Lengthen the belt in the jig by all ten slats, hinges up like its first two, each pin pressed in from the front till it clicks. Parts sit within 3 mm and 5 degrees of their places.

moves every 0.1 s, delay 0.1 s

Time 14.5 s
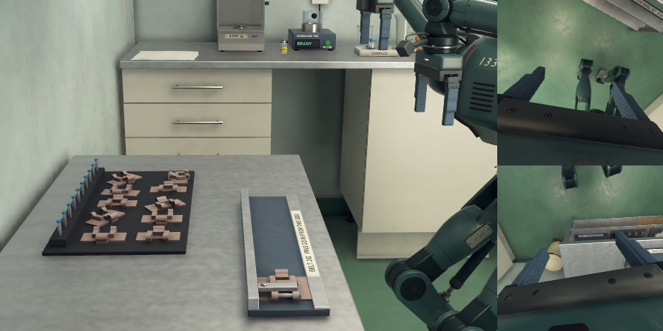C517 R577553665500600499520499402110e596512735 L592577577499600500480500598110e647534527

hold
B501500503
B505500509
B509500519
B514499528
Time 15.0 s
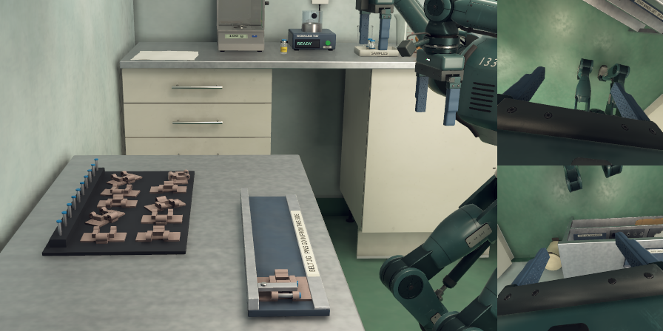C517 R576552663500600499522499402110e594512734 L592577576499600500478500598110e648534527

B519499538
B523500546
B527500554
B530500561
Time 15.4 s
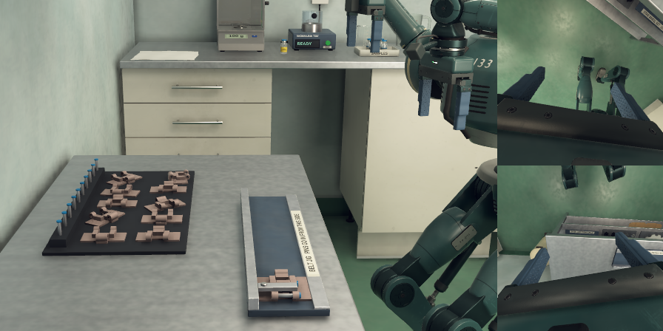C517 R567553651501600499533499406110e579512725 L594577566499600500467500594110e654534524

B534500569
B536501574
B539501578
B540501580
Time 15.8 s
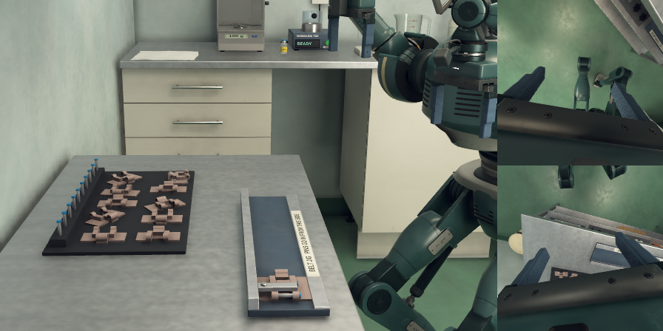C517 R556553627501600500552499414110e553512704 L599577550499600500448500586110e666534521

B541501583
B541501583
B541501583
B540501583
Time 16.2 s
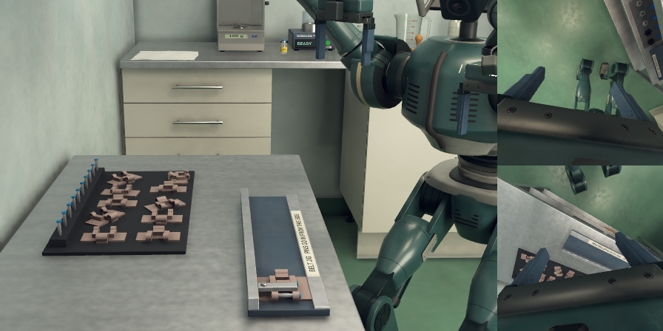C517 R549553597501600500571499429110e528512671 L609577533499600500429499571110e681534521

B539501581
B537501576
B535500571
B533500567
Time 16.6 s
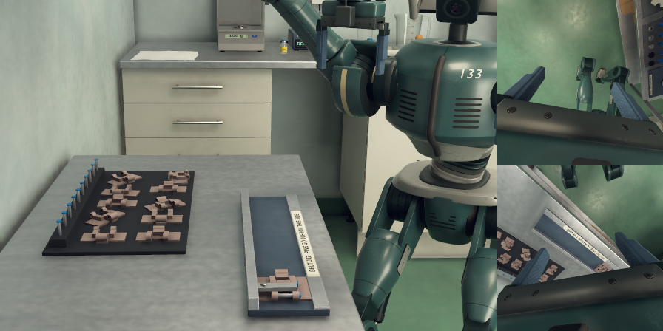C517 R549553568501600500585499448110e512512634 L622577519499600499415499552110e696534524

B530500560
B526500552
B522500544
B517500536
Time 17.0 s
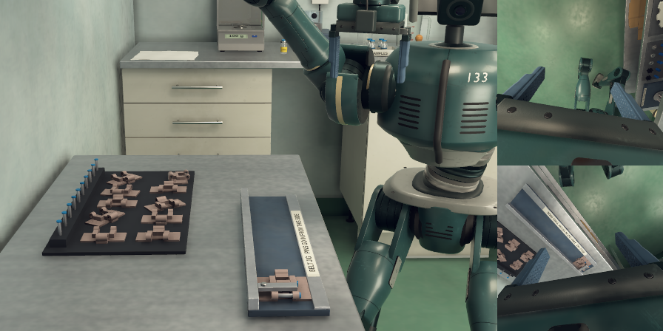C517 R553553546501600500593499463110e505512604 L634577511499600499407499537110e706534528

B513499527
B508499517
B504500507
hold
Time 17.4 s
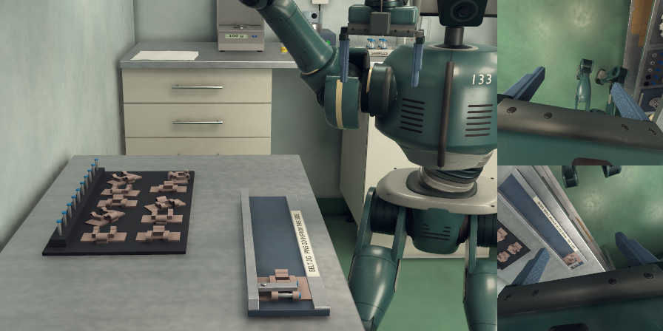C517 R556553538501600500595499469110e504512590 L639577508499600499405500531110e710534531

hold
hold
hold
hold
R495502502500503500460
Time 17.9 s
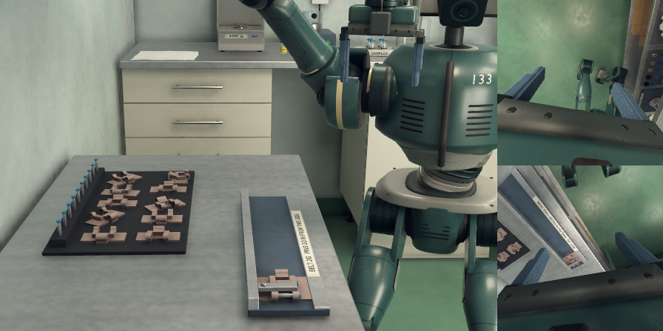C517 R556553538501600500595499469110e504512589 L639577508499600499405500531110e711534531

R487506505500508500460
R469514511500519500460
R452524517500529500465e470518534
R439536522499537500500e463528543
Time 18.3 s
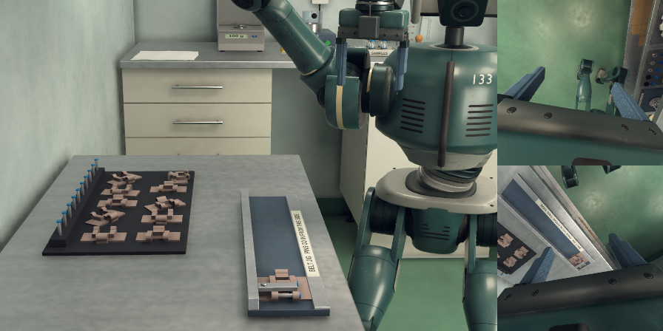C517 R550556540501600500590499457086e500514593 L639577508499600499405499531110e711534531

R433546524500541501500e457545542
R432553525500542501500e457560540
R431556525500542501500e463570541
R430557526500543501500
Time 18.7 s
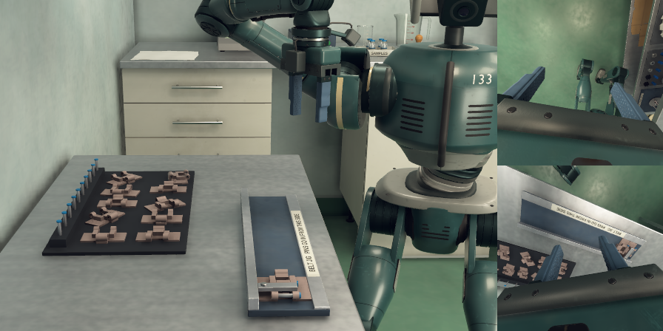C517 R524574550501600500553499415060e483532611 L639577508499600499405499531110e711534531

R431555526500542500500
R431553526500543501500
R431549525501543501500
R431544526501543501500
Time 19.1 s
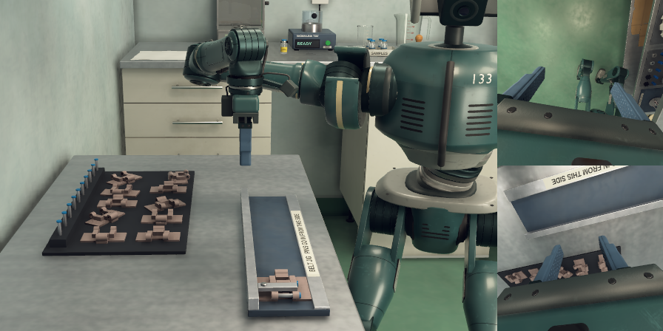C517 R496597560501600499494499400060e475562630 L639577508499600499405499531110e711534531

R431537526500542501500e510529528
R429530527500543502500e510516524
R429523527501543502500e507510515
R430514525500542501500e503505505
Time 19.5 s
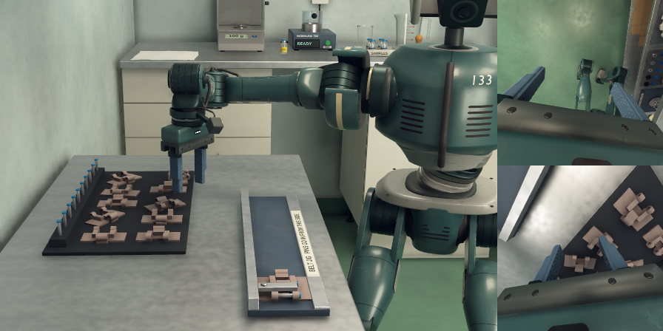C517 R471612570501600499443500418060e479576642 L639577508499600499405500531110e711535531

R432509525500542501500e499500498
R435504524500540501500
R443501521500535501500
R460499514500524502500
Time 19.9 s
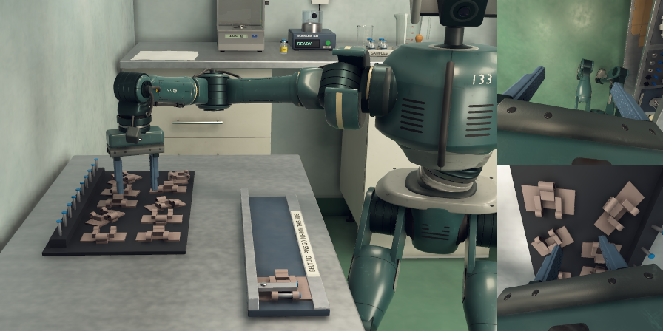C517 R440619582501600500404501471060e479577643 L639577508499600499405500531110e711535531

R477498508500513502500
R489498502500505501500
hold
hold
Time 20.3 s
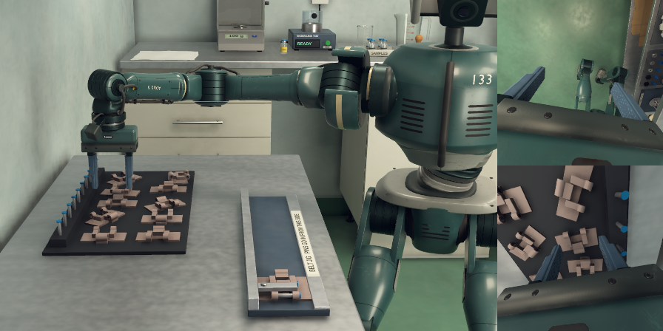C517 R429619586500600500400500495060e478574640 L639577508499600499405500531110e711534531

hold
R501499500
R502500500
R505505501
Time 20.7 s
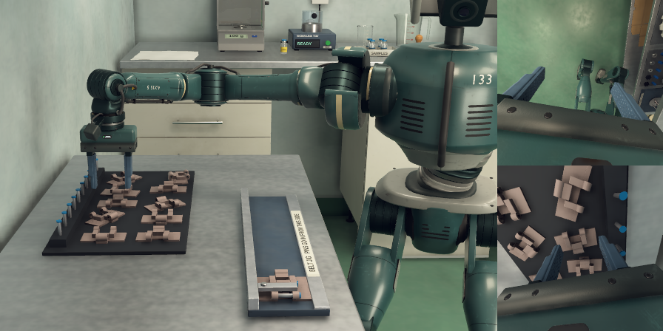C517 R429619586500600500400500495060e478574640 L639577508499600499405500531110e711534531

R506512502
R505519502
R503521501500501500500
R501516501
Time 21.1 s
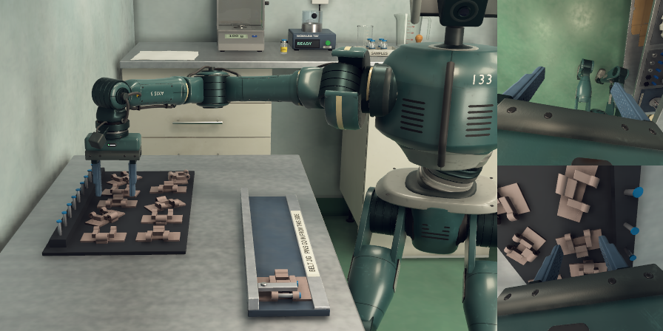C517 R431624586500600500400500495060e479576642 L639577508499600499405500531110e710534531

R500509501500500500470
R500504500
hold
hold
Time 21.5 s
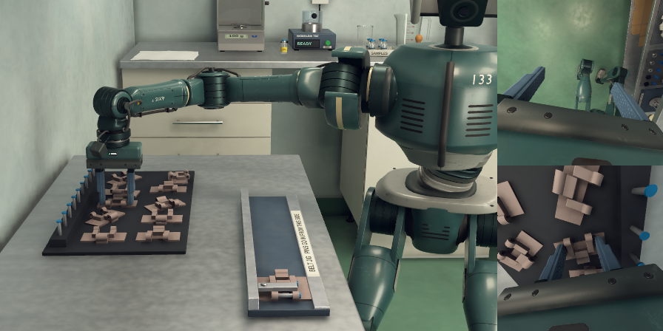C517 R431628586500600500400500496048e479576643 L639577508499600499405500531110e710534531

hold
hold
R500499500
R500494500
R500487500
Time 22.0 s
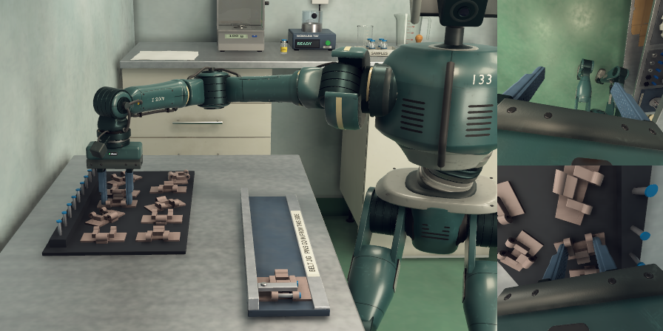C517 R431628586500600500400500496041e479576643 L639577508499600499405500531110e710534531

R501477499
R503470497e498499495
R511475489e498499495
R521485480e498497495
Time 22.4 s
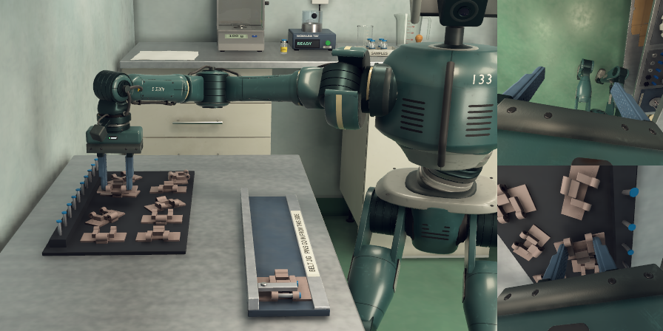C517 R432618585500600500400500495041e479576642 L639577508499600499405500531110e710534531

R533494468e497494493
R542498459500500501500
R547501454
R549501453
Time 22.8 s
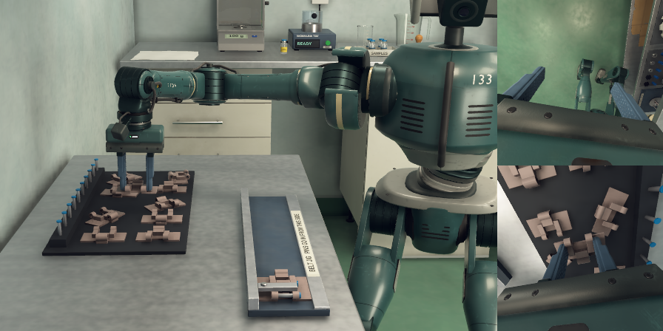C517 R446615571498600500400498495041e477573639 L639577508499600499405500531110e710535531

R549501453499500500500
R550501453
R550501453e495474461
R549501452499500500500e498470455
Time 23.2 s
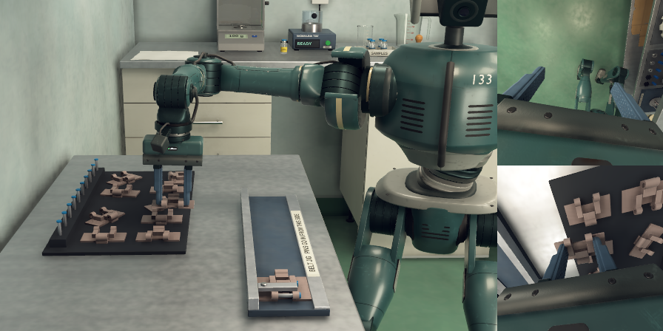C517 R464615554498600500400498496041e475565628 L639577508499600499405500531110e710534531

R549500452
R549500453
R550500452499500500500
R550501452499500501500
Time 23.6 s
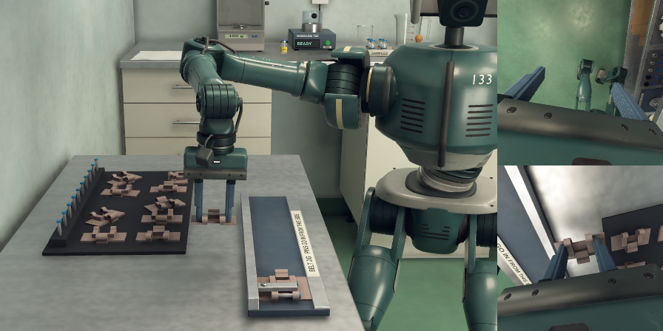C517 R487615533497600500400497496041e475554608 L639577508499600499405500531110e710534531

R550501453e519483444
R549500454e524486444
R546500456e526491448
R541501462e525497456
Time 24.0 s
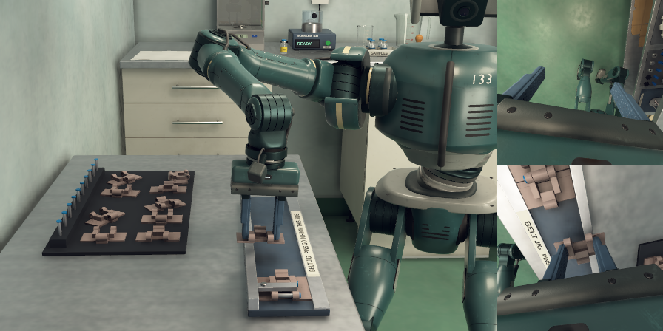C517 R505616516496600500400496496041e483547584 L639577508499600499405500531110e710534531

R528503474e519499470
R515505485
R505507494
R501506498
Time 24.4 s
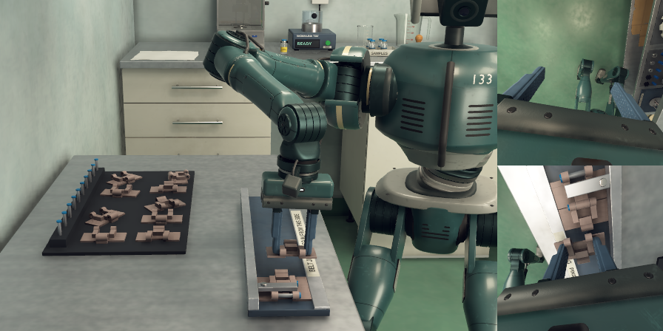C517 R518617503496600500400496496041e491546570 L639577508499600499405500531110e710534531

R499504500
hold
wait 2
R498501500
R496502500500501501500
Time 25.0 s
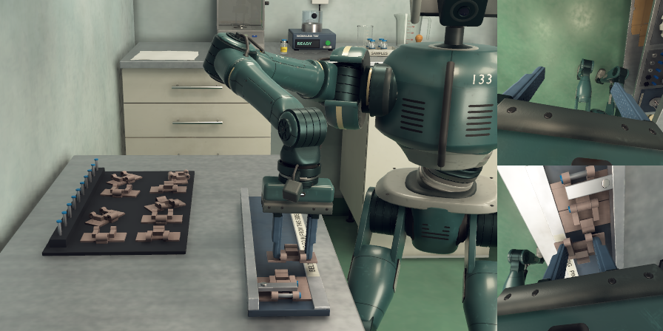C517 R518619503496600500400496496041e491547569 L639577508499600499405500531110e711534531

R492503499
R490504499
R491506499
R494506500
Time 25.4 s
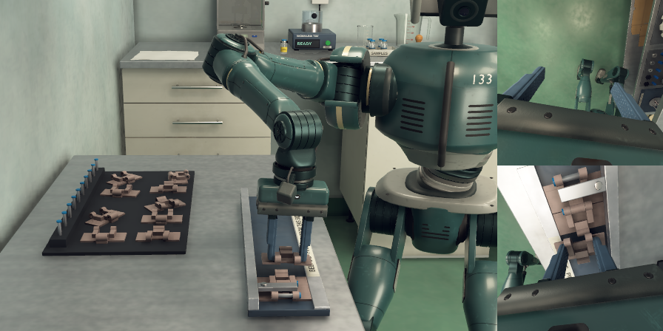C517 R515620503495600500400495497041e490548570 L639577508499600499405500531110e711534531

R495506500
R495506499
R497507499500500498500
R498508500500500496500
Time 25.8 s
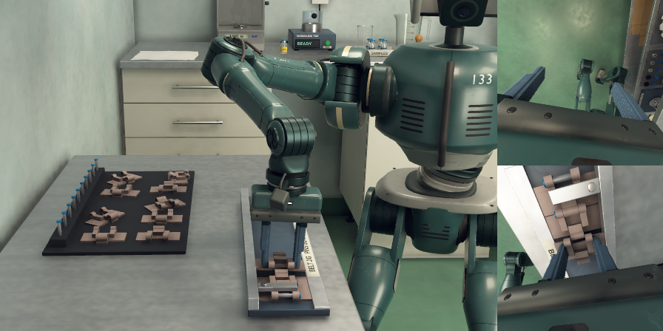C517 R513622503496600500400496497041e490549570 L639577508499600499405500531110e711534531

R499508501
R499507500500500499500
R499504499
R499502498
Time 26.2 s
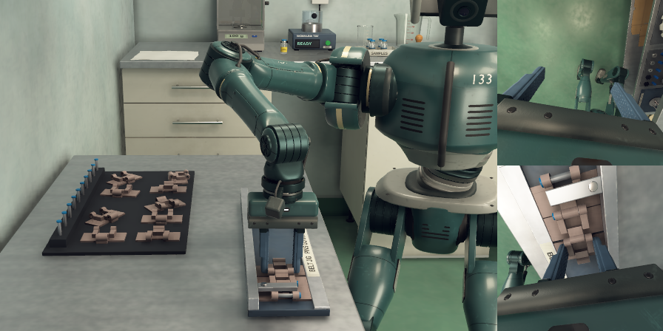C517 R513625503500600500400500497041e489551570 L639577508499600499405500531110e711534531

hold
hold
hold
R499502499499500500510
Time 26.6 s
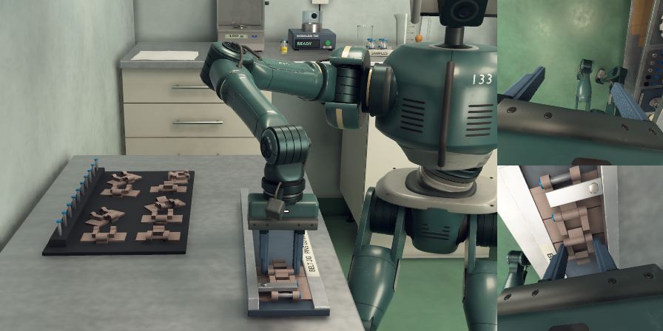C517 R513625503499600501400499497041e489551570 L639577508499600499405500531110e711534531

R499502499499500500509
hold
hold
R500496500
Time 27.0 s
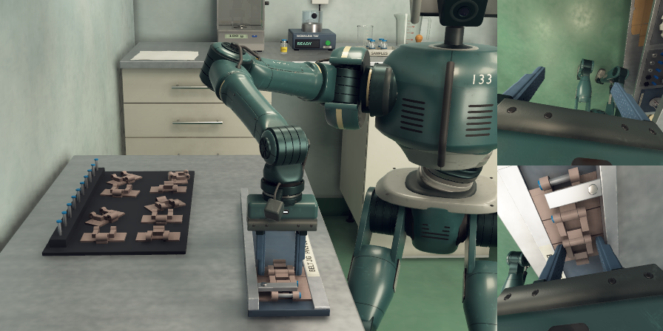C517 R513626502500600500400500497050e489552570 L639577508499600499405500531110e710534531

R500490500
R500478500
R500466500
R493464503498503500500
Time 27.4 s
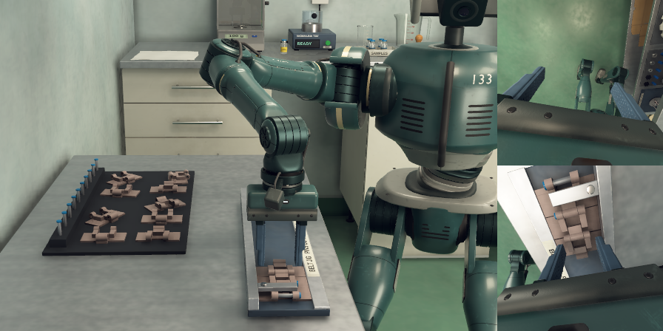C517 R513619502499600500400499497050e489550571 L639577508499600499405500531110e711534531

R480475507495506500500
R464487513492511500475
R450496518488515501500e476504547
R441500521485517502500e476508555
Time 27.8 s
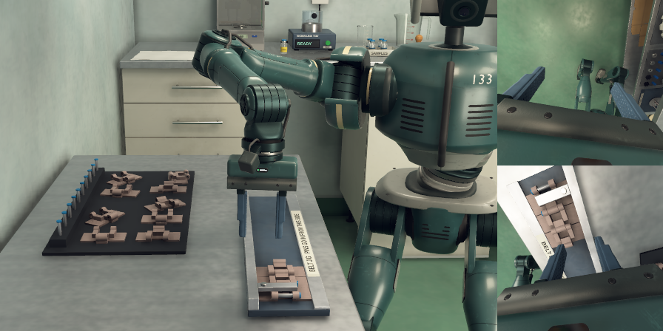C517 R505610505499600493400500506048e485547580 L639577508499600499405500531110e711534531

R437501523484518503500
R437500523485519505500
R437500523485519506500
R438500522485519507500
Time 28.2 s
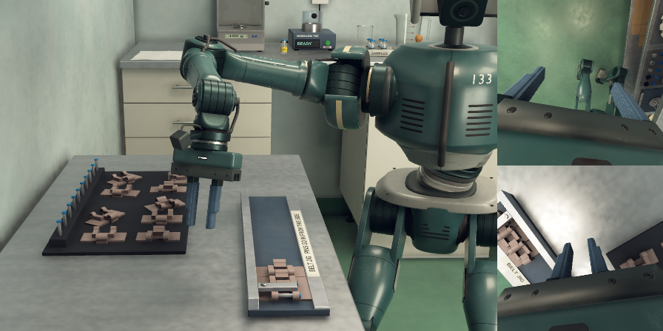C517 R477611516488595470406499535025e476552603 L639577508499600499405500531110e711534531

R437501522486519507500
R437500522487519508500
R438500522487518509500
R438500523488518511500
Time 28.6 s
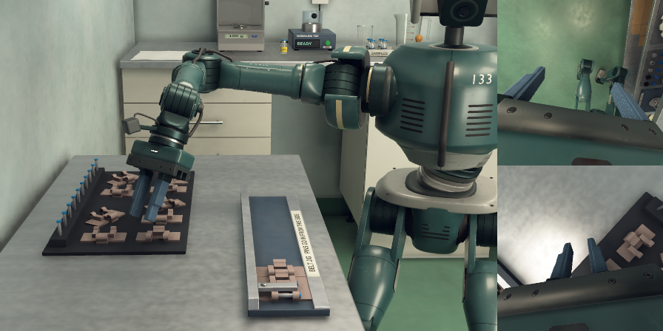C517 R450611525469585458419500559025e474561620 L639577508499600499405500531110e711534531

R436500523488519512500
R439499521489518511500
R444500519491517511500
R457501515493513509500
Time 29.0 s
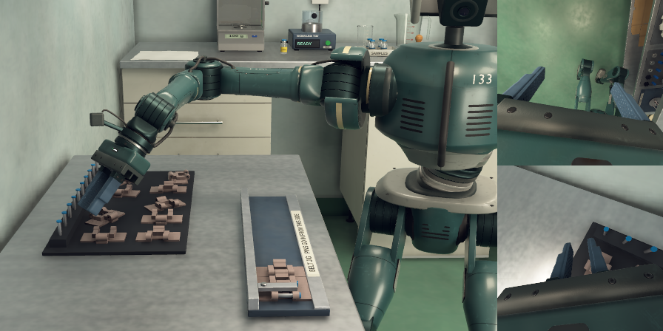C517 R424611534445571456438500578025e475567629 L639577508499600499405500531110e711534531

R474503510496508506500
R487504505498504503500
R496505501
hold
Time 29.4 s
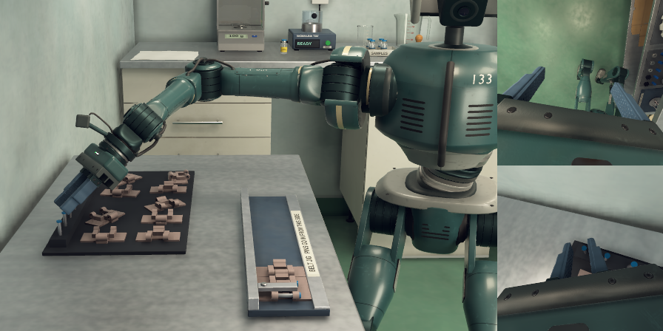C517 R414612538435564459447500585025e475568630 L639577508499600499405500531110e711534531

hold
R500500499
hold
R500501500
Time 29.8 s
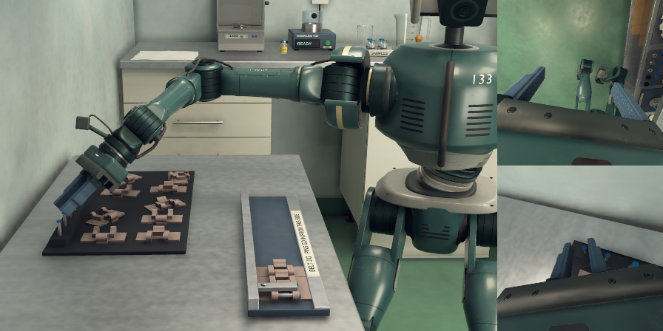C517 R414613538435564459447500585025e475568630 L639577508499600499405500531110e711534531

hold
R500500501
R499502501
R498507501
R498514501
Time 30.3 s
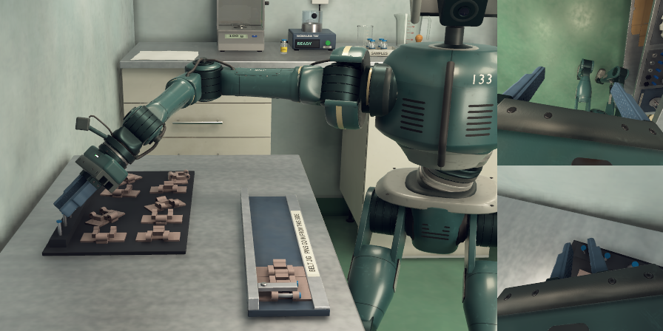C517 R414613538435564459447500585025e475568630 L639577508499600499405500531110e711534531

R498518501
R499516500
R500511500
R501505500
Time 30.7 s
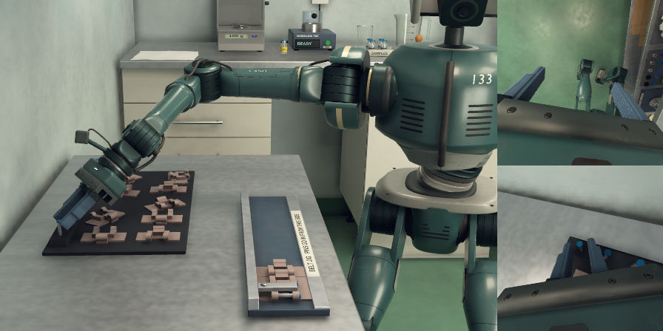C517 R413620538435564459447500585025e475568629 L639577508499600499405500531110e711534531

hold
hold
R500500500500500500475
hold
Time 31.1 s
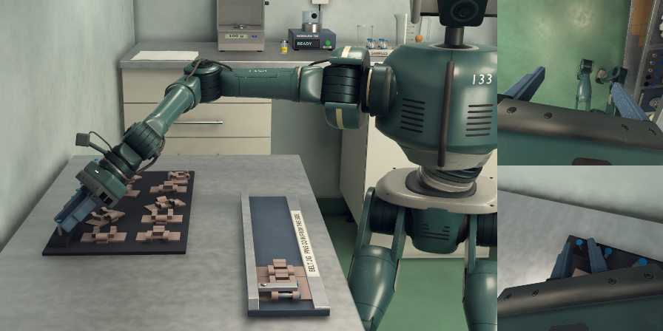C517 R413621538435564459447500585025e475568628 L639577508499600499405500531110e711534531

hold
hold
hold
hold
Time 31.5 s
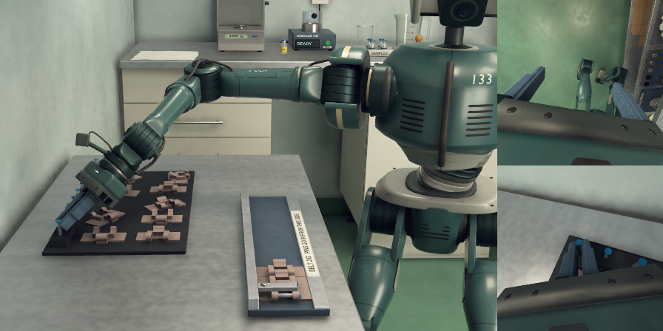C517 R413621538435564459447500585008e475568628 L639577508499600499405500531110e711534531

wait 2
R500495500
R500489500
R500479500
R500472500
R504476499501498498500
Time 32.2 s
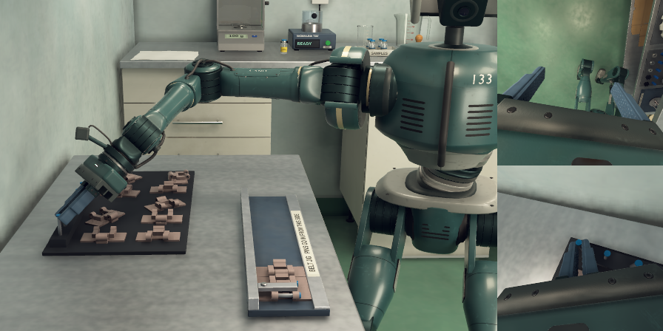C517 R413616538435564459447500585008e475568629 L639577508499600499405500531110e711534531

R512486497503493496500
R528495491507483492500
R544498487512473488500
R555499484516466486500
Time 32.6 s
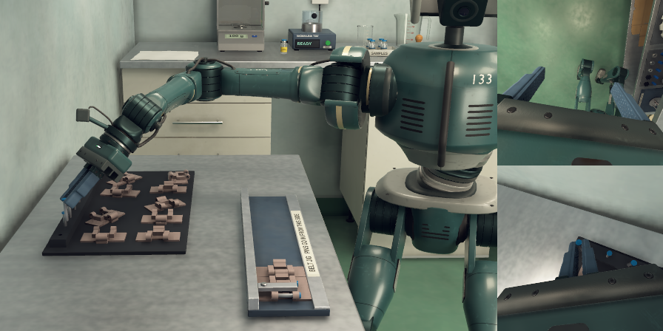C517 R419609537444570455437500578008e475568631 L639577508499600499405500531110e711534531

R561500482519462486500
R564500481522460489500
R564500481524460492500e497478459
R564500480525460495500e500474452
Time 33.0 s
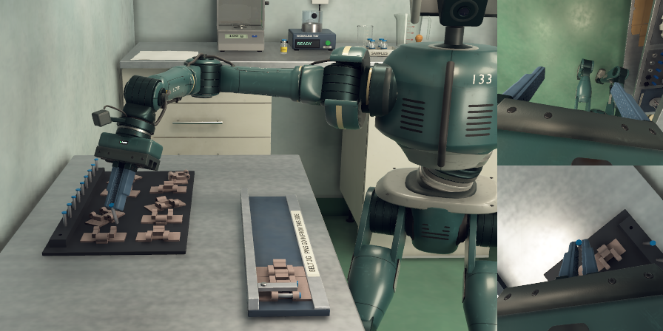C517 R443609530483589457406499535008e474565624 L639577508499600499405500531110e711534531

R562498481524461498500
R562500481524460502500
R562500480524460506500
R561499479522461509500
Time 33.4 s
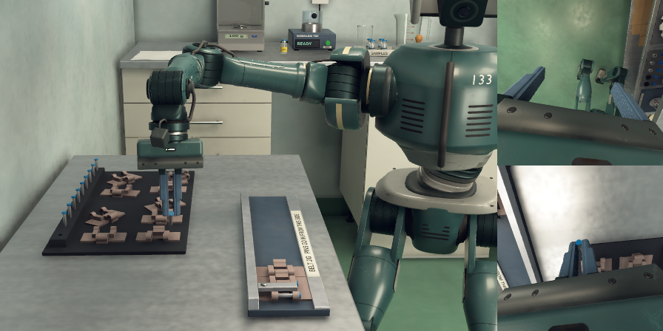C517 R470609522502599488403499477008e475555602 L639577508499600499405500531110e710535531

R561499479521461512500e528480438
R562499479519461515500e535480439
R563498478516461518500
R563499478513461520500
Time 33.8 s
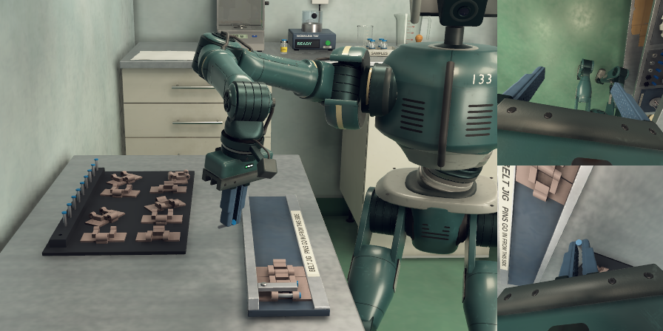C517 R495608513483597515431500427008e487547576 L639577508499600499405500531110e710534531

R562500478510461520500
R559503479506464520500
R552509481503468518500
R536522487501477513500
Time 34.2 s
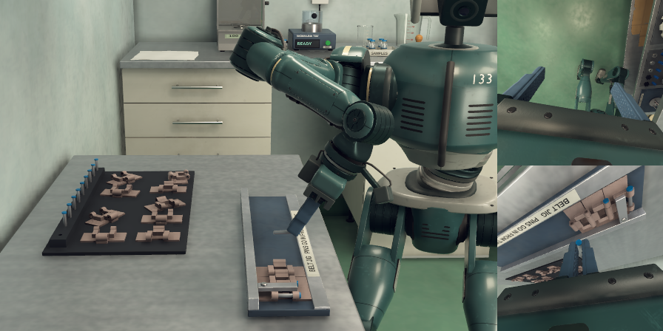C517 R518608505452586513474500403008e507542555 L639577508499600499405500531110e710534531

R520533493500487507500
R507530497
R502519499500499500500e506506495
R500508500500500500500e503502498
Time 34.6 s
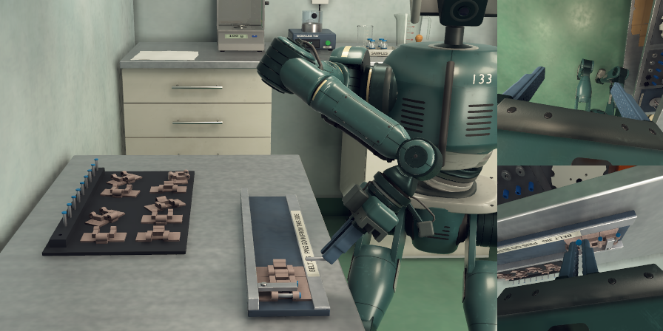C517 R531619500436577498503500400008e517547547 L639577508499600499405500531110e710534531

hold
hold
hold
R499502500
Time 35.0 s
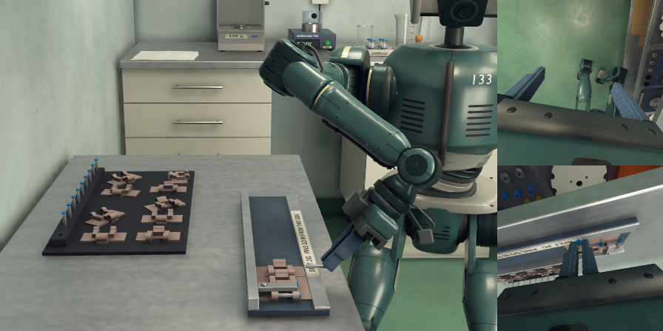C517 R531621500436576498503500400008e518548547 L639577508499600499405500531110e711534531

R498503500
R496505500500501500500
R495506499
R493506499500501500500
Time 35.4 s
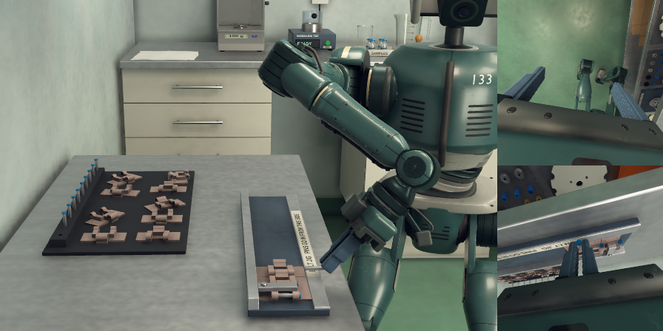C517 R530622500436577498503500400008e517548547 L639577508499600499405500531110e711534531

R492503499
R492501500
R493500500
R494500500
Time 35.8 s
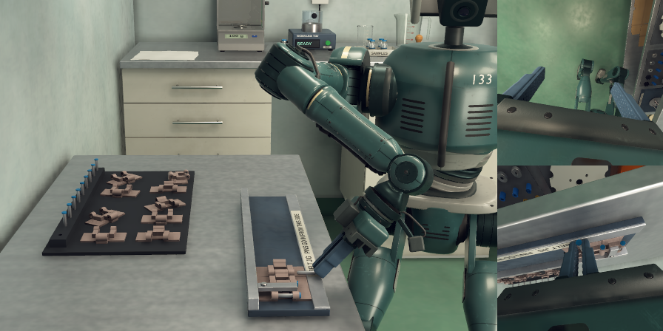C517 R527624500436577499502500400008e516549547 L639577508499600499405500531110e711534531

R495500500
R497500500
hold
hold
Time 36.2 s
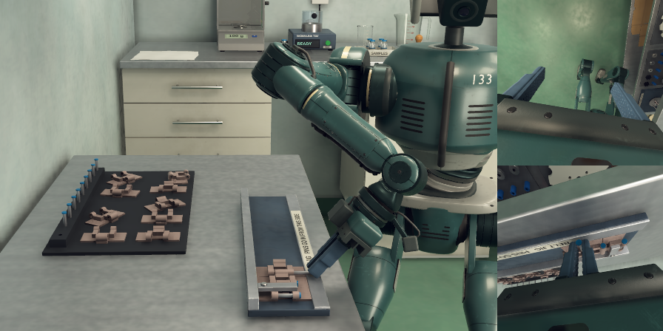C517 R525624500436577499502500400008e514549548 L639577508499600499405500531110e711534531

R499500499
R497500499
R494500499
R491500500
R492499500
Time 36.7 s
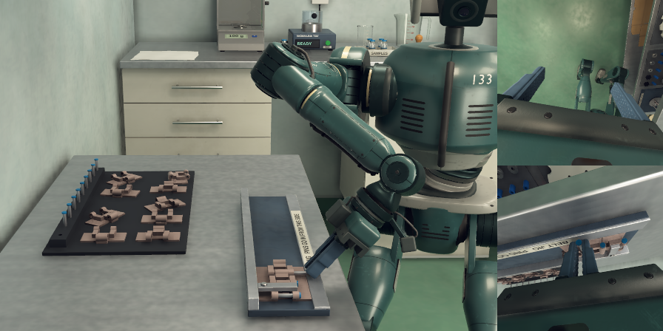C517 R524624499436577499502500400008e514549548 L639577508499600499405500531110e711534531

R494499499500500500510
R497500499500500500507
hold
hold
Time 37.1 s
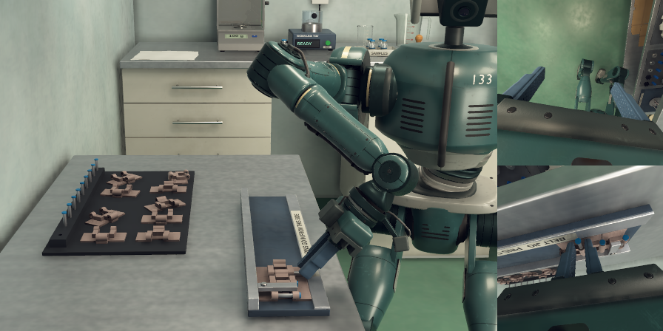C517 R521624499436577499502500400017e512549549 L639577508499600499405500531110e711534531

hold
R503499500500500496500
R506500501500500490500
R512501501501500479500
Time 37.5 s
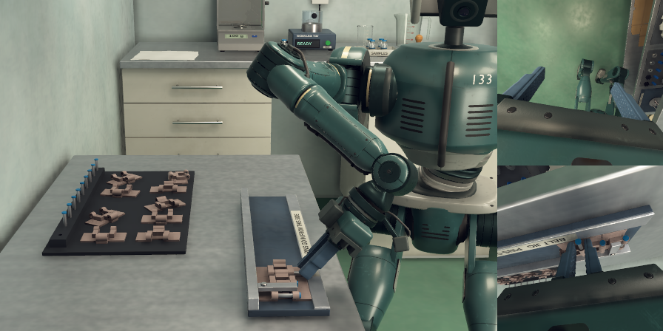C517 R522624499437578499502500400015e512549550 L639577508499600499405500531110e711534531

R517502501501500469500
R517503504501499463500
R514504507501499464500
R508504508501500473500
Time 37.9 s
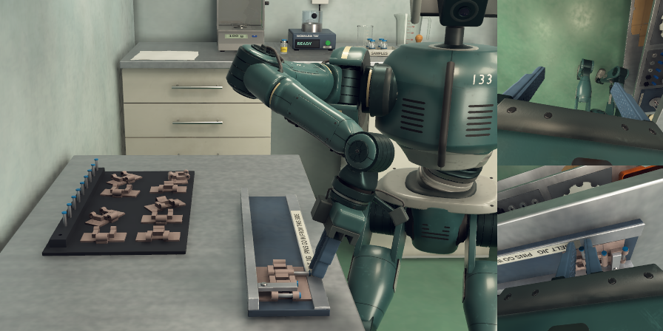C517 R528624500472596500502500400015e500552557 L639577508499600499405499531110e711534531

R502503508501500484500
R497502505500500493500
R493501502
R490500500
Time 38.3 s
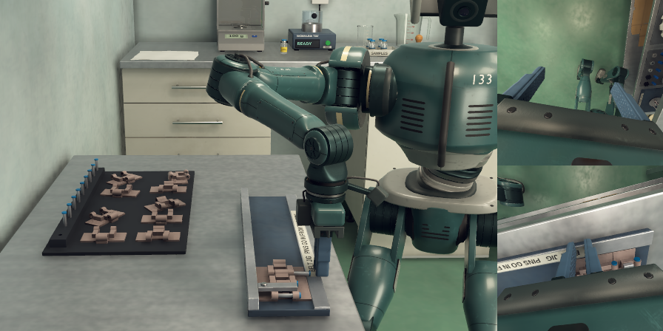C517 R530625503500600500503500400015e492556565 L639577508499600499405500531110e711534531

R488500500
R488500500
R488500500
R491500500
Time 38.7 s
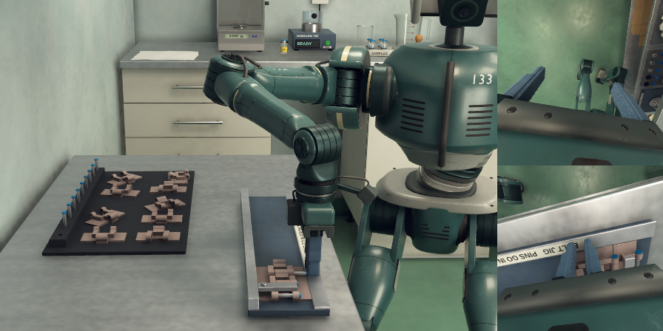C517 R526625503500600500503500400015e490557567 L639577508499600499405500531110e711534531

R492501500
hold
hold
hold
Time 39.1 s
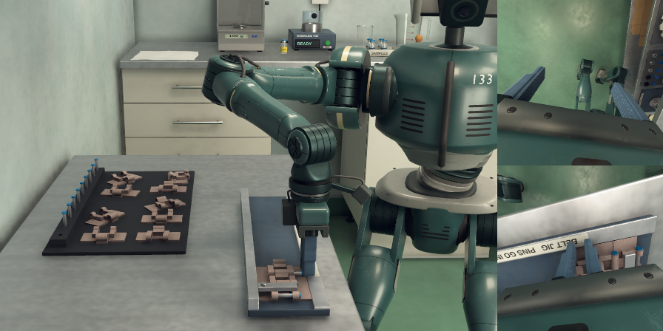C517 R524625503501600500503500400015e490557567 L639577508499600499405500531110e711534531

R493500500
R491500499
R489501499e499497502
R488501500
R488500500
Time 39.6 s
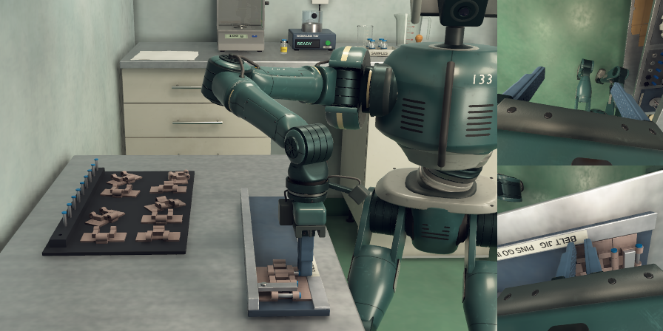C517 R523625503501600500503500400015e489557568 L639577508499600499405500531110e711534531

R489501499
hold
hold
hold
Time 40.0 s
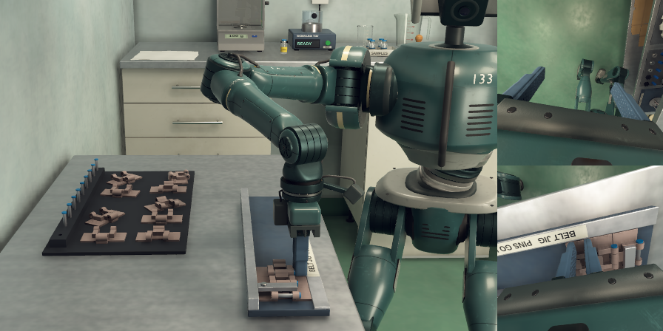C517 R521625503501600500504500400015e489557569 L639577508499600499405499531110e711534531

R496501500
R500500500
R503498500
R505493500500500501540
R504487500500500500540
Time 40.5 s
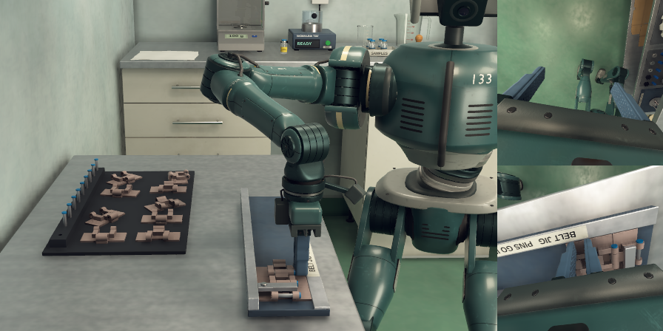C517 R522625503500600500503500400016e489556568 L639577508499600499405500531110e710534531

R500483500500503500539
R492486503500512500500
R485491507500522500500
R476496511500535500500
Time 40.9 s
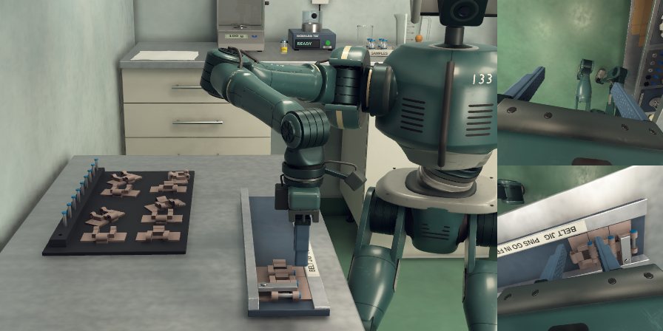C517 R520619504500600500492500400052e489554569 L639577508499600499405500531110e711534531

R470498513500545500500e489496519
R466500515500550500500e488496522
R465500516500551500500e488498523
R465500516500551500500
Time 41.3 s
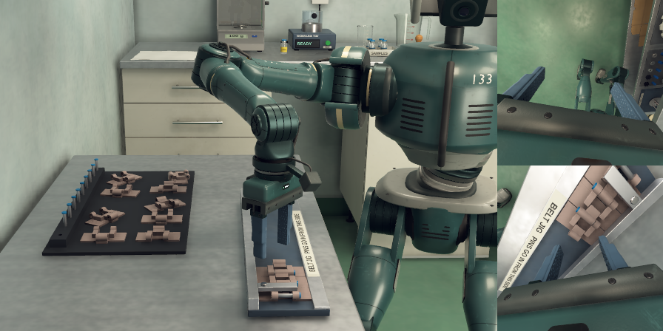C517 R508618509500600500433500426060e484553577 L639577508499600499405500531110e711534531

R466500516500552501500
R466500516500552501500
R466500515500551500500
R465500515500552500500e493501521
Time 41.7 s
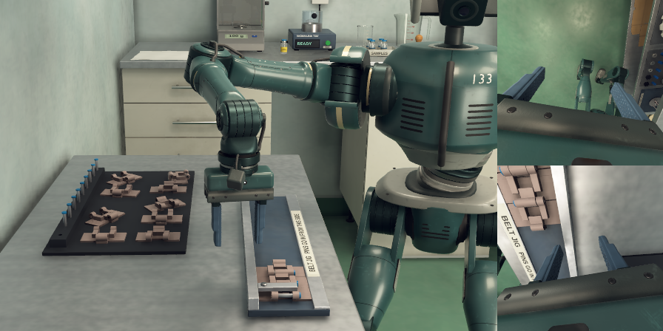C517 R494618516500600500400500491060e480553587 L639577508499600499405500531110e711534531

R465499516500551501500e495498518
R465499516500552501500
R466500516500552500500
R465500516500552500500
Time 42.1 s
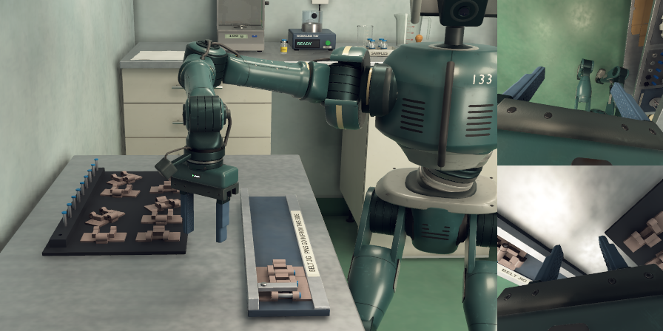C517 R479618523500600500421500561060e477554595 L639577508499600499405500531110e711534531

R465500516500551501500
R466500516500551501500
R466500515499552501500e498501512
R466499515499552501500e498501510
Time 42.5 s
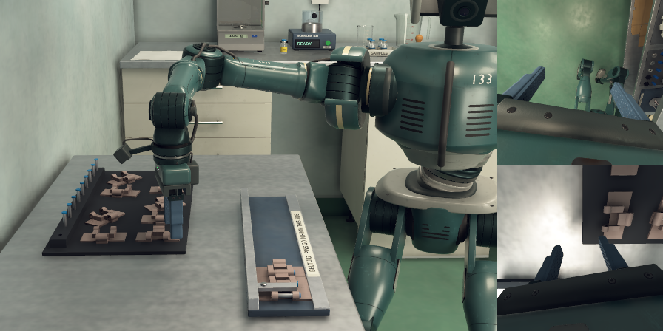C517 R465618529500600500484500599060e475556602 L639577508499600499405500531110e711534531

R466499516500552500500e499501509
R466500516500552500500e499501506
R466500516500551501500e499502504
R466499516500551501500e499503503
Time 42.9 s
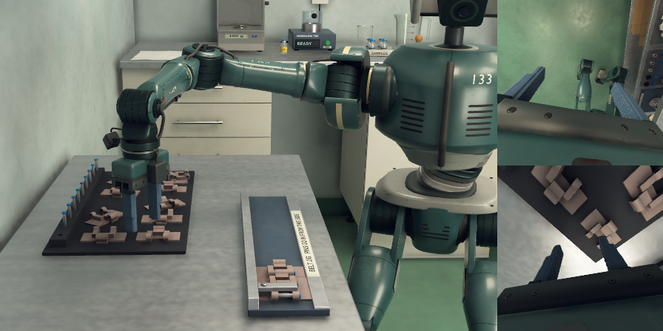C517 R451618536500600500556500583060e475556606 L639577508499600499405500531110e711534531

R466500515499551500500e499506502
R468500514499548500500
R473501513500542501500
R482501508500529501500
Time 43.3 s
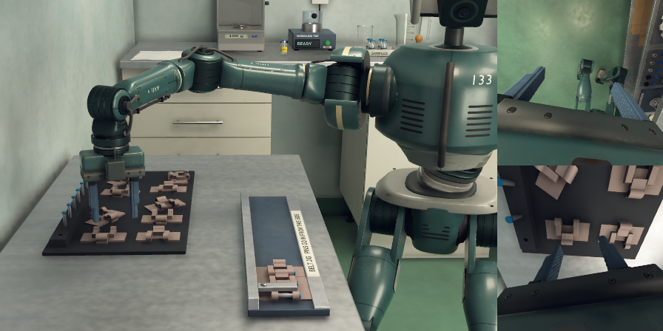C517 R437618542501600500597499526060e474558606 L639577508499600499405500531110e711535531

R490504504500516500500
R496505502500506500500
R498505501
R500503500
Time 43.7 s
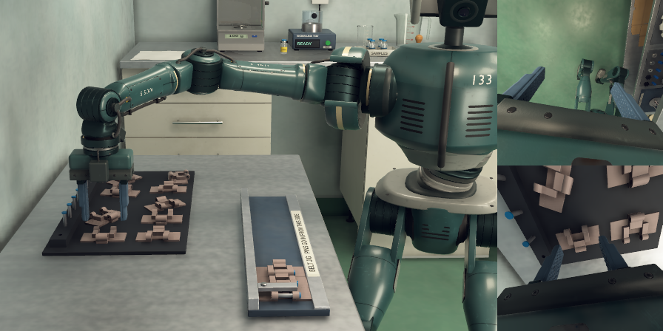C517 R433620544500600500600500505060e474559606 L639577508499600499405500531110e710535531

R500501499500500500500
hold
hold
R500505501
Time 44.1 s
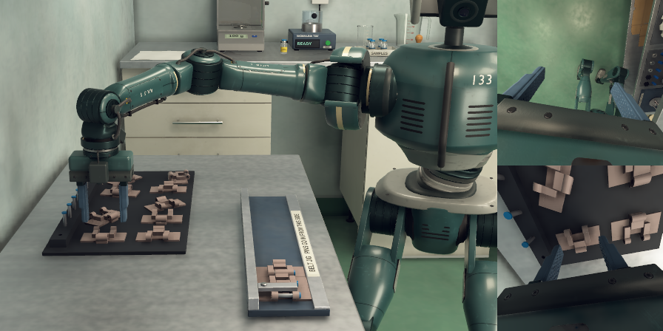C517 R433620544500600500600500504060e474559605 L639577508499600499405500531110e710535531

R499510502
R498515502500501500500
R498517501
R499513501
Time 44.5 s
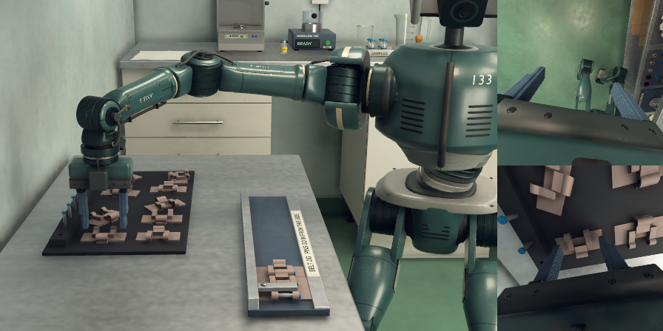C517 R432625545500600500600500504060e474560606 L639577508499600499405500531110e710535531

R499507500500500500470
R500503500
hold
hold
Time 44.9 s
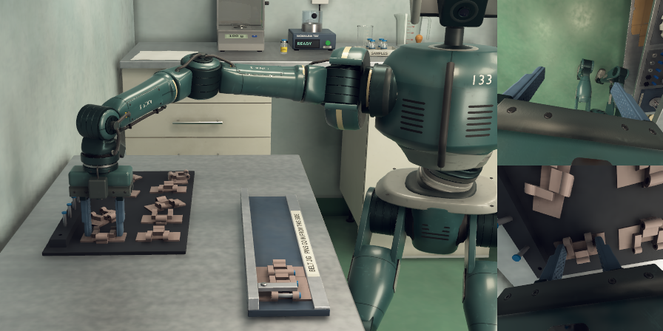C517 R432628545500600500600500504044e474561605 L639577508499600499405500531110e710535531

hold
hold
R500499500
R500494500
R500488500
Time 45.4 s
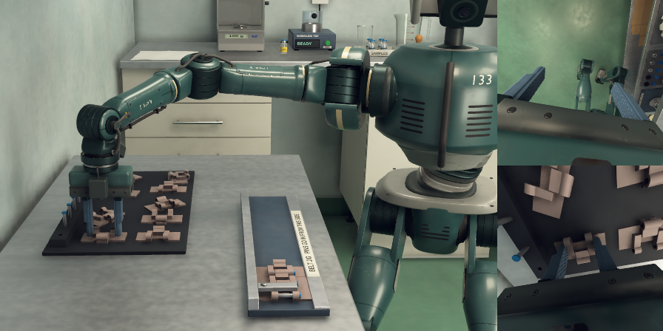C517 R432627545500600500600500504041e474561605 L639577508499600499405500531110e710535531

R500479500
R502473499500498500500
R510477496500489500500
R520486492501478500500
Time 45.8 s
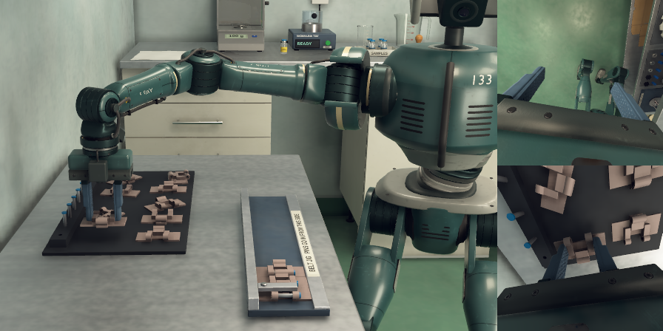C517 R433618544500600500600500506041e474559606 L639577508499600499405500531110e710535531

R532494488501466500500
R541498485501456499500
R546500483501451498500e501496501
R547501482501450498500e501496496
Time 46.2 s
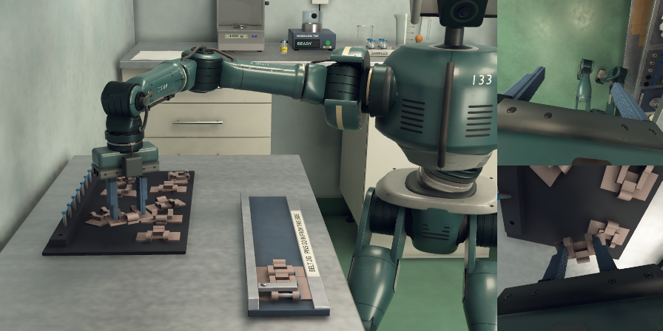C517 R447616539500600501583499556041e474559608 L639577508499600499405500531110e710535531

R547500482501449499500e501496492
R547501483501449499500e502495490
R547500482501450499500
R547500482501450499500
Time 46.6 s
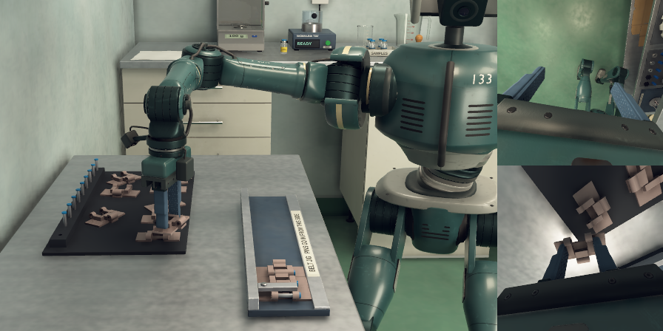C517 R467616532500600502523498597041e475556605 L639577508499600499405500531110e711534531

R546500482501450499500
R546501482501449499500
R546501482501450500500
R547500482501449500500e508492476
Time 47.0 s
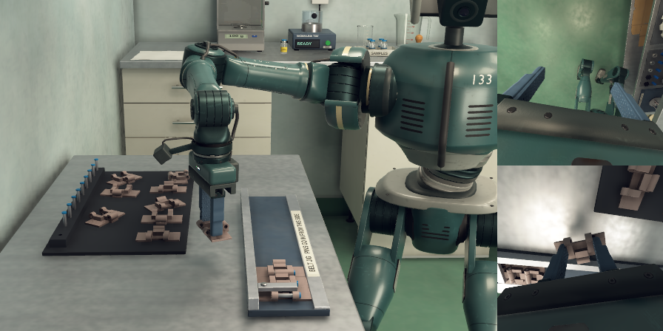C517 R486616524499600503452496588041e476555597 L639577508499600499405500531110e710534531

R547500482500449500500e510492473
R546500483500450500500e510494475
R543500484500454500500e511497474
R538501485501459500500e511497476
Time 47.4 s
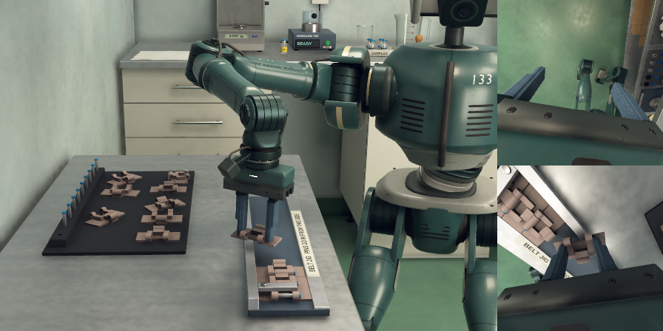C517 R506616517496600501406496533041e480552586 L639577508499600499405500531110e710534531

R526503490500472500500
R514506495500484500500
R505507498
R501506499
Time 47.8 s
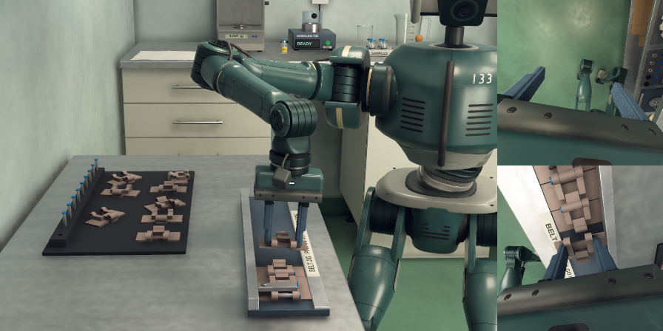C517 R515618513495600500400495497041e484552579 L639577508499600499405500531110e711534531

R500504500500500500500
hold
hold
hold
R498502499
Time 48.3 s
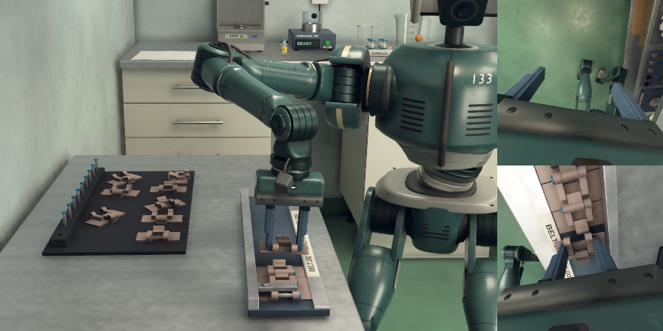C517 R515619513495600500400495497041e484553578 L639577508499600499405500531110e711534531

R496504498499500499500
R495506498
R495505499
R495505500
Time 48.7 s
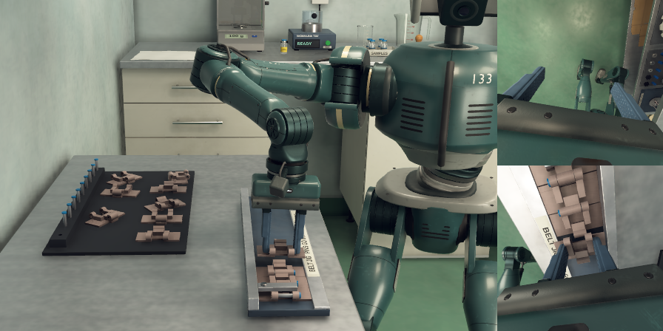C517 R514621513496600499400496497041e483553578 L639577508499600499405500531110e711534531

R496506500
R498508500500500498500
R499509500500500496500
R499508500
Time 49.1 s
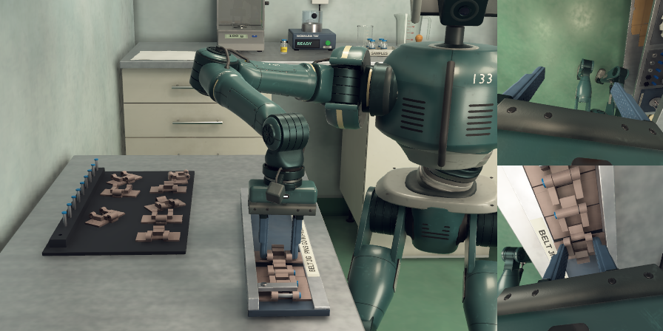C517 R513623513498600499400498497041e483555579 L639577508499600499405500531110e711534531

R499506500
R499504499
hold
hold
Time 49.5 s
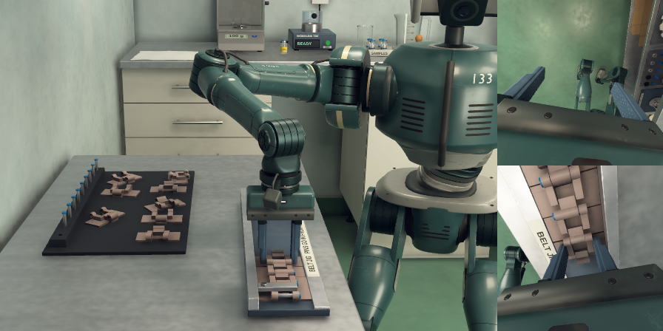C517 R513625512500600499400500497041e482556579 L639577508499600499405500531110e711534531

R499502499500500500510
R499502499500500500509
R500501499
hold
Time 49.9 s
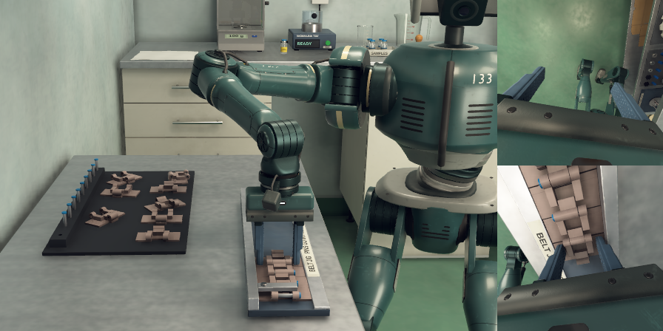C517 R513626512501600500400501497050e483557579 L639577508499600499405500531110e711534531

R500499500
R500494500
R500486500
R500474500
R497466501499501500500
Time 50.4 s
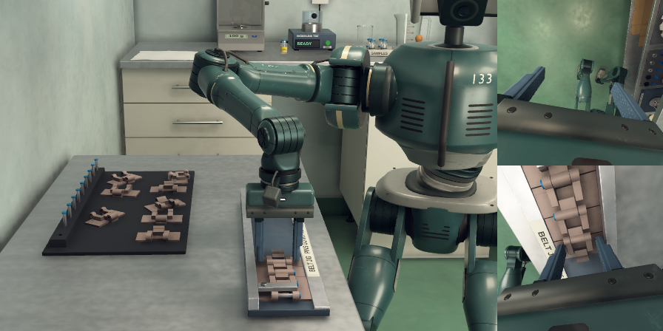C517 R513623512500600499400500497050e483556579 L639577508499600499405500531110e711534531

R486471505496505501500
R473482510493508501472
R456493517490513501500e483504546
R444498521487516501500e482510558
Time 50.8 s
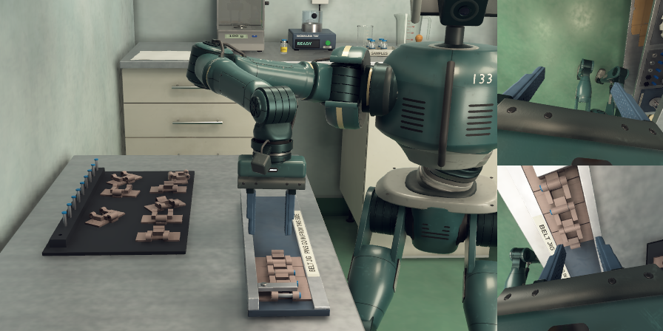C517 R507612514499600494400500503046e480553586 L639577508499600499405500531110e711534531

R438501523485518502500
R437501523485519504500
R436501524485519505500
R436500524485519506500
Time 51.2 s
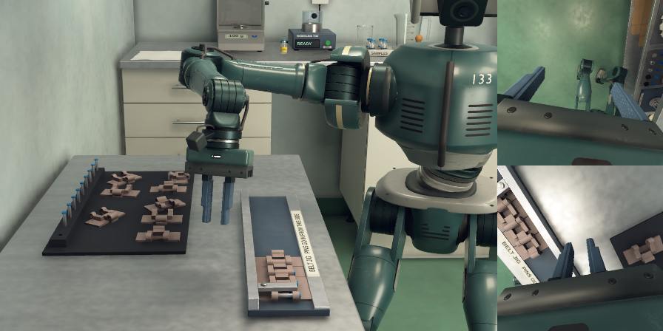C517 R483612523493596475404500528022e474559610 L639577508499600499405500531110e711534531

R437500524486519507500
R436500524487519508500
R436500523487519509500
R436501523487519510500
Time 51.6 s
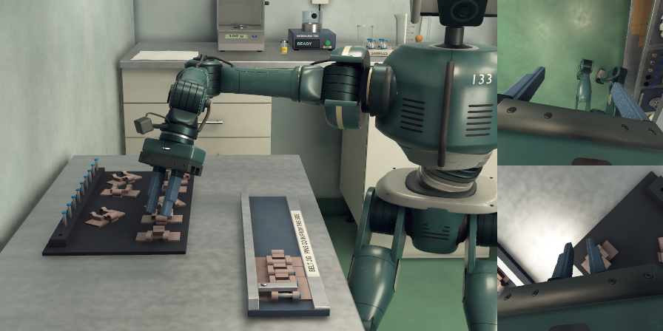C517 R456612533475588460416500553022e475567630 L639577508499600499405499531110e711534531

R436501524488519511500
R437500523489518512500e506508515
R442499521491517512500e504506509
R448500519492515511500e502503504
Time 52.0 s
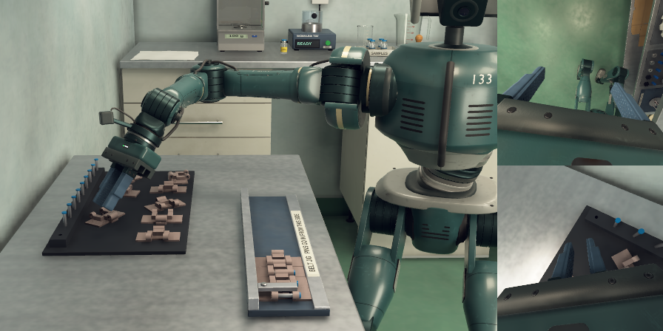C517 R429612543450575455433500574022e477571639 L639577508499600499405500531110e711535531

R464501513495511507500e501501500
R481504507497506504500
R493504502
R498505500500501501500
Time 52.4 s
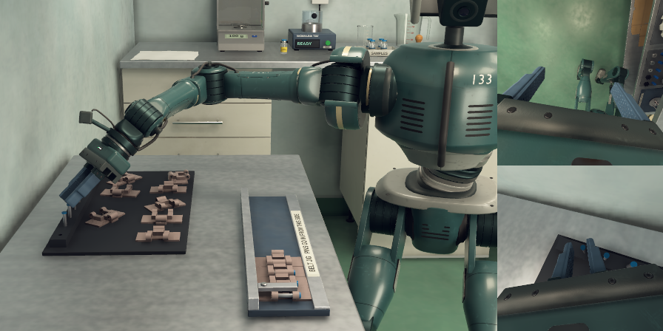C517 R413613549436565459446500584022e478572640 L639577508499600499405500531110e710534531

hold
hold
hold
R501503500
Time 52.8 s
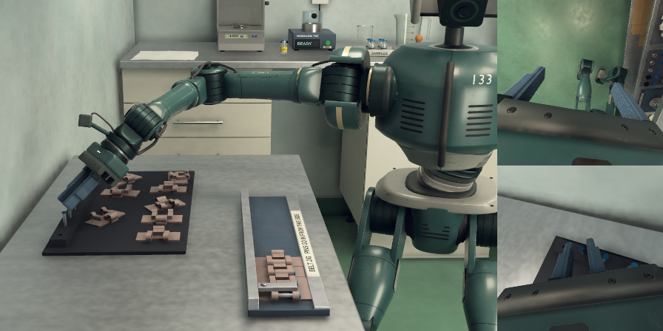C517 R413614549435564460447500585022e478572639 L639577508499600499405500531110e710534531

R501508500
R501513500
R501515499
R501512500
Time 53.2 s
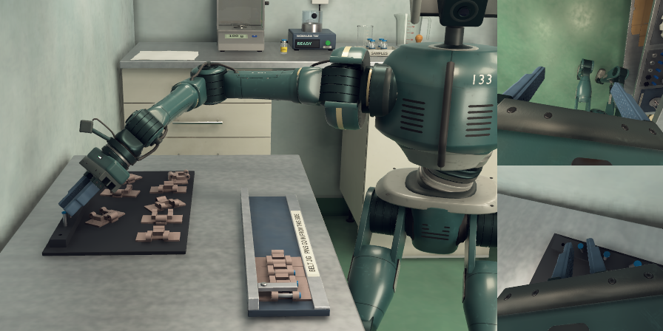C517 R413618549435564460447500585022e477572639 L639577508499600499405500531110e711534531

R500506500
hold
R500501500
R500501500500500500478
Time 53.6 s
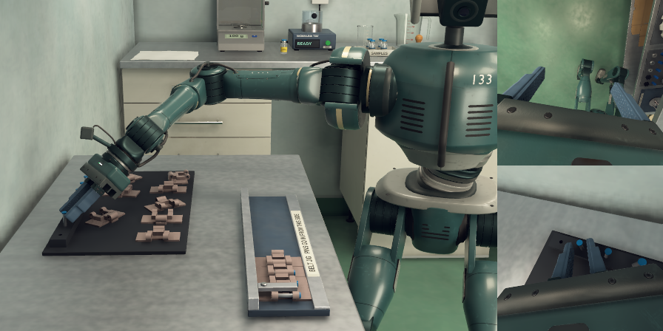C517 R413620549435564460447500585022e477572639 L639577508499600499405500531110e711534531

hold
hold
hold
hold
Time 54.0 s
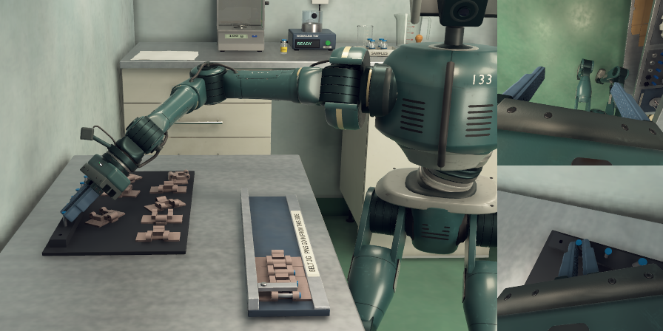C517 R413621549435564460447500585008e477572639 L639577508499600499405500531110e711534531

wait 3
R500495500
R500488500
R500478500
R501472500
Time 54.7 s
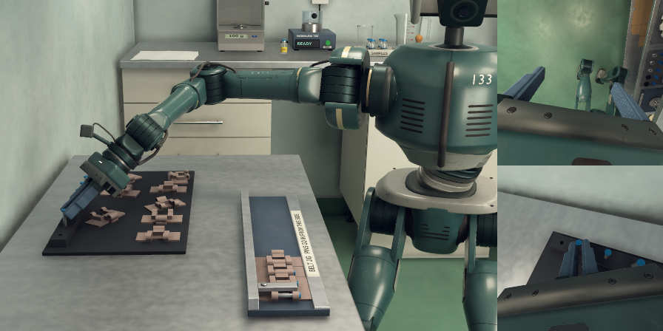C517 R413619549435564460447500585008e477572639 L639577508499600499405500531110e710534531

R505477499501497498500
R511486496503493496500
R527494491507483492500
R543498486511473488500
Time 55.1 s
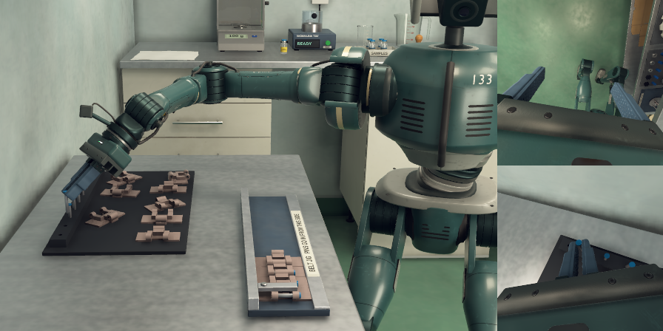C517 R415610549439567458443500582008e478572640 L639577508499600499405500531110e710534531

R555500484516466486500
R561501481519462486500
R563500480522460488500
R563500480523460491500
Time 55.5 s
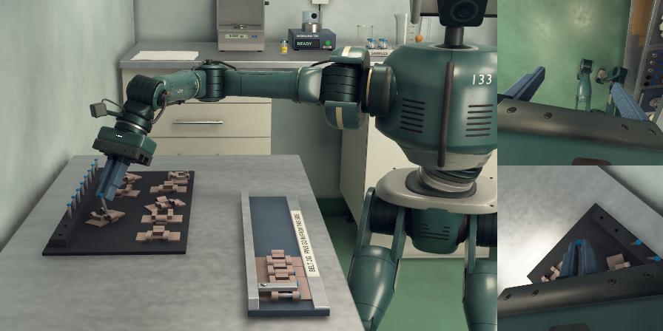C517 R436609542473584453413499549008e477570637 L639577508499600499405500531110e710534531

R563500479525460495500e493478452
R562500480525460499500e496473448
R560497479524461503500e500474442
R560499480523461506500e505478439
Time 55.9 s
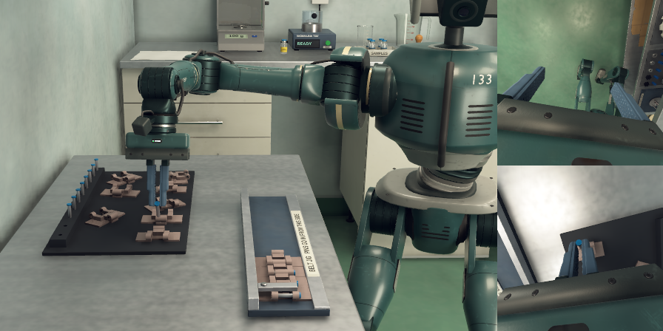C517 R463609534501598479400499491008e474561618 L639577508499600499405500531110e710535531

R561500479522461509500e512477436
R561499478521461512500
R561498477519461515500
R562499477516461517500
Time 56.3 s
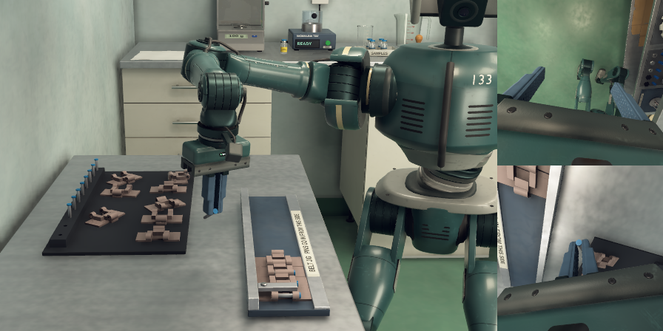C517 R487608525491599510421499438008e478552592 L639577508499600499405500531110e710535531

R562499477513461519500
R561499477510462520500e546484443
R559503478507463521500e550486449
R552510481504468519500
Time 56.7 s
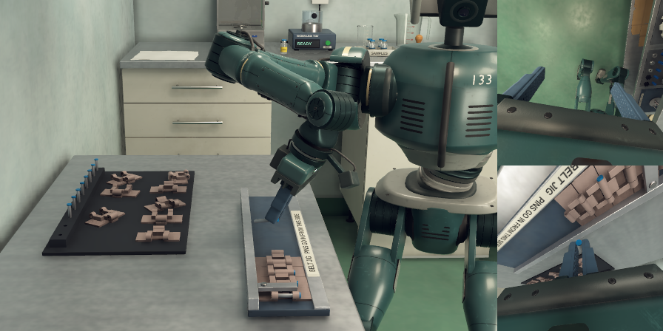C517 R513607515456589515467500405008e495545566 L639577508499600499405500531110e710534531

R536523487501478513500
R520533492500487507500
R507530497
R502520499
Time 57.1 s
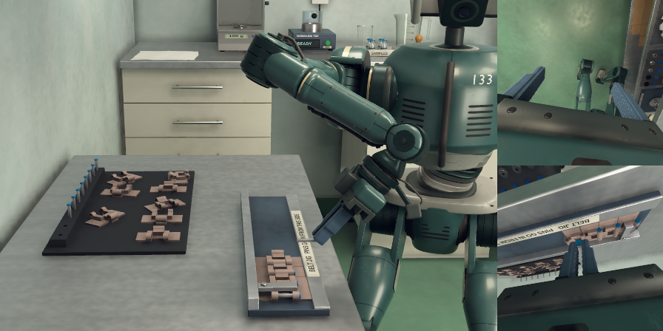C517 R528614510436577500500500400008e510546552 L639577508499600499405500531110e710534531

R500509500
hold
hold
hold
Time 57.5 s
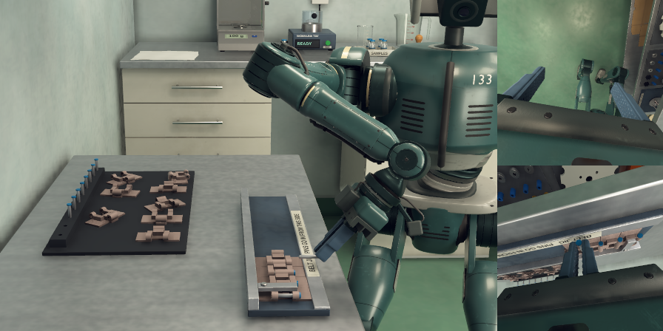C517 R529621509436577499502500400008e510549551 L639577508499600499405500531110e710534531

R499501500
R499503500
R498506500
R497507500
R497505501
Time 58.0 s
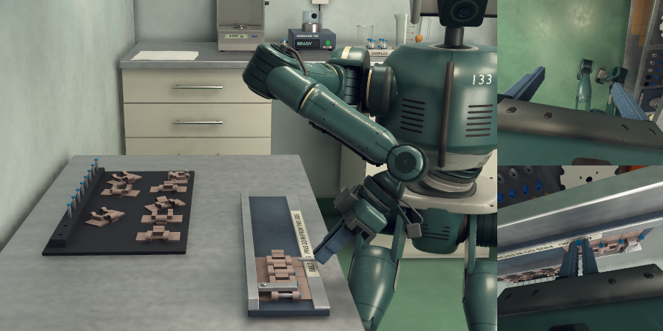C517 R529623509436577499502500400008e510550550 L639577508499600499405500531110e710535531

R496503501500501500500
R495501500
R493500499
R493500500
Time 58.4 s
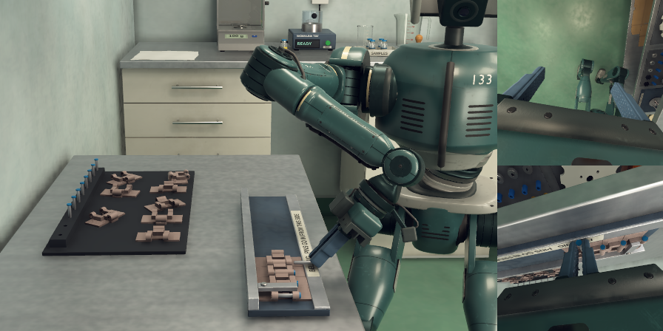C517 R527624509436577499501500400008e509551551 L639577508499600499405500531110e711535531

R495500500
R497500500
hold
hold
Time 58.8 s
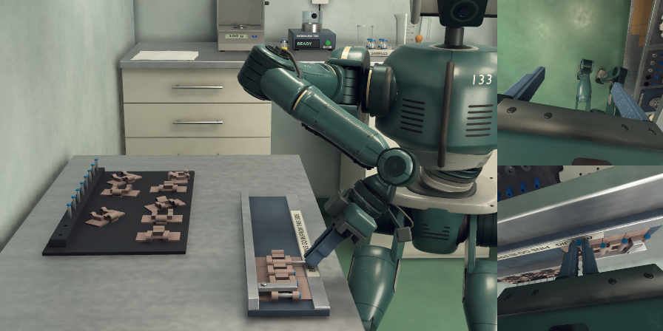C517 R525624509436577499501500400008e508550552 L639577508499600499405500531110e711535531

hold
R500500500
R498500499
R494500499
R491500500
R492500500
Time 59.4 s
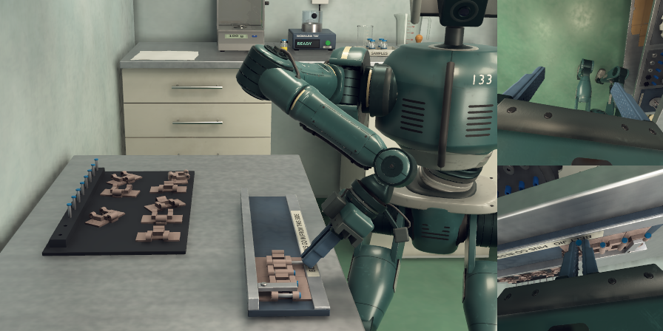C517 R523624509436577499501500400008e507550552 L639577508499600499405500531110e710535531

R494500500500500500510
R496500500500500500507
R498500500
hold
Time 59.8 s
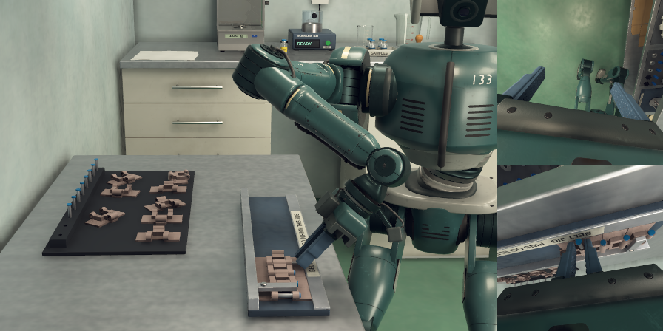C517 R521624509436577499501500400015e506550553 L639577508499600499405500531110e711535531

hold
R503499500500500496500
R507499500500500490500
R512500500501500479500
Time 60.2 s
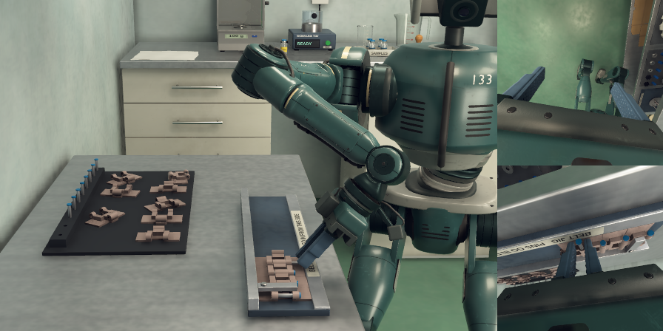C517 R522623509439579499502500400015e505550554 L639577508499600499405500531110e710535531

R516501501501499469500
R516502504501499463500
R513503507501500464500
R508503507501500473500
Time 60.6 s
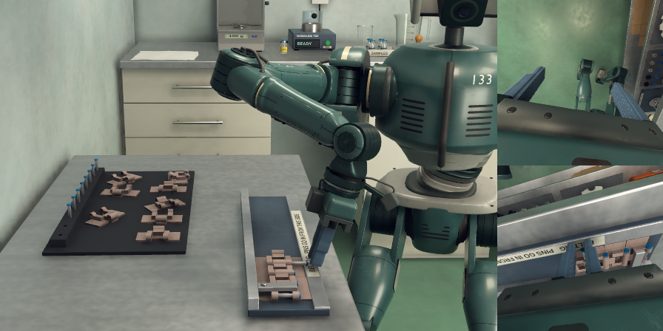C517 R528624510479598500503500400015e494553563 L639577508499600499405500531110e711535531

R502502506500500484500
R496501504500500493500
R489500502
R484500500e496497507
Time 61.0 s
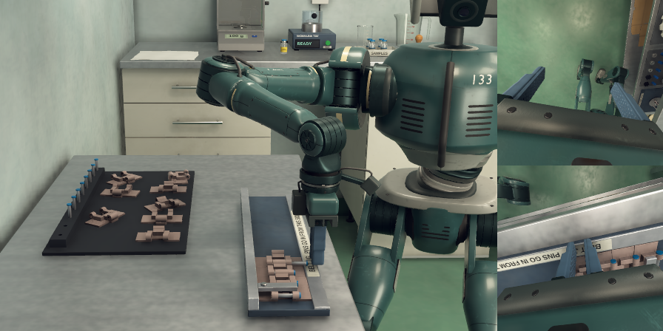C517 R529625512500600500503500400015e487558572 L639577508499600499405500531110e711535531

R481500500
R480500500
R480501500
R485501499
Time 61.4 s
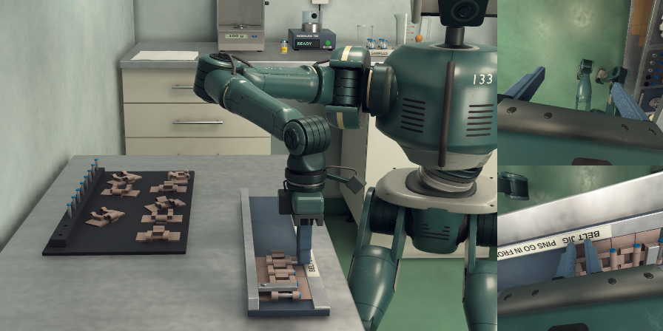C517 R523624512501600500503500400015e485558575 L639577508499600499405499531110e711534531

R490501499
hold
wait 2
R497501500
R501501501
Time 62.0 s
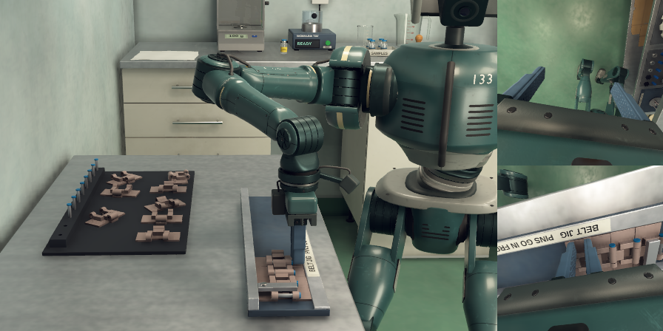C517 R521624512502600500504500400015e484558576 L639577508499600499405499531110e711534531

R504498501
R505494500500500501540
R504487500500500500540
R499484501500502500540
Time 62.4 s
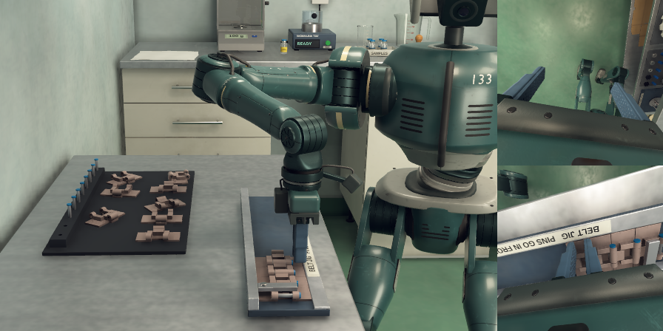C517 R522623512500600500503500400017e484557575 L639577508499600499405500531110e710534531

R488487505500509500534
R476492511500517500500
R461496518500526500500
R450498523500533501500
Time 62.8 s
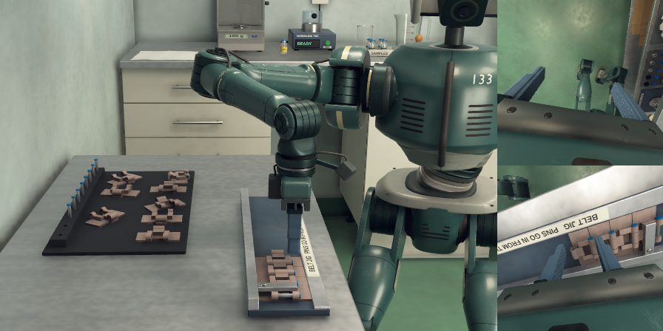C517 R518618514500600500490500400053e482556579 L639577508499600499405500531110e711534531

R445500526500537501500e485503541
R444500527500539500500e488503540
R444500526500539500500
R443500526500539500500
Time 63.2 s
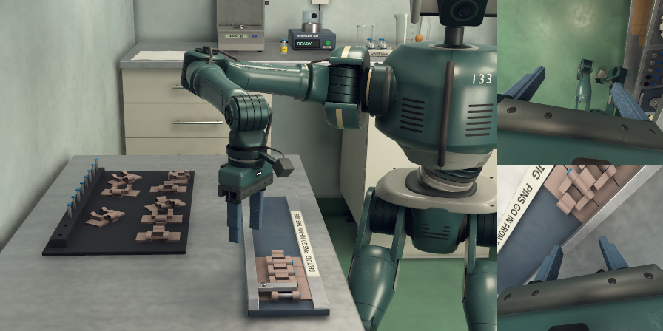C517 R496618525500600500442500418060e476557596 L639577508499600499405500531110e711534531

R444500526500538500500
R445499526500537501500
R448499525501535501500
R455500522501531500500
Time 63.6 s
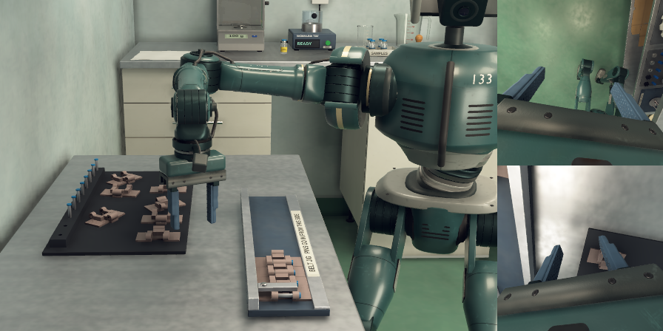C517 R472618536500600500408500462060e474561610 L639577508499600499405500531110e711534531

R469502514500522500500
R483504508500512501500
R494505503500504501500
R498505501
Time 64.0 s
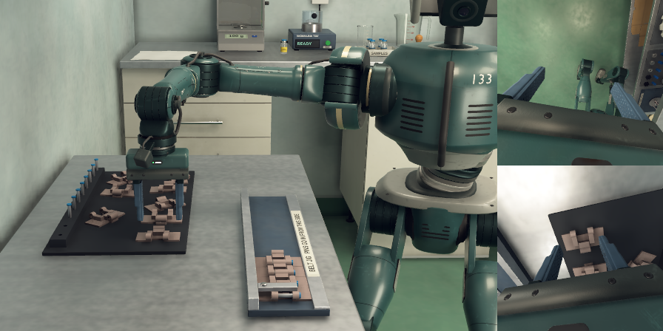C517 R459618542500600500400500495060e473563615 L639577508499600499405500531110e711534531

hold
hold
hold
R500505500500500500500
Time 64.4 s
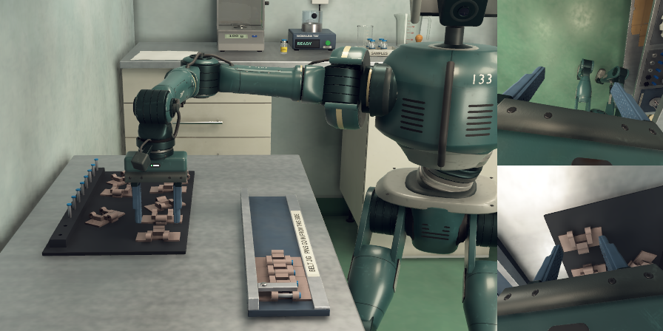C517 R458620543500600500400500495060e473563615 L639577508499600499405500531110e711534531

R500510501
R500516501
R500518501
R499515500
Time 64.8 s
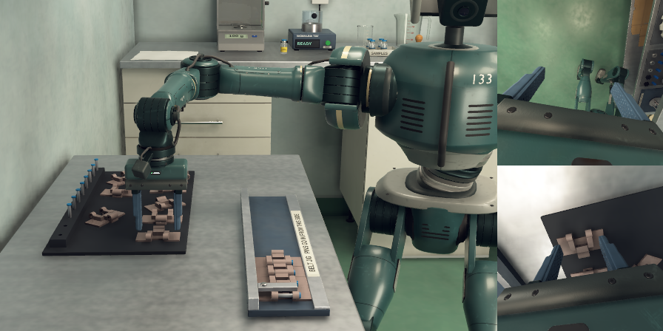C517 R458624543500600500400500495060e473564615 L639577508499600499405500531110e711534531

R499508500500501500470
R500503500
R500501500500500500500
R500500500
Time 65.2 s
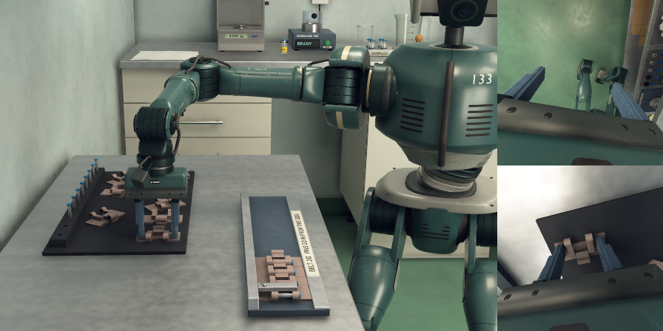C517 R458627543500600500400500496047e473565615 L639577508499600499405500531110e711534531

hold
hold
R500499500
R500494500
R500488500
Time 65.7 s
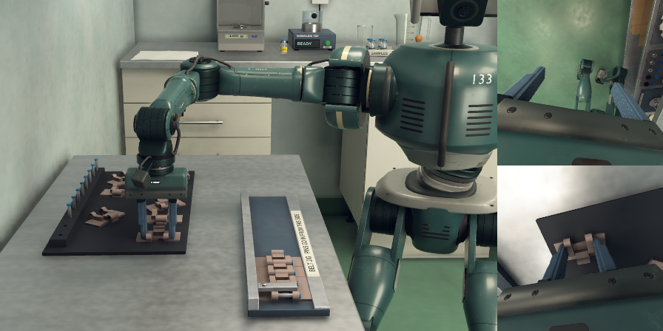C517 R458627543500600500400500496041e473565615 L639577508499600499405500531110e711534531

R501478500e501492502
R503472499
R514476495
R526487491500500501500
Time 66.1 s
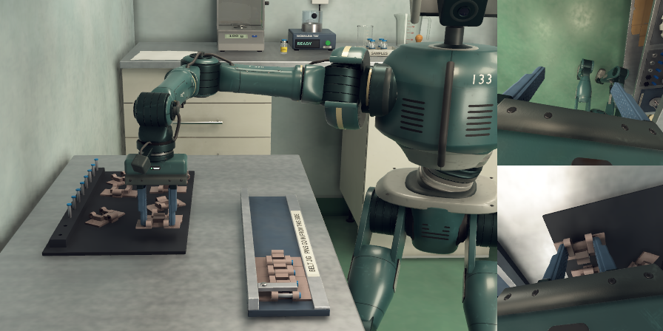C517 R458619543500600500400500496041e473562615 L639577508499600499405500531110e711534531

R541495485
R553498480500500501500
R559500478500501501500
R560500478500501501500e504488470
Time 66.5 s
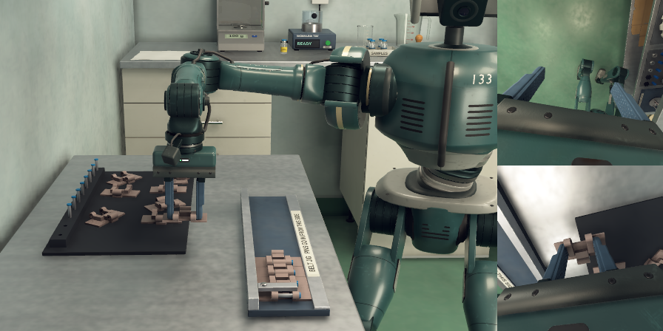C517 R474616537498600500400498496041e474561611 L639577508499600499405500531110e710534531

R561501479
R560500479500500501500
R557501480
R550501482
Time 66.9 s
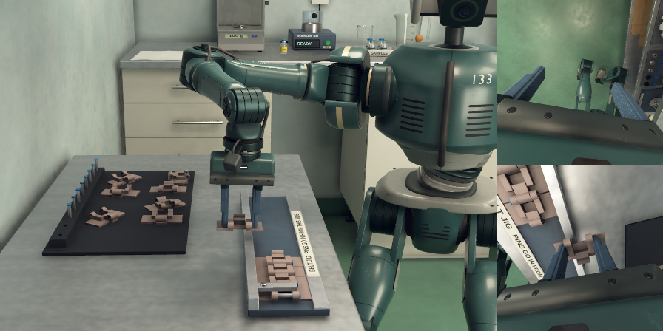C517 R499616528496600501400496497041e476556597 L639577508499600499405500531110e710534531

R534503488499500500500
R518505494
R507507498
R502507499
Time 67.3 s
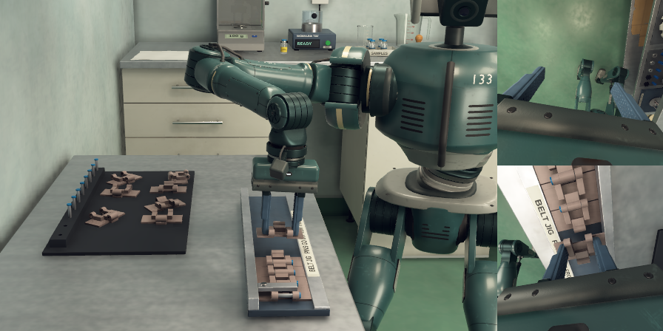C517 R514617523495600500400495497041e480555586 L639577508499600499405500531110e710534531

hold
R499501500
hold
hold
R499501500
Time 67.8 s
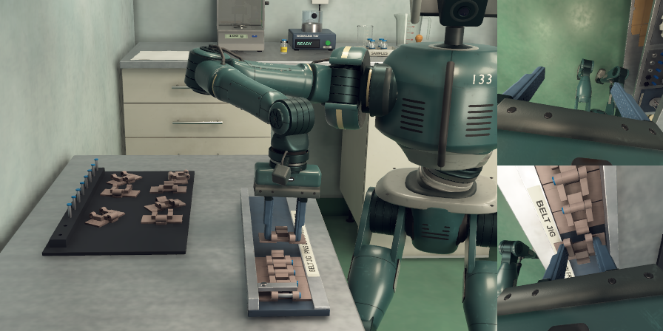C517 R515619523496600500400496497041e480555586 L639577508499600499405500531110e711534531

R499502499500501500500
R498503498
R497504498
R496505499
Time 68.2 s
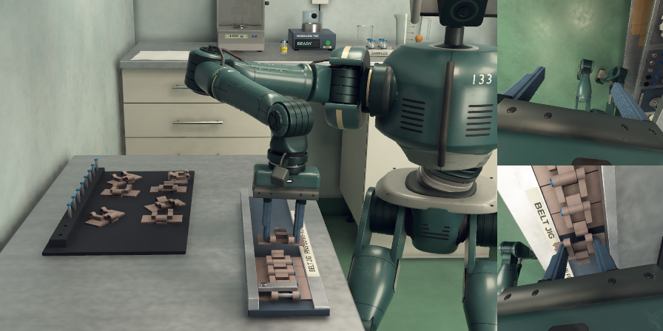C517 R514620522496600500400496498041e480556586 L639577508499600499405500531110e711534531

R495506500
R495506500e500499501
R496506500
R498507500500500498500
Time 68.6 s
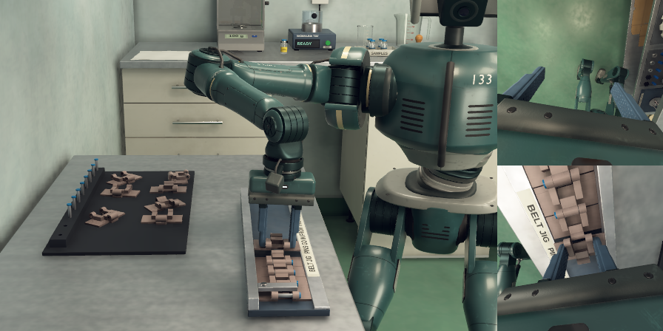C517 R513622522496600500400496498041e479556586 L639577508499600499405500531110e711534531

R499509500500500496500
R499508500
R499506500
R499504499
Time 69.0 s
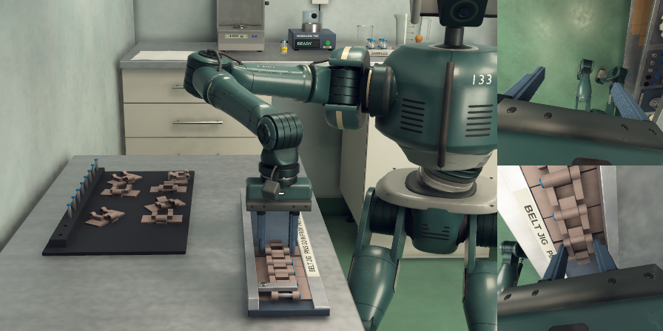C517 R513625522500600500400500497041e479558587 L639577508499600499405500531110e711535531

R499502498
hold
hold
hold
R499501499499500500510
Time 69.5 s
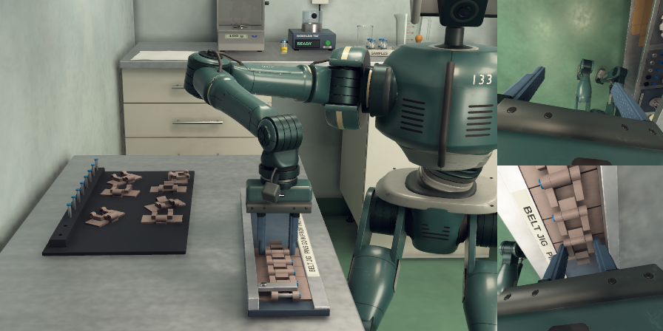C517 R513626522500600500400500497041e479558586 L639577508499600499405500531110e710535531

R499501499499500500509
hold
hold
R501497500
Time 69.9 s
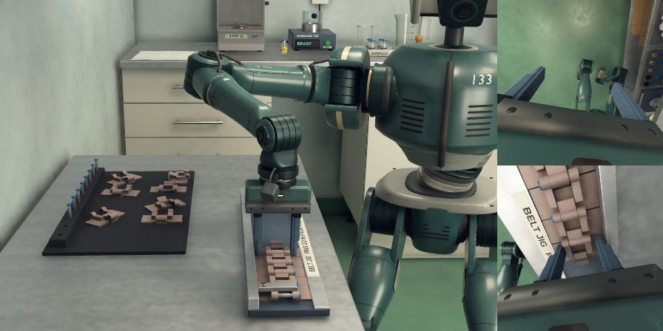C517 R512626521500600500400500497050e479558586 L639577508499600499405500531110e710535531

R501491500
R500480500
R499468500
R492467503498503500500
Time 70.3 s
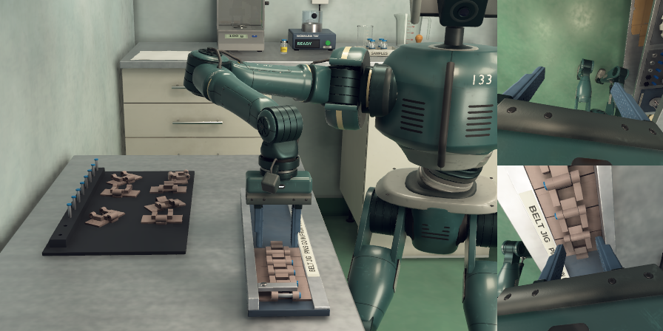C517 R512620522500600499400500497050e479557587 L639577508499600499405500531110e710535531

R480476508495506500500
R464489514492511501472
R450497519488515501500
R440500523485518502500
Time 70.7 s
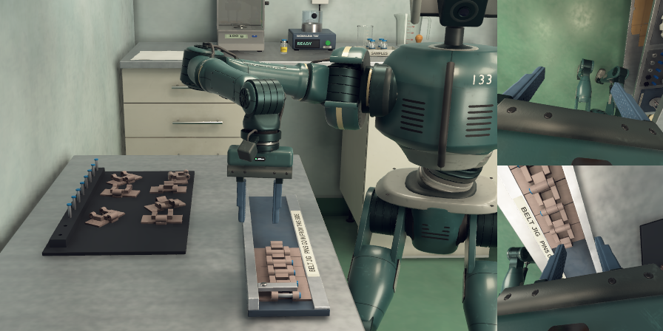C517 R502612525499600491400499509043e476556597 L639577508499600499405500531110e710535531

R436500526485518503500
R437500525485518505500
R437501524485519506500
R437501524486519507500
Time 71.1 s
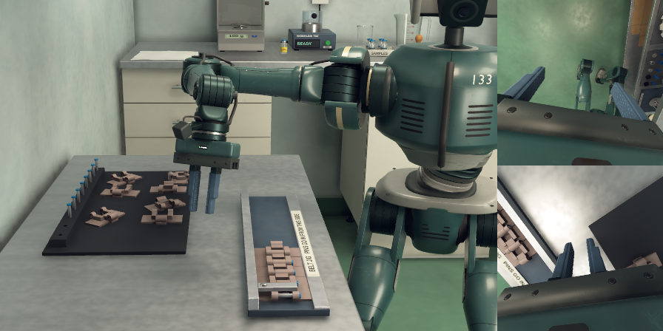C517 R476612536489595470406500535022e474565623 L639577508499600499405499531110e711535531

R436501525486519507500
R436500525487518508500e512516534
R436500525487519510500e512515529
R436500524488519511500e510514521
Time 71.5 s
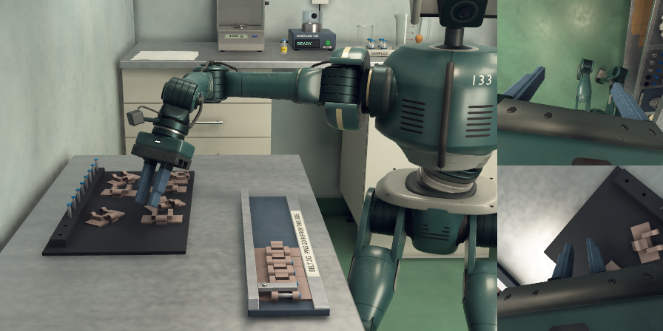C517 R449612546469585458419500559022e478572641 L639577508499600499405500531110e710535531

R436500525488519512500e509509518
R439500523490518512500e506505512
R444500522491516511500e503504505
R455500517493513509500
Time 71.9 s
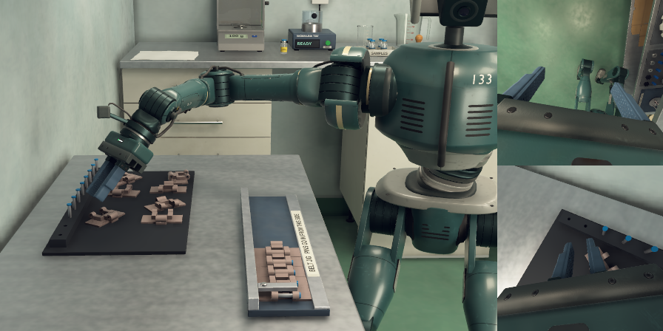C517 R423612556445571457438500579022e482576648 L639577508499600499405500531110e711534531

R473502510496508506500
R487504504498504503500
R496505501
R499504500
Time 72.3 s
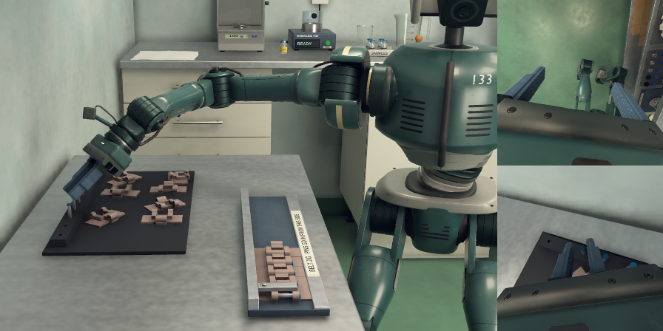C517 R412614560435565459447500585022e482576649 L639577508499600499405500531110e711534531

hold
hold
hold
R501504499
R501508499
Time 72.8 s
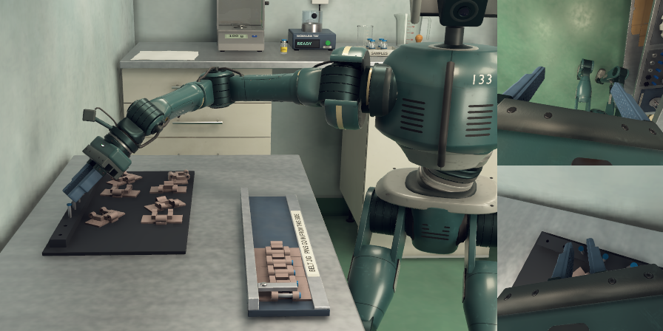C517 R412615560435564459447500585022e482576649 L639577508499600499405500531110e711534531

R501513500
R501514500
R500511500
R500507500
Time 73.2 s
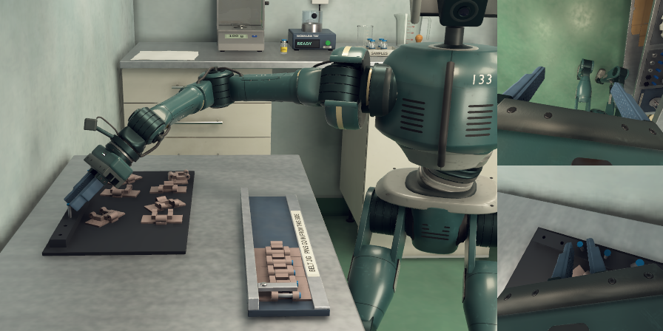C517 R413620560435564459447500585022e482576648 L639577508499600499405500531110e711534531

hold
hold
R500499500500500501478
hold
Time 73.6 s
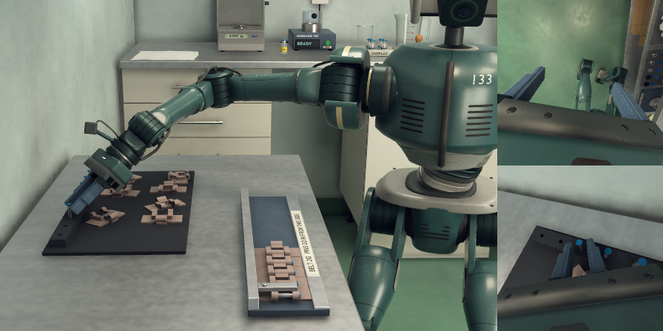C517 R413621560435564459447500585022e482576648 L639577508499600499405500531110e711534531

R500500500
hold
hold
hold
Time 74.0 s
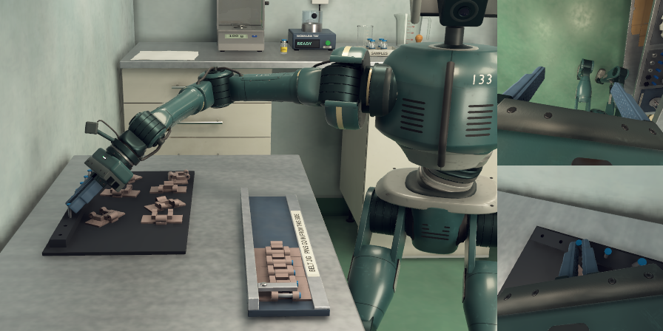C517 R413621560435564459447500585008e482576648 L639577508499600499405500531110e711534531

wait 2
R500495500
R500489500
R500479500
R501473500500500499500
R505477498501497498500
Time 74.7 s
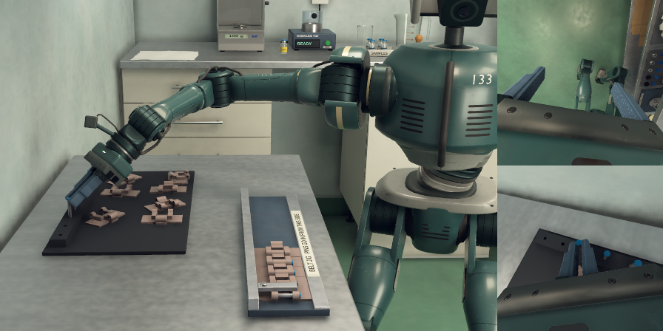C517 R413616560435564459447500585008e482576649 L639577508499600499405500531110e711534531

R512486496503493496500
R527494491507483492500
R543498486512473488500e499500498
R555500482516466486500e495496491
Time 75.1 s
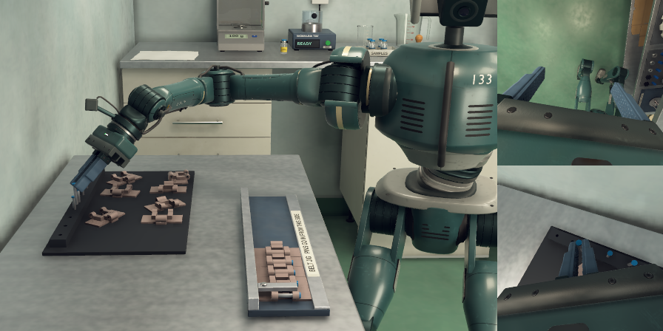C517 R416609559441568457441500581008e482575649 L639577508499600499405500531110e711534531

R561500480519462486500e490491480
R563501479522460488500e487486471
R562500479523460491500
R562499480524461495500
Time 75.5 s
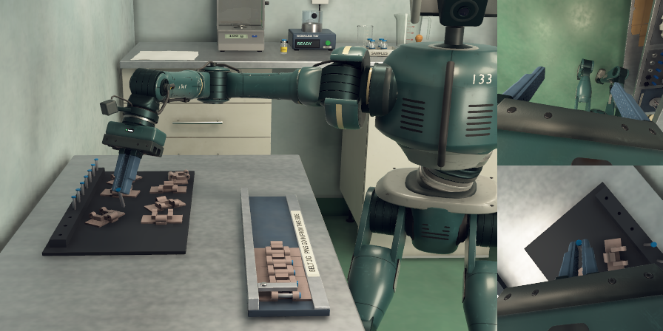C517 R443609550483589457406499535008e479572642 L639577508499600499405500531110e710534531

R562499479525460499500
R562499478525460503500
R561500478524461505500
R561499478522461509500e502477437
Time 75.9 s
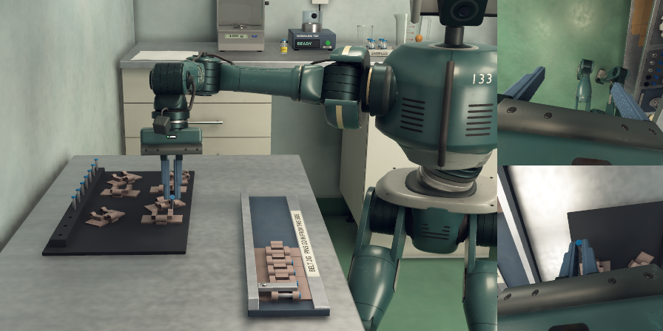C517 R468608542502599488403499477008e474563622 L639577508499600499405500531110e711534531

R561499478521461512500e509476434
R561498477518461515500e517476431
R561499476516461517500e525478430
R562498476513461519500e536472431
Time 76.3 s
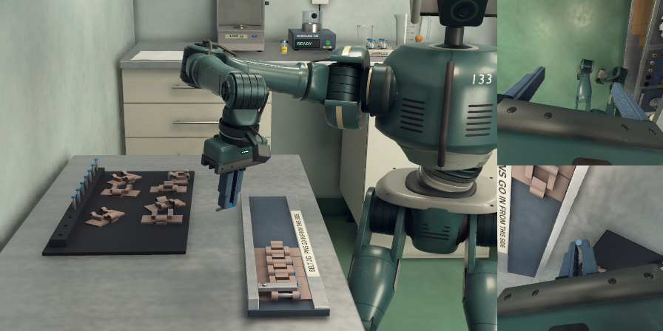C517 R491608534487598513426499433008e477554594 L639577508499600499405500531110e710534531

R562499476511461521500e547469432
R559503477507463521500e554470440
R552510480504467519500e553481450
R536523486501477513500e538499464
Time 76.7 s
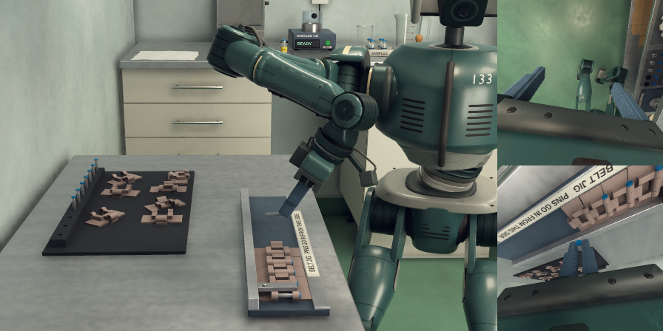C517 R519608523447584511480500402008e496542566 L639577508499600499405500531110e710534531

R520534492500488506500e522513475
R508531497500495501500
R503520499
R500509500
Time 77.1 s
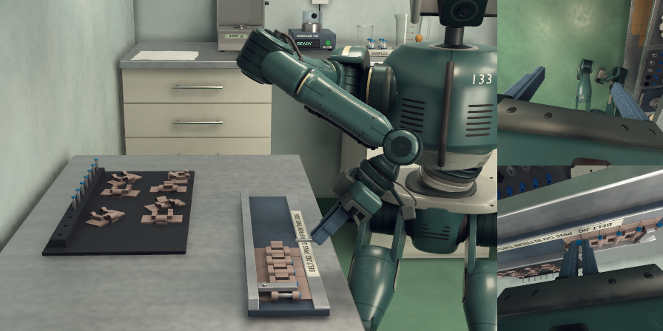C517 R529619519436576499503501400008e507544554 L639577508499600499405500531110e710534531

hold
hold
hold
R500501500
R500502500
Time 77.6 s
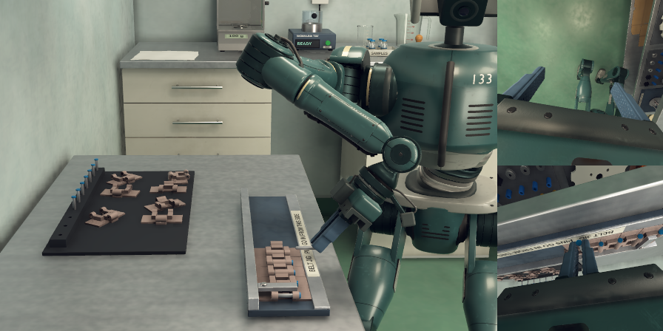C517 R529621519436577498503500400008e507545554 L639577508499600499405500531110e711534531

R499505500
R498506500
R497505500
R496503500
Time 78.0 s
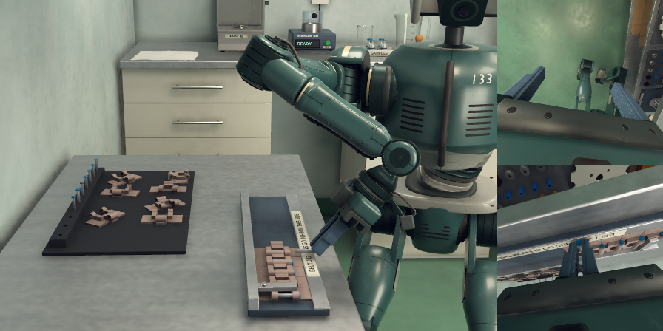C517 R528623519436577499503501400008e507546553 L639577508499600499405500531110e711534531

R495501500
R494500500
R494499499
R495500499
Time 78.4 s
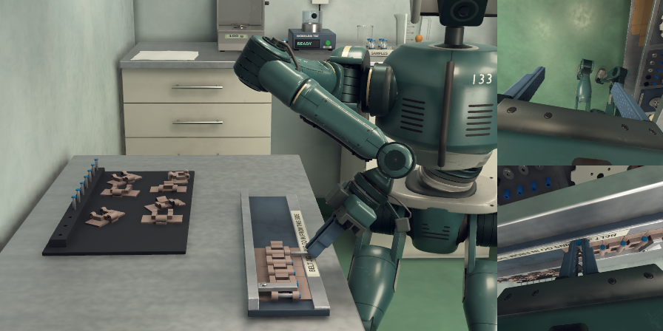C517 R526624519436577499503501400008e506547554 L639577508499600499405500531110e711534531

R497500500
hold
hold
hold
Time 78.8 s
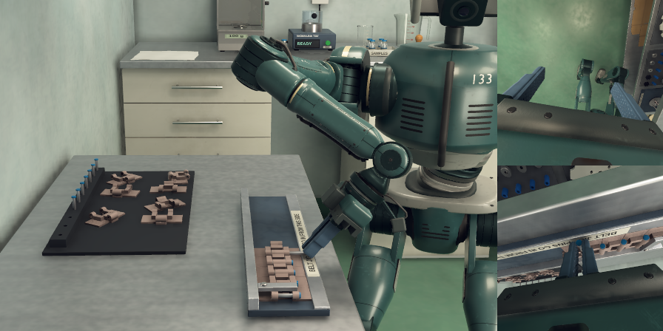C517 R525624519436577498503500400008e505547555 L639577508499600499405500531110e711534531

R499500500
R497500500
R494500499
R492500499
R492500500
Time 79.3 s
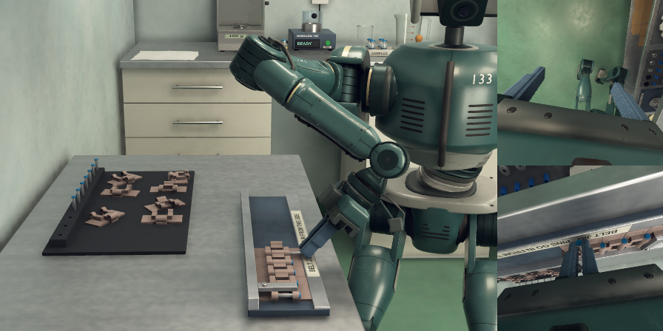C517 R523624519436577499503501400008e504547556 L639577508499600499405500531110e711534531

R494500500499500500510
R497500500500500501507
R499500500
R500500500500500500500
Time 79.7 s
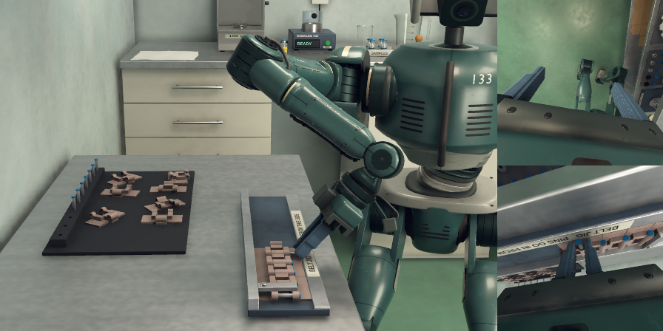C517 R521624519436577498503500400015e503547557 L639577508499600499405500531110e711534531

R500500500500500499500
R503499500500500495500
R507499500500500490500
R512500500500500479500
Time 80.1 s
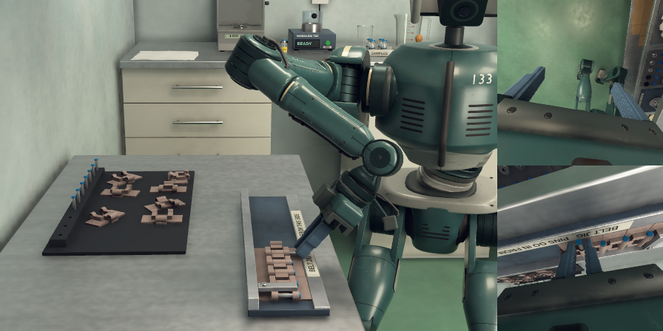C517 R522623518439580498503500400015e502547557 L639577508499600499405500531110e711534531

R516501501501500469500
R516503504502500464500
R513503506501500464500
R507502507501500473500
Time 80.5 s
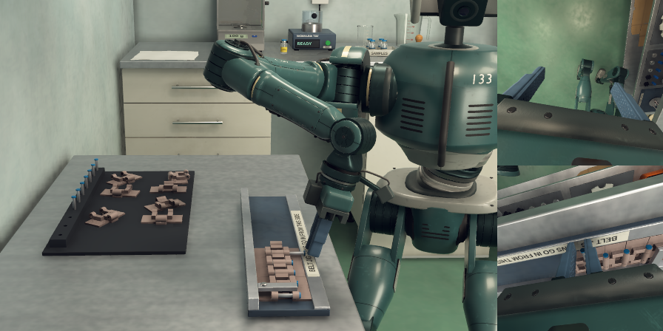C517 R528624520479598500503500400015e491550568 L639577508499600499405500531110e711534531

R502501507501500484500
R496501504500500493500
R489501502
R484501501
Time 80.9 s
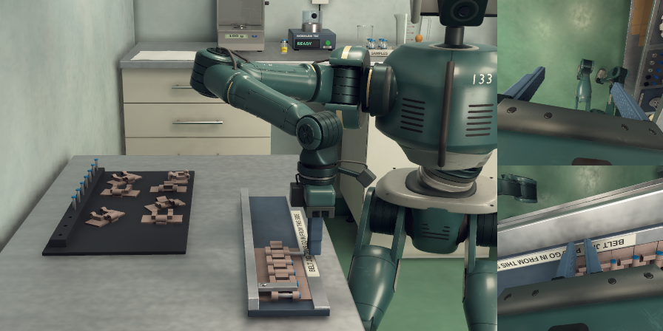C517 R528625522500600500503500400015e483555578 L639577508499600499405500531110e711534531

R481500500
R481500499e497498508
R481501500
R485501500
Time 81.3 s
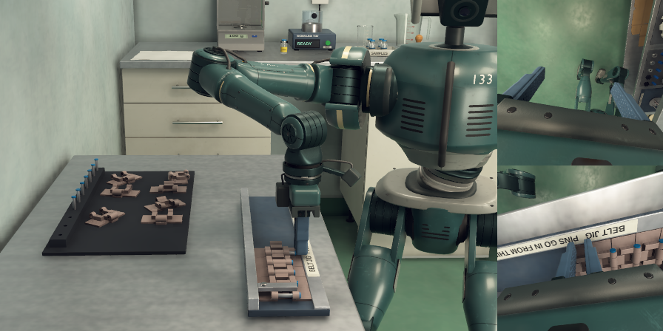C517 R522625522501600500504499400015e481556582 L639577508499600499405499531110e711534531

R490501500
hold
R493501500
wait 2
R497502500
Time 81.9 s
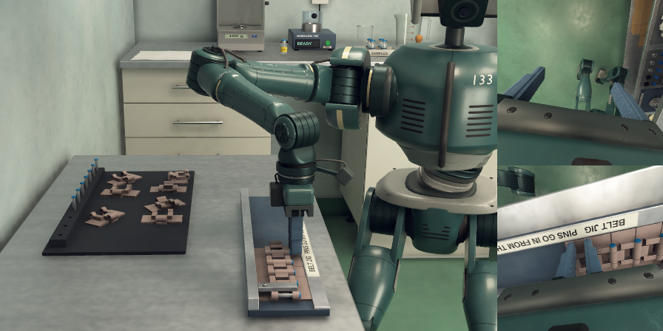C517 R521624522502600499504499400015e481556584 L640577508499600499405499531110e711535531

R501501500
R504498500
R505493500501501501540
R504487500501501501540
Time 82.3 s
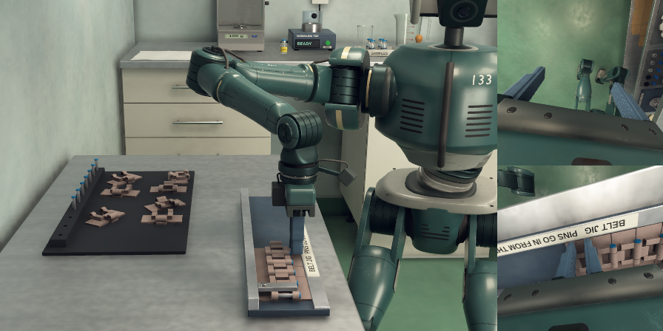C517 R522624522501600500503500400015e481555583 L639577508499600499405500531110e710535531

R499483501500503501540
R490485505500511500535
R479491510500523500500
R466496516500536500500
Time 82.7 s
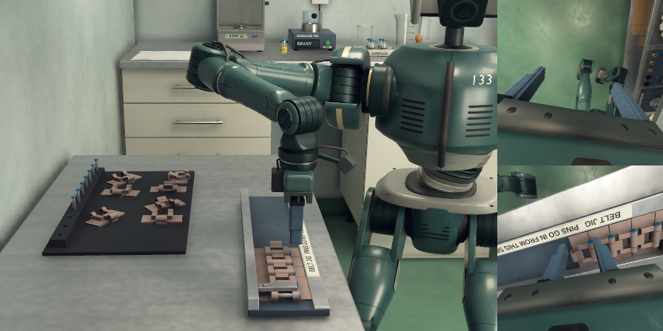C517 R520618523500600500492500400047e481553584 L639577508499600499405500531110e710535531

R457499521500546500500e488504536
R452500523500551500500e489504540
R452500523499552501500
R451500523500553501500
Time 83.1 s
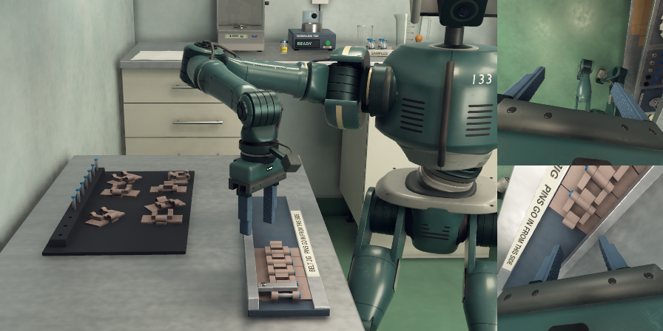C517 R502617532501600500432500427059e476555599 L639577508499600499405500531110e711534531

R451500523500553501500
R452500523500553500500
R452499524500553500500
R452499524500553501500
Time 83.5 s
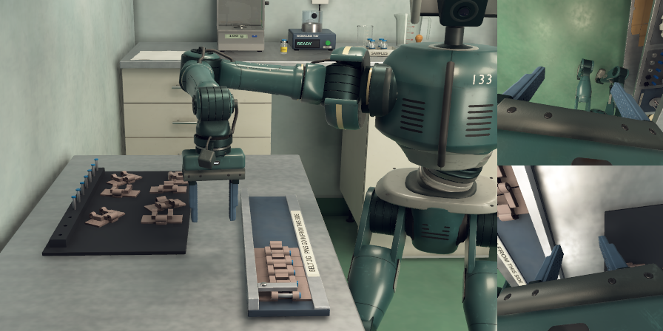C517 R482618541501600500400501495059e474560614 L639577508499600499405500531110e711534531

R452500523500553501500
R452500523500553501500
R452500523500553501500
R452500523500552501500
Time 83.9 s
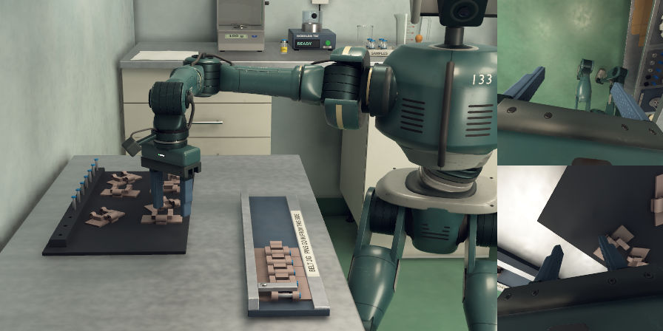C517 R462617551500600500425500566059e474564624 L639577508499600499405500531110e711534531

R452500524500553501500
R452499524500553501500
R453499523500552501500
R456500521499549501500
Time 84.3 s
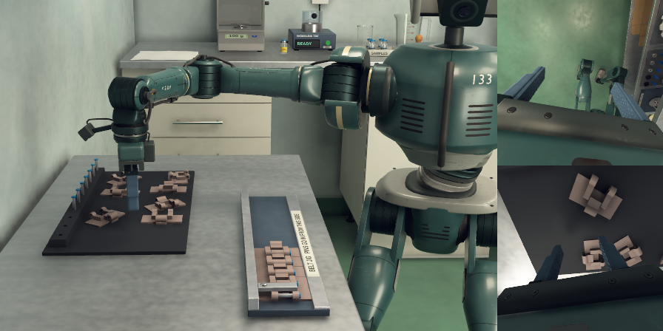C517 R441617561500600500493500600059e474566627 L639577508499600499405500531110e711534531

R461501518499543501500e499495495 Le500500500
R474502513500529500500
R485502507500516501500
R495505502500507501500
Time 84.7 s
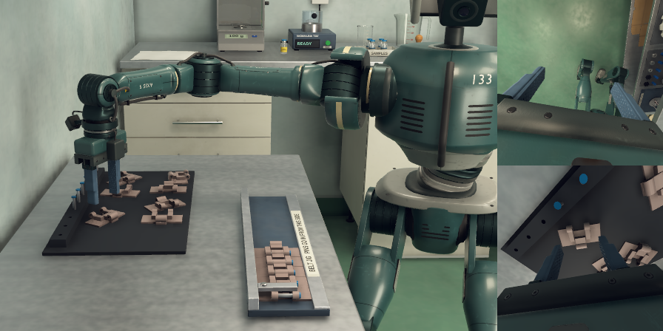C517 R428618568501600500545500590059e474565626 L639577508499600499405500531110e711534531

R498505500
hold
hold
hold
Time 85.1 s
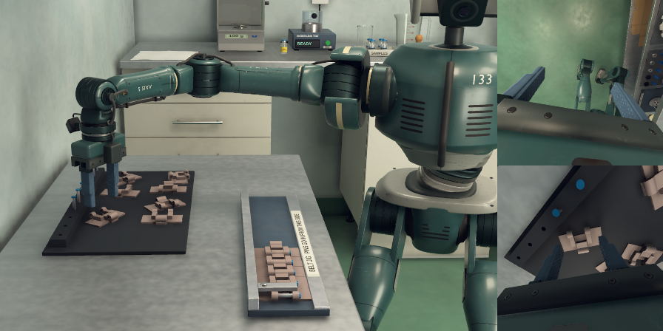C517 R427620568500600500548500588059e474565626 L639577508499600499405500531110e711534531

R501505500
R501511500
R501517500
R500519499
R500515500
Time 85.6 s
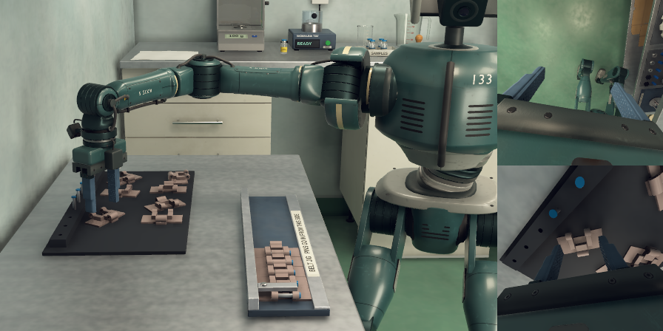C517 R427623568500600500548500588059e474566626 L639577508499600499405500531110e711534531

R500508499500500500470
hold
hold
hold
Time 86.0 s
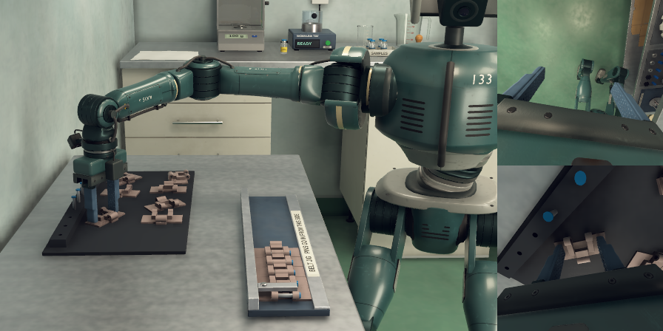C517 R427628568500600500548500588049e474566625 L639577508499600499405500531110e711534531

hold
hold
R500499501
R500495501
R500488500
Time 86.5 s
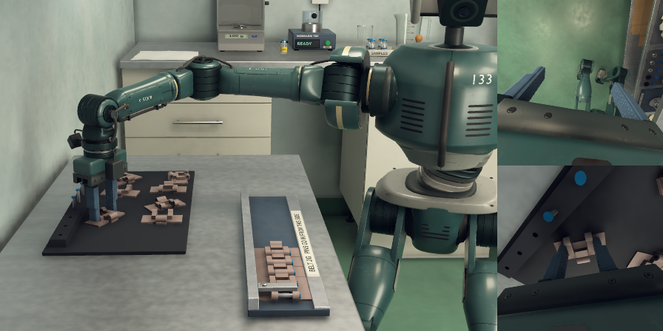C517 R427628568500600500548500588041e474566625 L639577508499600499405500531110e711534531

R501478499
R504471498501498500500
R514476495501490500500
R527486489501481499500
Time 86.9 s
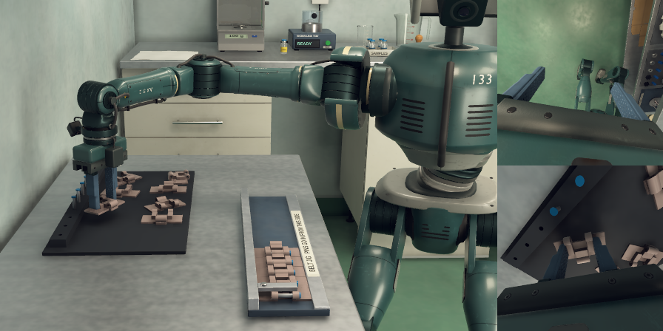C517 R428620568500600500547500588041e474565626 L639577508499600499405500531110e711534531

R543494482501470499500
R556498477501462499500
R563500475501457499500
R565501474501456499500
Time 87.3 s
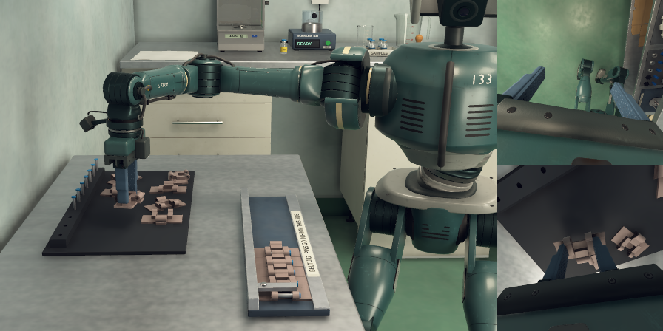C517 R444616561499600501509499600041e475566628 L639577508499600499405500531110e710534531

R566501473501455499500e499492487
R565501473501455500500e498489481
R565501473501456500500e498487475
R565501473501456499500e499485469
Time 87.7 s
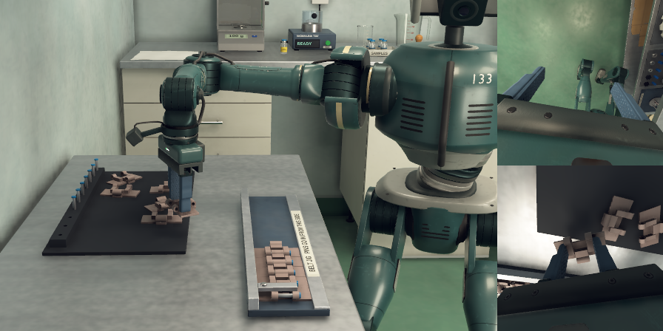C517 R471616550498600502447497585041e474563623 L639577508499600499405500531110e710534531

R566501473501456499500e501483462
R565501473501456500500e504481456
R560501475501459500500
R554501477500464500500
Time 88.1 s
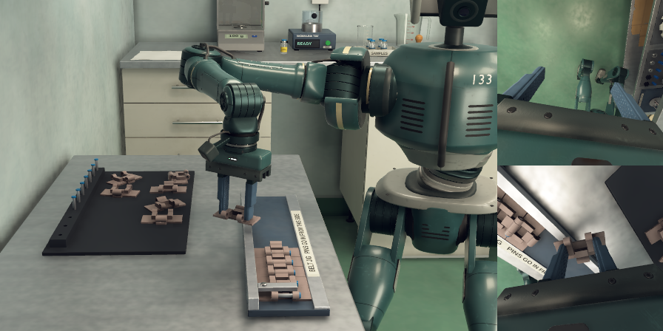C517 R498616539496600502407496537041e474556608 L639577508499600499405500531110e710534531

R537503484500475499500
R521506492500486499500
R508507497
R502507499499499500500
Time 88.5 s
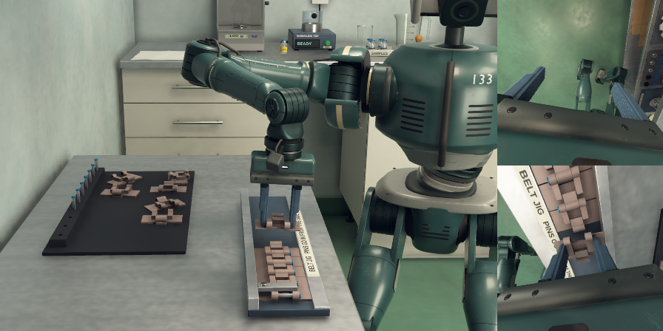C517 R514617533496600501400496498041e477553595 L639577508499600499405500531110e710534531

hold
R499501500500500500500
hold
hold
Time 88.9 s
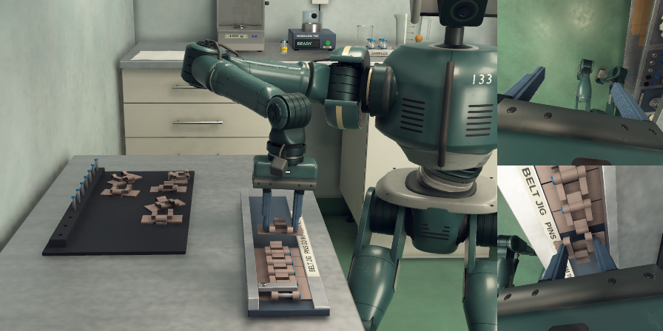C517 R515619532496600500400496497041e477554594 L639577508499600499405500531110e711534531

R498503499499500500500
R497505498498500500500
R496507499
R495506500
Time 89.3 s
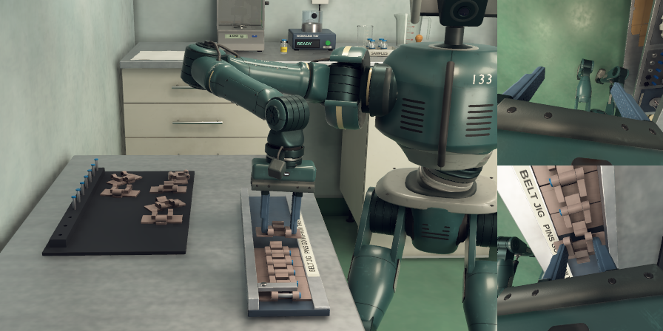C517 R514620532496600498400496497041e477554595 L639577508499600499405500531110e711534531

R495506500
R496506500
R498507500500500498500
R499508500500500496500
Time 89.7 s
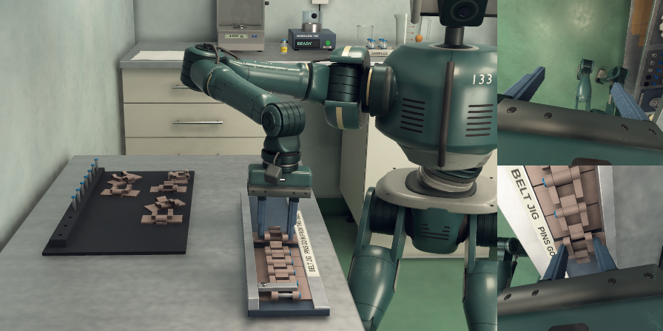C517 R513623532496600498400496497041e477556595 L639577508499600499405500531110e711534531

R499508500
R499507500
R500504499
R500502498
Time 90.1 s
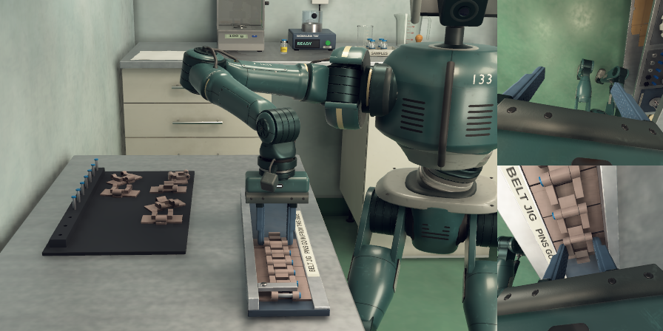C517 R513625532500600498400500497041e476557596 L639577508499600499405500531110e711534531

hold
hold
hold
R499501500500501500510
R499501500500501500509
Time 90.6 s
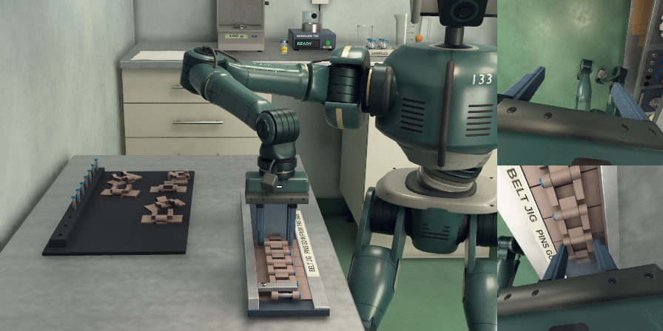C517 R513625532500600499400500497041e476557596 L639577508499600499405500531110e711534531

hold
hold
R501497500
R500491500
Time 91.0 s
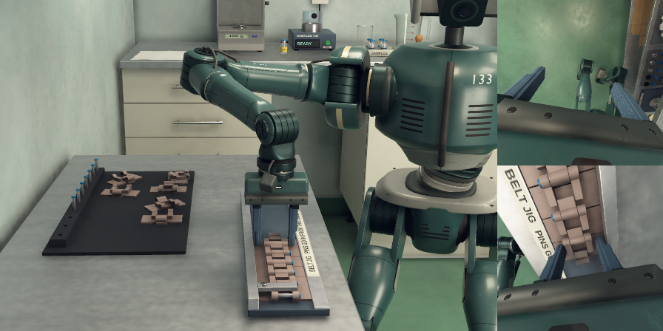C517 R512626531500600499400500498050e476557596 L639577508499600499405500531110e711534531

R500480500
R499468500e501488505
R492468503498502500500e499490513
R480477508495506500500
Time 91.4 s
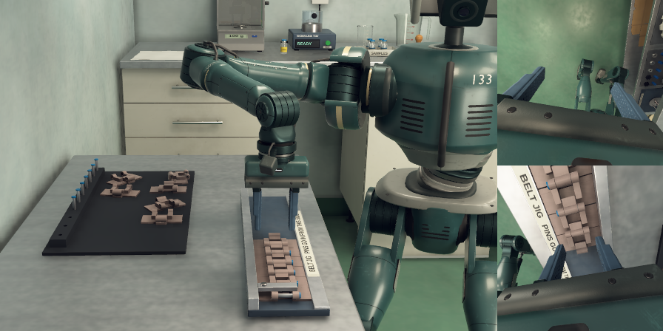C517 R512616532500600498400500498050e476555597 L639577508499600499405500531110e711534531

R464489514491511501472
R449496520488515502500
R440499524486517502500
R437501526485518503500
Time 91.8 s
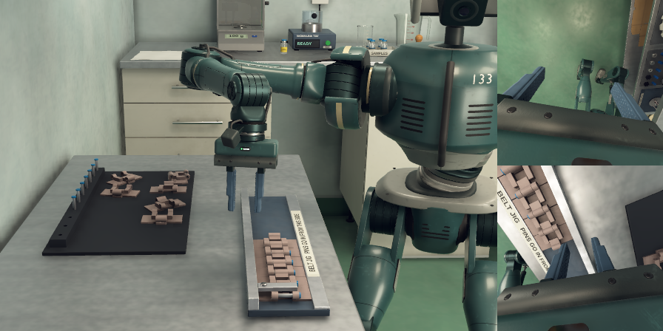C517 R496612538497599484401500515032e474559614 L639577508499600499405500531110e711534531

R436501526485519504500
R436501526486519506500
R436500525486519507500e516526542
R437500525486519508500e517526535
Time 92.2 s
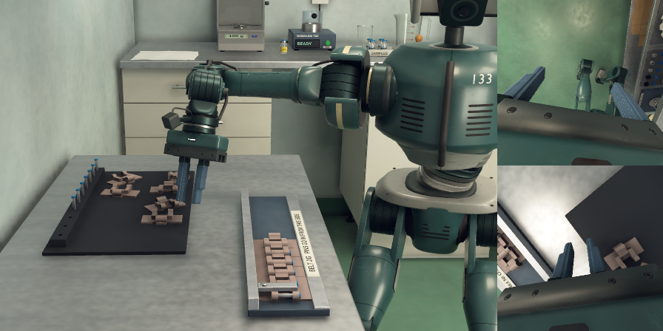C517 R469612549484593466409500541022e477571639 L639577508499600499405499531110e711534531

R436501525487519508500e517523531
R436500526487519509500e516517525
R436500525488519511500e513514518
R436500525489519512500e510510513
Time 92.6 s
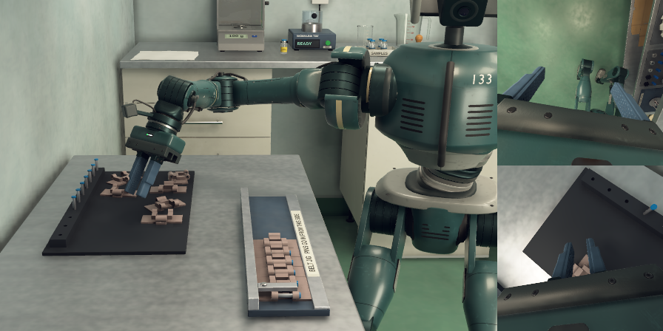C517 R442612559463582456424501565022e484580652 L639577508499600499405500531110e711534531

R438500524490518512500e507508508
R443500522491516511500e504505504
R456500517493513509500e501504500
R472502510496508506500
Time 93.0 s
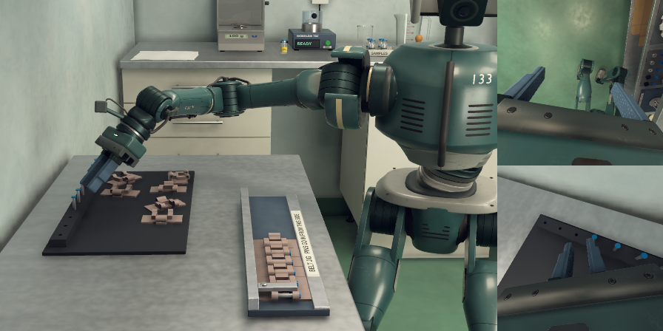C517 R417613569440568458442500582022e487584656 L639577508499600499405500531110e711534531

R487503504498504503500
R496504501
R499504500
hold
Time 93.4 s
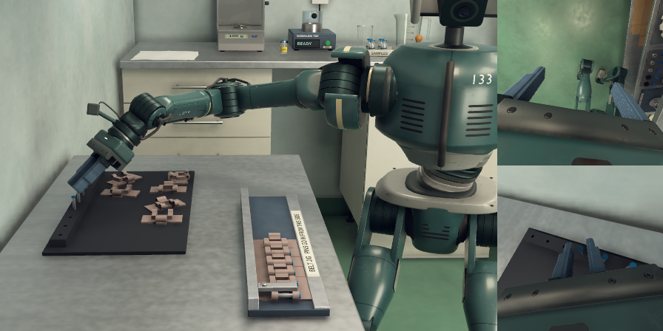C517 R412614571435565459447500585022e488585656 L639577508499600499405500531110e711534531

hold
hold
R501504499
R501508499
R501513499
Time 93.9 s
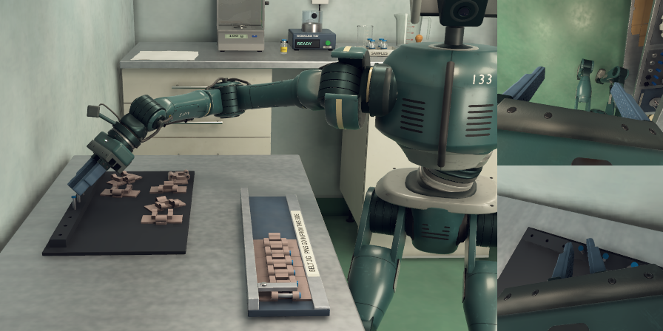C517 R412615571435565459447500585022e487585656 L639577508499600499405500531110e711534531

R501514500
R501511500
R500507500
hold
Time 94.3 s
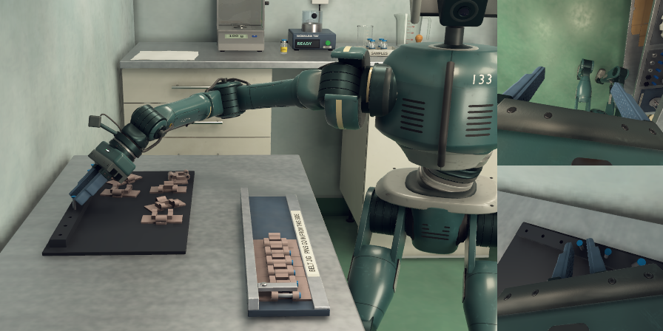C517 R413621571435565459447500585022e488584656 L639577508499600499405500531110e711534531

hold
hold
R500500500500500500478
hold
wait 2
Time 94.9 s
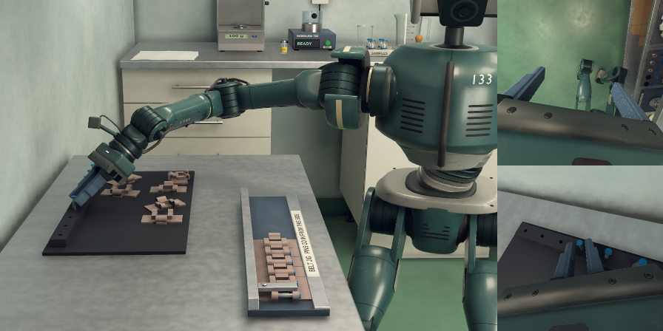C517 R412621571435565459447500585013e487584656 L639577508499600499405500531110e711534531

hold
hold
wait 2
R501495500
R501488500
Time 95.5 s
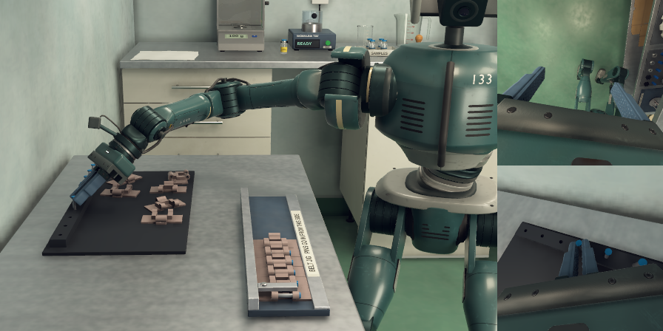C517 R412621571435565459447500585008e487584656 L639577508499600499405500531110e711534531

R500479500
R501473500e499501498
R505477498501497499500
R512486496503493497500
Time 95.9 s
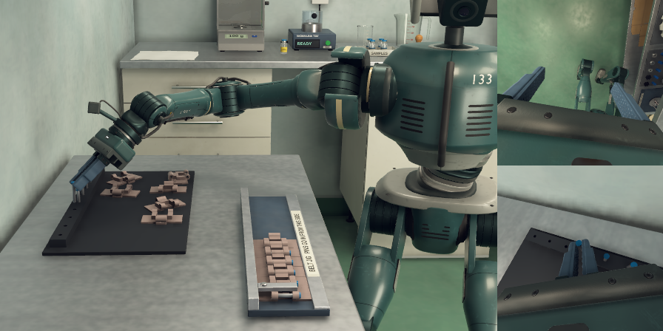C517 R413612571436565459446500584008e487584656 L639577508499600499405500531110e711534531

R527495491507483492500
R543498485511473487500
R555499481516466486500e492492490
R561500480519462486500
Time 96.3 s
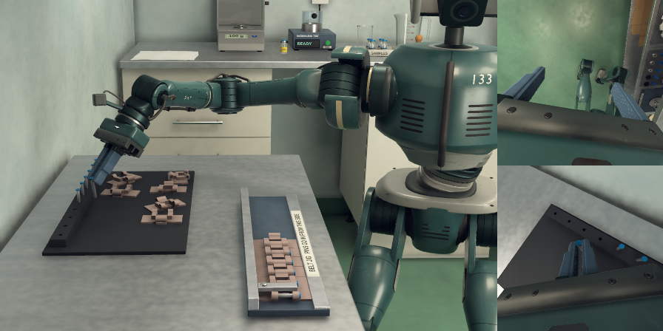C517 R426609566458577452424499566008e487582656 L639577508499600499405500531110e711534531

R562500479522461488500
R563500479524460491500
R563499478524460495500
R562499478524460498500
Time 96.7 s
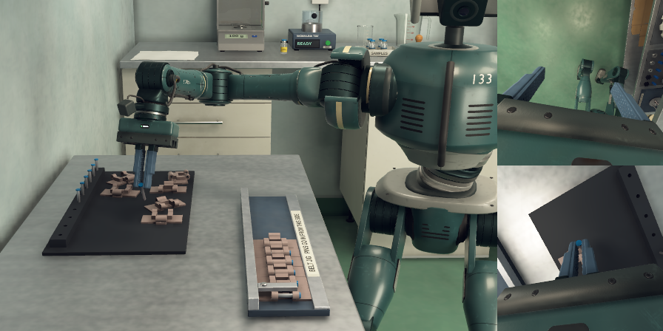C517 R452609558494594467401499514008e480575646 L639577508499600499405500531110e711534531

R561499478525461502500
R561499478524461506500
R561499477522461509500e494471438
R561499476520461512500e501469431
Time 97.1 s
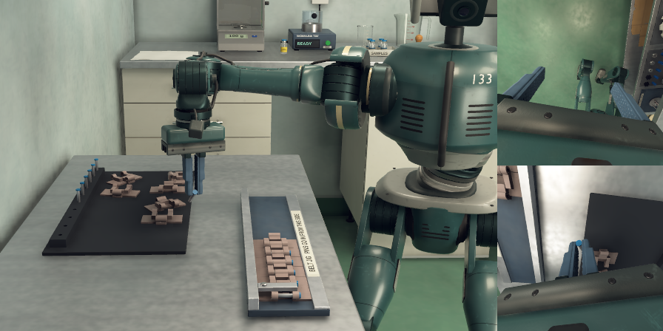C517 R478608549499600500410499457008e474564625 L639577508499600499405500531110e711534531

R560498476518461515500e509469427
R562499476517461517500e518471423
R562499475513461519500e529471422
R562500475510461520500e542467424
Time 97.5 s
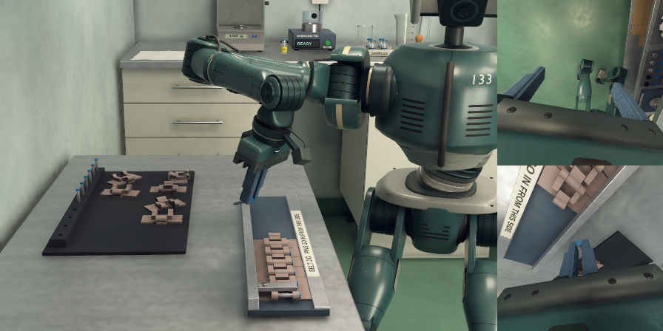C517 R503608539470594518448500415008e478552595 L639577508499600499405500531110e710534531

R559503477507463520500e553463431
R552509480504468519500e555475441
R536523486501478513500e541496456
R520534492500487506500
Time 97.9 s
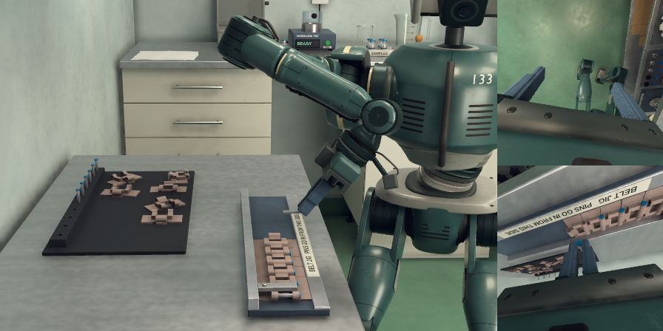C517 R526610530438579503496500400008e498539565 L639577508499600499405500531110e710534531

R508530497
R503519499500499500500
R501509500
R500503500500500500500
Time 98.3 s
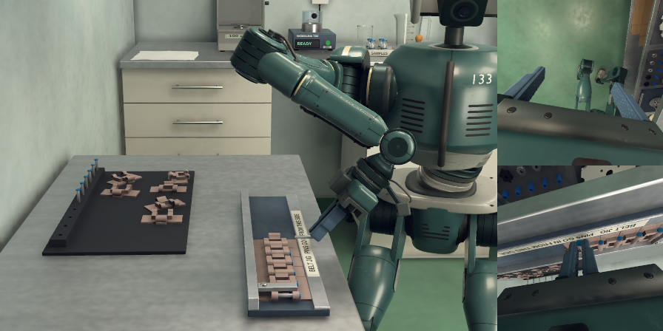C517 R529621528436577499503500400008e505544557 L639577508499600499405500531110e710534531

hold
hold
R499501500
R499503500
R498506500500501500500
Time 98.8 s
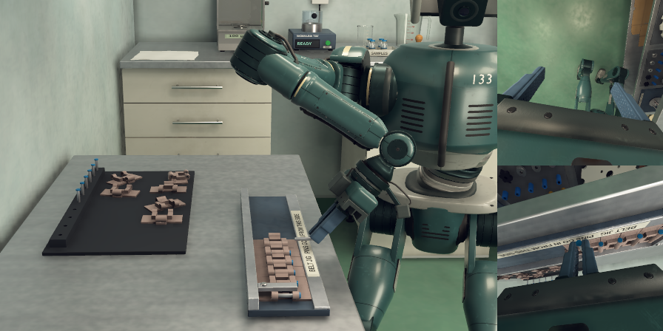C517 R529621528436577498503500400008e505544556 L639577508499600499405500531110e711534531

R497507499
R496505499500501500500
R495503500500501500500
R494501500
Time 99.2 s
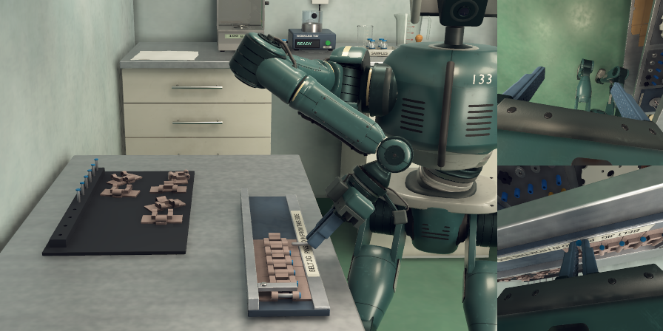C517 R527624528436577499501500400008e504546556 L639577508499600499405500531110e711534531

R493500500
R494500500
R495500500
hold
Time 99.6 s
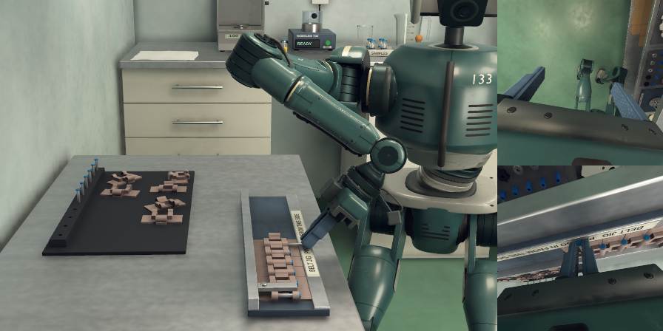C517 R525624528436577500501500400008e502546558 L639577508499600499405500531110e711534531

hold
hold
R499500500
R497500500
R494500500
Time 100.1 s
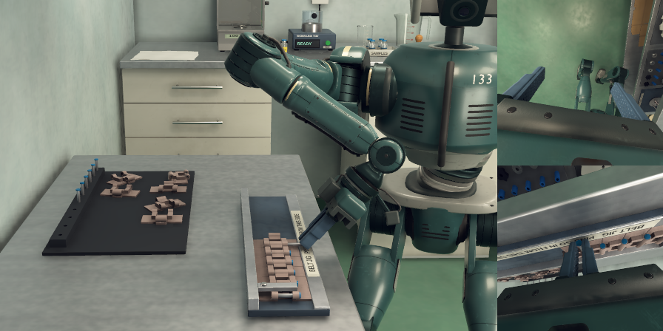C517 R524624528436577500501500400008e502546558 L639577508499600499405500531110e711534531

R491500500
R492500500
R494500500500500500510
R496500500500500501507
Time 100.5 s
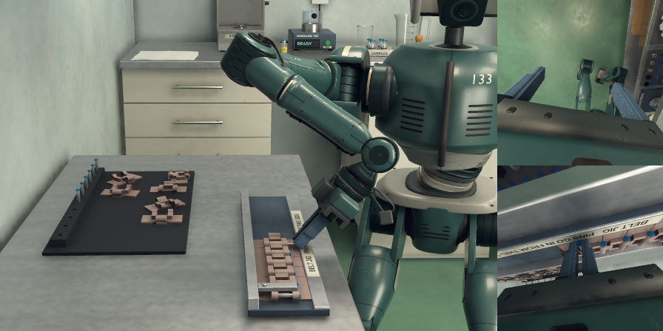C517 R522624528436577499501500400008e500546560 L639577508499600499405500531110e711534531

hold
hold
R501500500500500499500
R503500500500500495500
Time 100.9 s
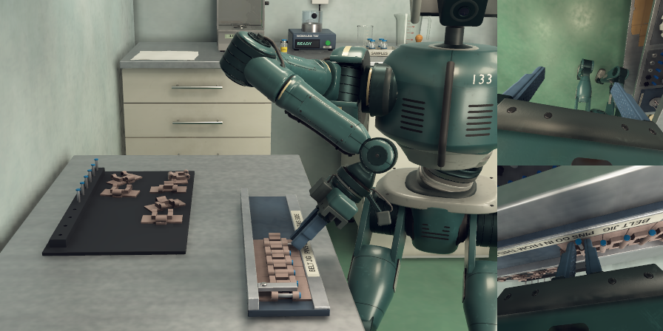C517 R521624528436576499501500400015e500546560 L639577508499600499405500531110e711534531

R506499500500500490500
R512499500500500479500
R518501501501499469500
R517502504501499463500
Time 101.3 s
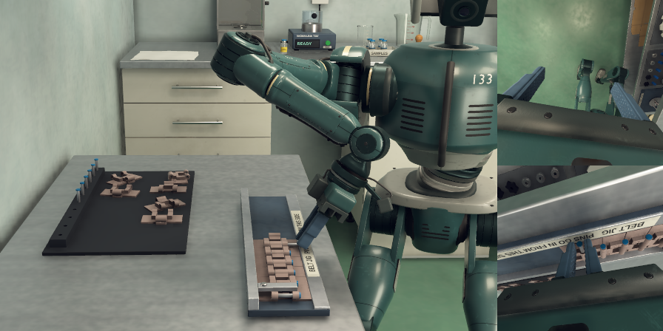C517 R525624528454589499501500400015e495546565 L639577508499600499405499531110e711534531

R513503506501499465500
R508502507500499473500
R502502507500500484500e487508524
R496501505501500493500
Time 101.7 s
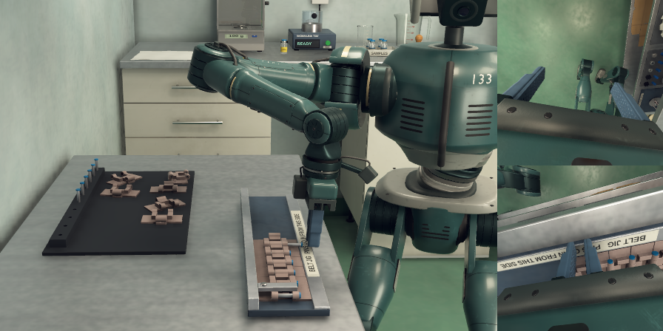C517 R529625531496600499503500400015e482553582 L639577508499600499405500531110e711534531

R490500501
R484500500500500500500
R480500500
R480500500
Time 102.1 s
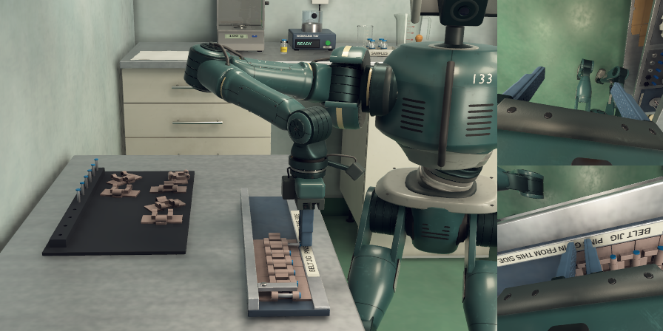C517 R525625531501600500503500400015e479554587 L639577508499600499405500531110e711534531

R480501500
R485501500
R490501500
hold
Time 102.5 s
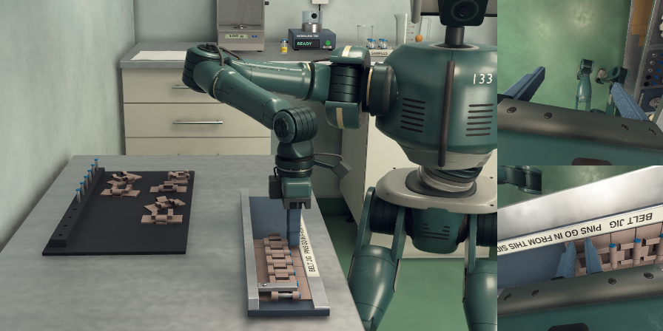C517 R521624531502600499504499400015e478555591 L639577508499600499405499531110e711534531

hold
R497502500
R501501500
R503495500
R505486501500501501540
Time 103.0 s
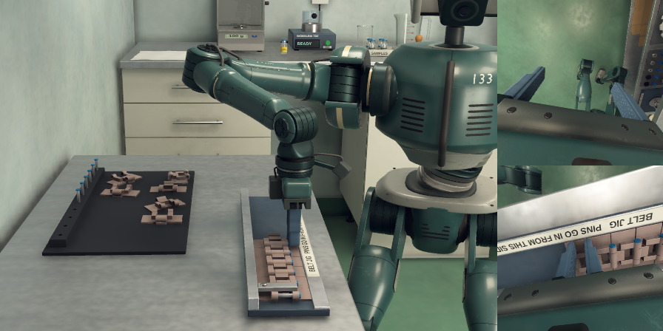C517 R521625531501600500503499400015e478555591 L639577508499600499405500531110e711534531

R504474500500501501540
R501467500501503501540
R495472499500511500536
R490483499500522500500e500492507
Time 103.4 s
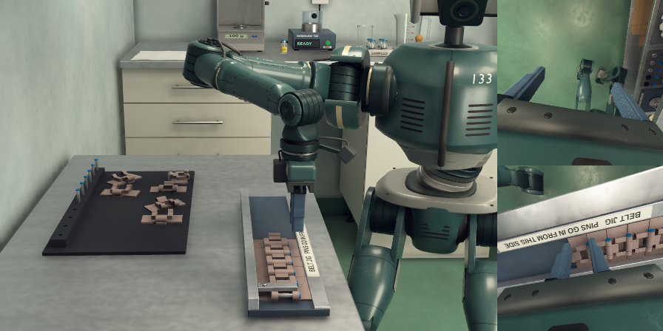C517 R522615531500600500501500400032e478552591 L639577508499600499405500531110e710534531

R483493498500535500500e499495508
R479497497500545500500e498498509
R477500497500550500500e497501509
R476500497500551500500e498501508
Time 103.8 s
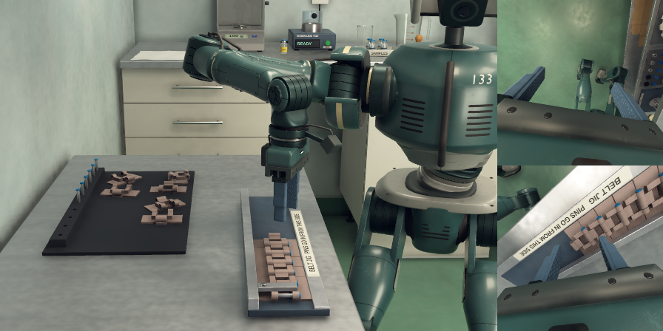C517 R516611531500600500456500410059e478550594 L639577508499600499405500531110e711534531

R476500497500551500500e498501508
R476500497499552500500e498501508
R476500497499552501500e498501507
R475500498500552501500e498501507
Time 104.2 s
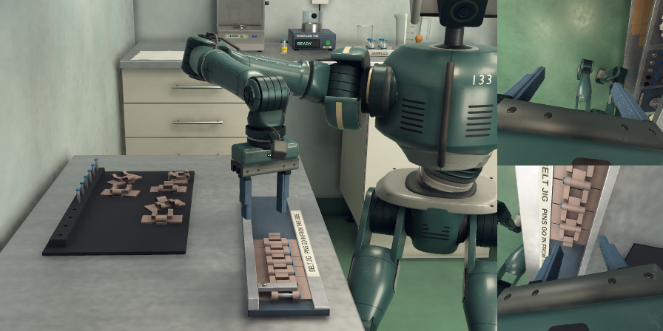C517 R506611529501600500407501463059e477550598 L639577508499600499405500531110e711534531

R476500497500551500500e499500504
R476500497500552500500e499500504
R477500497500552500500e499501504
R477500497499551501500e500499503
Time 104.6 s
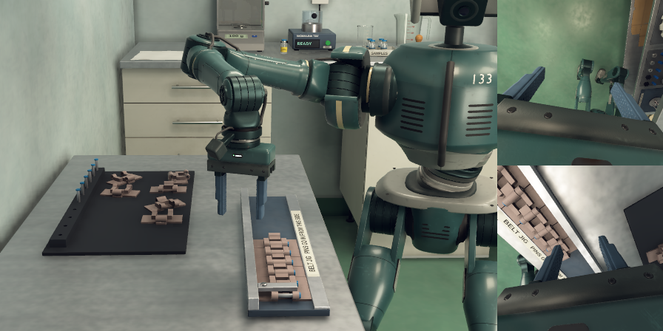C517 R496611528500600500407500537059e477551599 L639577508499600499405500531110e711534531

R476500497499551501500
R476500497500552501500
R476500498500552500500
R477500497500551500500
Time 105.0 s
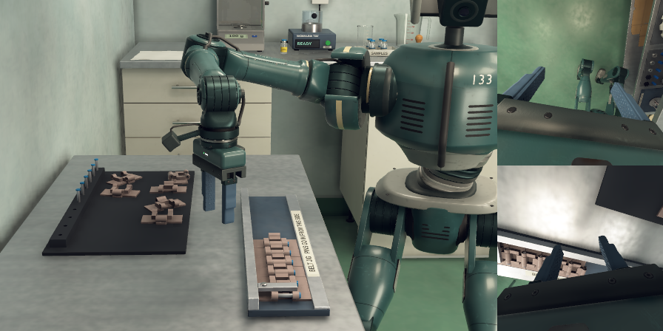C517 R486611527500600500458500591059e477551600 L639577508499600499405500531110e711535531

R476500497499552500500e501497498
R476500497499552501500
R476499497499551501500
R477500497500551500500
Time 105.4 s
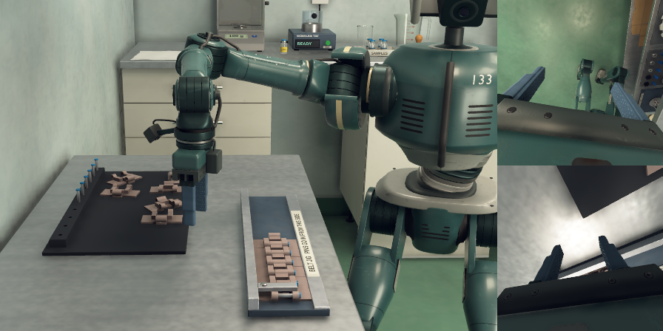C517 R476611526500600500531500595059e477550600 L639577508499600499405500531110e710535531

R477500497500552500500
R477500497500551500500
R478500498499548501500e502496494
R480501498499542501500
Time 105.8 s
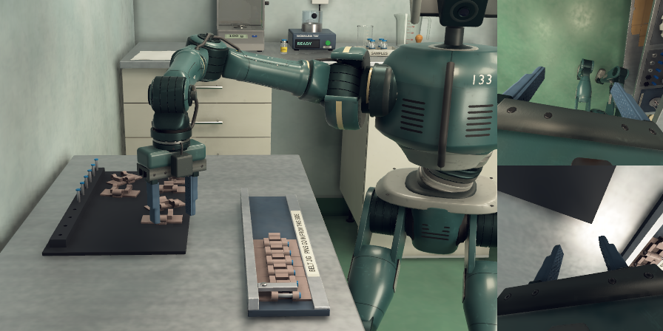C517 R466611524500600500587499549059e477551597 L639577508499600499405500531110e710535531

R487501498499529500500
R493504499500516500500
R497504499500507500500
R499504500
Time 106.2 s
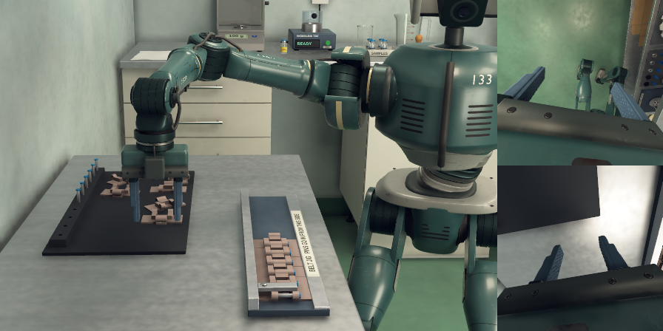C517 R460611524500600500600500507059e478550596 L639577508499600499405500531110e710535531

R500503500
hold
hold
hold
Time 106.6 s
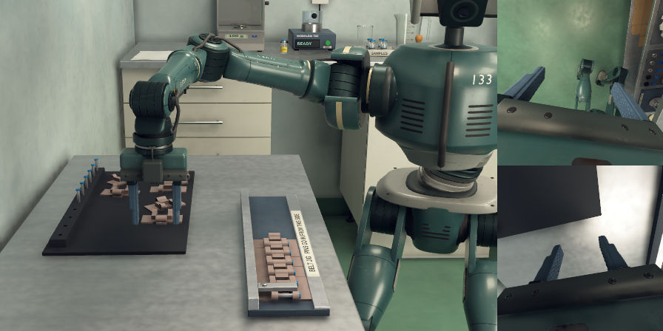C517 R460613524500600500600500505059e478550595 L639577508499600499405500531110e710535531

B496499500
B487495500
B473489500
B459484500
B449480501
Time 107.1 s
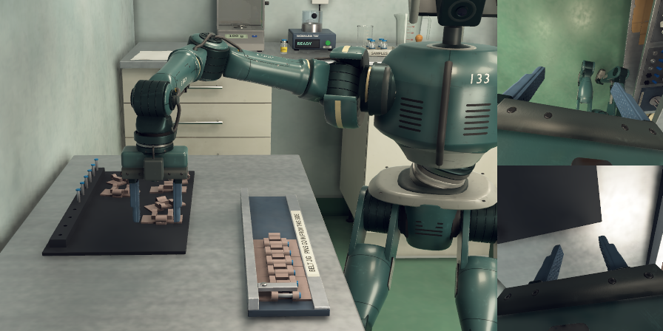C517 R459613529500600500600500505059e477550601 L639577513499600500405499531110e710535537

B444478501
B444478501
B448480500
B457484500
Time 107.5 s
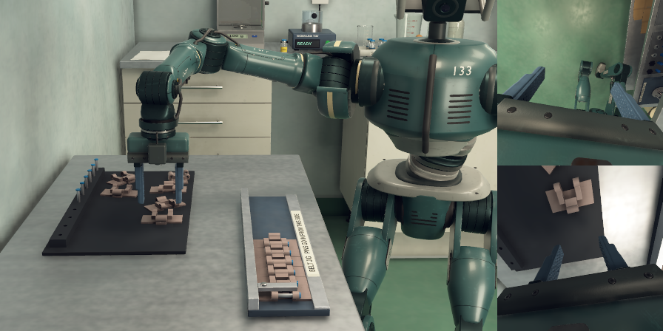C517 R458613550500600500600500505059e476550625 L638577535499600499405500530110e709535561

B469488500
B483493500
hold
hold
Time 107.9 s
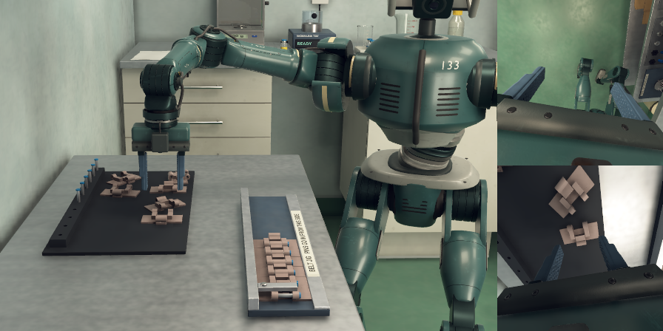C517 R457612569500600499600500505059e475550640 L637576553499600499405500530110e708535576

hold
hold
hold
hold
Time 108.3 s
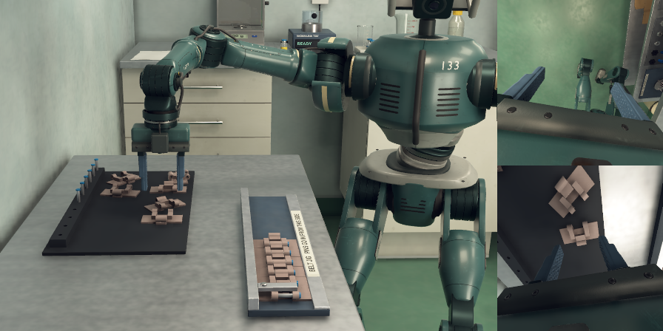C517 R457613568500600500600500505059e475550640 L637577553499600499405500530110e708535576

R500505500
R500511500
R499521501500501500500e497512500
R499528501e497515501
R499529501
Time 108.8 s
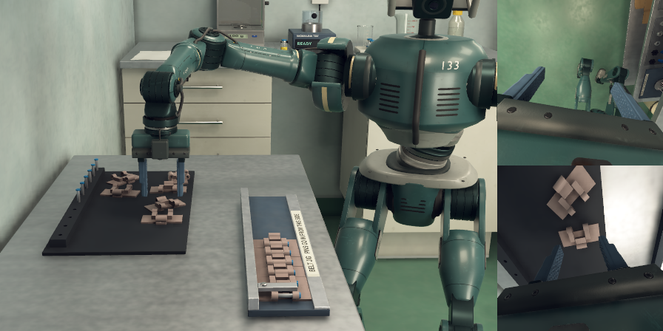C517 R457617568500600500600500505059e474553640 L637577553499600499405500530110e708534576

R500524500
R500515500
R500508500500500500470
hold
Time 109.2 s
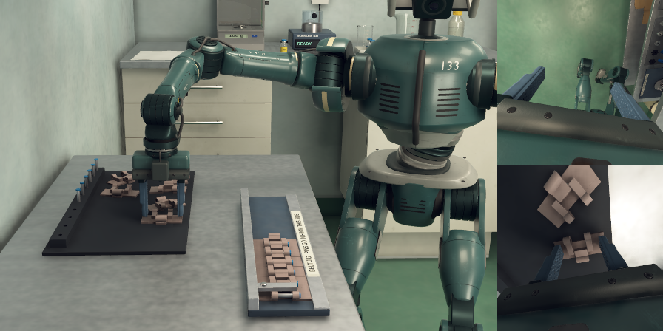C517 R457627568500600500600500504059e474557639 L637577553499600499405500530110e708535576

hold
hold
hold
hold
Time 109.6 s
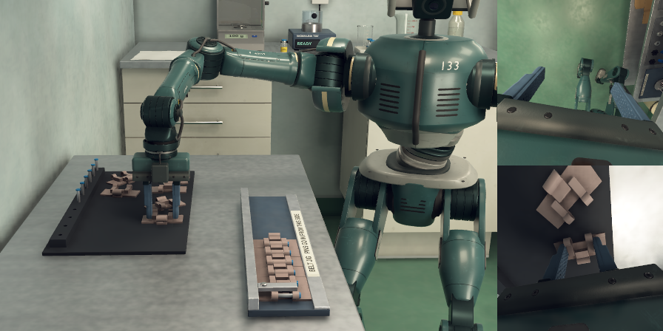C517 R457628568500600500600500504041e474557639 L637577553499600499405500530110e708535576

R500499500
R500494500
R500487500
R500476500
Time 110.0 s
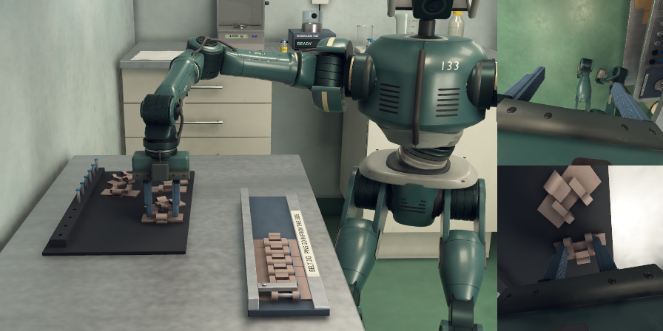C517 R457626568500600500600500504041e474557639 L637577553499600499405500530110e708535576

R502469499500498500500
R507474497500489500500
R514485494501479500500
R522494490501466500500
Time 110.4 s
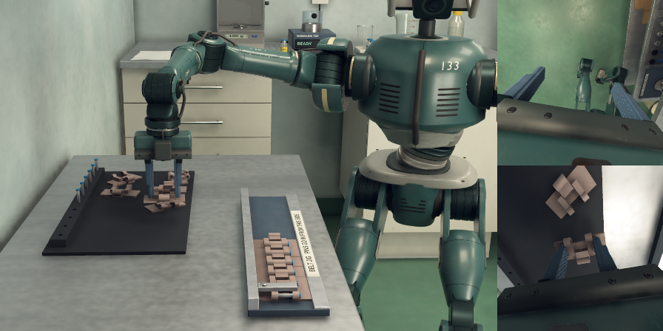C517 R459616568500600500599500515041e474554640 L637577553499600499405500530110e708535576

R529499487501456499500
R532500486501451499500
R533501485501450499500e505497487
R533501485501450499500e506496485
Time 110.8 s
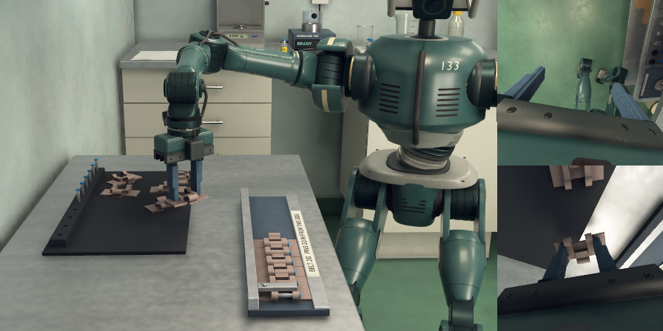C517 R471615562500600501571499571041e475553636 L637577553499600499405500530110e708535576

R533500486501450499500e506498484
R533500486501450499500e507498484
R533500485501449500500e508498483
R533501485501449500500e509498482
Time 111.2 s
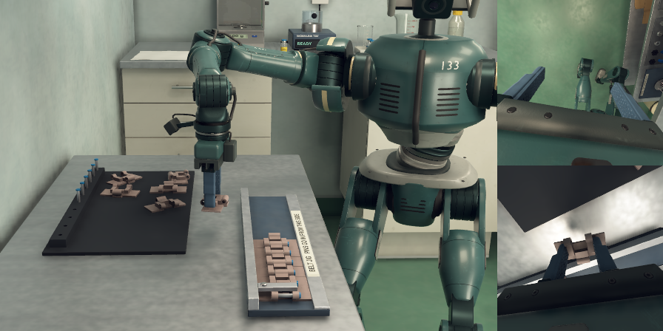C517 R484615556500600502506498600041e478552629 L637577553499600499405500530110e708535576

R533500485501449500500
R532500485501450500500
R532500485500449500500
R532500486500449500500
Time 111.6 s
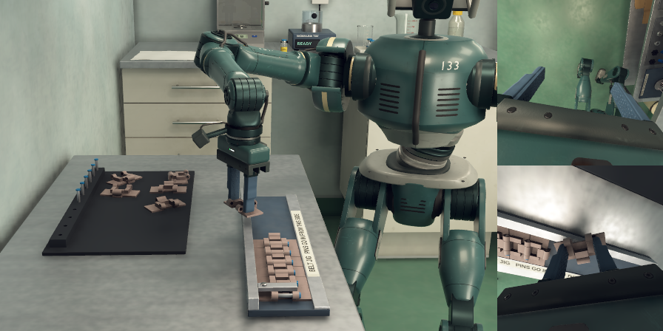C517 R498615550497600503437496577041e482551621 L637577553499600499405500530110e708535576

R531500486501450500500
R530500486501454500500
R526501487500459500500e512498484
R518503492500472500500
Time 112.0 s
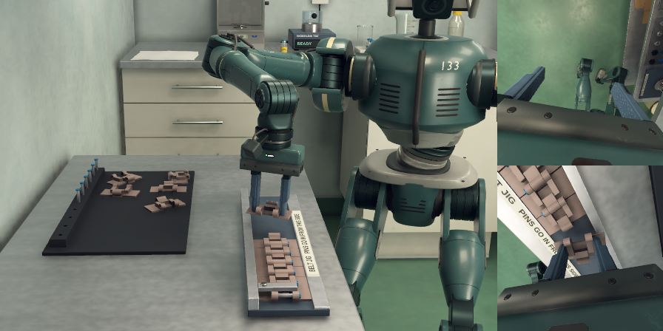C517 R511615544496600501402496519041e487552613 L637577553499600499405500530110e708535576

R510505496500484500500
R504507498500493500500
R501507499
R500504500
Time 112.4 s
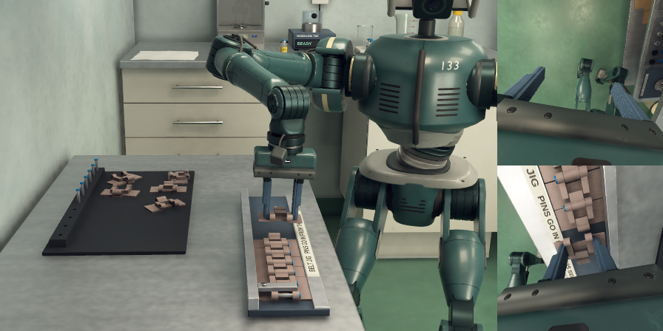C517 R515617542496600500400496497041e489552610 L637577553499600499405500530110e708535576

hold
hold
R499501500
R497503499
R496506498499500500500
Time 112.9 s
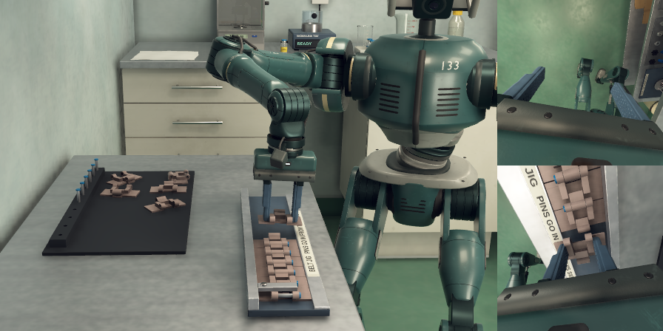C517 R514618542496600500400496497041e489553610 L637577553499600499405500530110e708535576

R495507498
R495507499
R495506499
R495505499
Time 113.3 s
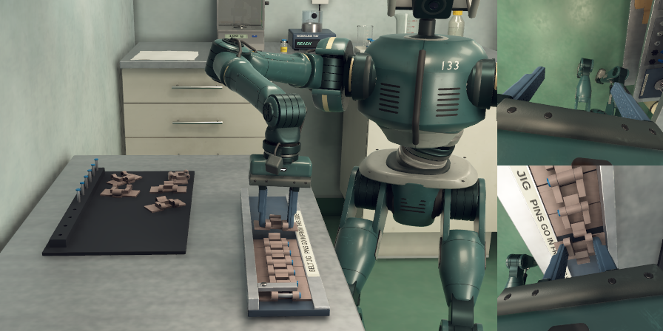C517 R512621541496600499400496497041e489554610 L637577553499600499405500530110e708535576

R496505500
R498507500500500498500
R498509500500500496500
R499509500
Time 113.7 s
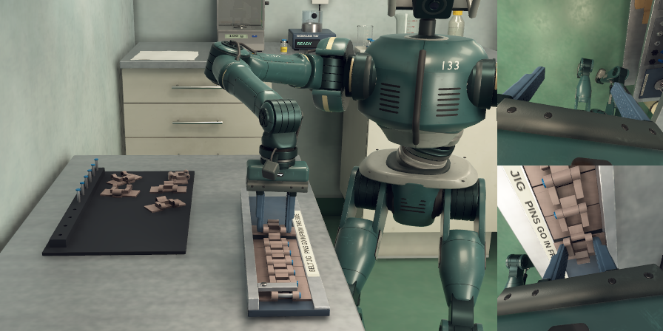C517 R512623541498600499400498497041e488556610 L637577553499600499405500530110e708535576

R499507500500500499500
R499504499
hold
hold
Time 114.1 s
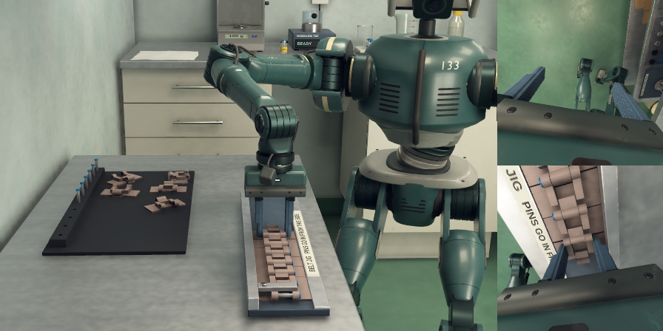C517 R512625541500600499400500497041e488558610 L637577553499600499405500530110e708535576

hold
R499501499500500501510
R499501499500500501509
hold
hold
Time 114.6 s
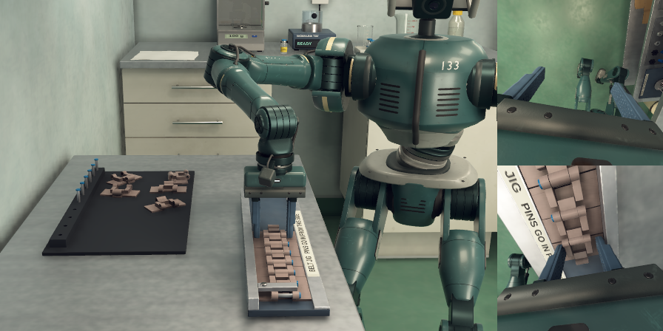C517 R511626541500600500400500497050e488558610 L637577553499600499405500530110e708535576

R500498500
R500492500
R500480500
R500468500
R492467503498503500500
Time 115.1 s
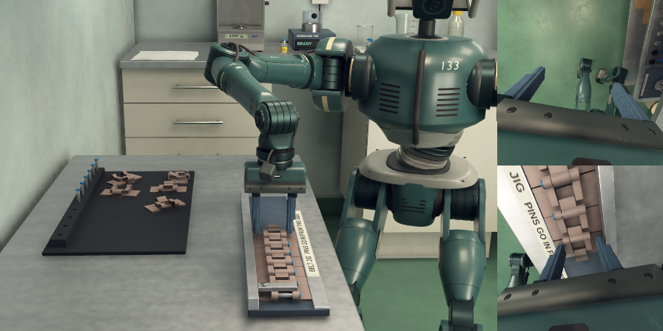C517 R511622541500600500400500497050e488556611 L637577553499600499405500530110e708535576

R480477508495506500500
R464489515491511500472
R450497521487515501500
R441499525485517502500
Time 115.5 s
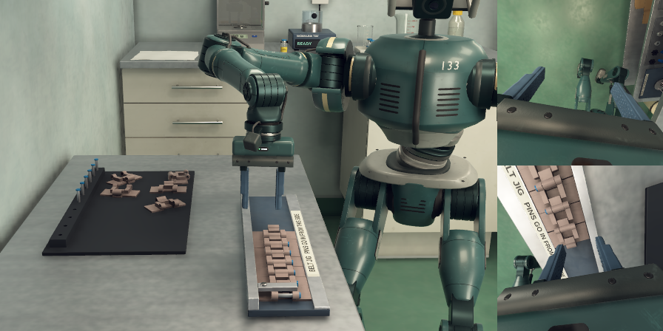C517 R504612544499600492400500506050e483553619 L637577553499600499405500530110e708535576

R437500526485518503500e477508559
R437501526485519504500
R437501525485519505500
R436500526485519506500
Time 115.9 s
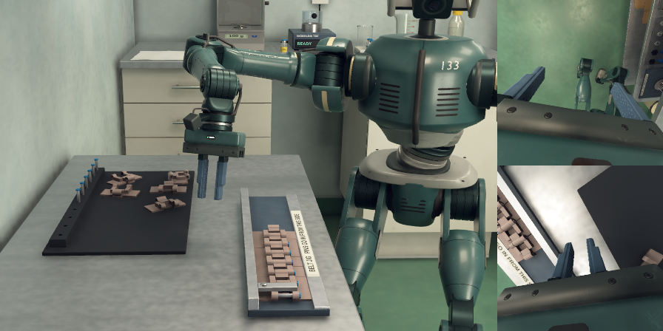C517 R481612553492596474404500528022e473556643 L637577553499600499405500530110e708535576

R436500526486519508500
R437500526487519509500
R436500526487519509500
R435500526488519510500
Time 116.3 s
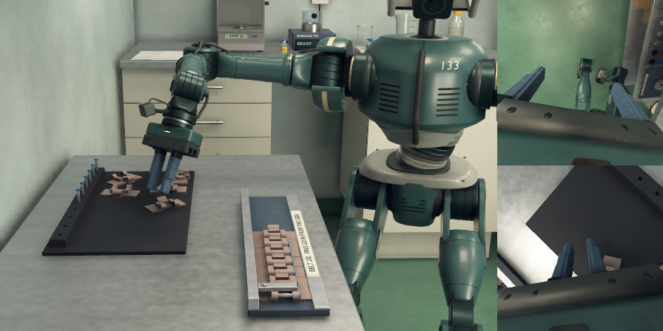C517 R452612566471586458417500556022e471564663 L637577553499600499405499530110e708535576

R436500526489519511500
R440500524490518512500
R443500523491516512500
R456501518493513509500
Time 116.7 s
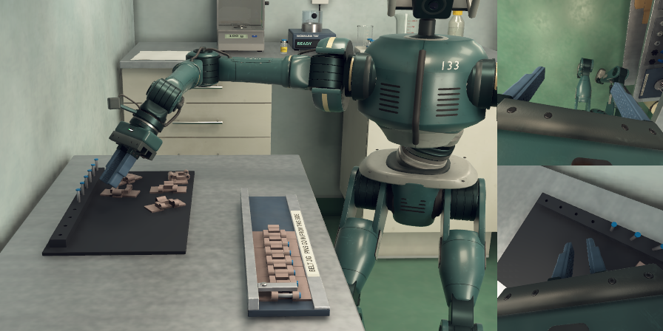C517 R425612576447573456436500577022e472568672 L637577553499600499405500530110e708535576

R473503511496508506500
R487504505498504503500
R496505502
hold
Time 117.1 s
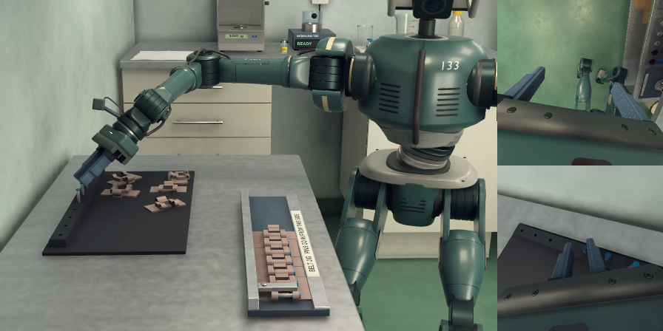C517 R412614582435564459447500585022e472569674 L637577553499600499405500530110e708535576

hold
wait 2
R500501499
R501501499
R501501499
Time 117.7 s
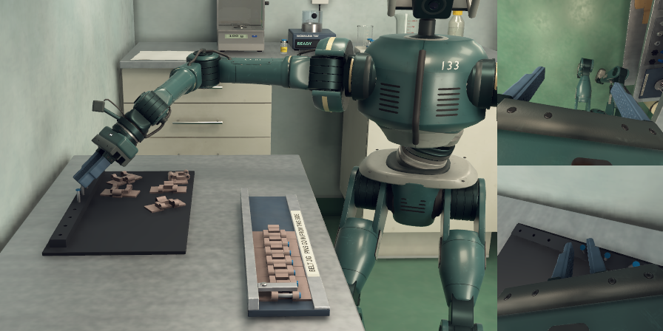C517 R412614582435564459447500585022e472569674 L637577553499600499405500530110e708535576

hold
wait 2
R499501500
R499504501
R498507502
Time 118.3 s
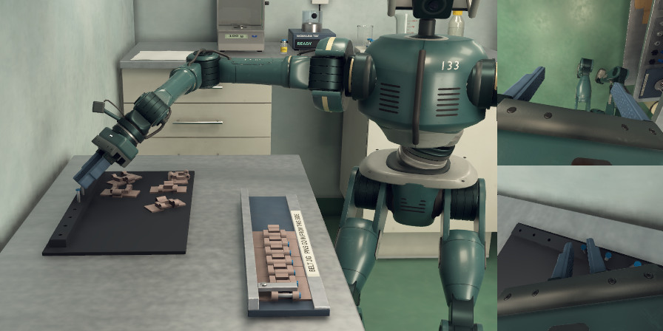C517 R412615582435564459447500585022e472569673 L637577553499600499405500530110e708535576

R498511502
R499514501
R500511500
R500506500
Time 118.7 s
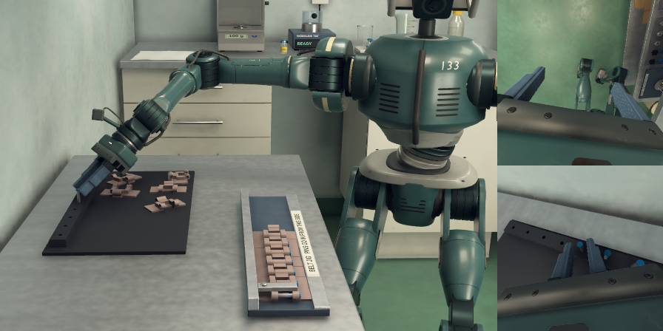C517 R411620582435564459447500585022e472569673 L637577553499600499405500530110e708535576

hold
hold
R500500500500500500478
hold
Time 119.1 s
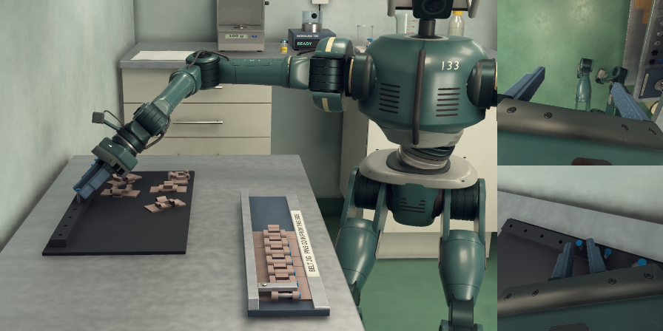C517 R411620582435564459447500585022e472569673 L637577553499600499405500530110e708535576

hold
hold
hold
hold
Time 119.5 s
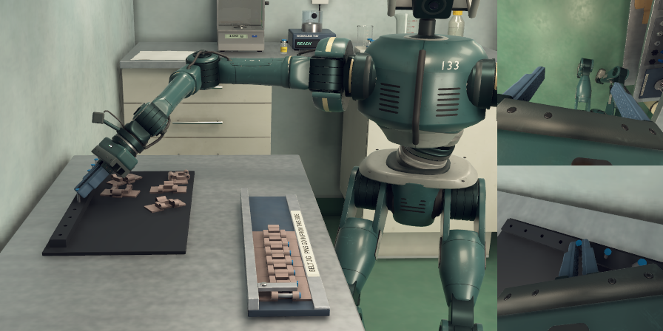C517 R411620582435564459447500585008e472569673 L637577553499600499405500530110e708535576

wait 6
R500494500
R500488500
R500479500
R500473500
R504476499501497499500
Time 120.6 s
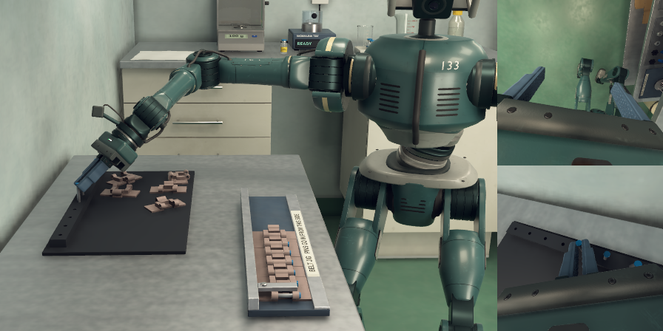C517 R411616582435564459447500585008e472569674 L637577553499600499405500530110e708535576

R512486497503493497500
R528494490507483492500
R544498484512473487500
R555500481516466486500
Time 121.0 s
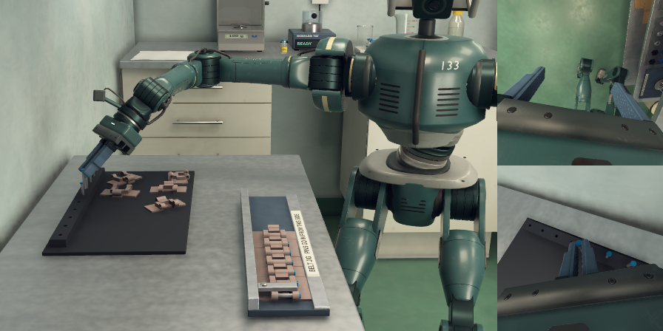C517 R417609581444570455437499578008e472569675 L637577553499600499405500530110e708535576

R561500479519462486500
R563500478522460488500
R564499477523460492500e497484456
R563500478524461496500e500480449
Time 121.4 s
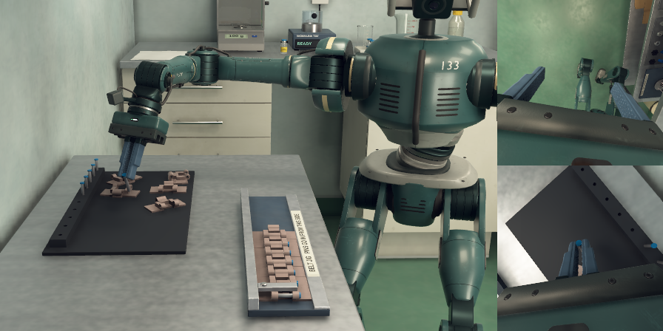C517 R441608572483589457406499535008e471566667 L637577553499600499405500530110e708535576

R562499478525461499500
R561500478525461502500
R562499477524460505500
R561499477522461509500
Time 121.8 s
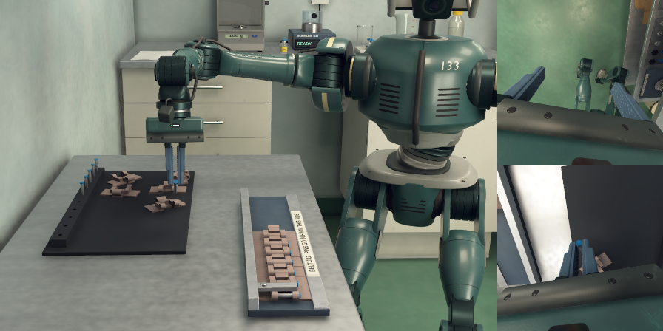C517 R467608563502599488403499477008e473558643 L637577553499600499405500530110e708535576

R561499476520461512500
R561499475518461515500
R561499475516461518500e543485443
R563499474513461520500
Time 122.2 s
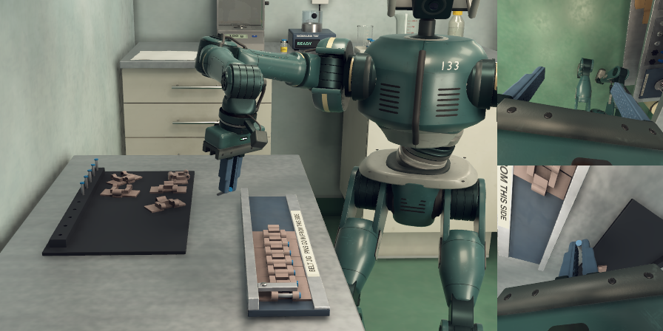C517 R493607553484598515431500428008e485553617 L637577553499600499405500530110e708535576

R563499474510461521500
R559503476506463521500e555483462
R552508479503468519500
R536520485501478513500
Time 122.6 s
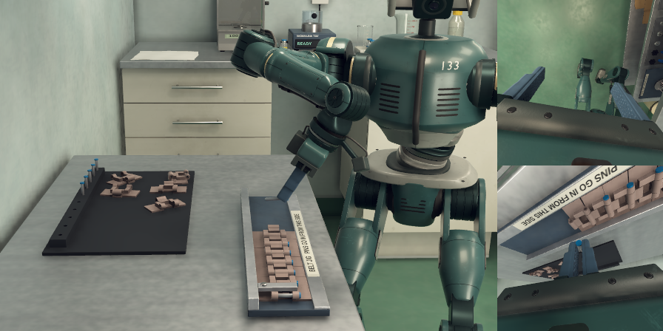C517 R518608542447584510481500402008e506547597 L637577553499600499405500530110e708535576

R520533492501488506500
R507530497500495502500
R502519499
R500509500500500500500
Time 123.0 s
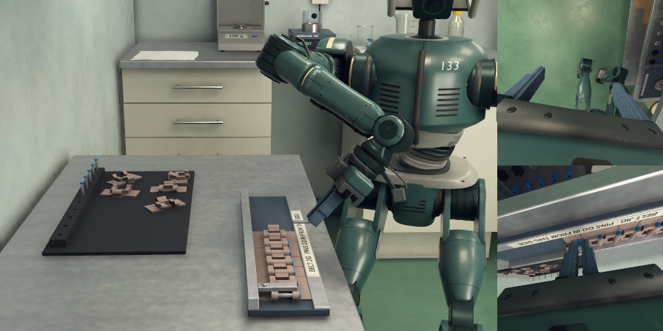C517 R528618538435576498503500400008e517550590 L637577553499600499405500530110e708535576

hold
hold
hold
R499501500
R499504500
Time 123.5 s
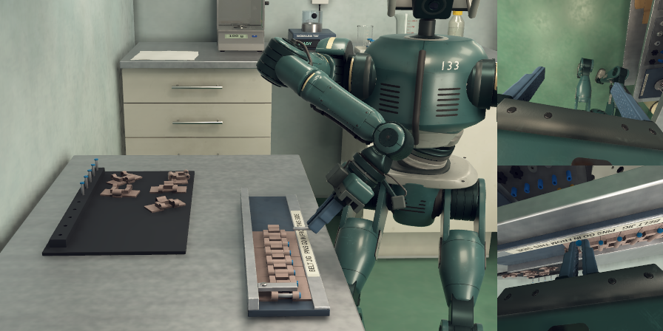C517 R528620538435576498503500400008e517551589 L637577553499600499405500530110e708535576

R498507500
R497508500
R495507500
R495504500
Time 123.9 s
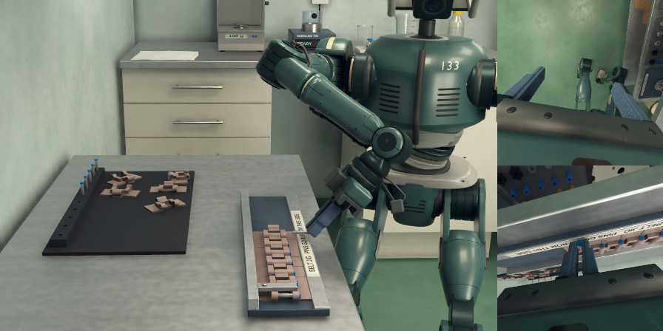C517 R528623538435576498503500400008e517553589 L637577553499600499405500530110e708535576

R494501500
R493500500
R494500499
R495500499
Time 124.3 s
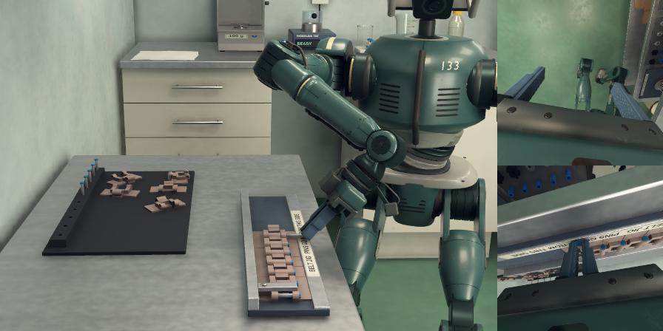C517 R525624538435576499503500400008e515553590 L637577553499600499405500530110e708535576

hold
hold
hold
R499499500
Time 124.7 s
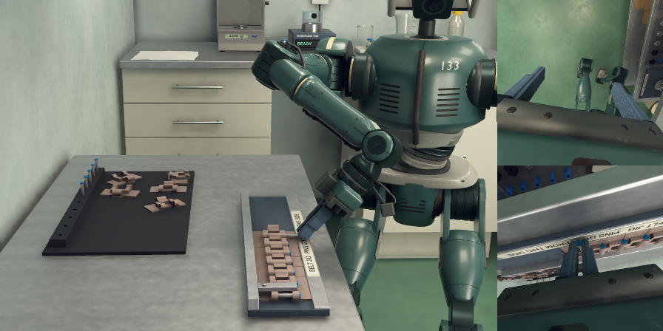C517 R524624538436576498503500400008e514553590 L637577553499600499405500530110e708535576

R497499500
R494500499
R492500499
R492500500
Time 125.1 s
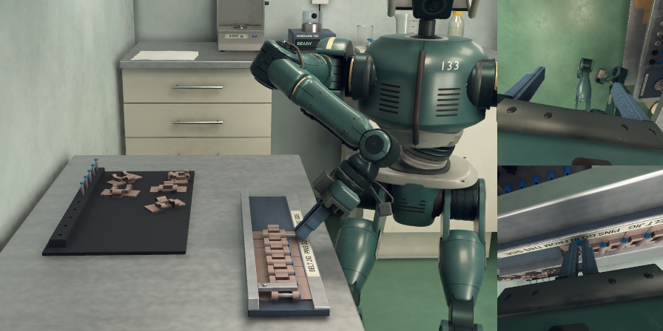C517 R522624537436576498503500400008e514553590 L637577553499600499405500530110e708535576

R494500500500499500510
R497500500500499500507
R499500500500500500500
R500500500
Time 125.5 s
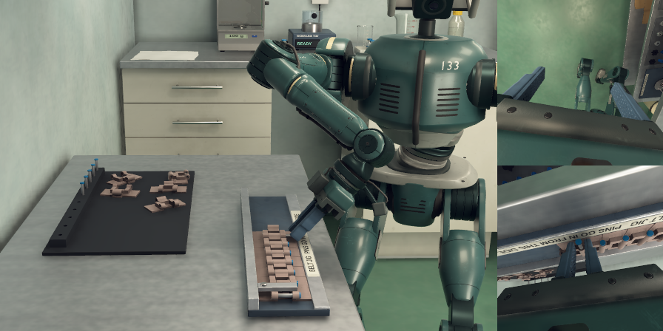C517 R520624537436577498503500400015e512553591 L637577553499600499405500530110e708535576

R500500500500500499500
R503500500500500496500
R506500500500500490500
R512501500501500479500
R517501502502500469500
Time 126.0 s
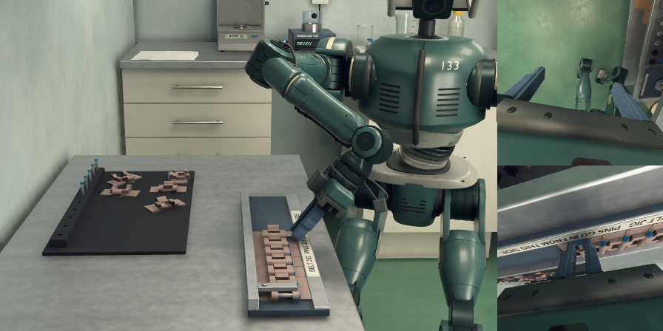C517 R521624537441581498503500400015e510553592 L637577553499600499405500530110e708535576

R517502504501501464500
R513502507501501464500
R507503508501500473500
R502502507500500484500
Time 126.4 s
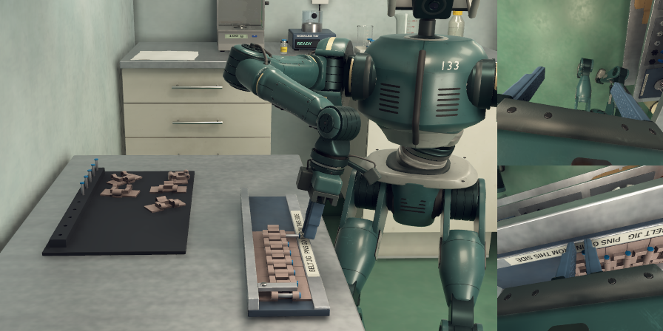C517 R527624539479598499502500400015e497557601 L637577553499600499405500530110e708535576

R496501504500500493500
R490500502
R484500500
R481500500
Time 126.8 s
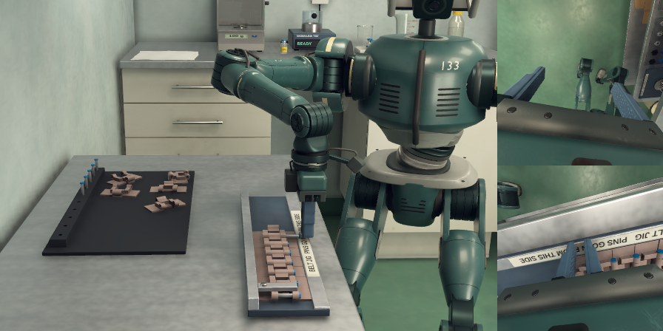C517 R527625541500600500503500400015e492559606 L637577553499600499405500530110e708535576

R480500500
R481501500e496497505
R485501499
R489501500
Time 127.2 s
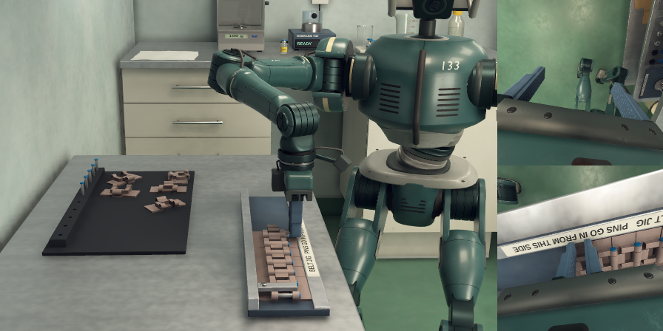C517 R521624541501600500503500400015e490560608 L637577553499600499405500530110e708535576

R492501500
hold
hold
R497501500
R501501500
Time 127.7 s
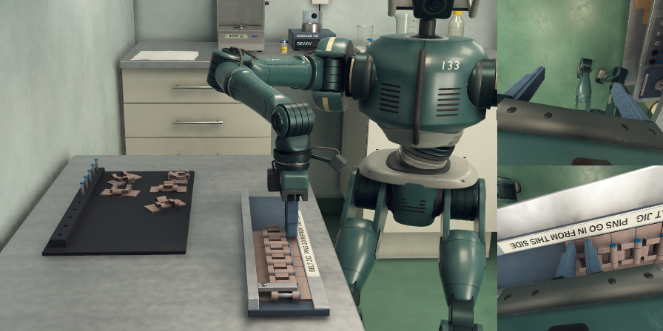C517 R520624541501600500504499400015e489559608 L637577553499600499405499530110e708535576

R503498500
R505493501500500501540
R504487501500500500540
R499483502500501500540
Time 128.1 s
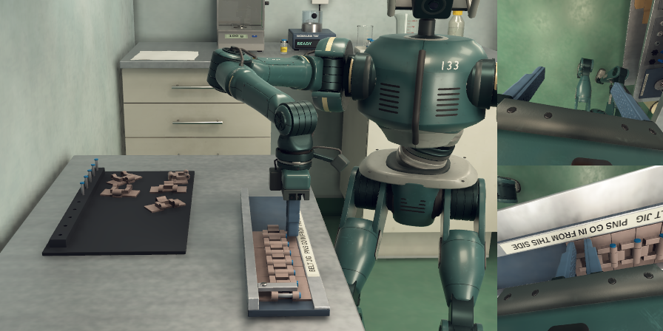C517 R521623541500600500503500400016e490558608 L637577553499600499405500530110e708535576

R488486508500506500534
R476492516500511500500
R461496525500517500500
R450498533501522501500
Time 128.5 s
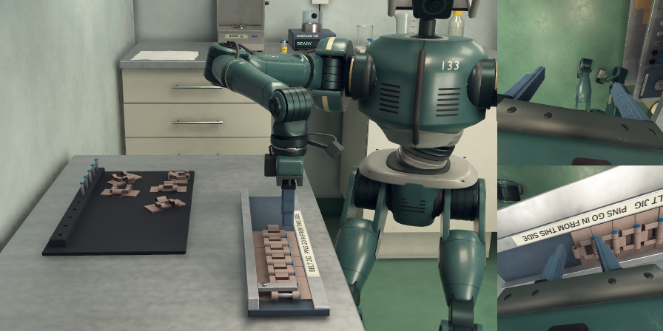C517 R516618544500600499495500400052e487556612 L637577553499600499405500530110e708535576

R444500537501524500500
R443500538500525500500e478502548
R443500538500525500500e482502548
R444500538500524500500
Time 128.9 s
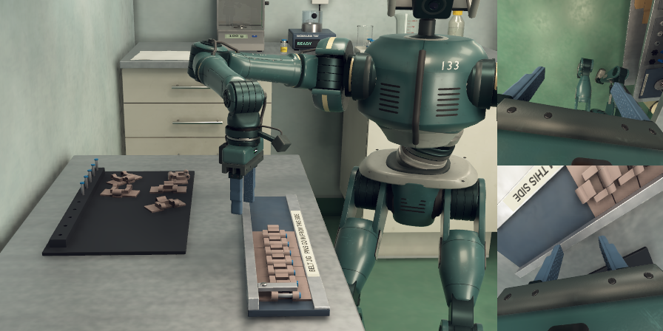C517 R494618559500600500462500407059e476557631 L637577553499600499405500530110e708535576

R444500538500524501500
R445500537501524501500
R448499535501523500500
R454500531500521500500
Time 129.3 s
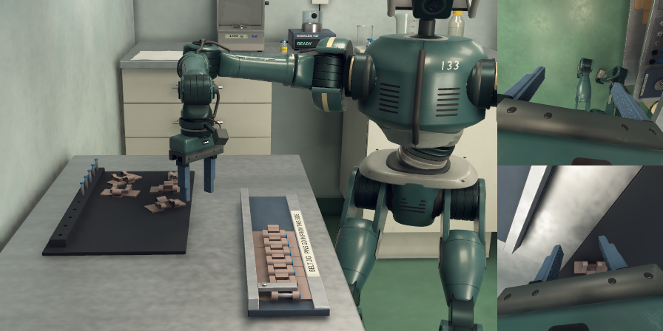C517 R471618575500600500432500426059e471560649 L637577553499600499405500530110e708535576

R469502521500514501500
R483504512500507501500
R493504504
R498504501500501500500
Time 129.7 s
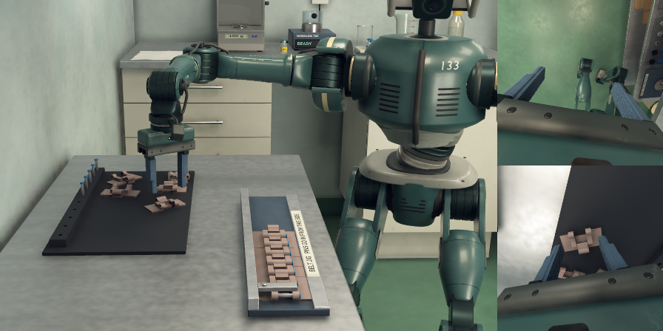C517 R457618585500600500418500443059e471563658 L637577553499600499405500530110e708535576

hold
hold
hold
hold
R500505500
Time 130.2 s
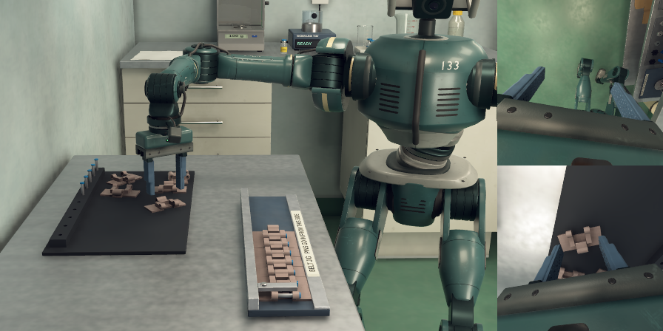C517 R457619585500600500417500444059e471563658 L637577553499600499405500530110e708535576

R500511500
R500517501
R500519501
R500514500
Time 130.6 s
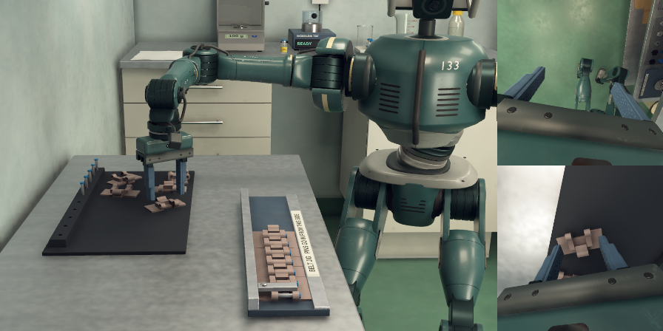C517 R457623585500600500417500444059e470564658 L637577553499600499405500530110e708535576

R500508500500500500470
hold
hold
hold
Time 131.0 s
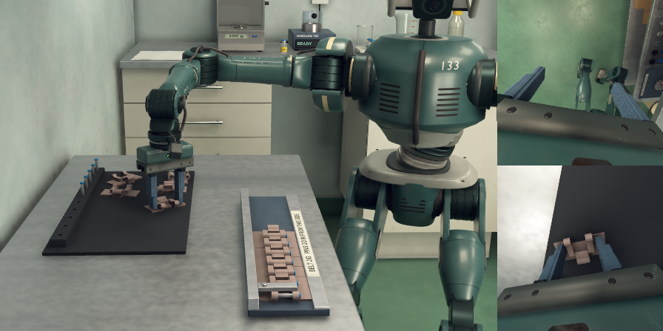C517 R457627585500600500417500444045e470565658 L637577553499600499405500530110e708535576

hold
hold
R500499500
R500495500
R500488500
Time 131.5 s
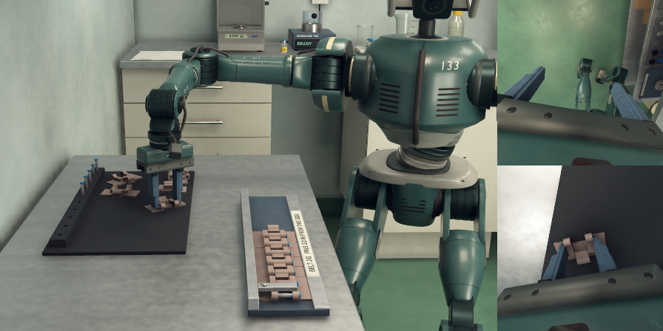C517 R457627585500600500417500444041e470565658 L637577553499600499405500530110e708535576

R501478499e501491501
R503472498500501500500e501489499
R513476492500504500500e501491495
R526486485500508500500e501494489
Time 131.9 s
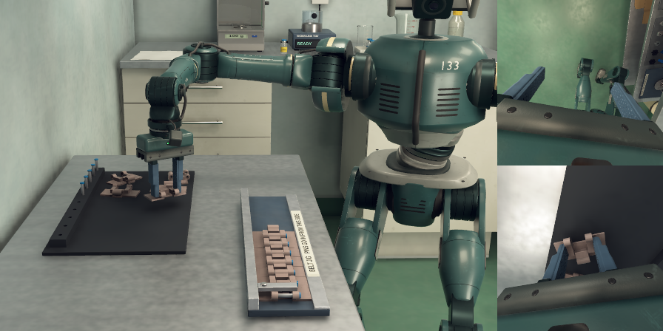C517 R457619585500600499417500444041e471562658 L637577553499600499405500530110e708535576

R542494475500512501500e502493478
R553499468500515501500
R560501464499516501500
R560501464499517501500
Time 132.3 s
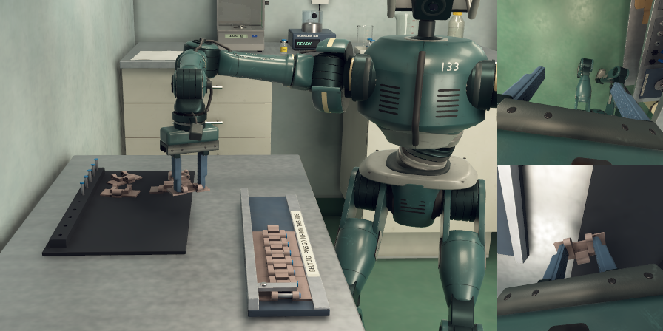C517 R470616577499600500411499455041e472559649 L637577553499600499405500530110e708535576

R561500464499518501500
R561500465499518501500
R557500467499516501500
R550501471499514500500e521491459
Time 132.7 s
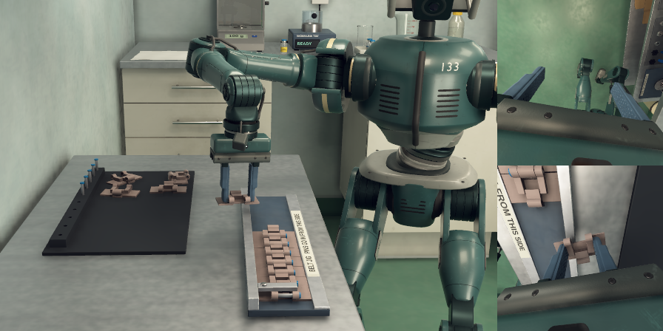C517 R495616562497600500402497479041e477556631 L637577553499600499405500530110e708535576

R534503480499510500500
R518505489500506500500
R506507496
R502507499
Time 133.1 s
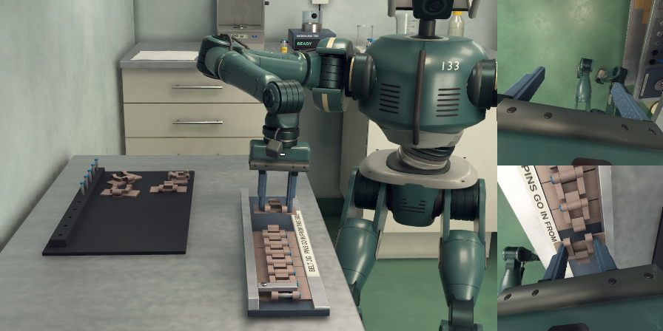C517 R513616552495600500400495496041e484553618 L637577553499600499405500530110e708535576

hold
hold
R499500500
hold
hold
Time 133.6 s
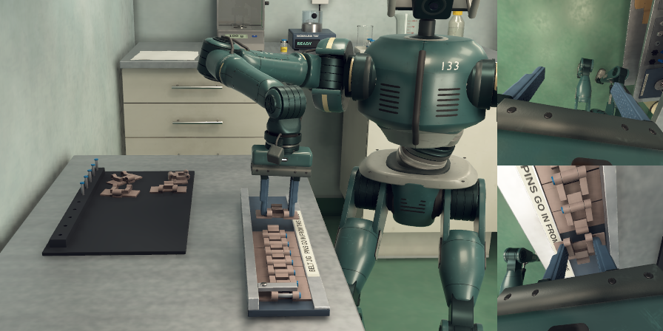C517 R514619551496600500400496497041e484554617 L637577553499600499405500530110e708535576

R498503499
R497505498499500500500
R496506498
R495506499
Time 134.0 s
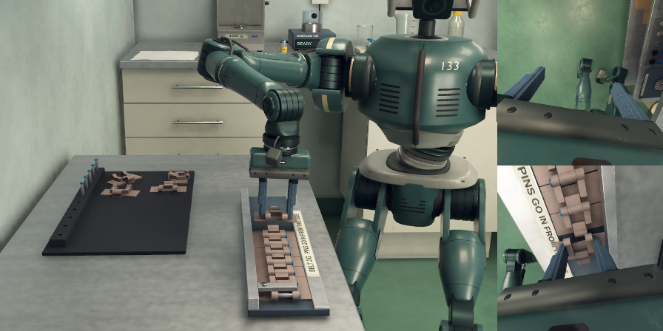C517 R513620551496600500400496497041e484555617 L637577553499600499405500530110e708535576

R495506500
R496506500
R498507500500500498500
R499509500500500496500
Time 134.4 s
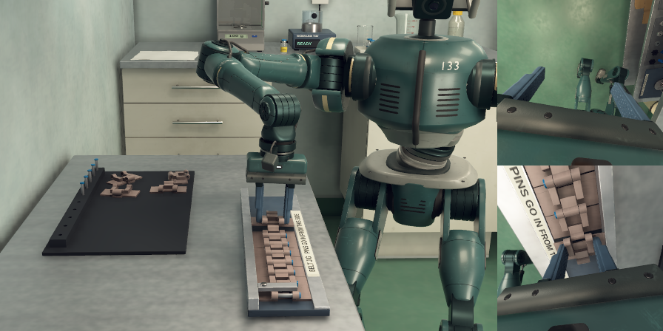C517 R511623551496600499400496497041e483556617 L637577553499600499405500530110e708535576

R499508500
R499506500
R499504499
R499502498
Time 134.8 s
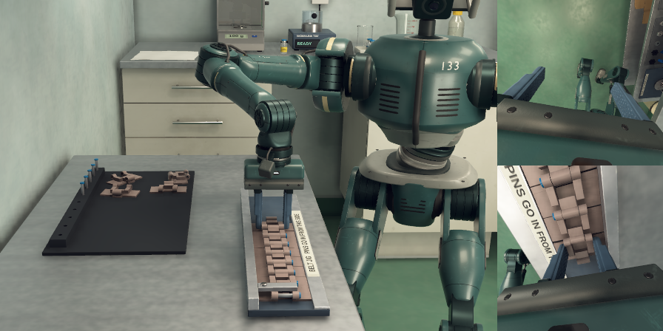C517 R511625551500600499400500497041e483558618 L637577553499600499405500530110e708535576

hold
R499501499500500500500
R499501499
hold
R499501499500500500510
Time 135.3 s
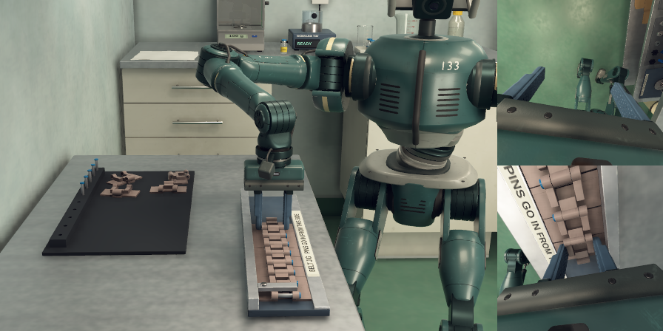C517 R511625550500600500400500497041e483558617 L637577553499600499405500530110e708535576

R499501499500500500509
hold
hold
R501499500
R501494500
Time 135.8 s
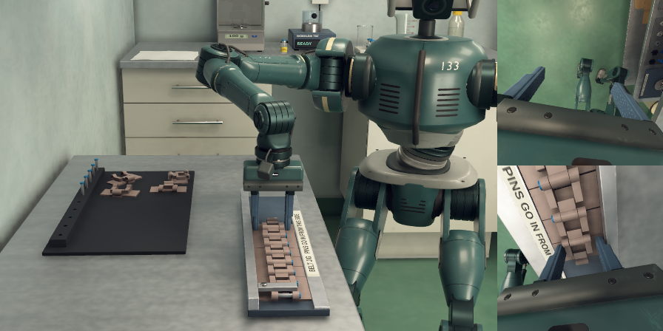C517 R511626550500600500400500497050e483558617 L637577553499600499405500530110e708535576

R500486500
R499473501
R497466502499501500500
R487471506496504500500
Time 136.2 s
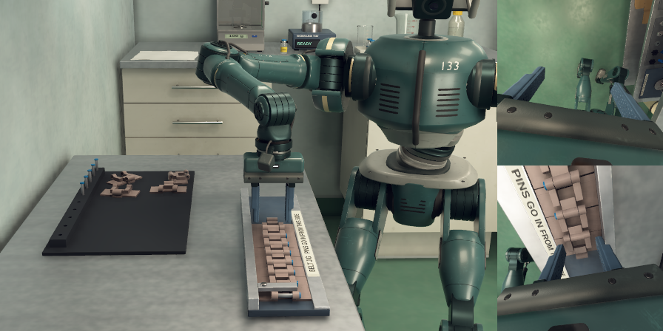C517 R511620550500600500400500497050e483556618 L637577553499600499405500530110e708535576

R473482512493508500472
R455493519490513501500
R443498524486517502500e477508558
R437501527485519503500e480511565
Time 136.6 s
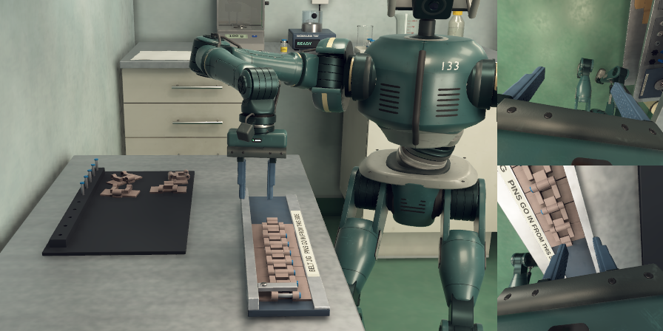C517 R501611555499600491400500508037e477555630 L637577553499600499405500530110e708535576

R437501527485518504500e486515563
R437501527485518505500e492519559
R436500528485519506500e497519554
R436500528486519507500
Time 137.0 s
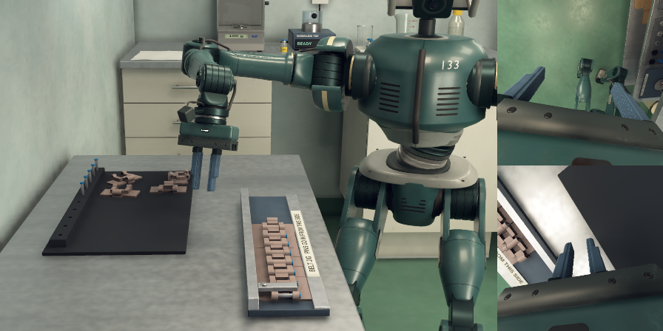C517 R474612566489595470406500535022e471561656 L637577553499600499405500530110e708534576

R435500527486519508500
R436501527487519509500
R436500527488519510500
R435500528488519511500
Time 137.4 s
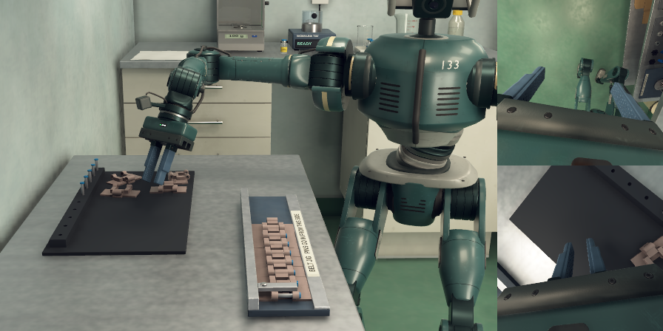C517 R448612578469585457419500559022e472568675 L637577553499600499405500530110e708534576

R436500527488518511500e507509520
R441500525490517511500e505507513
R448500522492515511500e504505507
R464501515495510508500e502503502
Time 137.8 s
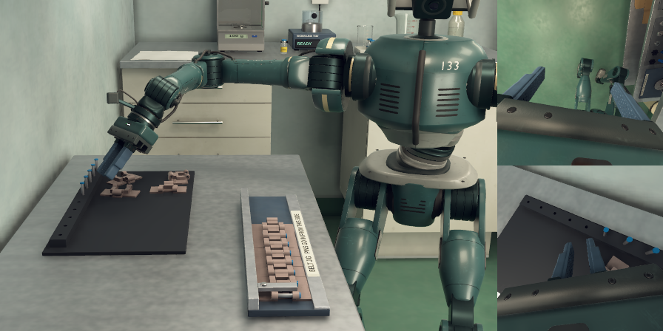C517 R421612589445571456438500578022e475571683 L637577553499600499405500530110e708535576

R481504508497506504500
R493504503
R498505501500501501500
hold
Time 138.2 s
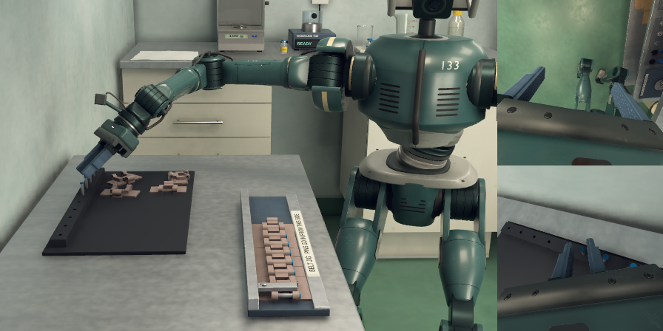C517 R411613593435564459447500585022e475572684 L637577553499600499405500530110e708535576

hold
hold
R500500500
R500501500
R500504500
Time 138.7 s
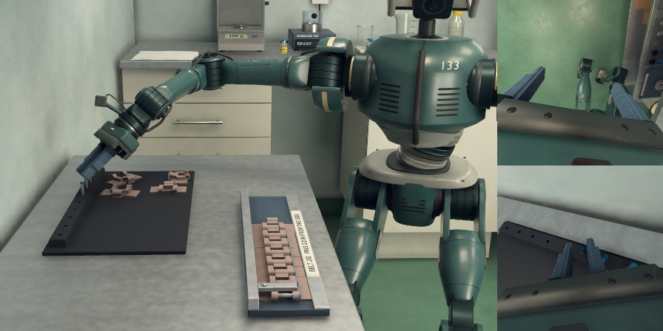C517 R411614593435564459447500585022e475572684 L637577553499600499405500530110e708535576

R501508500
R501512499
R501515499
R500512500
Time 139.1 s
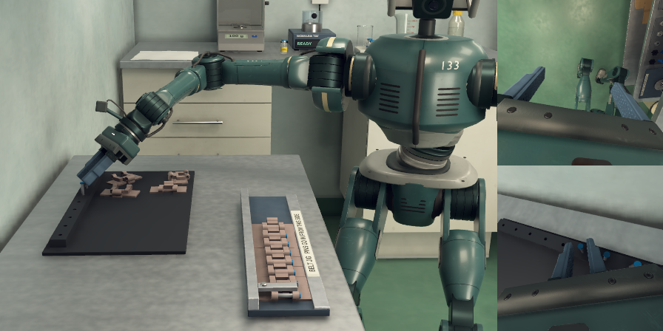C517 R411618593435564459447500585022e475572684 L637577553499600499405500530110e708535576

R500507500
hold
hold
R500500500500500500478
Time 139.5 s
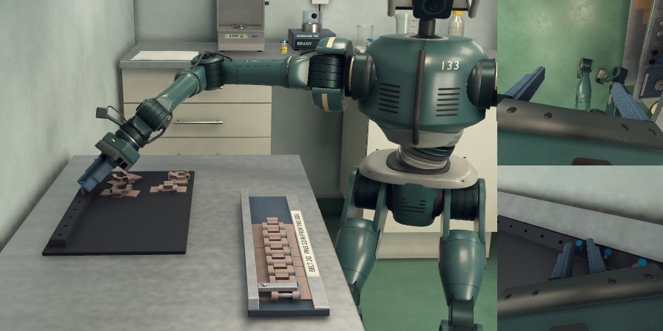C517 R411621593435564459447500585022e474572683 L637577553499600499405500530110e708535576

hold
hold
hold
hold
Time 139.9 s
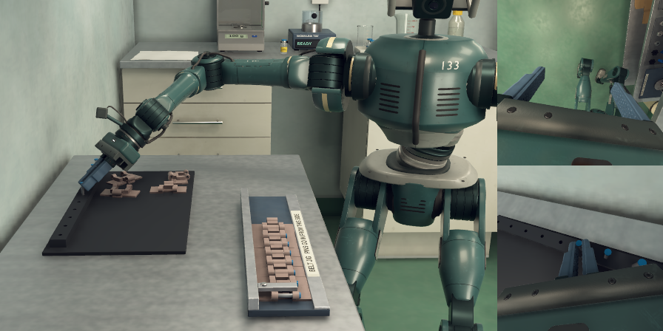C517 R411621593435564459447500585008e474572683 L637577553499600499405500530110e708535576

hold
R500495500
R500488500
R501479500
R501473500
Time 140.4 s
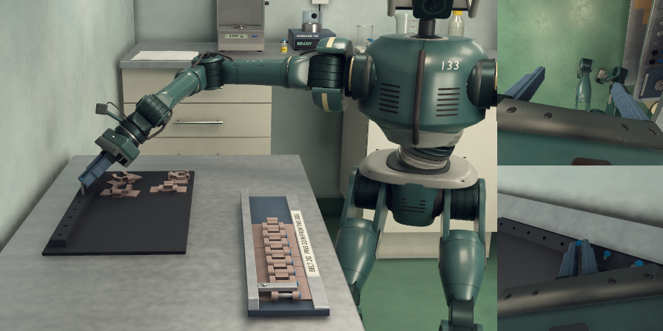C517 R411617593435564459447500585008e475572684 L637577553499600499405500530110e708535576

R504477499501497498500
R511486496503493496500
R528494490507483492500
R544498484512473488500
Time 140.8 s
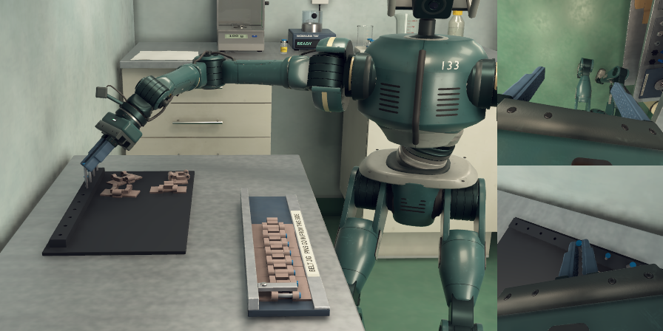C517 R415609592441568456441500580008e475572685 L637577553499600499405500530110e708535576

R555499481516466486500
R561500478519462486500
R563500477522460488500
R563500476523460492500
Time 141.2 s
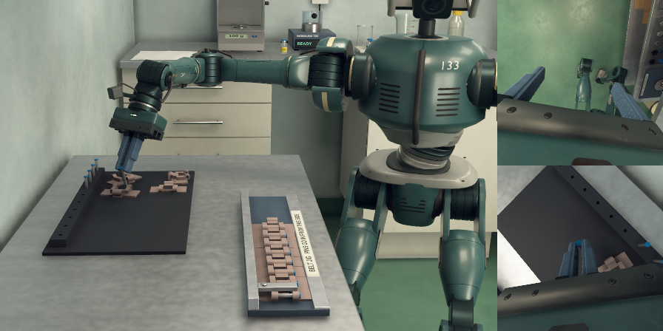C517 R438609584478587455409499542008e474570680 L637577553499600499405500530110e708535576

R563500476524460495500e493480448
R562500477525461499500e497476443
R562498476525461503500e502476437
R561499476524461506500e508478436
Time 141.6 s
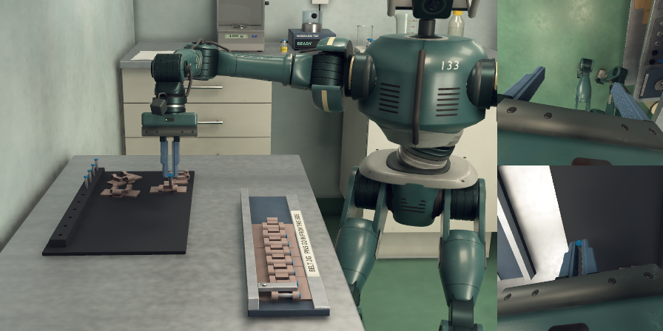C517 R464608574502599483401499484008e471562660 L637577553499600499405500530110e708534576

R561499476522461509500e515479434
R561499476520461512500e523479432
R561498474518461515500
R561498474516461517500
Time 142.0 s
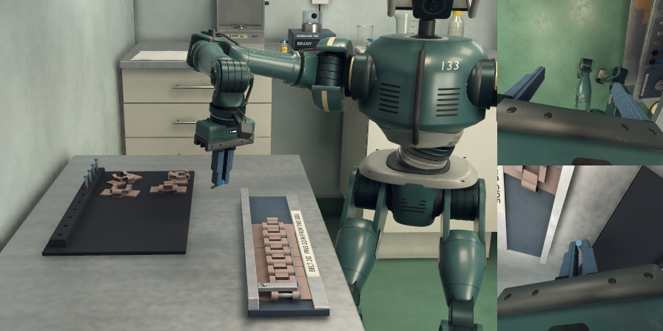C517 R489608564487598513426499433008e477552632 L637577553499600499405500530110e708535576

R562499474513461519500
R562500474510461521500e551485444
R560504475507463521500e556481452
R552510477504468519500e554486461
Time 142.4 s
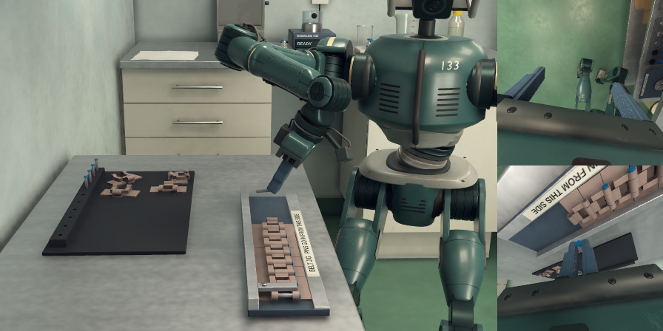C517 R514607553451586513474500403008e495546607 L637577553499600499405500530110e708534576

R536523485501477513500
R520534492500487507500
R507531497
R502519499
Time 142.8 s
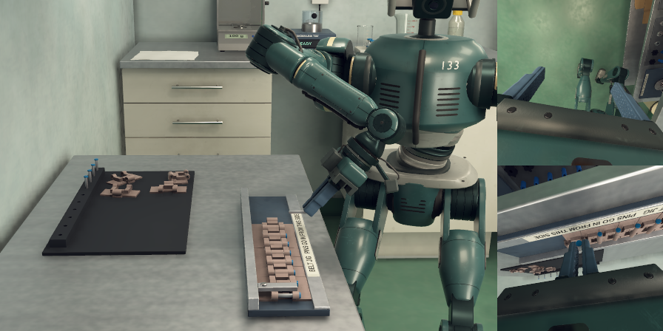C517 R528618547435576498503500400008e511546594 L637577553499600499405500530110e708534576

R500508500
R500503500
hold
R500500500500500500500
hold
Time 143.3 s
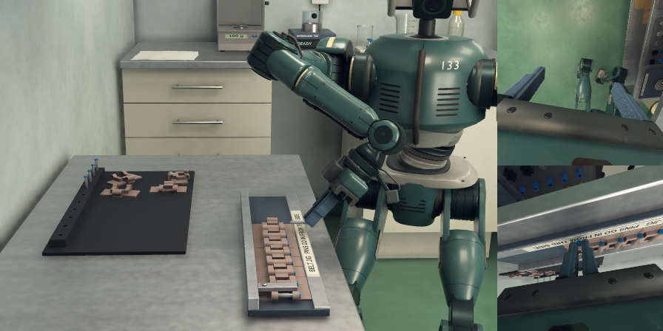C517 R528621547436577498503500400008e512548593 L637577553499600499405500530110e708534576

R500501500
R499503500
R498505499
R497507499
R497506500
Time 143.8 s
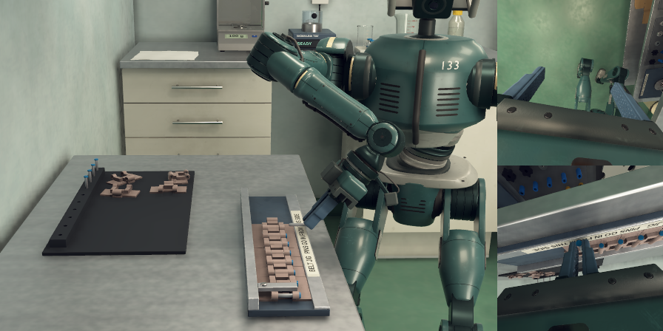C517 R527623547436577498503500400008e512549592 L637577553499600499405500530110e708534576

R496503500
R495501500
R494500500
R494500500
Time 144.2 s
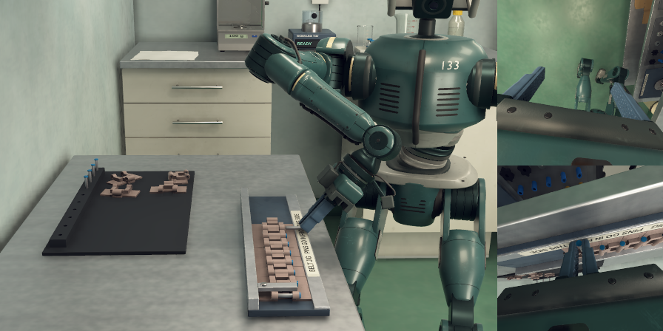C517 R526624547436577498503500400008e511550593 L637577553499600499405500530110e708534576

R495500500
R497500500
hold
hold
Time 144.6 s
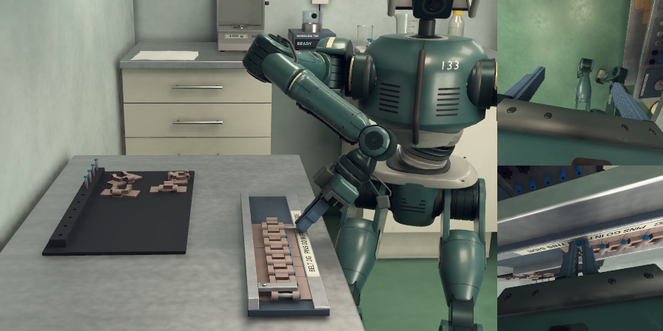C517 R524624547436577498503500400008e510550593 L637577553499600499405500530110e708534576

R499500500
R497500499
R494500499
R492500500
R492500500
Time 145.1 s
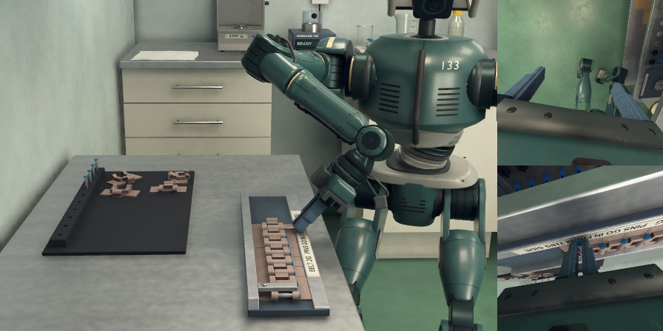C517 R522624547436577498503500400008e509550594 L637577553499600499405500530110e708534576

R494500500500499500510
R496500500500500500507
hold
hold
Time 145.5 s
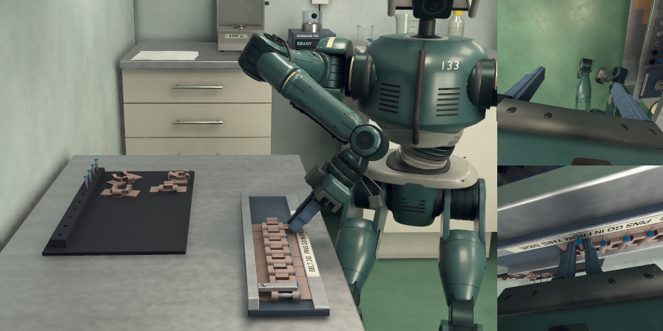C517 R520624547436577498503500400015e508550595 L637577553499600499405500530110e708534576

R501500500
R503499500500500496500
R507499500500500490500
R512500500501500479500
R517501501501500469500
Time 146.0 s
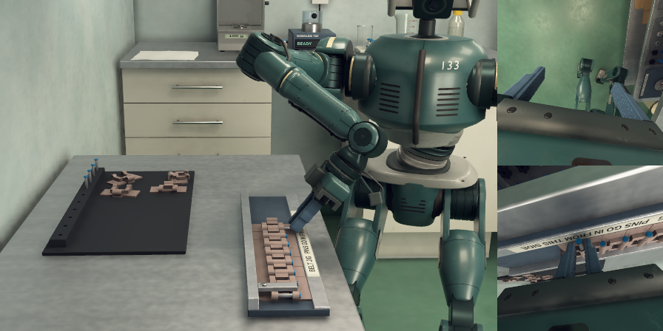C517 R521624547441581498503500400015e506550596 L637577553499600499405500530110e708534576

R516502504501500463500
R513503507501500464500
R507502508501500473500
R502501507501500484500
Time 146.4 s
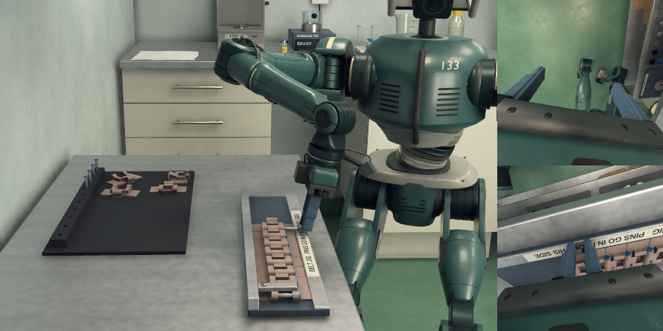C517 R528624548485599499503500400015e492554606 L637577553499600499405500530110e708535576

R496501505
R490501502500500498500
R484500500
R481500499
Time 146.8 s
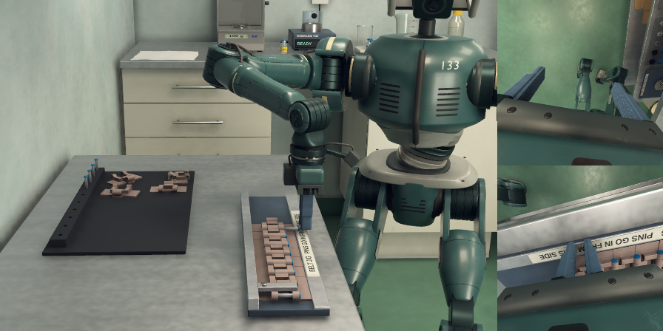C517 R527625551500600500503500400015e487557612 L637577553499600499405500530110e708535576

R479500499
R480501499
R484501500
R489501500
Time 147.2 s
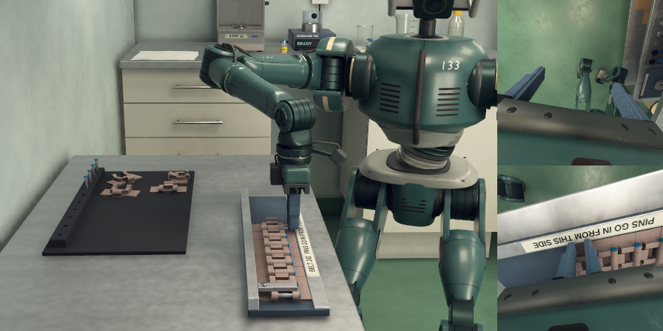C517 R521624550501600500504500400015e485558615 L637577553499600499405500530110e708534576

hold
hold
hold
R497502500
R501501500
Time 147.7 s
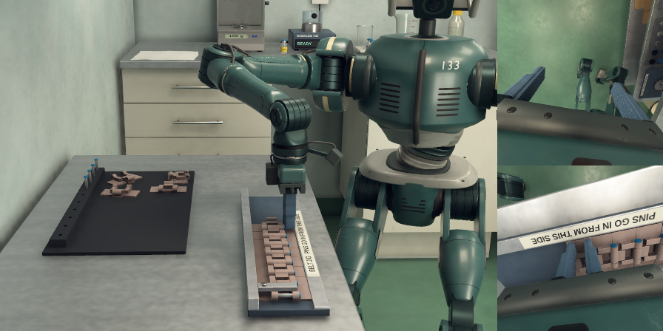C517 R520624550502600500504500400015e484558615 L637577553499600499405499530110e708534576

R503498500e504493496
R505493500500501501540e504493496
R504487500500501501540e502493499
R500484501500502501540e500493502
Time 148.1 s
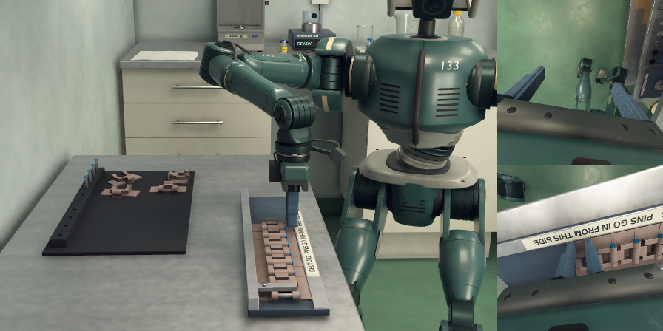C517 R521623550500600500503500400016e485556615 L637577553499600499405500530110e708535576

R493485504500510500534e497493507
R486490509500521500500
R477496514500534500500
R471499517500543500500
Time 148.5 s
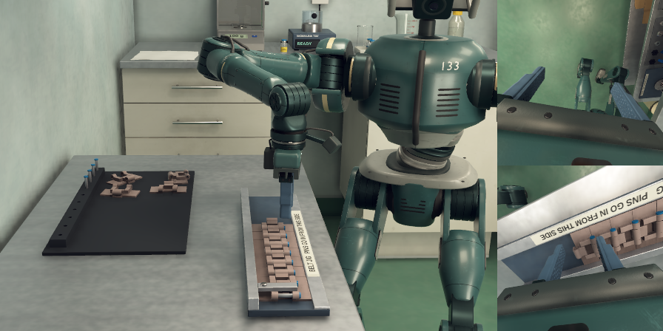C517 R517617553500600500482500402057e484554617 L637577553499600499405500530110e708535576

R467501520500548500500
R467500520500549500500e487499528
R467499520500550500500e488500528
R467500520500549500500e489501529
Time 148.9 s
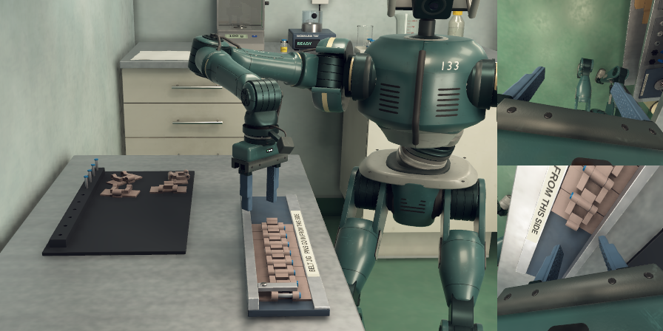C517 R504617561500600500423500436059e478554628 L637577553499600499405500530110e708535576

R466500520500549500500e491503526
R467500520500549501500e492503527
R467500520500550501500e493504526
R467500520500550500500e494505525
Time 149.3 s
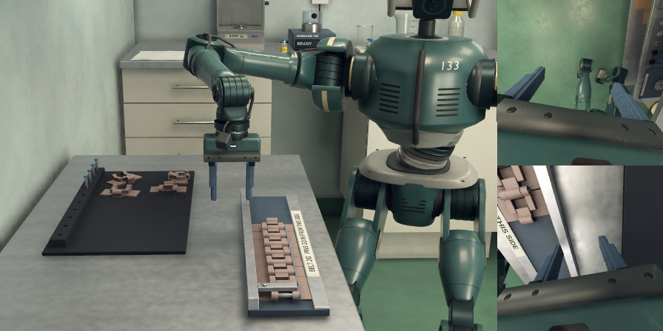C517 R490617570500600500400500502059e474555640 L637577553499600499405500530110e708535576

R467500520500549500500e495506525
R467499520500549501500e496506523
R467499520500550501500e497506522
R467500520500549500500e498506521
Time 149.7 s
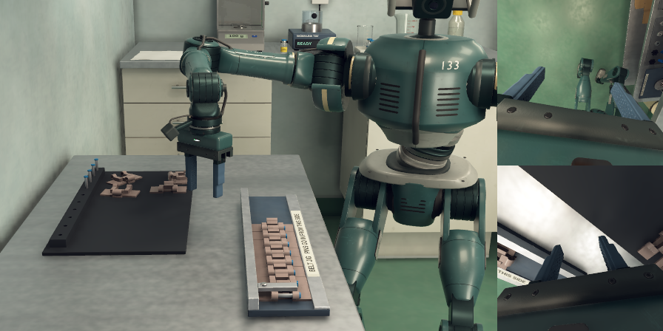C517 R476617578500600500427500568059e472558651 L637577553499600499405500530110e708535576

R467501520500549500500e499505521
R467500519500549500500
R467499520500549501500
R468499520500549501500
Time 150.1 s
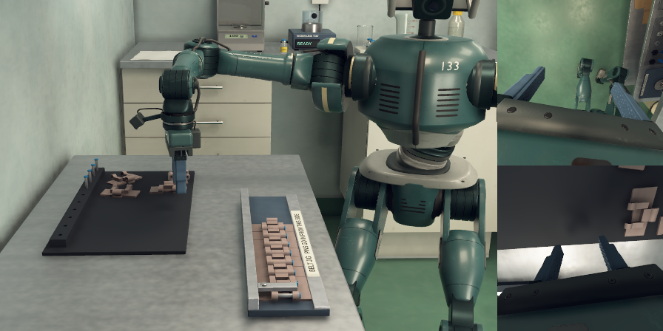C517 R462618586501600500489500599059e471560659 L637577553499600499405500530110e708535576

R468500520499550501500
R468500520500549500500
R467500520500549500500
R467500520500549501500
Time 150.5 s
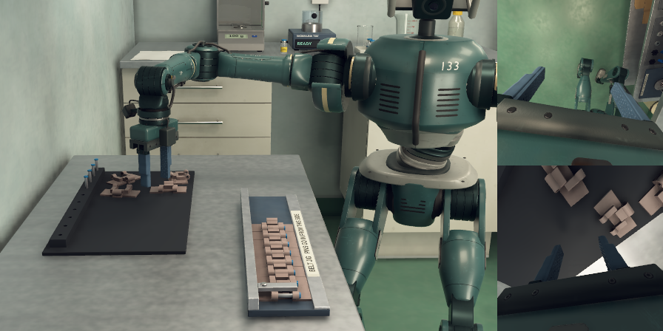C517 R449617595500600500557500582059e471563665 L637577553499600499405500530110e708535576

R467500520500549501500
R468499520500549500500
R470500519499546500500
R473501517500541501500e501497501
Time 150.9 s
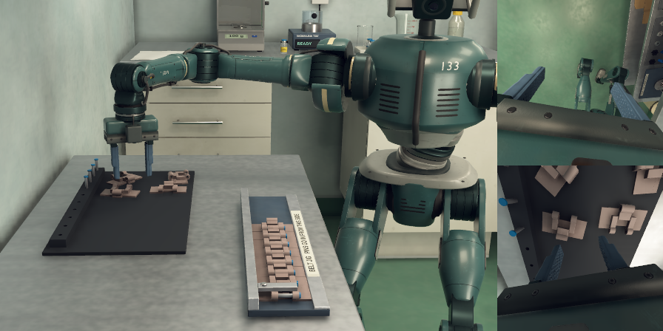C517 R435617603501600500597499525059e471565668 L637577553499600499405500530110e708535576

R481502511500528501500
R490502505500515501500
R497505502500506500500
R499504500
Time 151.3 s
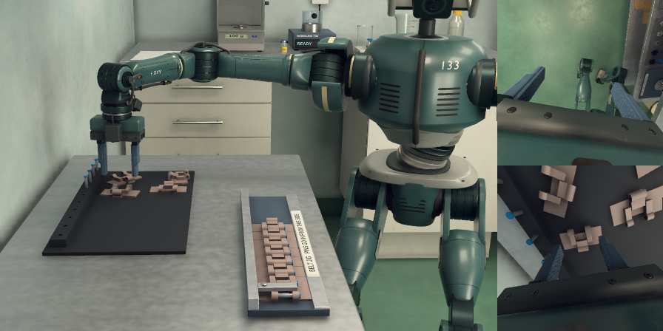C517 R429618607500600500599500489059e471564668 L637577553499600499405500530110e708534576

R500503500
hold
hold
hold
R501505499
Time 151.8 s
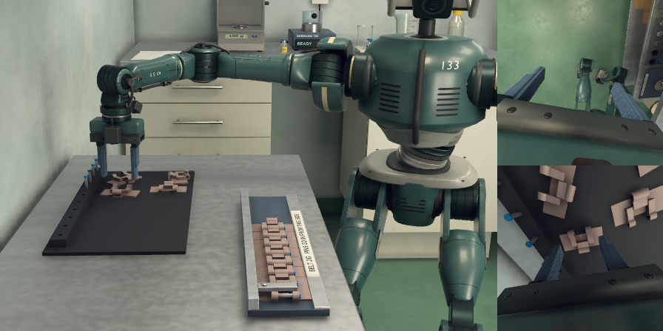C517 R428619607500600500599500489059e471564668 L637577553499600499405500530110e708534576

R501511499
R501517499
R501519499
R501515500
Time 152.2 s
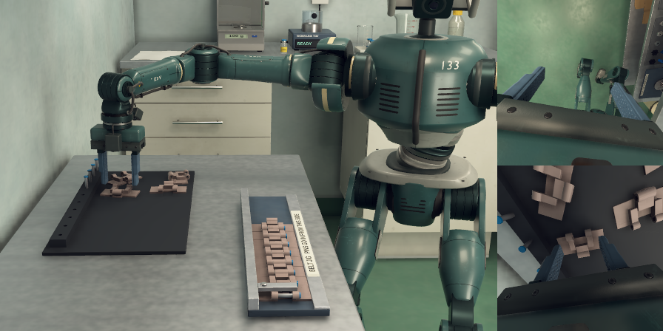C517 R429625607500600500599500489059e471565668 L637577553499600499405500530110e708534576

R500508500500501500470
R500503500
hold
hold
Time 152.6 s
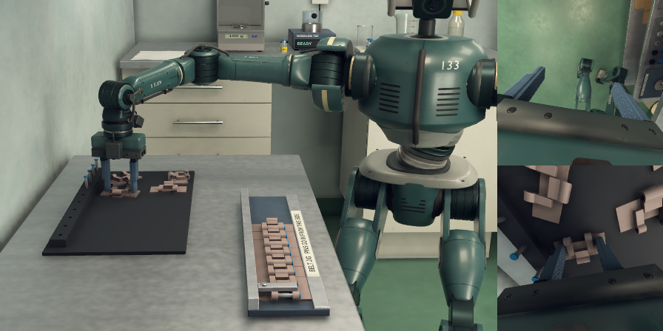C517 R429628607500600500599500488045e471565668 L637577553499600499405500530110e708534576

hold
hold
R500499500
R500494500
R500488500
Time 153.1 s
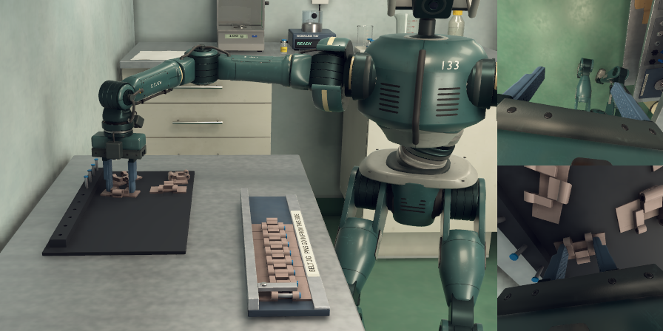C517 R429628607500600500599500488041e471565668 L637577553499600499405500530110e708534576

R500478500500499500500
R502472499500497500500
R511476494500489500500
R521485489500478500500
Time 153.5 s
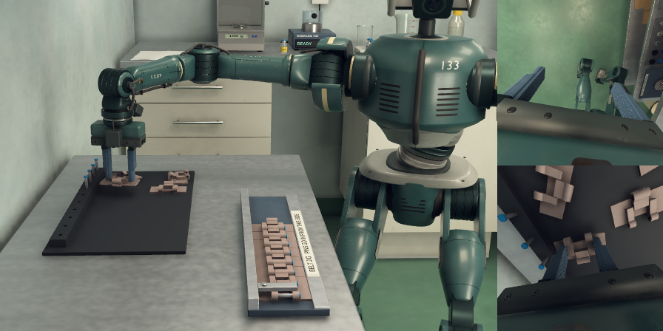C517 R429620607500600500599500490041e471565668 L637577553499600499405500530110e708534576

R532494482501464499500
R541498477501454499500
R547500474501448499500
R548501474501447499500e500493490
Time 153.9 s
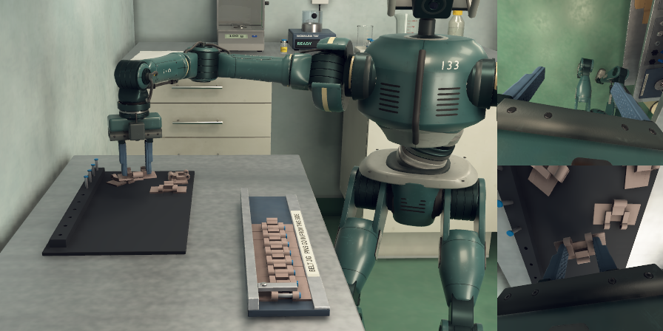C517 R442616600500600500593500537041e471564668 L637577553499600499405500530110e708534576

R548501474501447499500e500489487
R548500474501447499500e500489483
R548500475501447499500
R547501474501447499500
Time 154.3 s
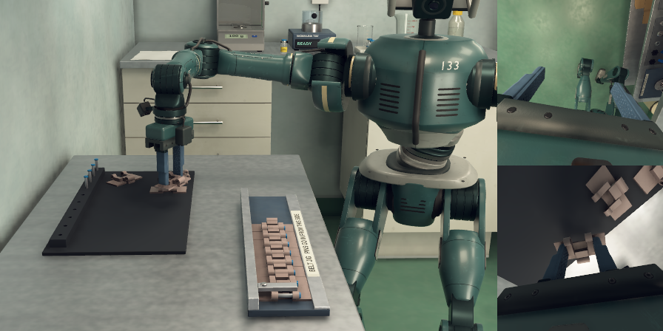C517 R462616589500600502541499591041e471560662 L637577553499600499405500530110e708535576

R547500474501448499500
R548500474501447499500
R547500474501447500500
R547501474501447500500e508489464
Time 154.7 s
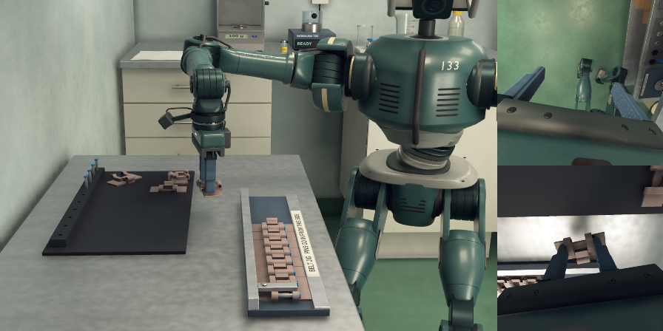C517 R482616578499600503466497594041e472557650 L637577553499600499405500530110e708535576

R548500474501447500500e510489463
R547500474500447500500e512491463
R544500476500451500500e513494465
R539501479500457500500e513496469
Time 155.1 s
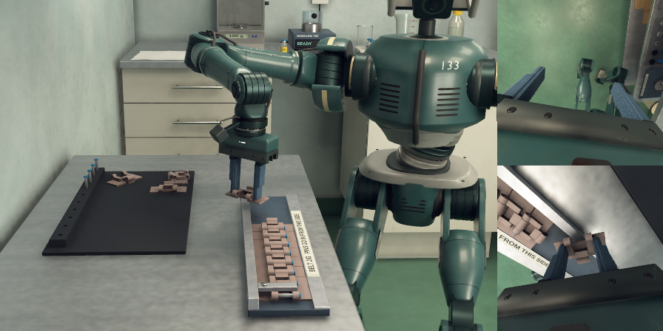C517 R499616569496600502414496552041e476553635 L637577553499600499405500530110e708534576

R527503485500470500500
R514505492500483500500
R505507497
R501507499
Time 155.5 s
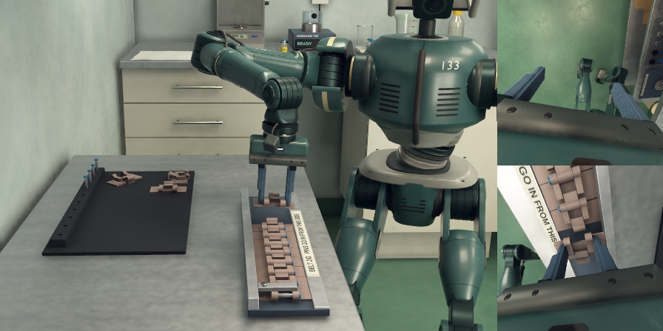C517 R513617561495600500400495499041e480552625 L637577553499600499405500530110e708534576

R500504500
R499501500500500500500
hold
hold
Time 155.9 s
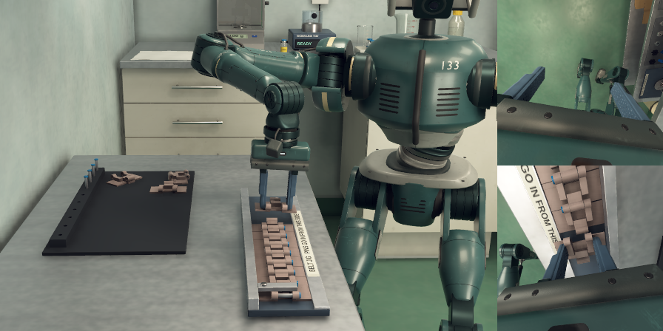C517 R514619561495600500400495497041e480553624 L637577553499600499405500530110e708534576

R499502499
R497505498499500500500
R496507498
R495507499
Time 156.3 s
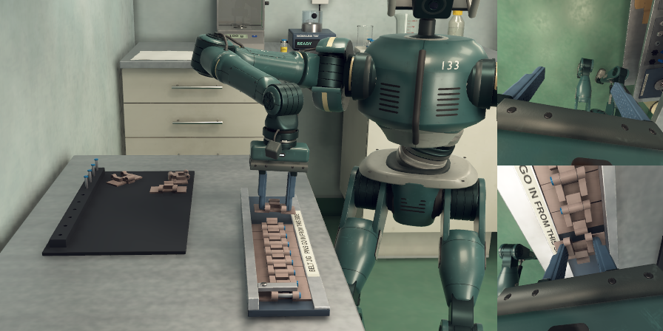C517 R513619560495600500400495497041e480553624 L637577553499600499405500530110e708535576

R495506500
R496506500500500499500
R498507500500500497500
R498508500500500496500
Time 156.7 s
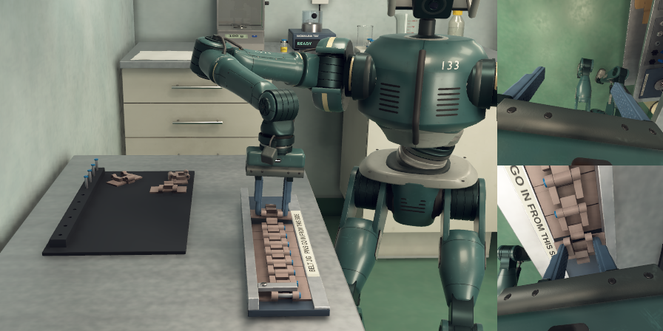C517 R511622560496600499400496497041e479555625 L637577553499600499405500530110e708535576

R499508500
R499507500
hold
R499502499
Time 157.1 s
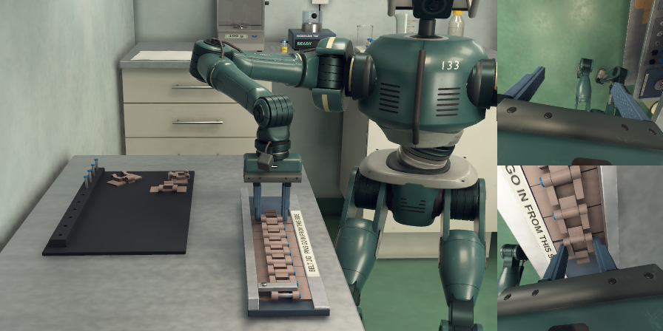C517 R511625560500600499400500497041e479557626 L637577553499600499405500530110e708535576

hold
hold
R499501499500500500510
R499501499500500500509
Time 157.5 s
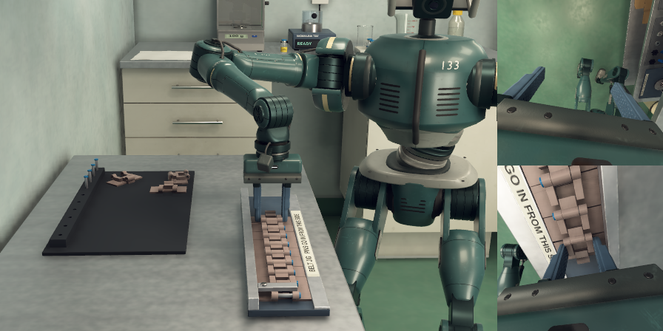C517 R511625560500600499400500497041e479557625 L637577553499600499405500530110e708534576

hold
hold
R501497500
R500491500
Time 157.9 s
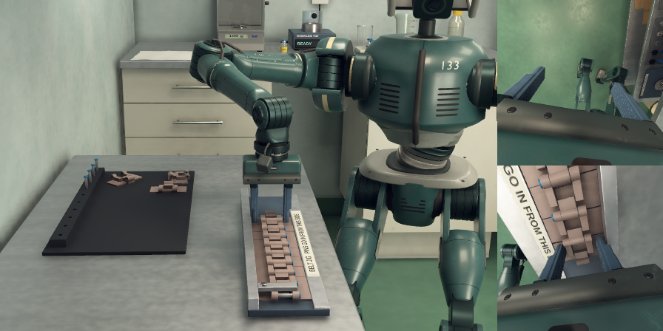C517 R511626560501600500400501497050e479557625 L637577553499600499405500530110e708535576

R500480500
R499468500500501500500
R492467504498503500500
R480476509495506500500
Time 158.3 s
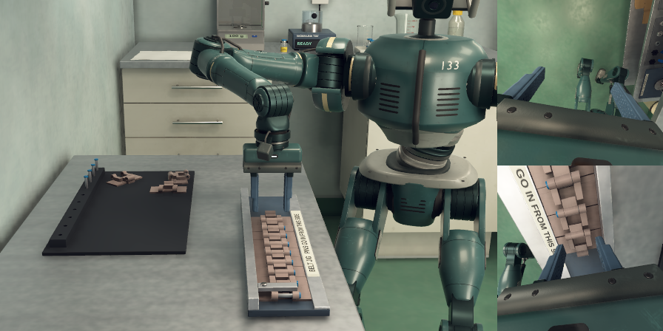C517 R511618560500600499400500497050e479554626 L637577553499600499405500530110e708534576

R464488516491510501472e485501542
R449497523488515502500e483509556
R440500527486518502500e485516565
R436501529485519503500
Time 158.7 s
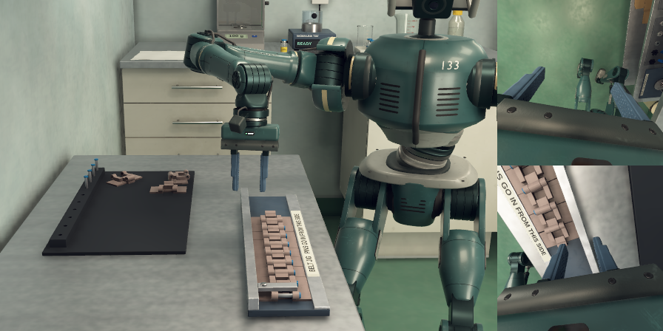C517 R501611564499599490400500508042e473555642 L637577553499600499405500530110e708534576

R436500528485519504500
R436501529485519506500
R435501529485519507500
R436500529486519508500
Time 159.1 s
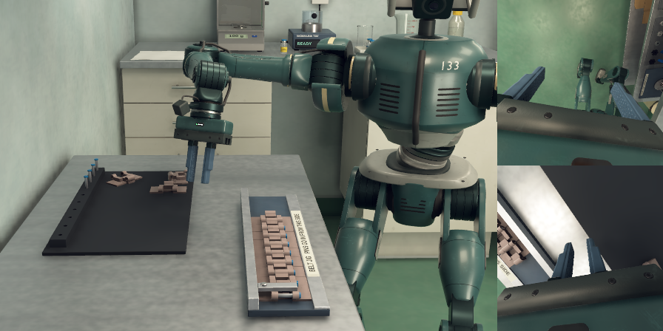C517 R471612578487594468408500538022e471565669 L637577553499600499405499530110e708535576

R435500528487519509500
R435500528487519510500
R436501529488519510500e512515528
R436500529489519511500e510513521
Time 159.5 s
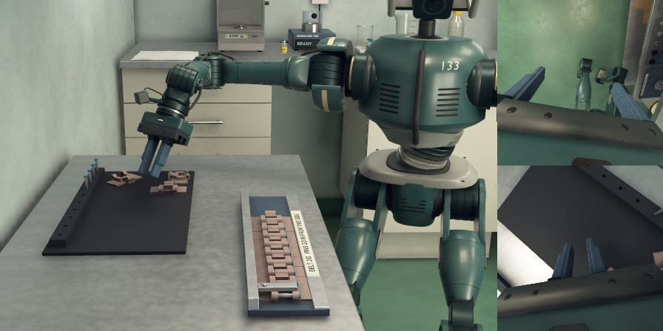C517 R444612590465583457422500562022e476573686 L637577553499600499405499530110e708535576

R438499527490518511500e508511515
R443499525491516511500
R456501519493513510500
R472503512496508507500
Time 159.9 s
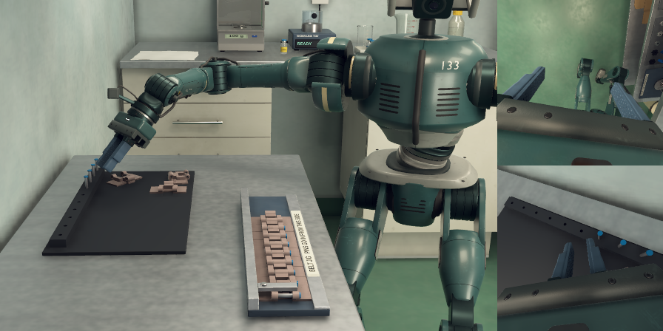C517 R421612600445571457438500579022e479577693 L637577553499600499405500530110e708535576

R487504504498504503500
R496505501
hold
hold
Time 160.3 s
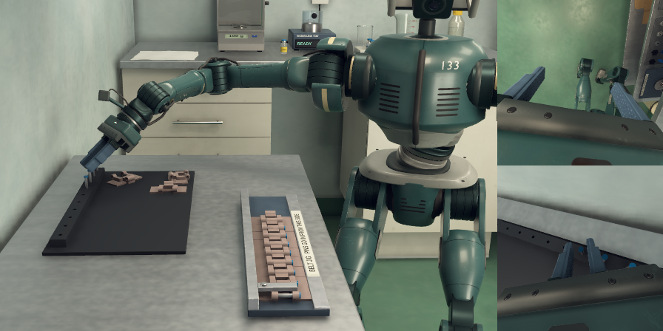C517 R410614604435564459447500585022e479577693 L637577553499600499405500530110e708535576

hold
R500505499
R501509499
R501513499
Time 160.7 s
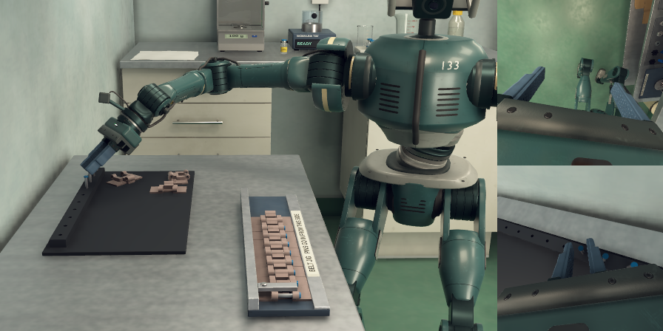C517 R411615604435564459447500585022e479577693 L637577553499600499405500530110e708535576

R501514499
R500512500
R500507500
hold
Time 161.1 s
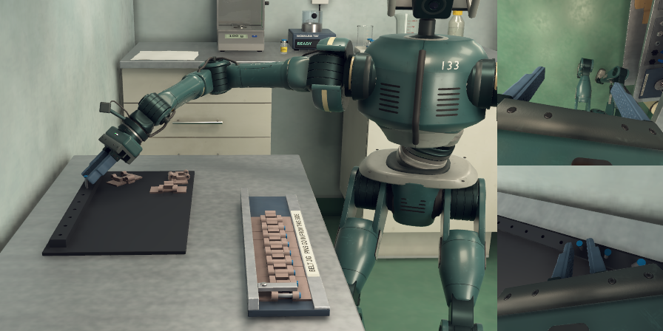C517 R411620604435564459447500585022e479576693 L637577553499600499405500530110e708535576

hold
hold
R500500500500500500478
hold
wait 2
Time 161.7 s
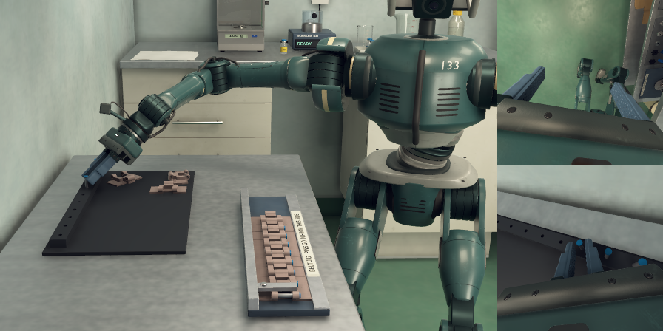C517 R411621604435564459447500585013e479576693 L637577553499600499405500530110e708535576

hold
hold
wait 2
R500495500
R500488500
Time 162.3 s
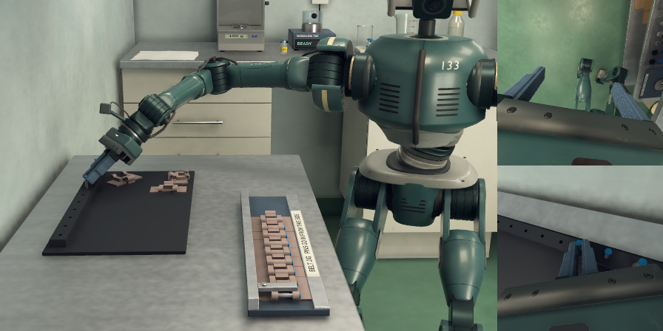C517 R411621604435564459447500585008e479576693 L637577553499600499405500530110e708535576

R500479500
R501473500
R505477499501497498500
R512486496503493496500e501504501
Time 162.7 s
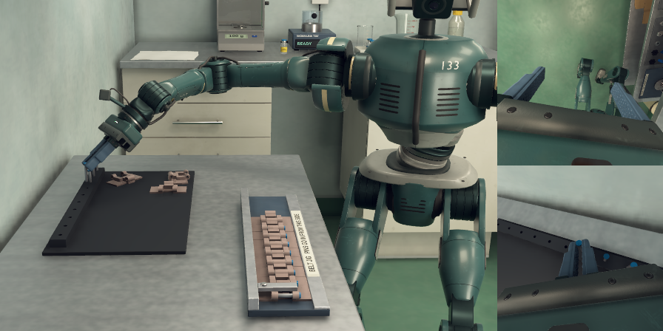C517 R411612604435564459447500585008e479576693 L637577553499600499405500530110e708535576

R527494489507483492500
R543498483511473488500
R555500479516465486500
R561500477519462486500
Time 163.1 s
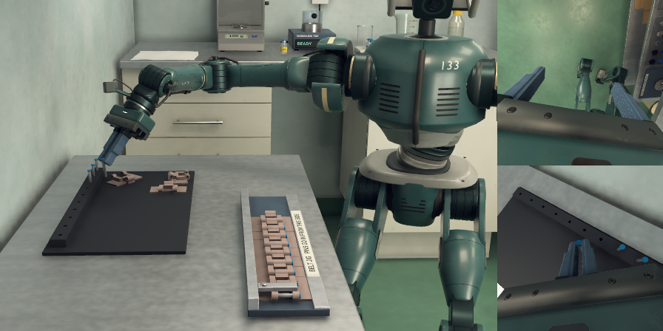C517 R425609599458577452425499566008e479576693 L637577553499600499405500530110e708534576

R563500476522461489500
R564500476524460492500
R563500476525460495500
R562499475525460498500
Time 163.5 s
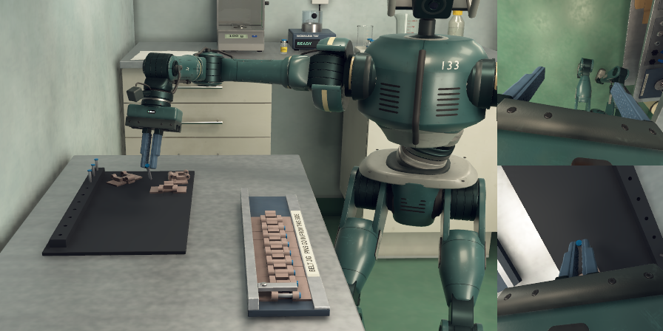C517 R447609591490592463402498521008e474570681 L637577553499600499405500530110e708534576

R561499476524461502500e494473440
R562499475524460505500e500470434
R561498475522461509500
R562499474521461512500
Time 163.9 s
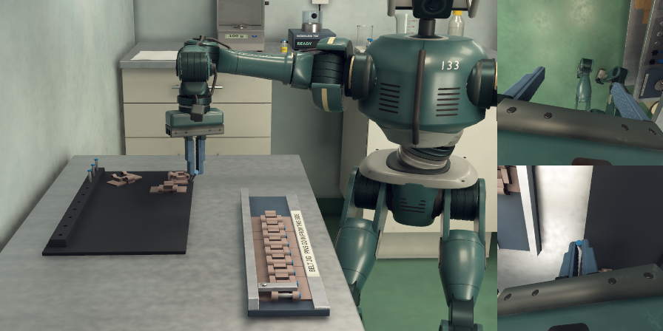C517 R473608580501600496407499464008e471559656 L637577553499600499405500530110e708534576

R562499473518461515500
R562499473516461517500e532478428
R562499473513461520500e541478431
R562499473510461521500e552473435
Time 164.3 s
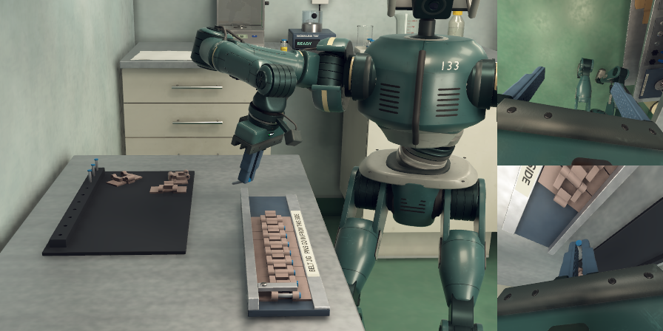C517 R502608568470594518448500415008e480550626 L637577553499600499405500530110e708535576

R559503474507463520500e555478444
R552510477504468518500
R537524484501477513500
R520534492500488507500
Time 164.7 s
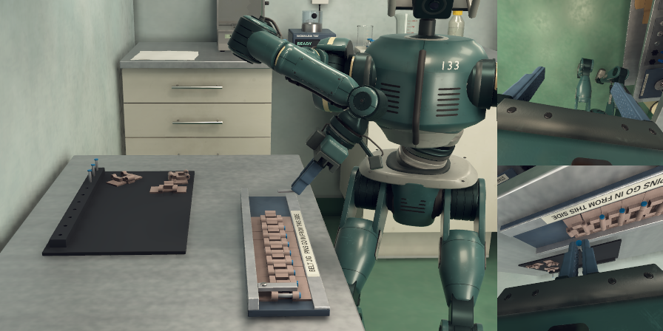C517 R524610558439579503495500400008e502542602 L637577553499600499405500530110e708534576

R507531497500495502500
R502520499
R500509500
R500503500499500500500
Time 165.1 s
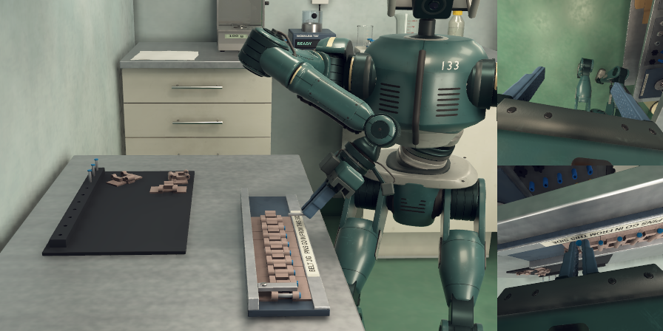C517 R528621557436577499503501400008e508547596 L637577553499600499405500530110e708535576

hold
hold
R500501500
R499503500
R498505501
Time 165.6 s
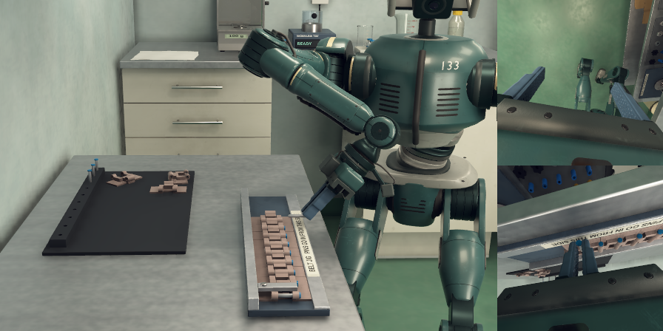C517 R527621556436577498503500400008e508548595 L637577553499600499405500530110e708535576

R497506501500501500500
R497504500
R497502499
R495501500
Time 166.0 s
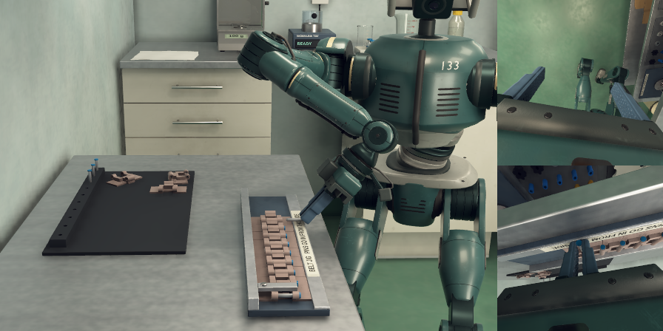C517 R526624557436577499502500400008e507549595 L637577553499600499405500530110e708535576

R493501500
R494500500
R495499500
hold
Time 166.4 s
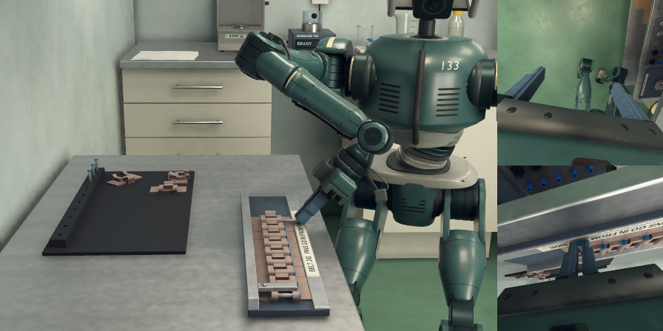C517 R524624557436577499502500400008e506549596 L637577553499600499405500530110e708535576

R499500500
hold
hold
R499500499
R497500499
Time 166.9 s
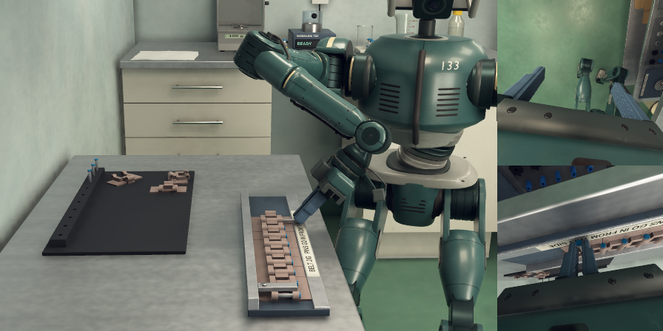C517 R523624557436577499502500400008e505549597 L637577553499600499405500530110e708535576

R494500499
R492500499
R492500500
R493500500500500500510
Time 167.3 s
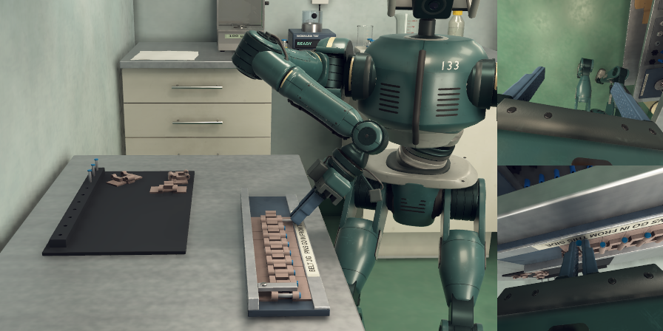C517 R521624556436577499502500400008e504549597 L637577553499600499405500530110e708535576

R496500500500500500507
hold
hold
R501499500
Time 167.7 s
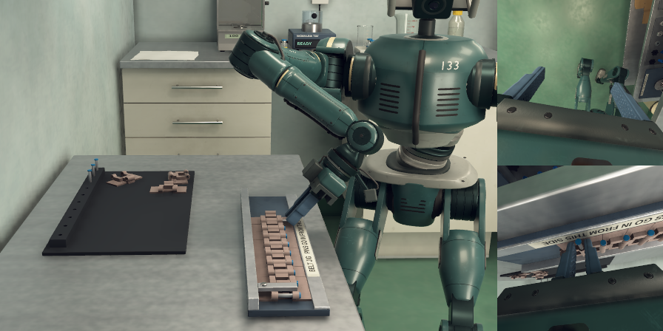C517 R520624556436577499502500400015e503549598 L637577553499600499405500530110e708535576

R503499500500500496500
R507499500500500490500
R512500500501500479500
R517501501501499469500
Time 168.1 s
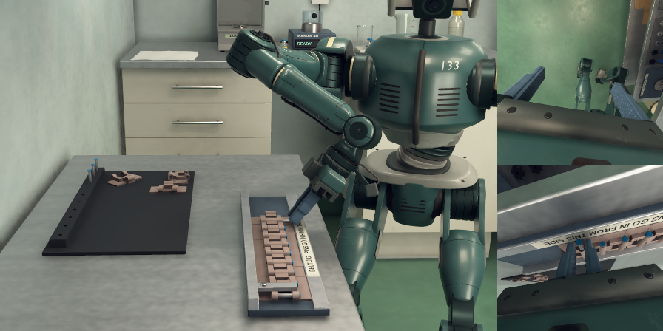C517 R522624556444583499502500400015e501549600 L637577553499600499405500530110e708535576

R516503504501499463500
R513503507501500464500
R507503507501500473500e475512528
R502502507500500484500
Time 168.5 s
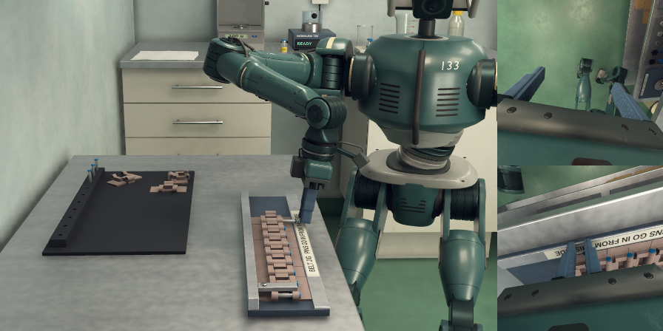C517 R528624558490600500502500400015e488554612 L637577553499600499405500530110e708535576

R496501504500500493500
R490500502
R484500500
R481500500
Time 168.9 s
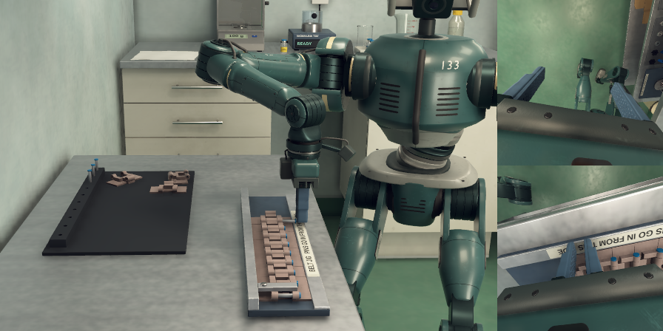C517 R526625560500600500502500400015e483556618 L637577553499600499405500530110e708534576

R480500499
R480501499
R484501500
R490501500
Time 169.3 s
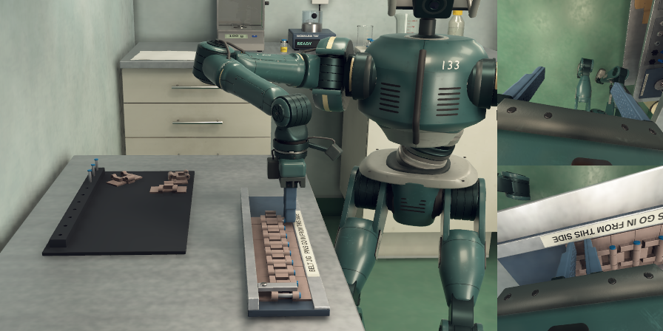C517 R520625559501600499503499400015e481557621 L637577553499600499405499530110e708534576

R493501500
hold
hold
R497501500501501502500
R501501500
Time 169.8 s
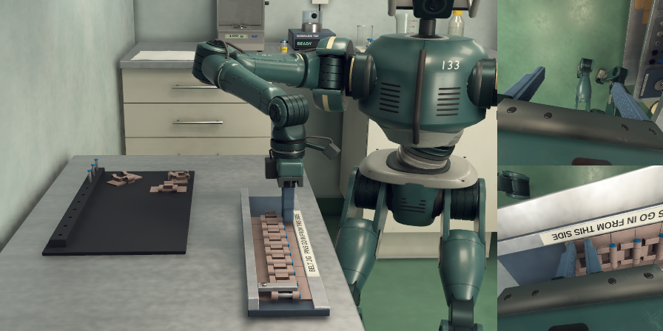C517 R519624559502600499503499400015e480557622 L637577553499600499405499530110e708534576

R503498500
R505494500500500501540
R504487501500500501540
R499483503500502501540
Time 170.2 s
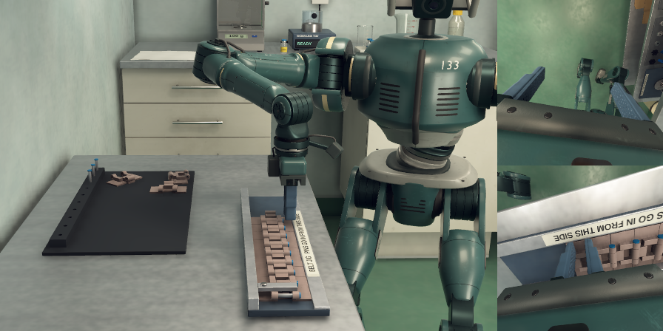C517 R521623560500600500503500400022e481556621 L637577553499600499405500530110e708534576

R487485510500509500534
R475491518500517500500
R460496530500526500500
R449499538500534500500e481505554
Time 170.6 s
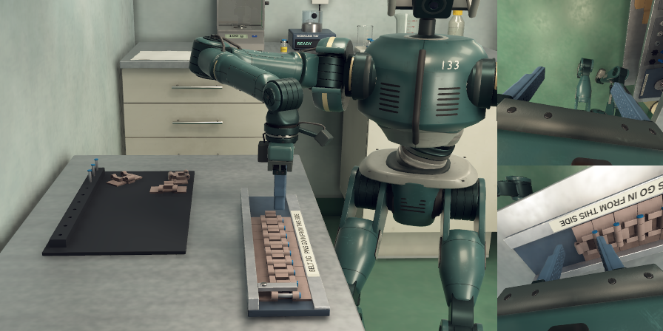C517 R514618565500600500486500401058e478555627 L637577553499600499405500530110e708534576

R443500543500538500500
R443500544500538500500
R442499545500538501500
R442499544501538501500
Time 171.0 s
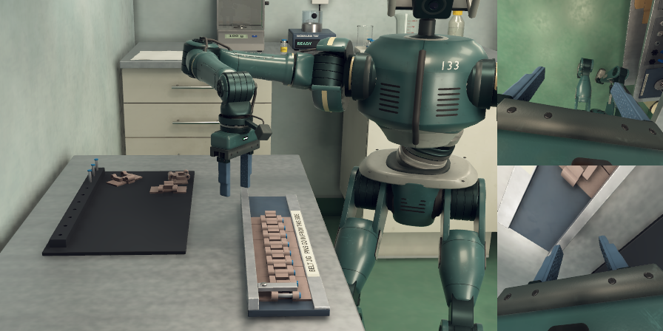C517 R494618581501600500442500418060e471559651 L637577553499600499405499530110e708535576

R442500544501538500500
R442500544500539500500
R447500541500536501500
R453499536500532501500
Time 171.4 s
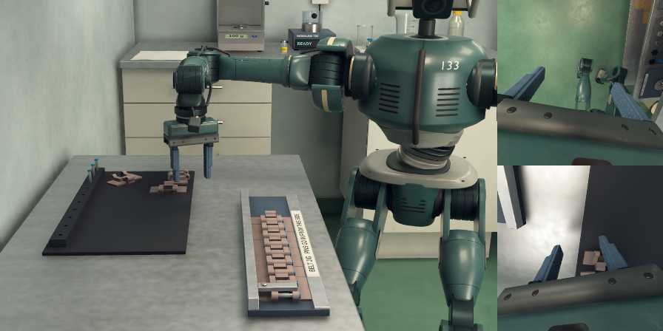C517 R467618601501600499405500468060e472567673 L637577553499600499405500530110e708535576

R468502525501521501500
R482504514501511501500
R492505504500504501500
R498504500500501500500
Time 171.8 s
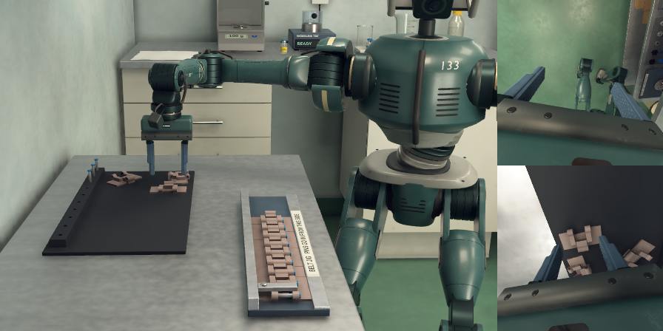C517 R455619611500600500400500495060e474570682 L637577553499600499405500530110e708535576

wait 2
R500500500
hold
R500501500
R500505500
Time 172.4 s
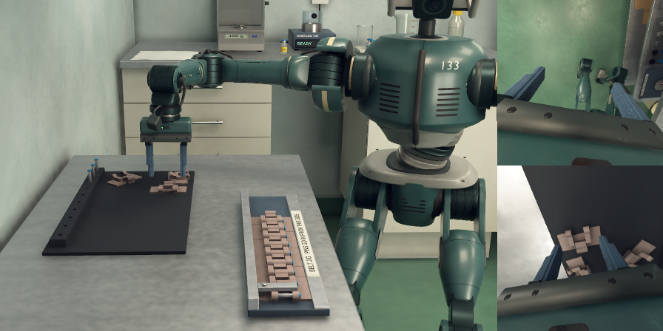C517 R455619610500600500400500495060e474570682 L637577553499600499405500530110e708535576

R501510500
R501516500
R501519500
R500515500
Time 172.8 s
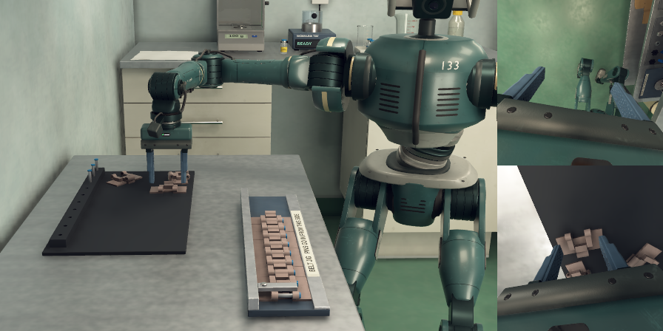C517 R455624610500600500400500495060e474571682 L637577553499600499405500530110e708535576

R500508500500501500470
R500503500
hold
hold
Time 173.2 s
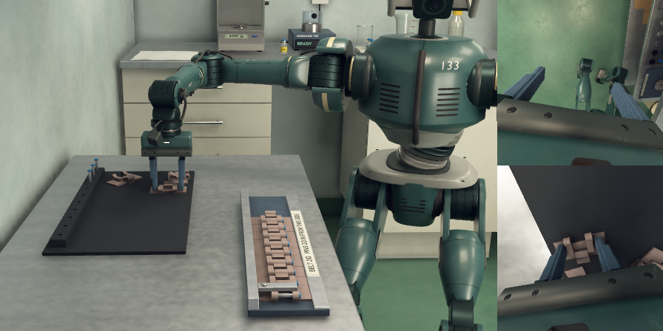C517 R455628611500600500400500496043e474571682 L637577553499600499405500530110e708535576

hold
hold
R500499499
R500494499
R500488500
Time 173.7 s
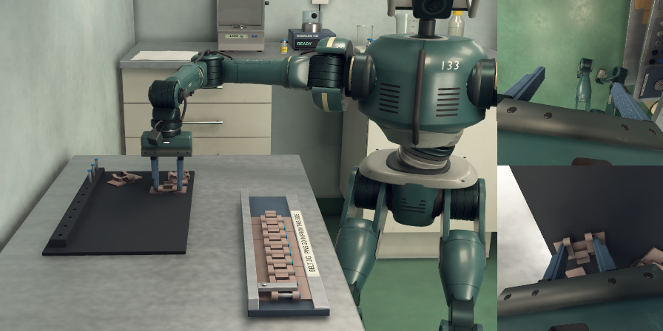C517 R455627610500600500400500496041e474571682 L637577553499600499405500530110e708535576

R501479500
R503473499
R511476492
R522485484500500501500
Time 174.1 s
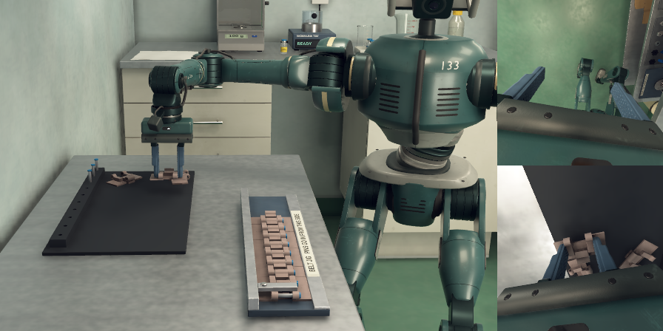C517 R456618610500600500400500496041e474570682 L637577553499600499405500530110e708535576

R535494475
R544498469500500501500
R549500466e495486468
R550501465e496482463
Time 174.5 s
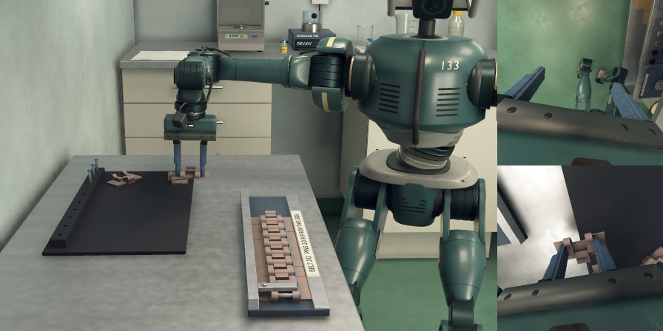C517 R471616599498600500400498496041e472567674 L637577553499600499405500530110e708535576

R551501465499501501500
R550500465
R551500465
R550500465499500500500e507483450
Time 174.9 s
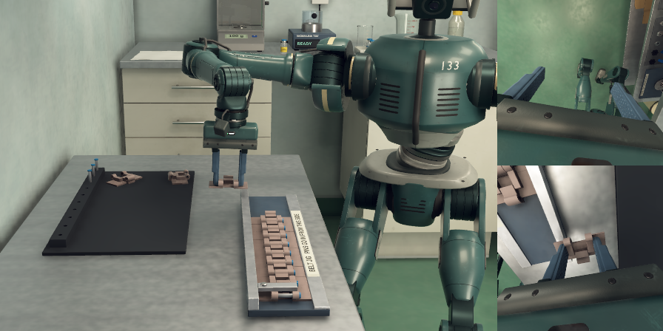C517 R493616584497600500400497497041e471560657 L637577553499600499405500530110e708535576

R547500468e511484451
R542501472500500501500
R528503481
R515506489
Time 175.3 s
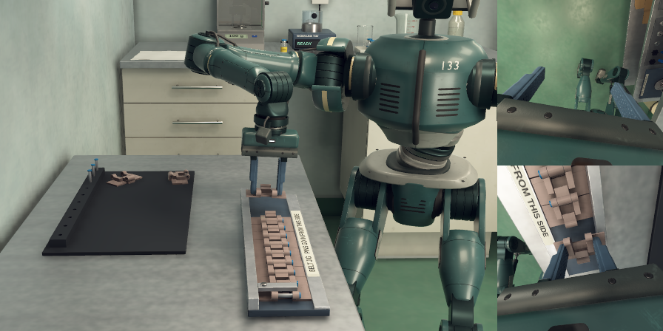C517 R511616572495600501400495497041e475554637 L637577553499600499405500530110e708535576

R505507495
R501506499
R500504500
hold
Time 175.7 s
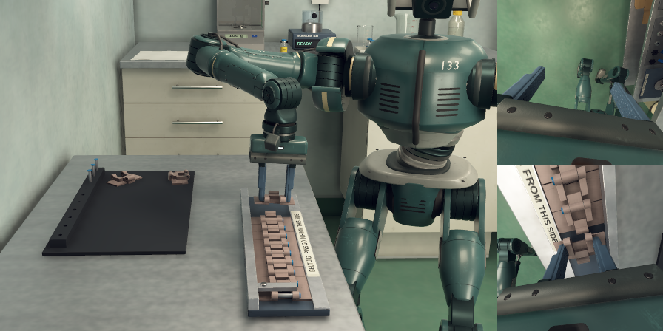C517 R513619570496600500400496497041e477554632 L637577553499600499405500530110e708535576

hold
hold
R498502500
R496505499
R495506499
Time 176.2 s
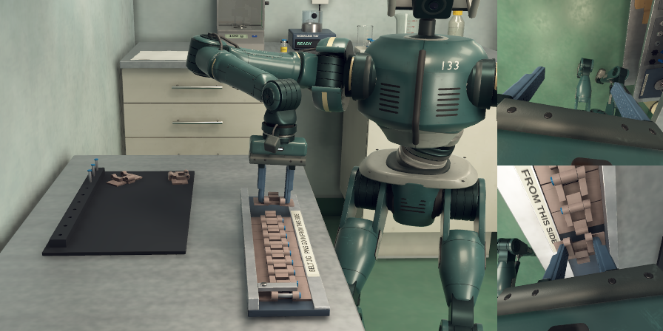C517 R513619570496600500400496497041e476554632 L637577553499600499405500530110e708535576

R496506499
R496506500
R496506500
R498507500500501498500
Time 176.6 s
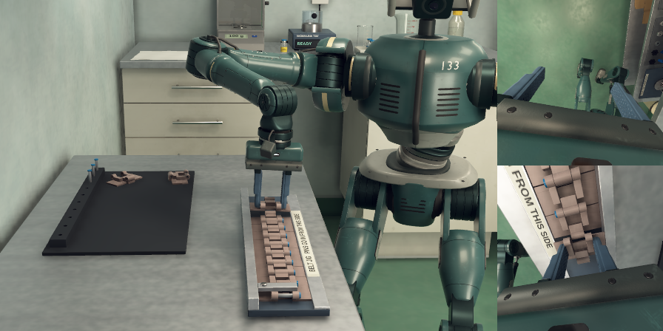C517 R511622570496600500400496497041e476556632 L637577553499600499405500530110e708535576

R498508500500501496500
R499508500
R499507500500500499500
R499505499
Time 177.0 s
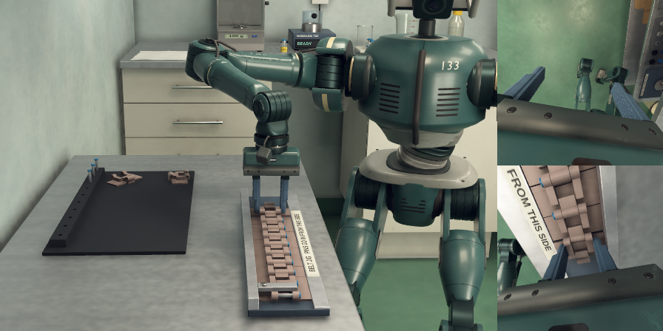C517 R511625570500600500400500498041e475557633 L637577553499600499405500530110e708535576

R499502498
hold
hold
hold
R499501499499500500510
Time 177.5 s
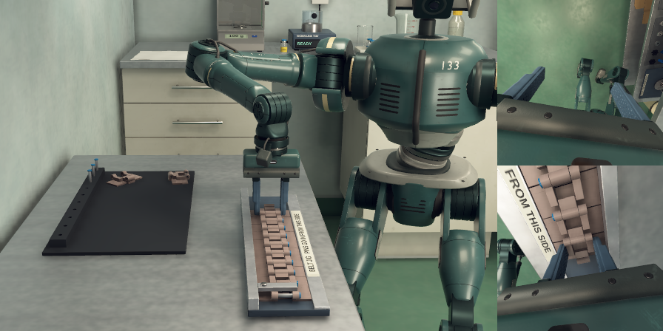C517 R511626569500600500400500498041e476558633 L637577553499600499405500530110e708535576

R499501499499500500509
hold
hold
R501497500
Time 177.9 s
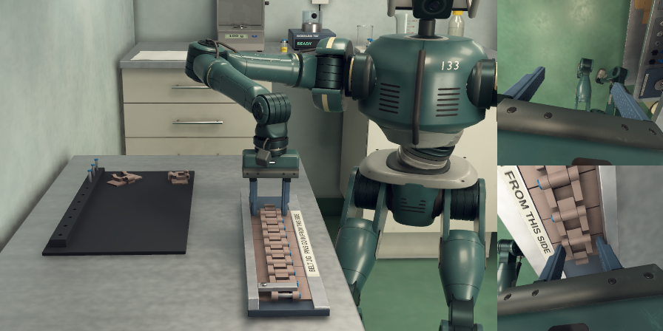C517 R511626569500600500400500498050e475558633 L637577553499600499405500530110e708535576

R501491500
R500479500
R499468501
R492468504498503500500e498489513
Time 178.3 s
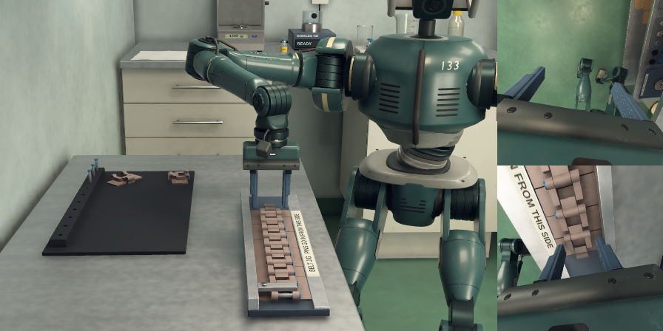C517 R511620569500600499400500498050e475557634 L637577553499600499405500530110e708535576

R480477509495506500500e494494526
R464489517492510501472
R449496523488515501500
R439500528486518502500
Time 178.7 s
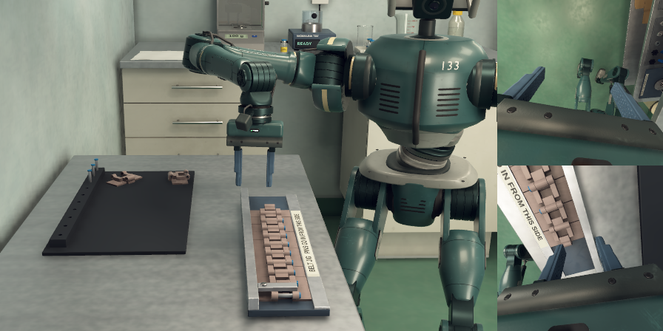C517 R500612574499600490400500509046e473555644 L637577553499600499405500530110e708535576

R436500529485519503500
R436500529485519505500
R437501530485518506500
R435501530485519507500
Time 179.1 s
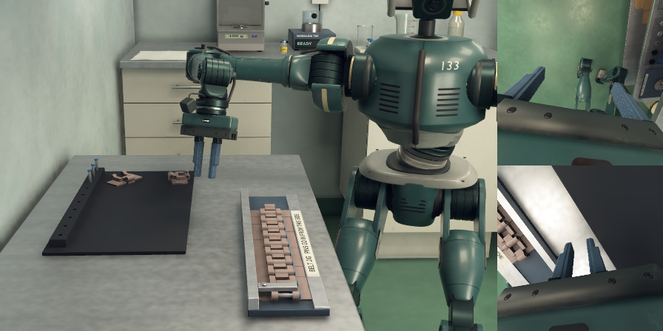C517 R474612586489595470406500535022e472566672 L637577553499600499405499530110e708535576

R435500529486519508500e517524544
R436501529487519509500e517522536
R436501529487519509500e517519531
R435500530488519510500e515514524
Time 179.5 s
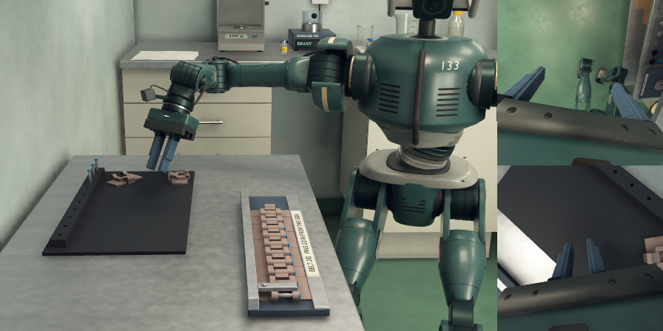C517 R447612598469585457420500559022e478576692 L637577553499600499405500530110e708535576

R436500529489518511500e512512517
R438500528490518512500e509509512
R443500526491517512500e506507507
R455500520493513510500
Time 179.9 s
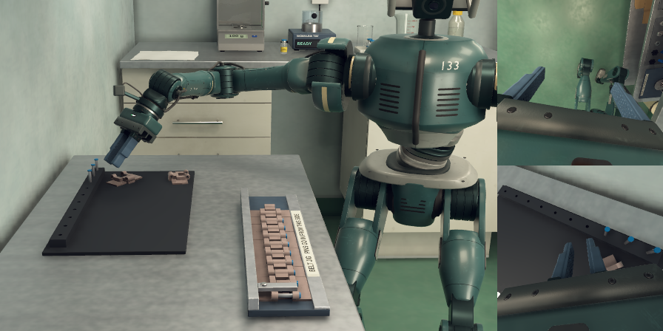C517 R424613609448573456436500577022e484582700 L637577553499600499405500530110e708535576

R473502512496508506500
R487504505498504503500
R495504501
R499503500
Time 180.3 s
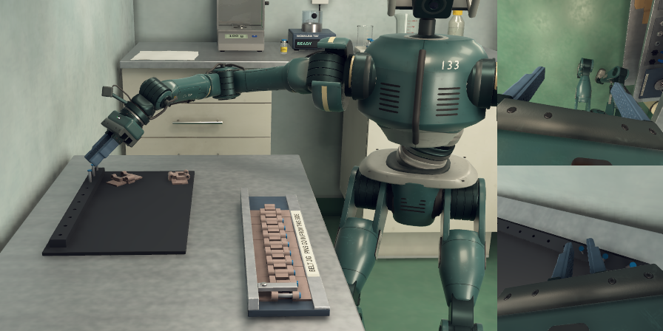C517 R410614615435564459447500585022e485582701 L637577553499600499405500530110e708534576

hold
R501501500
hold
hold
R500504499
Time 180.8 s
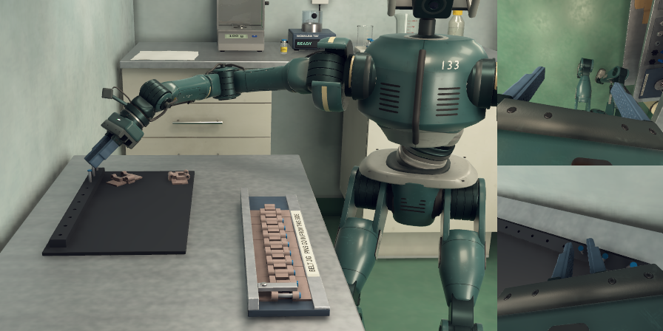C517 R410615615435564459447500585022e485583701 L637577553499600499405500530110e708534576

R500508499
R500513499
R501515500
R501511500
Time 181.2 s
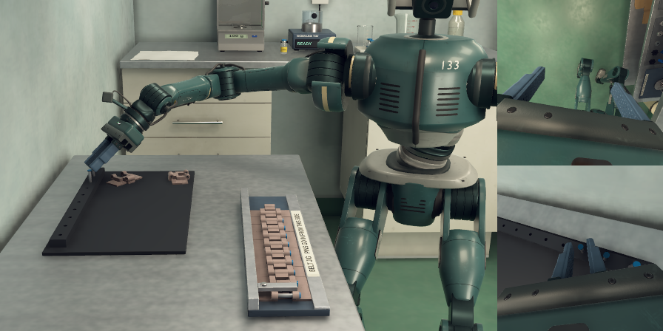C517 R410617615435564459447500585022e484582701 L637577553499600499405500530110e708534576

R500506500
hold
R500501500
R500500500500500500478
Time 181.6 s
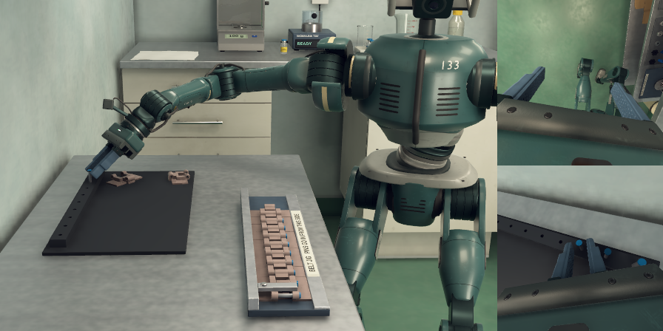C517 R411621615435564459447500585022e484582701 L637577553499600499405500530110e708534576

hold
R500500500
hold
hold
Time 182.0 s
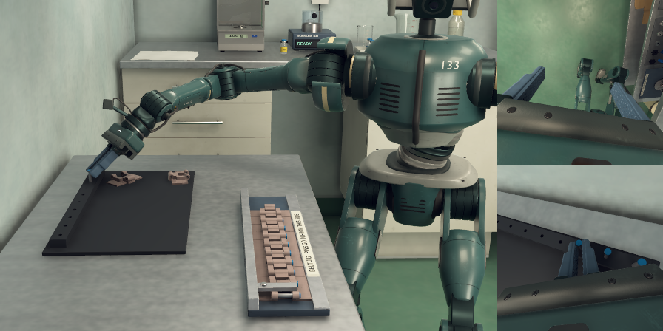C517 R411621615435564459447500585009e484582701 L637577553499600499405500530110e708534576

hold
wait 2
R500495500
R500489500e500503499
R500479500
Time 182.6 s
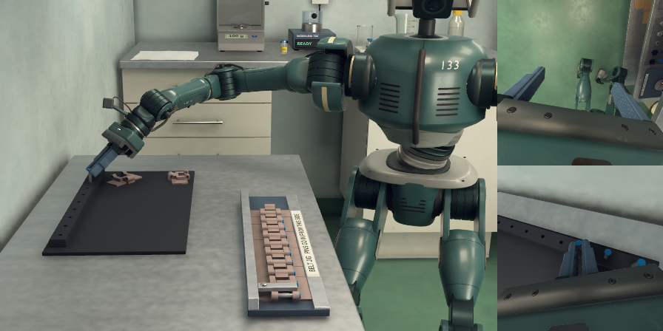C517 R411620615435564459447500585008e484582701 L637577553499600499405500530110e708534576

R501473500
R505477498501497499500
R512486495503493496500
R528494489507483492500
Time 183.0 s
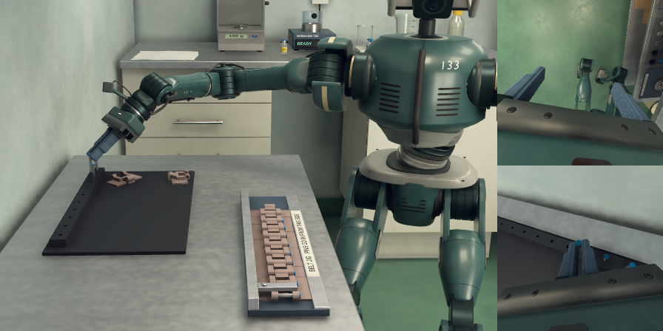C517 R412610614437566458444500583008e484582701 L637577553499600499405500530110e708534576

R544498483511473488500e496496495
R555500478516466486500e491493488
R561499475519462486500e485486479
R563500475522460488500e482481472
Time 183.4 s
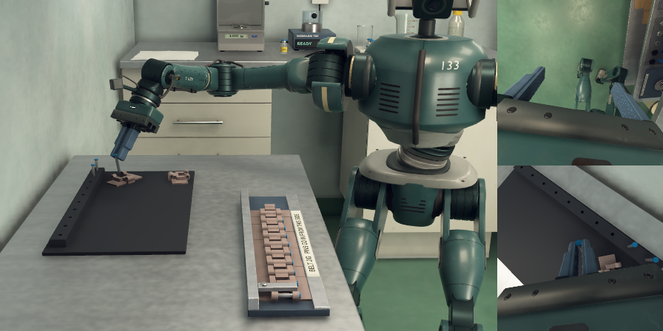C517 R431609607468582452416499555008e483580699 L637577553499600499405500530110e708535576

R564500476524460491500e480479463
R563500475525460495500
R562499475525460498500
R562499475524461502500
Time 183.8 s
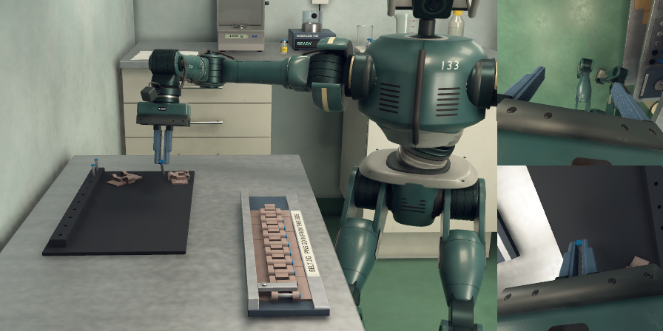C517 R457609597499597475400499499008e475571684 L637577553499600499405500530110e708534576

R561499474523461505500
R561499474522461509500e497471432
R561499473521461512500e505470426
R562498473519460515500
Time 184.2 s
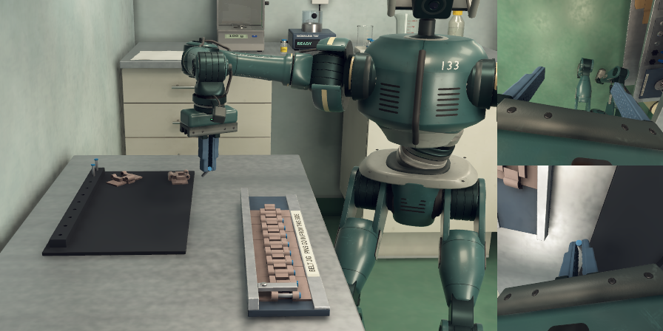C517 R482608587494600507417499445008e471561659 L637577553499600499405500530110e708535576

R563499472516460517500
R563499471513460519500e535470423
R562499472510462521500e550460427
R559502474506464521500e557466434
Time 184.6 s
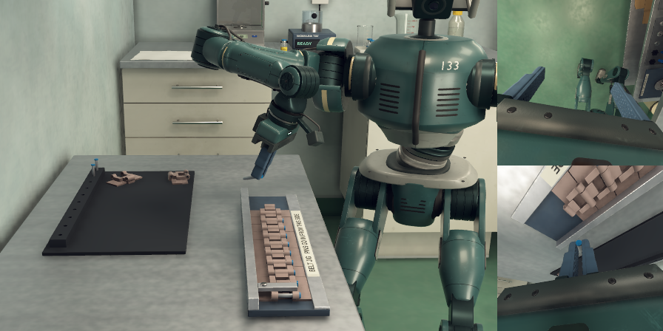C517 R508608575461590517461500408008e480549626 L637577553499600499405500530110e708535576

R552509477503468518500e553485446
R536523484501477512500
R521534491500487507500
R508530497500495503500
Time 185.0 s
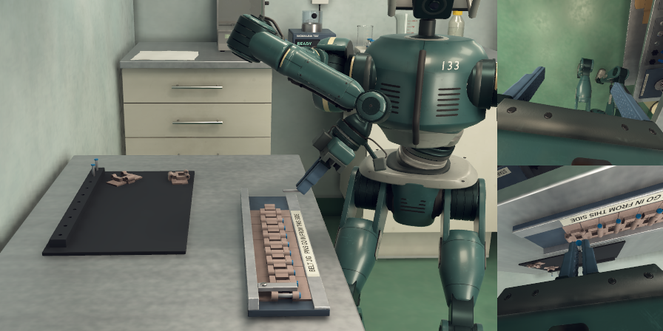C517 R526614567437577500500500400008e501541603 L637577553499600499405500530110e708535576

R502520499
R500509500
hold
hold
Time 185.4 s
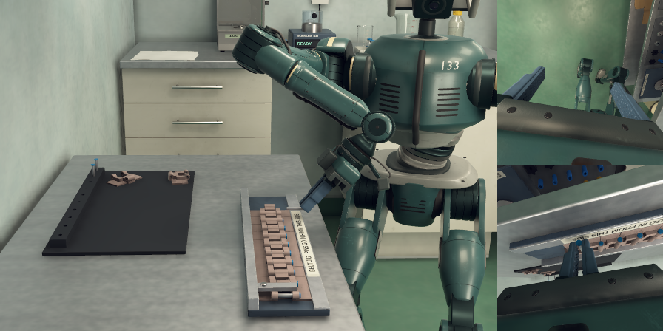C517 R527621566435576498503500400008e504546598 L637577553499600499405500530110e708535576

hold
R499501500
R499503500
R498506500
R498506499
R497505500
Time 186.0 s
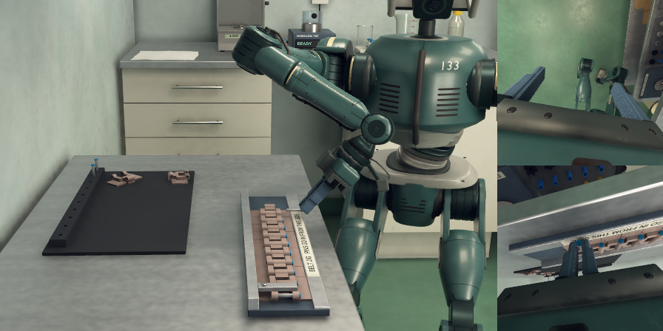C517 R527622566435576498503500400008e504547598 L637577553499600499405500530110e708535576

R496503500500499499500
R494501500
R493500500500500500500
R494500500
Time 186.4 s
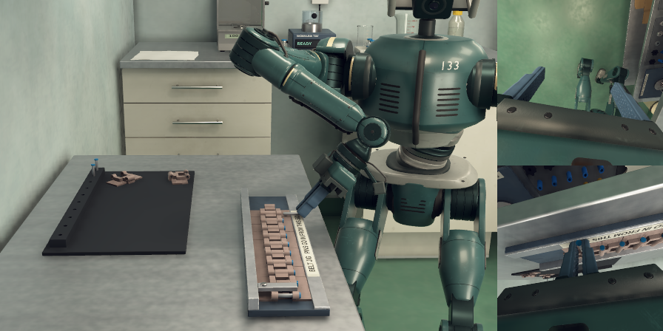C517 R526624566436577498503500400008e503547599 L637577553499600499405500530110e708535576

R495500499
hold
R499500500
hold
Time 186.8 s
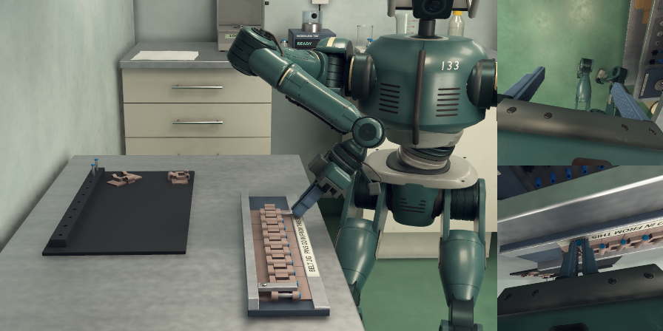C517 R523624566436577498503500400008e502547600 L637577553499600499405500530110e708535576

hold
R499500500
R498499500
R494499500
R492500500
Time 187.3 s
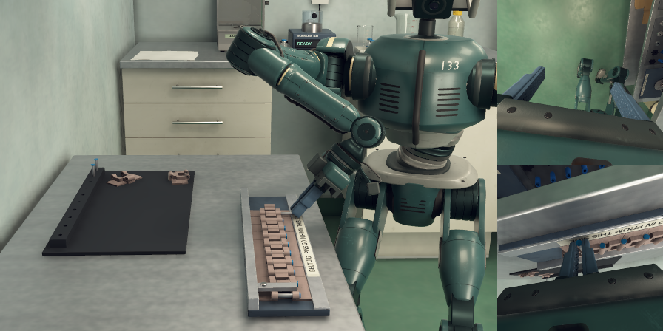C517 R523624566436577498503500400008e501547600 L637577553499600499405500530110e708535576

R492500500
R494500499500500500510
R496500499500500500507
hold
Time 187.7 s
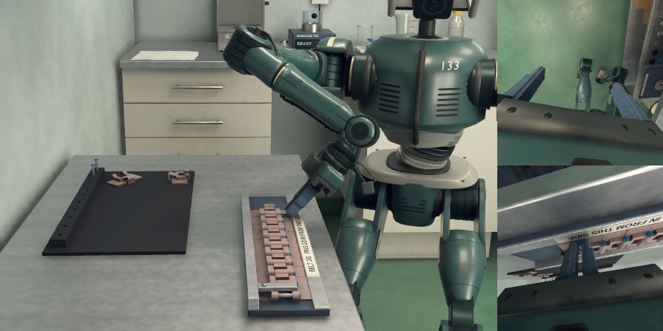C517 R520624566436577498503500400012e499547602 L637577553499600499405500530110e708535576

hold
R501500500
R503500500500500496500
R507500500500500490500
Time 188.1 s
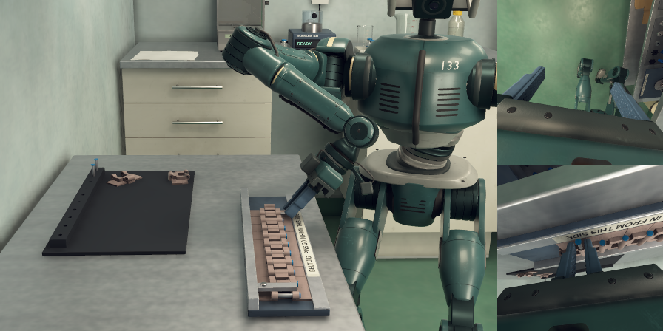C517 R520624566436577498503500400015e499547602 L637577553499600499405500530110e708535576

R512500501501500479500
R517501501501500469500
R516502503501500464500
R513503506501500464500e467517539
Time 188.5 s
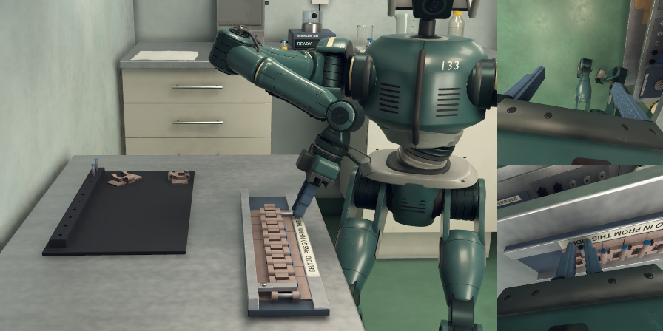C517 R525624566466594499503500400015e491549609 L637577553499600499405500530110e708535576

R508503507501501473500e476513532
R502502507501501484500
R495501504500500493500
R489500502
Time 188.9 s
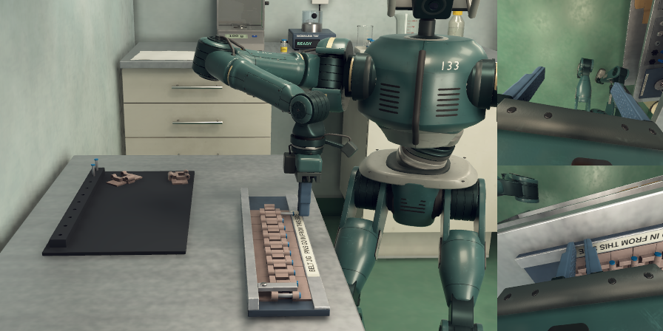C517 R528625569499600500502500400015e481554622 L637577553499600499405500530110e708535576

R485500500
R482500499501500500500
R480500499
R481501500
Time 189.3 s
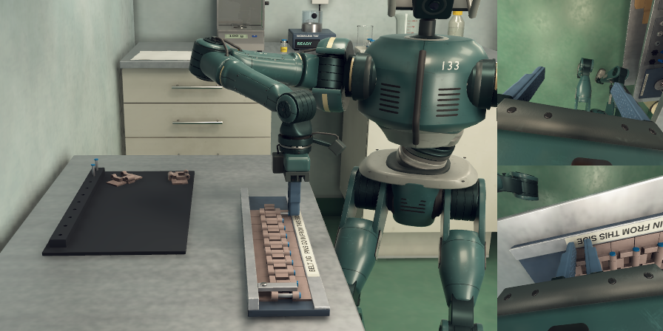C517 R522625569501600500503500400015e478556627 L637577553499600499405499530110e708535576

R485501500
R490501500
hold
hold
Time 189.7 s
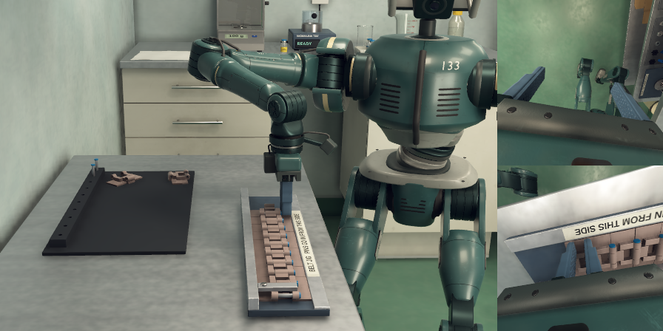C517 R519624569502600500504500400015e477556629 L637577553499600499405499530110e708535576

R497501500
R501501500
R503498500
R505493500500501501540
R504486500500501501540
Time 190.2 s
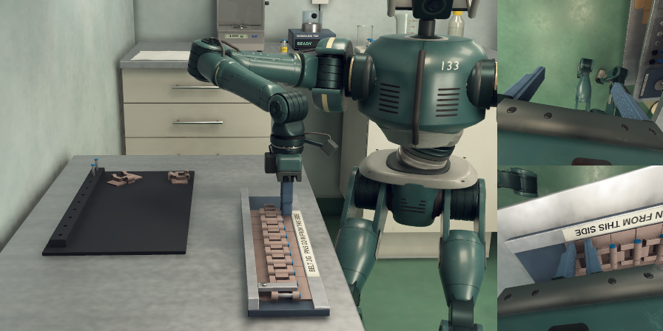C517 R520624569501600500503500400015e477556629 L636577553499600499405500530110e708535576

R500483501500502501539
R491486506500510500500
R481491512500521500500e493497520
R469496519500534500500e489500532
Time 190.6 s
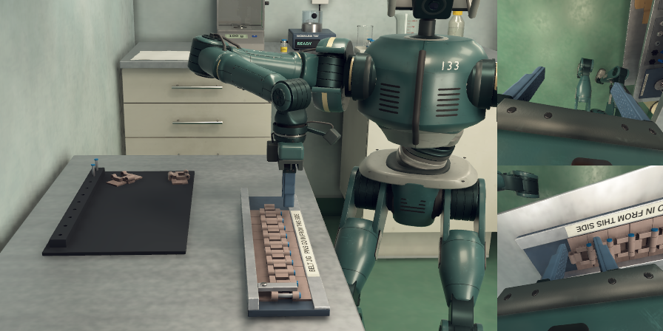C517 R520619569500600500500500400043e477554630 L637577553499600499405500530110e708535576

R461499524500544500500
R457500527500549500500
R457500528500549501500
R456500528500550501500
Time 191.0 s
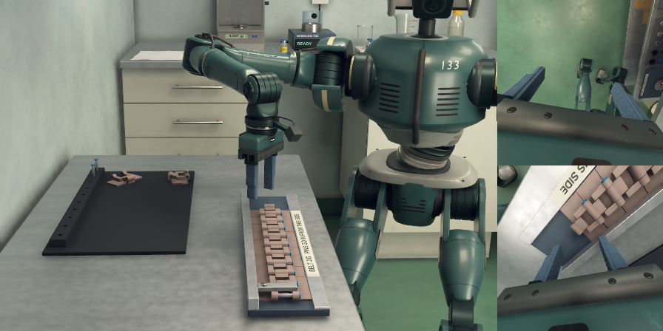C517 R507618578501600500450500414060e472556646 L637577553499600499405500530110e708534576

R456500528500550500500
R456500528500550500500
R457500528500550501500
R456499527500550501500
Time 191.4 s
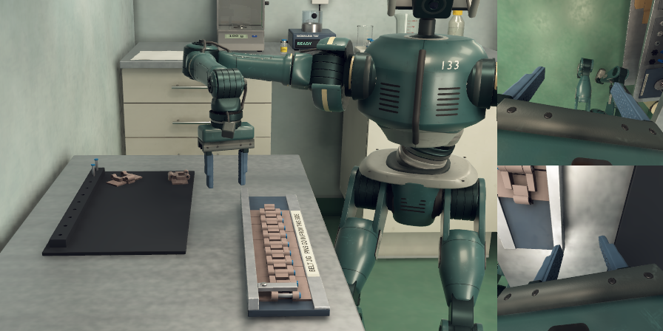C517 R487618591501600500403501477060e471563663 L637577553499600499405500530110e708534576

R457499527500549500500
R456500528500550500500
R457500528500549501500
R457500528500550501500
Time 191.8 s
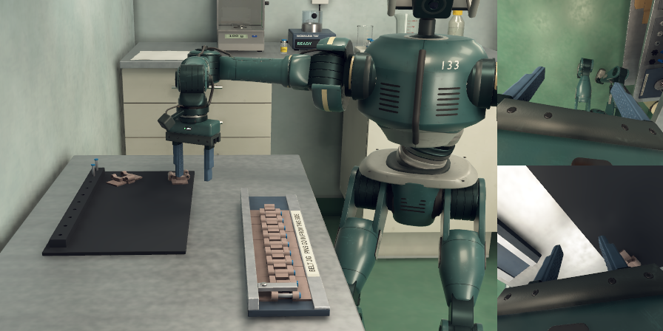C517 R468617602501600500412501548060e472568676 L637577553499600499405500530110e708534576

R457500527500549501500e506509515
R457500527500549500500e505509512
R457499527500549500500e504507509
R457499528500550501500e503504507
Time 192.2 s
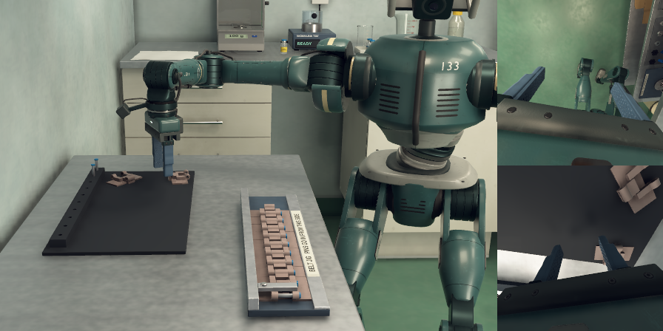C517 R450618614500600500466500594060e475572683 L637577553499600499405500530110e708535576

R458500527500549501500e501502503
R460500526500546501500e500501500
R465500522500540501500
R476502515500528501500
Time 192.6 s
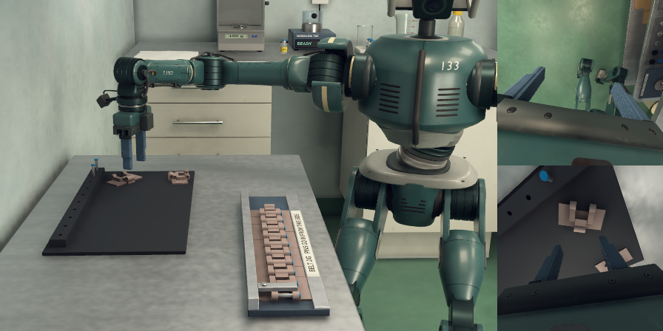C517 R433618625500600500535500594060e475573685 L637577553499600499405500530110e708535576

R487504508500515500500
R495504503500506500500
R499504501
R500503500
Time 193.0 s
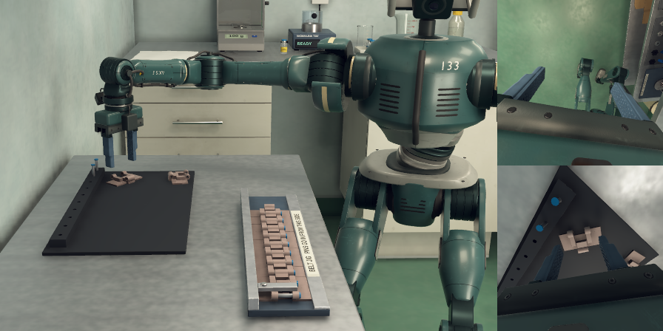C517 R426619630500600500560500580060e475572684 L637577553499600499405500530110e708535576

hold
hold
hold
R501505499
R502511499
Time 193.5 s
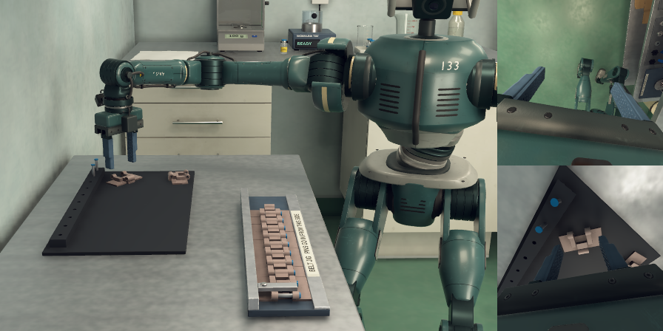C517 R426620630500600500560500580060e475573685 L637577553499600499405500530110e708535576

R502517499
R501519499
R500514499
R500508500500500500470
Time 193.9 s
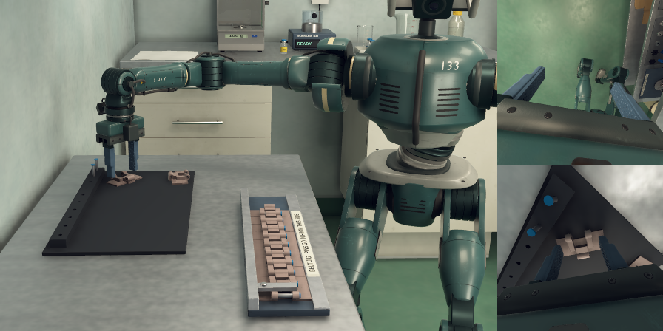C517 R426626629500600500560500580060e475573685 L637577553499600499405500530110e708535576

hold
R500501500
hold
hold
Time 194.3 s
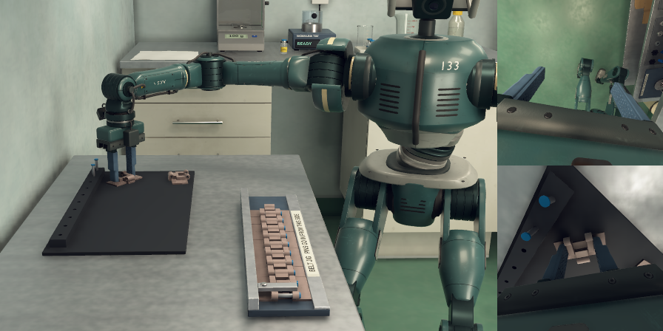C517 R426628629500600500560500580042e475573685 L637577553499600499405500530110e708535576

hold
R500499500
R500495500
R500488500
R501478499
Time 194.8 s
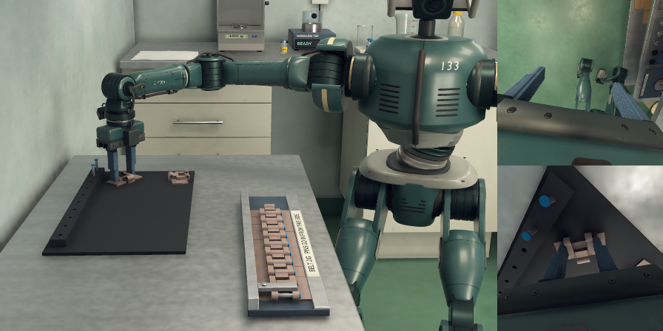C517 R426627629500600500560500580041e475573685 L637577553499600499405500530110e708535576

R503471498501498500500
R512476493501491500500
R524486487501483500500
R538494479501473499500
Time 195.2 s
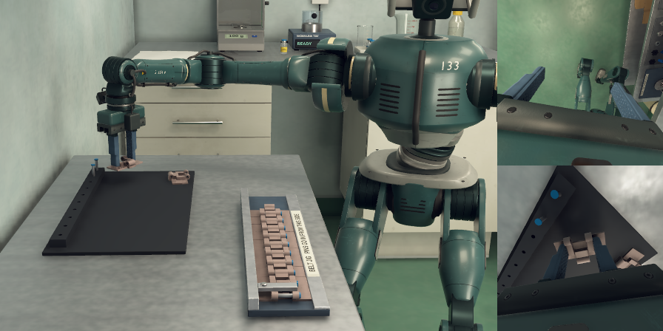C517 R428617628500600500556500583041e475572685 L637577553499600499405500530110e708535576

R548498472501465499500
R554500469501460499500
R556501468501459499500
R555501468501459499500
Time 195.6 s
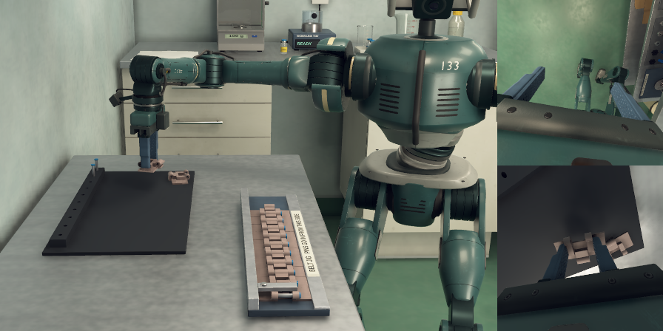C517 R447615617499600502512498599041e475572684 L637577553499600499405500530110e708535576

R555501468500459499500
R555501468500459499500
R556500468501459499500e494486470
R556500467501459500500e494481464 Le501498501
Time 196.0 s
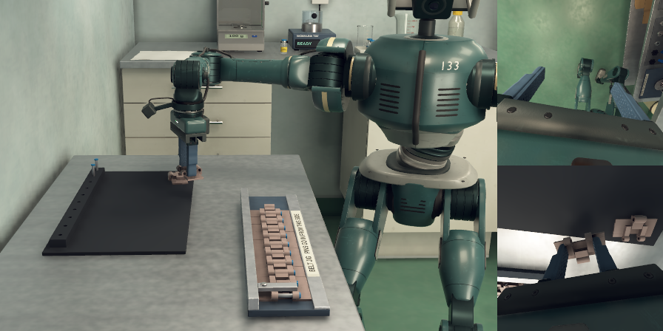C517 R470616604498600502454498589041e473568677 L637577553499600499405500530110e708535576

R556500467500459500500e496479460
R555500468500460500500e499479455
R555500468501460500500
R551501471500462500500
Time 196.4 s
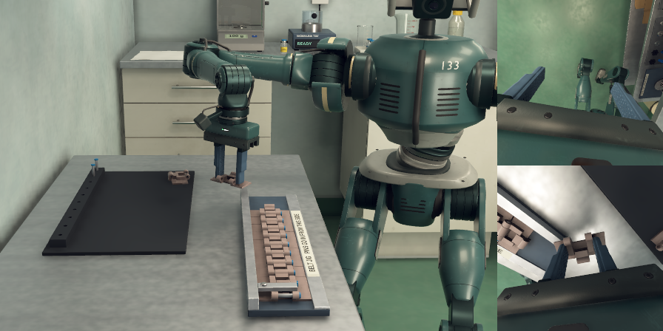C517 R493616591497600502412496547041e471560660 L637577553499600499405500530110e708534576

R545501474500467500500
R531503481500477500500
R517505489500488499500
R507507496499495499500
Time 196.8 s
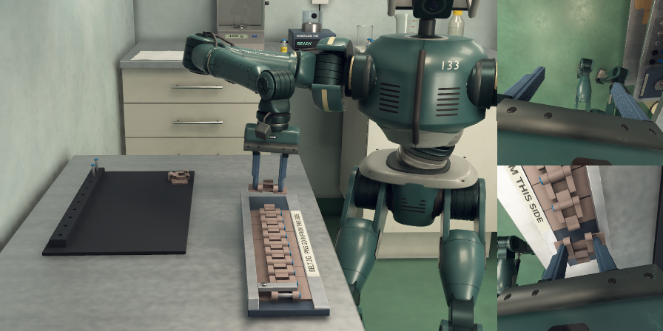C517 R512616580495600501400495501041e474555642 L637577553499600499405500530110e708534576

R502506499
R500504500
hold
hold
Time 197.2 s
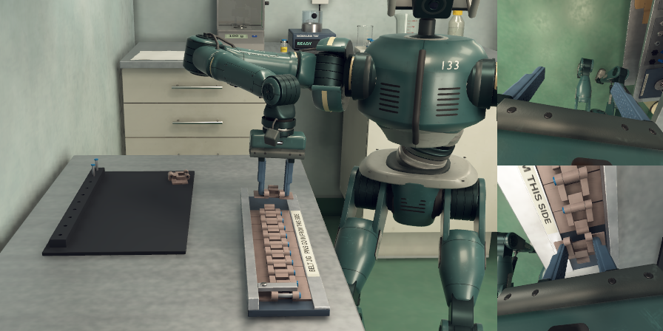C517 R513619579496600500400496497041e474555640 L637577553499600499405500530110e708534576

hold
R498503499
R496505499499500500500
R495506500
R495506500499500500500e499499504
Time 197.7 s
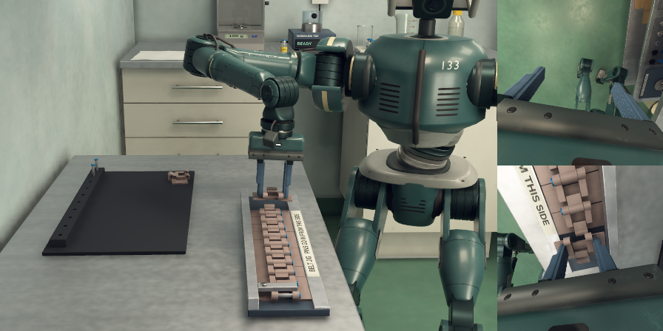C517 R513620579496600499400496497041e474556640 L637577553499600499405500530110e708534576

R495507499
R495506499
R498507500500500498500
R498508500500501496500
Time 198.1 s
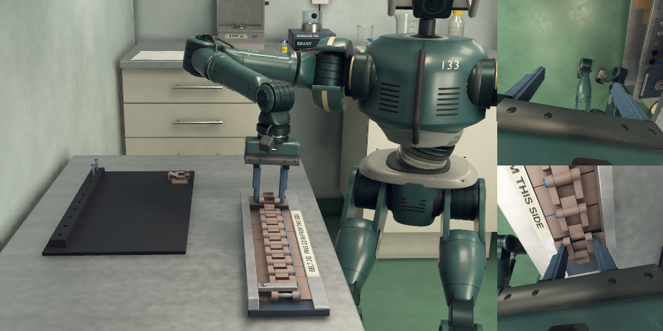C517 R511622579496600499400496497041e473556641 L637577553499600499405500530110e708534576

R499508501
R499507500
hold
R499502498500500500500
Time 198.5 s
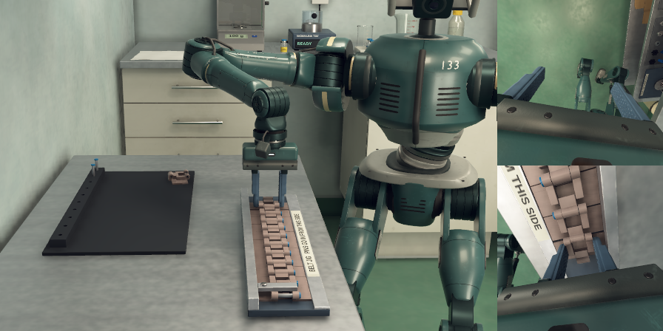C517 R511625579500600498400500497041e473558642 L637577553499600499405500530110e708534576

hold
R499501499
hold
hold
R499501499500500501510
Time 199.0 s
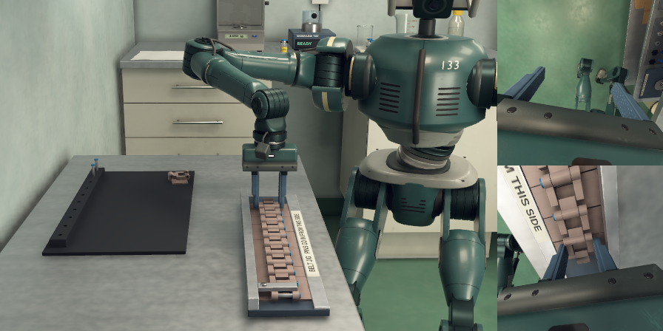C517 R511625579501600499400501497041e473558642 L637577553499600499405500530110e708534576

R499501499500500501509
hold
hold
R500496501
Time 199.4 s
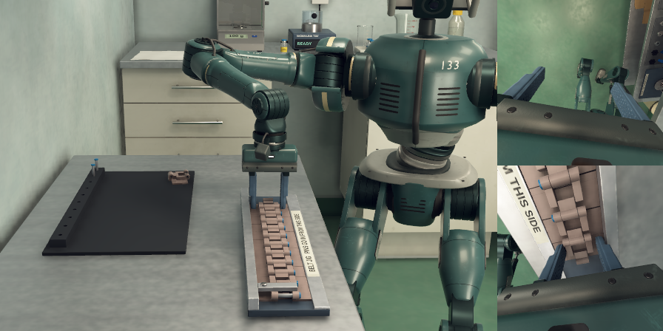C517 R511626578500600499400500497050e473558641 L637577553499600499405500530110e708534576

R500491501
R500480500
R499469500
R492468503498503500500
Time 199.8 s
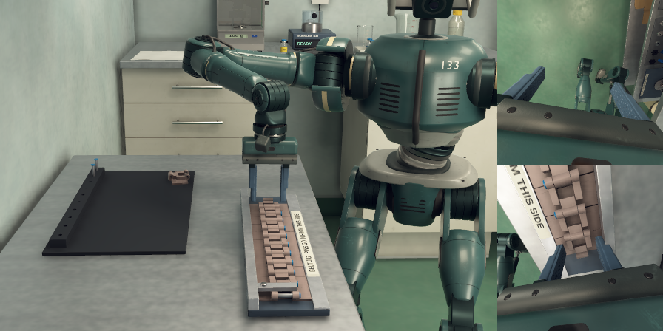C517 R511620579500600499400500497050e473557642 L637577553499600499405500530110e708534576

R480477510495506500500
R464489517491511500472
R449496524488515501500
R439500529486518502500
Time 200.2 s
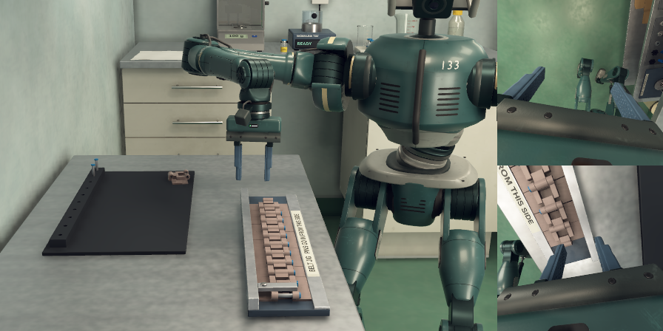C517 R503612582499600492400500506048e471558654 L637577553499600499405500530110e708534576

R436501531485519503500
R436501531485519505500e517534563
R436500531485519506500e521533556
R436500530486519507500e523532547
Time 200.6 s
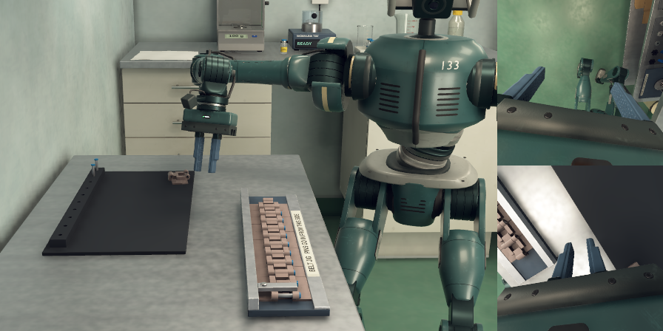C517 R474612596489594469406500535022e474571683 L637577553499600499405499530110e708534576

R436501530487519508500
R436501529487518509500
R435501530487519509500e520518525
R435500530488519510500e517517519
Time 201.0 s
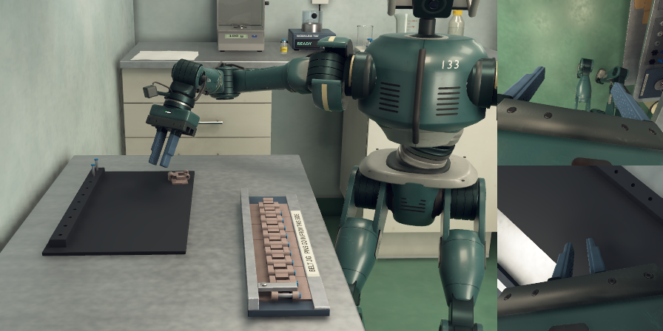C517 R447612609469585457419500559022e484582700 L637577553499600499405500530110e708534576

R436499530489519511500e514514514
R438499529490518512500e510511508
R443500526491517512500e506508504
R455500520493513509500e502506500
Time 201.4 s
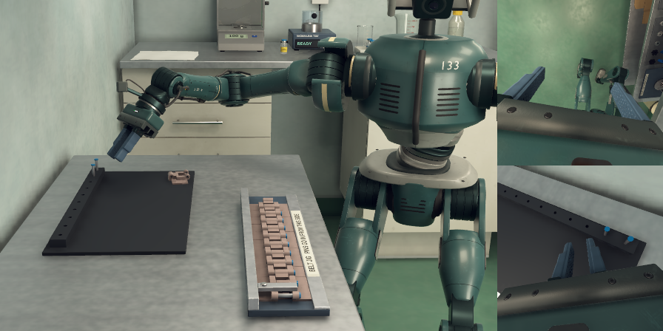C517 R424613620448573456436500577022e490588706 L637577553499600499405500530110e708534576

R472502512496508506500
R487503504498504503500
R496504501
R499503500
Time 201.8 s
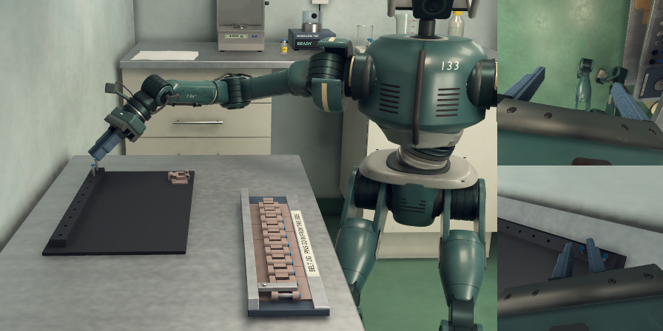C517 R410614626436565459447500585022e491590706 L637577553499600499405500530110e708534576

hold
hold
R500500499
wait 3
Re499492502
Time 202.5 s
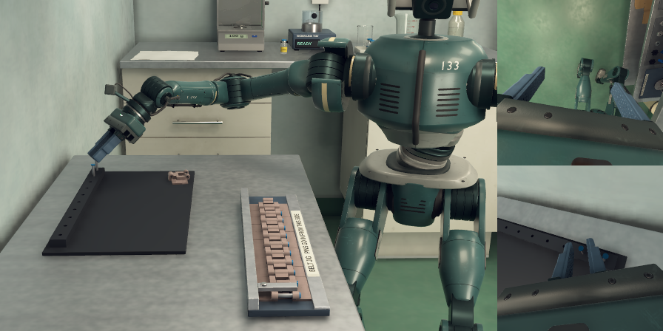C517 R410615626435565459447500585022e491590706 L637577553499600499405500530110e708534576

Re498483504
R500501499e498479505
Re498477505
R501501499e498477504
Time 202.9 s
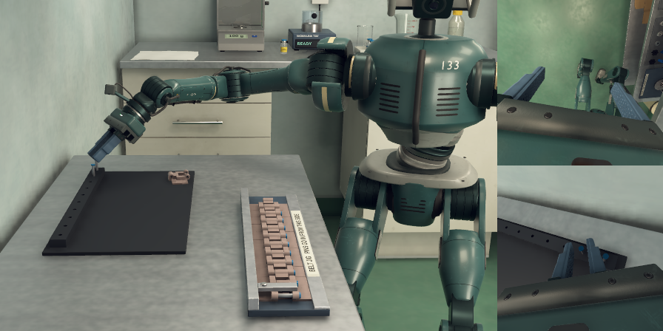C517 R410615626435565459447500585022e490585707 L637577553499600499405500530110e708534576

Re498480502
Re499481502
R500501499e497480499
Re498480500
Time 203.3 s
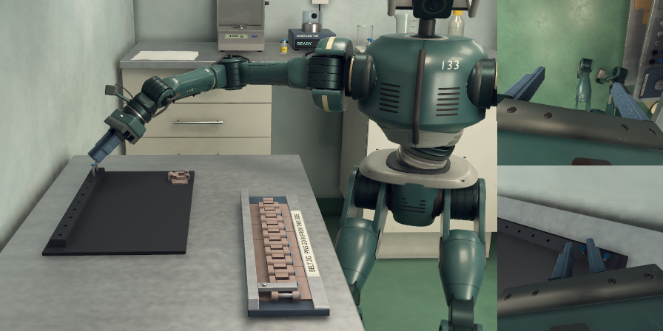C517 R410614626435564460447500585022e489576708 L637577553499600499405500530110e708534576

Re498481500
R500501500
hold
hold
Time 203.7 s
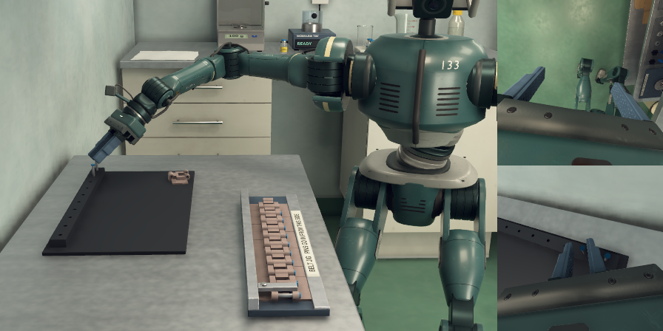C517 R410615626435565460447500585022e488569708 L637577553499600499405500530110e708534576

hold
R500503501
R500507501500499500500
R500512502
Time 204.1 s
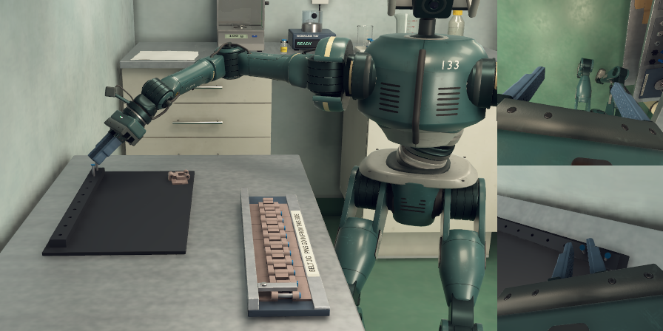C517 R410615626435564460447500585022e488569708 L637577553499600499405500530110e708534576

R500513501
R500510500
R500506500
hold
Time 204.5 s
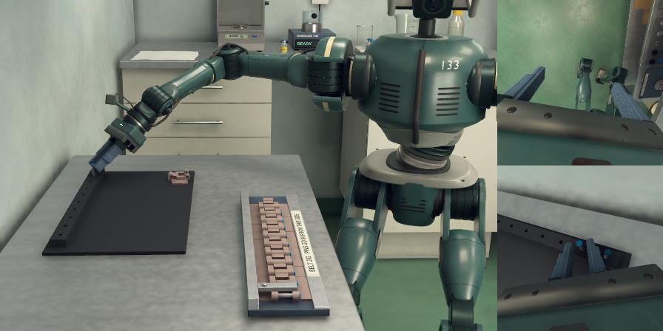C517 R410620626435564459447500585022e488569707 L637577553499600499405500530110e708534576

hold
R500500500500500500478
hold
hold
hold
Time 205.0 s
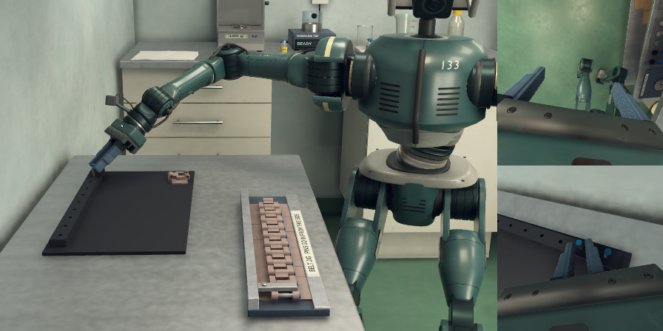C517 R410620626435564459447500585013e488569707 L637577553499600499405500530110e708534576

hold
hold
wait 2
R500495500
R500489500
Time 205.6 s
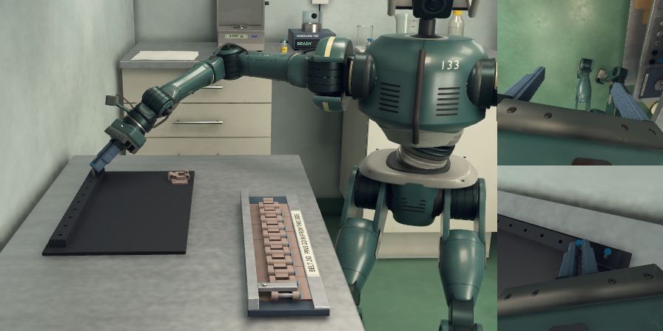C517 R410620626435564459447500585008e488569707 L637577553499600499405500530110e708534576

R501479500
R501473500
R505477498501497499500
R511486495502493496500
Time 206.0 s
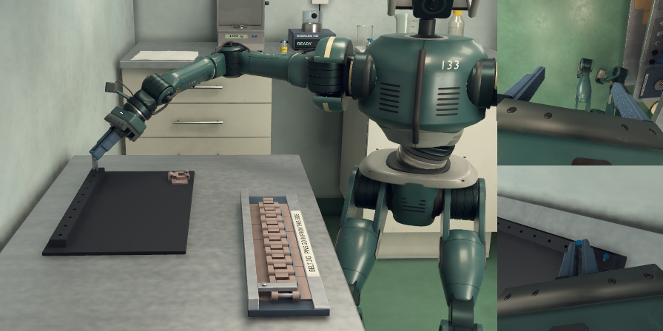C517 R410611626436565459446500584008e489568708 L637577553499600499405500530110e708534576

R527494489507483492500
R544498483511473488500
R556500478515466486500e494496492
R561500476519462486500e487502484
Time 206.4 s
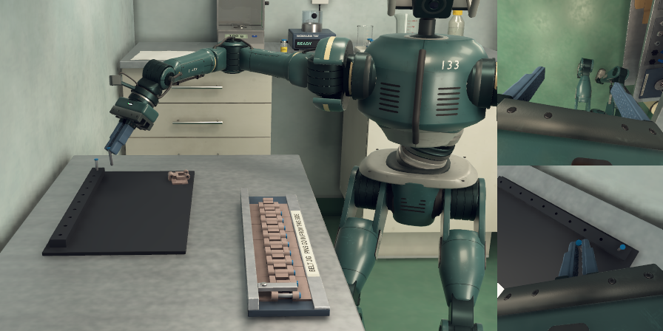C517 R424609621457577452425499566008e489565709 L637577553499600499405500530110e708534576

R564500475522460489500
R563499475523460492500
R564500474525460495500
R563500474525460498500
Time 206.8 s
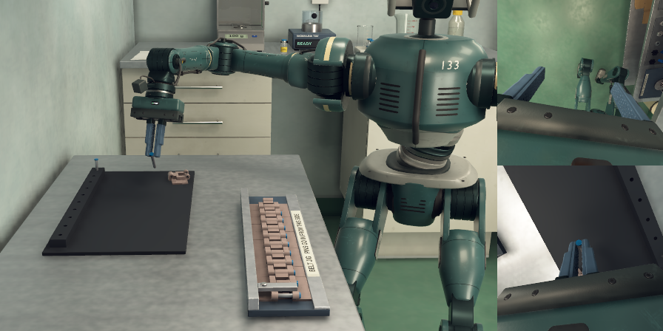C517 R450608611494594466401499514008e482565700 L637577553499600499405500530110e708534576

R563499474524460502500
R561499474523461506500
R562499473522461510500
R560499473521461512500e491509420
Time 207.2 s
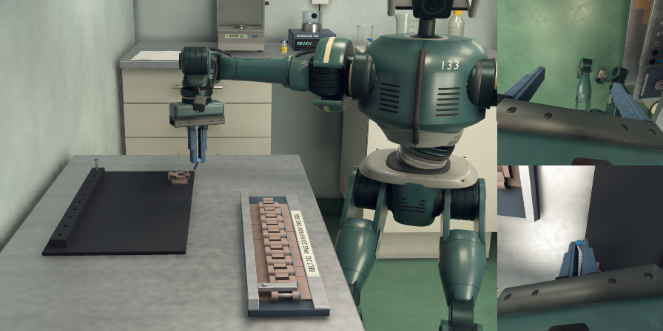C517 R476608600499600500410499457008e472568677 L637577553499600499405500530110e708534576

R554498476517465513500e499503425
R548498478513470513500e506489434 Le500499501
R547499479511471514500e512475437 Le500504500
R553498476510467517500e523465429
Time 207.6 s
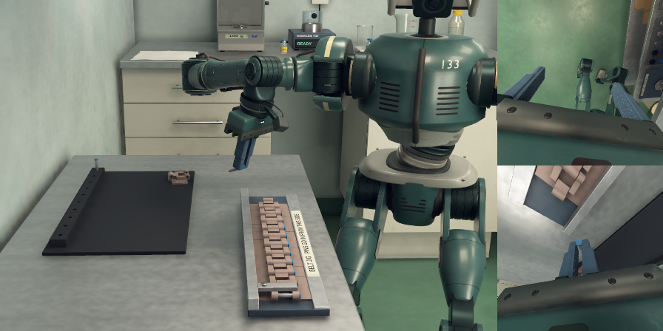C517 R496608591478596516438499422008e471569645 L637577553499600499405500530110e708534576

R559499473508463520500e537459423
R558504474506464521500e549457426
R549513478503470518500e554459440
R533527486501480511500e547471458
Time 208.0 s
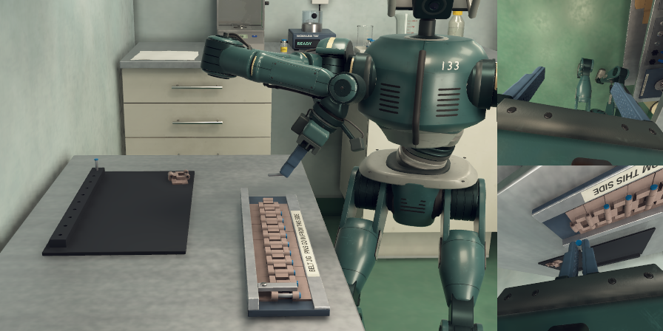C517 R521608579442581506489500401008e486552615 L637577553499600499405500530110e708534576

R517535493500489505500e534484474
R506529497e519494486
R502518499500499500500e509499493
Re503500498
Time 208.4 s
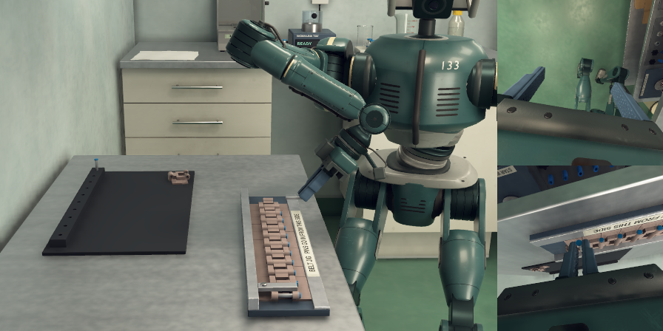C517 R527620576435576498503500400008e501544602 L637577553499600499405500530110e708534576

hold
R500500500
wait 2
R500502499
R499504499
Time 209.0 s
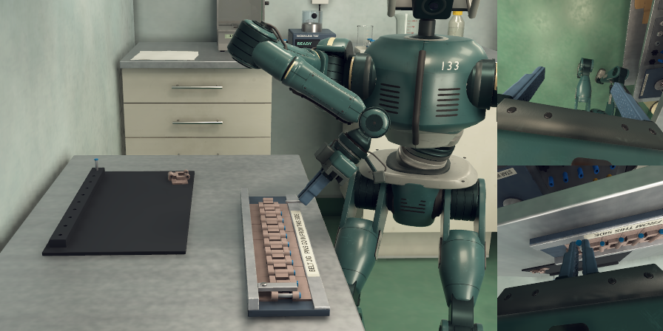C517 R527621576436576498503500400008e502544601 L637577553499600499405500530110e708535576

R498506498
R497506498
R496504498
R495502499
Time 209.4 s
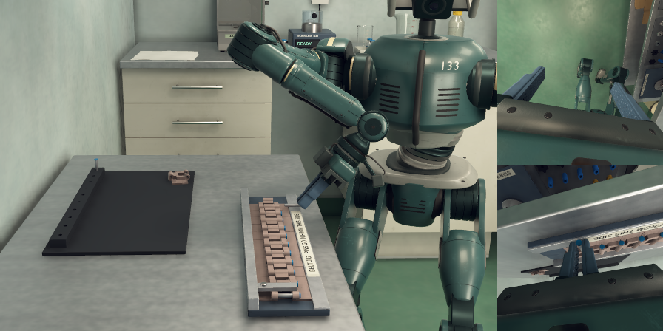C517 R527623576436576498503500400008e502545601 L637577553499600499405500530110e708535576

R494501499
R493500500
R493500500
R495500500
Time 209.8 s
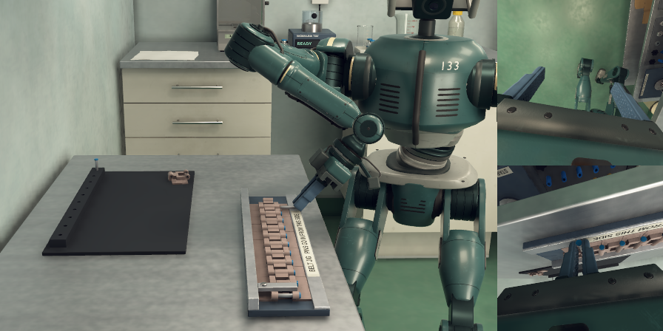C517 R524624575436577498503500400008e500545602 L637577553499600499405500530110e708535576

hold
hold
R499500500
R497500500
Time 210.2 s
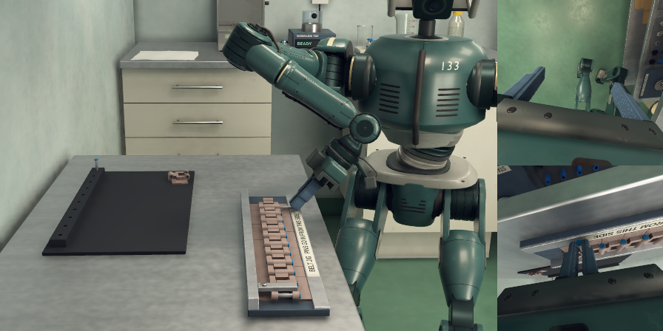C517 R523624575436577498503500400008e499545603 L637577553499600499405500530110e708535576

R494500500
R492500500
R492500500
R494500499500500500510
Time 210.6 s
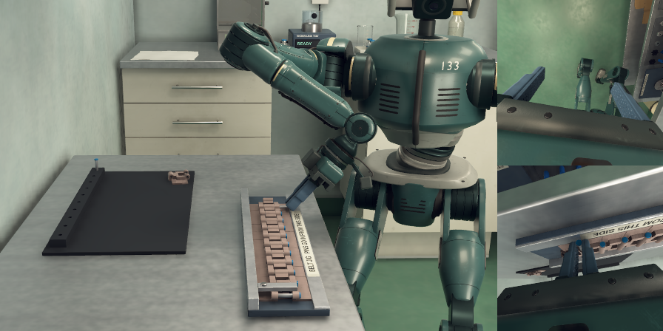C517 R520624575436577498503500400008e498545604 L637577553499600499405500530110e708535576

R497500499500500500507
hold
hold
R500499500
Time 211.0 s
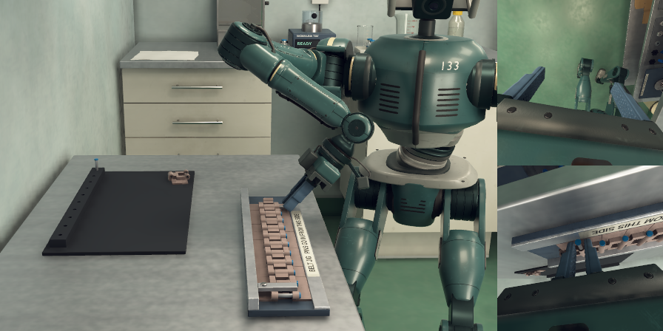C517 R519624575436577498503500400015e497545605 L637577553499600499405500530110e708535576

R501496500
R502492500
R502491500
R502492500500503499540
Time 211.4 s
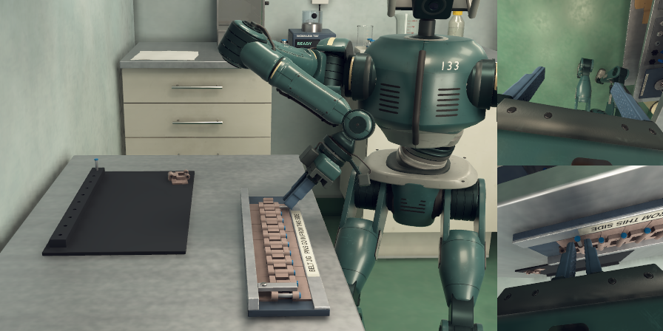C517 R520622575436577498503500400015e497544605 L637577553499600499405500530110e708535576

R501495501500511495540
R499498501499520491540
R498499501497532486540
R497499501494542482540
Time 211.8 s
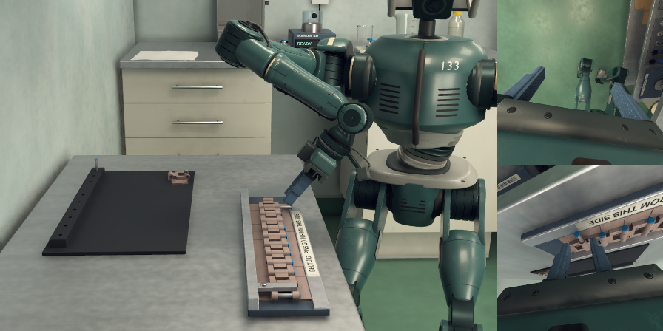C517 R520620575444582510482500402037e495544607 L637577553499600499405500530110e708535576

R496499500490546482536e477507525
R494499499487547483500e475506531
R493498499485548485500e474506537
R492498499483547487500
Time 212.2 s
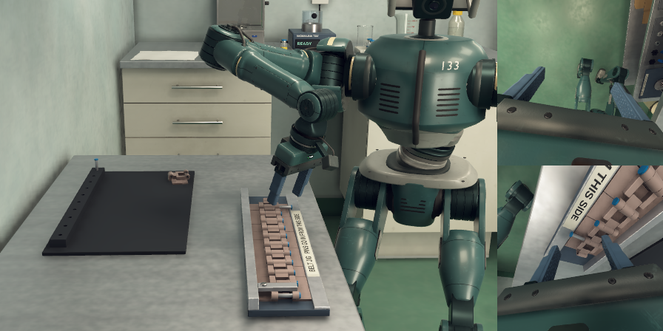C517 R518619575479595522425499434073e486548617 L637577553499600499405500530110e708534576

R491498499482544491500
R491498500483538495500
R494499500488526498500
R497501500493515499500
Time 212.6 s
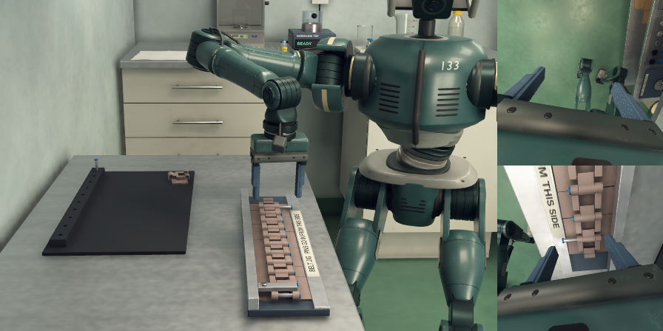C517 R515619575500600504401500489077e477551633 L637577553499600499405500530110e708534576

R499508500497506500500
R499515500
R500517500
R500514500501500500488
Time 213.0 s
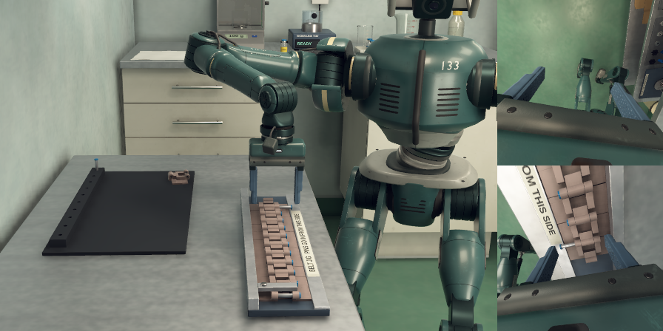C517 R514623575500600499400500498077e475553637 L637577553499600499405500530110e708534576

R500508500
R500503500
hold
R499500500499500500493
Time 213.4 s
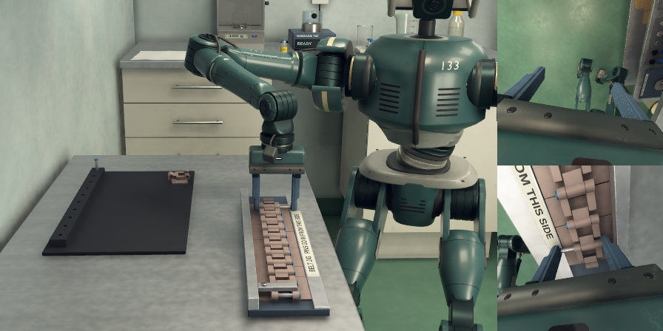C517 R514625575500600500400500498066e475555636 L637577553499600499405500530110e708534576

R498500500
R498500500500500500490
R497500500
R498500500500500500490e500497501
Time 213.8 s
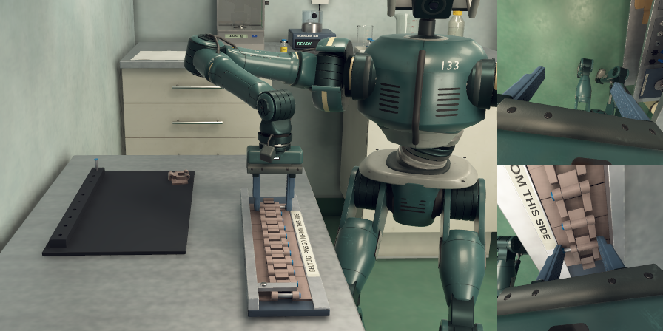C517 R513625575500600500400500498054e475555637 L637577553499600499405500530110e708534576

R497500500500500500500
R498500500500500499490
R496500500
R497500500500500500490
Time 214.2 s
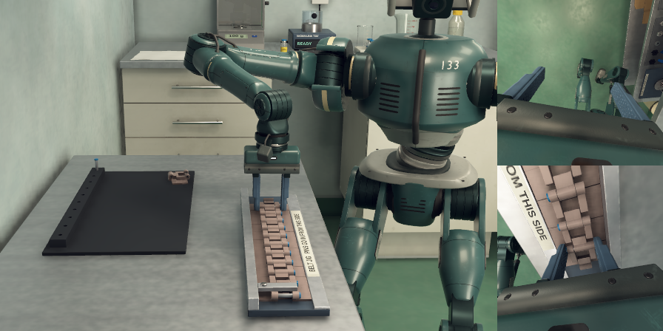C517 R512625575500600500400500498044e475554637 L637577553499600499405500530110e708534576

R497500500500500500490
R498500500500500500490
hold
hold
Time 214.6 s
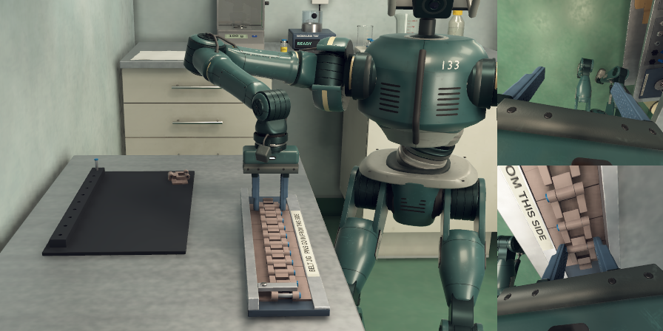C517 R511625575501600500400501498043e474555638 L637577553499600499405500530110e708534576

R498501500500500501510
hold
R499500500
hold
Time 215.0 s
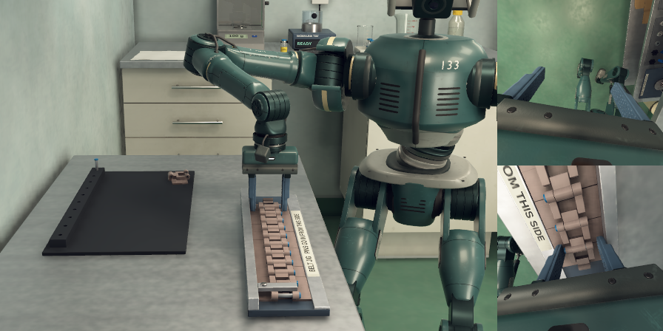C517 R511626575500600500400500498053e474555638 L637577553499600499405500530110e708534576

R500498500
R500495500
R500489500500500500506
R499483501500499500500
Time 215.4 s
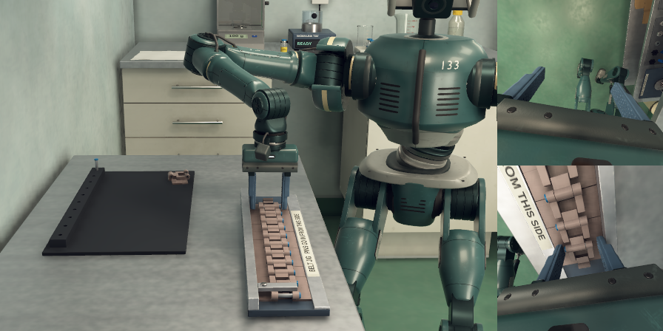C517 R511624575500600500400500498053e474554638 L637577553499600499405500530110e708534576

R494482507500494500500
R486487516500487500500
R475493528501477500500
R465497539501467500500
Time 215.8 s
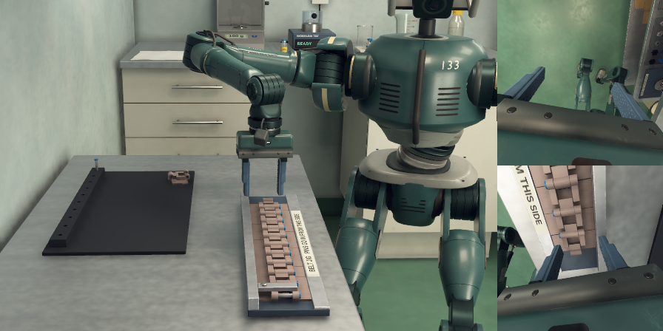C517 R508618578500600499401500488059e473554643 L637577553499600499405500530110e708534576

R459499547501460500500
R456500551501457500500
R456500551501456501500
R456500551501457501500
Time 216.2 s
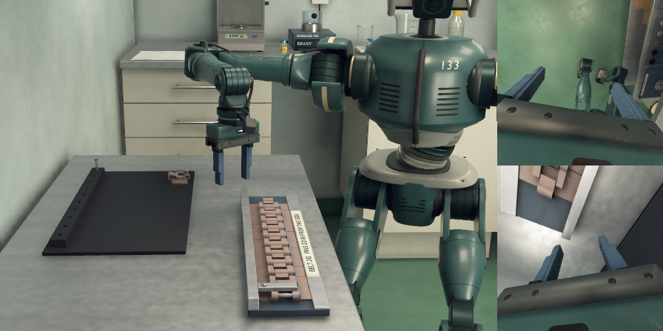C517 R490618599500600500426500433059e471564668 L637577553499600499405499530110e708534576

R456500551501457500500e517533552
R455500551501457500500e520532544
R458500549501458500500e521525539
R462500545501461500500e519510532
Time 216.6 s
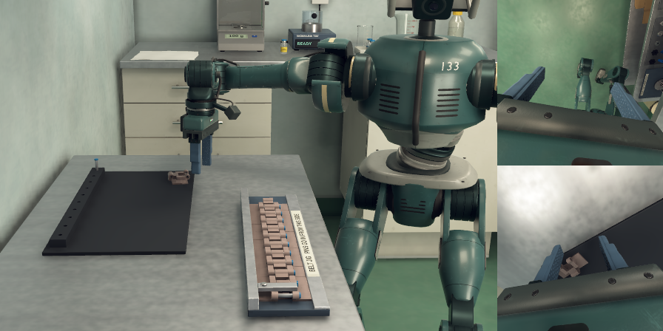C517 R472618620501600499479499402059e478577691 L637577553499600499405500530110e708535576

R469501535501470501500e514500523
R480503522501481501500e508496513
R490504510501490501500e504494508
R496505503e501494503
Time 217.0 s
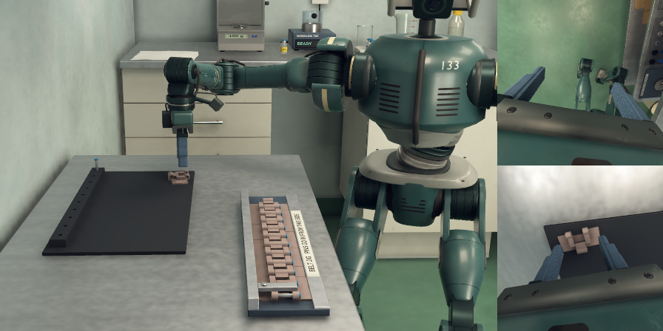C517 R461619633500600499516499401059e484580701 L637577553499600499405500530110e708534576

R499504500e500495501
hold
hold
hold
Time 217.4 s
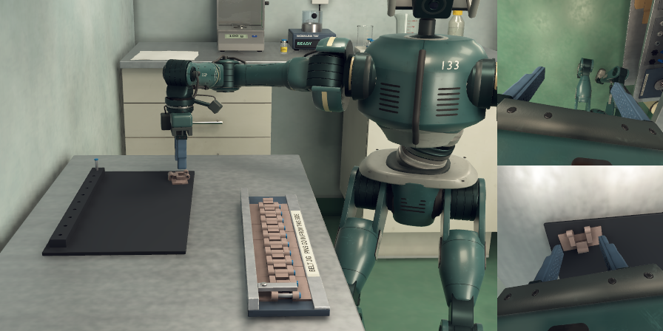C517 R461620633500600500518500402059e485578702 L637577553499600499405500530110e708534576

hold
R500505500
R500510500
R500516500
R500518500500501500500
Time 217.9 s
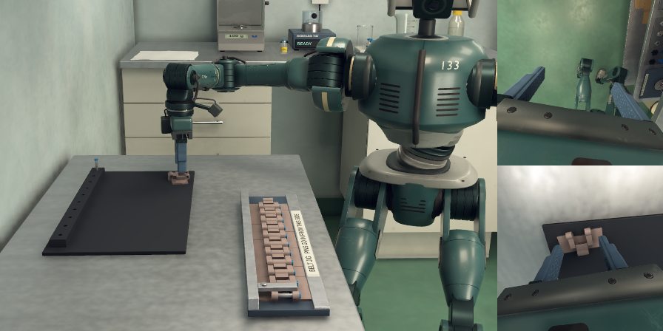C517 R461622633500600500518500402059e485578702 L637577553499600499405500530110e708534576

R500514500
R500508500500500500470
R500503500
hold
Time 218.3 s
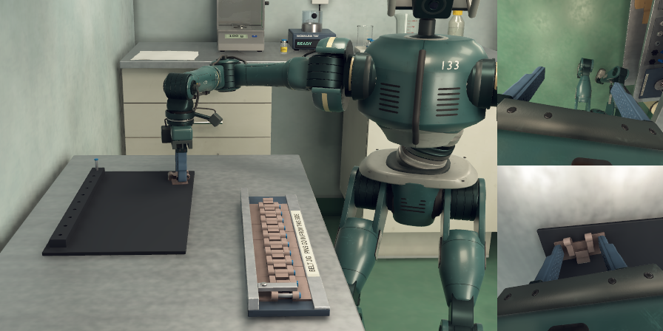C517 R461628633500600500517500402053e485577703 L637577553499600499405500530110e708534576

hold
hold
hold
R500499500
R500495500
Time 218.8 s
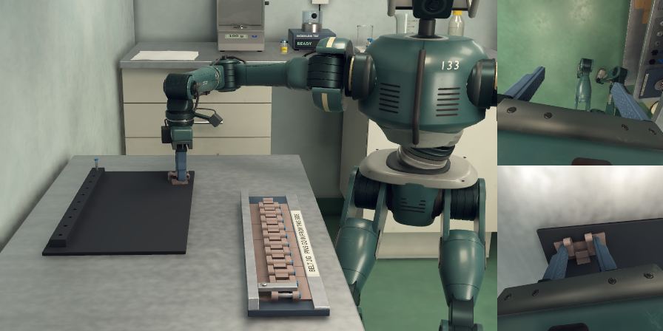C517 R461628633500600500517500402041e485577703 L637577553499600499405500530110e708534576

R500488500
R501478499500501500500
R504472497500503500500e497502496
R513476489500511500500e494500492
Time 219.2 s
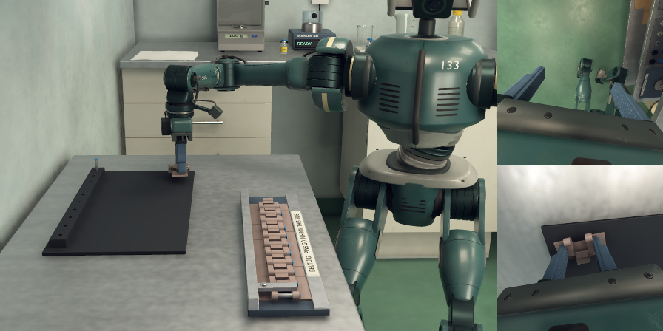C517 R461621633500600500516500401041e485577703 L637577553499600499405500530110e708534576

R523486480499522500500e491497486
R534494470499533500500e488495482
R543499463498540500500
R547500460498543500500
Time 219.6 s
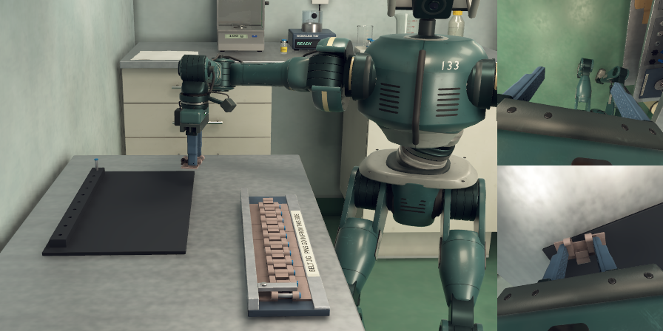C517 R472616623499600499481499402041e481576697 L637577553499600499405500530110e708534576

R547501460498544500500
R547501461498545500500
R547501461498545500500
R547500461498544500500
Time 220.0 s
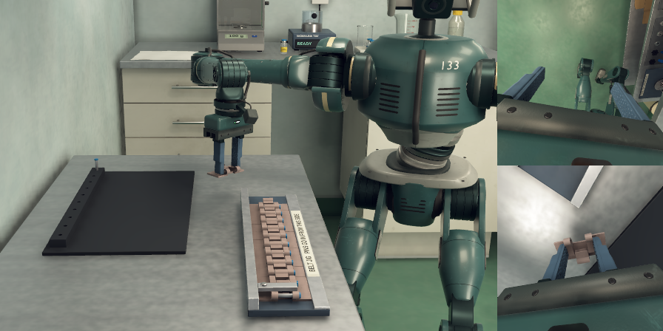C517 R492616607497600499426497433041e474570681 L637577553499600499405500530110e708534576

R546500461498543501500
R545500462499542501500e498479437
R533503473499532500500
R519505485499519500500
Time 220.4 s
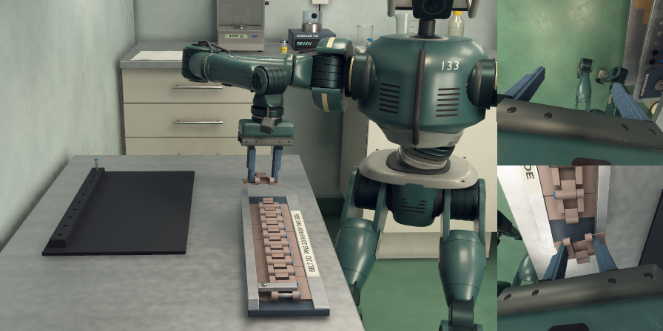C517 R510616591495600500401495486041e471562656 L637577553499600499405500530110e708534576

R507507494499508500500
R501507498
hold
hold
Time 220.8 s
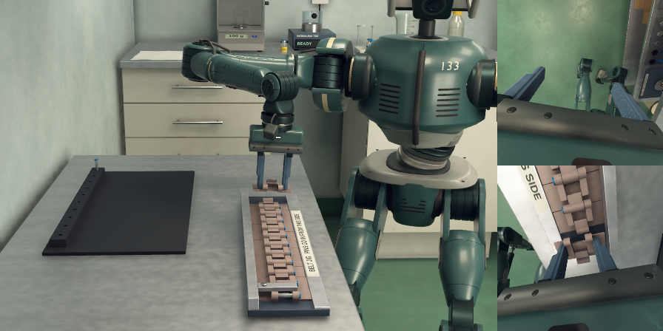C517 R513618589495600500400495497041e471560648 L637577553499600499405500530110e708535576

R500500500
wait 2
R499501500
R499502499501500499500
R498503499
R497505498501500500500
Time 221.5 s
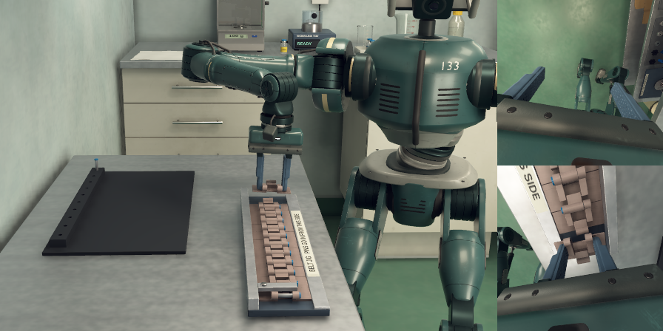C517 R513619589496600500400496497041e471561648 L637577553499600499405500530110e708535576

R496506499
R496506499
R495505500
R495505500
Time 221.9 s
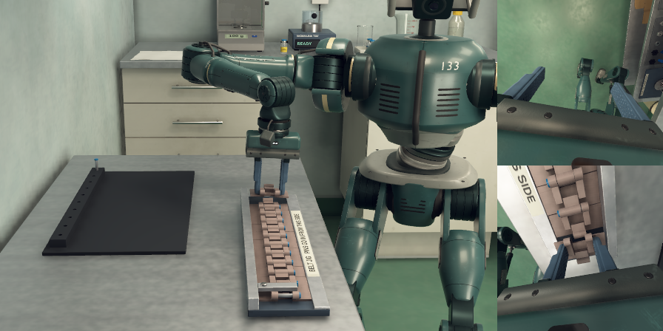C517 R511621588496600501400496497041e471561648 L637577553499600499405500530110e708535576

R497507500500500498500
R498509500500500496500
R499509500
R499507500500500499500
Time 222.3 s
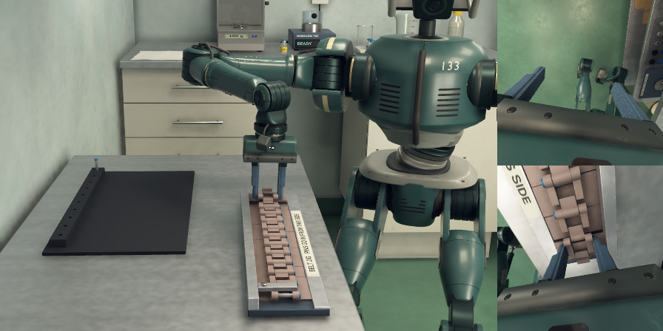C517 R511624588499600501400499497041e471563650 L637577553499600499405500530110e708535576

R499504499
R499502498
hold
hold
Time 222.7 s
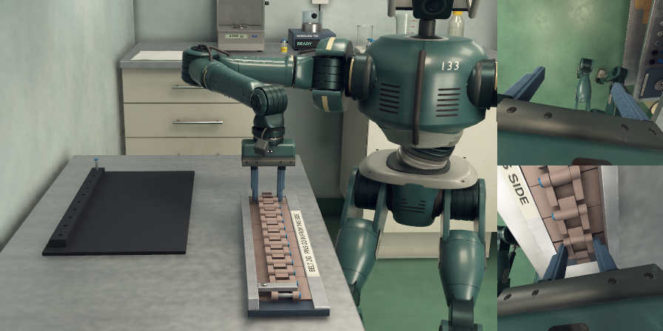C517 R511626588501600501400501497041e471563650 L637577553499600499405500530110e708535576

hold
R499502500500500501510
R499502500500500501509
R500501500
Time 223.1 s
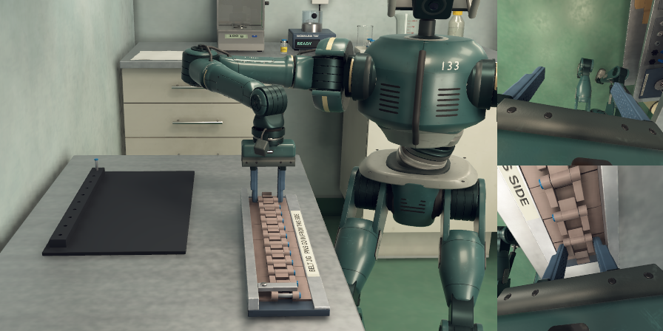C517 R511626588501600501400501497047e471563650 L637577553499600499405500530110e708535576

hold
R500498500
R500492500
R500481500
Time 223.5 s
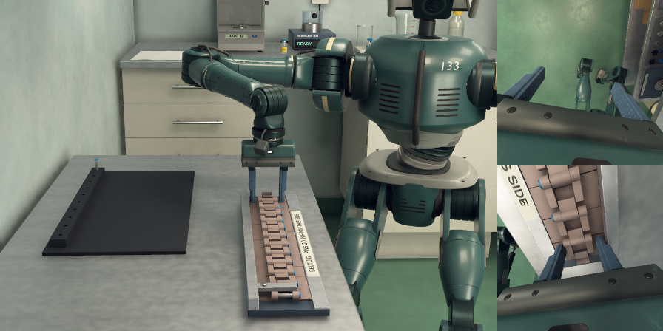C517 R510626588500600501400500497050e471563650 L637577553499600499405500530110e708535576

R500468500
R494465503499502500500
R483475508496505500500
R469488515492509500472
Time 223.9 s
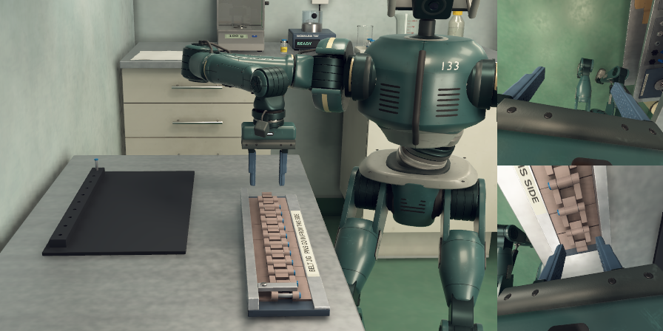C517 R510615588500600500400500498050e471561651 L637577553499600499405500530110e708535576

R456496522489513501500
R448499526487516502500
R444500528487517503500
R443501528487516503500
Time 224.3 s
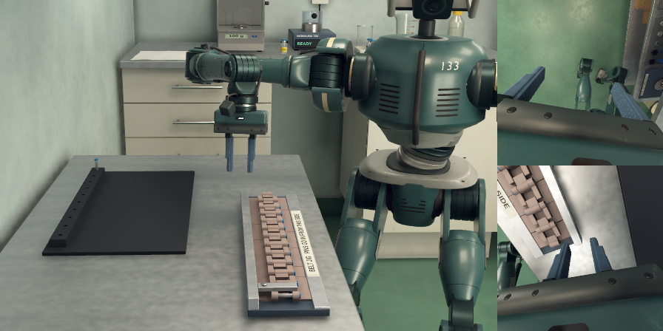C517 R493611596498599486401500515028e472567674 L637577553499600499405500530110e708535576

R442501529487516504500e524523554
R443501529487517505500e526524547
R444500528487517506500e526521539
R443500528487517507500e525517532
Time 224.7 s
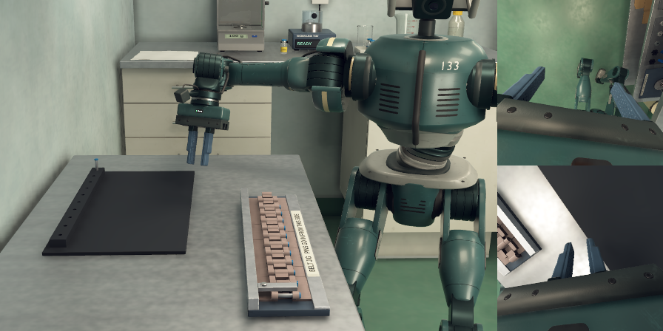C517 R469612608487594468408501538022e481577698 L637577553499600499405500530110e708534576

R442500528488517508500e523516526
R443500527489517509500e520513521
R444500527489516509500e517512515
R443500528489516510500e514512511
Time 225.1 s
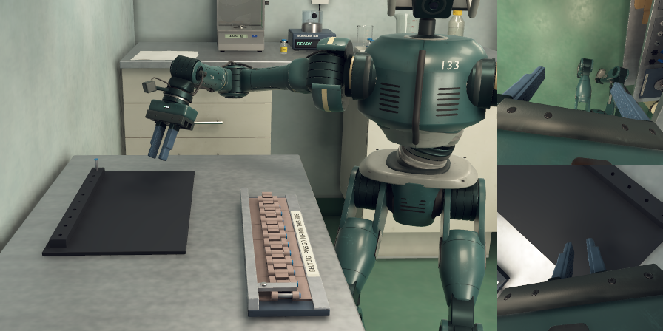C517 R446612620469585458420500560022e491583709 L637577553499600499405500530110e708534576

R442500528490517511500e511510508
R445500526491516511500e507509504
R449499524492515510500e503509500
R459500520494512509500e501508498
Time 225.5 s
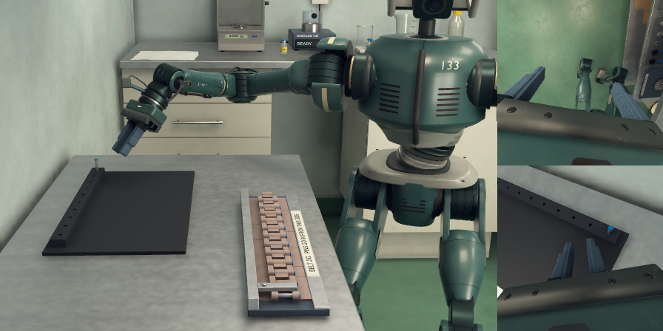C517 R422612631447572456436500577022e496588713 L637577553499600499405500530110e708534576

R474502512496508506500
R487504505498504503500
R496504501
R499503500
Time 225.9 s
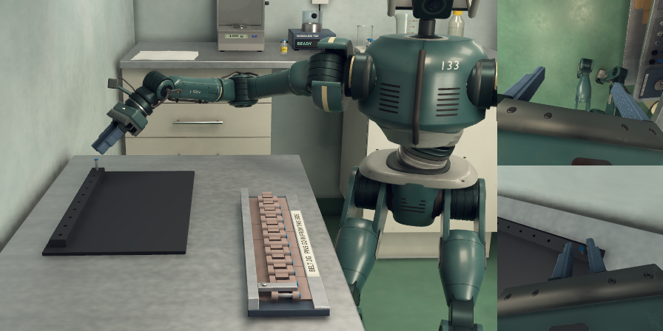C517 R410613637436565459446500584022e496590712 L637577553499600499405500530110e708534576

hold
hold
hold
Re500495502
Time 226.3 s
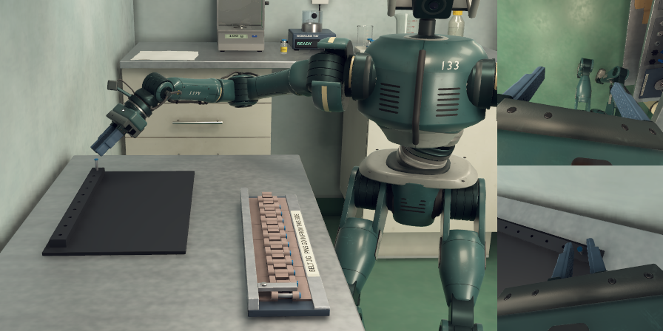C517 R409614637435565459446500584022e496590712 L637577553499600499405500530110e708534576

R500501499e499487504
Re498479505
Re498476505
R501500499e498475504
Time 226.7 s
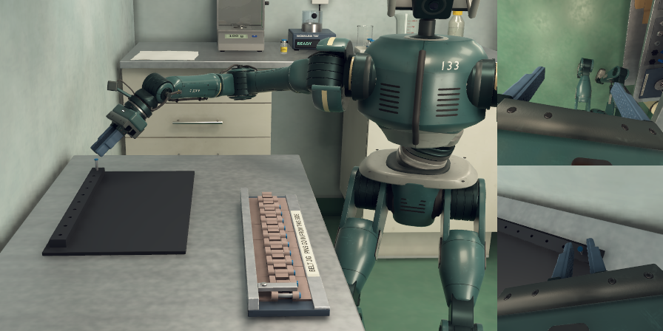C517 R409614637435565459447500585022e496585713 L637577553499600499405500530110e708535576

Re498476503
R501501499e498478501
Re498479500
Re497477499
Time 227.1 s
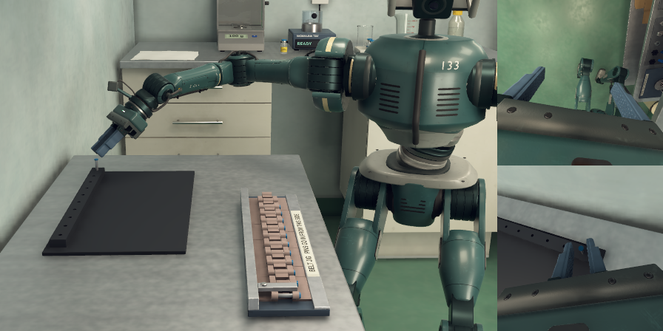C517 R409614637435565460447500585022e495575714 L637576553499600499405500530110e708534576

R500501500e498479499 Le500502501
Re499487499
R500500499499500500500
hold
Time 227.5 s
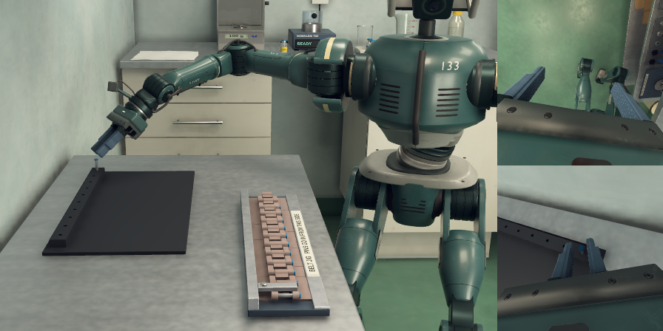C517 R409614637435564460447499585022e494567714 L637577553499600499405500530110e708534576

hold
hold
R500504501
R501508501
R501513501
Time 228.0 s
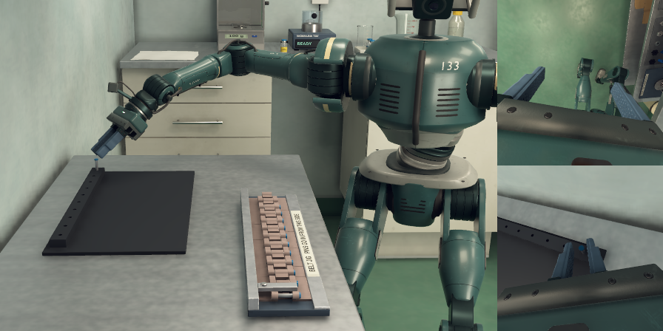C517 R409615637435564459447500585022e494567714 L637577553499600499405500530110e708534576

R500514500
R500511501501500500500
R500506500
hold
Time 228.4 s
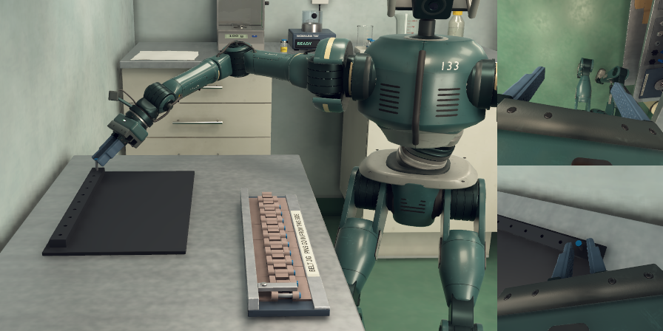C517 R409620638435564460447499585022e493568714 L637577553499600499405500530110e708534576

R500501500
hold
R500500500500500500478
hold
hold
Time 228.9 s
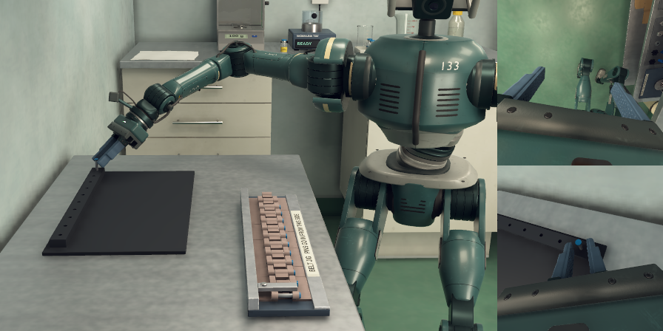C517 R409621637435564460447499585020e493568713 L637577553499600499405500530110e708534576

hold
hold
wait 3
R500495500
R500488500
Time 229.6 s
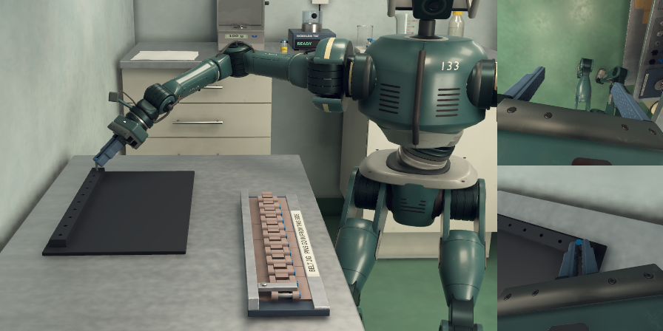C517 R409620637435564460447499585008e493568713 L637577553499600499405500530110e708534576

R500479500
R501473500500499499500
R505477498501497498500
R512486495502493497500
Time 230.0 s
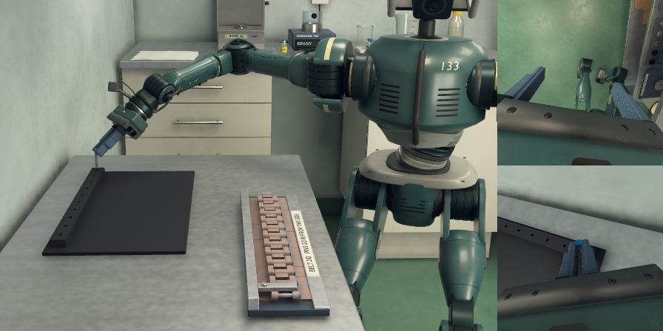C517 R410613637436565459446500584008e494566714 L637577553499600499405500530110e708534576

R527495489507483492500e503496503
R543499483511473487500e500497500
R555499477515466486500e494497494
R562500474519462486500e486497485
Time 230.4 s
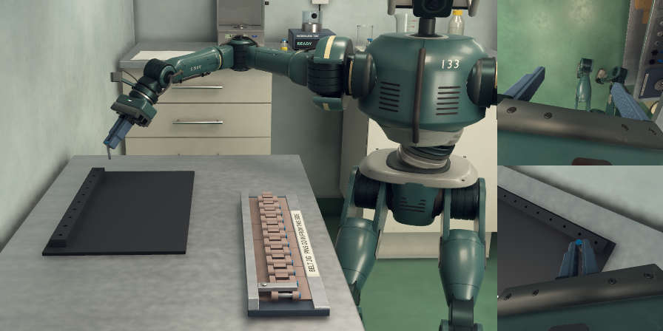C517 R420609633453575453429499570008e495564715 L637576553499600499405500530110e708533576

R564500473522460488500e480496478
R564500474523460491500e476498472
R564500474524459495500
R562500473525460499500
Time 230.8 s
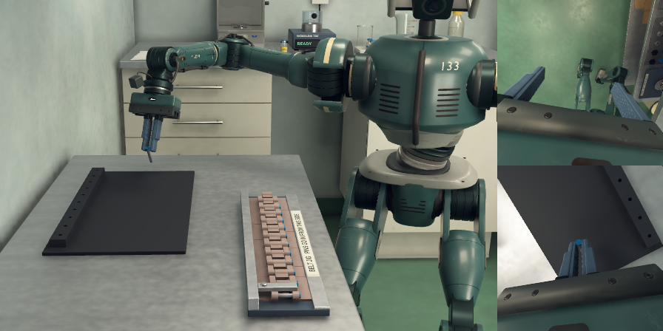C517 R446608622491592463402499521008e488563707 L637577553499600499405500530110e708534576

R562500473525460502500
R562499473524461505500
R561499473522461509500
R559499473519462511500
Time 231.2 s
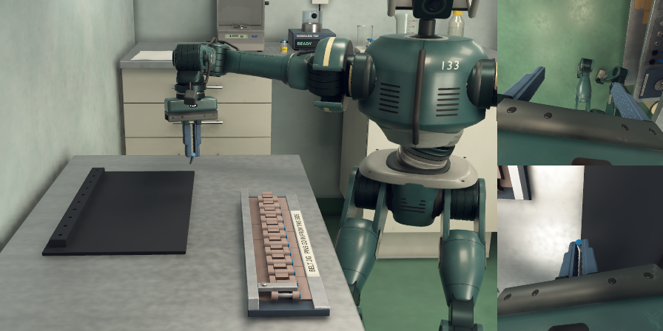C517 R472608611501600497407500463008e476565686 L637577553499600499405500530110e708534576

R549499477515469511500e489514430
R538499482510476510500e496498444 Le500498501
R532499484508480509500e500483454 Le500500501
R532498484508479510500e505476451
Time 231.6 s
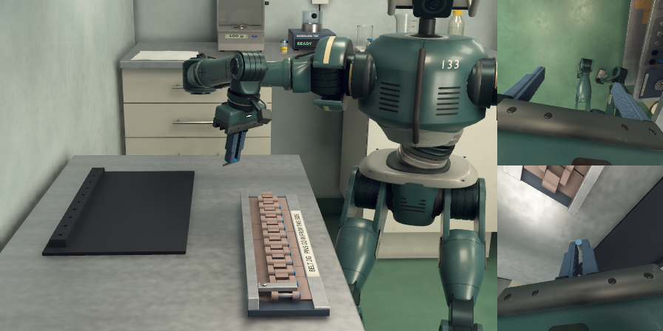C517 R493608602482597516434500425008e470570658 L637577553499600499405500530110e708534576

R542498480508473514500e513470436
R553499476508467518500e526464420
R557504474506466520500e540459416
R553511475504468519500e554457423
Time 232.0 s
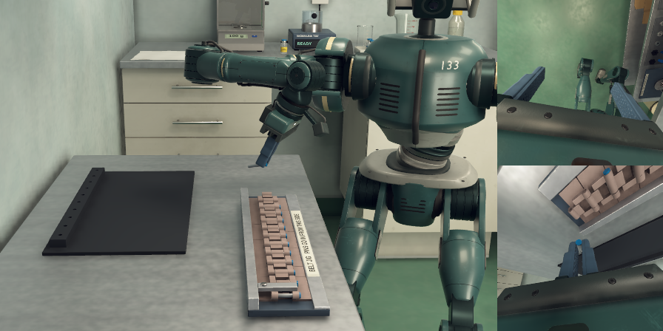C517 R510607593456589515467500405008e476558631 L637576553499600499405500530110e708534576

R538523483502476513500e552465444
R522534490501486507500e541478463
R508531496500494502500e522494481
R503521499
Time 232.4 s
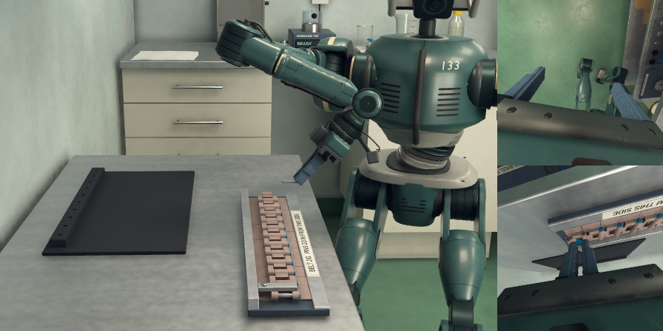C517 R526616586436577500501501400008e496544606 L637577553499600499405500530110e708534576

R501510500
R500504500
hold
hold
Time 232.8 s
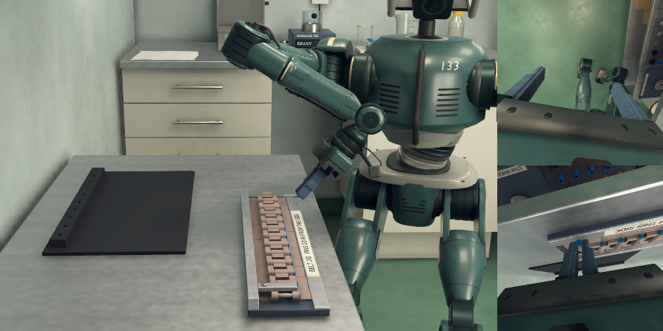C517 R527621585436577498503501400008e499545604 L637577553499600499405500530110e708534576

R500501500
R500502499
R498504499499499500500
R497505499
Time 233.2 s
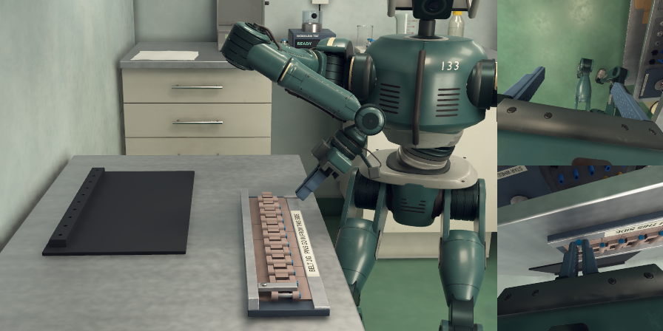C517 R527622585436577498503501400008e499545603 L637577553499600499405500530110e708534576

R496505499500499500500
R496503499
R495501499
R494499499
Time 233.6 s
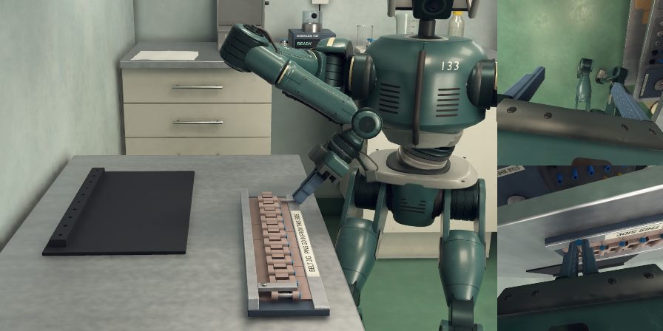C517 R525624585436577497505500400008e498546604 L637577553499600499405500530110e708534576

R494499499
R495500500
R497500500
hold
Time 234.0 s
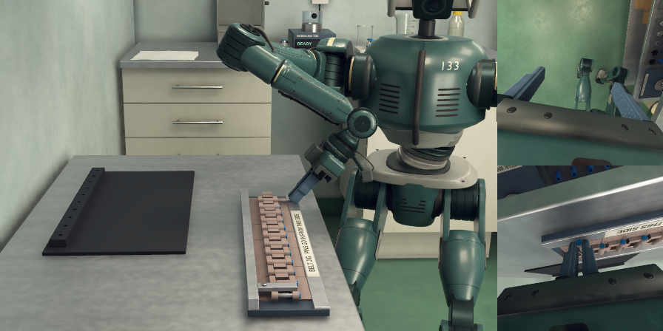C517 R523624585436577497505500400008e496546606 L637577553499600499405500530110e708534576

hold
hold
R499500500
R497500500
R494500500
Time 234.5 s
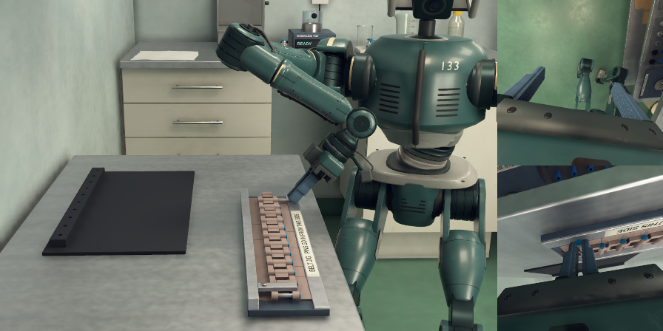C517 R523624585436577497505500400008e496546606 L637577553499600499405500530110e708534576

R492500500
R492500500
R494500500500499500510
R497500500500500500507
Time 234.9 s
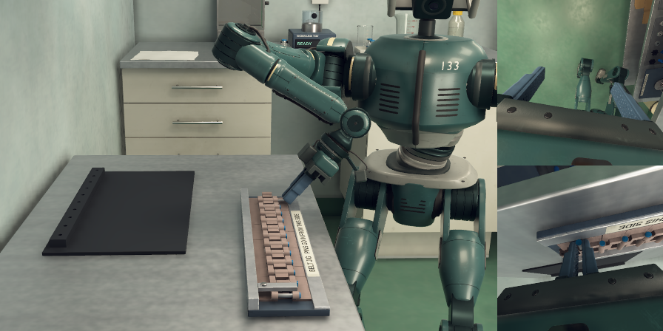C517 R520624585436577497505500400008e493546608 L637577553499600499405500530110e708534576

R498500500
hold
hold
R501496500
R502493500
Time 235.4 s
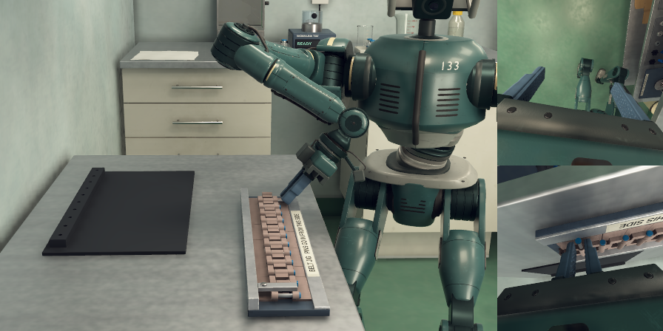C517 R519624585436577497505500400015e493546609 L637577553499600499405500530110e708534576

R503491500
R502492500500502499540
R501495500500510495540
R499498501499521491540
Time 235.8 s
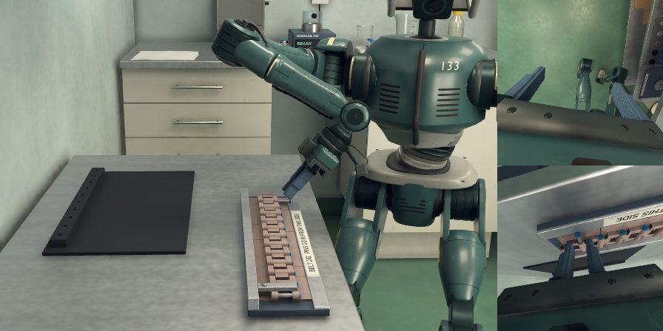C517 R520620585437578499502500400024e493544610 L637577553499600499405500530110e708534576

R498499501497533486540e485504516
R497499501495542482540
R496498500491547481500
R494499500488548483500
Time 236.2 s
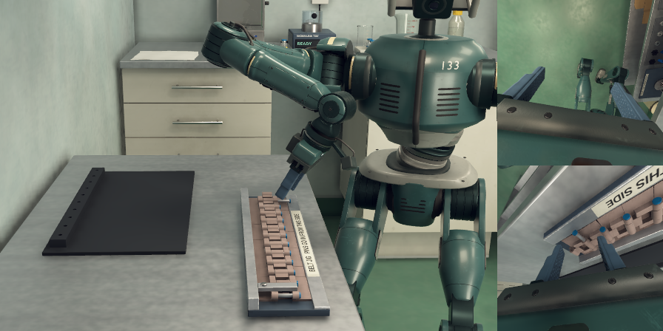C517 R519619585456588518461500408056e487546616 L637577553499600499405500530110e708534576

R492499500485548485500e476508543
R491498499482547488500
R491498499482544492500
R492498500483540495500
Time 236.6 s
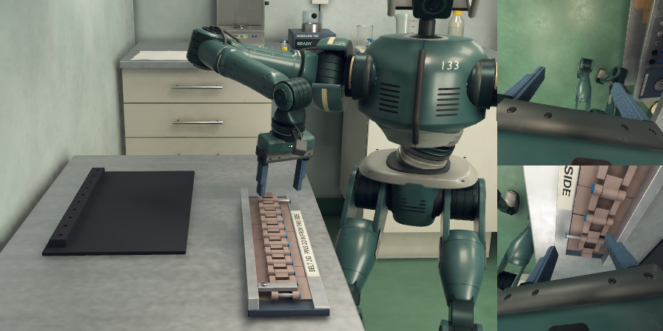C517 R517619585491598517411500455078e477550633 L637577553499600499405500530110e708534576

R494499500488527497500
R497501500493515499500
R499508500
R499515500
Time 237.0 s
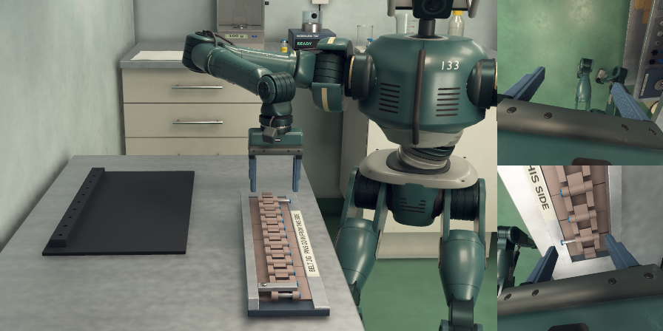C517 R514619585500600500400500497078e473554646 L637577553499600499405500530110e708534576

R500517500500500500500
R500514500500500500488
R500508501
R500503500
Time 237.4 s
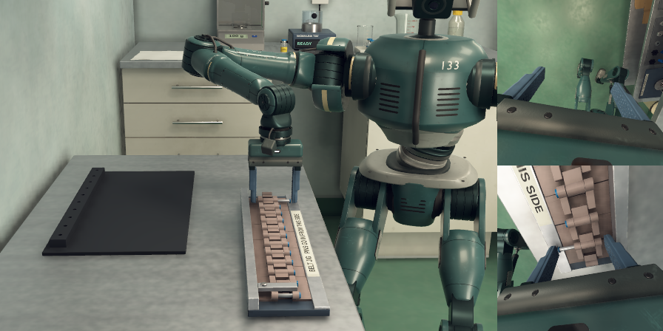C517 R514625585500600500400500497071e473556645 L637577553499600499405500530110e708534576

hold
R499501500500500500492
R498501500
R498501500500500500490
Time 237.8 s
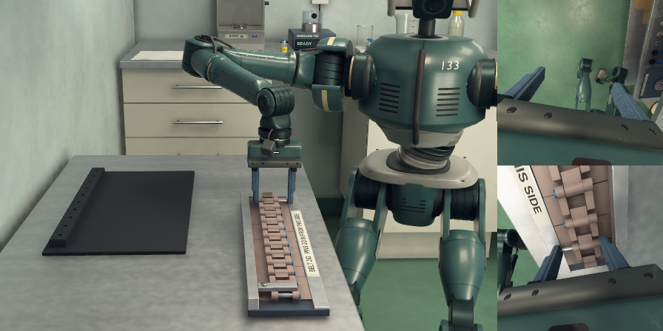C517 R514625585500600500400500497062e472557645 L637577553499600499405500530110e708534576

R496501500
R497500500500500500489
R496500500
R498500500500500499490
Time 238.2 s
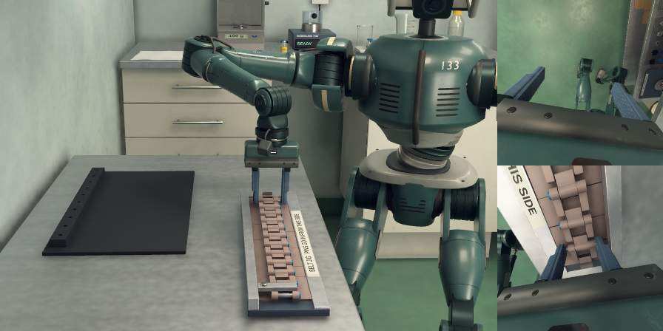C517 R512625585500600500400500497047e472557646 L637577553499600499405500530110e708534576

R496500500
R497501500500500500490
R497501500500500500490
R498501500500500500490
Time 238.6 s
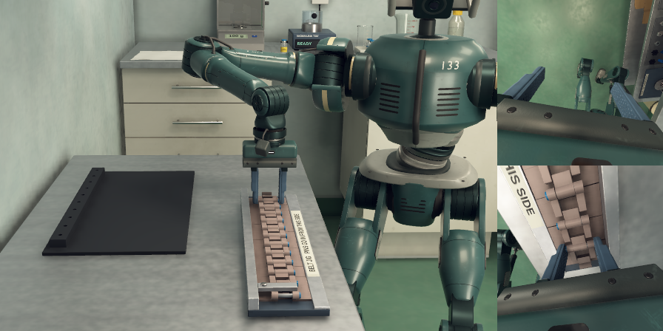C517 R511625585500600500400500497043e472557647 L637577553499600499405500530110e708534576

hold
hold
R498501500500500501510
hold
hold
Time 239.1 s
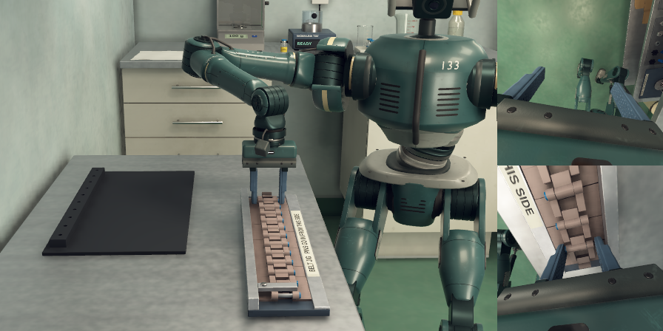C517 R511625585500600500400500497051e472557647 L637577553499600499405500530110e708534576

hold
R500498500
R500494500
R500483499500500500540
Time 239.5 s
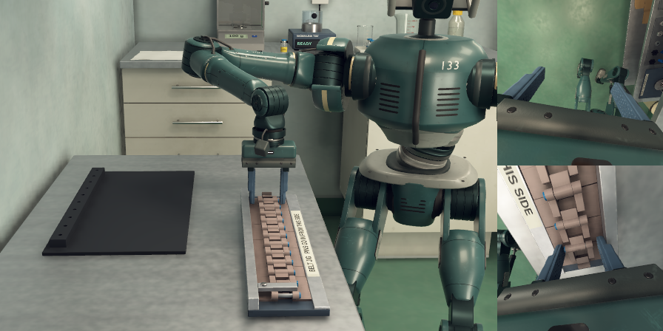C517 R511625585500600500400500497053e472557647 L637577553499600499405500530110e708534576

R500470499500500500540e502489502
R505459497500500500540e504483498
R513452493500500500540e506479491
R522453488500500500536e509477481
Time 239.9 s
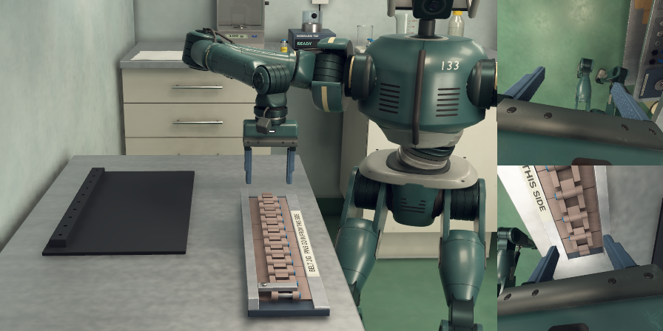C517 R511614584500600500400500497074e473553647 L637577553499600499405500530110e708534576

R528460485e512477474
R526471486e512480476
R517484491e509487484
R508493495
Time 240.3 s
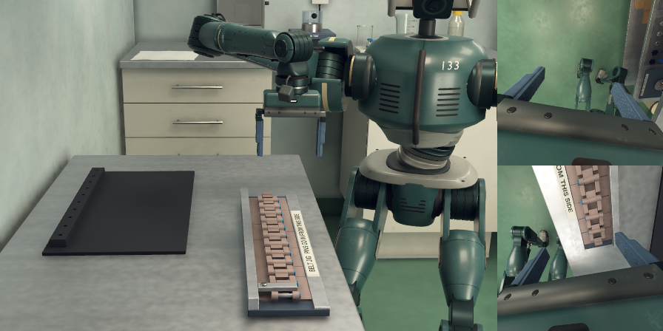C517 R522596578500600500400500497110e477544639 L637577553499600499405500530110e708534576

R503498498
hold
hold
hold
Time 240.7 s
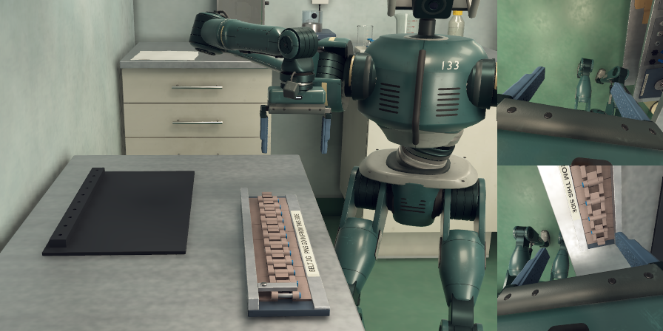C517 R523595578500600500400500497110e478542637 L637577553499600499405500530110e708534576

hold
hold
hold
hold
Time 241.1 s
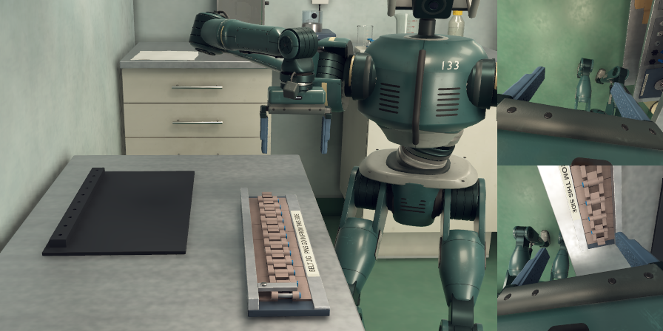C517 R523595578500600500400500497110e478542637 L637577553499600499405500530110e708534576

hold
hold
hold
hold
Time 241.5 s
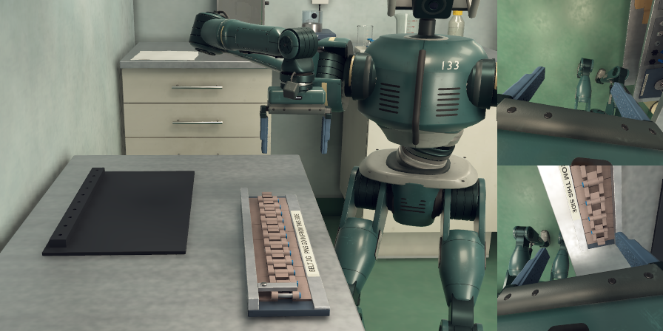C517 R523595578500600500400500497110e478542637 L637577553499600499405500530110e708534576

done
